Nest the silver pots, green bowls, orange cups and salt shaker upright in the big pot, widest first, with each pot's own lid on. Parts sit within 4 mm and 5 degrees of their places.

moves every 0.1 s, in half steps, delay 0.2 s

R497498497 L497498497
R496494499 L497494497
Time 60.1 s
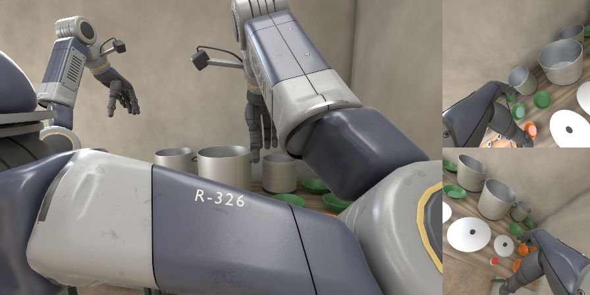C512 R521525359500600500529500596096t515488623i521606624m504606625r487607622l472604602e529523276 L425505426500600500471500404096t515512623i521394624m504394625r487393622l472396602e406522369

R498482500e500484502 L496482499e500484500
R498466498e500468500 L496468499e500468500
R497454497e500458502 L497456497e500456500
R497446497e501452506 L497446497e500448502
R496448499e501452504 L498446500e500448502
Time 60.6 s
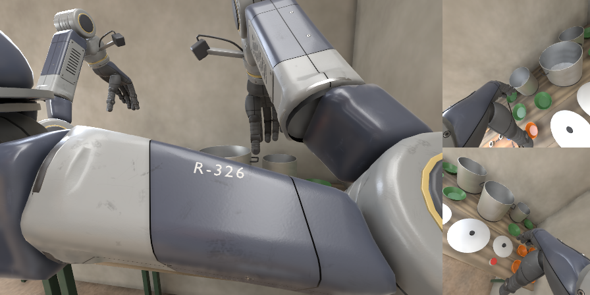C512 R521520359500600500529500596096t515488623i521606624m504606625r487607622l472604602e529519276 L425500426500600500471500404096t515512623i521394624m504394625r487393622l472396602e406518369

R496460499e500460502 L498460500e500462500
R498460500e500462502 L496462499e500462500
R498454498e500458502 L497456497e500458500
R497454497e500456502 L497456497e500458500
R497460497e500460500 L497460497e500462500
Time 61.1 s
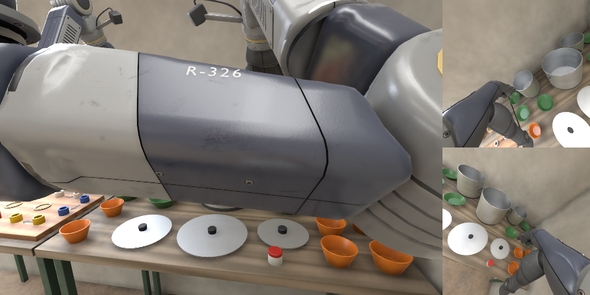C512 R521507360500600500529500596096t515488623i521606624m504606625r487607622l472604602e530506277 L425487426500600500471500404096t515512623i521394624m504394625r487393622l472396602e406505370

R497470497e500470500 L497470497e500470498
R498484500e498484500 Le500486500
R498496500 L498496500
hold
hold
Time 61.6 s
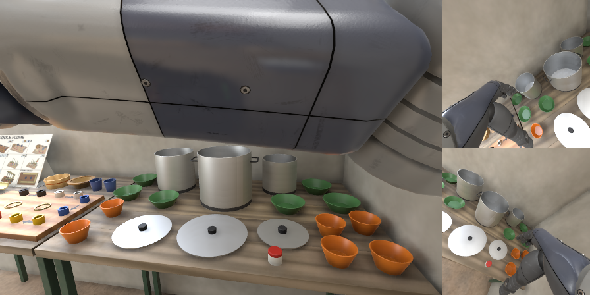C512 R521499359500600500529500596096t515488623i521606624m504606625r487607622l472604602e529497276 L425480426500600500471500404096t515512623i521394624m504394625r487393622l472396602e406496369

hold
hold
B504498501
B511495502
B520490504
B529486506
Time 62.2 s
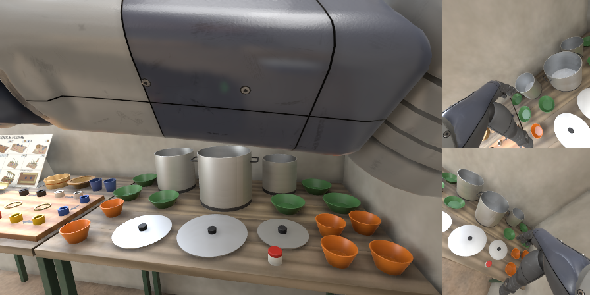C512 R521499360500600500529500596096t515488623i521606624m504606625r487607622l472604602e530497277 L425479426500600500471500404096t515512623i521394624m504394625r487393622l472396602e406496370

B537482508
B543479509
B548476510
B551475511
B552475511
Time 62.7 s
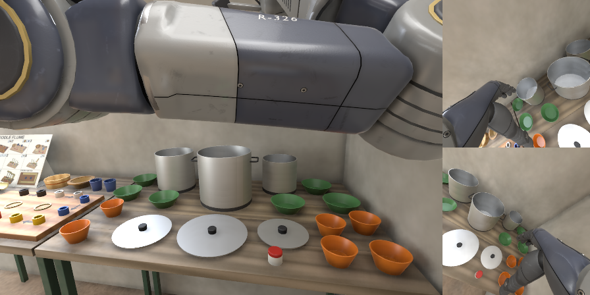C512 R532499377500600500527500596096t515488623i521606624m504606625r487607622l472604602e543497294 L434480441500600500474500404096t515512623i521394624m504394625r487393622l472396602e417496384

B552475511
B552475511
B549476511
B544478510
L495498495 B537481508
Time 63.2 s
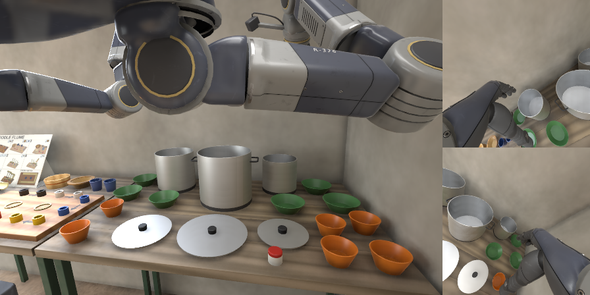C512 R550499406500600500522500597096t515488623i521606624m504606625r487607622l472604602e563497324 L449480466500600500478500403096t515512623i521394624m504394625r487393622l472396602e434496408

B530485506
B522489504
B514494503
hold
hold
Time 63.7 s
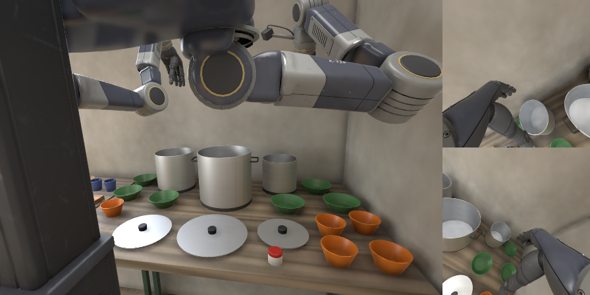C512 R561500426500600500520500598096t515488623i521606624m504606625r487607622l472604602e577497344 L459480484500600500480500402096t515512623i521394624m504394625r487393622l472396602e445496425

hold
hold
hold
hold
hold
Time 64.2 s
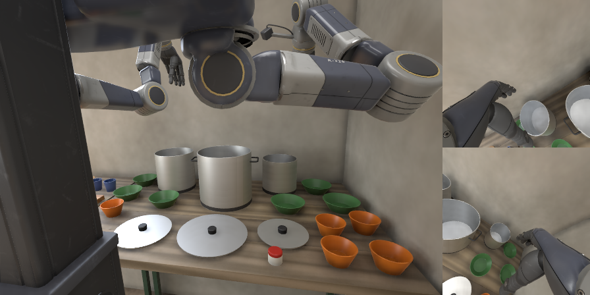C512 R560499427500600500519500598096t515488623i521606624m504606625r487607622l472604602e577497345 L458479484500600500481500402096t515512623i521394624m504394625r487393622l472396602e445496426

hold
hold
hold
hold
L498498502
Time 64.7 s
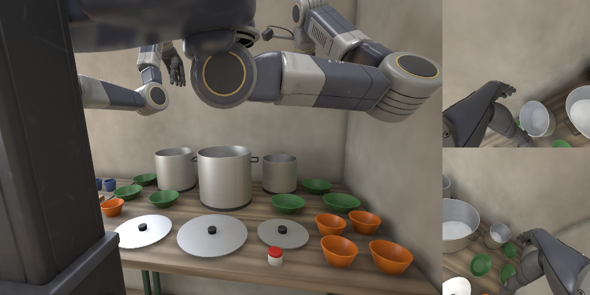C512 R561499428500600500519500598096t515488623i521606624m504606625r487607622l472604602e577497346 L458480485500600500481500402096t515512623i521394624m504394625r487393622l472396602e445496426

L495492505504498499500e492498507
L490482510511496498500e481502514
L484476515515494497500e476502517
L482470517517492496500e467504521
L484466519521492496500e457500527
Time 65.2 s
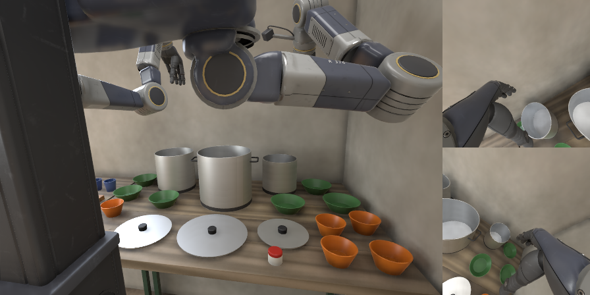C512 R561499428500600500519500598096t515488623i521606624m504606625r487607622l472604602e577497346 L458478486500600503482503402096t515512623i521394624m504394625r487393622l472396602e443496428

L485464523523492497500e448500530
L485468523523494497500e440504530
L487472522523496497500e436502529
L489480522523496499500e428502527
L491492521520498500500e421500526
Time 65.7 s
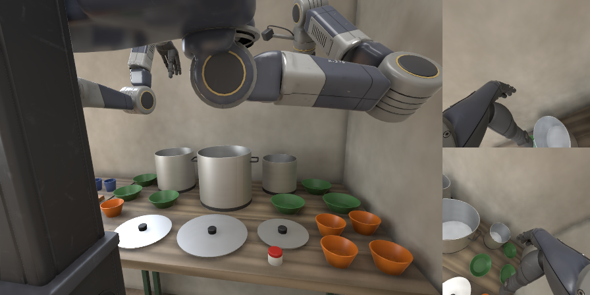C512 R561499428500600500519500598096t515488623i521606624m504606625r487607622l472604602e577497346 L454469493502597523489523403096t515512623i521394624m504394625r488393622l472396602e431496435

L494510519514500501500e413500522
L494528517508500502500e410496517
L492546517e410496511
L488564516498500502500e413500503
L481580512491500502500e416500498
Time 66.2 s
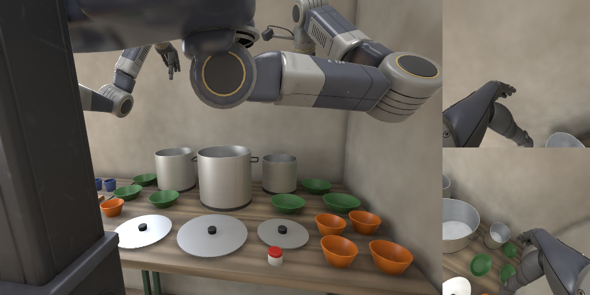C512 R561499428500600500519500598096t515488623i521606624m504606625r487607622l472604602e577497345 L453469500500592539491538408096t515512623i521394624m504394625r488393622l472396602e409496441

L474594509485498501500e413498493
L466604505482496500500e420492491
L459606499478494499500e425492486
L454606494476492497500e434494483
L453602490476490497500e439498480
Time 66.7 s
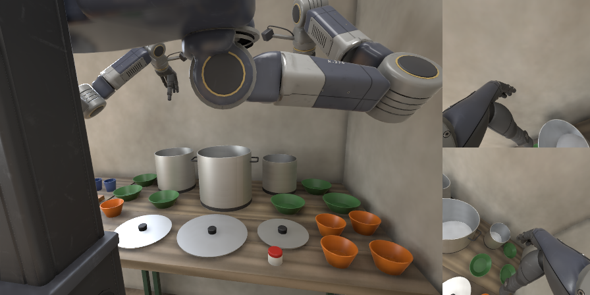C512 R561499428500600500519500598096t515488623i521606624m504606625r487607622l472604602e578498346 L448493503497595530492529405096t515512623i521394624m504394625r488393622l472396602e385495441

L452592483476490497500e449500481
L457580482479488495500e457496482
L461566481482490496500e465496484
L469548485486492497500e476500489
L478532489490494498500e485500493
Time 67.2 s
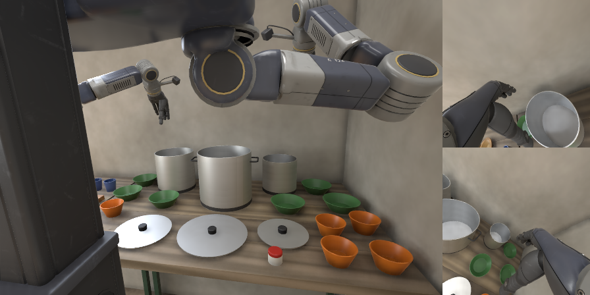C512 R561499428500600500519500598096t515488623i521606624m504606625r487607622l472604602e577497345 L436520500499600508502508400096t515512623i521394624m504394625r487393622l472396602e369494435

L489518494494496499500e493500496
hold
L498498498
hold
hold
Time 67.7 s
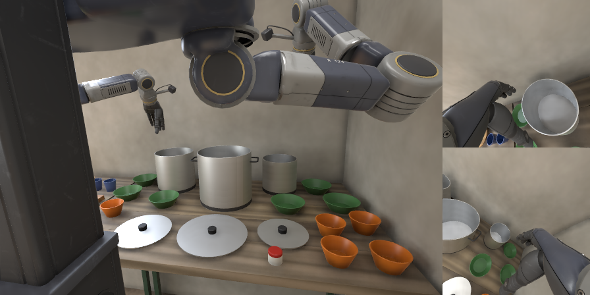C512 R561499428500600500519500598096t515488623i521606624m504606625r487607622l472604602e577497345 L431529497500600499507499400096t515512623i521394624m504394625r488393622l472396602e364494433

hold
hold
L497498497
hold
L497498497
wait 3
Lt500502500i500497499m500499500
Lt500508496i500490495m500494497r500497499l500499499
Lt500516491i500483489m500487492r500492495l499494496
Lt501519487i500480485m500480486r500483488l498487490
Lt502516488i500485488m500486489r500481486l498484487
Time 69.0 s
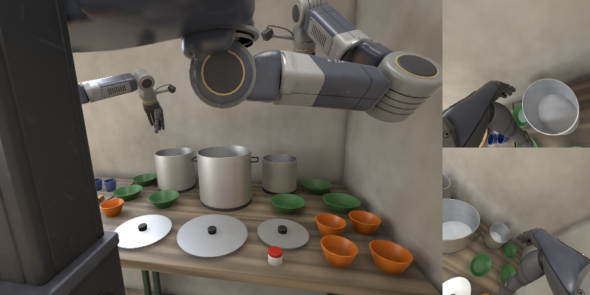C512 R561499428500600500519500598096t515488623i521606624m504606625r487607622l472604602e577497345 L431528497500600500507500400096t515515622i521391623m504392625r487392621l472396602e364494433

Lt499509492i500492492m500491492l498486486
Lm500495495r500493494
Lt497501499r500497497l499495494
Lt500500499m500498499
Ll500498497
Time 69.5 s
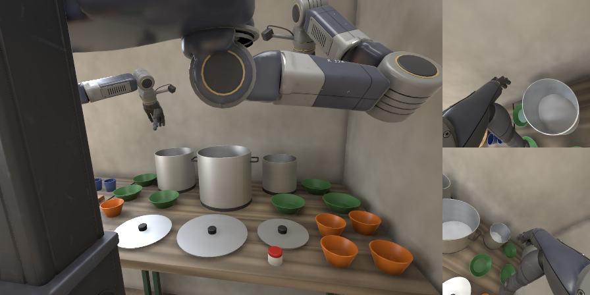C512 R561499428500600500519500598096t515488623i521606624m504606625r487607622l472604602e577497345 L431528497500600500507500400096t515536607i521371607m504371609r487371606l470378587e364494433

Ri501500500r500487501l500497502
Ri502500500m501500500r500460494l502476507
Ri502500500m502500500r502440468l506444494
Rm502500500r503452451l507441464
Rr502479456l504465454
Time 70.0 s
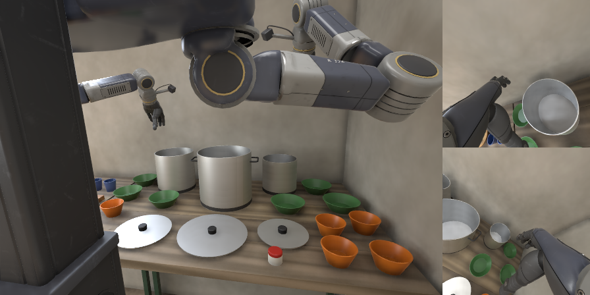C512 R561499428500600500519500598096t515488623i522605624m504606625r487587622l472596606e577497345 L431528497500600500507500400096t515536606i521370607m504369608r487369604l470377586e364494433

Rr501496477l501494469
Rl500501487
Rt500501501i500497501m500498500r500500497l501501495 Lt500498502i500502502m500502502r500502502l501502502
R498510510t500510501i500487501m500490500 L504508501t500492508i500510509m500510509r500510509l502506506
R499528524498500502500t500509501m500488500l500500499 L515520505498500502500i500502502m500502501r500506505l500501501
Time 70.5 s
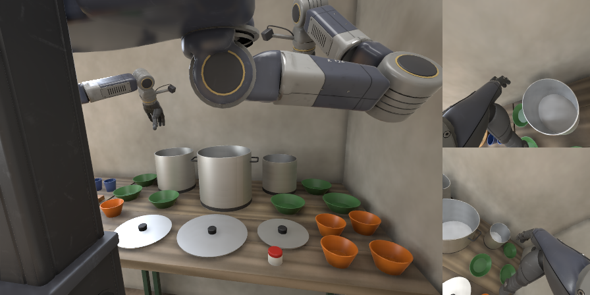C512 R561499428500600500519500598096t515488623i523606624m506606625r490540568l478539562e577497345 L431528497500600500507500400096t515536606i521370607m504369608r487369604l470377586e364494433

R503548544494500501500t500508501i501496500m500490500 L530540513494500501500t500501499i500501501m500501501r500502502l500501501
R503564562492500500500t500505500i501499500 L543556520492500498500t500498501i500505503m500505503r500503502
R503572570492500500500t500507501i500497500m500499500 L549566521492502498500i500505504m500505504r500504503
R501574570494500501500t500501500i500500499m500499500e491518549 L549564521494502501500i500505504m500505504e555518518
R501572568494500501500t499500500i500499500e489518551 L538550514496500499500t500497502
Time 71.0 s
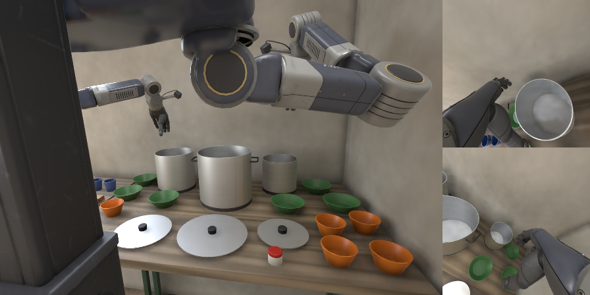C512 R561509437499600496519505598080t515499624i524594626m506593625r490540566l478539560e577501352 L437537500500600495507495400096t515532611i521376612m504375613r487376611l472384593e371497436

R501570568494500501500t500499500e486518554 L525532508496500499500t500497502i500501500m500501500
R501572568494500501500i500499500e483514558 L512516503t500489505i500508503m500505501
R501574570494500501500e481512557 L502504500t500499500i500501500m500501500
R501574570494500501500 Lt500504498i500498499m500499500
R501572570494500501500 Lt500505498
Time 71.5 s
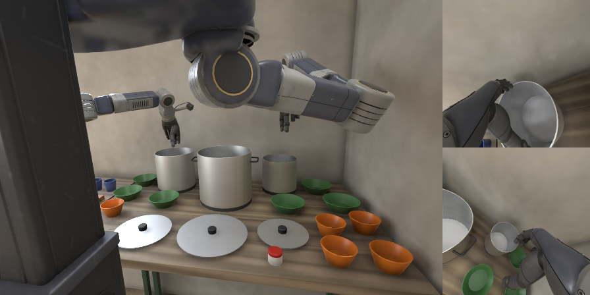C512 R563530457497599488519513597076t515501625i524592625m506592625r490540566l478539560e574506366 L447549504500600490506490401096t515524616i521383616m504381617r487380613l472384593e381501439

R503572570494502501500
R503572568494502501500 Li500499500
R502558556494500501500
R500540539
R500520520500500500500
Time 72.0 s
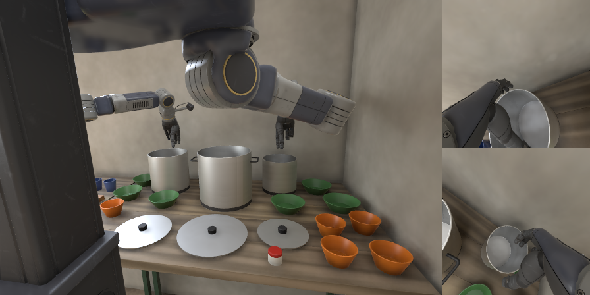C512 R563551476496598480519521596076t515501625i524592625m506592625r490540566l478539560e565509384 L447549504500600491506491401096t515526615i521381615m504381617r487380613l472384593e381501439

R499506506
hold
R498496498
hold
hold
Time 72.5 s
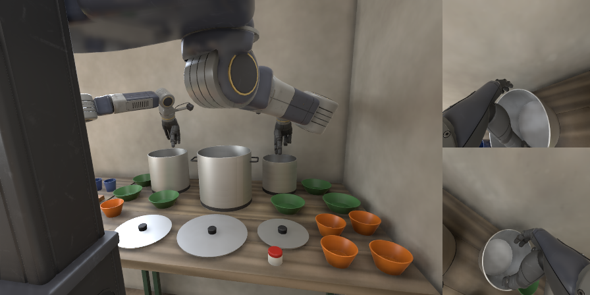C512 R564557482495597478519523596076t515501625i524592625m506592625r490540566l478539560e561509390 L447549504500600491506491401096t515526615i521381616m504381617r487380613l472384593e381501439

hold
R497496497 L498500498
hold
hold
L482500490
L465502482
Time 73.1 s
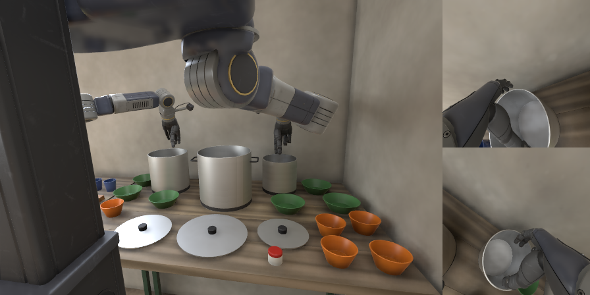C512 R563557482495597478519523596076t515501625i524592625m506592625r490540566l478539560e561509390 L447549504500600491506491401096t515526615i521381616m504381617r487380613l472384593e381501439

L463518482
L472538486
L488560491
L497574497e504534493
L500570498e507526495
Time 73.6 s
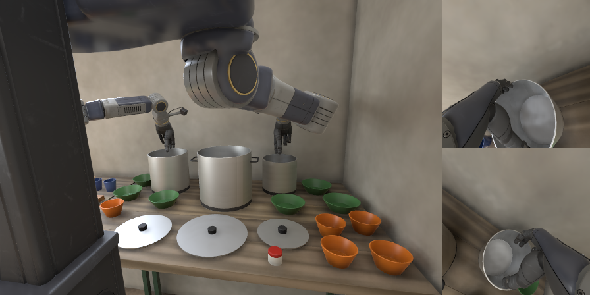C512 R563557482495597478519522596076t515501625i524592625m506592625r490540566l478539560e561509390 L440555501500600491506491401096t515526615i521381616m504381617r487380613l472384593e374505436

L498554498
L498534498
L498520498
L498508498
hold
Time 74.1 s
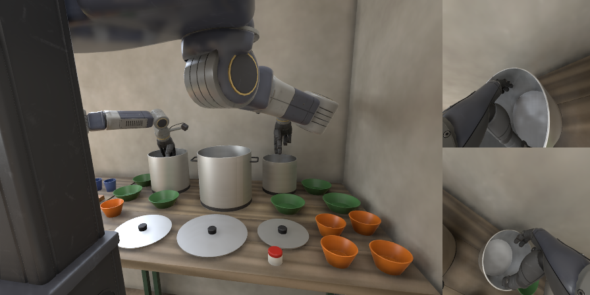C512 R563557482495597478519523596076t515501625i524592625m506592625r490540566l478539560e561509390 L440570501500600490506490401096t515526615i521381616m504381617r487380613l472384593e375512434

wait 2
Lt500508494i500492493m500491493r500491493l498493493
Lt500510492i500490491m500489491
Lr500492493
Lt501507493l499496495
Lt501509491m500493496l498496494
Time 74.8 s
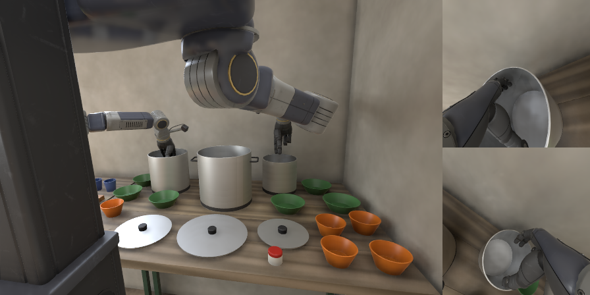C512 R563557482495597478519523596076t515501625i524592625m506592625r490540566l478539560e561509390 L440571501500600490506490401096t515530612i521374610m504375612r487373608l471379588e375513434

Lt501511489m500493495l498495494
Lt502512489m500492495r500498499
Lt502514488l498495493
Lt503515487m500491494r500498499l498496494
R499498496 Lt504516486m500491494
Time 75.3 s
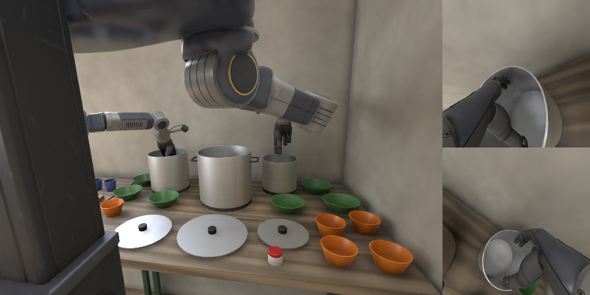C512 R563557482495597478519523596076t515501625i524592625m506592625r490540566l478539560e561509390 L440571501500600490506490401096t513529611i521371607m504374610r487370605l470377586e375513434

Lt505518485m500490494
Lt505519484m500489493r500498498
Lt505520483m500488493l498495493
Lt505521481l498494492
L498490498t506522480m500487492r500497498
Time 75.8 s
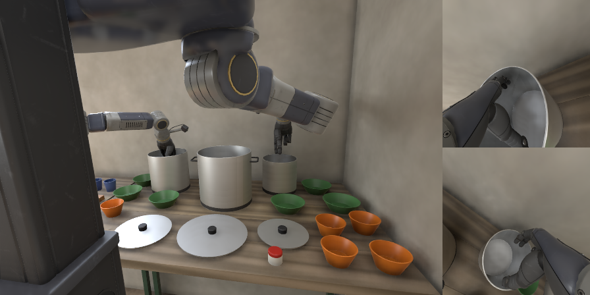C512 R564557482495597478519523596076t515501625i524592625m506592625r490540566l478539560e561509390 L440571501500600490506490401096t513529611i521371607m504374610r488370605l470378587e375513434

L498480498t506523478m500486491l498494491
L500460498t507524477r500497498l497492488
L500438498t507525475m500485490
L498418498t507526474l497493489e498460510
L498402498t507527473m500485489r500497497e499450512
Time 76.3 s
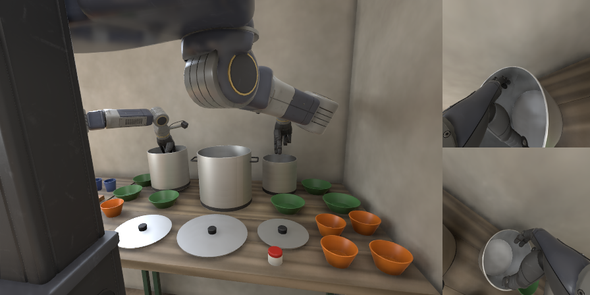C512 R563557482495597478519523596076t515501625i524592625m506592625r490540566l478539560e561509390 L440566501500600490506490401096t513529612i521371607m504373610r488370605l470378587e375511434

L499394496t508527472m500484489l497492488e503446513
L499394496500500500500r500496497l496491486e506446511
L505398495t509528471m500483488l496491485
L517408489500502500500l496491487
L531418478500506500500m501483487r500496498l496491486
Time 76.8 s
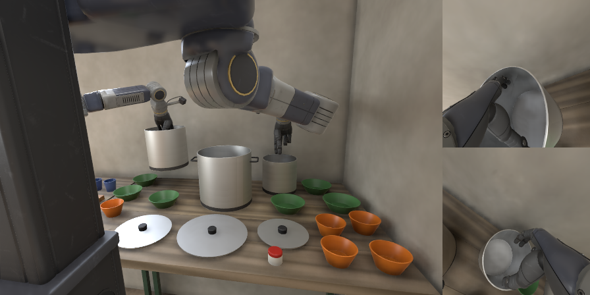C512 R564557482495597478519523596076t515501625i524592625m506592625r490540566l478539560e561510390 L440539500500600491506491401096t513529612i521371607m504372610r488370604l470377586e374499437

L548426468500506500500t510528470l496491485
L564434459500506500500t511528470m500482487l496492487e546458512
Re499494506 L576442453500506500500m500482486l496491487e556460514
L580450452500506500500t512528469l496491487e561466509
L584460451500506500500r499496498l496490485
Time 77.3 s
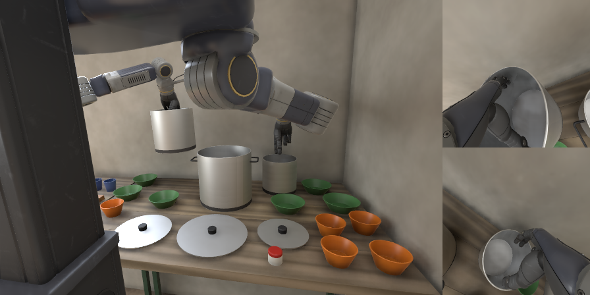C512 R563557482495597478519523596076t515501625i524592625m506592625r490540566l478539560e561510390 L453520493500600491501491400096t513528612i521371607m504372610r488369605l470377584e381488440

L585468447500506500500t512529469m501482486l496491487
L585472447500506500500t513529468r499497498l495490484
L585478447500506500500t513529468m501482485e576482498
L588484446m501481485l495490483e579480493
L588490446502506498500
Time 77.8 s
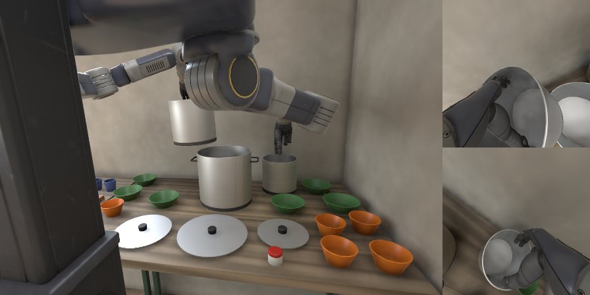C512 R564557482495597478519523596076t515501625i524592625m506592625r490540566l478539560e561509390 L477511479499600490496490401096t514528612i521371607m504371609r488369605l470377585e400481442

L586496445500506500500r499498498l495490483
L579500450500506500500l495490482
L567510457r499499498
L546516469500504498500t512530467l495489481e542502487
L524516483
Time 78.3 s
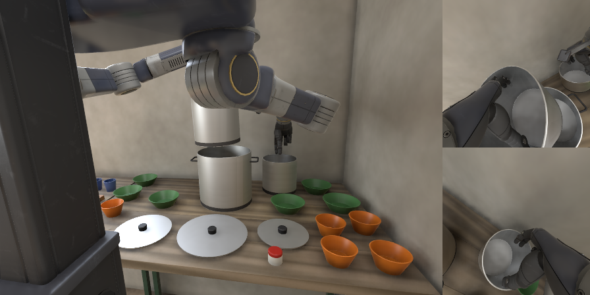C512 R564557482495597478519523596076t515501625i524592625m506592625r490540566l478539560e561509390 L501510466499600490491490401096t514527613i521371607m504370609r488368604l470376585e421478438

L506510493r499499499l494489481
L499502496l494489481
Lr499499500
Lm502481485
Ll494489481
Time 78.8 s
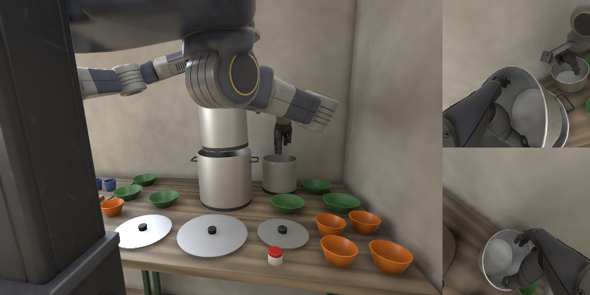C512 R564557482495597478519523596076t515501625i524592625m506592625r490540566l478539560e561509390 L506514463499600490490490401096t514527613i521371607m504370609r487368603l470376585e427480436

R498508498 L497504497
R498528498 L496518499t513530466r501500500
R497550497 L494540501
R496568499 L494564501
R496568499 L496578499t513530467r500501501
R497558497 L496580499e495536505
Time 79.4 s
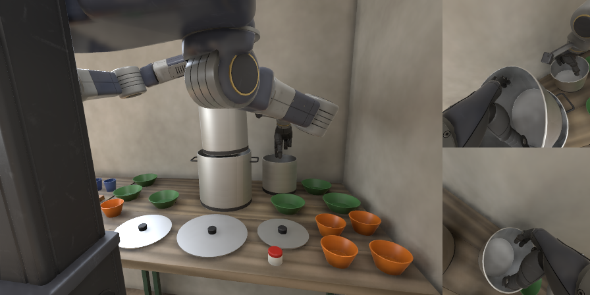C512 R564563482495597478519523596076t515501625i524592625m506592625r490540566l478539560e560512390 L506519463499600490489490401096t514527613i521371607m504370609r487368604l470376584e426483437

R497540495 L497578497
R497524495 L497578497l494490482
R497510497 L497580497
R498502498 L496580499502500500500l494490481
L498578500m503481485l495491485e501534494
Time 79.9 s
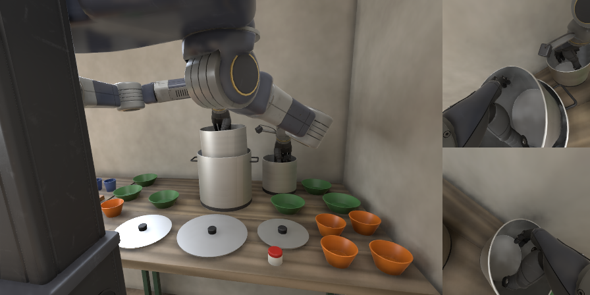C512 R564577482495597478519523596076t515501625i524592625m506592625r490540566l478539560e557518390 L506542463499600490489490401096t514527612i521371607m504370609r487369605l470376584e424494438

L498574498l495491487
L497562497l496492490
L497548497l496493491
L497530497l497493492
L498518498
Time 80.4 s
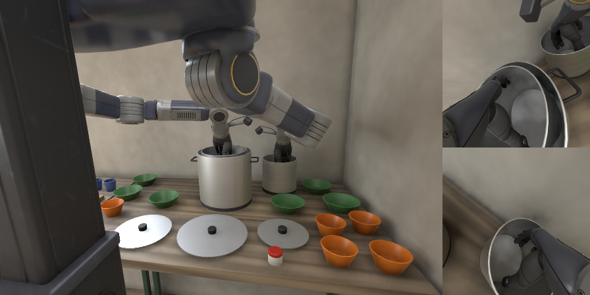C512 R564578482495597478519523596076t515501625i524592625m506592625r490540566l478539560e557519390 L506564463499600490489490401096t514527612i521371607m504370609r487369605l469376583e424505436

L498508498l497494493
Lm503480484l498496495
Ll497495494
Ll497495493
Ll497495492
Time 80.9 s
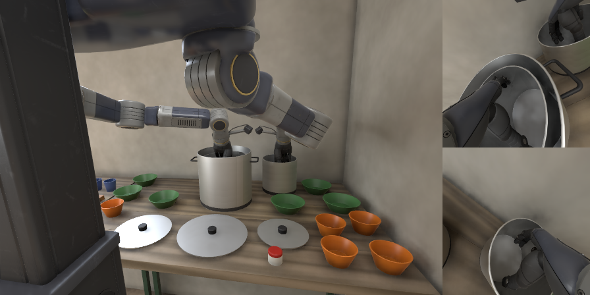C512 R564578482495597478519523596076t515501625i524592625m506592625r490540566l478539560e557519390 L506570463499600491489491401096t514528612i521371607m504371609r487369605l470377586e425508435

Lt504510495i500508507m500502503r500509507l501503503
L496496499t502498503i500505504m500501500r500506505l500502502
Lt499490506i500508505m499504501r500505504l500502502
Lt499472512i499514506m499508502r500502502l500501501
Lt501467511i499517507m500510504r500503502
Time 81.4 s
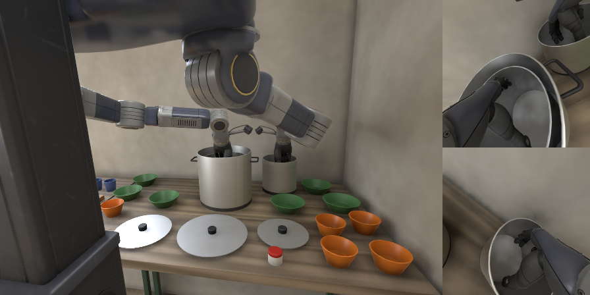C512 R564578482495597478519523596076t515501625i524592625m506592625r490540566l478539560e557519390 L506570463499600491489491401096t517530612i521376611m505375612r487375610l471381590e425508435

Lt501472507i500514505m500509504r500503502l500501500
Lt499523490i501492498m500497502r500503502l500501501
Lt498526491i501487496m500494499
Lt499504499i500498501m500500501
L498498498t500507497i500496498m500499500
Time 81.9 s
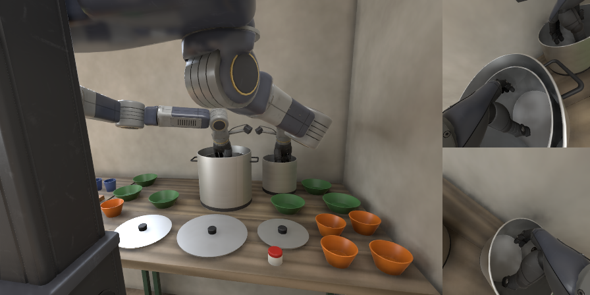C512 R564578482495597478519523596076t515501625i524592625m506592625r490540566l478539560e557519390 L506570463499600491489491401096t516501624i521391618m504384616r488379613l472385594e424508436

L501500494t500509496i500498500m500500502l500499499
L504500493
hold
hold
hold
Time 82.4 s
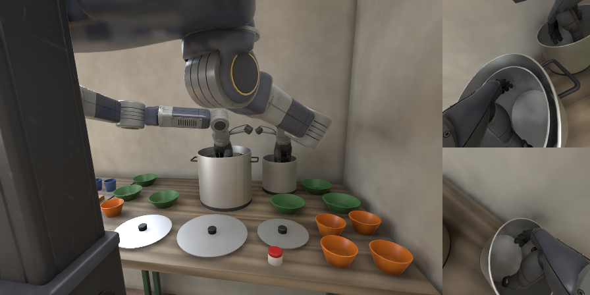C512 R564578482495597478519523596076t515501625i524592625m506592625r490540566l478539560e557519390 L507570462499600491489491401096t515524616i521381616m504380617r488380613l472384594e425508435

Lt500506496i500494495m500495495r500494496l499495496
L498498498t500511492i500489491m500489491r500489491l498492491
Lt500509492r500491493
Lt500507493r500495495l498495494
Lt501509491m500494496l499496495
Lt502511490m500494495r500498499
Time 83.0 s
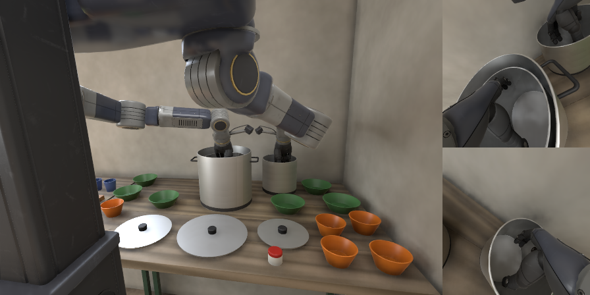C512 R564578482495597478519523596076t515501625i524592625m506592625r490540566l478539560e557519390 L507570462499600491490491401096t514530612i521372608m504375612r488371606l470379587e425508435

Lt502512489m500493495r500498499l499496495
Lt503513488m500492494
Lt503514487m500491494
Lt504516487m501490494l498496495
Lt504517486m501489494r500498498
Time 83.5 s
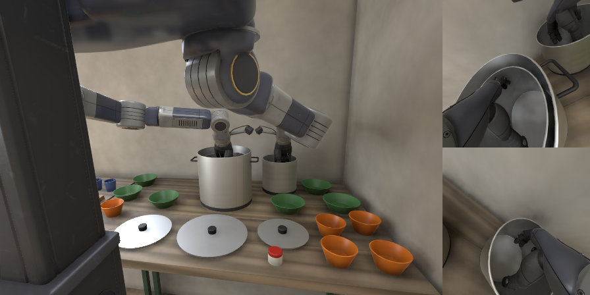C512 R564578482495597478519523596076t515501625i524592625m506592625r490540566l478539560e557519390 L507570462499600491489491401096t513529611i521370607m504374610r488370605l470377586e425508435

Lt505518484m501488493r500497498l498495494
Lt505519483
Lt505521481m501488492
L497488497t506522480m501487492
L496484499t506523479m501486491l498495492
L491488502t506524478l498494491
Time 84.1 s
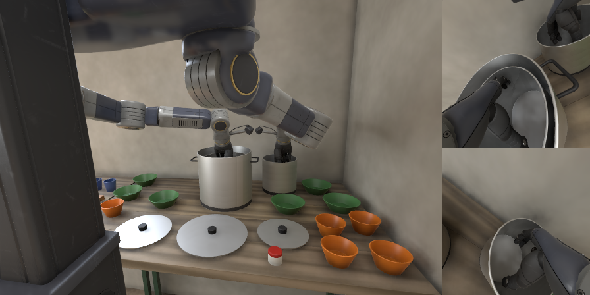C512 R564578482495597478519523596076t515501625i524592625m506592625r490540566l478539560e557519390 L507570462499600491489491401096t513529611i521370607m504373610r488370605l470377586e425508435

L489496504t507525476m501485490r499497497
L491504502t507526474r499496497l498495492
L497506497m501484489
L498502498t508527473m501483489l497494491
Lt507527472m501483488l497493490
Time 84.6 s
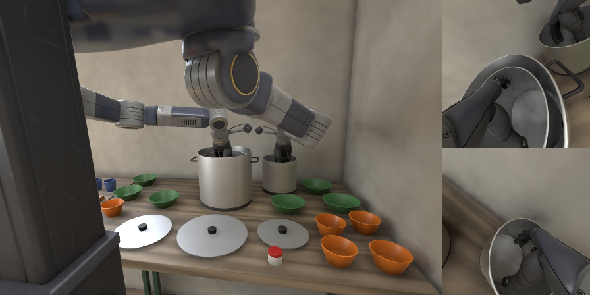C512 R564578482495597478519523596076t515501625i524592625m506592625r490540566l478539560e557519390 L506569463499600491489491401096t514529611i521370607m504373610r488370605l470378587e424508436

Lt507527471m501482488r499495497
Lt508527471m501482487l497493489
Lt504512492i500507506m500496500r499503504l500502502
Lt502504499i500511509m500501503r500510508l501504504
Lt501500500i500506505m500503503r500505504l501505505
Lt499495503i500505504m500505504r500506504
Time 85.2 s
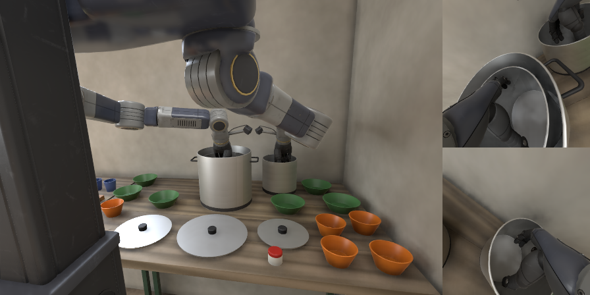C512 R564578482495597478519523596076t515501625i524592625m506592625r490540566l478539560e557519390 L506570463499600491489491401096t514529612i521372609m504374611r488371606l471378588e424509435

Lt500493504i500506503m500504502
Lt500483508i500515507m500509503r500503502
Lt500506496i500500499m500501501r500500501
Lt500504498i500496498m500498500r500500501
Lt500495502i500501500m500501501
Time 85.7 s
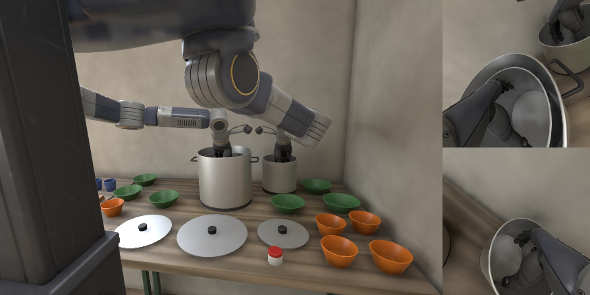C512 R564578482495597478519523596076t515501625i524592625m506592625r490540566l478539560e557519390 L506570463499600491489491401096t515521618i521386619m504381616r487380613l472385594e424509435

Lt500499500i500497499m500500501r500501500
Lt500496501i500502501m500503501
Lt500505497i500496498m500499499
hold
Rt500487498m498511500
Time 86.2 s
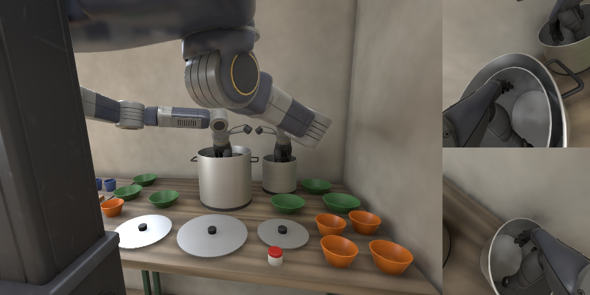C512 R564578482495597478519523596076t515501625i524592625m506592625r490540566l478539560e557519390 L506570463499600491489491401096t515521617i521384617m504382618r488380614l472385594e424509435

Rt501479495m498519498 Lm500499500
Rm499519497 Lt500501500
Rt501485494m500518495
Rt502482493m499519494
Rt504480492m498519494
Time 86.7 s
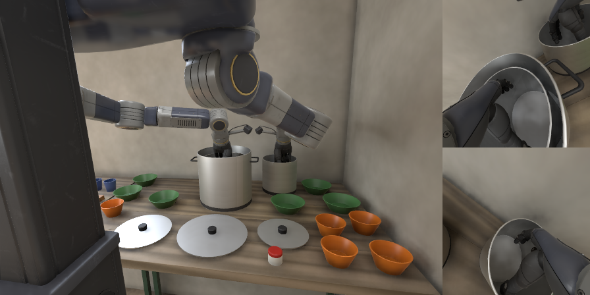C512 R564578482495597478519522596093t515490623i524592625m505606625r490540566l478539560e557519390 L506570463499600491489491401096t515525615i521382616m504381617r488380614l472385594e424509435

Rt506477490m497518493
Rt505475488m497518492
Rt502474487m497518491
Rt501472486m498518491
hold
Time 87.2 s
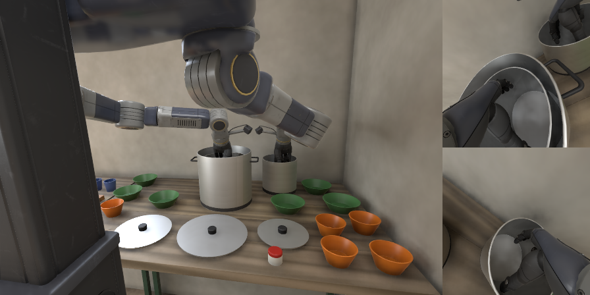C512 R564578482495597477519523595096t516493624i524592625m504617625r490540566l478539560e557518390 L506570463499600491489491401096t515525615i521382616m504380617r488380614l472385594e424509435

hold
hold
hold
R497496497
hold
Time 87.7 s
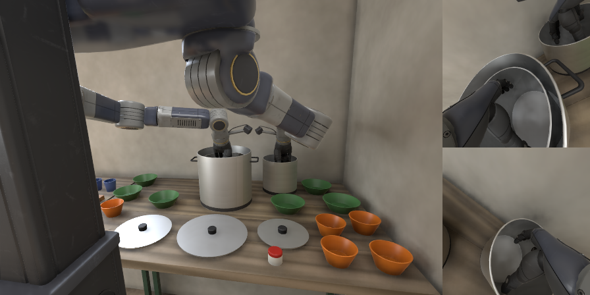C512 R564578482495597478519522596096t513492624i524592625m503618625r490540566l478539560e557519390 L506570463499600491489491401096t515525615i521382616m504380617r488380614l472385594e424509435

hold
R497484497 L497474497
R497470497 L497446497
R498450498 L497418497e498458510
R498430498 L497400497e504450509
R498410498 L497398497e503448507
R496398499 L488412497
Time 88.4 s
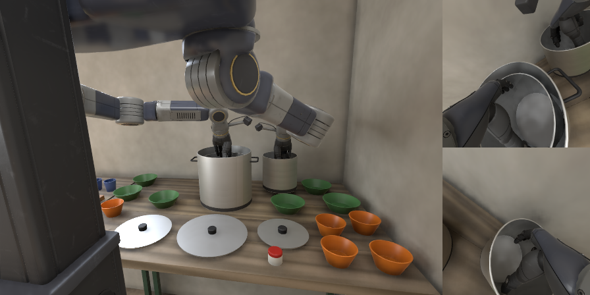C512 R564573482495597478519523596096t513492624i524592625m503618625r490540566l478539560e558517389 L506560463499600491490491401096t515525615i521382616m504380617r488380614l472385594e424504437

R496394499 L460440497502502500500
R496394499 L429466499
R494396499e503444515 L405490502502502498500
R494402499e501442513 L393506501504502499500
R491420494 L390514498504502499500e392512505
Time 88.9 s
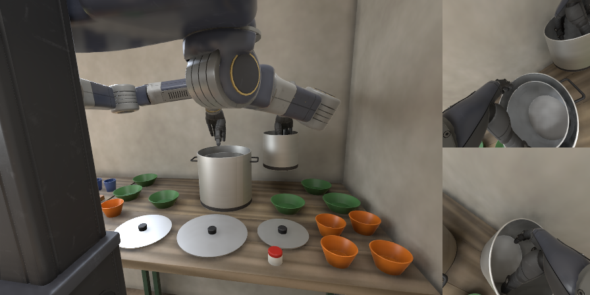C512 R564547482495597478519522596096t513492624i524592625m503618625r490540566l478539560e561506391 L498540463499600492489492401096t515525615i521382616m504380617r488380614l472385594e416495440

R481436492500502500500 L392518497504502501500e397516496
R462448486 L394524499504502501500e392518487
R441454479500502500500 L396526500504502501500e390520478
R422462473500504500500 L394528499504502501500e392520468
R408470470 L394530499504504499500e393522456
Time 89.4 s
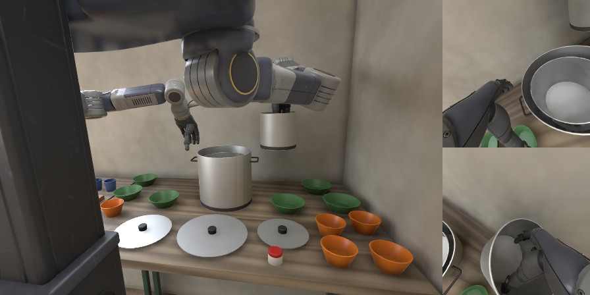C512 R559527480495597478520522595096t513492624i524592625m503618625r490540566l478539560e562495392 L469544464500600497487497401096t515525615i521382616m504380617r488380614l472385594e386499440

R403480468500504500500 L394532499e395520446
R401486468 L394534499504502501500e399516437
R401492468498502500500 L396534500504502501500e404518426
R401494466498504500500 L398536500504502499500e412514417
R403496466500504500500 L398538500504502499500e419510411
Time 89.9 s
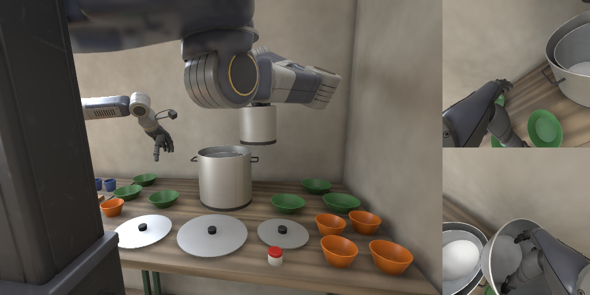C512 R535520473495598479523522595096t513492624i524592625m503618625r490540566l478539560e562494392 L440553464500600501484501401096t515525615i521382616m504380617r488380614l472385594e357504427

R404498469 L398538498504502499500e429510405
R416500471500502502500 L400540498504502499500e443506406
R432500475500504502500 L400544498504502501500e453502408
R454500484 L402548501506500501500e462500412
R474498490 L410548499504500499500
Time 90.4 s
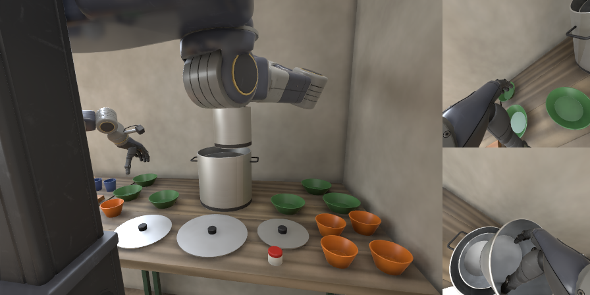C512 R509520464494597478526522594096t513492624i524592625m503618625r490540566l478539560e557494399 L412564464502600505482505402096t515525615i521382616m504380617r488380614l472385594e335507401

R489498494 L435544498504502499500
L461534500
L484518499
hold
hold
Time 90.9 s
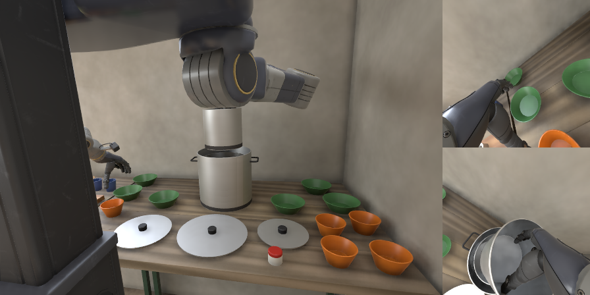C512 R502520462494597478527523594096t513492624i524592625m503618625r490540566l478539560e554494401 L391576465502600508480509402096t515525615i521382616m504380617r488380614l472385594e329508383

L500498498
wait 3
R503498497 L502498498
hold
hold
R500498498
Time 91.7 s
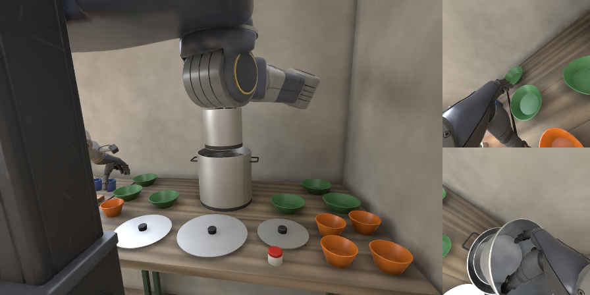C512 R502520462493597478527523594096t513492624i524592625m503618625r490540566l478539560e554494401 L391577465502600508480509402096t515525615i521382616m504380617r488380614l472385594e329508382

hold
Li500500501
Lt500497502i501503503m500502502r500509503l500499500
Lt500493505i502508506m501506504r500543503l501521511
Lt500489507i502512507m502510507r501572478l504556508
Lt502490505m502511506r502563453l507571479
Lt500493503r501531457l505548457
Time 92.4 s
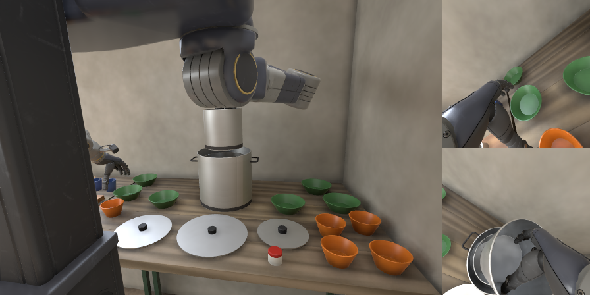C512 R502521462493597478527523594096t513492624i524592625m503618625r490540566l478539560e554494401 L391577465502600508480509402096t515522618i522385619m504383619r487398618l472391598e329508382

Ll502517463
Ll501502485
Lr501500498l501500497
R501504496 Lt500492501i501511501m500509500r500500496l501500496
R501520496 L501502496t500488501i501515501m500512500
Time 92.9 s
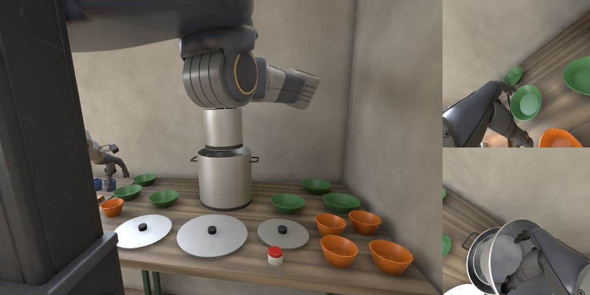C512 R502521462493597478527523594096t513492624i524592625m503618625r490540566l478539560e554494401 L391577465502600508480509402096t515512623i523394624m506394625r490460570l478461563e329508382

R499542494 L501504496t500488501i500513500m500512500l500500498
R499564494502500500500 L500504498t500488500i500511500m500512500
R499576496 L500504498t500488500i500513500m500512500
R501580496 L502506498t500488500i500512500m500512500
R501580496e503540484 L500506498t500488500i500512500m500512500
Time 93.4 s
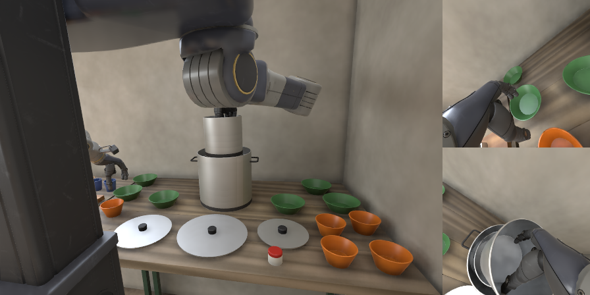C512 R502530462493597479527522594096t513492624i524592625m503618625r490540566l478539560e555500399 L391578465502600508480509402072t515497625i524412625m506409625r490460567l479461560e329509382

R501580496e503534484 L501506496t500490500i500512500m500512500
R501580496 L501506496t500491500i500507500m500512500
R500580498 L501506496t500491500i500505500m500505500
R500580498 L500506498t500497500i500503500m500505500
R502576498e495534487 L500506498t500496500
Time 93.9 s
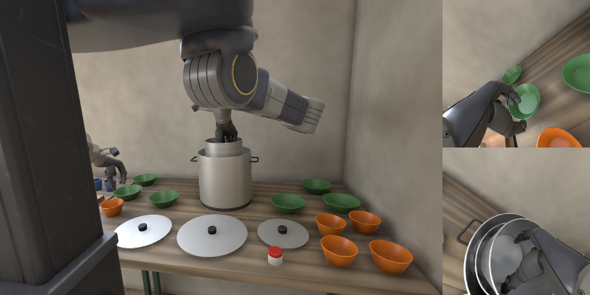C512 R502553461493597479527522594096t513492624i524592625m503618625r490540566l478539560e556512395 L391580465502600508480509402035t515480625i524431625m506429625r490460567l479461560e329511382

R500566498e494526489 L503506497t500497499i500502499m500503499r500499499l500500499
R500548498e493520492 L501506496t501489497i499505498m500505498r500499498l500500498
R501532496e495514495 L500506498t500499500i500499500m500500501r500499500l501500500
R500518498 L500506498i500498501m500498501l500500501
R500508498 L500506498r500500501l500500501
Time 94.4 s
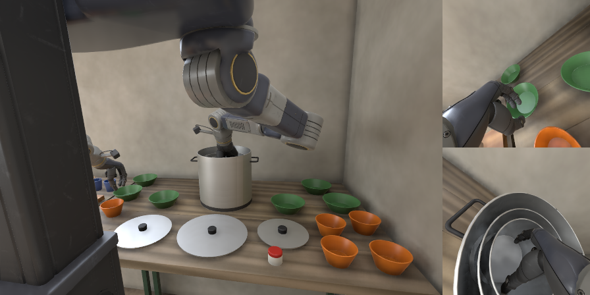C512 R502573462493597479527522594096t513492624i524592625m503618625r490540566l478539560e554521391 L391582465502600508480509402020t515471623i524436624m506435624r490460566l478461559e330512382

R500502498 L500506498m500499500
L500506498
L501508496
L501508496
L500506498
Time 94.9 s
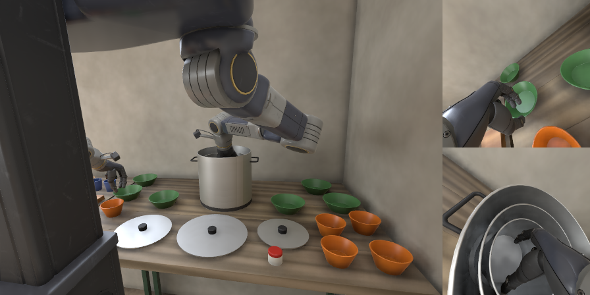C512 R502576461493598479527522594096t513492624i524592625m503618625r490540566l478539560e554523390 L391584465502600508480509402024t515473624i524434625m506433625r490460566l478461560e330514382

L500506498
L500508498
L500518498
L500532498
L502534498
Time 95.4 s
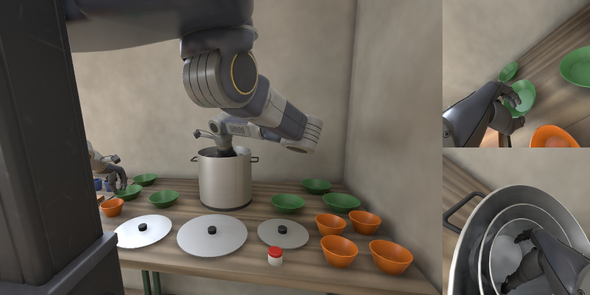C512 R502576461493598479527522594096t513492624i524592625m503618625r490540566l478539560e554523390 L391586465502600508480509402024t515473624i524434625m506433625r490460566l478461560e331516381

L500526498e505514503
L501514496
hold
L500498498
hold
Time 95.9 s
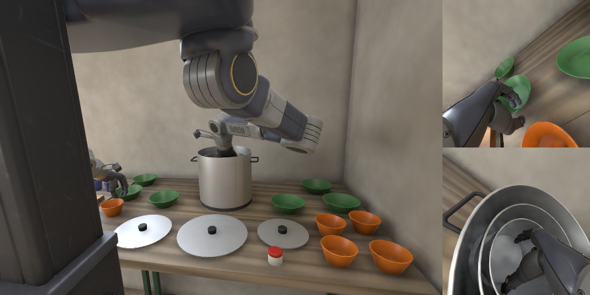C512 R502576461493598479527522594096t513492624i524592625m503618625r490540566l478539560e554523390 L392594465502600508480509402024t515473624i524434625m506433625r490460566l478461560e333521381

hold
Rt502504500m501492501
Rm501490502
Rt501503500m501492501
Rt500501500
Rm500499500
hold
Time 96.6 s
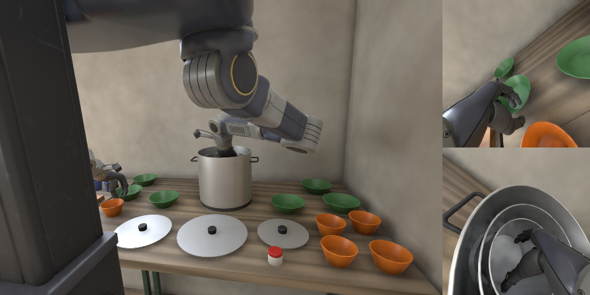C512 R502576461493598479527522594091t515495624i524592625m504609627r490540566l478539560e554523390 L392594465502600508480509402024t515473624i524434625m506433625r490460566l478461560e333521381

hold
hold
hold
hold
R500476498t500511500i500491500m502490498 L500500498t500495500i500505500m500505500
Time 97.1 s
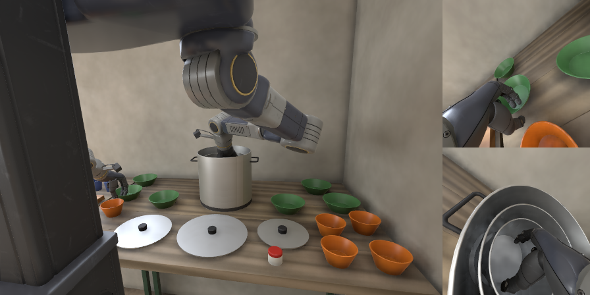C512 R502576461493598479527522594090t515494624i524592625m504608627r490540566l478539560e554523390 L392594465502600508480509402024t515473624i524434625m506433625r490460566l478461560e333521381

R500448498t500515500i500487500m502486498 L500502498
R501422496t500514501i500487500e507462516 Lt500495500i500505500m500505500
R501402496t500514500i500488500m501489500e508450520 Lt500496500i500505500m500505500
R500394498t500513500i500488500m500487500e505448524 Lt500496500i500505500m500505500
R502396498t500511500i500493500m500488500e504450521 Lt500496500i500505500m500505500
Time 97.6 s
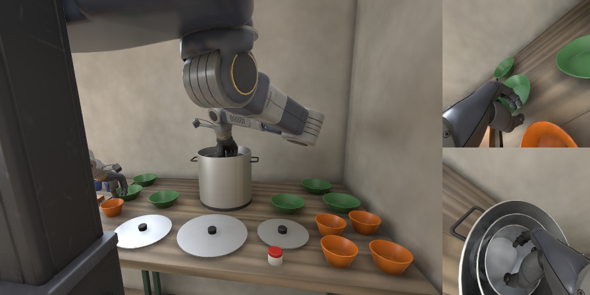C512 R502563461493598479527522594061t515509624i524578625m506594625r490540566l478539560e555519392 L392594465502600508480509402013t515468624i524439625m506439625r490460566l478461560e333521381

R511412494500504498500t500509500i500495500m500488500e505456513 Lt500496500i500506500m500505500
R523432487502508498500t500508500i500497500m500488500e510468500 Lt500495500i500506500m500506500
R554458477505512497500t500502500m500488500e529484472 Lt500498499i500501499m500501499
R583480467505516495500t500503500m500494500e542496448 L500496498t500493497i499502498m500502498r500500499l501500499
R599496460505518495500m500495500e546508432 L502482500t501488496i499504498m500504497r500500497l501500497
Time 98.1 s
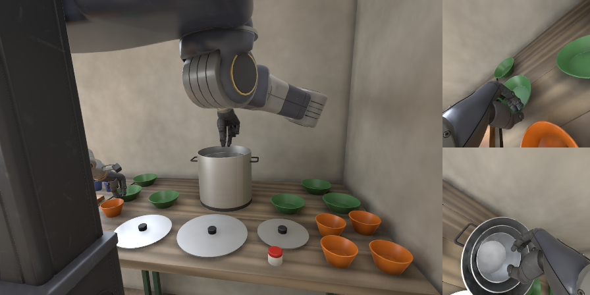C512 R506540460493598481531520593029t515526624i524567625m506574625r490540566l478539560e557506395 L391594465502600509480509402004t515464625i524446626m506445626r490460566l478461560e333521381

R599506458507518495500i500498500m500499500e544516422 L505462505t501488496i499505498m499505497
R599514460507518495500t501506498i499496499m500497499r500500498l501500498e536518420 L505448507t501490497i499506498r500500497l501500497
R597520460505518495500t500501500i500499500m500499500r500501500l501500500e530520419 L502438509m499506498r500500497
R597522460505518495500t500499500i500502500r500500501e524520417 L505428507r500500497l501499498
R594524461505518495500t500497501r500500501l500500501e515524421 L509420504r500500497l500500498
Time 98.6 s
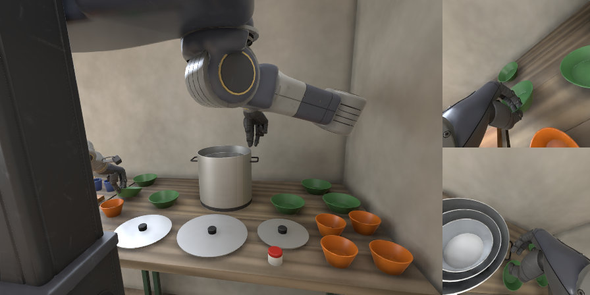C512 R532541450495599488547513587020t515530623i523564625m506567625r490540565l479539559e569509376 L392585466502600509480509402000t515460623i524446625m506445625r490460563l479461556e331516383

R594528461508518493500m500499500e509522420 L521412498498500500500
R594532461508518493500e505520419 L534406495t501493498i498506498m500506497r500499497l500500498
R594534461507518495500 L548408494498500502500
R592536463505520495500 L561416493e514456556
R590540464506520493500 L572424491r500499498l500499499e524460567
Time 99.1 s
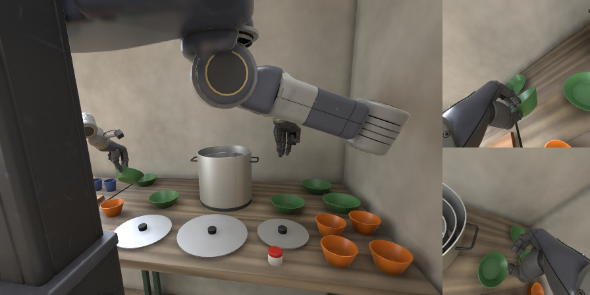C512 R559549440499600495562505578024t515527624i524566625m506566625r490540566l479539560e573515353 L398562467502600507481508402000t515460623i524446625m506446626r490459559l479461553e329501389

R588544464508518493500 L578430490498500500500
R586548464507518495500e481528447 L582436489
R583554465507518495500e479524454 L584440490498500500500r500499499l500499499
R577562468508518493500e477528464 L588444489
R566566471508518493500 L590450489498500502500
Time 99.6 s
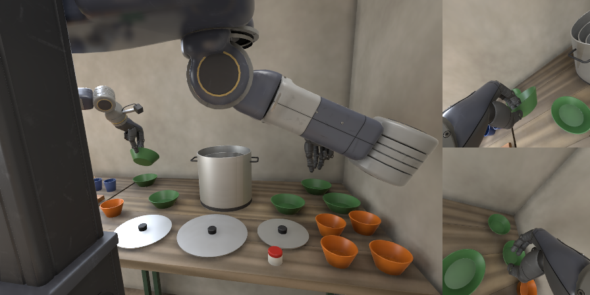C512 R584561431503600501575498566024t515527624i524566625m506566625r490540566l479539560e570522336 L419542464501600506481506402000t515460624i523446625m506446626r490458557l478459552e336491407

R541558480505514495500 L592454490e581470577
R519546490503510497500 L593456488e588464566
R505524497 L595460488498500500500e591466559
R498506498 L595464488e597476552
L597466487e603476543
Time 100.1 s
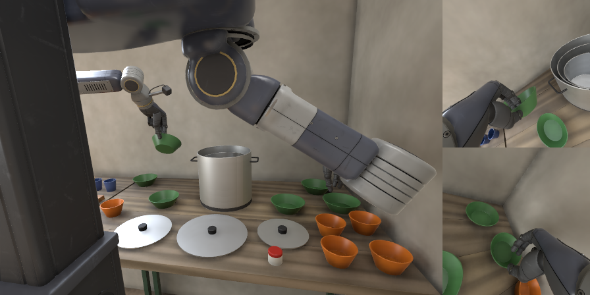C512 R597577426507600504583492555024t515527624i524566625m506566625r490540566l479539560e564530329 L444530462500600504481504402000t515460624i523446625m506446626r490458556l478459551e357482428

L597470487498502500500e605480533
L597472487e603484525
L597474488e605486517
L599478487498500500500e608490510
L599482487e604494502
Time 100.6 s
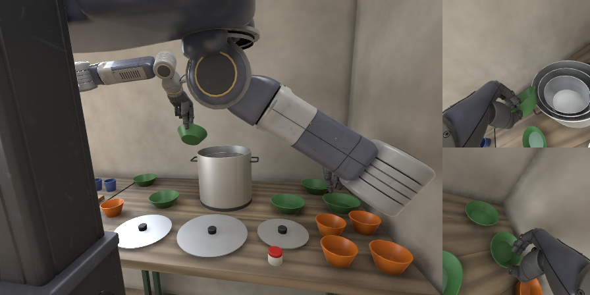C512 R597577426507600505583491555024t515527624i524566625m506566625r490540566l479539560e563531329 L472521459500600502480502402000t515460624i523446625m506446626r490458556l478459551e385475439

L597490487e602494494
L588498489
L563506491500500498500
L534512493m499507496r499499500
L511510496
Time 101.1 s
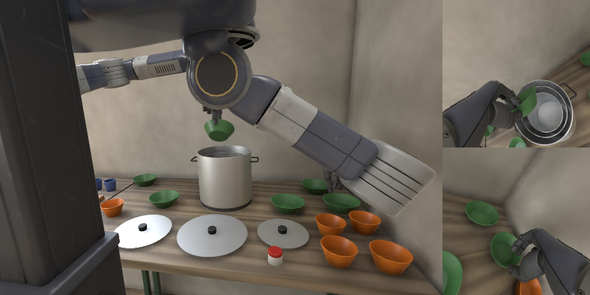C512 R597577426507600505583492555024t515527624i524566625m506566625r490540566l479539560e563531329 L499519456500600500480500402000t515460624i523446625m506446626r490458556l478459551e413473439

L500502500500500500500
hold
hold
hold
L497498497
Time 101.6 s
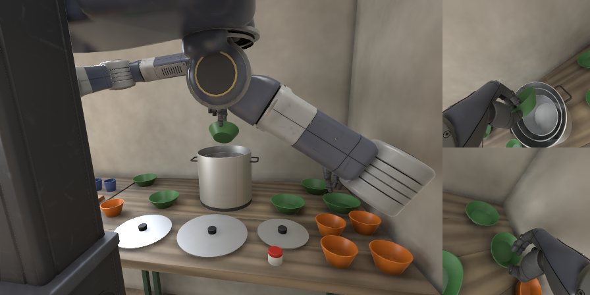C512 R597577426507600505583491555024t515527624i524566625m506566625r490540566l479539560e563531329 L502521456500600500480500402000t515460624i523446625m505446625r490457556l478459551e418475438

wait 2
R496498499
hold
R498498500 Lt500493498m500506497
hold
R498506500 L498510498498500500500
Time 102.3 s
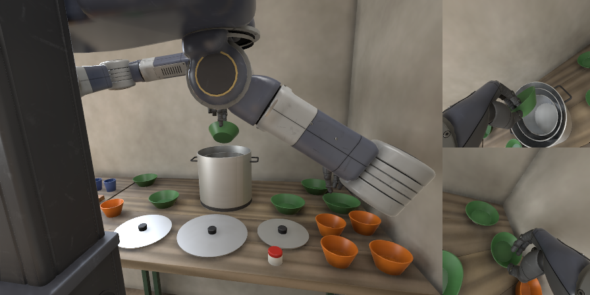C512 R597577426507600505583491555024t515527624i524566625m506566625r490540566l479539560e563531329 L502521455500600500480500402000t515460624i523446625m505446625r490457556l478459551e418475439

R496522499 L496534499494500501500
R496540499 L496562501491500502500e503532505
R498554500 L498586502489500502500e503540505
R498554500 L498600500490500500500e503550505
R496544499 L496604499e499554504
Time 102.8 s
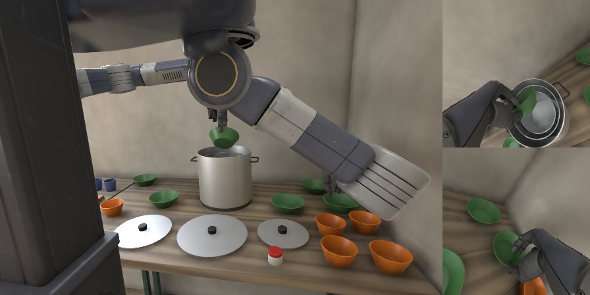C512 R597582426507600505583492555024t515527624i524566625m506566625r490540566l479539560e562533330 L502528455499600496480496402000t515460624i523447625m506446625r490457556l478459551e418479439

R497532497e493510503 L496604499500500500500e504554501
R497520497e495506503 L497604497e509554498
R498508498 L498600498e511552494
L498596498e512550492
L497580497e510544492
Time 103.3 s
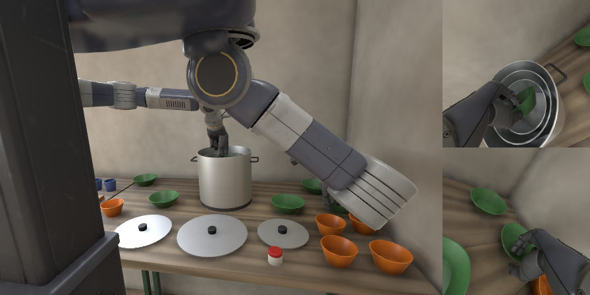C512 R596593426507600505583491555024t515527624i524566625m506566625r490540566l479539560e559537331 L502557456498600491480491402000t515460624i523447625m506446625r490457556l478459551e419493440

R498498500 L497560497498500500500e506534493
L497540497494500501500e503522495
L497526497492500500500
L498516498491500502500
L497514495489500502500
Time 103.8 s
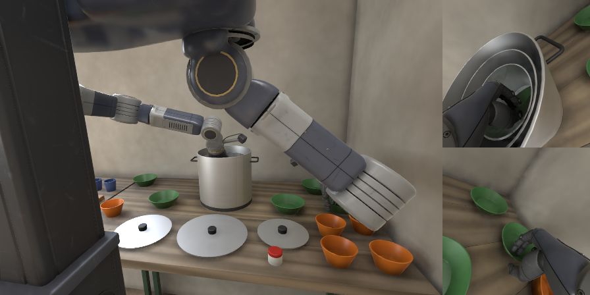C512 R596594426507600505583492555024t515527624i524566625m506566625r490540566l479539560e559537331 L502577455498599489480489403000t515460624i523447625m506446625r490457556l478459551e420504438

L497514493487500501500
L497514495489500502500
L497512495489500502500
L497510497489500502500
L497510497489500502500t501489496i499503499m500504498
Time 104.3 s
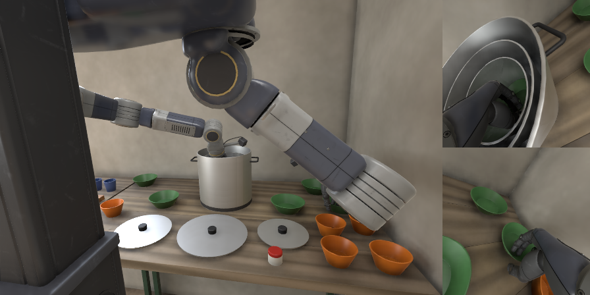C512 R596594426507600505583491555024t515527624i524566625m506566625r490540566l479539560e559537331 L502582454496598479480479404000t515462624i523448625m506447625r490457556l478459551e421507437

L497512495489500502500
L497514495489500502500
L497514495491500502500
L495510495493498503500t500487496i500502499m500503499
L495506497
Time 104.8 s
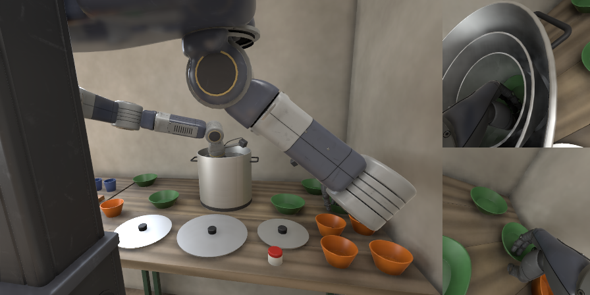C512 R596594426507600505583491555024t515527624i524566625m506566625r490540566l479539560e559537331 L501585453494595470481469407003t515466625i523448625m506447624r490457556l478459551e422509436

hold
hold
Rt500504500i500497500m500497500 L496500499t500488497i500501500m500502499
R498500500t500505500i500496500m500496500 Lt500496499m500501499
Rt500505500i500496500m500496500 Lt500501500i500499500m500500499
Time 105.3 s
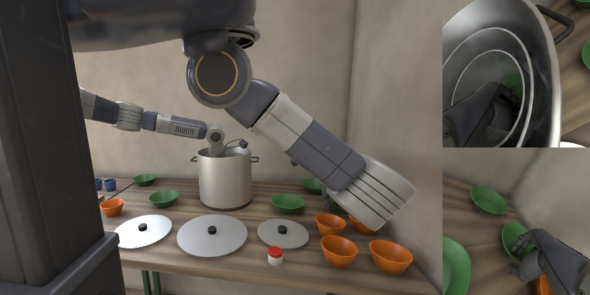C512 R596594426507600505583491555024t515527624i524566625m506566625r490540566l479539560e559537331 L501586452494594467482467407005t515467625i523448624m506447625r490457556l478459551e423510436

Rt500504500i500496500m500496500 Lt500502500i500498500m500498500
R498498498t500504500i500496500m500496500 Lt500503500i500496500m500497500
Rt500504500i500496500m500496500 L498494500t500503499i500495500m500496500
Rt500504500i500496500m500496500 L499480504504500499500m500497500
Rt500504500i500496500m500495500 L500466510511500496500i500498500e498478508
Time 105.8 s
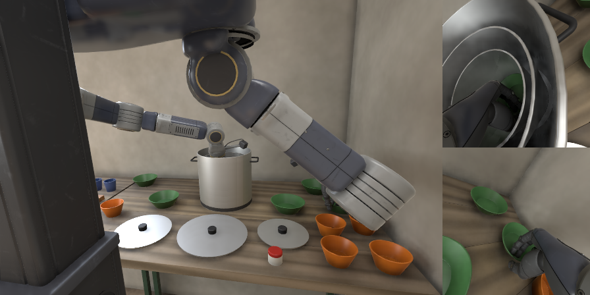C512 R596594426507600505583492555011t515534624i524560625m506560625r490540566l479539560e559537331 L501586452493594467482466408010t515470626i523446625m506444624r490457556l478459551e422510436

Rt500504500i500495500m500495500 L500448510521502496500t500498500i500497501m500498501r500500503l501502502e494464511
R498496500t499500500i500495500m501500500 L501432506528500496500t500497500m500498501r500502506l501502505e494458511
R500480500t500504499i500499500m500499499 L499418504524500495500t500496500i501497501m500498501r500501503l500501504e487454512
R504462501t501509497i499498498m500497498r500500498l500500498 L498408502515500495500r500502505l500500503e490454510
R505446503t501513496i499497498m499495498r500500497l501500497 L498400500509500498500m500499500r500501504e494450507
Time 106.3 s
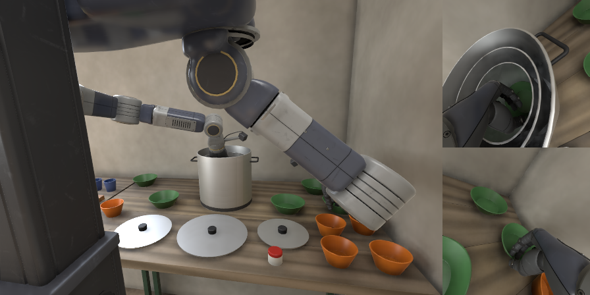C512 R596594426507600505583491555003t515537625i524555626m506555626r490540566l479539560e559537331 L502575455496598481481480404015t515471625i523441625m506440625r490458559l479461553e421503438

R507434506i499496498r500500497 L498396500r500502503l501500502e495448505
R503424505500496500500i499495498m500494498r500500497l501501497e513486505 L496402499r500500502e498452502
R495416503500490500500t501508497i499494498m500494497r500500497e525458499 L489414495r500500502l500500502e491460502
R480406506500486502500r500500497l500500498e535442498 L461440489502500500500l500500502e467470509
R466402507498482502500r500500497l500500498e530448503 L432464485504500499500e438480511
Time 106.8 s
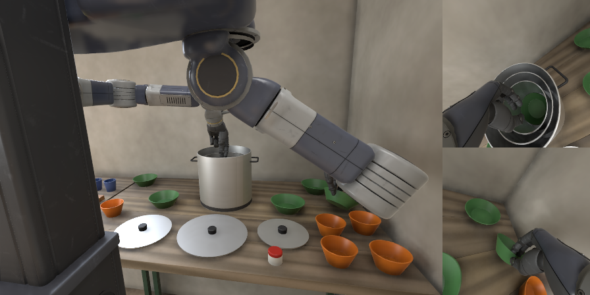C512 R598579428507600505582491556000t515542624i524555625m506555625r490540563l479539556e563533331 L502549456498599489481488403014t515468625i524439626m506439625r490460565l479461557e418489440

R448404513498480502500e525456509 L407484484506500499500e418488511
R437410517498482502500r500501497l500501498e525458518 L396496481506500499500e407492506
R428420519498482502500e523462526 L394508481506500499500e404498499
R424426520498482502500e520464531 L396518479506500499500e402504491
R420432521500482502500r500501499l500501499e519464537 L398526480506500499500e405508487
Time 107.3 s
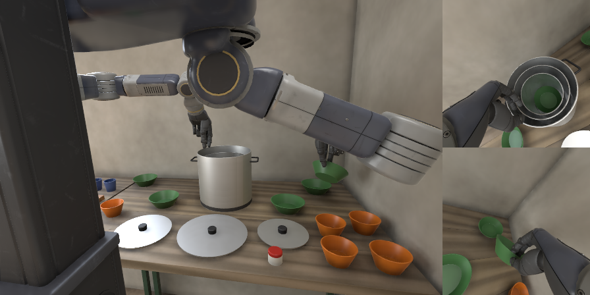C512 R588554431505600504572493569000t515541624i524554625m507554625r490540558l479540553e570519332 L483540453499600493480493402014t515468625i524439626m506439625r490460566l478461559e400483442

R415438522500480502500e517466545 L400534480506500499500e408512482
R411444523498480502500e513470554 L404544481506500499500e410518472
R409448525498482502500r499501499e511468562 L408552482506500499500e413522469
R407452525498482502500e508466565 L416564483506500499500e423528467
R404456526498480502500e505468569 L427576486508500500500e435538467
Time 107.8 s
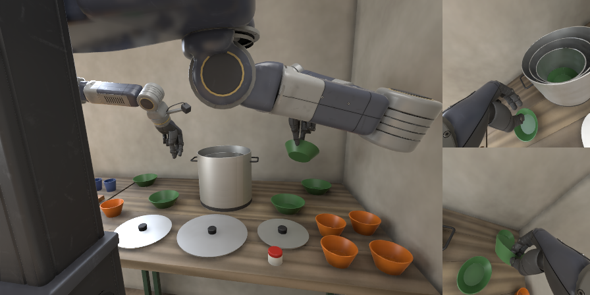C512 R565536437503600503558495581000t515541624i524554625m507554625r490541557l478541552e575509343 L455548448500600500480500402014t515468625i524439626m506439625r490460566l478461559e373486437

R404460526500482502500e497468577 L445586488509500498500e453544471
R402462526500482502500e491470580 L461590489507500497500e472554478
R402466526498480502500e486470583 L477576493504500499500e491546486
R400470527498480502500e477470587 L491552496504500501500
R400474527500482502500e469472587 L497526497
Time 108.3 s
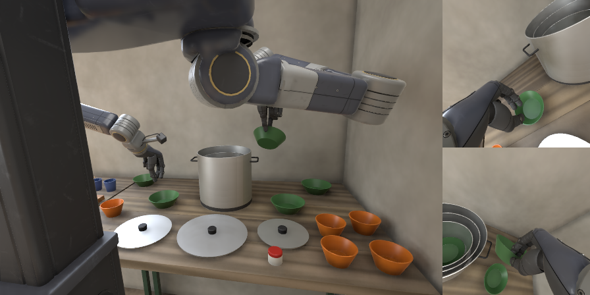C512 R539524445502600502543497590000t515541624i524554625m507554625r490542556l478542551e575500363 L438569445502600507481507402014t515468625i524439626m506439625r490460566l478461559e358497429

R400480527500482502500e463476584
R402486526500482502500e458480579
R409494523500484502500e458486569
R433506516500488500500
R461514508500492500500
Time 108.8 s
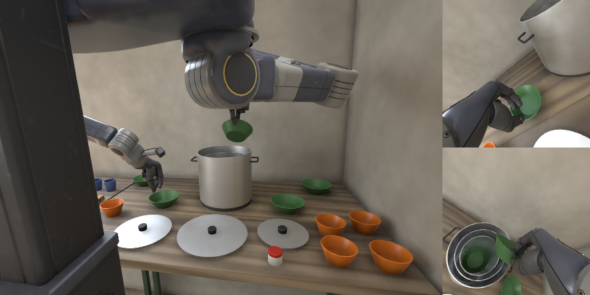C512 R512518453500600500526499596000t515541624i524554625m507554625r490542556l478542551e567493386 L437577445502600508481508402014t515468625i524439626m506439625r490460566l478461559e358502428

R483510502
hold
hold
R501498496500498500500
hold
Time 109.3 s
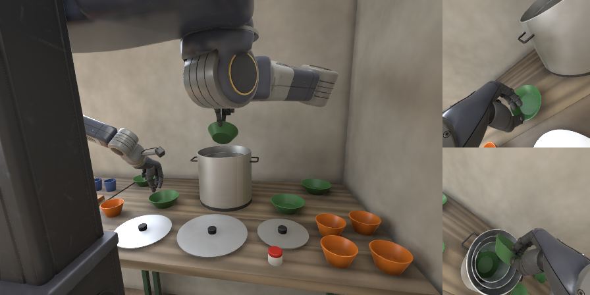C512 R501520456500600500520500598000t515541624i524554625m507554625r490542556l478542551e562493393 L437577445501600508481508402014t515468625i524439626m506439625r490460566l478461559e358502428

hold
R500520500498500502500 L500516500t500503500i500496500m500496501
R502546500493500503500 L500534498t500505500i500495500m500495501
R504574501489500502500t502507498i498494498m499494497r500501500l500500499e499534496 L500550498m500496500
R504592501489500502500e500540492 L500558498
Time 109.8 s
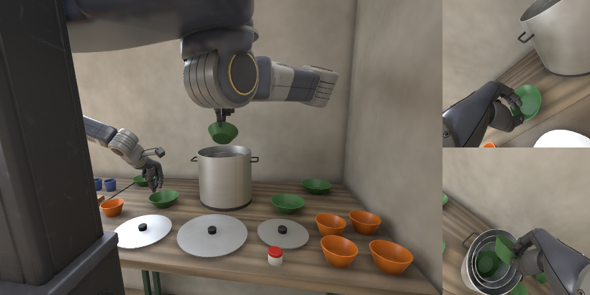C512 R501522455500600499519501598000t515541624i524554625m507554625r490542556l478542551e562494393 L437578445501600508481508402016t515469625i524438626m506438625r490460566l478461559e358503428

R502600498494500501500e499550487 L500552498
R500602498e497554485 L500540498
R498602498e498552483 L498526498
R498598498e493552484 L498514498
R498592498e493546484 L500506498
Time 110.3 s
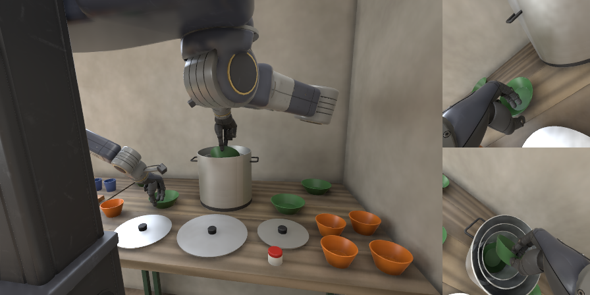C512 R502547456499600492519509598000t515541624i523554625m506554625r490543556l478542551e562506390 L437592445501600508481508402024t515473625i524434626m506434625r490460566l478461559e360511427

R500582498500500500500e493540486
R500560498498502502500e493528492
R499540496496502501500
R499528496494500501500
R499522496491500502500
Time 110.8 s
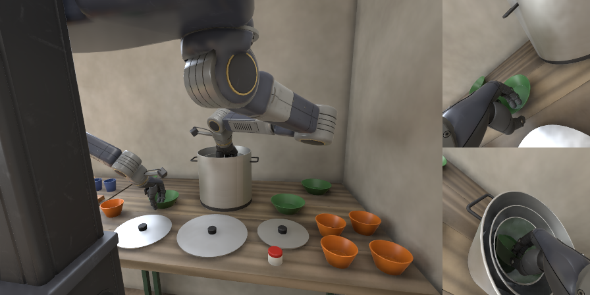C512 R502571456498600491520510598000t515541624i523554625m506554625r490543556l478542551e561518386 L437594445501600508480508402024t515473625i524434626m506434625r490460566l478461559e360513427

R499518494489500504500
R499516494489500502500t501509497i499495498
R499516496489500502500
R499516496489500502500
R499514496489500502500
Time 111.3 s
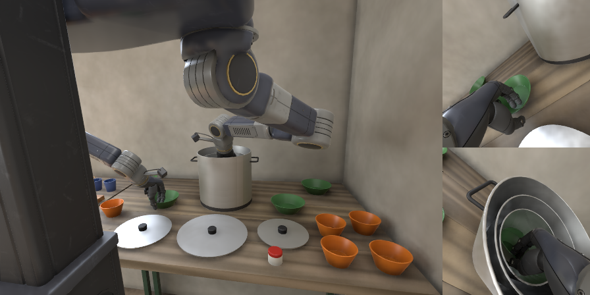C512 R502577454496598482520518596000t515540624i523553625m506553624r490543556l478542551e559520386 L437594445502600508481508402024t515473625i524434626m506434625r490460566l478461559e360513427

R499512496489500502500
R499514496489500502500
R499514494489500502500i500497499m500497499
R501514496491500502500
R501514496491500502500e496496507
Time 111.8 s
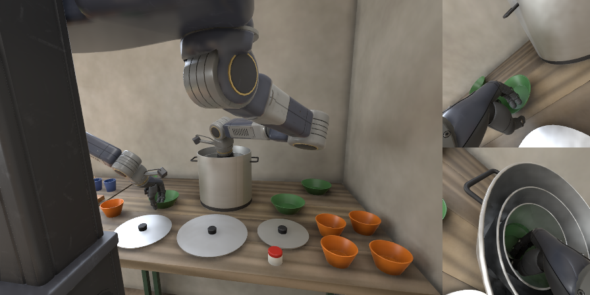C512 R501581453494596472519529594000t515537625i523552625m506552624r490543556l478542551e557521388 L437594445501600508481508402024t515473625i524434626m506434625r490460566l478461559e360513427

Rt499514495i499498499m500498499
hold
hold
hold
R500500498t500511497i500498499m500497499 L498500498t500494500i500505500m500504500
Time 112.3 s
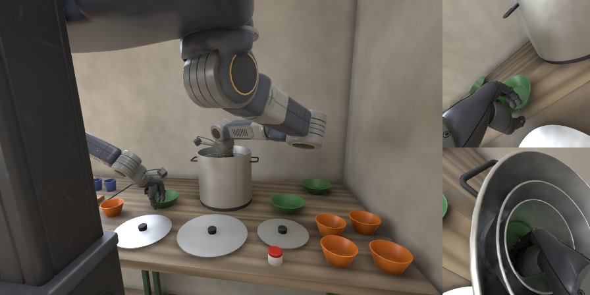C512 R501583453493594467518533592003t516535625i523553625m506554625r490543556l478542551e556520389 L437594445502600508481508402024t515473625i524434626m506434625r490460566l478461559e360513427

Rt500504499i500499500m500499500 Li500506500m500505500
R500500498t500499500i500501500m500501500 L500502498t500494500i500507500m500505500
Rt500498500i500502500m500502500 Lt500495500i500507500m500505500
Rt500497500i500504500m500504500 Lt500495500i500507500m500505500
R500496500t500496500i500505500m500505500 Lt500495500i500502500m500505500
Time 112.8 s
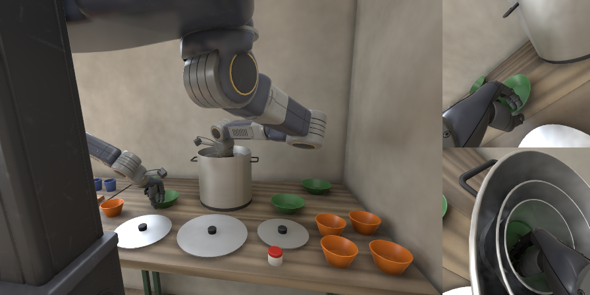C512 R501583453493594467518534592005t516534625i523554625m507554625r490543556l478542551e556520389 L437594445502600508481508402013t515467625i524440626m506439625r490460566l478461559e360513427

R501482504506500499500 Lt500495500i499499499m500505500
R502464509513500497500t500500499i500503500r500498502l500499501 Lt500500499m500505500
R502444509521500496500m500502500r500499504l501498505 Lt500496498i499505499m500502499
R501430506526500495500t500502500i501502501r500497505l501499504 L500496500t500491497i500507499m499503497r500500498l501500499
R501416504524500495500t500501500m500501501r500499506l501499506e517468498 L500482502t501486496i499508498m499504497r500500497l501500497
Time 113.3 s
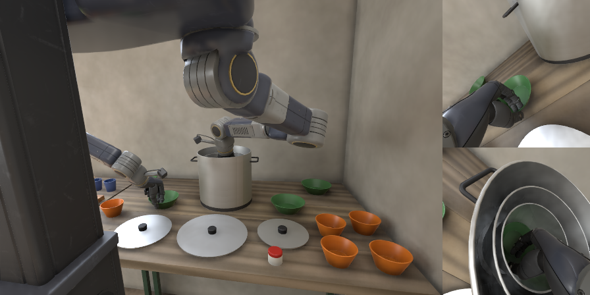C512 R502580454494596471519529594015t515530625i523559625m507560625r490542557l478541551e557519389 L437594445502600508481509402004t515463625i523444625m507444626r490460566l478461559e360513427

R502406502515500497500e515456505 L501464504
R500398500507500497500r500501503l500499504e510454512 L501450506m500505498r500500497l501500497
R500394498r500500502l500500502e504450517 L502440509r500500497
R503396495502494500500t499501500e508452508 L501432506t501491497r500500497l500499498
R512406490502488500500e518456492 L501426504i498507497r500500497l500500498
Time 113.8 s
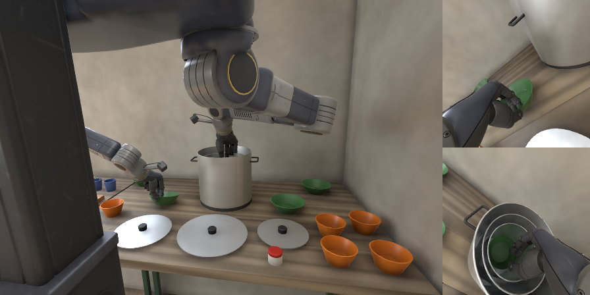C512 R502556456498599488520512597014t516532625i524561626m507561626r490540564l478539559e561510389 L437587446502600508481509402000t515460624i524446626m506445625r490460563l479461556e359508428

R535432479504484501500e530474466 L502414500e489444502
R560462468506480501500e541498433 L500402498m499506497r500499497l500499498e488434497
R580494460506476501500e546522402 L505396497e492430498
R592518455505474503500e540538384 L511398498498500500500e500432502
R592534453505474503500e527550375 L522402503r500499499l500499499e511438505
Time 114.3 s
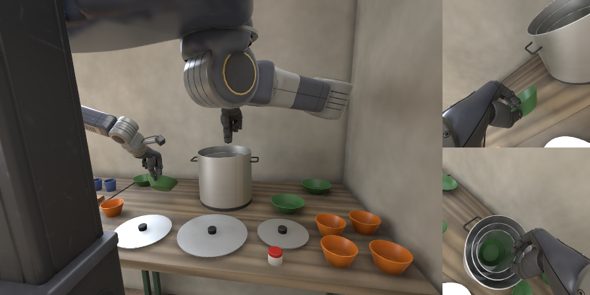C512 R510535453499600491508509599014t515533625i524561626m507561626r490540566l478539560e568501382 L437565447502600508480508402000t515459624i523446625m507445625r490460559l479460553e357494429

R588544456508474502500e510552379 L532406505498500502500e525444509
R585550457508474500500e496550389 L544410506498500502500e539452517
R585554457506474499500e485548399 L556418506496500499500r500499499e553458520
R583558459506474501500e480542414 L566426506
R580562460508472502500 L574434506498500502500
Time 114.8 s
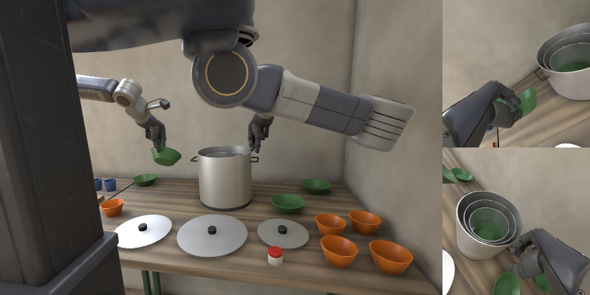C512 R534545441498600498483502599013t515533625i524561626m507561626r490540566l478539560e574514349 L445538448501600507480507402000t515459624i523446625m506445625r490458557l478458551e361477430

R578564460508472500500 L582444508498500502500
R576566461508474500500 L588452511498500500500e587480521
R571570464506474499500 L590460512498500500500e591482516
R565572467506474499500 L592468510498500500500e594488510
R546560475506478499500 L594478510498500500500e595496507
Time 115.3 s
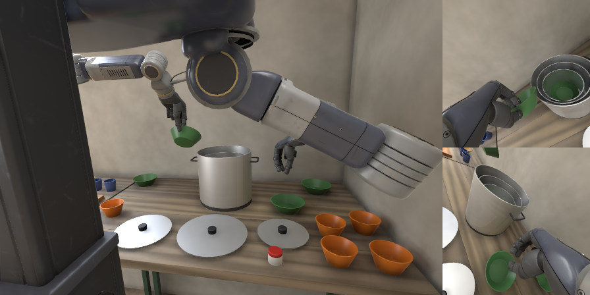C512 R557562431496600504460495591013t515533625i524561626m507561626r490540566l478539560e566526330 L466521451501600504480504402000t515459624i523446625m506445625r490458556l478458551e383469437

R526544485504484499500 L595486513498500500500t501493497i499508497r499499499e592502502
R510522492 L592498512e589508497
L582508510e581514493
L554516506500500500500e557516494
L526522502
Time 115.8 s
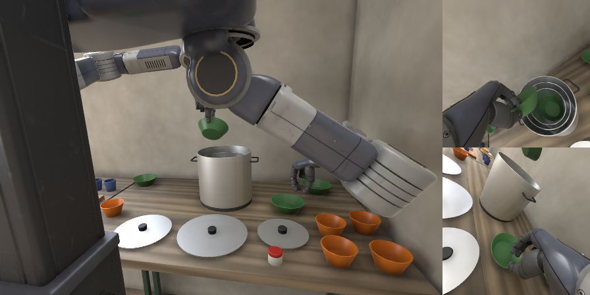C512 R568577425495600508445491583013t515533625i524561626m507561626r490540566l478539560e563531329 L493517454500600501480501402000t515459623i524447625m506445625r490457556l478458551e409468438

L508514502500500498500
hold
hold
hold
hold
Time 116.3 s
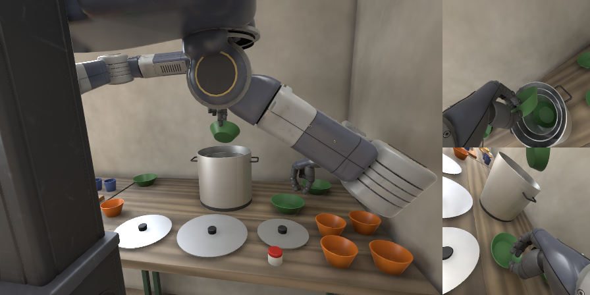C512 R568577425495600507445491583013t515533625i524561626m507561626r490540566l478539560e563531329 L502520456500600500480500402000t515460623i524448625m506445625r489457556l478458551e417471438

hold
hold
L495498497
hold
hold
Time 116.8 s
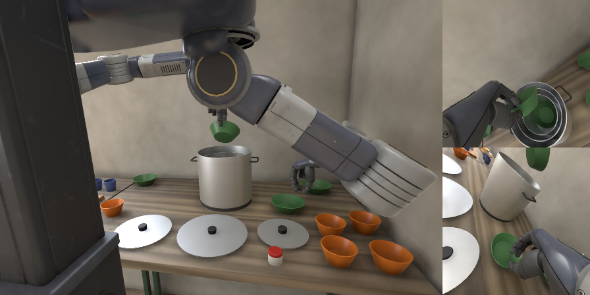C512 R568577425495600507445491583013t515533625i524561626m507561626r490540566l478539560e563531329 L502520456500600500480500402000t515460623i524448625m506445625r489457556l478458551e417471438

hold
R498516498t500495500i500505500m500505500 L496520499496500499500
R498534500 L496546501492500500500
R496550499 L495574505489500502500e500538508
R496556499 L495592505489500504500e503542507
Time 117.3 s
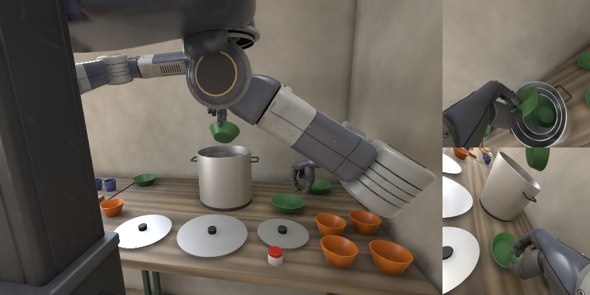C512 R568578425495600507445491583016t515532625i524562626m507562626r490540566l478539560e563531329 L501522455500600499480499402000t515460623i524448625m506445625r489457556l478458551e417472438

R498550500 L493600503493500503500e503552507
R498540498 L496600499498500500500e503552505
R497526497 L497598497e508550502
R497514497e499504504 L498596498e510552500
L498590498e513550497
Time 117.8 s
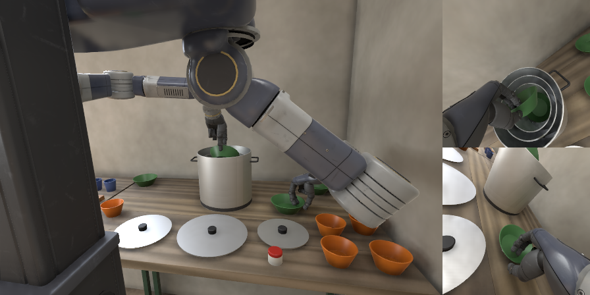C512 R568592425495600507445491583023t515528625i524566626m507566626r490540566l478539560e559537331 L501547456498600491480491402000t515460623i524448625m506445625r489457556l478458551e417484440

L498578498e509542496
R498498500 L497558497498500500500e509532496
L497538497494500501500t502492498i498508497m500506496
L497524497492500500500
L497520495491500502500
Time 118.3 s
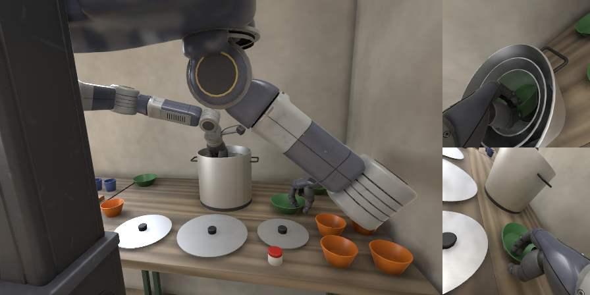C512 R568594425495600507445491583023t515528625i524566626m507566626r490540566l478539560e559537331 L501570456498600491480491402000t515460623i524448625m506445625r489457556l478458551e420496439

L497518495489500502500
L497516495489500502500
L497514495489500502500m499504498
L497514495489500502500
L497514495489500502500
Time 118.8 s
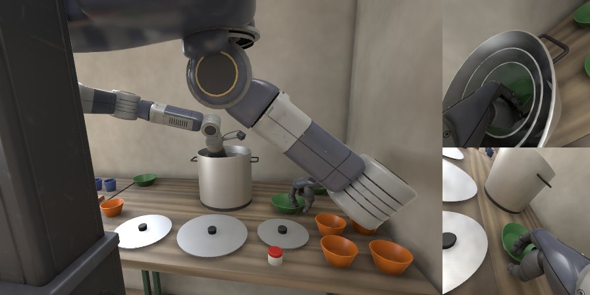C512 R568594425495600507445491583023t515528625i524566626m507566626r490540566l478539560e559537331 L501576455496598481480481404000t515461624i524449625m507447624r489457556l478458551e420500439

L497512495489500502500
L497512495491500502500
L497514495491500502500i498505497m500503499
L497514497491500502500
L497512497492500500500
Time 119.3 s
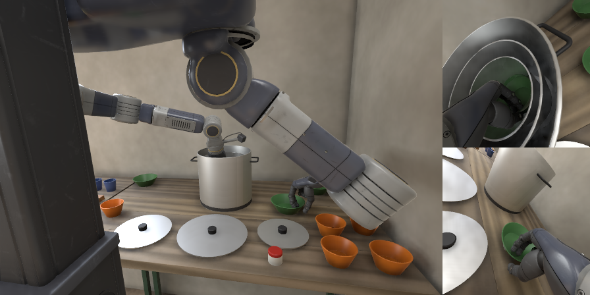C512 R568594425495600507445491583023t515528625i524566626m507566626r490540566l478539560e559537331 L500580453494596472481471406000t515463625i523450625m506447623r489457556l478458551e421503438

Lt502486496i499504499m500502500
L496504499
hold
L496502499498498502500
hold
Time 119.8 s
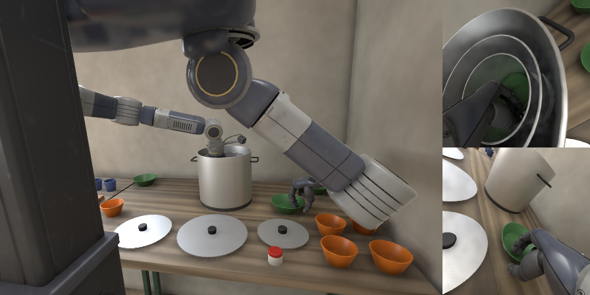C512 R568594425495600507445491583023t515528625i524566626m507566626r490540566l478539560e559537331 L500582453494594467481467408003t515466625i523449625m506446624r489457556l478458551e421505437

hold
R498500500t500506500i500495500m500495500 Lt501488497i500503499m500502499
R498502500t500507500i500494500m500494500 L494500499t500496499i500501500m500501500
Rt500506500i500494500m500494500 Lt500501500i500499500m500499500
Rt500506500i500494500m500494500 Lt500502500i500498500m500498500
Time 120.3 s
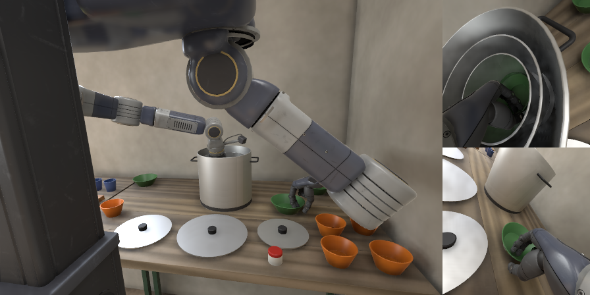C512 R568594425495600507445491583018t515531625i524564626m507563626r490540566l478539560e559537331 L500582453494594467481466408004t515466626i523449625m507446624r489457556l478458551e422505437

Rt500505500i500494500m500494500 Lt500502500i500496500m500496500
Rt500505500i500494500m500494500 L498496498t500503499i500495500m500495500
Rt500506500i500494500 L499482504506500499500t500502499i500493500r500502504l501502502e502484502
Rt501505498i499498499m499497498 L502464511513500497500t500499499m500497501r500501504l501503503e499472506
Rt501510496i498496498m499496497r500500498l501500498 L502446511520500494500i501496501r500502507l501502506e492464508
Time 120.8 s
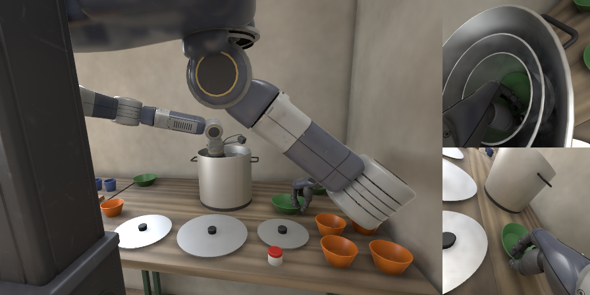C512 R568594426495600508445491583003t515537625i524555626m507556626r490540566l478539560e559537331 L500582453494594467482466408013t515470625i523444625m507441624r489457556l478458551e421505437

R497496497t502513494i498495497m499494496r500500497 L498434508526500495500t500498500r500500504
R496480501r500500497l501501497 L497418503523500497500r500500503l500500503
R495462503t501511496r500500497 L498408502517500498500t500499500r500500502l500500502e495452505
R492446507t501509497i499495498r500500497l501500498e510488502 L498400502509500498500r500500502e493444503
R492436508r500500497l500500498e520476502 L498396500l501500502e494446501
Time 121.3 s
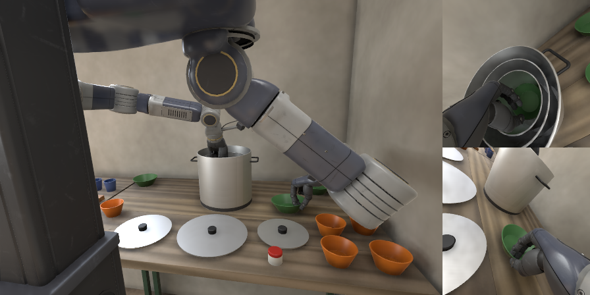C512 R568591426495600508445491583000t515540623i523555625m506555625r490540563l479540557e559537331 L501564456497599486481485403015t515469625i524439626m507439625r490459563l478461558e419495439

R492426507e526466502 L492402500r500501501e490452500
R495416503i499495498r500501497l500500498e526464502 L481414504502500500500r500501501e482458500
R496404501e526462502 L455438517504500499500e458470505
R496394499i499494498r500501498l500501498e528456502 L430464530e432480510
R496390499e527452506 L412490538502500498500e416492508
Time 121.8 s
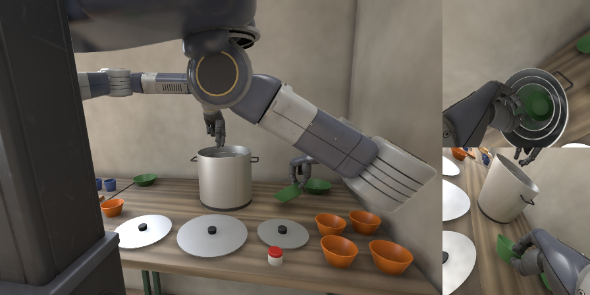C512 R567572428495600507445491583000t515542623i523555625m506555625r490541558l479540554e564530330 L498539458498599490481490402014t515468625i524439626m507439625r490460566l479461560e415481440

R494392501500502500500e525450508 L403508540504500499500e409502503
R483396504498512500500t500507498r500501499l500501499e523450505 L403520542506500499500e408510498
R469402510498522500500e521448505 L405528541e411514493
R451410518498526502500e520448513 L405532541504500499500e415516487
R435422527498528502500e521446525 L407534539506500499500e418518484
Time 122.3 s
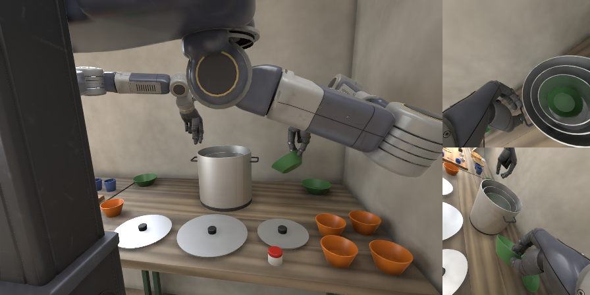C512 R564543429496600507450492586000t515542623i523554625m506555625r490542557l478541552e571516331 L474539469499600494480494402014t515468625i524439626m507439625r490460566l479461560e392479441

R421436534496530499500e520444537 L407536539506500499500e423520477
R412446536498528500500e520440549 L407538541504500499500e426520475
R408454537498528500500r499501499 L407540541504500499500e429520470
R408460537498528500500 L409540539504500499500e437526470
R406466539498528502500 L410542538506500499500e443526469
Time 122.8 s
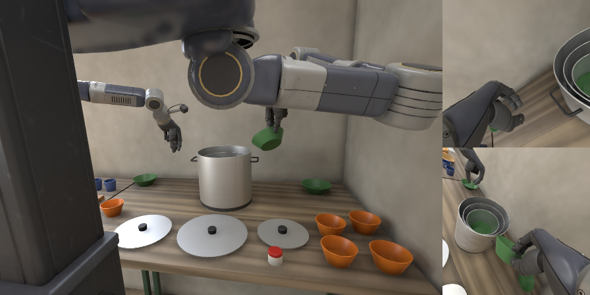C512 R545524437498600505474495597000t515542623i523554625m506555625r490542556l478542551e577501338 L449549481500600498480498402014t515468625i524439626m507439625r490460566l479461560e369484436

R403474540498530502500 L410544538506500499500e448526466
R401482540498530502500 L412546538506500499500e452528465
R401486542498528500500e465456623 L412544538504500499500e460526467
R405494541498528500500e453484629 L412544538504500499500e466524470
R412506536498526500500e446496617 L414546538507500497500e473524472
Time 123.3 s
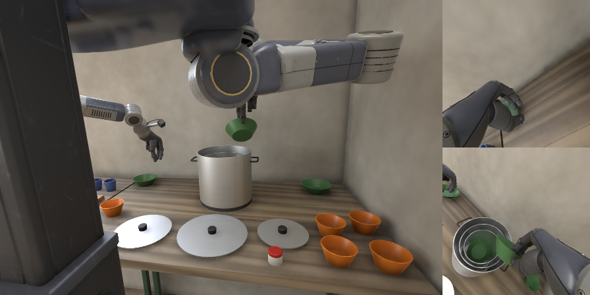C512 R519517448499600502501498600000t515542623i523554625m506555625r490543556l478542551e576482363 L424562492501600503480503402014t515468625i524439626m507439625r490460566l479461560e353491426

R440516524498520502500 L414548536506500499500e478526477
R467518511500512500500 L419544533506500499500e485524482
R487512501500506500500 L437534525
L458522515
L480510508502498500500
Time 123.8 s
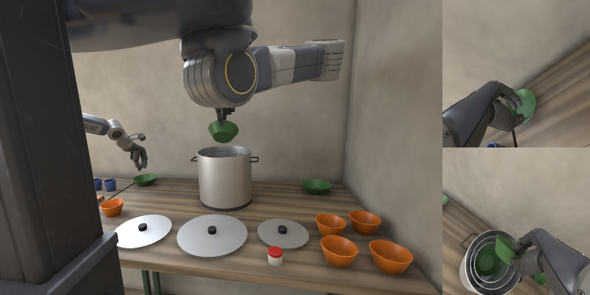C512 R501520456500600500519500598000t514541623i523554625m506555625r490543556l478542551e564478388 L401575503502600507480508402014t515468625i524439626m507439625r490460566l479461560e346497419

hold
L500498498502500500500
hold
hold
hold
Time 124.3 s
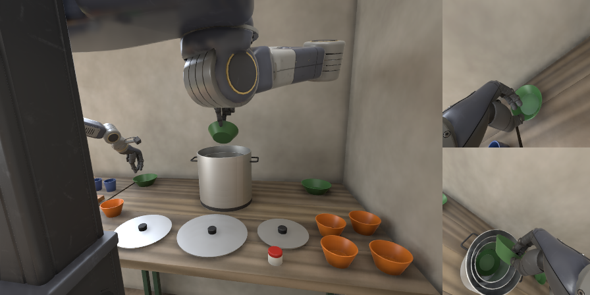C512 R501520456500600500519500598000t514541623i523554625m506555625r490543556l478542551e564478389 L397577505502600509480509402014t515468625i524439626m507439625r490460566l479461560e345499417

hold
Rt500506498m500494497 L505498497
R503500497
L505498497
hold
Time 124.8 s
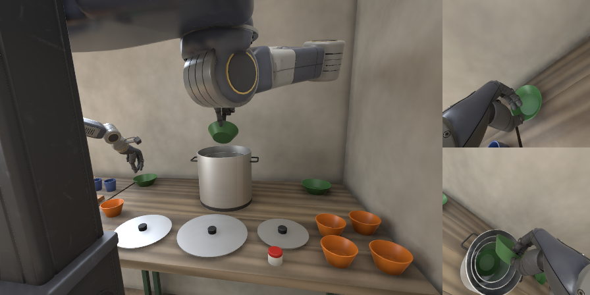C512 R501520456500600500519500598000t514541623i523554625m507555625r490543556l478542551e564478389 L397577505502600509480509402014t515468625i524439626m507439625r490460566l479461560e345499417

hold
hold
R500524498496500501500 L500516498t500504500i500495500m500495500
R500552500491500502500 L500534498
R502580502489500502500 L501548496e513530507
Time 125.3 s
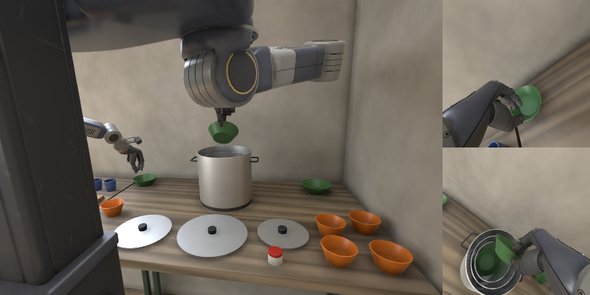C512 R502521456500600500519500598000t514541623i523554625m507555625r490543556l478542551e564479389 L398577505502600509480509402015t515468625i524439626m507439625r490460566l479461560e345499417

R502598500489500502500e499546506 L500556498e515530507
R502606498e499552504 L500550498e515534505
R500608498e498558502 L501538496
R501606496e496558499 L501524496
R501600496500500500500e494550501 L501514496
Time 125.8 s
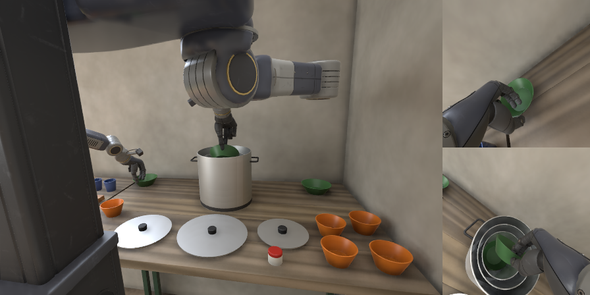C512 R502546456499600491519509598000t514541623i523554625m507555625r490543556l478542551e564490390 L397591505502600509480509402023t515472625i524434626m507434625r490460566l479461560e347507418

R501582496 L500506498
R498562498498500502500
R500542498495500503500 L500498498
R501530496491500502500
R501520494489500502500
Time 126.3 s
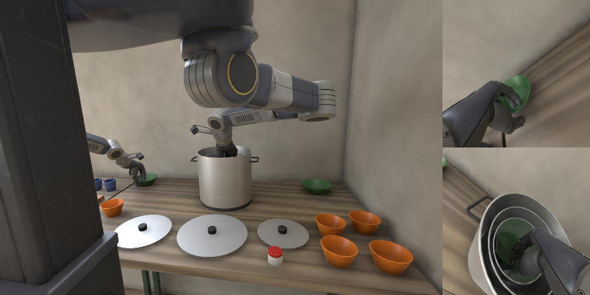C512 R502570456498599490519511598000t514541623i523554625m507555625r490543556l478542551e563503390 L398594505502600509480509402023t515472625i524434626m507434625r490460566l479461560e349510418

R500518492489500502500
R499518494489500502500
R499516496489500502500e492502510
R499514496489500502500e491498512
R499514494489500504500t501509497i500497499m499497499e492502508
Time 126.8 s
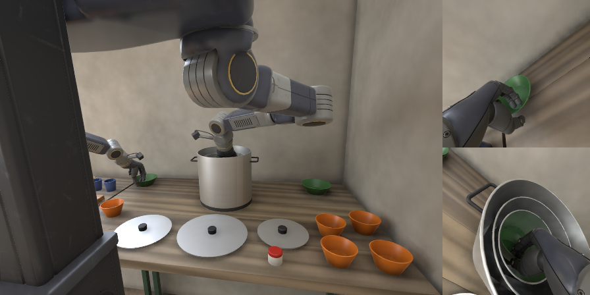C512 R502575454496598480519521596000t514539624i523552625m507553624r490543556l478542551e561506391 L398594505502600509480509402023t515472625i524434626m507434625r490460566l479461560e349510418

R499514494489500504500
R501514496489500502500
R501514496489500502500
R501514496491500502500
hold
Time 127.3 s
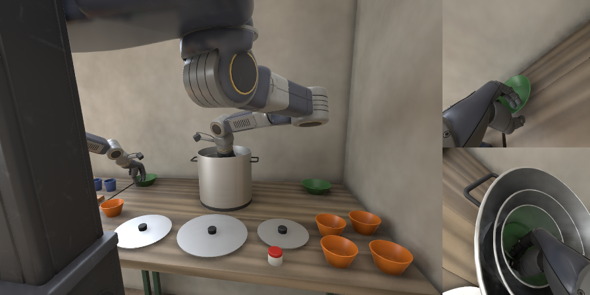C512 R501579453494595470518531593001t514537625i524552625m506554625r490543556l478542551e559507393 L397594505502600509480509402023t515472625i524434626m507434625r490460566l479461560e349510418

R501504496
R501502496498502500500
hold
Rt500514496i499499499m500497499
Rt500511497 Lt500494500i500505500m500505500
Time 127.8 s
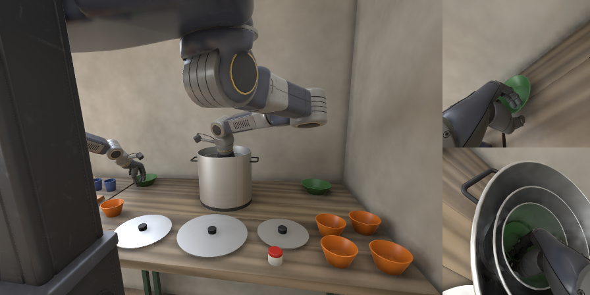C512 R501580453494594467519533592004t515535625i524552625m506554625r490543556l478542551e559507394 L398594505502600509480509402023t515472625i524434626m507434625r490460566l479461560e349510418

Rt500504499i500499500m500499500 L500500498t500493500i500506500
R500500498t500499500i501500500m500501500 Lt500493500i500506500m500506500
Rt500498500i501502500m500502500 Lt500494500i500506500m500506500
Rt500497500i500504500m500504500 Lt500494500i500506500m500506500
Rt500496499i500505500m500505500 Lt500494500i500506500m500506500
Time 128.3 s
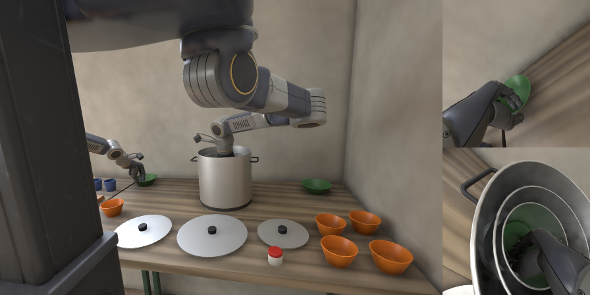C512 R501580453494594467519534592006t515533625i524553625m506555625r490543556l478542551e559507394 L397594505502600509480509402010t515465625i524440626m507440626r490460566l479461560e349510418

R500496498t500498499i500506500m500504500r500498504l501498502 Lt500498499i499502499m500501499
R502482502504500499500t501501499m500503500r500499504l500499503 L501500496t500494497i499504498m499502498l500500499
R504466509511500498500i500503501r500498507l501498506 Lt501489496i498505498m499504498r500500497l500500498
R504450509521500496500t500502500e514474493 Lt501487496i499506498m499506498l501500497
R503436507526500495500t500501500r500500503l500500503 L500496498r500500497
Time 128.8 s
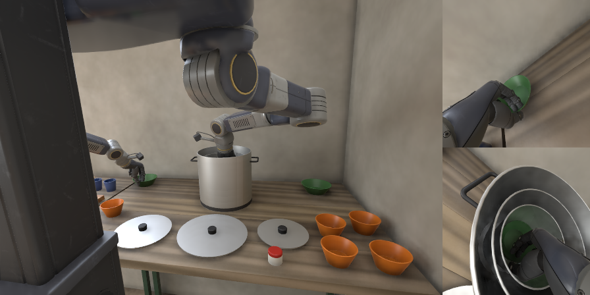C512 R501578454494595469519532593015t515531624i524560625m506561625r490541559l478540554e559507394 L398594505502600509480509402003t515462624i524444626m506444625r490460566l479461559e349510418

R501422504524500495500r500500502l500500502 L502480500r500500497l501499497
R502412502517500496500r500500502e511456494 L501462504m500506497
R500404500509500498500 L502446509i498506498r500500497l500500498
R500400498r500500501l501500501 L502434509t502490496r500499497l500500498
R509412496r500500501e505456495 L505424507e496446509
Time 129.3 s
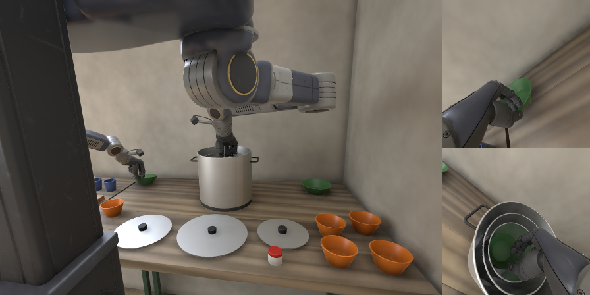C512 R502558456498599488520512597014t515532624i524561625m506561625r490540565l478539559e563498391 L398589506502600509480509402000t515459624i524445626m506445625r490460561l479460555e348508418

R523430497502500500500e511462486 L503416503t501492497i499507497r500499498l500499498e493438505
R553454499e524480464 L516408491498500500500e497440505
R582476500504498499500e535498442 L531404482e498444502
R598494499506500499500e537508432 L551410474498500500500r500499499l500499499e505452505
R604506500506500499500e533516434 L567420466e514452511
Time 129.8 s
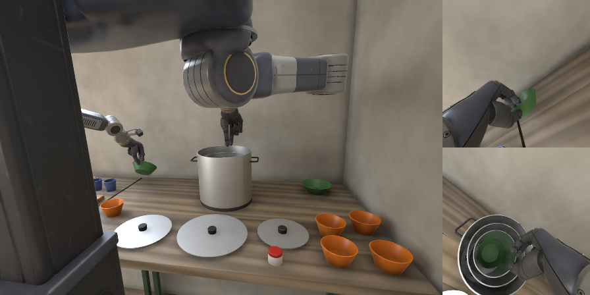C512 R510539457498599490520511597014t515532624i524561625m506561625r490540566l479539560e566487387 L400567506502600508480508402000t515458623i524445625m507445625r490459557l478460552e346493419

R604514500506500499500e527518434 L576432461498500502500
R602518500506500499500 L578438460r499499499l500499499
R602522500504500499500 L581442458498500500500
R600526502505500497500e511524451 L583448457e539468527
R598528501507500497500e507524457 L586452455498500502500e548466531
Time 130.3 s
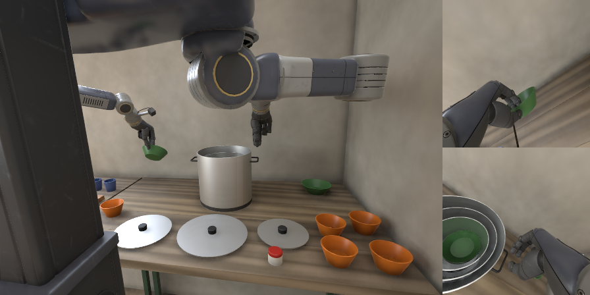C512 R539542458499600495519505598014t515532624i524561625m506561625r490540566l479539560e575491368 L419547497501600507481507402000t515458623i524445625m507445625r490458556l478458551e349480422

R598530501506500499500e504526462 L588454456498500502500e551468530
R597536499506500499500e503530470 L588456454496500499500e557474531
R594536500507500497500e499530477 L590458454e561476530
R594540500507500497500e497532485 L588462454498502500500e567480529
R592544502506500499500e495534493 L588464454e572480526
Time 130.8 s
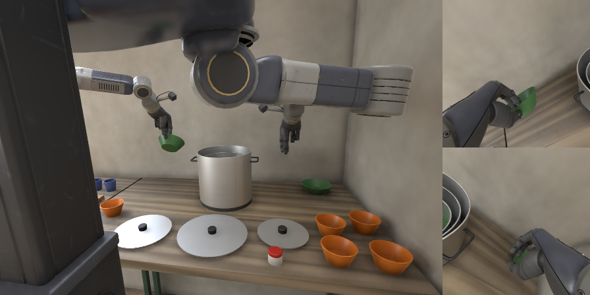C512 R566551459500600500519500598014t515532624i524561625m506561625r490540566l479539560e577499356 L444534485501600504481504402000t515458623i524445625m507445625r489457556l478458551e362471429

R588548501507500497500e494536499 L590464454498500502500e579480523
R584552500507500497500e490538506 L590466452e584484520
R578560499507500497500e487542512 L590468452498500500500e585484515
R566566500 L590472452
R541558499504500499500 L590474452498500500500
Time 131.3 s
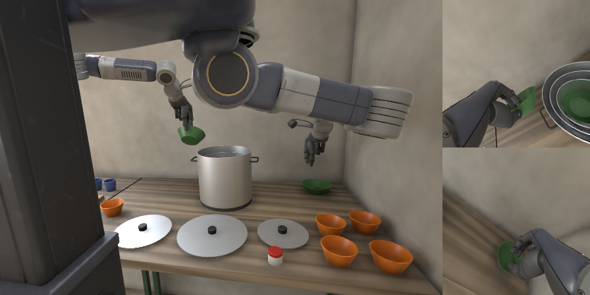C512 R592565460500600506519494598014t515532624i524561625m506561625r490540566l479539560e575508353 L469525472500600502480502402000t515458623i524445625m507445625r489457556l478458551e382465436

R516542500 L590478452t501493498m499506497e594494500
R504522499 L588482454498500500500e593496494
R498504498 L582488454e588504491
R497496497500500498500 L559502466e567510492
L533510481e542510495
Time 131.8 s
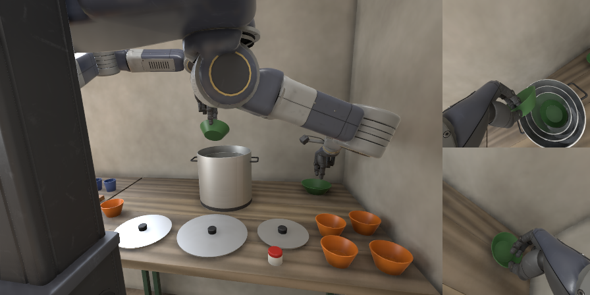C512 R600577460501600508519492598014t515532624i524561625m506561625r490540566l479539560e572517356 L495519460500600500480500402000t515459624i524445625m506445625r489457556l478458551e407463437

L512508490
L501502496
hold
hold
hold
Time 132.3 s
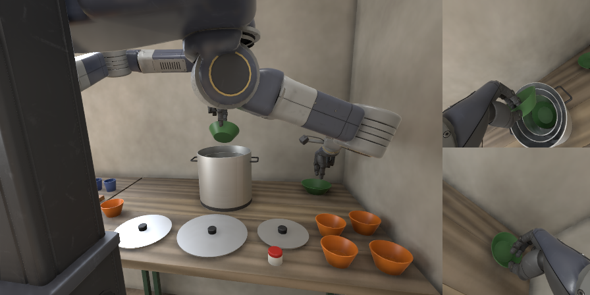C512 R600577460501600508519492598014t515532624i524561625m506561625r490540566l479539560e572517356 L502520456500600500480500402000t515459624i524445625m506445625r489457556l478458551e417464436

hold
L496498499
R496496499 L494498501
hold
R496496499
L497498497
hold
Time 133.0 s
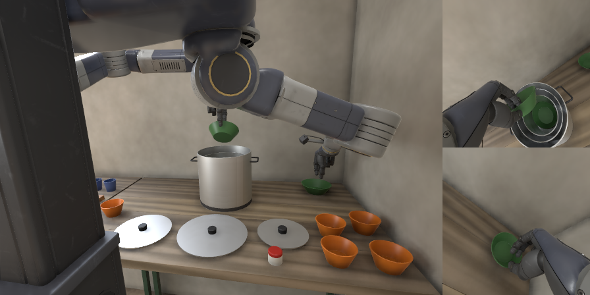C512 R600577460501600508519492598014t515532624i524561625m506561625r490540566l479539560e572517356 L502520456500600500480501402000t515459624i524445625m506445625r489457556l478458551e417464436

R496506499t500495500i500505500m500505500 L497510497498500502500
R496522499 L498534498493500503500
R496540499 L498564500489500502500
R496554499t500499500 L498590502487500501500e508548512
R496554499 L498604502491500502500e508550510
R498546498 L498606498e515554507
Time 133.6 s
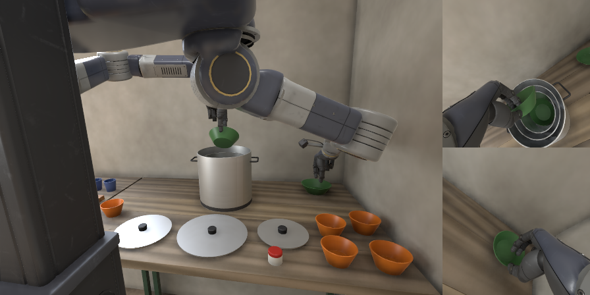C512 R600582460501600508519492598023t515527624i524566625m506566625r490540566l479539560e571520357 L502528456499600496480496402000t515459624i524445625m506445625r489457556l478458551e418469437

R499532496 L497604497t501493498m500507496e509554506
R497518495 L497602497500500498500e514554503
R496508499 L497590497e512550501
L497570497498500500500e513540499
L497548497496500501500
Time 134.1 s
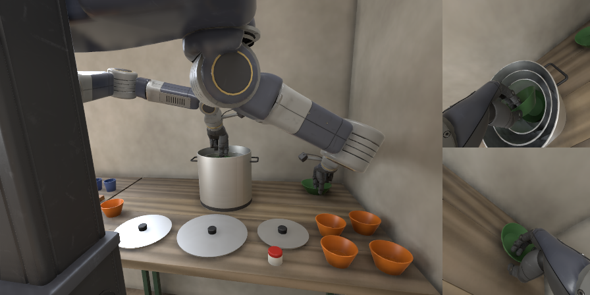C512 R600593460501600508519492598024t515527624i524566626m506566625r490540566l479539560e568525360 L502557456498600491480491402000t515459624i524445625m507445625r489457556l478458551e420483439

L497530497494500501500
L497522495489500502500
L497518495489500502500
R497498497 L497516495489500502500
L497516495489500502500t501491497i499504499m499505498
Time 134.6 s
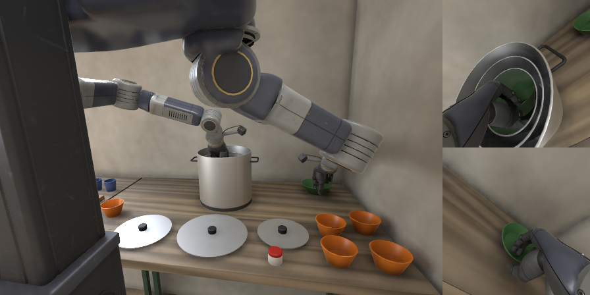C512 R600594460501600508519492598024t515527624i524566626m506566625r490540566l479539560e567525360 L501571455497599485480485403000t515460624i524446625m507446625r489457556l478458551e422491439

L497516495489500502500
L497514495489500502500
L497514495489500502500
L497514495487500501500
L497514495489500502500
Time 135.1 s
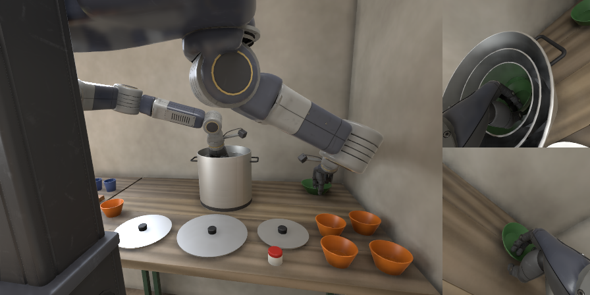C512 R599594460501600508519492598024t515527624i524566626m506566625r490540566l479539560e567525360 L501575454495597475481475405000t514461625i523447625m506447624r489457556l478458551e422495439

L497514495491500502500i499503499m500503498
L497512497493500503500
hold
hold
Lt501485495m499502499
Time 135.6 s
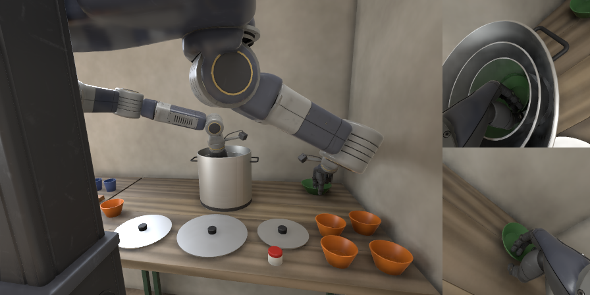C512 R599594460501600508519491598024t515527624i524566626m506566625r490540566l479539560e567525360 L501579453493594467481467408003t514465625i523447625m506447624r489457556l478458551e423499438

hold
Rt500505500i500495500m500495500 Lt501492498i500501500m500501500
R498500498 L496500499t500501500i501500500m501501500
Rt500505500i500494500m500495500 Lt500502500i500499500m501499500
Rt500504500i500494500m500495500 L497498497t500502500i500497500m500497500
Rt500504500i500494500m500495500 Lt500503500i500495500m500495500
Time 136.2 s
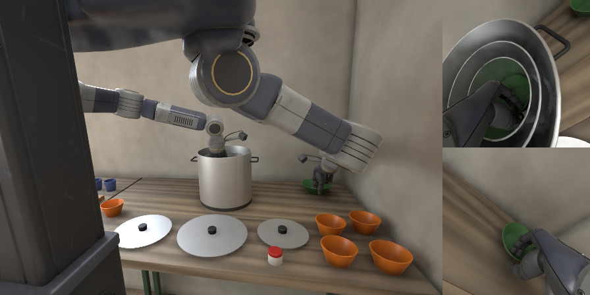C512 R600594460501600508519492598015t515531624i524562626m506562625r490540566l479539560e567525360 L501579453493594467481466408006t515467626i523447625m507446624r489457556l478458551e423499438

Rt500504500i500494500m500495500 Lt500503499i500494500m500495500r500501502l500501501
Rt500504500i500494500m500495500 L500488502502500498500t500501499m500496501r501503503l501503503
Rt500504500i500498499m500495500 L500474508509500498500t500499499r500502506l501502506e500480502
Rt500502500i499497499m500499500 L500456510515500497500t501498499r500501504l501502505e499466504
Rt501507497i499496498m500499498r500500499l500500499 L500440508524500495500t500498500m500499501r500500503l500500502e493454505
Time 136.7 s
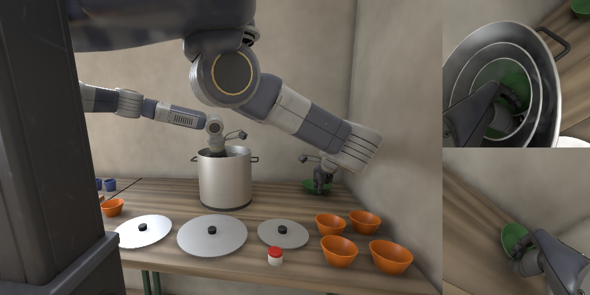C512 R600594460501600508519491598004t515536625i525555626m506555626r490540566l479539560e567525360 L501577453494595468481467407015t514470625i523440625m507440624r490460558l478460553e423498438

R498490500t501511496i498493498m499497497r500500497l500500497 L499426506526500493500t500499500r500500502l500500502
R497472503t501512496m499495498l501500497 L497414503521500496500r500500502
R498452508m499495498r500500497 L498404502513500499500r500500502e494446499
R500440510i499493498m500495498r500500497l501501497e518466504 L498398500r500500502l501500502e492444498
R498430508e518460500 L491404496r500500502e486452497
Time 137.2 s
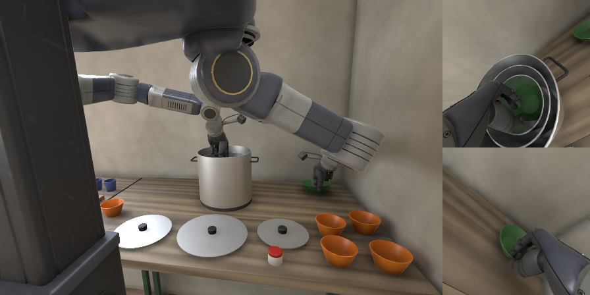C512 R600590461501600509519491598000t515538624i524553626m506554625r490540563l479539557e568524360 L502558456497599487480487403014t515468624i523439625m507439625r490460564l478461558e420486439

R495420505i498493497r500500497l500500498e517460498 L477422495500500500500e473460500
R485412501m500494497r500501497l500500498e518456492 L451448489502502498500e452468504
R472404498498500500500 L419472484504504499500e427474506
R456402494m499494497r500501498l500501498 L400492482504504499500e409480505
R444406496498500502500 L394508481504504499500e406486500
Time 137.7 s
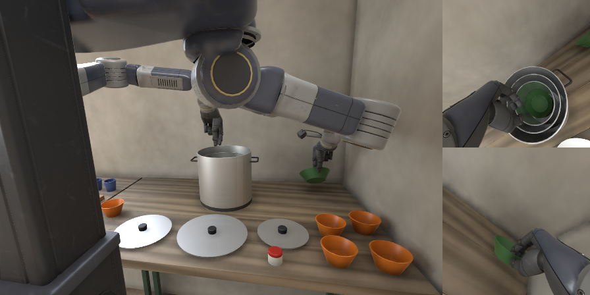C512 R598570463502600508519492598000t515540623i524552626m507554625r490541559l479540553e573514358 L494538455498599490479490403014t515468624i523439625m507439625r490460566l479461560e413473439

R433416496 L394520479504504499500e405496495
R428422494i499494498r500501499l500501499 L398528480504504499500e406500490
R422430493498500500500 L400534480504504499500e412504483
R415434494 L400538482504504499500e411508476
R409438494498500502500r499501499 L401544482504502499500e414514473
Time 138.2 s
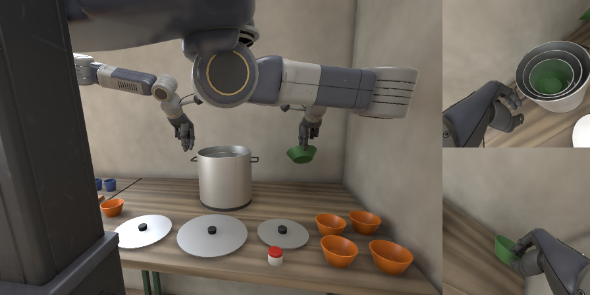C512 R581546461501600507519493598000t515540623i524553626m506554625r490542557l478541551e577499354 L466542450499600495475495403014t515468624i523439625m507439625r490460566l479461560e386469438

R407444494 L405550483506502499500e416520471
R405450493498500502500 L425550486504504499500e438524474
R403452493498500502500 L454544488
R401456493498500502500 L477530493502502500500
R401462493498500502500 L491512496
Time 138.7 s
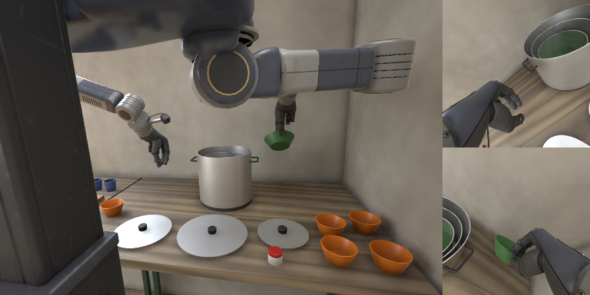C512 R556531460501600504520495598000t515540623i524553626m506554625r489543556l478542551e577487356 L443555446500600499472499404014t515468624i523439625m507439625r490460566l479461560e363473431

R401466493e485466548
R399468492498500502500e482468553
R395470491496500501500e480492565
R395476491e474498572
R397482492e466486572 L500500500
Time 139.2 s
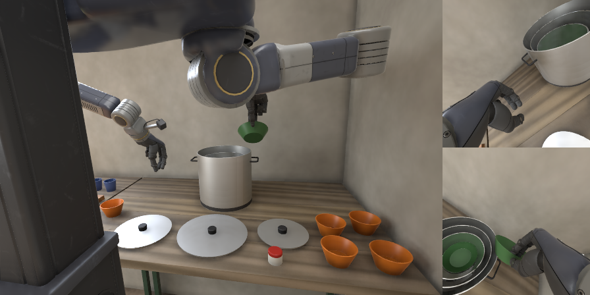C512 R529521458500600502520498598000t515540623i524553626m506554625r489543556l478542551e574479368 L441558446500600500472500404014t515468624i523439625m507439625r490460566l479461560e361476430

R399490492498500500500e462478570
R416500492e462482559
R444510494
R472512496
R493506496500498502500
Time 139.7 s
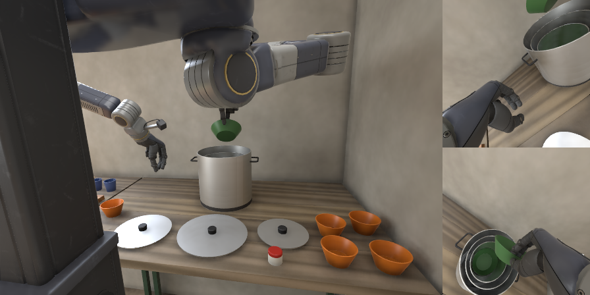C512 R503519456501600500520499598000t515540623i524553626m506554625r489543556l478542551e565475386 L441558446500600500472500404014t515468624i523439625m507439625r490460566l479461560e361476430

hold
Rt501507498m500493497
hold
hold
hold
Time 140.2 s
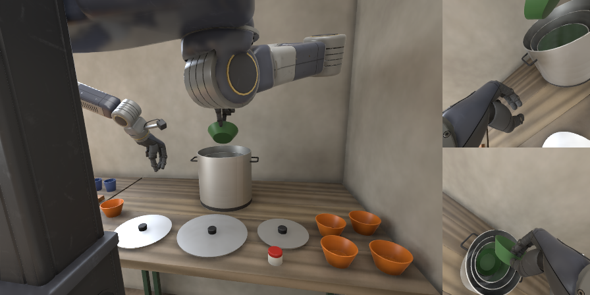C512 R502520456500600500519500598000t515539624i524552626m506554625r489543556l478542551e564476388 L441558446500600500472500404014t515468624i523439625m507439625r490460566l479461560e361476430

L500500500
R500500498
hold
hold
hold
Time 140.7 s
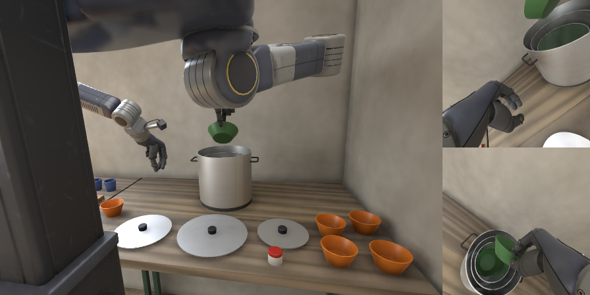C512 R502521456500600500519500598000t515539624i524552626m507553625r489543556l478542551e564476388 L441558446500600500472500404014t515468624i523439625m507439625r490460566l479461560e361476430

R500522498496500499500
R500550498492500500500
R502578500489500502500e500538510
R502596500489500502500e497544512
R500604498493500503500e501552506
R499604496e501554506
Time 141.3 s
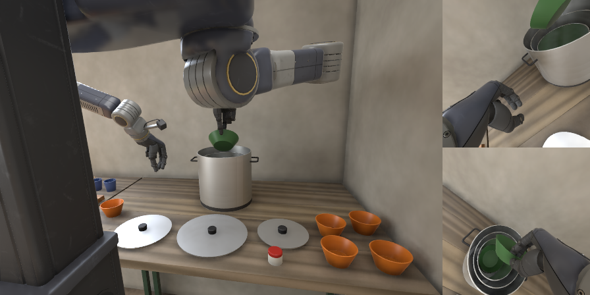C512 R502531456499600495520505598000t515539624i524552626m507553625r489543556l478542551e564481390 L441558446500600500472500404014t515468624i523439625m507439625r490460566l479461560e361476430

R501600496e498556502
R500592498e493552505
R498574498500500500500e493540505
R498554498498500500500e493530505
R500536498494500501500e492516507
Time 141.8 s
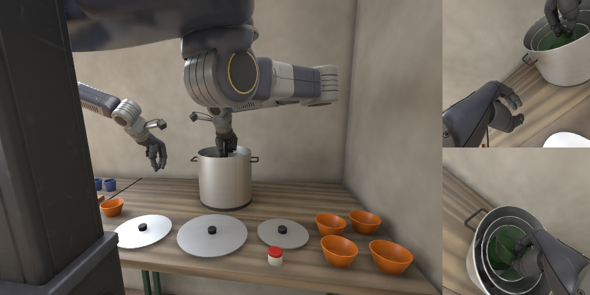C512 R502559456498600491519509598000t515539624i524552626m507553625r489543556l478542551e563495391 L441558446500600500472500404014t515468624i523439625m507439625r490460566l479461560e361476430

R499526496491500502500
R499520494489500502500
R498516491489500502500
R499516494489500502500
R499516496489502504500
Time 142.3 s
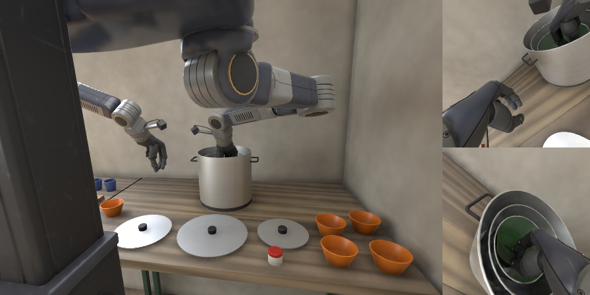C512 R502570455497599484519516597000t515538624i524552626m507552625r489543556l478542551e562500392 L441558446500600500472500404014t515468624i523439625m507439625r490460566l479461560e361476430

R499514496489502504500t502510497i499496498m499496497
R499514494489500502500
R499514494489498502500
R499514496489500502500
R499514496489500502500
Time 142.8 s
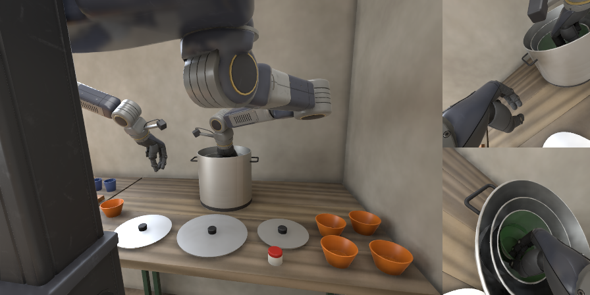C512 R501574454495596474519526595000t515537625i524551625m506552624r489543556l478542551e560502393 L441558446500600500472500404014t515468624i523439625m507439625r490460566l479461560e361476430

R501514496492500500500
Ri499498499m500498499
hold
hold
R500500498498500502500t500507498i500498500m500499500
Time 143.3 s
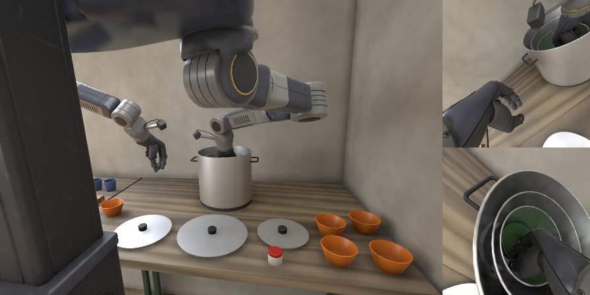C512 R501577453494594468518533593003t515534625i524551625m506552623r489543556l478542551e559504395 L441558446500600500472500404014t515468624i523439625m507439625r490460566l479461560e361476430

Rt500499500i500499500m500499500
Rt500498500i500501500m500501500
R500498498t500498500i500503500m500503500
Rt500498499i500505500m500505500
R500494498i501508500m500505501r500499502l500499501
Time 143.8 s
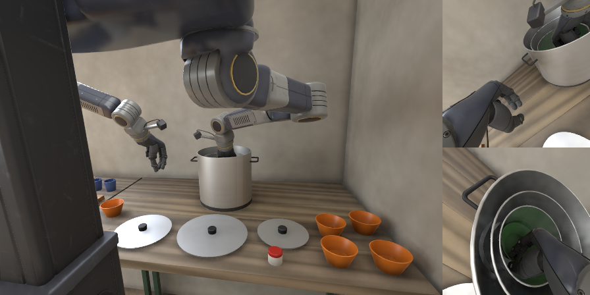C512 R501577453493594467518534592006t515530626i524551625m506552623r489543556l478542551e559504395 L441558446500600500472500404014t515468624i523439625m507439625r490460566l479461560e361476430

R501482504507500497500t500500499i500507500m500505501r501497503l500500503
R502468511513500497500t500502500r500498506l500499503e504478501
R502450511519500496500t500503500m500503501r500499504l501498506e511468494
R501438506526500495500r500500503
R502446502524500495500r500500502l500500503
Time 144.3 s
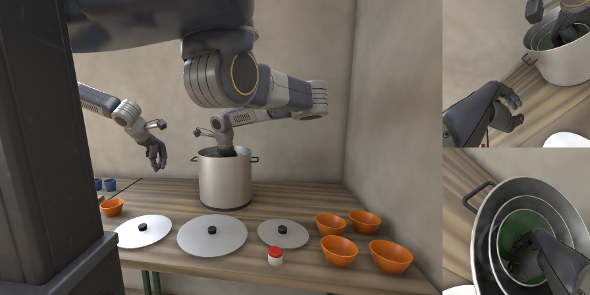C512 R502574455494596471519529594015t515530625i524561625m506559624r490540560l478541554e560501394 L441558446500600500472500404014t515468624i523439625m507439625r490460566l479461560e361476430

R500462500517500496500r500500502l500500502
R500480500r500500502
R500492500502500500500r500500502
Rr500500502
Rl501500500
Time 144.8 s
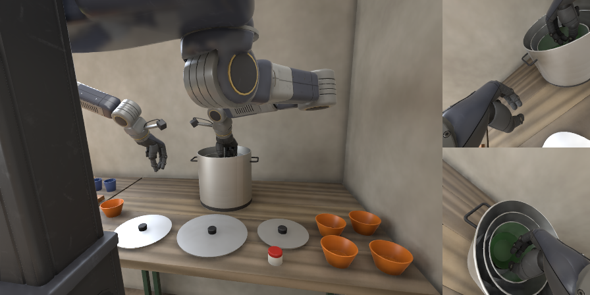C512 R502562457498599488519512597014t515532625i524561625m506561625r490540564l478539559e563496392 L441558446500600500472500404014t515468624i523439625m507439625r490460566l479461560e361476430

R498502498t500496500i500504501m500505501
R499512504500498500500t500487500i500513501m500513501
R501524515500496500500t500483500i500517500m500517500
R503536523498492500500e489512512
R506546530498490500500
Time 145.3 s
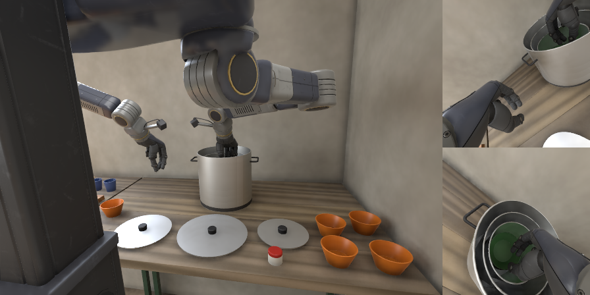C512 R502563457498599488519512597024t515527625i524567626m506567626r490540566l479539559e562497392 L441558446500600500472500404014t515468624i523439625m507439625r490460566l479461560e361476430

R504548528500492500500
R504548519500492500500
R502546509
R500542500e491520504
R499534496
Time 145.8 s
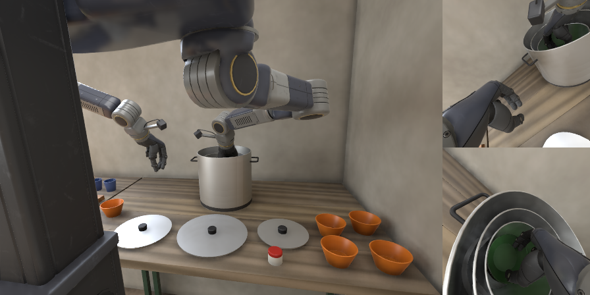C512 R503575464499599486511514598049t515515625i524579625m506579625r490540566l479539559e559503394 L441558446500600500472500404014t515468624i523439625m507439625r490460566l479461560e361476430

R497526493
R498516489
R499504485
R500500484
R500500484
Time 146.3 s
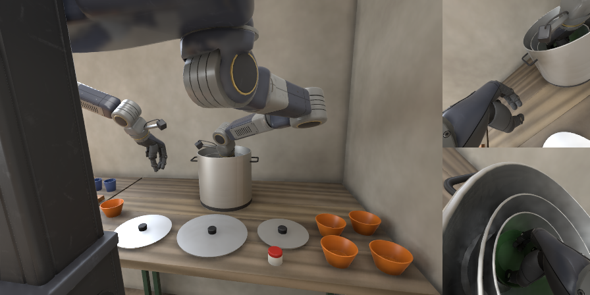C512 R503584464499599486511514598049t515515625i524579625m506579625r490540566l479539559e558507394 L441558446500600500472500404014t515468624i523439625m507439625r490460566l479461560e361476430

R499500485
R499500487t500498500
R498500491
hold
R499500496t500497500
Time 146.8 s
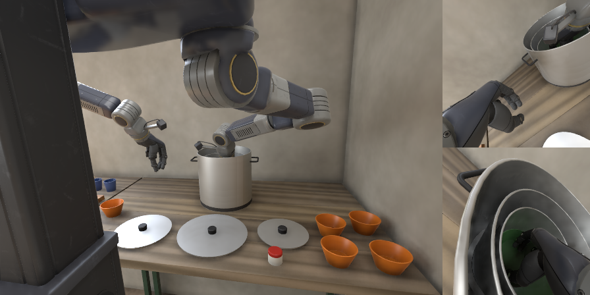C512 R503584460499599487511514598048t515516624i524579625m506579625r490540566l479539559e560508392 L441558446500600500472500404014t515468624i523439625m507439625r490460566l479461560e361476430

hold
R500500500
R499500504t500497500
R498498508
R498498510
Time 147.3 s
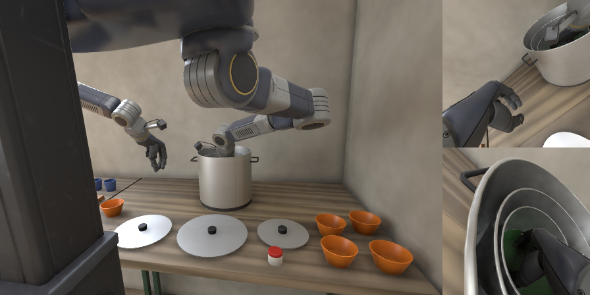C512 R503585460499599486511514598049t515515624i524579625m506579625r490540566l479539559e560508392 L441558446500600500472500404014t515468624i523439625m507439625r490460566l479461560e361476430

R497498512t500501500
R498498510
R498498508
R499498506t500501500
hold
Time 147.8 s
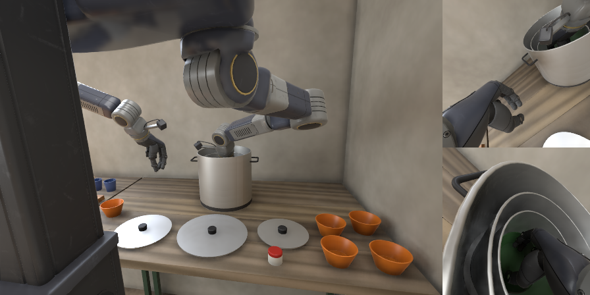C512 R502585463499599486511514598051t515513624i524579625m506579625r490540566l479539559e558508394 L441558446500600500472500404014t515468624i523439625m507439625r490460566l479461560e361476430

hold
R503488495e504488501
R506476489e511480494
R505454489504500501500e514476491
R500434490508500500500e517468489
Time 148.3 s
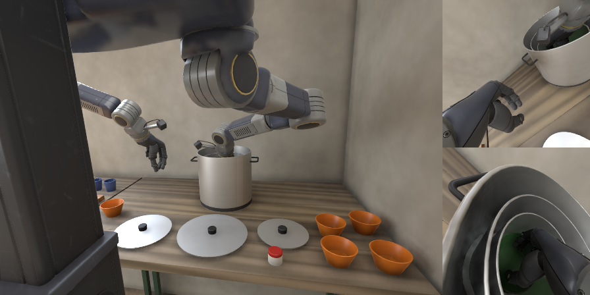C512 R503584464499599487511514598050t515514624i524579625m506579625r490540566l479539559e558507394 L441558446500600500472500404014t515468624i523439625m507439625r490460566l479461560e361476430

R498420489511500498500e517462489
R498414489511500498500e515462489
R498430489508500500500e510468492
R499454494506500499500
R501478496
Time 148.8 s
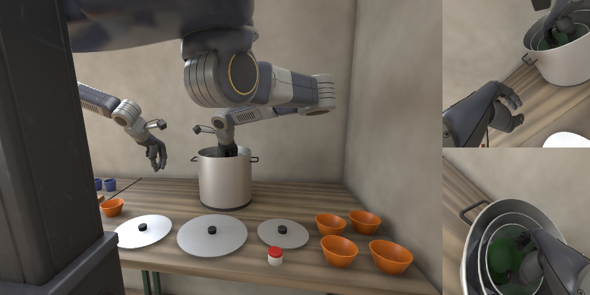C512 R503566462500600494511506599050t515514624i524579625m506579625r490540566l479539559e563498391 L441558446500600500472500404014t515468624i523439625m507439625r490460566l479461560e361476430

hold
hold
R498474500
R498448498
R501426496500502500500e502460500
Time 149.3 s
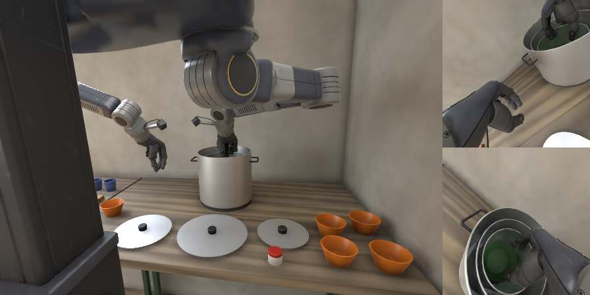C512 R503560461500600497511503599050t515514624i524579625m506579625r490540566l479539559e564495390 L441558446500600500472500404014t515468624i523439625m507439625r490460566l479461560e361476430

R505416495500504500500e500450498
R530428486500512500500e513456478
R557450476502522500500
R581468467502530498500
R594480461502534498500e533488435
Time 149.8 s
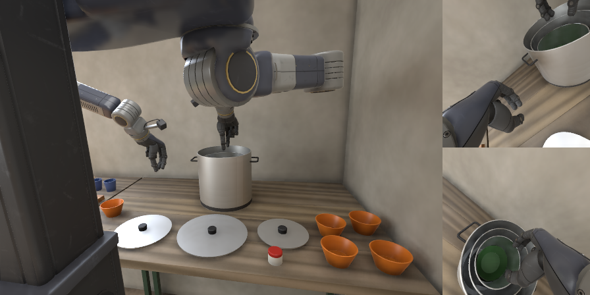C512 R506541460500600497516503599050t515514624i524579625m506579625r490540566l479539559e566485388 L441558446500600500472500404014t515468624i523439625m507439625r490460566l479461560e361476430

R599490458502534498500e530490431
R594494461502532498500e525494432
R574498469502526500500e515500448 L498500498
R552498479500518500500
R525500487500508498500
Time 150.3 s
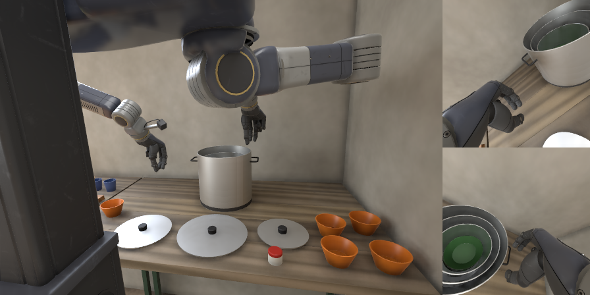C512 R531536450500600500544500590050t515514624i524579625m506579625r490540566l479539559e574482369 L441558446500600500472500404014t515468624i523439625m507439625r490460566l479461560e361476430

R505500495500502498500
hold
R498498500
B499500499
B491499491
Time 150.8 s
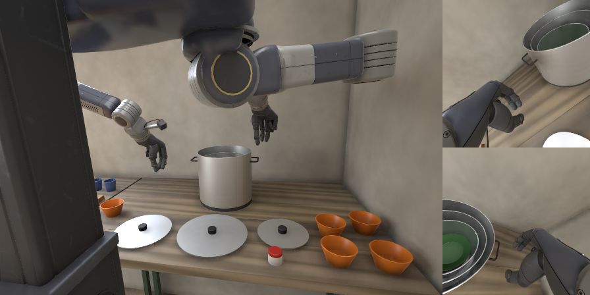C512 R538536448500600500552500586050t515514624i524579625m506579625r490540566l479539559e576482364 L441558446500600500472500404014t515468624i523439625m507439625r490460566l479461560e361476430

B476497478
B460496465
B452495457
B451495456
B458496463
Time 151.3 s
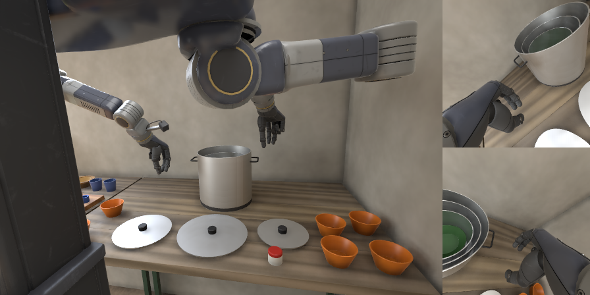C512 R543537434500600499557501582050t515514624i524579625m506579625r490540566l479539559e576482346 L447559439500600499466499406014t515468624i523439625m507439625r490460566l479461560e366476426

B471498475
B489499489
hold
hold
hold
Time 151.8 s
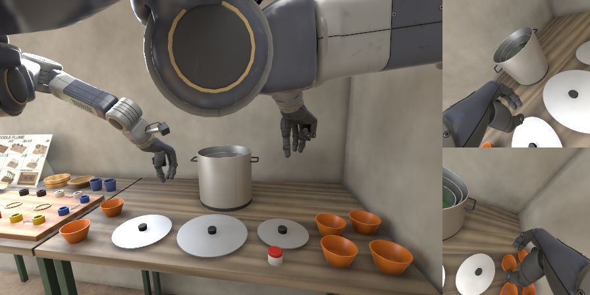C512 R551536400500600501566499575050t515514624i524579625m506579625r490540566l479539559e574482313 L456557416500600501455501411014t515468624i523439625m507439625r490460566l479461560e374476416

hold
hold
hold
hold
hold
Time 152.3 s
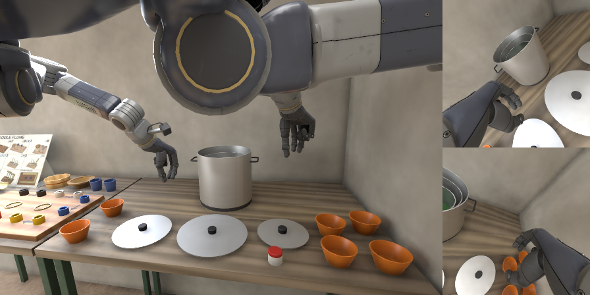C512 R552536402500600500566500575050t515514624i524579625m506579625r490540566l479539559e574482313 L456558418500600500455500411014t515468624i523439625m507439625r490460566l479461560e375476416

hold
R505514485t500496500i500505500m500505500 L478504505500492500500t500504500i501495500m500496500
R516530467t500488500i500513500m500513500 L454510512500484500500t500512500i501487500m500487500
R525550452t500480500i500520500m500520500 L429518523500476500500t500520500i500479500m500480500e452506477
R531564443t500482500i500517500m500517500 L411524532500468500500t500525500i500476500m500476500e441508469
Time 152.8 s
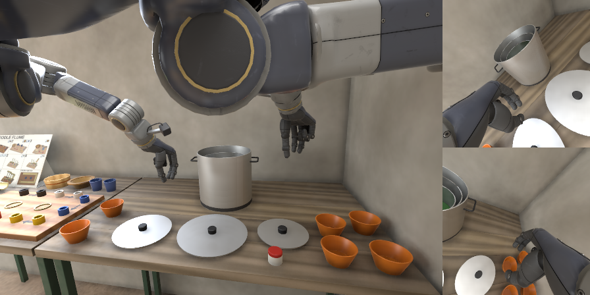C512 R552538402500600500566500575052t515513624i524580625m506580625r490540566l479539559e574483312 L455559419500600500457500410016t515469624i523438625m507438625r490460566l479461560e373477416

R534570438 L404526536500466500500t500526500i500475500m500475500e434506463
R536570438 L404526536500466500500t500520500i500480500m500480500e439508460
R536570438e483530429 L404526536502466500500t500512499e445510459
R534572438e478528432 L404526536502466500500e450508458
R536570438e475530435 L406524537500466500500e459504462
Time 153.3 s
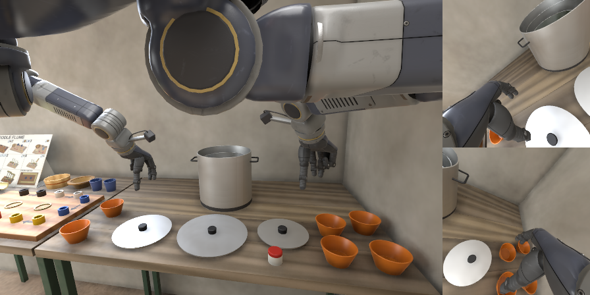C512 R561555387500600500566500575095t515491624i524602625m506602625r490540566l479539559e573492293 L432565428500600499485499401087t515504625i524401626m507402626r490460566l479461560e357478407

R535566442e474528441 L406526535500464500500e465506466
R526552455e478520458 L406526535500464500500e467512464
R517534469 L409524533500468502500e474508470
R507516485 L428518527502476502500e484506480
R501504494 L451512518502482500500
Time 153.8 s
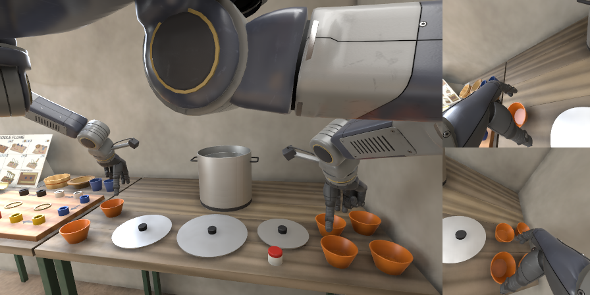C512 R571573371500600500566500575096t515491624i524602625m506602625r490540566l479539559e566499276 L406572438501600500518500402096t515509624i524397625m507398626r490460566l479461560e344481395

L476506509500490500500
R500498498
hold
hold
hold
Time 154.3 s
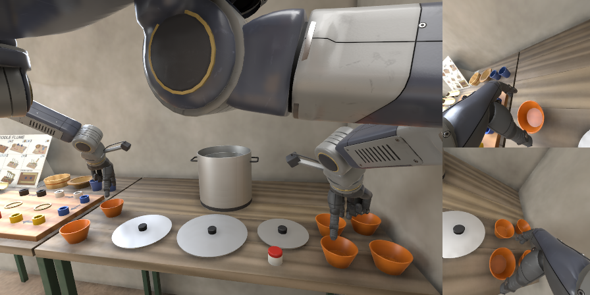C512 R572576370500600500566500575096t515491624i524602625m506602625r490540566l479539559e565500275 L394576443500600500532500405096t515509624i524397625m507398626r490460566l479461560e341482392

hold
hold
L501498496
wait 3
R498514498
R498530498
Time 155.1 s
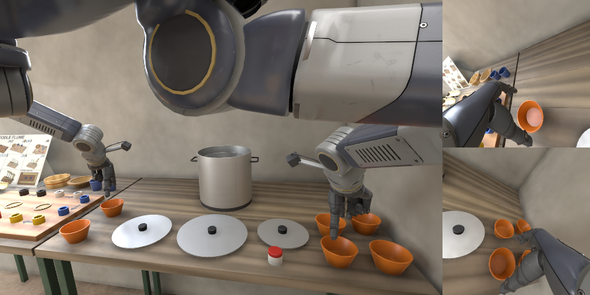C512 R572575370500600500566500575096t515491624i524602625m506602625r490540566l479539559e565500275 L395575442500600500532500405096t515509624i524397625m507398626r490460566l479461560e341482392

R498544498
R498550498
R498546500
R500536498e496522507
R500522498
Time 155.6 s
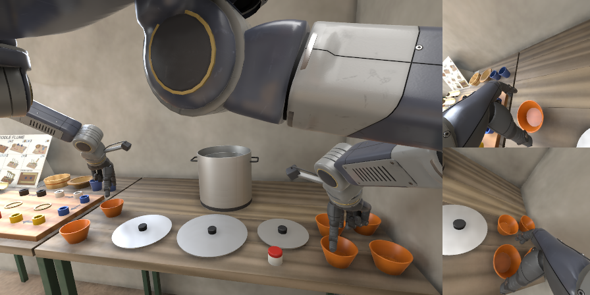C512 R572584370500600500566500575096t515491624i524602625m506602625r490540566l479539559e564507275 L394575442500600500532500405096t515509624i524397625m507398626r490460566l479461560e341482392

R498512498
R498506498
hold
hold
hold
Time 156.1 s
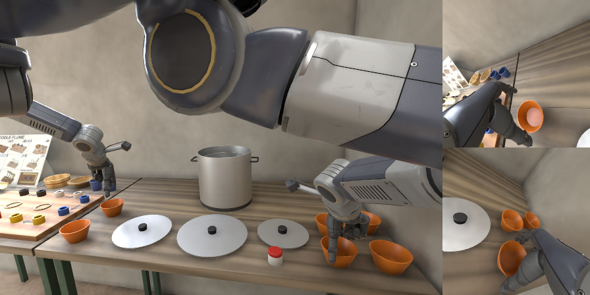C512 R572591369500600500566500575096t515491624i524602625m506602625r490540566l479539559e563511276 L394575442500600500532500405096t515509624i524397625m507398626r490460566l479461560e341482392

R500500500t500509500i500492500m500492500
Rt500513500i500489500m500488500
R498500498i500490499
R498500498t500502501i500501500m500499500
Rt500506502i500501501m500499500r500501498l500500498 L498500498
Rt501511501i500498501m500498500r500500497
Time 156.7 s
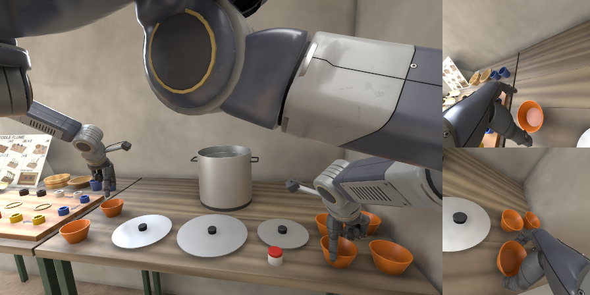C512 R572591369500600500566500575077t515500624i524593625m506592625r490540566l479539559e563512276 L395575442500600500532500405096t515509624i524397625m507398626r490460566l479461560e341482392

Rt501510501i499495501m500497500r500500497l501500497
Rt500509500i499494501m500495500r500500497
Ri499493501m500494500r500500497l501501498
R498496498r500500497l500500498
R498480498r500500497l500500498
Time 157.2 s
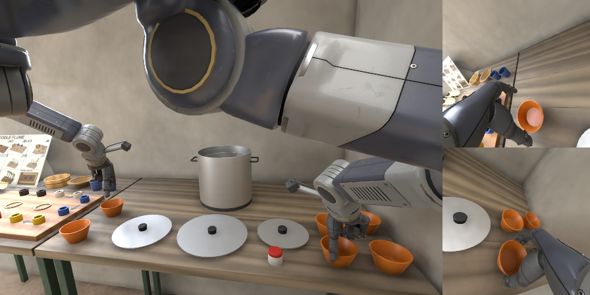C512 R572591370500600500566500575076t515502625i523595626m506593625r490540562l479539556e563512276 L394575442500600500532500405096t515509624i524397625m507398626r490460566l479461560e341482392

R498460500
R494434509i500495500r500501497l500501498
R486414519e522446519
R475408531e526448530
R466412542r500501499l500501499e527456545
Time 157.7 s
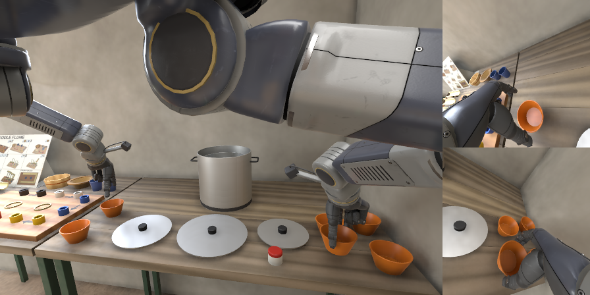C512 R571580371500600500566500575076t515502625i524593626m506592626r490541558l479540553e564507276 L394575442500600500532500405096t515509624i524397625m507398626r490460566l479461560e341482392

R460422551e527466561
R457430558e527474573
R453436563r499501499l500501499e524478585
R450440567e521476593
R448446568
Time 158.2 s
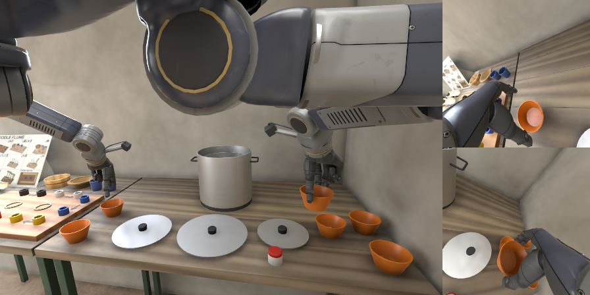C512 R561558385500600500566500575076t515502625i524593626m506592626r490542557l478541551e572495289 L394575442500600500532500405096t515509624i524397625m507398626r490460566l479461560e341482392

R446450570
R445456572e499482606
R445460574e487480608
R442462575e482480602
R442464575e471482602
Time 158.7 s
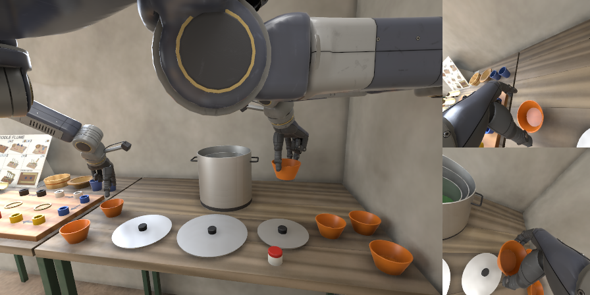C512 R546545405500600500566500575076t515502625i524593626m506592626r490542556l478542551e574490316 L394575442500600500532500405096t515509624i524397625m507398626r490460566l479461560e341482392

R442466575e467486595
R442470575e459486591
R442472577e452490590
R442474577e444488586
R442478577e442490577
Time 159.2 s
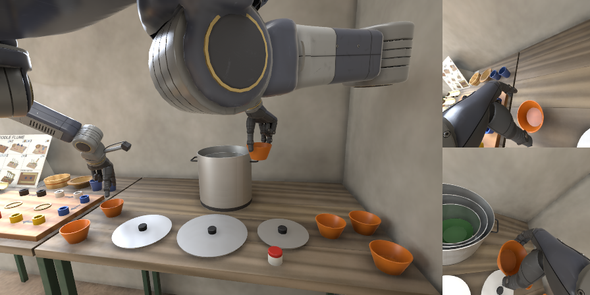C512 R530536426500600500566500575076t515502625i524593626m506592626r490542556l478542551e566485344 L394576442500600500532500405096t515509624i524397625m507398626r490460566l479461560e341482392

R442482577e434496576
R442484579e427496572
R442488577e422498567
R444494576e417502562
R448502570e417506553
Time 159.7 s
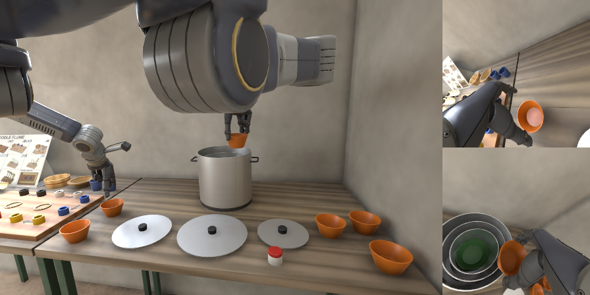C512 R514531449500600499566500575076t515502625i524593626m506592626r490542556l478542551e548482366 L394576442500600500532500405096t515509624i524397625m507398626r490460566l479461560e341482392

R463510549
R482514527
R496510509
hold
hold
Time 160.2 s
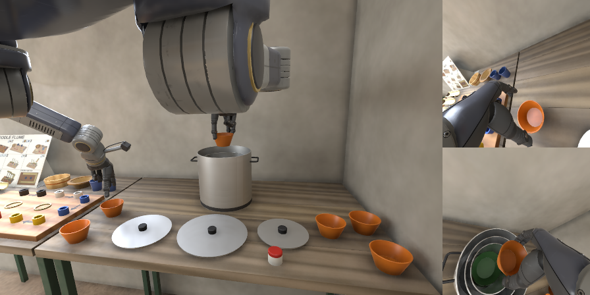C512 R503533464500600499566500575076t515502625i524593626m506592626r490542556l478542551e530484377 L394576442500600500532500405096t515509624i524397625m507398626r490460566l479461560e341482392

hold
hold
hold
R503498497
R503498495
R503498495
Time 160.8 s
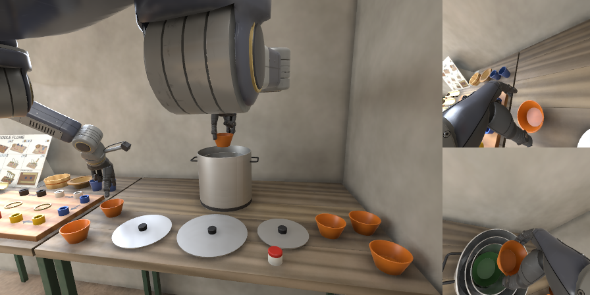C512 R503533464500600500566500575076t515502625i524593626m506592626r490542556l478542551e530484377 L394576442500600500532500405096t515509624i524397625m507398626r490460566l479461560e341482392

hold
hold
hold
R500514498 L500514498
R502532498 L501530496
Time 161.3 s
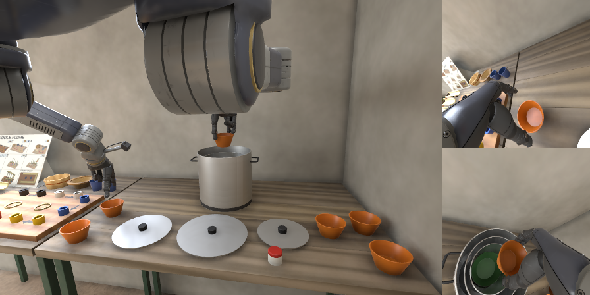C512 R503533463500600500566500575076t515502625i524593626m506592626r490542556l478542551e531484377 L394576442500600500532500405096t515509624i524397625m507398626r490460566l479461560e341482392

R502560500 L503542497e506536511
R504584501500502500500 L502548498e507538514
R502598498 L500544498
R501600496500500500500e489548502 L501536496
R499598496e483544504 L501522496
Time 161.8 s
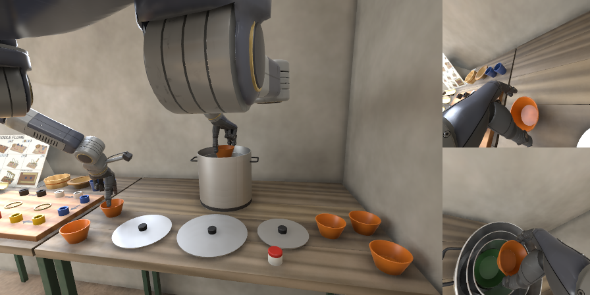C512 R504548464500600499567500575076t515502625i524593626m506592626r490542556l478542551e530491378 L394586442500600500532500405096t515509624i524397625m507398626r490460566l479461560e342489393

R501594496e481546502 L500512498e497524495
R501580496 L500504498
R501562496
R500540498
R502524498
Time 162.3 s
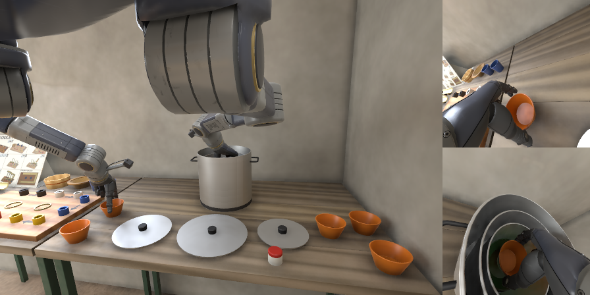C512 R503574464500600499566500575076t515502625i524593626m506592626r490542556l478542551e527503378 L394591442500600500532500405096t515509624i524397625m507398626r490460566l479461560e342496393

hold
R501500496
hold
hold
R503500497t501507501i499496501m500497500 L500500498t500495501i500503500m499503500
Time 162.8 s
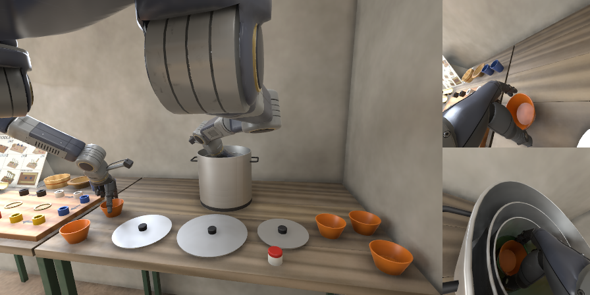C512 R503579464500600499566500575076t515502625i524593626m506592626r490542556l478542551e525507378 L394591442500600500532500405096t515509624i524397625m507398626r490460566l479461560e342495392

Rt500502500i500499500m500499500 L500502498t500487501i500511500m499511500
R500500498t500499500i500501500m500501500 Lt500488500i500511500m500511500
Rt500498500i500502500m500502500 Lt501500500i500499500m500499500
Rt500497500i500503500m500504500 Lt500498501i500499501m500498500r500500499l500500499
R501496496t500496500i500504500m500505500 Lt500492502i499502501m500501500r500500497l500500497
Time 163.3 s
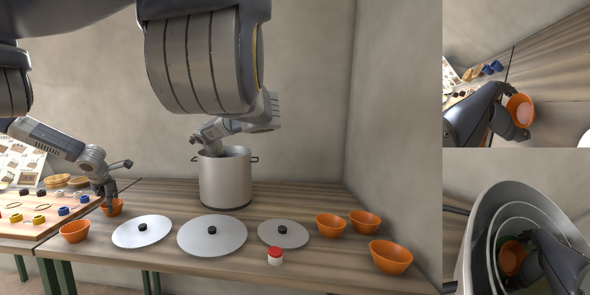C512 R503579464500600499566500575079t515500625i524595626m506593626r490542556l478542551e525507378 L394591442500600500532500405078t515499625i524407626m506407626r490460566l479461560e342496392

R501476496t500495500m500505500r500500503l501498503 Lt500488500i499507500m500507499l501500497
R503448497i500502500r500499504l501497504 Lr500500497
R503420497i500501500r500498507l500499503e513460505 Li500506500r500500497l501499498
R501402496r500500504l500499502e513446505 L503494497l501500498
R501394496r500500504l500500502e512448503 L503478497i500504501r500500497l500500498
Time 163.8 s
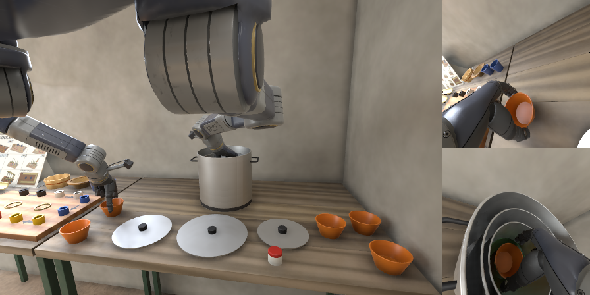C512 R503572464500600500566500575091t515494625i524600626m506599626r490541559l478540554e526505378 L394591442500600500532500405076t515497625i523406626m506407625r490460562l479461556e342496393

R503394497e508450502 L504456499500502500500l500500498
R503406495r500500502l501500502e506454501 L514428501500506500500r500499497l500500498
R509424486r500500502 L526408502500506500500
R532450464500504500500l500500502 L544404506500508500500l500499498e515434514
R556472441r500499501l500500502 L558408509500508500500e529438525
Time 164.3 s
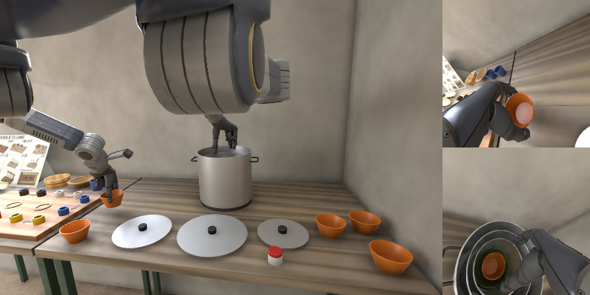C512 R504545463501600500566500575091t515494625i524600626m506600626r490541565l478540557e530491378 L396579443500600500529500404076t515497625i524406626m506407625r490460558l479460553e341489392

R569492427500504500500 L572418510500508500500r500499499e536452532
R572504422500506500500 L579426511500508500500e539480537
R573510420498506500500 L583434514500508500500r499499499l500499499e542502542
R571514421498506502500 L585440515500508500500e549508546
R571516421500506502500 L589446513500508500500e555518549
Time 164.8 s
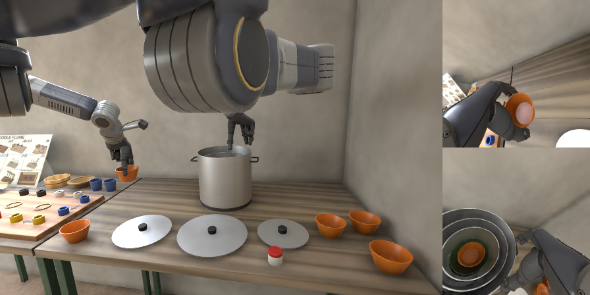C512 R518540449501600500569499572091t515494625i524600626m506600626r490540566l478540559e548486366 L412558445500600500523500403076t515497625i524406626m506407625r490459557l478459551e348475399

R572518422500506500500 L593448516502508500500r500499499e563512549
R572520422 L597454517500508500500e573502549
R570522423498504500500 L597458515500508500500e580492544
R570522423500506500500 L597462515502508498500e584488537
R570524423500506500500 L599464518502508498500
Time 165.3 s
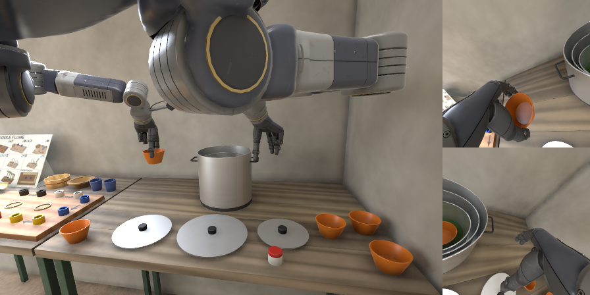C512 R540545425501600500573500568091t515494625i524600626m506600626r490540566l478540559e565488345 L440543451500600499515499401076t515497625i524406626m506407625r490457556l478458551e364477411

R570524423500506500500 L599466518500508500500
R568524423500506500500e518508408 L600470518500508500500
R568526423498506500500e512504408 L600476518500508498500
R568528425500506500500e504510409 L600478518502508498500
R566530424500504500500e497512409 L600482518502508500500
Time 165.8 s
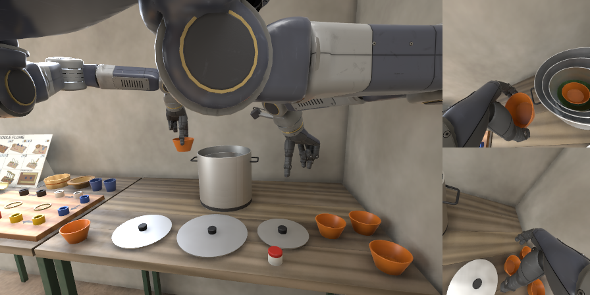C512 R559552404500600500577499564091t515494625i524600626m506600626r490540566l478540559e574492319 L468534456500600499507500400076t515497625i524406626m506407625r490457556l478458551e388475420

R568530425500504500500e493504412 L600486518502508500500
R568530425500506500500 L597492517500508498500
R565530426500506500500 L591496516500508498500
R563534426500506500500e479508428 L565508512
R565536428500506500500e479502438 L535514508502502498500
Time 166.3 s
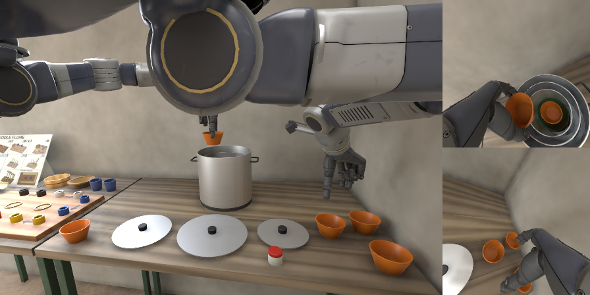C512 R579561384500600500580500560091t515494625i524600626m506600626r490540566l478540559e573494293 L496530461499600499499499400076t515497625i524406626m506407625r490457556l478458551e415477420

R563538430500506500500 L511510505502502498500
R558540433500504500500
R542536450500504498500
R525530469
R511518486
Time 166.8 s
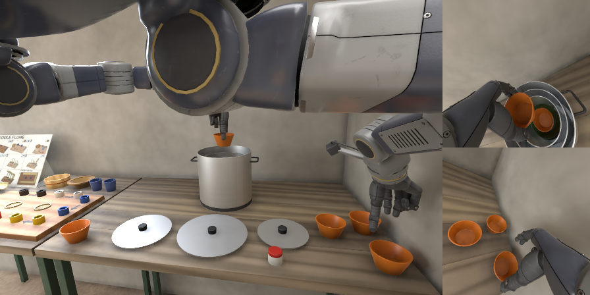C512 R596572365500600500583500556091t515494625i524600626m506600626r490540566l478540559e566496275 L504533463499600500497500400076t515497625i524406626m506407625r490457556l478458551e425480418

hold
hold
R496496499
hold
hold
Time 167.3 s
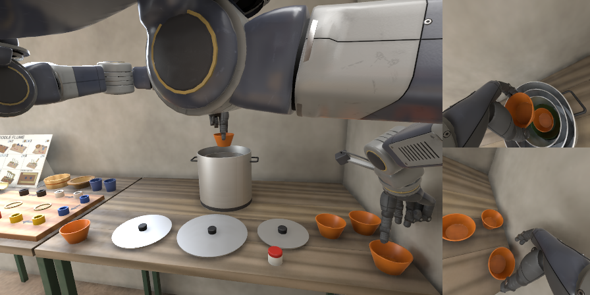C512 R599576363500600500583500556091t515494625i524600626m506600626r490540566l478540559e565499273 L504533463500600500497500400076t515497625i524406626m506407625r490457556l478458551e425480418

R496498499
L496498499
R494496501
R496496499
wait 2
R496514499t500498500i500502500m500503500 L496512499
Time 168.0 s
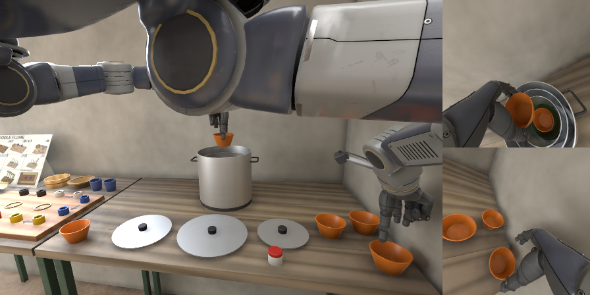C512 R599575363500600500583500556091t515494625i524600626m506600626r490540566l478540559e565499273 L503533463500600500497500400076t515497625i524406626m506407625r490457556l478458551e425480418

R496530499e504516511 L496530499e502510500
R498544502 L496556501e502520500
R498548502500500500500 L496578501500500498500
R496546499 L496592499
R498534500 L496594499
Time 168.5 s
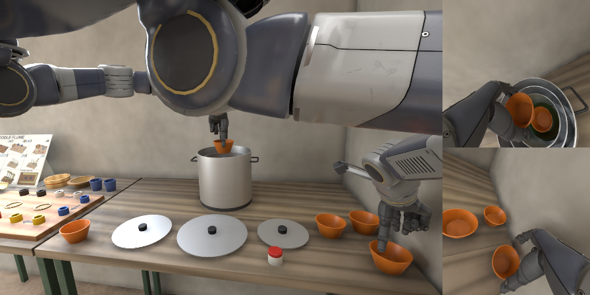C512 R599583363500600500583500556095t515492624i524602626m506603626r490540566l478540559e565502274 L503542463500600500497500400076t515497625i524406626m506407625r490457556l478458551e425482418

R498522500 L498592500e511550494
R497512497 L498588500e518542492
R497504497 L497572497
R498500498 L497554497
L496538499
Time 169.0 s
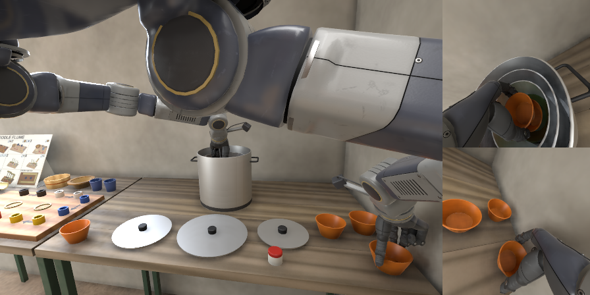C512 R598591363500600500583500556095t515492624i524602626m506603626r490540566l478540559e564509275 L503568464500600500497500400076t515497625i524406626m506407625r490457556l478458551e427495418

L498522500
L496508499
L497500497
hold
hold
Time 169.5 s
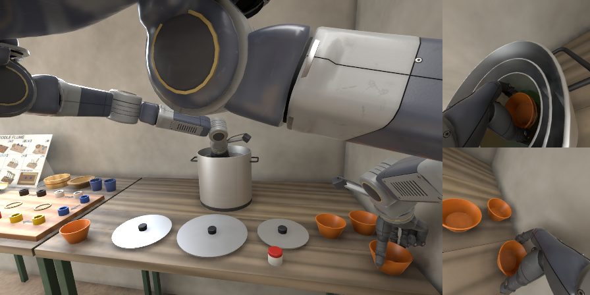C512 R598591363500600500583500556095t515492624i524602626m506603626r490540566l478540559e564509275 L503575464500600500497500400076t515497625i524406626m506407625r490457556l478458551e429501416

Rt500505500i500498500m500497500 L498500500t500494500i500503500m500503500
R498500500t500512500i500490500m500489500 Lt500498500i500501500m500501500
Rt500511500i500490500m500489500 Lt500501500i500499500m500499500
Rt500504500i500492500m500496500 Lt500502500i500498500m500498500
Ri500501500 Lt500503500i500497500m500497500
Rt500507501i499500500m500498500r500500499 L497494497t500504500i500496500m500496500
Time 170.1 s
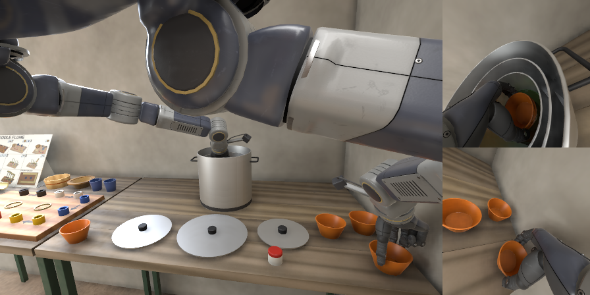C512 R599591363500600500583500556077t515501624i524594626m506593626r490540566l478540559e564509276 L503576464500600500497500400078t515499624i524405626m506406625r490457556l478458551e429501416

Rt501512501i499498501m500495500r500500497l501500498 L497474497t500506500i500496500m500495500r500500503l500501504
Rt501514500i500494500m500494499 L496450499i500499500r500501504l500501503
Rt500512500r500500497l501500497 L498422500r500502507l501502505e496454507
R496494499t500511500i500493501m500494500r500500497 L498400498t500501500r500501503l500500503
R497478497r500500497l501500498 L496390499i500499500r500500502l500500503
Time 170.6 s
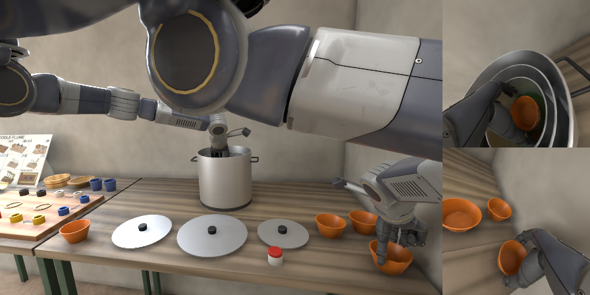C512 R598591363500600500583500556075t515503625i524594625m506593625r490540563l479540557e564509276 L503568463500600500497500400091t515506624i524400626m506400625r490458559l478460554e427499417

R498456500i499494501r500500497l500500498 L495396497r500500502
R493430505e513448499 L484416490500496500500l501500502
R485410511500498500500r500501497l500501498 L469440485500490500500r500500502e479462504
R469410530500496500500 L440466473500482500500r500500502e461468508
R453418547500494500500r500501498l500501498 L413486458500476500500l500501501e440476511
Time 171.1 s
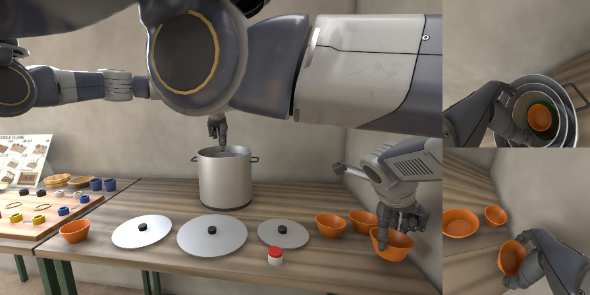C512 R598580363500600500583500556075t515503624i524594626m506593626r490540559l479540554e565503275 L501542462501600501500501400092t515507624i524399626m506400625r490459564l478460558e424485419

R440430558500494500500 L402502454500476500500
R434438565500496500500 L400510453498476500500r500501501
R434446567500496500500r500501499l500501499 L402516452498474502500l501500501
R434452569500494500500e524480577 L402520450498474502500e438498501
R431456571500494500500e520478584 L402522450498476500500e435500498
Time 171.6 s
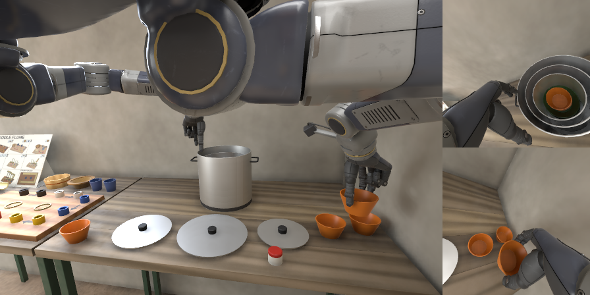C512 R584560378500600500581500559075t515503624i524594626m506593626r490541557l478541552e570492283 L478541451501600501521501402092t515507624i524400626m506400625r490460566l478461559e407479422

R429458572500494500500r499502499e515484591 L402522452500476500500e435504496
R427460572500494500500e510486594 L402524452500474502500e444508494
R427462572500494500500e503486597 L402528452498474502500e441512491
R429464572e497486600 L404530452498474500500e437516488
R428466574500496500500e488488602 L404528452498474500500e438516484
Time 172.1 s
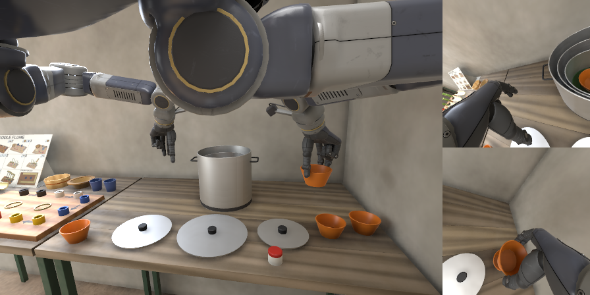C512 R565548398500600500577500564075t515503624i524594626m506593626r490543556l478542551e574487306 L452547438500600501544501410092t515507624i524400626m506400625r490460566l479461560e389479421

R426468574500494500500e480486602 L406528453498476502500e443510481
R426468574500494500500e475488597 L406530453500476502500e449486479
R427472572500494500500e467492595 L406532453500474500500e450484475
R428474574502494500500e459492591 L406532453498474500500e439498470
R428474574502494500500e452490590 L408532453498476502500
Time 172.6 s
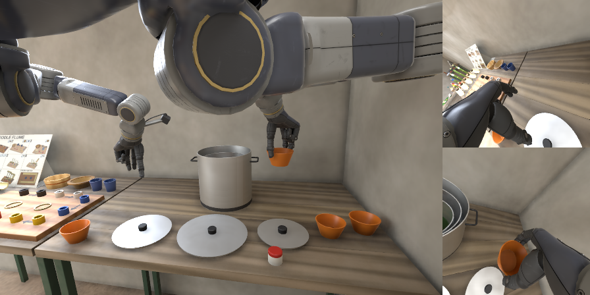C512 R545540419500600499574500567075t515503624i524594626m506593626r490543556l478542551e570483333 L426555425500600501564501423092t515507624i524400626m506400625r490460566l479461560e372480416

R426476574e446496586 L408534453500476502500
R426478574500494500500e439494583 L408538453500476500500
R426480574500494500500e434494578 L410538454500474500500e430524446
R428480574502494500500e429498572 L412540454500474500500e435524441
R428484574502494500500e421500569 L417544457500476502500e438530437
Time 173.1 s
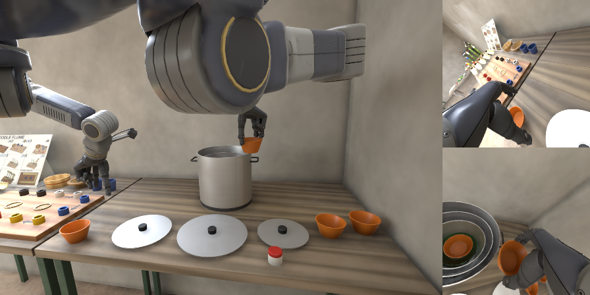C512 R525533441500600499570501571075t515503624i524594626m506593626r490543556l478542551e557481357 L400565413500600500580500440092t515507624i524400626m506400625r490460566l479461560e354482405

R428490574502496498500e417506562 L439540468500482502500e449544442
R434496569502496498500e414508555 L464532480500488500500e468542452
R452506549502496500500e437508535 L484518490e485524474
R474512527 L497504495500498502500
R494508511 L503498497
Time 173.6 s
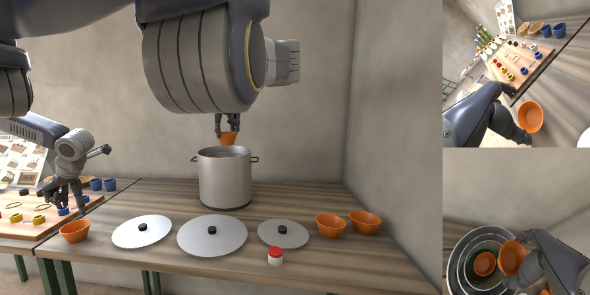C512 R505531461500600499567500574075t515503624i524594626m506593626r490543556l478542551e535481375 L383575405501600500589499455092t515507624i524400626m506400625r490460566l479461560e339491389

hold
hold
hold
hold
hold
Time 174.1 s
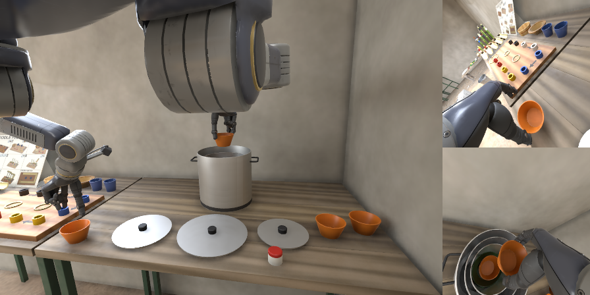C512 R503533464500600500567500575075t515503624i524594626m506593626r490543556l478542551e530482378 L383575405500600500590500456092t515507624i524400626m506400625r490460566l479461560e339493388

R503500497 L502498498
R505500495t499511500 L504498499
hold
hold
L501500496
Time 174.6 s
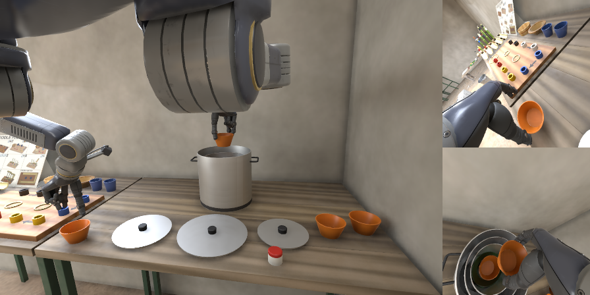C512 R503533464500600500567500575075t514503624i524594626m506593626r490543556l478542551e530483377 L383575405500600500590500456092t515507624i524400626m506400625r490460566l479461560e339493388

hold
R500506498
R500518498
R500540498
R502564498
R500582498e492538507
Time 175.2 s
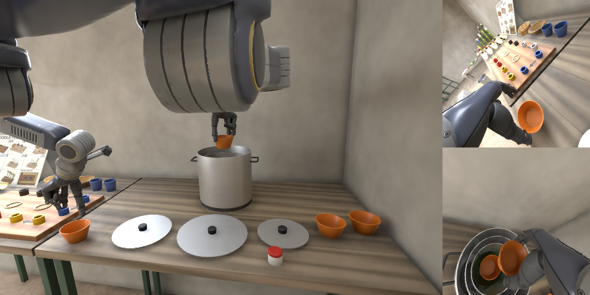C512 R503536464500600500567500575075t514503624i524594626m506593626r490543556l478542551e530484377 L383576405500600500590500456092t515507624i524400626m506400625r490460566l479461560e339493388

R500588498500500500500t501511501
R500588498
R501586496
R501576496
R501560496e487528501
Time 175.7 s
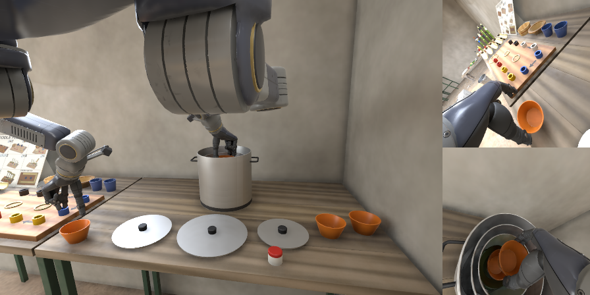C512 R503559464500600500566500575075t514503625i524594626m506593626r490543556l478542551e529495378 L383576405500600500590500456092t515507624i524400626m506400625r490460566l479461560e339493388

R501542496e489514502
R501526496e491510502
R500514498e494510499
hold
hold
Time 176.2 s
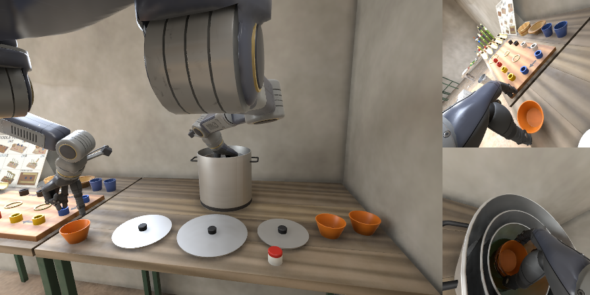C512 R503573464500600500567500575075t514503625i524594626m506593626r490543556l478542551e526502378 L383576405500600500590500456092t515507624i524400626m506400625r490460566l479461560e339493388

hold
R503500497t501506500i500497500m500497500
Rt500501500i500499500m500499500
Rt500499500i500502500m500502500
R501500496t500498500i500503500m500503500
Rt500497500i500504500m500504500
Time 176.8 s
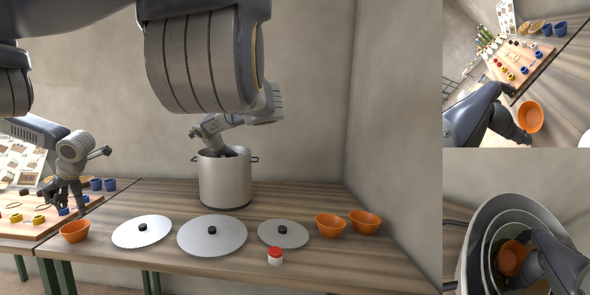C512 R503573464500600500567500575077t514501624i524594625m506593626r490543556l478542551e526503378 L383576405500600500590500456092t515507624i524400626m506400625r490460566l479461560e339493388

R500494498t500494500i500505500m500505500r500499502l500499501
R500474498t500494500i500502500m500504500r501496503l501498505
R501450496r500499505l500499503
R501424496r500499503l501499505
R500404498r500501505l501499504e507450504
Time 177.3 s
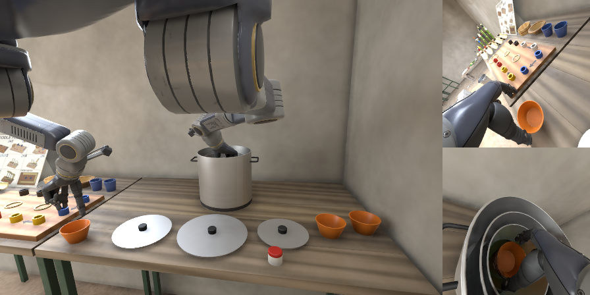C512 R503570464500600500566500575090t514494624i524600625m506600626r490540558l478540554e526502378 L383576405500600500590500456092t515507624i524400626m506400625r490460566l479461560e339493388

R502396498t501500500i500501500e505444503
R503400495r500501503l500500502e506452501
R514420485r500500502l500500501e518460492
R531444472e537472481
R555468453r500499501e561482466
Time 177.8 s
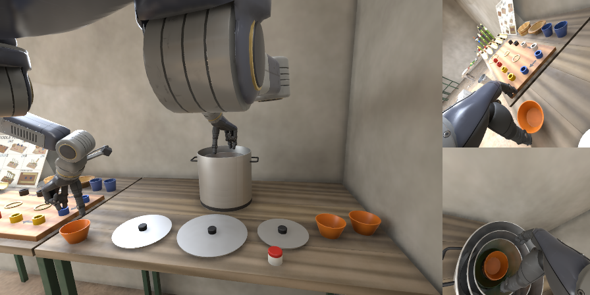C512 R503544464500600500566500575091t515494624i524601625m506600626r490541564l478539559e530489378 L383576405500600500590500456092t515507624i524400626m506400625r490460566l479461560e339493388

R573484436r500499501
R579498429
R579506429e576500435
R577514429e568504433
R577518431e563504428
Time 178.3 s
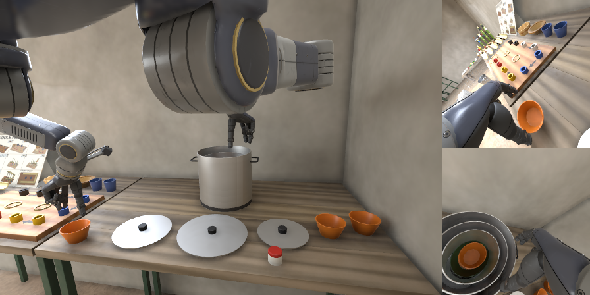C512 R521539449500600500567500575091t515494624i524601625m506600626r490540566l478539559e548485366 L384576405500600500590500455092t515507624i524400626m506400625r490460566l479461560e339493388

R577522431
R579526431
R578528433e544512420
R576530433e539510416
R574532432e530516419
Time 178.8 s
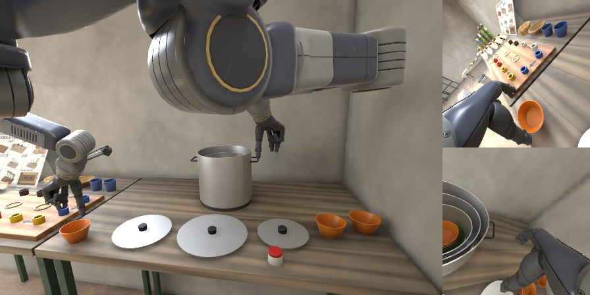C512 R542545431500600500566500575091t515494624i524601625m506600626r490540566l478539559e565487345 L384576405500600500590500456092t515507624i524400626m506400625r490460566l479461560e339493388

R574534434e526516418
R571538436e517516422
R571542436e514516419
R569546437
R566550441
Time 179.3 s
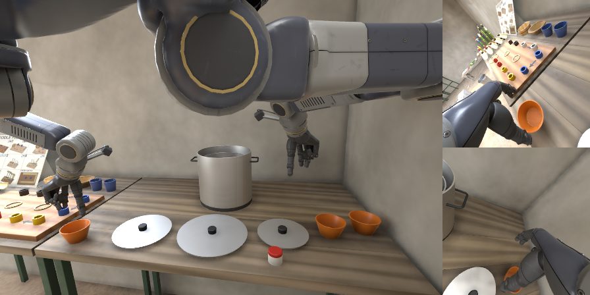C512 R563555413500600500566500575091t515494624i524601625m506600626r490540566l478539559e573490322 L384576405500600500590500456092t515507624i524400626m506400625r490460566l479461560e339493388

R561560446e498526442
R553566452
R534558467
R516544483
R505522495
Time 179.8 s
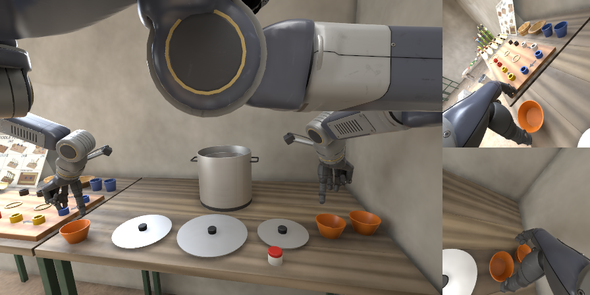C512 R579571398500600500566500575091t515494624i524601625m506600626r490540566l478539559e574497304 L384575405500600500590500456092t515507624i524400626m506400625r490460566l479461560e339493388

R500506498
hold
R498498498
hold
hold
R498498500
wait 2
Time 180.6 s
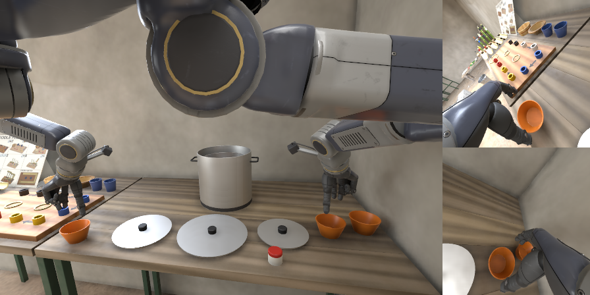C512 R581576397500600500567500575091t515494624i524601625m506600626r490540566l478539559e573501302 L384576405500600500590500456092t515507624i524400626m506400625r490460566l479461560e339493388

hold
R498514500500498500500t500498500i500502500m500502500
R496530499
R496544499e496524509
R498550500e494530511
R498546500e494528509
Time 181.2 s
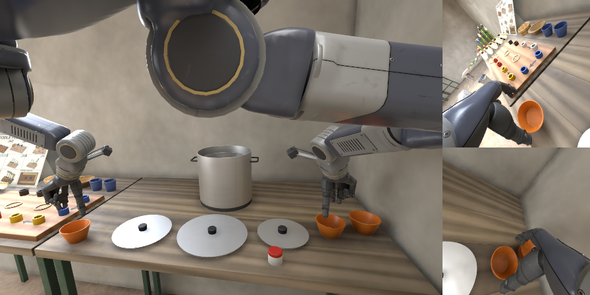C512 R580580397500600500566500575095t515492624i524603625m506602626r490540566l478539559e573504302 L384576405500600500590500456092t515507624i524400626m506400625r490460566l479461560e339493388

R498536498
R500522498
R498512498
R500504498
hold
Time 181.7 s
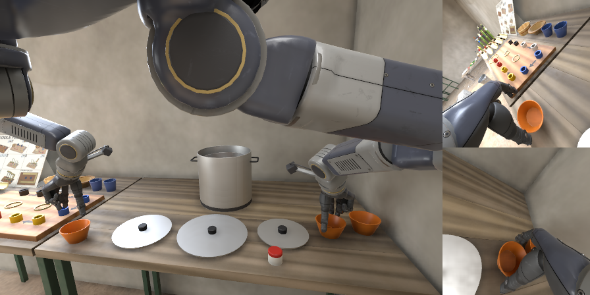C512 R580590398500600500566500575095t515492624i524603625m506602626r490540566l478539559e571510304 L384576405500600500590500456092t515507624i524400626m506400625r490460566l479461560e339493388

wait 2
R498500498t500508500i500493500m500492500
R498502498t500512500i500490500m500489500
Rt500510500i500490500m500490500
Rt500500499i500497500
Rt500503501i500501500m500499500
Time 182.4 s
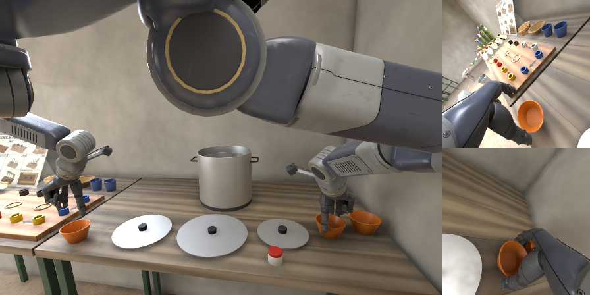C512 R580591397500600500566500575080t515499625i524595626m506595626r490540566l478539559e571511304 L384576405500600500590500456092t515507624i524400626m506400625r490460566l479461560e339493388

Rt500509501i499499500m500498499r500500498l500500499
Rt500514501i499496500m500496499r500500497l501500497
Rr500500497
Ri500494501m500493500r500500497l501501497
R498496498r500500497
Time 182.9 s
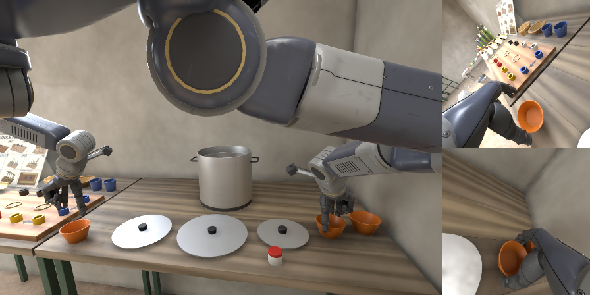C512 R580591397500600500566500575076t515502625i524594625m506593625r490540564l479539558e571511304 L384576405500600500590500456092t515507624i524400626m506400625r490460566l479461560e339493388

R498480500r500500497l500500498
R498458502r500500497l500500498
R488434510e510460510
R471418520r500501497l500501498e512450521
R458414534
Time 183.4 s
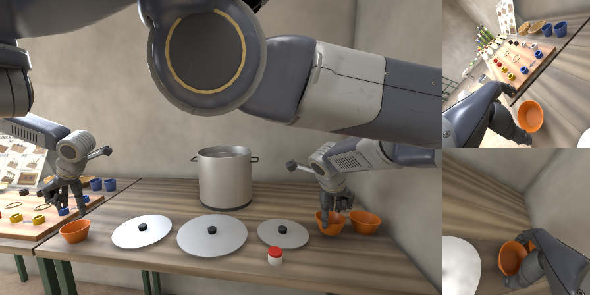C512 R580587398500600500566500575075t515502625i524593626m506592625r490540560l479540554e572509304 L384576405500600500590500456092t515507624i524400626m506400625r490460566l479461560e339493388

R450420540
R445426545r499501499l500501499
R442430549e501464560
R440434550
R435436551r500502499
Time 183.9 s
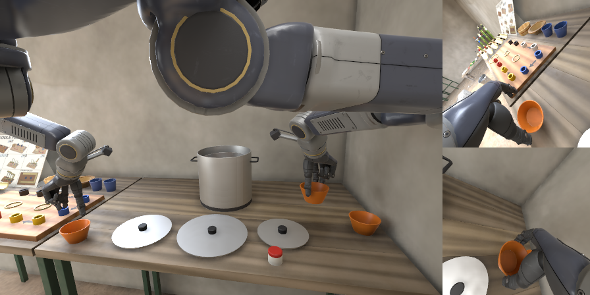C512 R569565407500600500566500575075t515502625i524593626m506592625r490541557l478541552e574498312 L384576405500600500590500456092t515507624i524400626m506400625r490460566l479461560e339493389

R435440553e486474575
R435444553e481472578
R433446555e475474576
R433448555e469474577
R430452556e462478578
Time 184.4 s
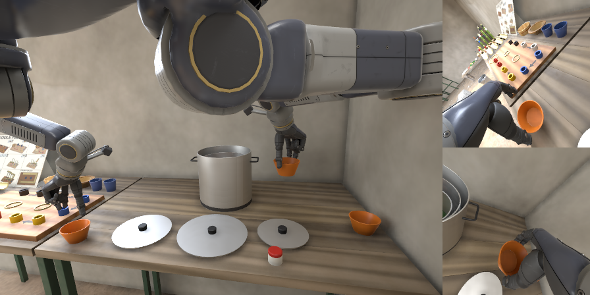C512 R551548422500600500566500575075t515502625i524593626m506592625r490543556l478542551e571490332 L384576405500600500590500456092t515507624i524400626m506400625r490460566l479461560e339493388

R430454558e457480576
R430456558e448480579
R430458558e442484575
R427462560e437482570
R426468559
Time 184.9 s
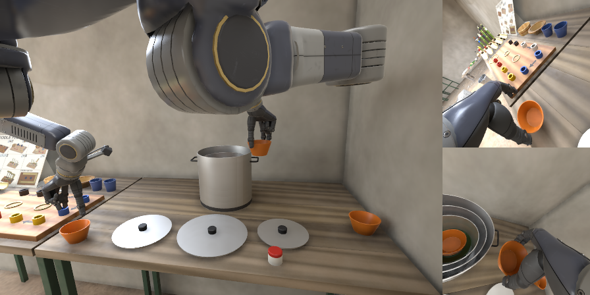C512 R532535439500600500566500575075t515502625i524593626m506592625r490543556l478542551e560483353 L384576405500600500590500456092t515507624i524400626m506400625r490460566l479461560e339493388

R425474561
R427482562
R435498553e423502551
R445514543e432508540
R465524527e453514527
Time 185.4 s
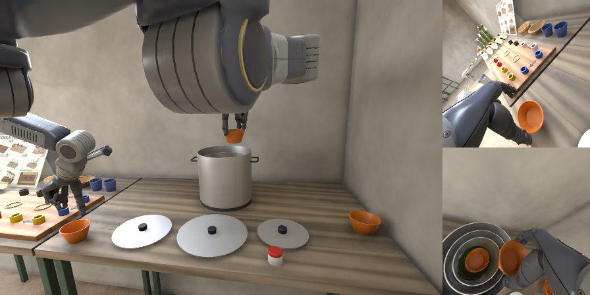C512 R511527456500600499566501575075t515502625i524593626m506592625r490543556l478542551e540481372 L384576405500600500590500456092t515507624i524400626m506400625r490460566l479461560e339493388

R485526511
R500516500
R503504497
hold
hold
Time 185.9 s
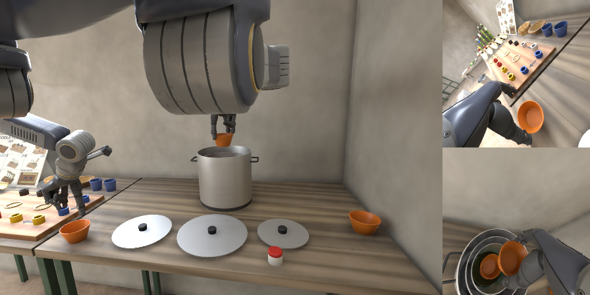C512 R503533464500600499566500575075t515502625i524593626m506592625r490543556l478542551e530483377 L383576405500600500590500456092t515507624i524400626m506400625r490460566l479461560e339493388

R500514498 L500514498t500502500i500498500m500498501
R502536500 L500530498e497534493
R504566501 L503542497m500499500e495562478
R502590500 L503550497e494570472
R500602498 L501546496e500554480
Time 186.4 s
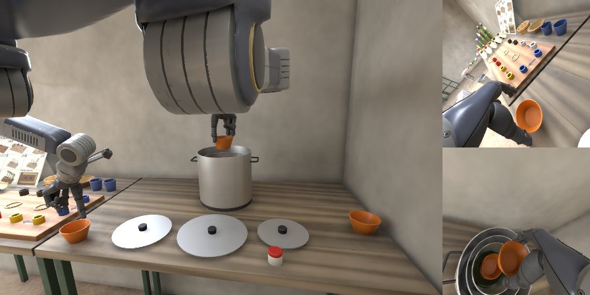C512 R503537464500600500566500575075t515502625i524593626m506592625r490543556l478542551e530485378 L384579405500600500590500455095t514508624i524398625m506398626r490460566l479461560e339497388

R501600496 L501534496e500538484
R501586496 L502522498e500530484
R501568496 L500512498e499522485
R501544496 L500506498e500512492
R501526496
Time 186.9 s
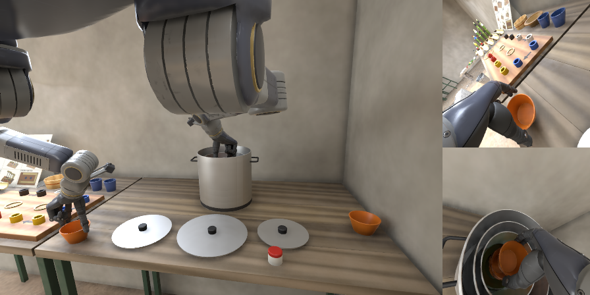C512 R503563464500600499566500575075t515502625i524593626m506592625r490543556l478542551e528498378 L384590405500600500590500456096t515509624i524398625m506398625r490460566l479461560e338510382

R502512498502500500500 L501498496
hold
hold
hold
hold
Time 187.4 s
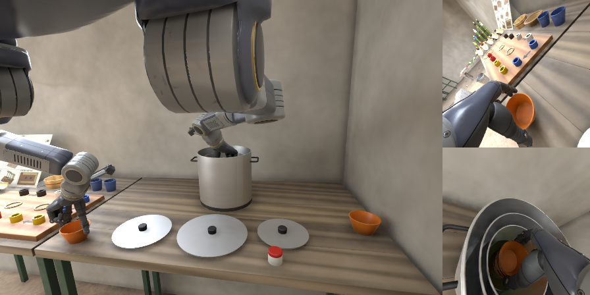C512 R503570464500600500566500575075t515502625i524593626m506592625r490543556l478542551e527502378 L384591405500600500590500456096t515509624i524398625m506398625r490460566l479461560e338512380

hold
R501496496
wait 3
R503500497t500506500i499497500m500497500 L500500498t500491500i500507500m500508500
R501502496t500501500i500499500m500499500 L500502498t500488500i500511500m500512500
Rt500499500i500502500m500502500 Lt500490500i500510500m500511500
Rt500498500i500503500m500503500 Lt500499500i500499500m500501500l500500499
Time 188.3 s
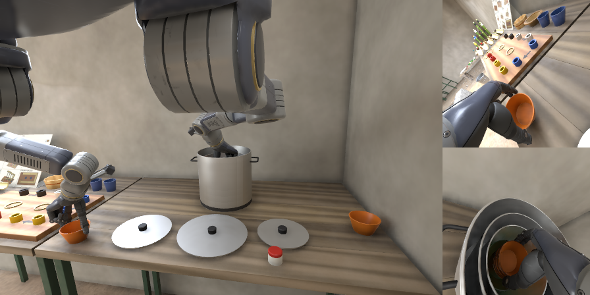C512 R503570464500600500566500575076t515502624i524593626m506593625r490543556l478542551e527502378 L384591405500600500590500456085t515503625i524403626m506403625r490460566l479461560e338512380

Rt500497500i500504500m500504500 Lt501494501i499499500m501500500r500499498l500500498
R503494497t500494500i500505500m500506500r500499502l500499501 Lt501489502i499502501m500502500r500500497l500500497
R503474497i500503500r500497503l500500503 Lt500490501m500504500r500500497
R500450498r500499505l500499503 Lt500490500i500507500m500507499r500500497l501499497
R500424498t500499500r500499503l501498506 Li500507500m500507500r500500497
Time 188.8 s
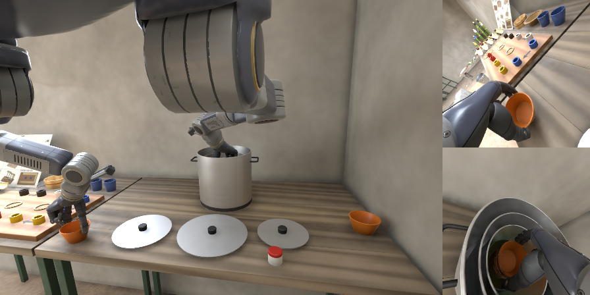C512 R503570464500600500566500575089t515495624i524600625m506599625r490542557l478541552e527502378 L384591405500600500590500456077t515497625i524405626m506406625r490460564l479461557e338512380

R501404496r500500502e507450504 L500496498t500491500r500500497l501499498
R503400497r500500502e505444503 L502480498500502500500r500500497l500500498
R508408493r500500502l500500502 L510462500500504500500
R527432481498500500500r500500502 L530444511500512500500t500490501i500504501r500499497l500500498
R550460466r500500502 L551432521500518500500e521486544
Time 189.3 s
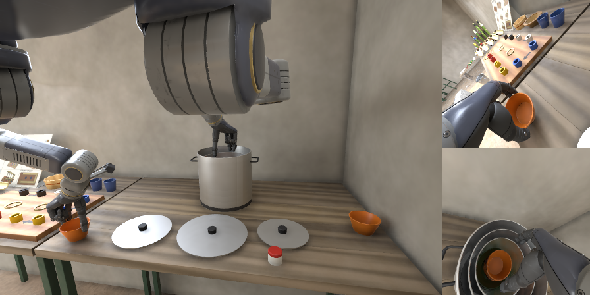C512 R503547464500600501566500575091t515494624i524600626m506600625r490541562l479539558e530491378 L384588405500600500589500455075t515498625i524407625m506408625r490460559l479460554e338511380

R573486455498500500500r500500502 L567432531502520500500e534492559
R588500446497500497500r500500502 L577436533500522500500r499499499l500499499e549494568
R591510442 L579440534500522500500e558466582
R588514444497500497500 L578444536500522500500e566434590
R586518443497500497500 L580448538500522500500r500498499e575410586
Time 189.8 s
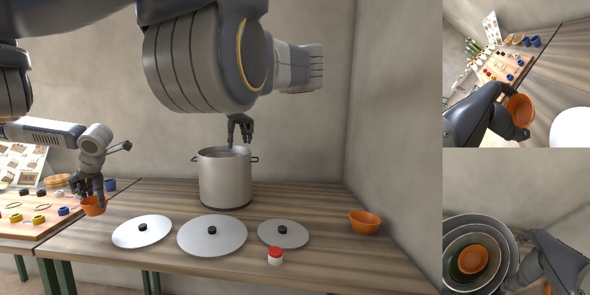C512 R521540453502600499566500575091t515494624i524600626m506600625r490541565l478539559e544486369 L400571412500600500580500440076t515498625i524407626m506408625r490459557l478459552e345508392

R586520443497500497500 L580448538500522500500e581404571
R588522444 L582448538502522498500e581406551
R588524444498500498500 L584450537500522498500e568434535
R586526443497500495500 L584452537500522500500e558462527
R584526445 L582454538500522500500e559472521
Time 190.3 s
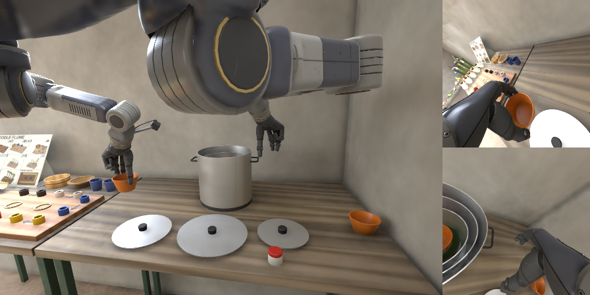C512 R545546438504600496566500575091t515494624i524600626m506600625r490541565l478539559e561487352 L422557424500600500565500424076t515498625i524407626m506408625r490457556l478459551e365486413

R584530445497500497500 L581456540500522498500
R584530445e523514442 L583456541500524498500
R583532447498502498500e519510441 L583458541502524500500
R583532447499502496500e516508444 L584458539502522500500
R583534447497500495500 L584460539500522498500e558490507
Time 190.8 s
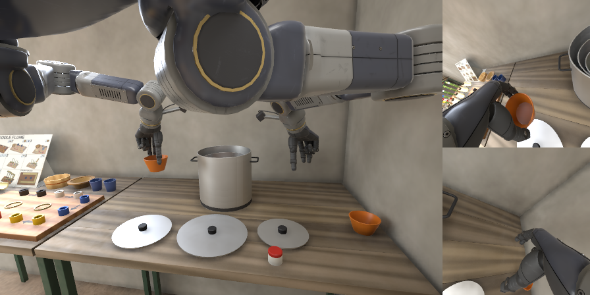C512 R569554423507600494566500575091t515494624i524600626m506600625r490541565l478539559e571490333 L446545435500600500547500412076t515498625i524407626m506408625r490457556l478459551e381478419

R581534446 L583460541500522498500e556488506
R581534446498500498500 L583462543502522498500e558488505
R579540448497500497500 L585468541502522498500e563496502
R577542449 L587468542500522498500e564502500
R572544452499500496500 L587472542500522498500e562512499
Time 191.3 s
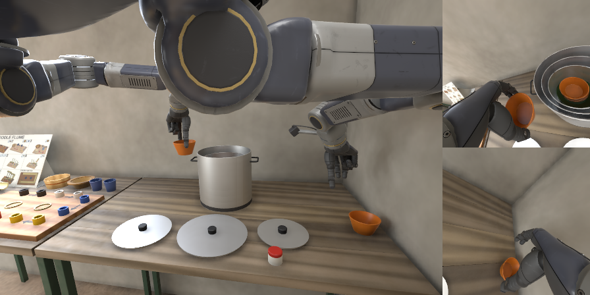C512 R593564409509599491566500575091t515494624i524600626m506600625r490541565l478539559e574493317 L470534447500600500528500404076t515498625i524407626m506408625r490457556l478459551e397474421

R553540465499500496500 L585476543502522498500
R529532478 L585482543502522498500
R510516490 L579496540500520500500
R501502496 L568510535500518500500
L542522522502514498500
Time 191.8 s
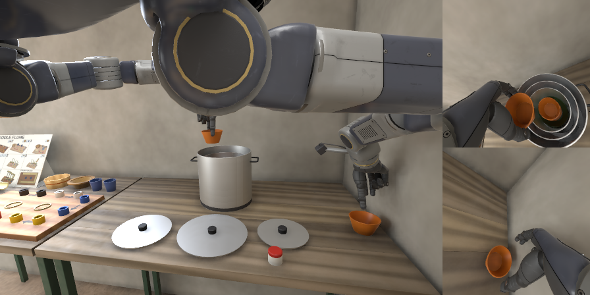C512 R608575399511599490566500575091t515494624i524600626m506600625r490541565l478539559e574499310 L495528459500600499507500400076t515498625i524407626m506408625r490457556l478459551e416476420

L516526510502508498500
R496496499 L502516502502504498500
L498506500
L496500499
hold
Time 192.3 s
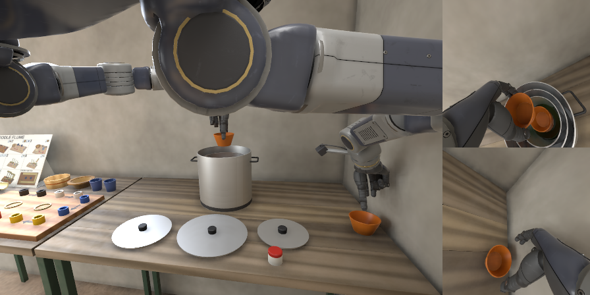C512 R608576399511599490566500575091t515494624i524600626m506600625r490541565l478539559e574499310 L504532463500600500497500400076t515498625i524407626m506408625r490457556l478459551e425480418

hold
hold
R494498501 L494498499
L492498498
hold
hold
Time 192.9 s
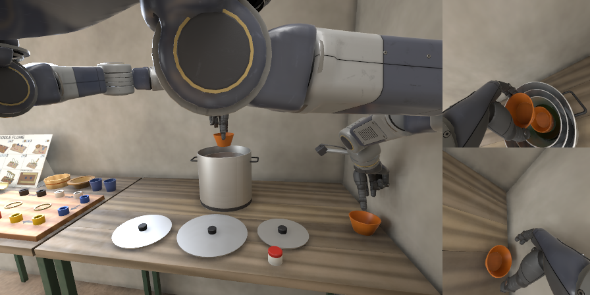C512 R607576400511599490566500575091t515494624i524600626m506600625r490541565l478539559e574499310 L503533463500600500497500400076t515498625i524407626m506408625r490457556l478459551e425481418

hold
R496512499t500498500i500502500m500502500 L498514500e502504498
R496528499 L498534502e506512499
R496544499 L498562502e504532501
R498550500 L498584502e506546501
R498544500 L496596499e510548500
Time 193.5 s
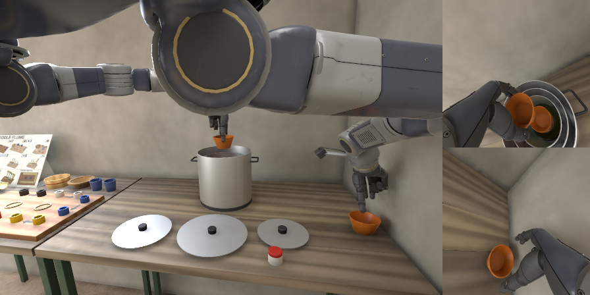C512 R607579400511599490566500575095t515492624i524602625m506602625r490541565l478539559e574501311 L503536463500600500497500400076t515498625i524407626m506408625r490457556l478459551e425481418

R496534499 L497596497e509548496
R497522497 L497582497e513544495
R498510498 L498562498
R498504498 L496542499
L496524499
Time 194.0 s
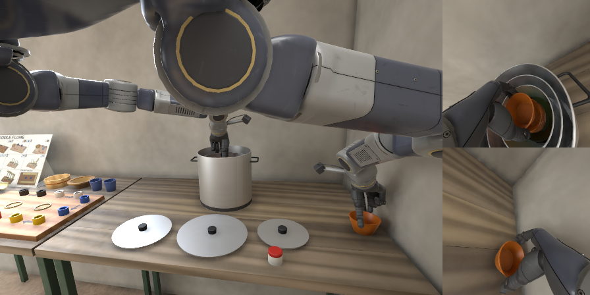C512 R607590400511599490566500575095t515492624i524602625m506602625r490541565l478539559e572507313 L503561464500600500497500400076t515498625i524407626m506408625r490457556l478459551e426493418

R496498499 L496508499
L497502497
hold
hold
Rt500504500i500496500m500496500 Lt499492500i499504500m500504500
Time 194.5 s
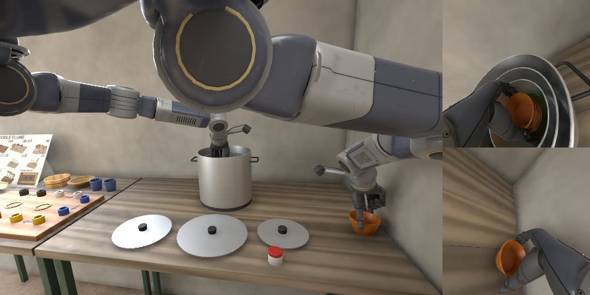C512 R607591400511599490566500575095t515492624i524602625m506602625r490541565l478539559e572508313 L503568464500600500497500400076t515498625i524407626m506408625r490457556l478459551e427497417

R498500500t500512500i500489500m500488500 L496500499t500497500i500501500m500501500
Rt500511500i500489500m500488500 Lt500501500i500499500m500499500
Rt500503500i499500500m500499500 Lt500502500i500498500m500498500
Rt500506501i499500500m500499500r500500498l501500498 Lt500503500i500497500m500497500
Rt500511501i499497500m500497500r500500497 L498494498t500504500i500496500m500496500
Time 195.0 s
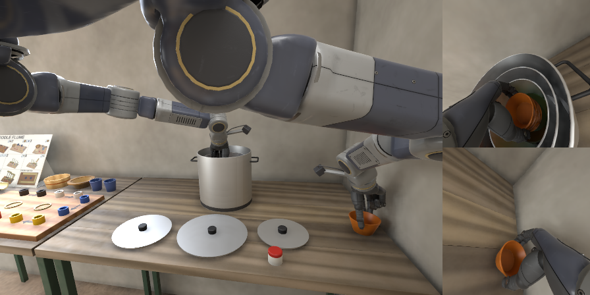C512 R607591400511599490566500575077t515500624i524592626m506593625r490541565l478539559e572508313 L503568464500600500497500400079t515500625i524405626m506406626r490457556l478459551e427497417

Rm500495500r500500497l501500497 L498476498t500505500i500496500m500495500r500502504l500501502
Rt500510501i500494501m500493500r500500497 L498452498m500496500r500501503l500502505
Ri500493501m500492500r500500497l500500498 L496422499r500502506l500501504
R497494497t500510500r500500497l500500498 L497404497t501501500r500500504e495450505
R497478497t500511500i500495500m500494499r500500497l500501498e502500502 L495406495r500500504l501500502e493448503
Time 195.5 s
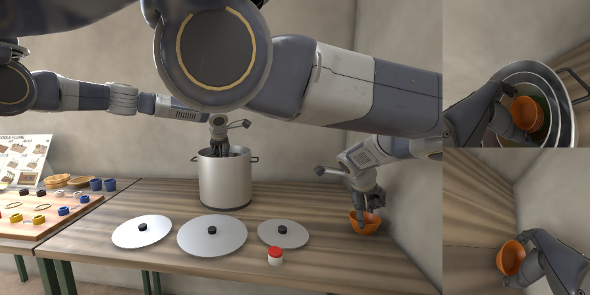C512 R607591400511599490566500575076t515502625i524593626m506593625r490541561l479539556e572508313 L503561464500600500497500400090t514506625i524400626m506400626r490458559l478460555e427495418

R496456499e505482495 L488422489500504500500r500500502e487458503
R487430505500498500500r500501498l500501498e510462494 L466444470500508500500r500500502l500500502
R475408513500494500500e510452500 L444464449498514500500r500500502l500500502
R458404524500494498500e507452506 L428480435498516500500
R444410531500494498500r499501498l500501498e504454517 L422492428500516500500r500501501
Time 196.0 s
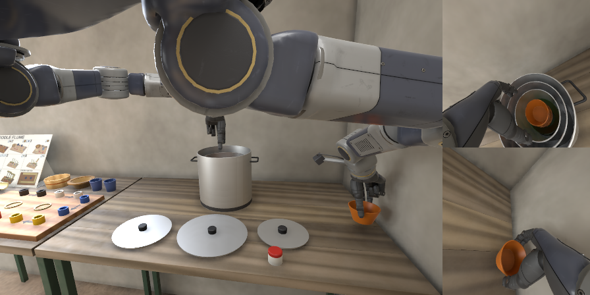C512 R606580401512599490565500576075t515502625i524592625m506593625r490541558l479541553e573504312 L499540459500600501493501400091t515506625i524400626m506400626r490459564l478460558e420483420

R435422535498494500500e502460529 L422500426500518500500r500501501l501501501
R432428538498494502500e501462535 L424506426498518502500
R427436543500494502500e497468540 L424514426498518502500
R423442544500496500500e494470546 L424520426498518500500
R420446548500496500500e490472555 L424528426498518500500
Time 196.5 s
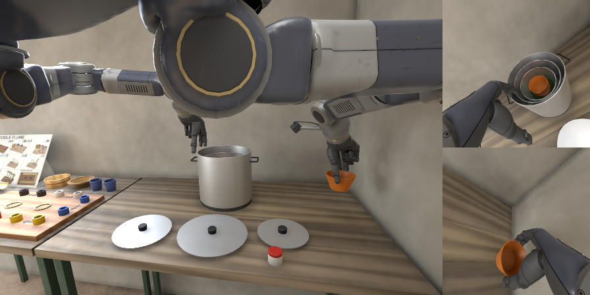C512 R590558410513599490561500580075t515502625i524592625m506593625r490542556l478542551e574491316 L478539440500600501477501403091t515506624i524400626m506400626r490460566l479461560e396478421

R416452549500494500500e487478559 L425536430500518500500
R416454549500494500500e484482562 L434550438500516500500
R416458549500494500500e480482565 L446562447498516502500
R416464549500494500500e475486566 L467558464498514502500
R415466551500496500500e468484573 L483544484500510500500
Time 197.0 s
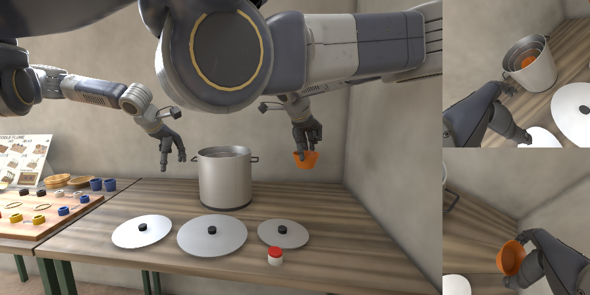C512 R567544424513599491557500582075t515502625i524592625m506593625r490542556l478542551e571484330 L459550421500600501461501408091t515506624i524400626m506400626r490460566l479461560e375481417

R415468551500496500500e464484572 L495524495
R413470551500494500500t501511500i499495500m501494500r500501500e460490569 L499508496
R411474550502494500500e454492570
R411476552502494500500e448494570
R411478552500494500500e442494569
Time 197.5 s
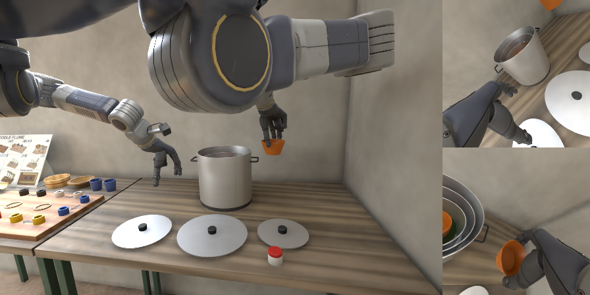C512 R544536439513599491552500585075t515502624i524592625m506593625r490542556l478542551e562479349 L456558418500600500455500410091t515506624i524400626m506400626r490460566l479461560e371486416

R411480552500494500500e436496566
R411484550500494500500e431500565
R411488550502494500500e427504560
R413496551502496500500e422506555
R418502546500496498500
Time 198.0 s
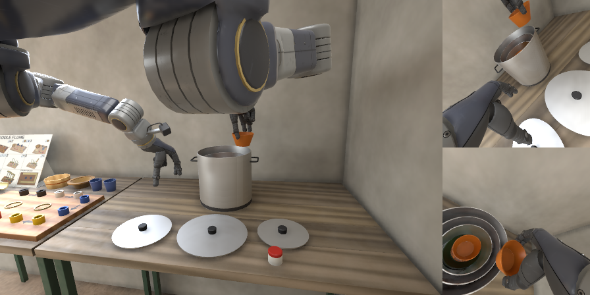C512 R519530454514599492547501588075t515502624i524592625m506593625r490543556l478542551e546478367 L456558418500600500456500410091t515506624i524400626m506400626r490460566l479461560e371486416

R440508532500496498500
R468514517502496500500
R489510506
hold
hold
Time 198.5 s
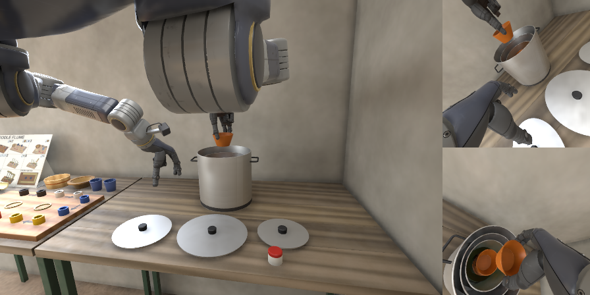C512 R502533463514599493544500590075t515502624i524592625m506593625r490543556l478542551e529480377 L456558418500600500456500410091t515506624i524400626m506400626r490460566l479461560e371486416

hold
hold
hold
R503498497 L502500498
hold
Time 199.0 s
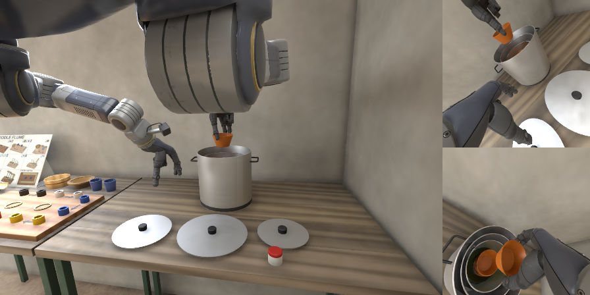C512 R503533464514599493544500590075t515502624i524592625m506593625r490543556l478542551e529481378 L456558418500600500456500410091t515506624i524400626m506400626r490460566l479461560e371486416

R503498497
hold
L500498498
hold
R501506496
R502520498
R502542498498500498500
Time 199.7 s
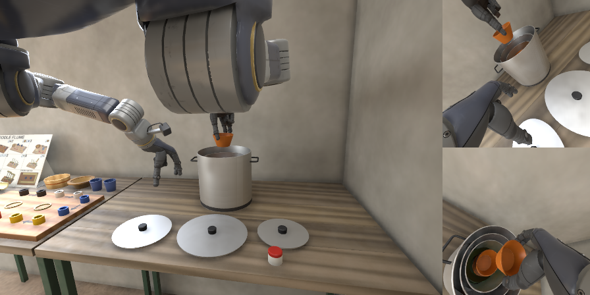C512 R503533463514599493544500590075t515502624i524592625m506593625r490543556l478542551e529481377 L456558418500600500456500410091t515506624i524400626m506400626r490460566l479461560e371486416

R502568498e490532508
R502584500e490542508
R502590498e490544506
R501582496
R501564496
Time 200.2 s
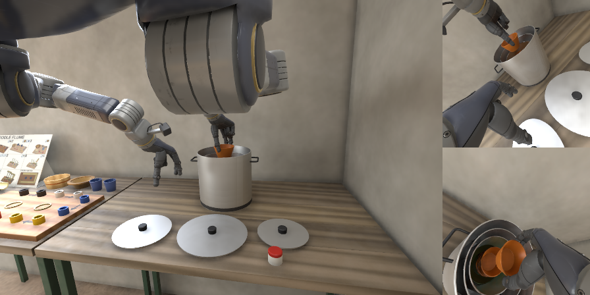C512 R503547464515598492544500590075t515502624i524592625m506593625r490543556l478542551e528487378 L456558418500600500456500410091t515506624i524400626m506400626r490460566l479461560e371486416

R501546496
R501528496
R500514498
hold
hold
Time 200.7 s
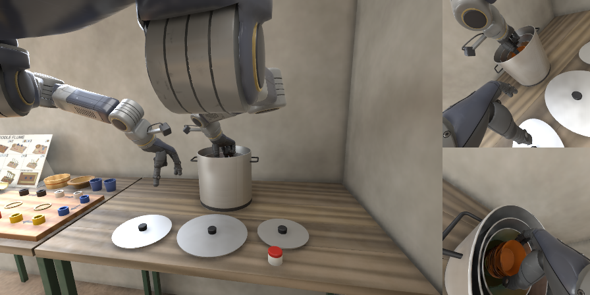C512 R504564464515599492544500590075t515502624i524592625m506593625r490543556l478542551e527496379 L456558418500600500456500410091t515506624i524400626m506400626r490460566l479461560e371486416

hold
R501498496 Li499499500m500501500
Lt500502500i497498500m499514499
Lt500504499i495497499m498542484
Lt500504499i493496499m499551460
Lt500504499i494497499m501535455
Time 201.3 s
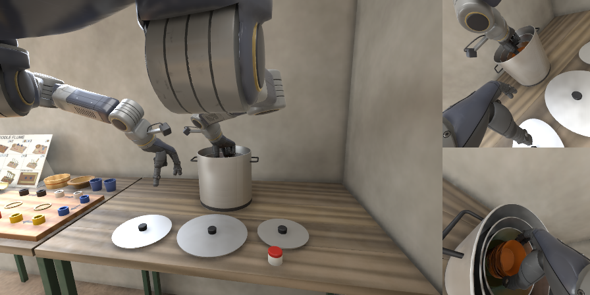C512 R504565464515599492544500590075t515502624i524592625m506593625r490543556l478542551e527496379 L456558418500600500456500410089t515508624i522398625m506411625r490460566l479461560e371486416

Lm501513468
hold
hold
hold
Rt500505501i500497501m500497500 L519504486t500492501i500508501
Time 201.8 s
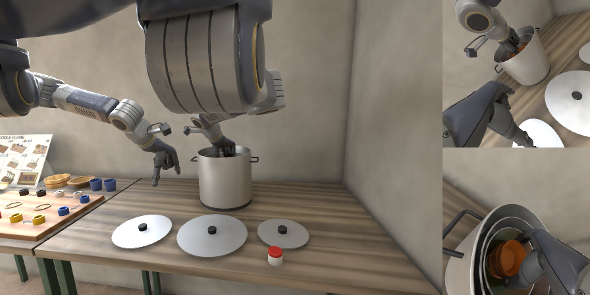C512 R503565464515599492544500590075t515502624i524592625m506593625r490543556l478542551e527496379 L456558418500600500456500410071t515512623i515396624m506456575r490460566l479461560e371486416

R500500498t499500500i500499500m500499500 L543510473t500484501i500512501
Rt500499500i500501500m500502500 L566516459t500485501i500510500e590532528
R501500496t500498500i500503500m500503500 L581522450t500487500i500506499e615532525
Rt500497500i500504500m500504500 L588524444t500489500i500508499e623536517
R501494496t500493500i500508500m500507500r500499502l500499501 L588522444t500494500i500510500e622534504
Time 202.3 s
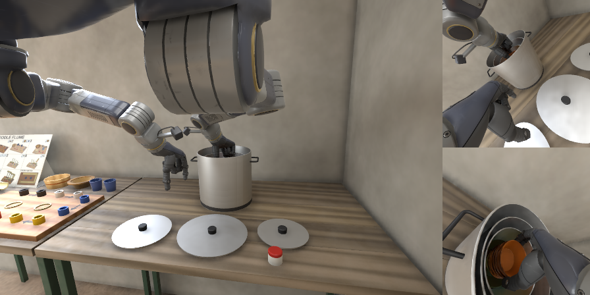C512 R503565464515599492544500590079t515500624i524593625m506594625r490543556l478542551e527497379 L467561412500600500455500410049t515497624i515409626m506457574r490460566l479461560e382491420

R501474496i500505500m500505500r500497503l501497503 L586522443t500495500i500504500e614534494
R500446498t500497500m500502500r500498506l501498505 L586522443t500499500i500501500e610534483
R500420498r500499504 L586522443t500495500i500504500m500500499r500500499l500499499e606530474
R499400496l500500502 L586522445t500499500i500502500m501500500r500500499l500499500e599526467
R505396487500490502500r500500502l500500503 L586522445t500497500i500504500e593524461
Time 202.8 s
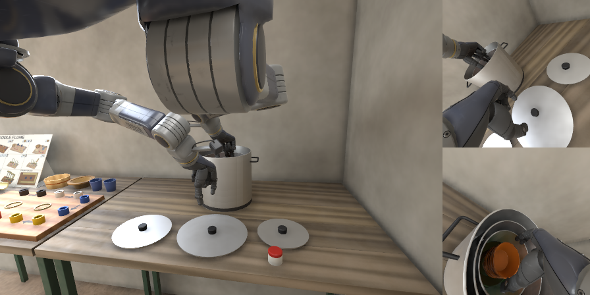C512 R504557464515599493544500590092t515493624i524601625m506601625r490540561l479539555e528494379 L491568397500600500456500410035t515488624i515418626m506457574r490460566l479461560e416500420

R511404476499478504500r500500502 L586522445t500501500i500499500r500500501e588524454
R529426453499470504500r500500502 L586522445i500499500l500501500e585518447
R544450430499466504500r500500502l501500502e594472435 L586522445m499500500e580516442
R555476416499464506500r500500502e602488418 L586522445e573518436
R557498410497462505500r500500502e598508407 L581522446e568514433
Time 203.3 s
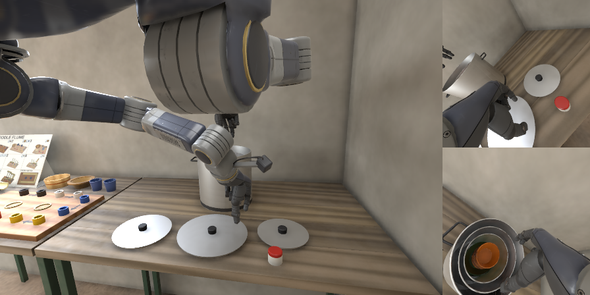C512 R508533457514599495528501596092t515493624i524601625m506600625r490540564l478539558e539481372 L515574383500600500456500410033t515486624i515420626m507457574r490460566l479461560e442506408

R555516408497462505500e587522400 L562516458e551508444
R552526411499462506500e576532396 L541510474e531504462
R551534415499462506500e562540395 L519504488
R549542419497464505500e549550396 L503500497
R548550420497464505500e537552398
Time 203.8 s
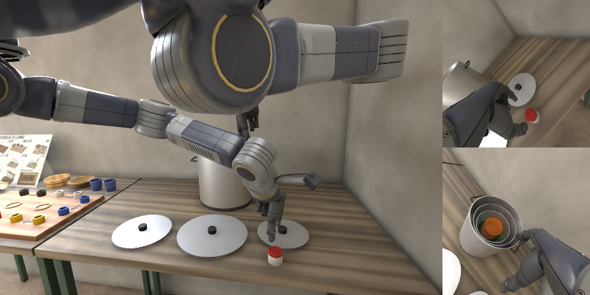C512 R524535433511599499492502600092t515493624i524601625m506600625r490540566l479539560e564483346 L533579372500600500456500410033t515486624i515420626m506457574r490460566l478461560e458509392

R547556424499462506500e523558405
R545564428499462506500e513560411
R542570431499462504500
R538578439497462503500
R532584446497462503500
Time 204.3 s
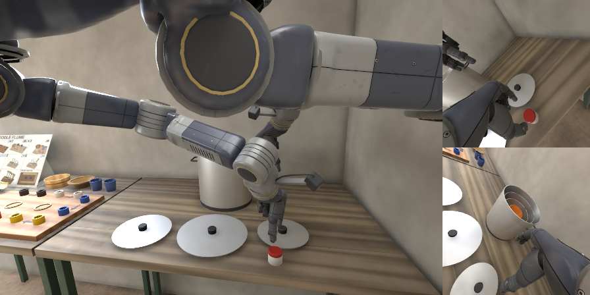C512 R537551412505600500458502591092t515493624i524601625m506600625r490540566l479539560e574497318 L533579372500600500456500410033t515486624i515420626m506457574r490460566l478461560e459509392

R526592457499462504500e482564471
R519592467499464504500e481554492
R511576480500470502500e484542507
R502554490500480502500
R498526498500490500500
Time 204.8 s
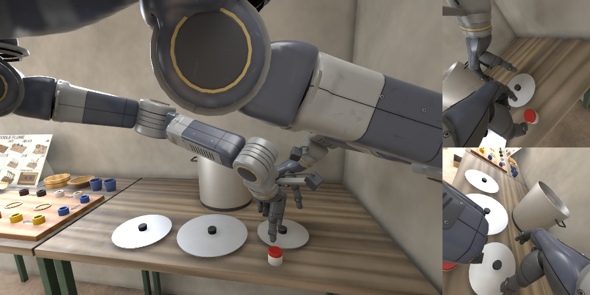C512 R545575400501600500430500571092t515493624i524601625m506600625r490540566l479539560e570515307 L533579372500600500456500410033t515486624i515420626m506457574r490460566l478461560e459509392

hold
hold
hold
hold
hold
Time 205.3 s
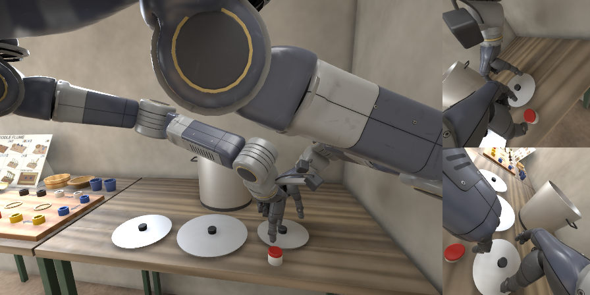C512 R545581399500600500425500566092t515493624i524601625m506600625r490540566l479539560e568519308 L533579372500600500456500410033t515486624i515420626m506457574r490460566l478461560e459509392

R498498502 L496498499
hold
R496498499
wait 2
L498514500
L496530499
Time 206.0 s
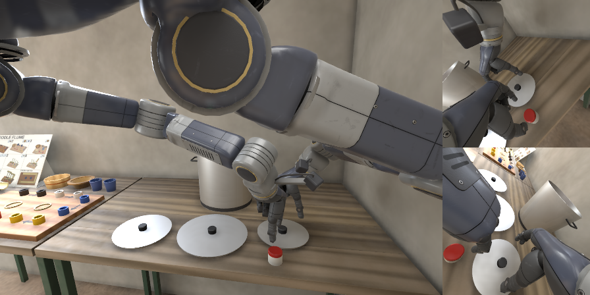C512 R545580399500600500425500566092t515493624i524601625m506600625r490540566l479539560e568519308 L533579372500600500456500410033t515486624i515420626m506457574r490460566l478461560e459509392

L496544499
L498548500
L496544499
L496534499
L498522500e504506493
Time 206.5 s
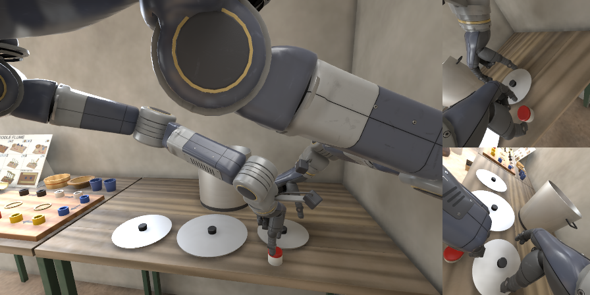C512 R545581400500600500425500566092t515493624i524601625m506600625r490540566l479539560e568519308 L533589372500600500456500410033t515486624i515420626m506457574r490460566l478461560e458514390

L498514498
hold
hold
hold
R498500500t500509500i499491500m500491500 L496500499t500491500i500508500
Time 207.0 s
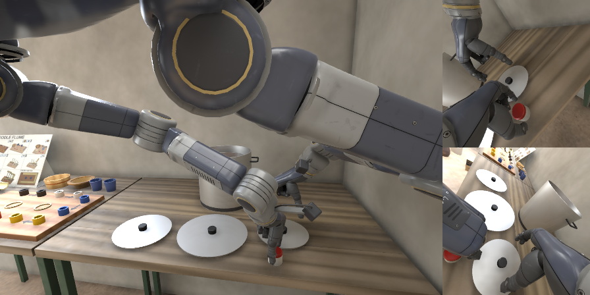C512 R545581399500600500425500566092t515493624i524601625m506600625r490540566l479539560e568519308 L533594372500600500456500410033t515486624i515420626m506457574r490460566l478461560e459517388

Rt500513500i499487500m500488500 L498502500t500488500i500512500
Rt500511500i500488500m500488500 Lt500488500i500513500
Rt500511500i500488500m500488500 Lt500500499i500502500
Rt500512500i500488500m500488500 Lt500497499i500505499m500500499r500500499l500499499
Rt500503500i500499500m500499500 Lt500492498i501510497m501500497r500500497l501500497
Rt500507500i500498500m500498500r500500498l500500498 Lt501489498i501511497l501499497
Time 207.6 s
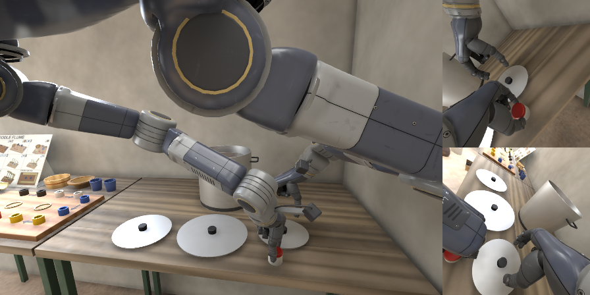C512 R545581400500600500425500566062t515507625i524585625m506585625r490540566l479539560e568519309 L533595372500600500456500410019t515477625i515429626m506457574r490460566l478461560e459517388

Rt500503500i500497500m500496500r500500501l500500499 L496496499m500500497r500500497
Ri500495500m500495500r500500501l500500501 L496478499t501488498m500500497r500500497l501500498
Rt500502500i500499500m500499500r500500501l500500501 L498456502m500500497r500500497l500500498
Rt500507499i500497499m500498499r500500498l500500499 L494430511i501510498m500500497r500500497l500500498e494464525
Rt500501500i500499500m500499500r500500499l501500500 L491408523500502500500e488452538
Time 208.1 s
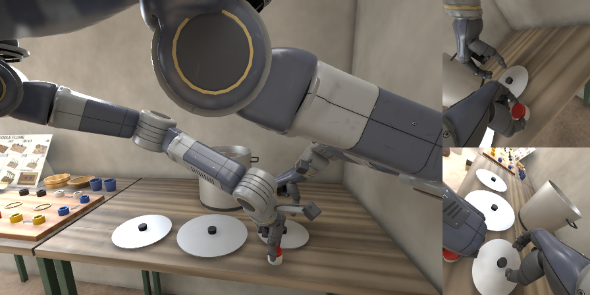C512 R545581400500600500425500566045t515516625i524577625m506577625r490540566l479539559e568519308 L533593372500600500455500410018t515477624i515432625m506457570r490460562l479460556e458516389

R496500499 L486402536m500500497r500499497l500499498e480450545
Rr500500501l500500501 L481408547500502502500e471454547
L479414559500502502500m500500497r500499498l500499498e463456549
L475422568500502500500e457462548
L473430574500502500500m500499498r499499499l500499499e448464548
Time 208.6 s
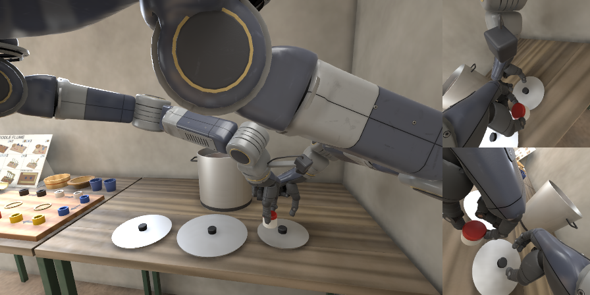C512 R545581400500600500425500566042t515518625i524576625m506576625r490540566l479539559e568519309 L530570379500600500454500411017t515476624i515431625m507457565r490459558l479459553e454504399

L472436580500502500500e447464544
L471442584500502500500e442470540
L469446585500504500500m500499500r500499499e441474536
L468452589e444478531
L468456591e445478527
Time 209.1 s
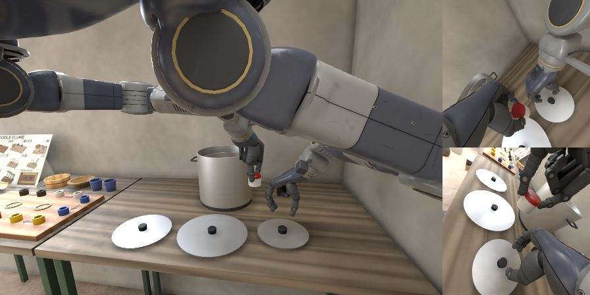C512 R545581400500600500425500566043t515518625i524576625m506576625r490540566l478539560e568519308 L524551401500600500452500412018t515476624i515431625m507456563r490458557l478458551e440494412

L467458593500502500500e446480523
L467462593e449488519
Re501498504 L467468595500502500500e452490514
L467472595e459494511
Re501498504 L466476597502502498500e461496510
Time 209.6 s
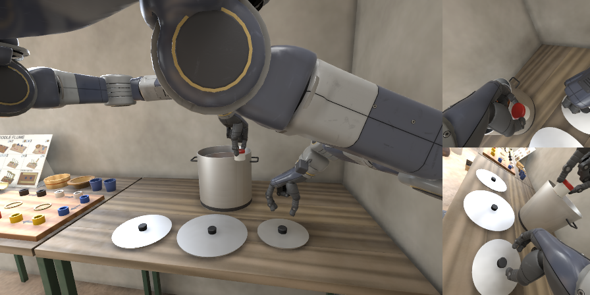C512 R545581400500600500425500566043t515518625i524576625m506576625r490540566l478539560e568519308 L515539426500600500450500413018t515476624i515431625m507455563r490458556l478458551e424489419

L466482597e466500507
L464490597500502500500e472502504
L468496589
L476506564
R498498498 L484514535
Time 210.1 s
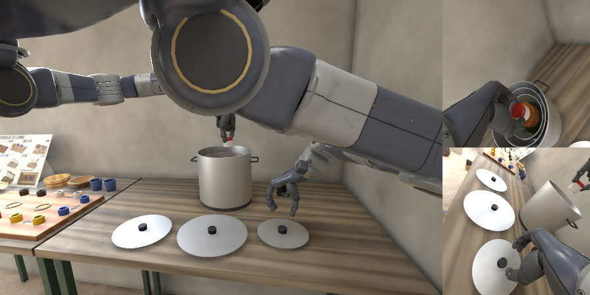C512 R545581400500600500425500566043t515518625i524576625m506576625r490540566l478539560e569519308 L506534454500600500449500414018t515476624i515431625m507455563r490458556l478458551e414488421

L493510513
L496502501502502498500
hold
L497498497500500500500
hold
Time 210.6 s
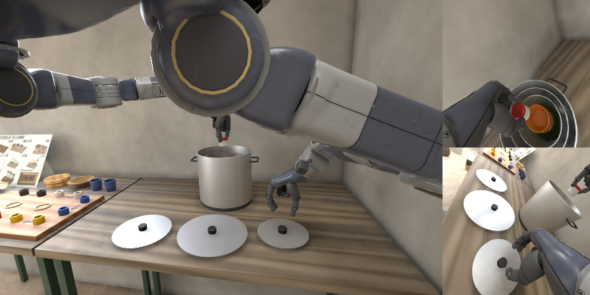C512 R545581400500600500425500566043t515518625i524576625m506576625r490540566l478539560e569519308 L503536464500600500448500415018t515476624i515431625m507455563r490458556l478458551e412490422

R498502500 L498500498
R498514500 L500512500
R496528499 L500528500
R496540499 L498552500
R498548500 L498574500e509534498
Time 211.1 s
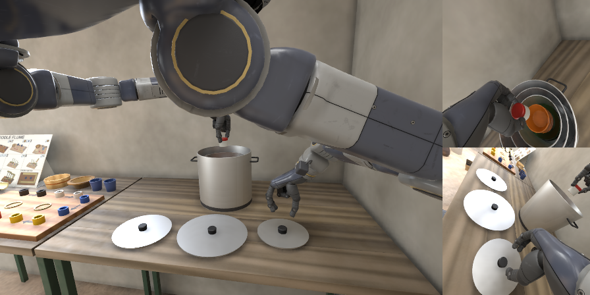C512 R545582400500600500425500566043t515518625i524576625m506576625r490540566l478539560e568520308 L503537464500600500448500415018t515476624i515431625m507455563r490458556l478458551e412490422

R498544500 L498586500502500502500e505534495
R498534500500500500500 L496582499
R498522498 L497570497500500500500
R497510497 L498550498
R497504497 L497534497
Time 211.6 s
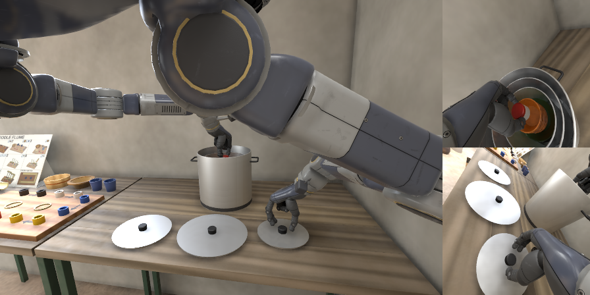C512 R545594400500600500425500566043t515518625i524576625m506576625r490540566l478539560e565526310 L504557464499600500448500415018t515476624i515431625m507455563r490458556l478458551e413499421

L496520499
hold
L498500498
hold
hold
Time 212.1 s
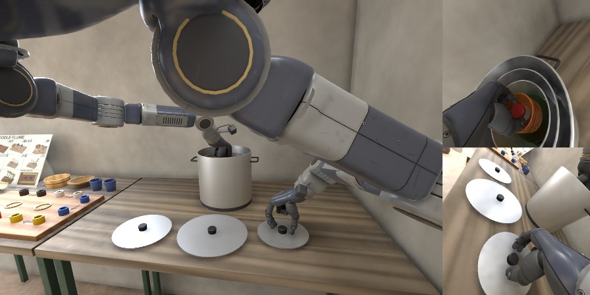C512 R545596400500600500425500566043t515518625i524576625m506576625r490540566l478539560e565527310 L504566464499600500448500415018t515476624i515431625m507455563r490458556l478458551e414505420

R498500500t500505500i500496500m500496500 L496500499t500492498i501508498
Rt500513500i500488500m500488500 L496502499t500497500i500503500
R498500500i500488500m500488500 Lt500501500i500499500
Rt500512500i500488500m500488500 Lt500502500i500498500
Rt500505498i500498499m500499499 Lt500503500i500497500
Rt501515495i499495498m500496497r500500497l501500498 L498496500t500504500i500496500
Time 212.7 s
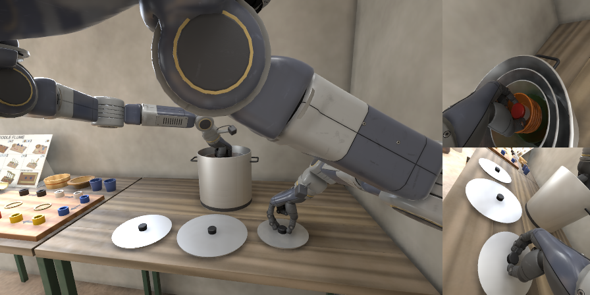C512 R545596400500600500425500566023t515528625i524566626m506566625r490540566l478539560e565527310 L504567464499600500448500415020t515477624i515430626m507455563r490458556l478458551e414505420

Rt503524491i498491496m499491495 L498476500m500501502r500501502l500501501
R498496498t503524491i498488496m499489495r500500497l501500497 L498450498i500497500e499474504
R497480497t502521493m499489496r500500497 L497422497m500501505r500501504l500500503e496456507
R497460497t501516495i499490497m500491497r500500497l501500497 L497406497m500500506r500501504l500501503e497454505
R498430500r500500497 L493406494m500500506e493456505
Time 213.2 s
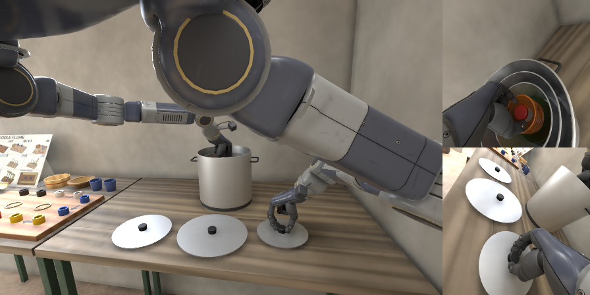C512 R545596400500600500425500566019t515531624i524565625m506566625r490540563l479539557e565527310 L504562464499600500448500415026t515481624i515425625m507456564r490459558l478459552e414502420

R498406502t501517494i498490497m500490496r500500497l500500498e523456499 L486418489500502500500m500500505r500500502l501502504
R496398501t502520494i498489497m500489496r500501497l500500498e524446501 L463440473m500500504r500500502
R493396505500504500500t502522492i498487496m500487495l500501498 L440456456498504500500r500500502
R485398513500506500500t502524492r500501498 L422478444498504500500r500500502l501500502
R480402524500508500500t502524491l500501499e515450526 L413494438500504500500r500500502
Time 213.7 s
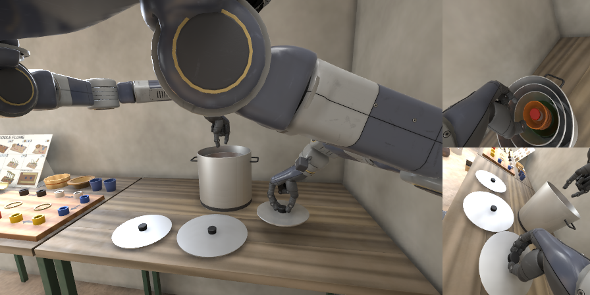C512 R545579400500600500425500566019t515530624i524564625m506566625r490540559l479539554e569517308 L502540462499600501447500415026t515482624i515425625m507456572r490459562l478461557e408490422

R473410537500508500500i497488496r499501499l500501499e511452541 L414506436500506500500r500500502l500500501
R465418548500508500500e506454555 L416514436498506500500
R458428558500508500500e502454566 L416520436498504500500
R455436566500508500500r500502499l500501499e496456575 L416526436498504500500
R450446571500508500500e489462577 L418530437498506502500
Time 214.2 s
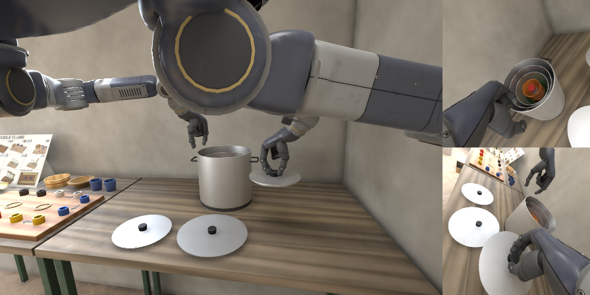C512 R539551408500600500430500571019t515530624i524564625m506565625r490541557l478541552e573503316 L478538445500600501443501418026t515482624i515425625m507456574r490460566l479461559e384491420

R449454573500508500500e479470586 L421534440498506502500
R448462577500506500500e474472582 L423540442500504500500
R446470580502506500500e465474584 L425546442500504500500
R443478582502508500500 L427552443498504500500
R443482582502508500500 L432558446498506500500e431526434
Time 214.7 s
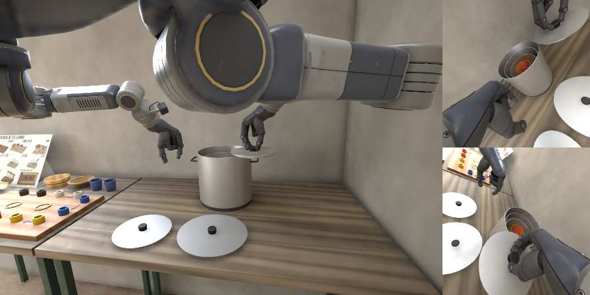C512 R526537428500600499435501576019t515530624i524564625m506565625r490543556l478542551e569493337 L456546429500600501440501420026t515482624i515425625m507456574r490460566l479461559e361496410

R446492580500508498500 L437568451
R446498580500508498500e438490578 L444574457500504502500
R448508579502508500500e435496572 L457582464500506500500
R454518572502508500500e435504562 L467586472500506500500
R469524548 L482572482
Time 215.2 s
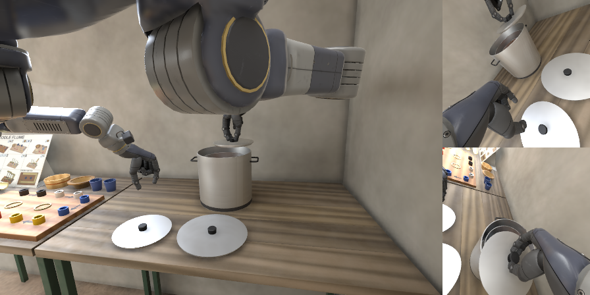C512 R511534452500600499441501581019t515530624i524564625m506565625r490543556l478542551e555489360 L438564415500600500437500423026t515482624i515425625m507456574r490460566l479461559e342505391

R484522525502504498500 L492550490500502500500
R496514507 L499524496
L501506496
hold
hold
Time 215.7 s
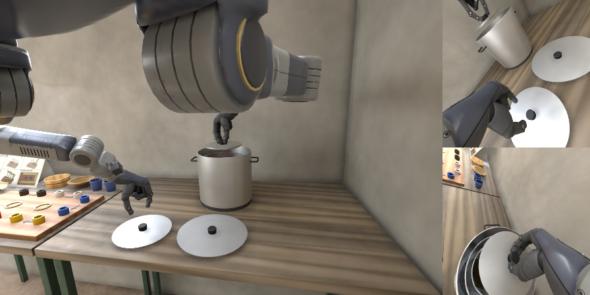C512 R503539464500600499445501583019t515530624i524564625m506565625r490543556l478542551e544490370 L433580411500600500434500425026t515482624i515425625m507456574r490460566l479461559e339514381

hold
hold
L502498498
R503498495
hold
hold
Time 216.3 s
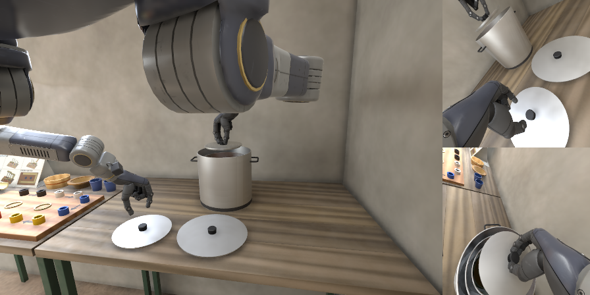C512 R503539464500600500445500583019t515530624i524564625m506565625r490543556l478542551e544491370 L433580411500600500434500425026t515482624i515425625m507456574r490460566l479461559e339514381

hold
Lt500501500i501499500m500500501
Lt500507501i501491501m499499510
Lt500518501i504481501m498487533
Lt500525499i507475499m499457547
Lt501522498i506484499m501443537
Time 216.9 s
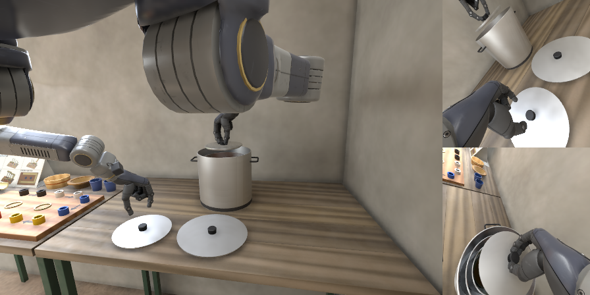C512 R503539464500600500445500583019t515530624i524564625m506565625r490543556l478542551e544491369 L434580411500600500434500425034t515486625i516418626m506456582r490460566l479461559e339514381

Rt503523492i497487496 Li505489498m502455515
Lm501477501
hold
hold
R501514496500500502500 L500502498t500492501i500505501m500504500
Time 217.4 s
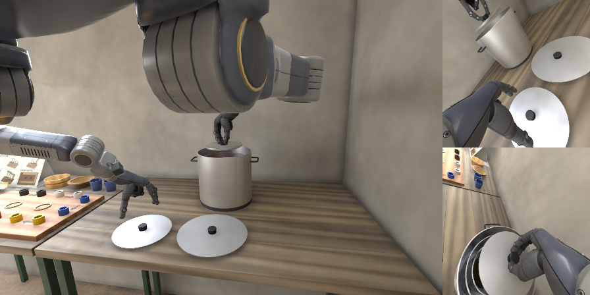C512 R503539464500600500445500583019t516530624i523564625m506565625r490543556l478542551e544491369 L434580411500600500434500425096t515511623i524395625m506396626r490460566l479461559e339514381

R503534497501500504500 L500504498t500484501i500512501m500511500
R505556497501500504500 L500508498m500511500
R503570495501500504500 L500508498t499489500i500506499m500511500
R501562494e496536499 L500510498t499487500i500507499m500512500
R501544496e496518499 L501510496t500487500i500509500m500512500
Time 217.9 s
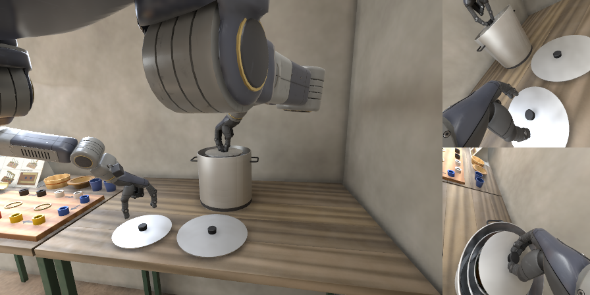C512 R503548463498600500445499583019t516530624i523564625m506565625r490543556l478542551e544496369 L434582411500600500434500425075t516496624i524408626m506405625r490460566l479461559e339514381

R501528496 L501510496t500495500i500510500m500512500
R501516496 L500510498t500497500i500510500m500505500
R500506498 L500510498t500498500i500504500m500505500
L500510498i500504500
R501500496 L500510498t500496499i500503499m500504499
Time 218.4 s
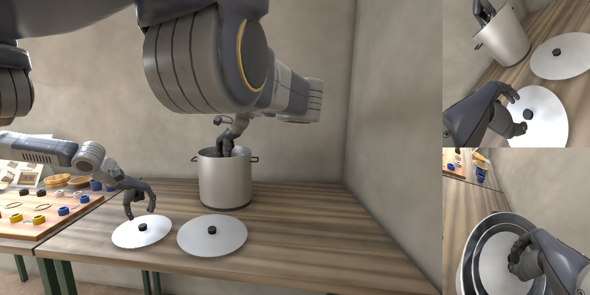C512 R504558463497600500445498583019t516530624i523564625m506565625r490543556l478542551e544502368 L434585411500600500434500425048t515485625i524422626m506421626r490460566l479461559e339517380

R501500496 L500510498t500499500i500502500m500501500
L500510498
Rt501523492 L500510498
L501510496
L501512496
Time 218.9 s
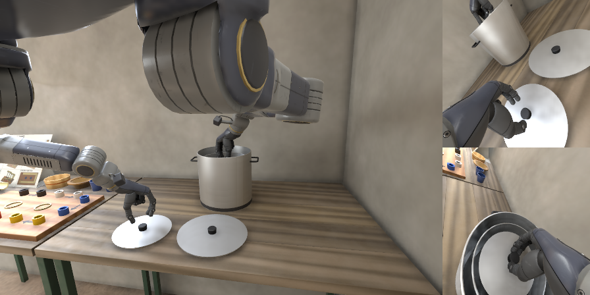C512 R504558463497600500445498583019t516530624i523564625m506565625r490543556l478542551e544502368 L434588411500600500434500425043t515482624i524424626m506424626r490460566l479461559e340518379

L500520498
L500528500
L500526498
L500518498
L501508496
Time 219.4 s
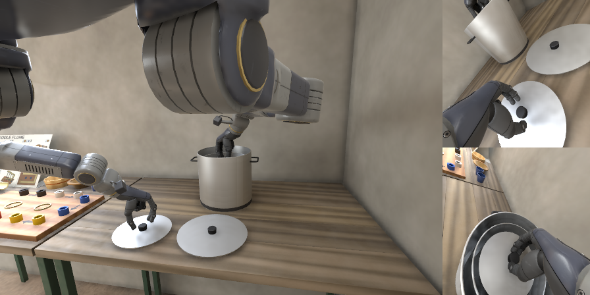C512 R504558463497600500445498583019t515530624i523564625m506565625r490543556l478542551e544502368 L434594411500600500434500425043t515482624i524424626m506424626r490460566l479461559e341522378

hold
L500500498
hold
Rt501518495i499490497m500491497
Rt500506499i500497499m500497499
R500498498t500499500i500501500m500501500
Rt500498500i499502500m500502500
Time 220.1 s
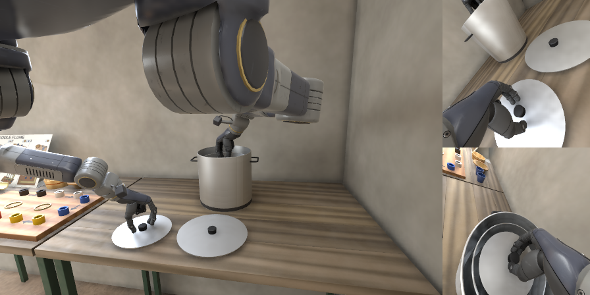C512 R504558463497600500445498583019t515530624i524564625m506565625r490543556l478542551e544502368 L434596411500600500434500425043t515482624i524424626m506424626r490460566l479461559e341523377

Rt500497500i499503500m500503500
Rt500497500i500504500m500504500
Rt500493500i500507500m500506500r500498504l500498504
Rt500495500i500505500m500504500r500499503l500499503
Rr500498506l501498505
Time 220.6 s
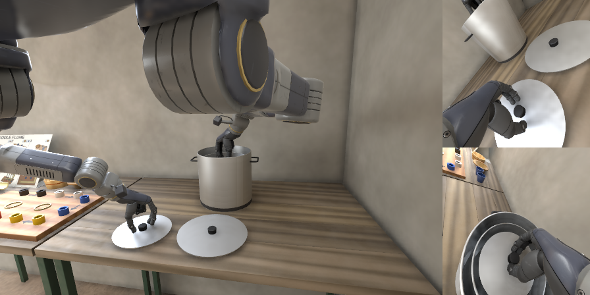C512 R504558463497600500445498583027t515526624i523568626m506569625r490543556l478542551e544502368 L434596411500600500434500425043t515482624i524424626m506424626r490460566l479461559e341523377

R501494496t500497500i500502500m500502500r500500504l501500503 Lt500496500i500505500m500505500
R501476496t500496500i500503500m500503500r500500504l500500503 L500500498t500488500i500513500m500512500
R501452496r500500502l500500502 L500502498t500488500i500513500m500513500
R499424496r500500502 Lt500489500i500510500m500512500
R499406494l500500501e506450499 Lt500501500m500503500
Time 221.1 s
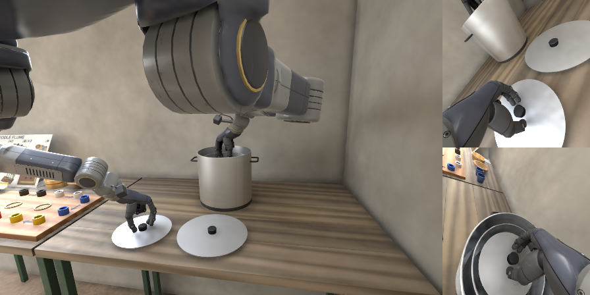C512 R504556463497600500445498583040t515519624i523574626m506575625r490541563l478540557e544501368 L434596411500600500434500425033t515478625i524430626m506430626r490460566l479461559e341523377

R495408478r500500502l500500501e513450495 Lt501491497i499505498m500504497r500500499l500500499
R491424457r500499501e527458479 Lt502480493i498509496m500508495r500500497l501500498
R488450432r500499501e544466460 Lt503472490i498512495m500511494l501499497
R485476411500500498500 L500494498t503475491r500500497
R481500402l501499501 L501478496t502475491i498514495m499512495r500500497l501500497e498486518
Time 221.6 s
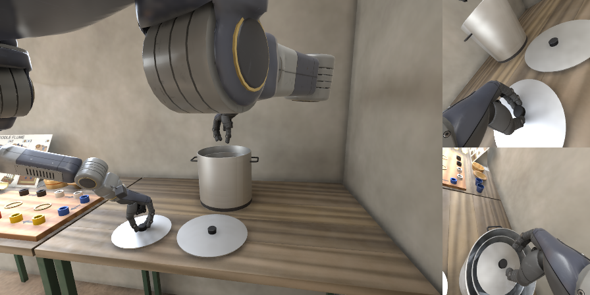C512 R502534459497600501445498583043t515518624i523576626m506576625r490541566l478540559e549489366 L434596411500600500434500425020t515472624i524438626m506437625r490460564l479461558e341523377

R479518401e542496448 L500454498r500500497l500500498e494472525
R480534405e535500450 L500424498r500500497l500500498e492456525
R481544410498498500500e531506454 L502400500r500499497l500500498
R482556412 L503390503
R483562418498500500500 L511390506500502502500r500499498l500499498
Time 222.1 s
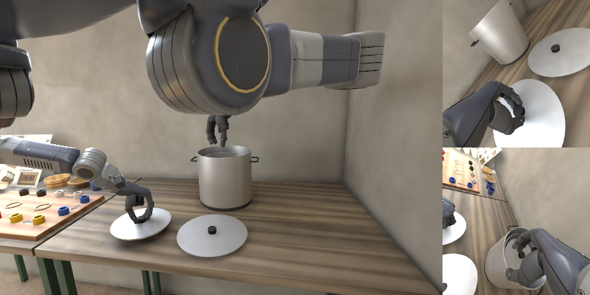C512 R498536434498600501445498584043t515518624i523576626m506576625r490540566l479539560e562485351 L434586411500600500434500425018t515471624i524438625m506437625r490460560l479460554e340517380

R484568425e517522471 L524396513
R486576431e514526472 L536404524500504500500
R489582440 L550412535r499499499l500499499
R489586448 L560422542500502500500e558452570
R493590459498500498500 L569432548500502500500e565454569
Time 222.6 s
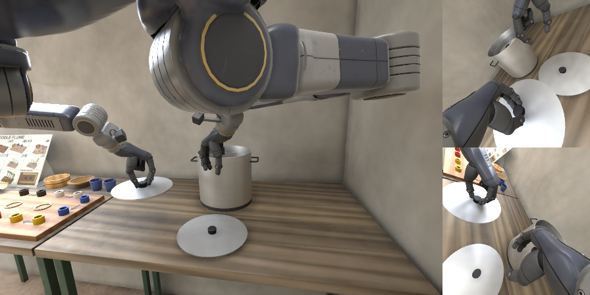C512 R493554412499600500445499583043t515518624i523576626m506576625r490540566l479539560e568491340 L438558415500600500433500426018t515471624i524438625m505437625r490459557l478460552e342498392

R494590470 L574442555500502498500e570466563
R498572483 L578452556500502498500e574478555
R498550491 L579460558500502500500e581478551
R499526496 L583468559500504500500e586486546
L585472562e582492538
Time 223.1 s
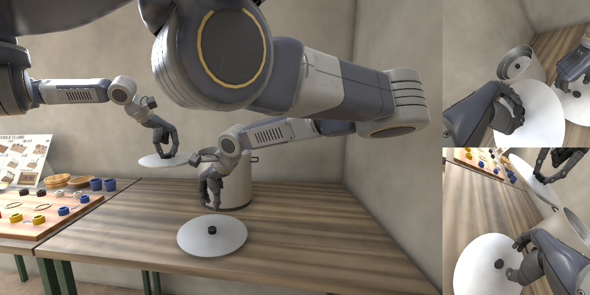C512 R491577403499600499445500583043t515518624i523576626m506576625r490540566l479539560e567505337 L458540429500600500431499427018t515471624i524438625m505437625r490458556l478459551e360487410

L584480564502502498500e583498533
L584486564502502498500e586504527
L585494562e592504520
L584500564502502498500e595506515
L582508563e596512509
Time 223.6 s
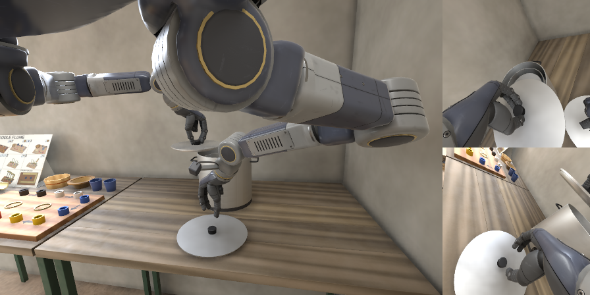C512 R491580403500600500445500583043t515518624i523576626m506576625r490540566l479539560e567508336 L481534447500600499429499429018t515471624i524438625m505437625r490458556l478459551e384485420

L575516558502502500500
L551524540502502500500
R498498498 L525524524
L506516511
hold
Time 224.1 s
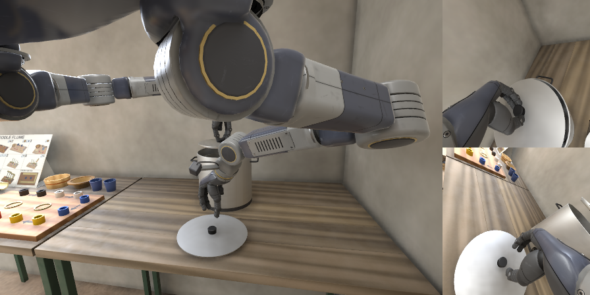C512 R491580403500600499445500583043t515518624i523576626m506576625r490540566l479539560e567508336 L503537462499600499428499431018t515471624i524438625m505437625r490458556l478459551e408488422

hold
hold
hold
hold
R498500500
hold
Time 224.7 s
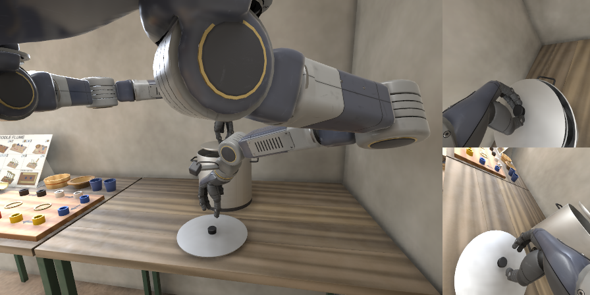C512 R491580403500600499445500583043t515518624i523576626m506576625r490540566l479539560e567508336 L504539464500600500428499431018t515471624i524438625m505437625r490458556l478459551e409490422

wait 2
R498514500 L497508497
R498530500 L497522497
R496544499 L498538498
R498550500 L498546498
R498544500 L498540498
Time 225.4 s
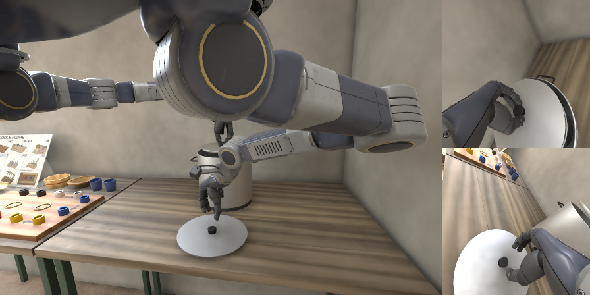C512 R491584403500600500445500583043t515518624i523576626m506576625r490540566l479539560e566511336 L503541464500600500428500431018t515471624i524438625m505437625r490458556l478459551e409491422

R498534498 L498526498502500500500
R498524498 L497516497
R498514498 L497512495
R498506498
hold
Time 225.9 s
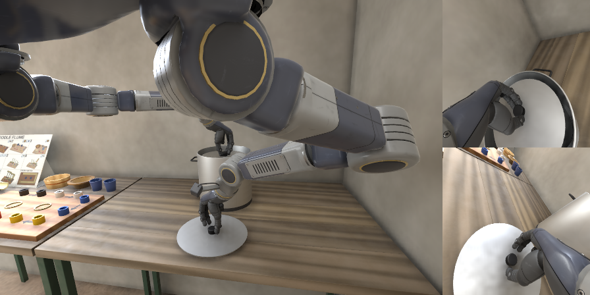C512 R491595403500600499445500583043t515518624i523576626m506576625r490540566l479539560e564518336 L503551464499600500428500431018t515471624i524438625m505437625r490458556l478459551e409496422

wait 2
Lt501487497i498507498m500506498
L498498500t501500500i500501500m500501500
Lt500501500i500499500m500499500
L498498498t500502500i500497500m500497500
Lt500503500i500496500m500496500
R498498498 Lt500507500i500491500m500492500r500501502l500501501
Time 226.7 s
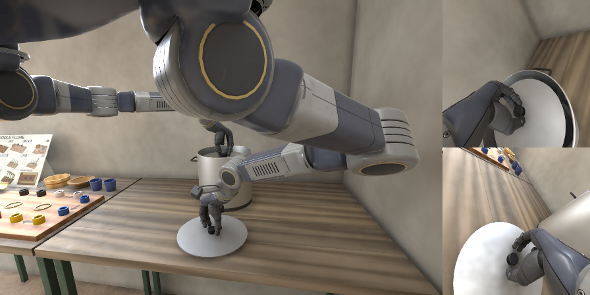C512 R491596403500600500445500583043t515518624i523576626m506576625r490540566l479539560e564519335 L503552464499600501428500431022t515473624i524437626m505436625r490458556l478459551e409497422

Lt500505500r501503503l501503503
Lm501496500r500501506l501502505
Rt500505500i500495500m500496500 L498494498t500502500i500497500m501497500r500500504
R498500498t500512500i500488500m500488500 L498476498t500510500i500490500m500490500r500500503e502486500
R498502498t500512500i500487500m500488500 L497456497t500511500i499489500m500489500r500500502l500500502e502472502
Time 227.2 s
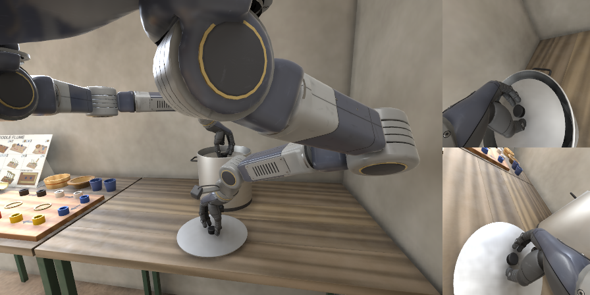C512 R491596403500600500445500583043t515518624i523576626m506576625r490540566l479539560e564519335 L503552463499600500428500431036t515479624i524427626m506428625r490460560l479461554e409497422

Rt500511500i500488500m500488500e499496506 L482450496500494500500r500500502
Rt500499500i500496500m500495500 L465452492500488500500t500504500r500500502l500500502
Rt501509497i499496498m500497498r500500499l500500499 L435462490500480500500i500499500r500500502
R496500499t502520493i499492496m500494496r500500497l500500497 L407476486498474500500m500499500r500500502l501500502
Rt503528490i498489496m499490495l501500497 L395482483498470500500
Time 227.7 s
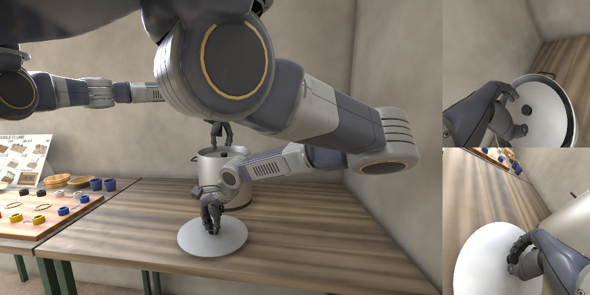C512 R491596403500600500445500583021t514526625i524563626m506563626r490540566l479539560e564518336 L500541463499600501431500428059t515490624i523416626m506416625r490460564l478461558e405489422

R498494500t503525491i498488496m499489495r500500497l501501497 L396488481500470500500
R498476498i498486496m499488495r500500497l501501497 L396492481500470500500e420484482
R500454498r500500497 L395494483498470500500e421482477
R500426498r500500497l500500498 L395494483500472502500
R498400498e517432508 L396496481500472502500
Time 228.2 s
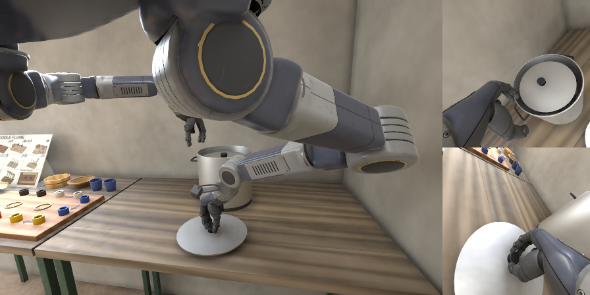C512 R491594403500600500445500583018t515530624i524563626m506564625r490540562l479540555e564518336 L473537459500600500453500412060t515491624i523416626m506416625r490460566l479461560e382485420

R498388498r500501497l500500498e514420509 L396496481498470500500
R498390498e510420508 L393498483498470500500
R497392497e507426506 L395498483500470500500
R498390500i497486495r499501499l500501499e503430503 L401498482500472502500
R501392506e500434500 L423500485500478502500
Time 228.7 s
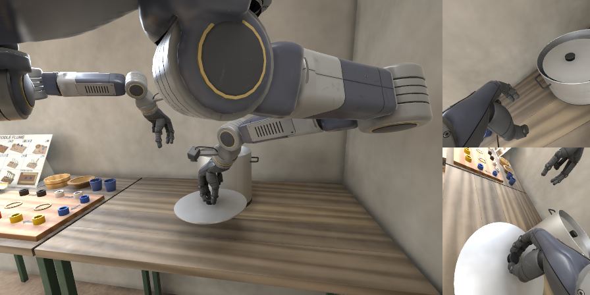C512 R491568403500600500445500583018t515530624i524563626m506563625r490541558l479540552e569500337 L444536454501600500479500402060t515491624i523416626m506416625r490460566l479461560e361481410

R504398517e495442505 L449500489500486500500
R509414541r500501499l500501499e490460516 L475500494500492500500
R514432567e483478533
R520454588500500500500e478496546
R521472599e474504552
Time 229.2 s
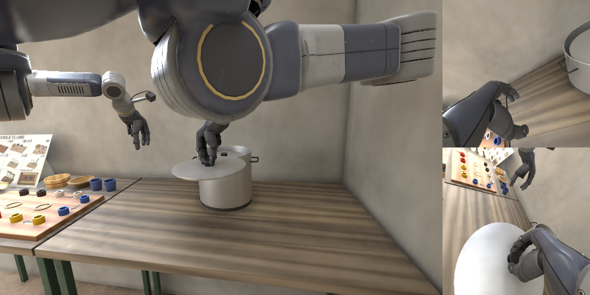C512 R492540408500600500445500583018t515530624i524563626m505563625r490542557l478541551e568484338 L426536451501600500498500400060t515491624i523416626m506416625r490460566l479461560e349480400

R520486603e469512557
R520496603e462516561
R522506603e458524560
R522512603e452528561
R523514601e443524563
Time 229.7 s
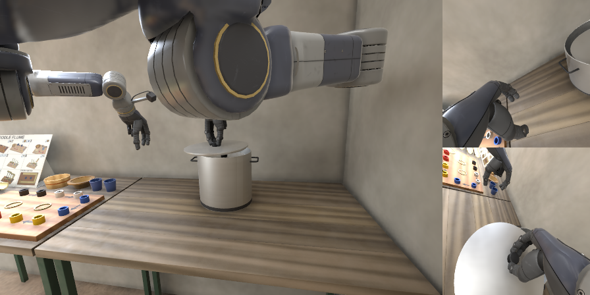C512 R497534435500600499444501583018t515530624i524563626m505563625r490542556l478542551e560485353 L426536452500600500498500400060t515491624i523416626m506416625r490460566l479461560e349480400

R521518593e440524557
R516516569e449518544
R511510543e463510527
R508504518
R503500503
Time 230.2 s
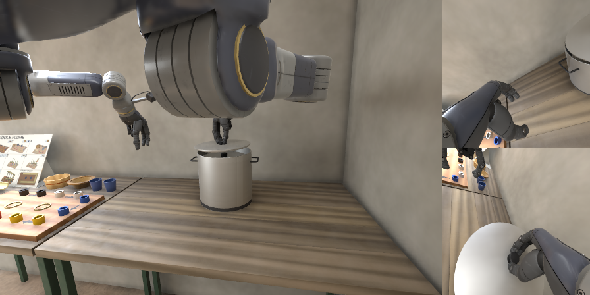C512 R502538461500600499444501583018t515530624i524563626m505563625r490542556l478542551e546491368 L426537452500600500498500400060t515491624i523416626m506416625r490460566l479461560e349480400

hold
R501498496
R501498496502500500500
hold
hold
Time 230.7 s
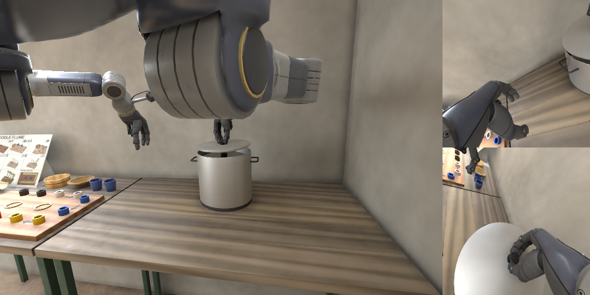C512 R503539464500600500445500583018t515530624i524563626m505563625r490542556l478542551e543491370 L426536452500600500498500400060t515491624i523416626m506416625r490460566l479461560e349480400

L503498497
hold
hold
hold
R503508497500500502500
R505518495501500506500
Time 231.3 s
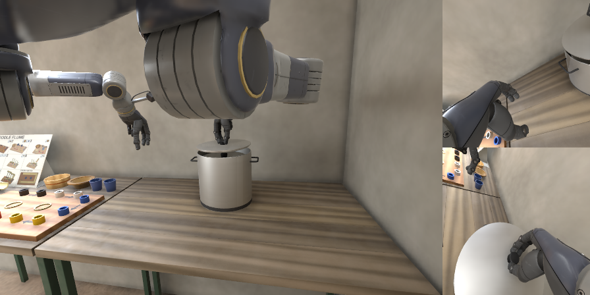C512 R503539464500600500445500583018t515530624i524563626m505563625r490542556l478542551e544491370 L426536452500600500498500400060t515491624i523416626m506416625r490460566l479461560e350480401

R505522495
R503520497
R500516498
R500510498
hold
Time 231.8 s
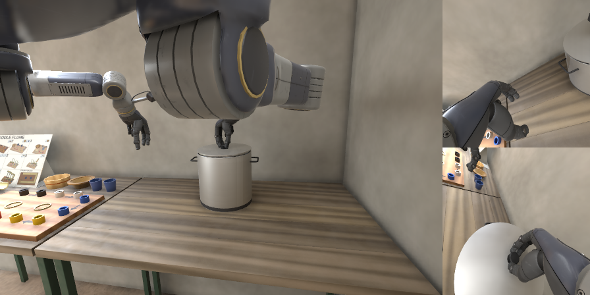C512 R503544464497600500445498583018t515530624i524563626m505563625r490542556l478542551e544495369 L426536452500600500498500400060t515491624i523416626m506416625r490460566l479461560e350480401

hold
Rt501518494i498489496m500491496r500501500
R501498496t500506499i499496499m500497499r500501500
Rt500499500i500501500m500501500r500499500
Rt500498500i500502500m500502500r500499500
Rt500498500i500503500m500503500
Rt500497500i500504500m500504500
Rt501493500i500509500m500507500r500500503l500499503
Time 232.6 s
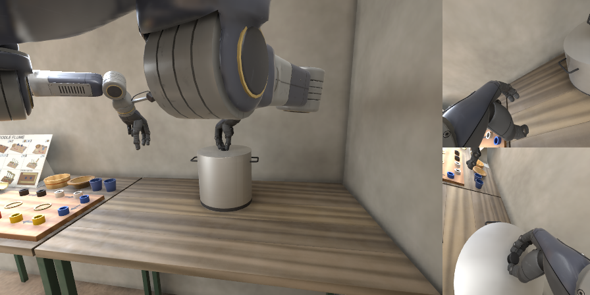C512 R503545464497600500445498583023t514527624i524565626m505565625r490542556l478542551e544496369 L426536452500600500498500400060t515491624i523416626m506416625r490460566l479461560e350480401

Rt501495500i500507500r500499504
Rm501504500r500499507l501498506
Rl501499503
R501498494i500500499r500499504
Rr500500502l500500502
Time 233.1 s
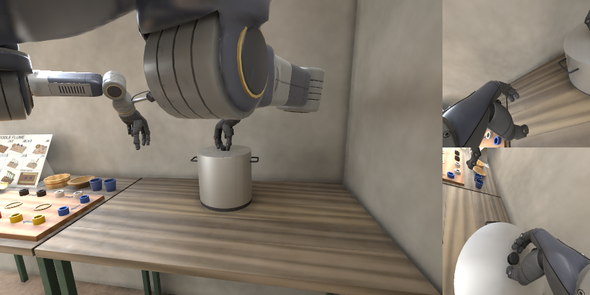C512 R503545464497600500445498583037t515521624i524573626m506573625r490541562l478540556e544496369 L426536452500600500498500400060t515491624i523416626m506416625r490460566l479461560e350480401

Rr500500502
hold
Rl500500502
hold
R501486496t500491500i500509500m500509500
R501466496t500482500i500517500m500517500
R502450482t500478500i500521500m500521500
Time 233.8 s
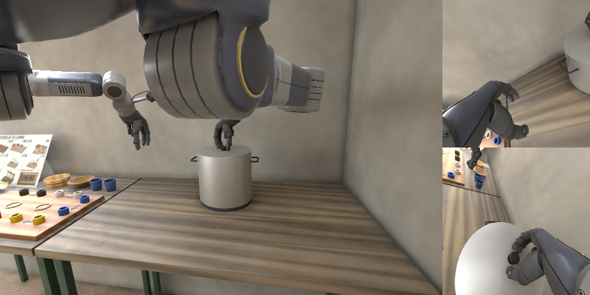C512 R504545464497600500445498583037t515521624i524573625m506573625r490540566l478539559e545496369 L426536452500600500498500400060t515491624i523416626m506416625r490460566l479461560e350480401

R504444456i500514500e534470475
R508450428e551468456
R510460406e560474440
R511468394m500501500e561478429
R510472392e556482424
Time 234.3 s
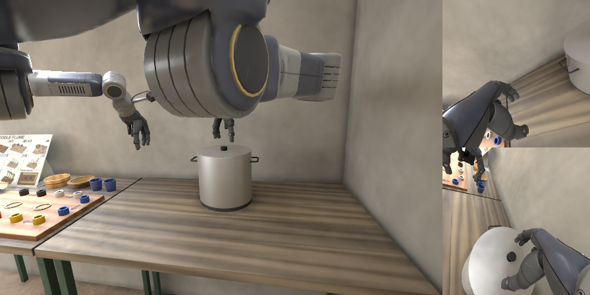C512 R504533455497600501445498583084t515497624i524596625m506596625r490540566l478539560e552489363 L426536452500600500498500400060t515491624i523416626m506416625r490460566l479461560e350480401

R510476392e547486424
R509478393e542486421
R508484406e532490429
R506488428e523494444
R504492456
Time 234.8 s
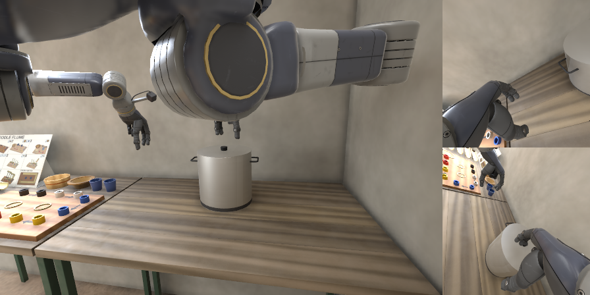C512 R507526427497600501445498583085t515497624i524596625m506597625r490540566l478539560e567484341 L426536452500600500498500400060t515491624i523416626m506416625r490460566l479461560e350480401

hold
R499500496
hold
hold
hold
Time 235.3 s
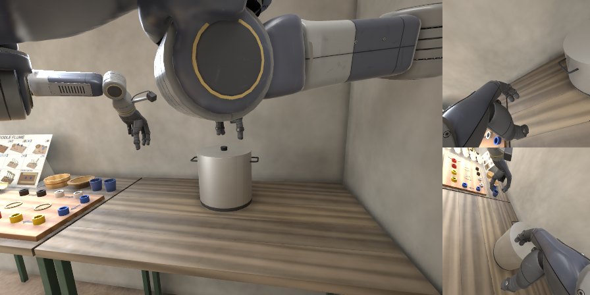C512 R508524416497600501445498583085t515497624i524596625m506597625r490540566l478539560e570483332 L426536452500600500498500400060t515491624i523416626m506416625r490460566l479461560e350480401

hold
hold
hold
hold
hold
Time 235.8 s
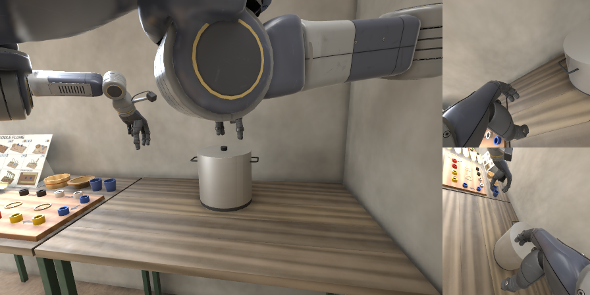C512 R508524416497600500445498583085t515497624i524596625m506597625r490540566l478539560e570483332 L426536452500600500498500400060t515491624i523416626m506416625r490460566l479461560e350480401

hold
hold
hold
hold
hold
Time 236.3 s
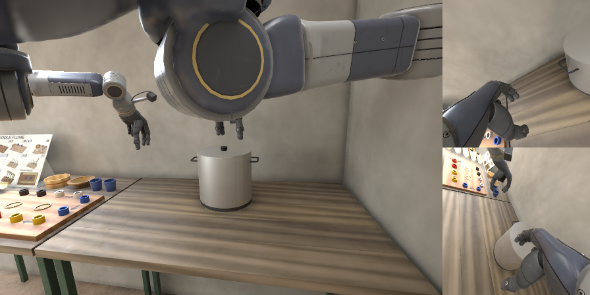C512 R508524416497600500445498583085t515497624i524596625m506597625r490540566l478539560e570483332 L426536452500600500498500400060t515491624i523416626m506416625r490460566l479461560e350480401

done
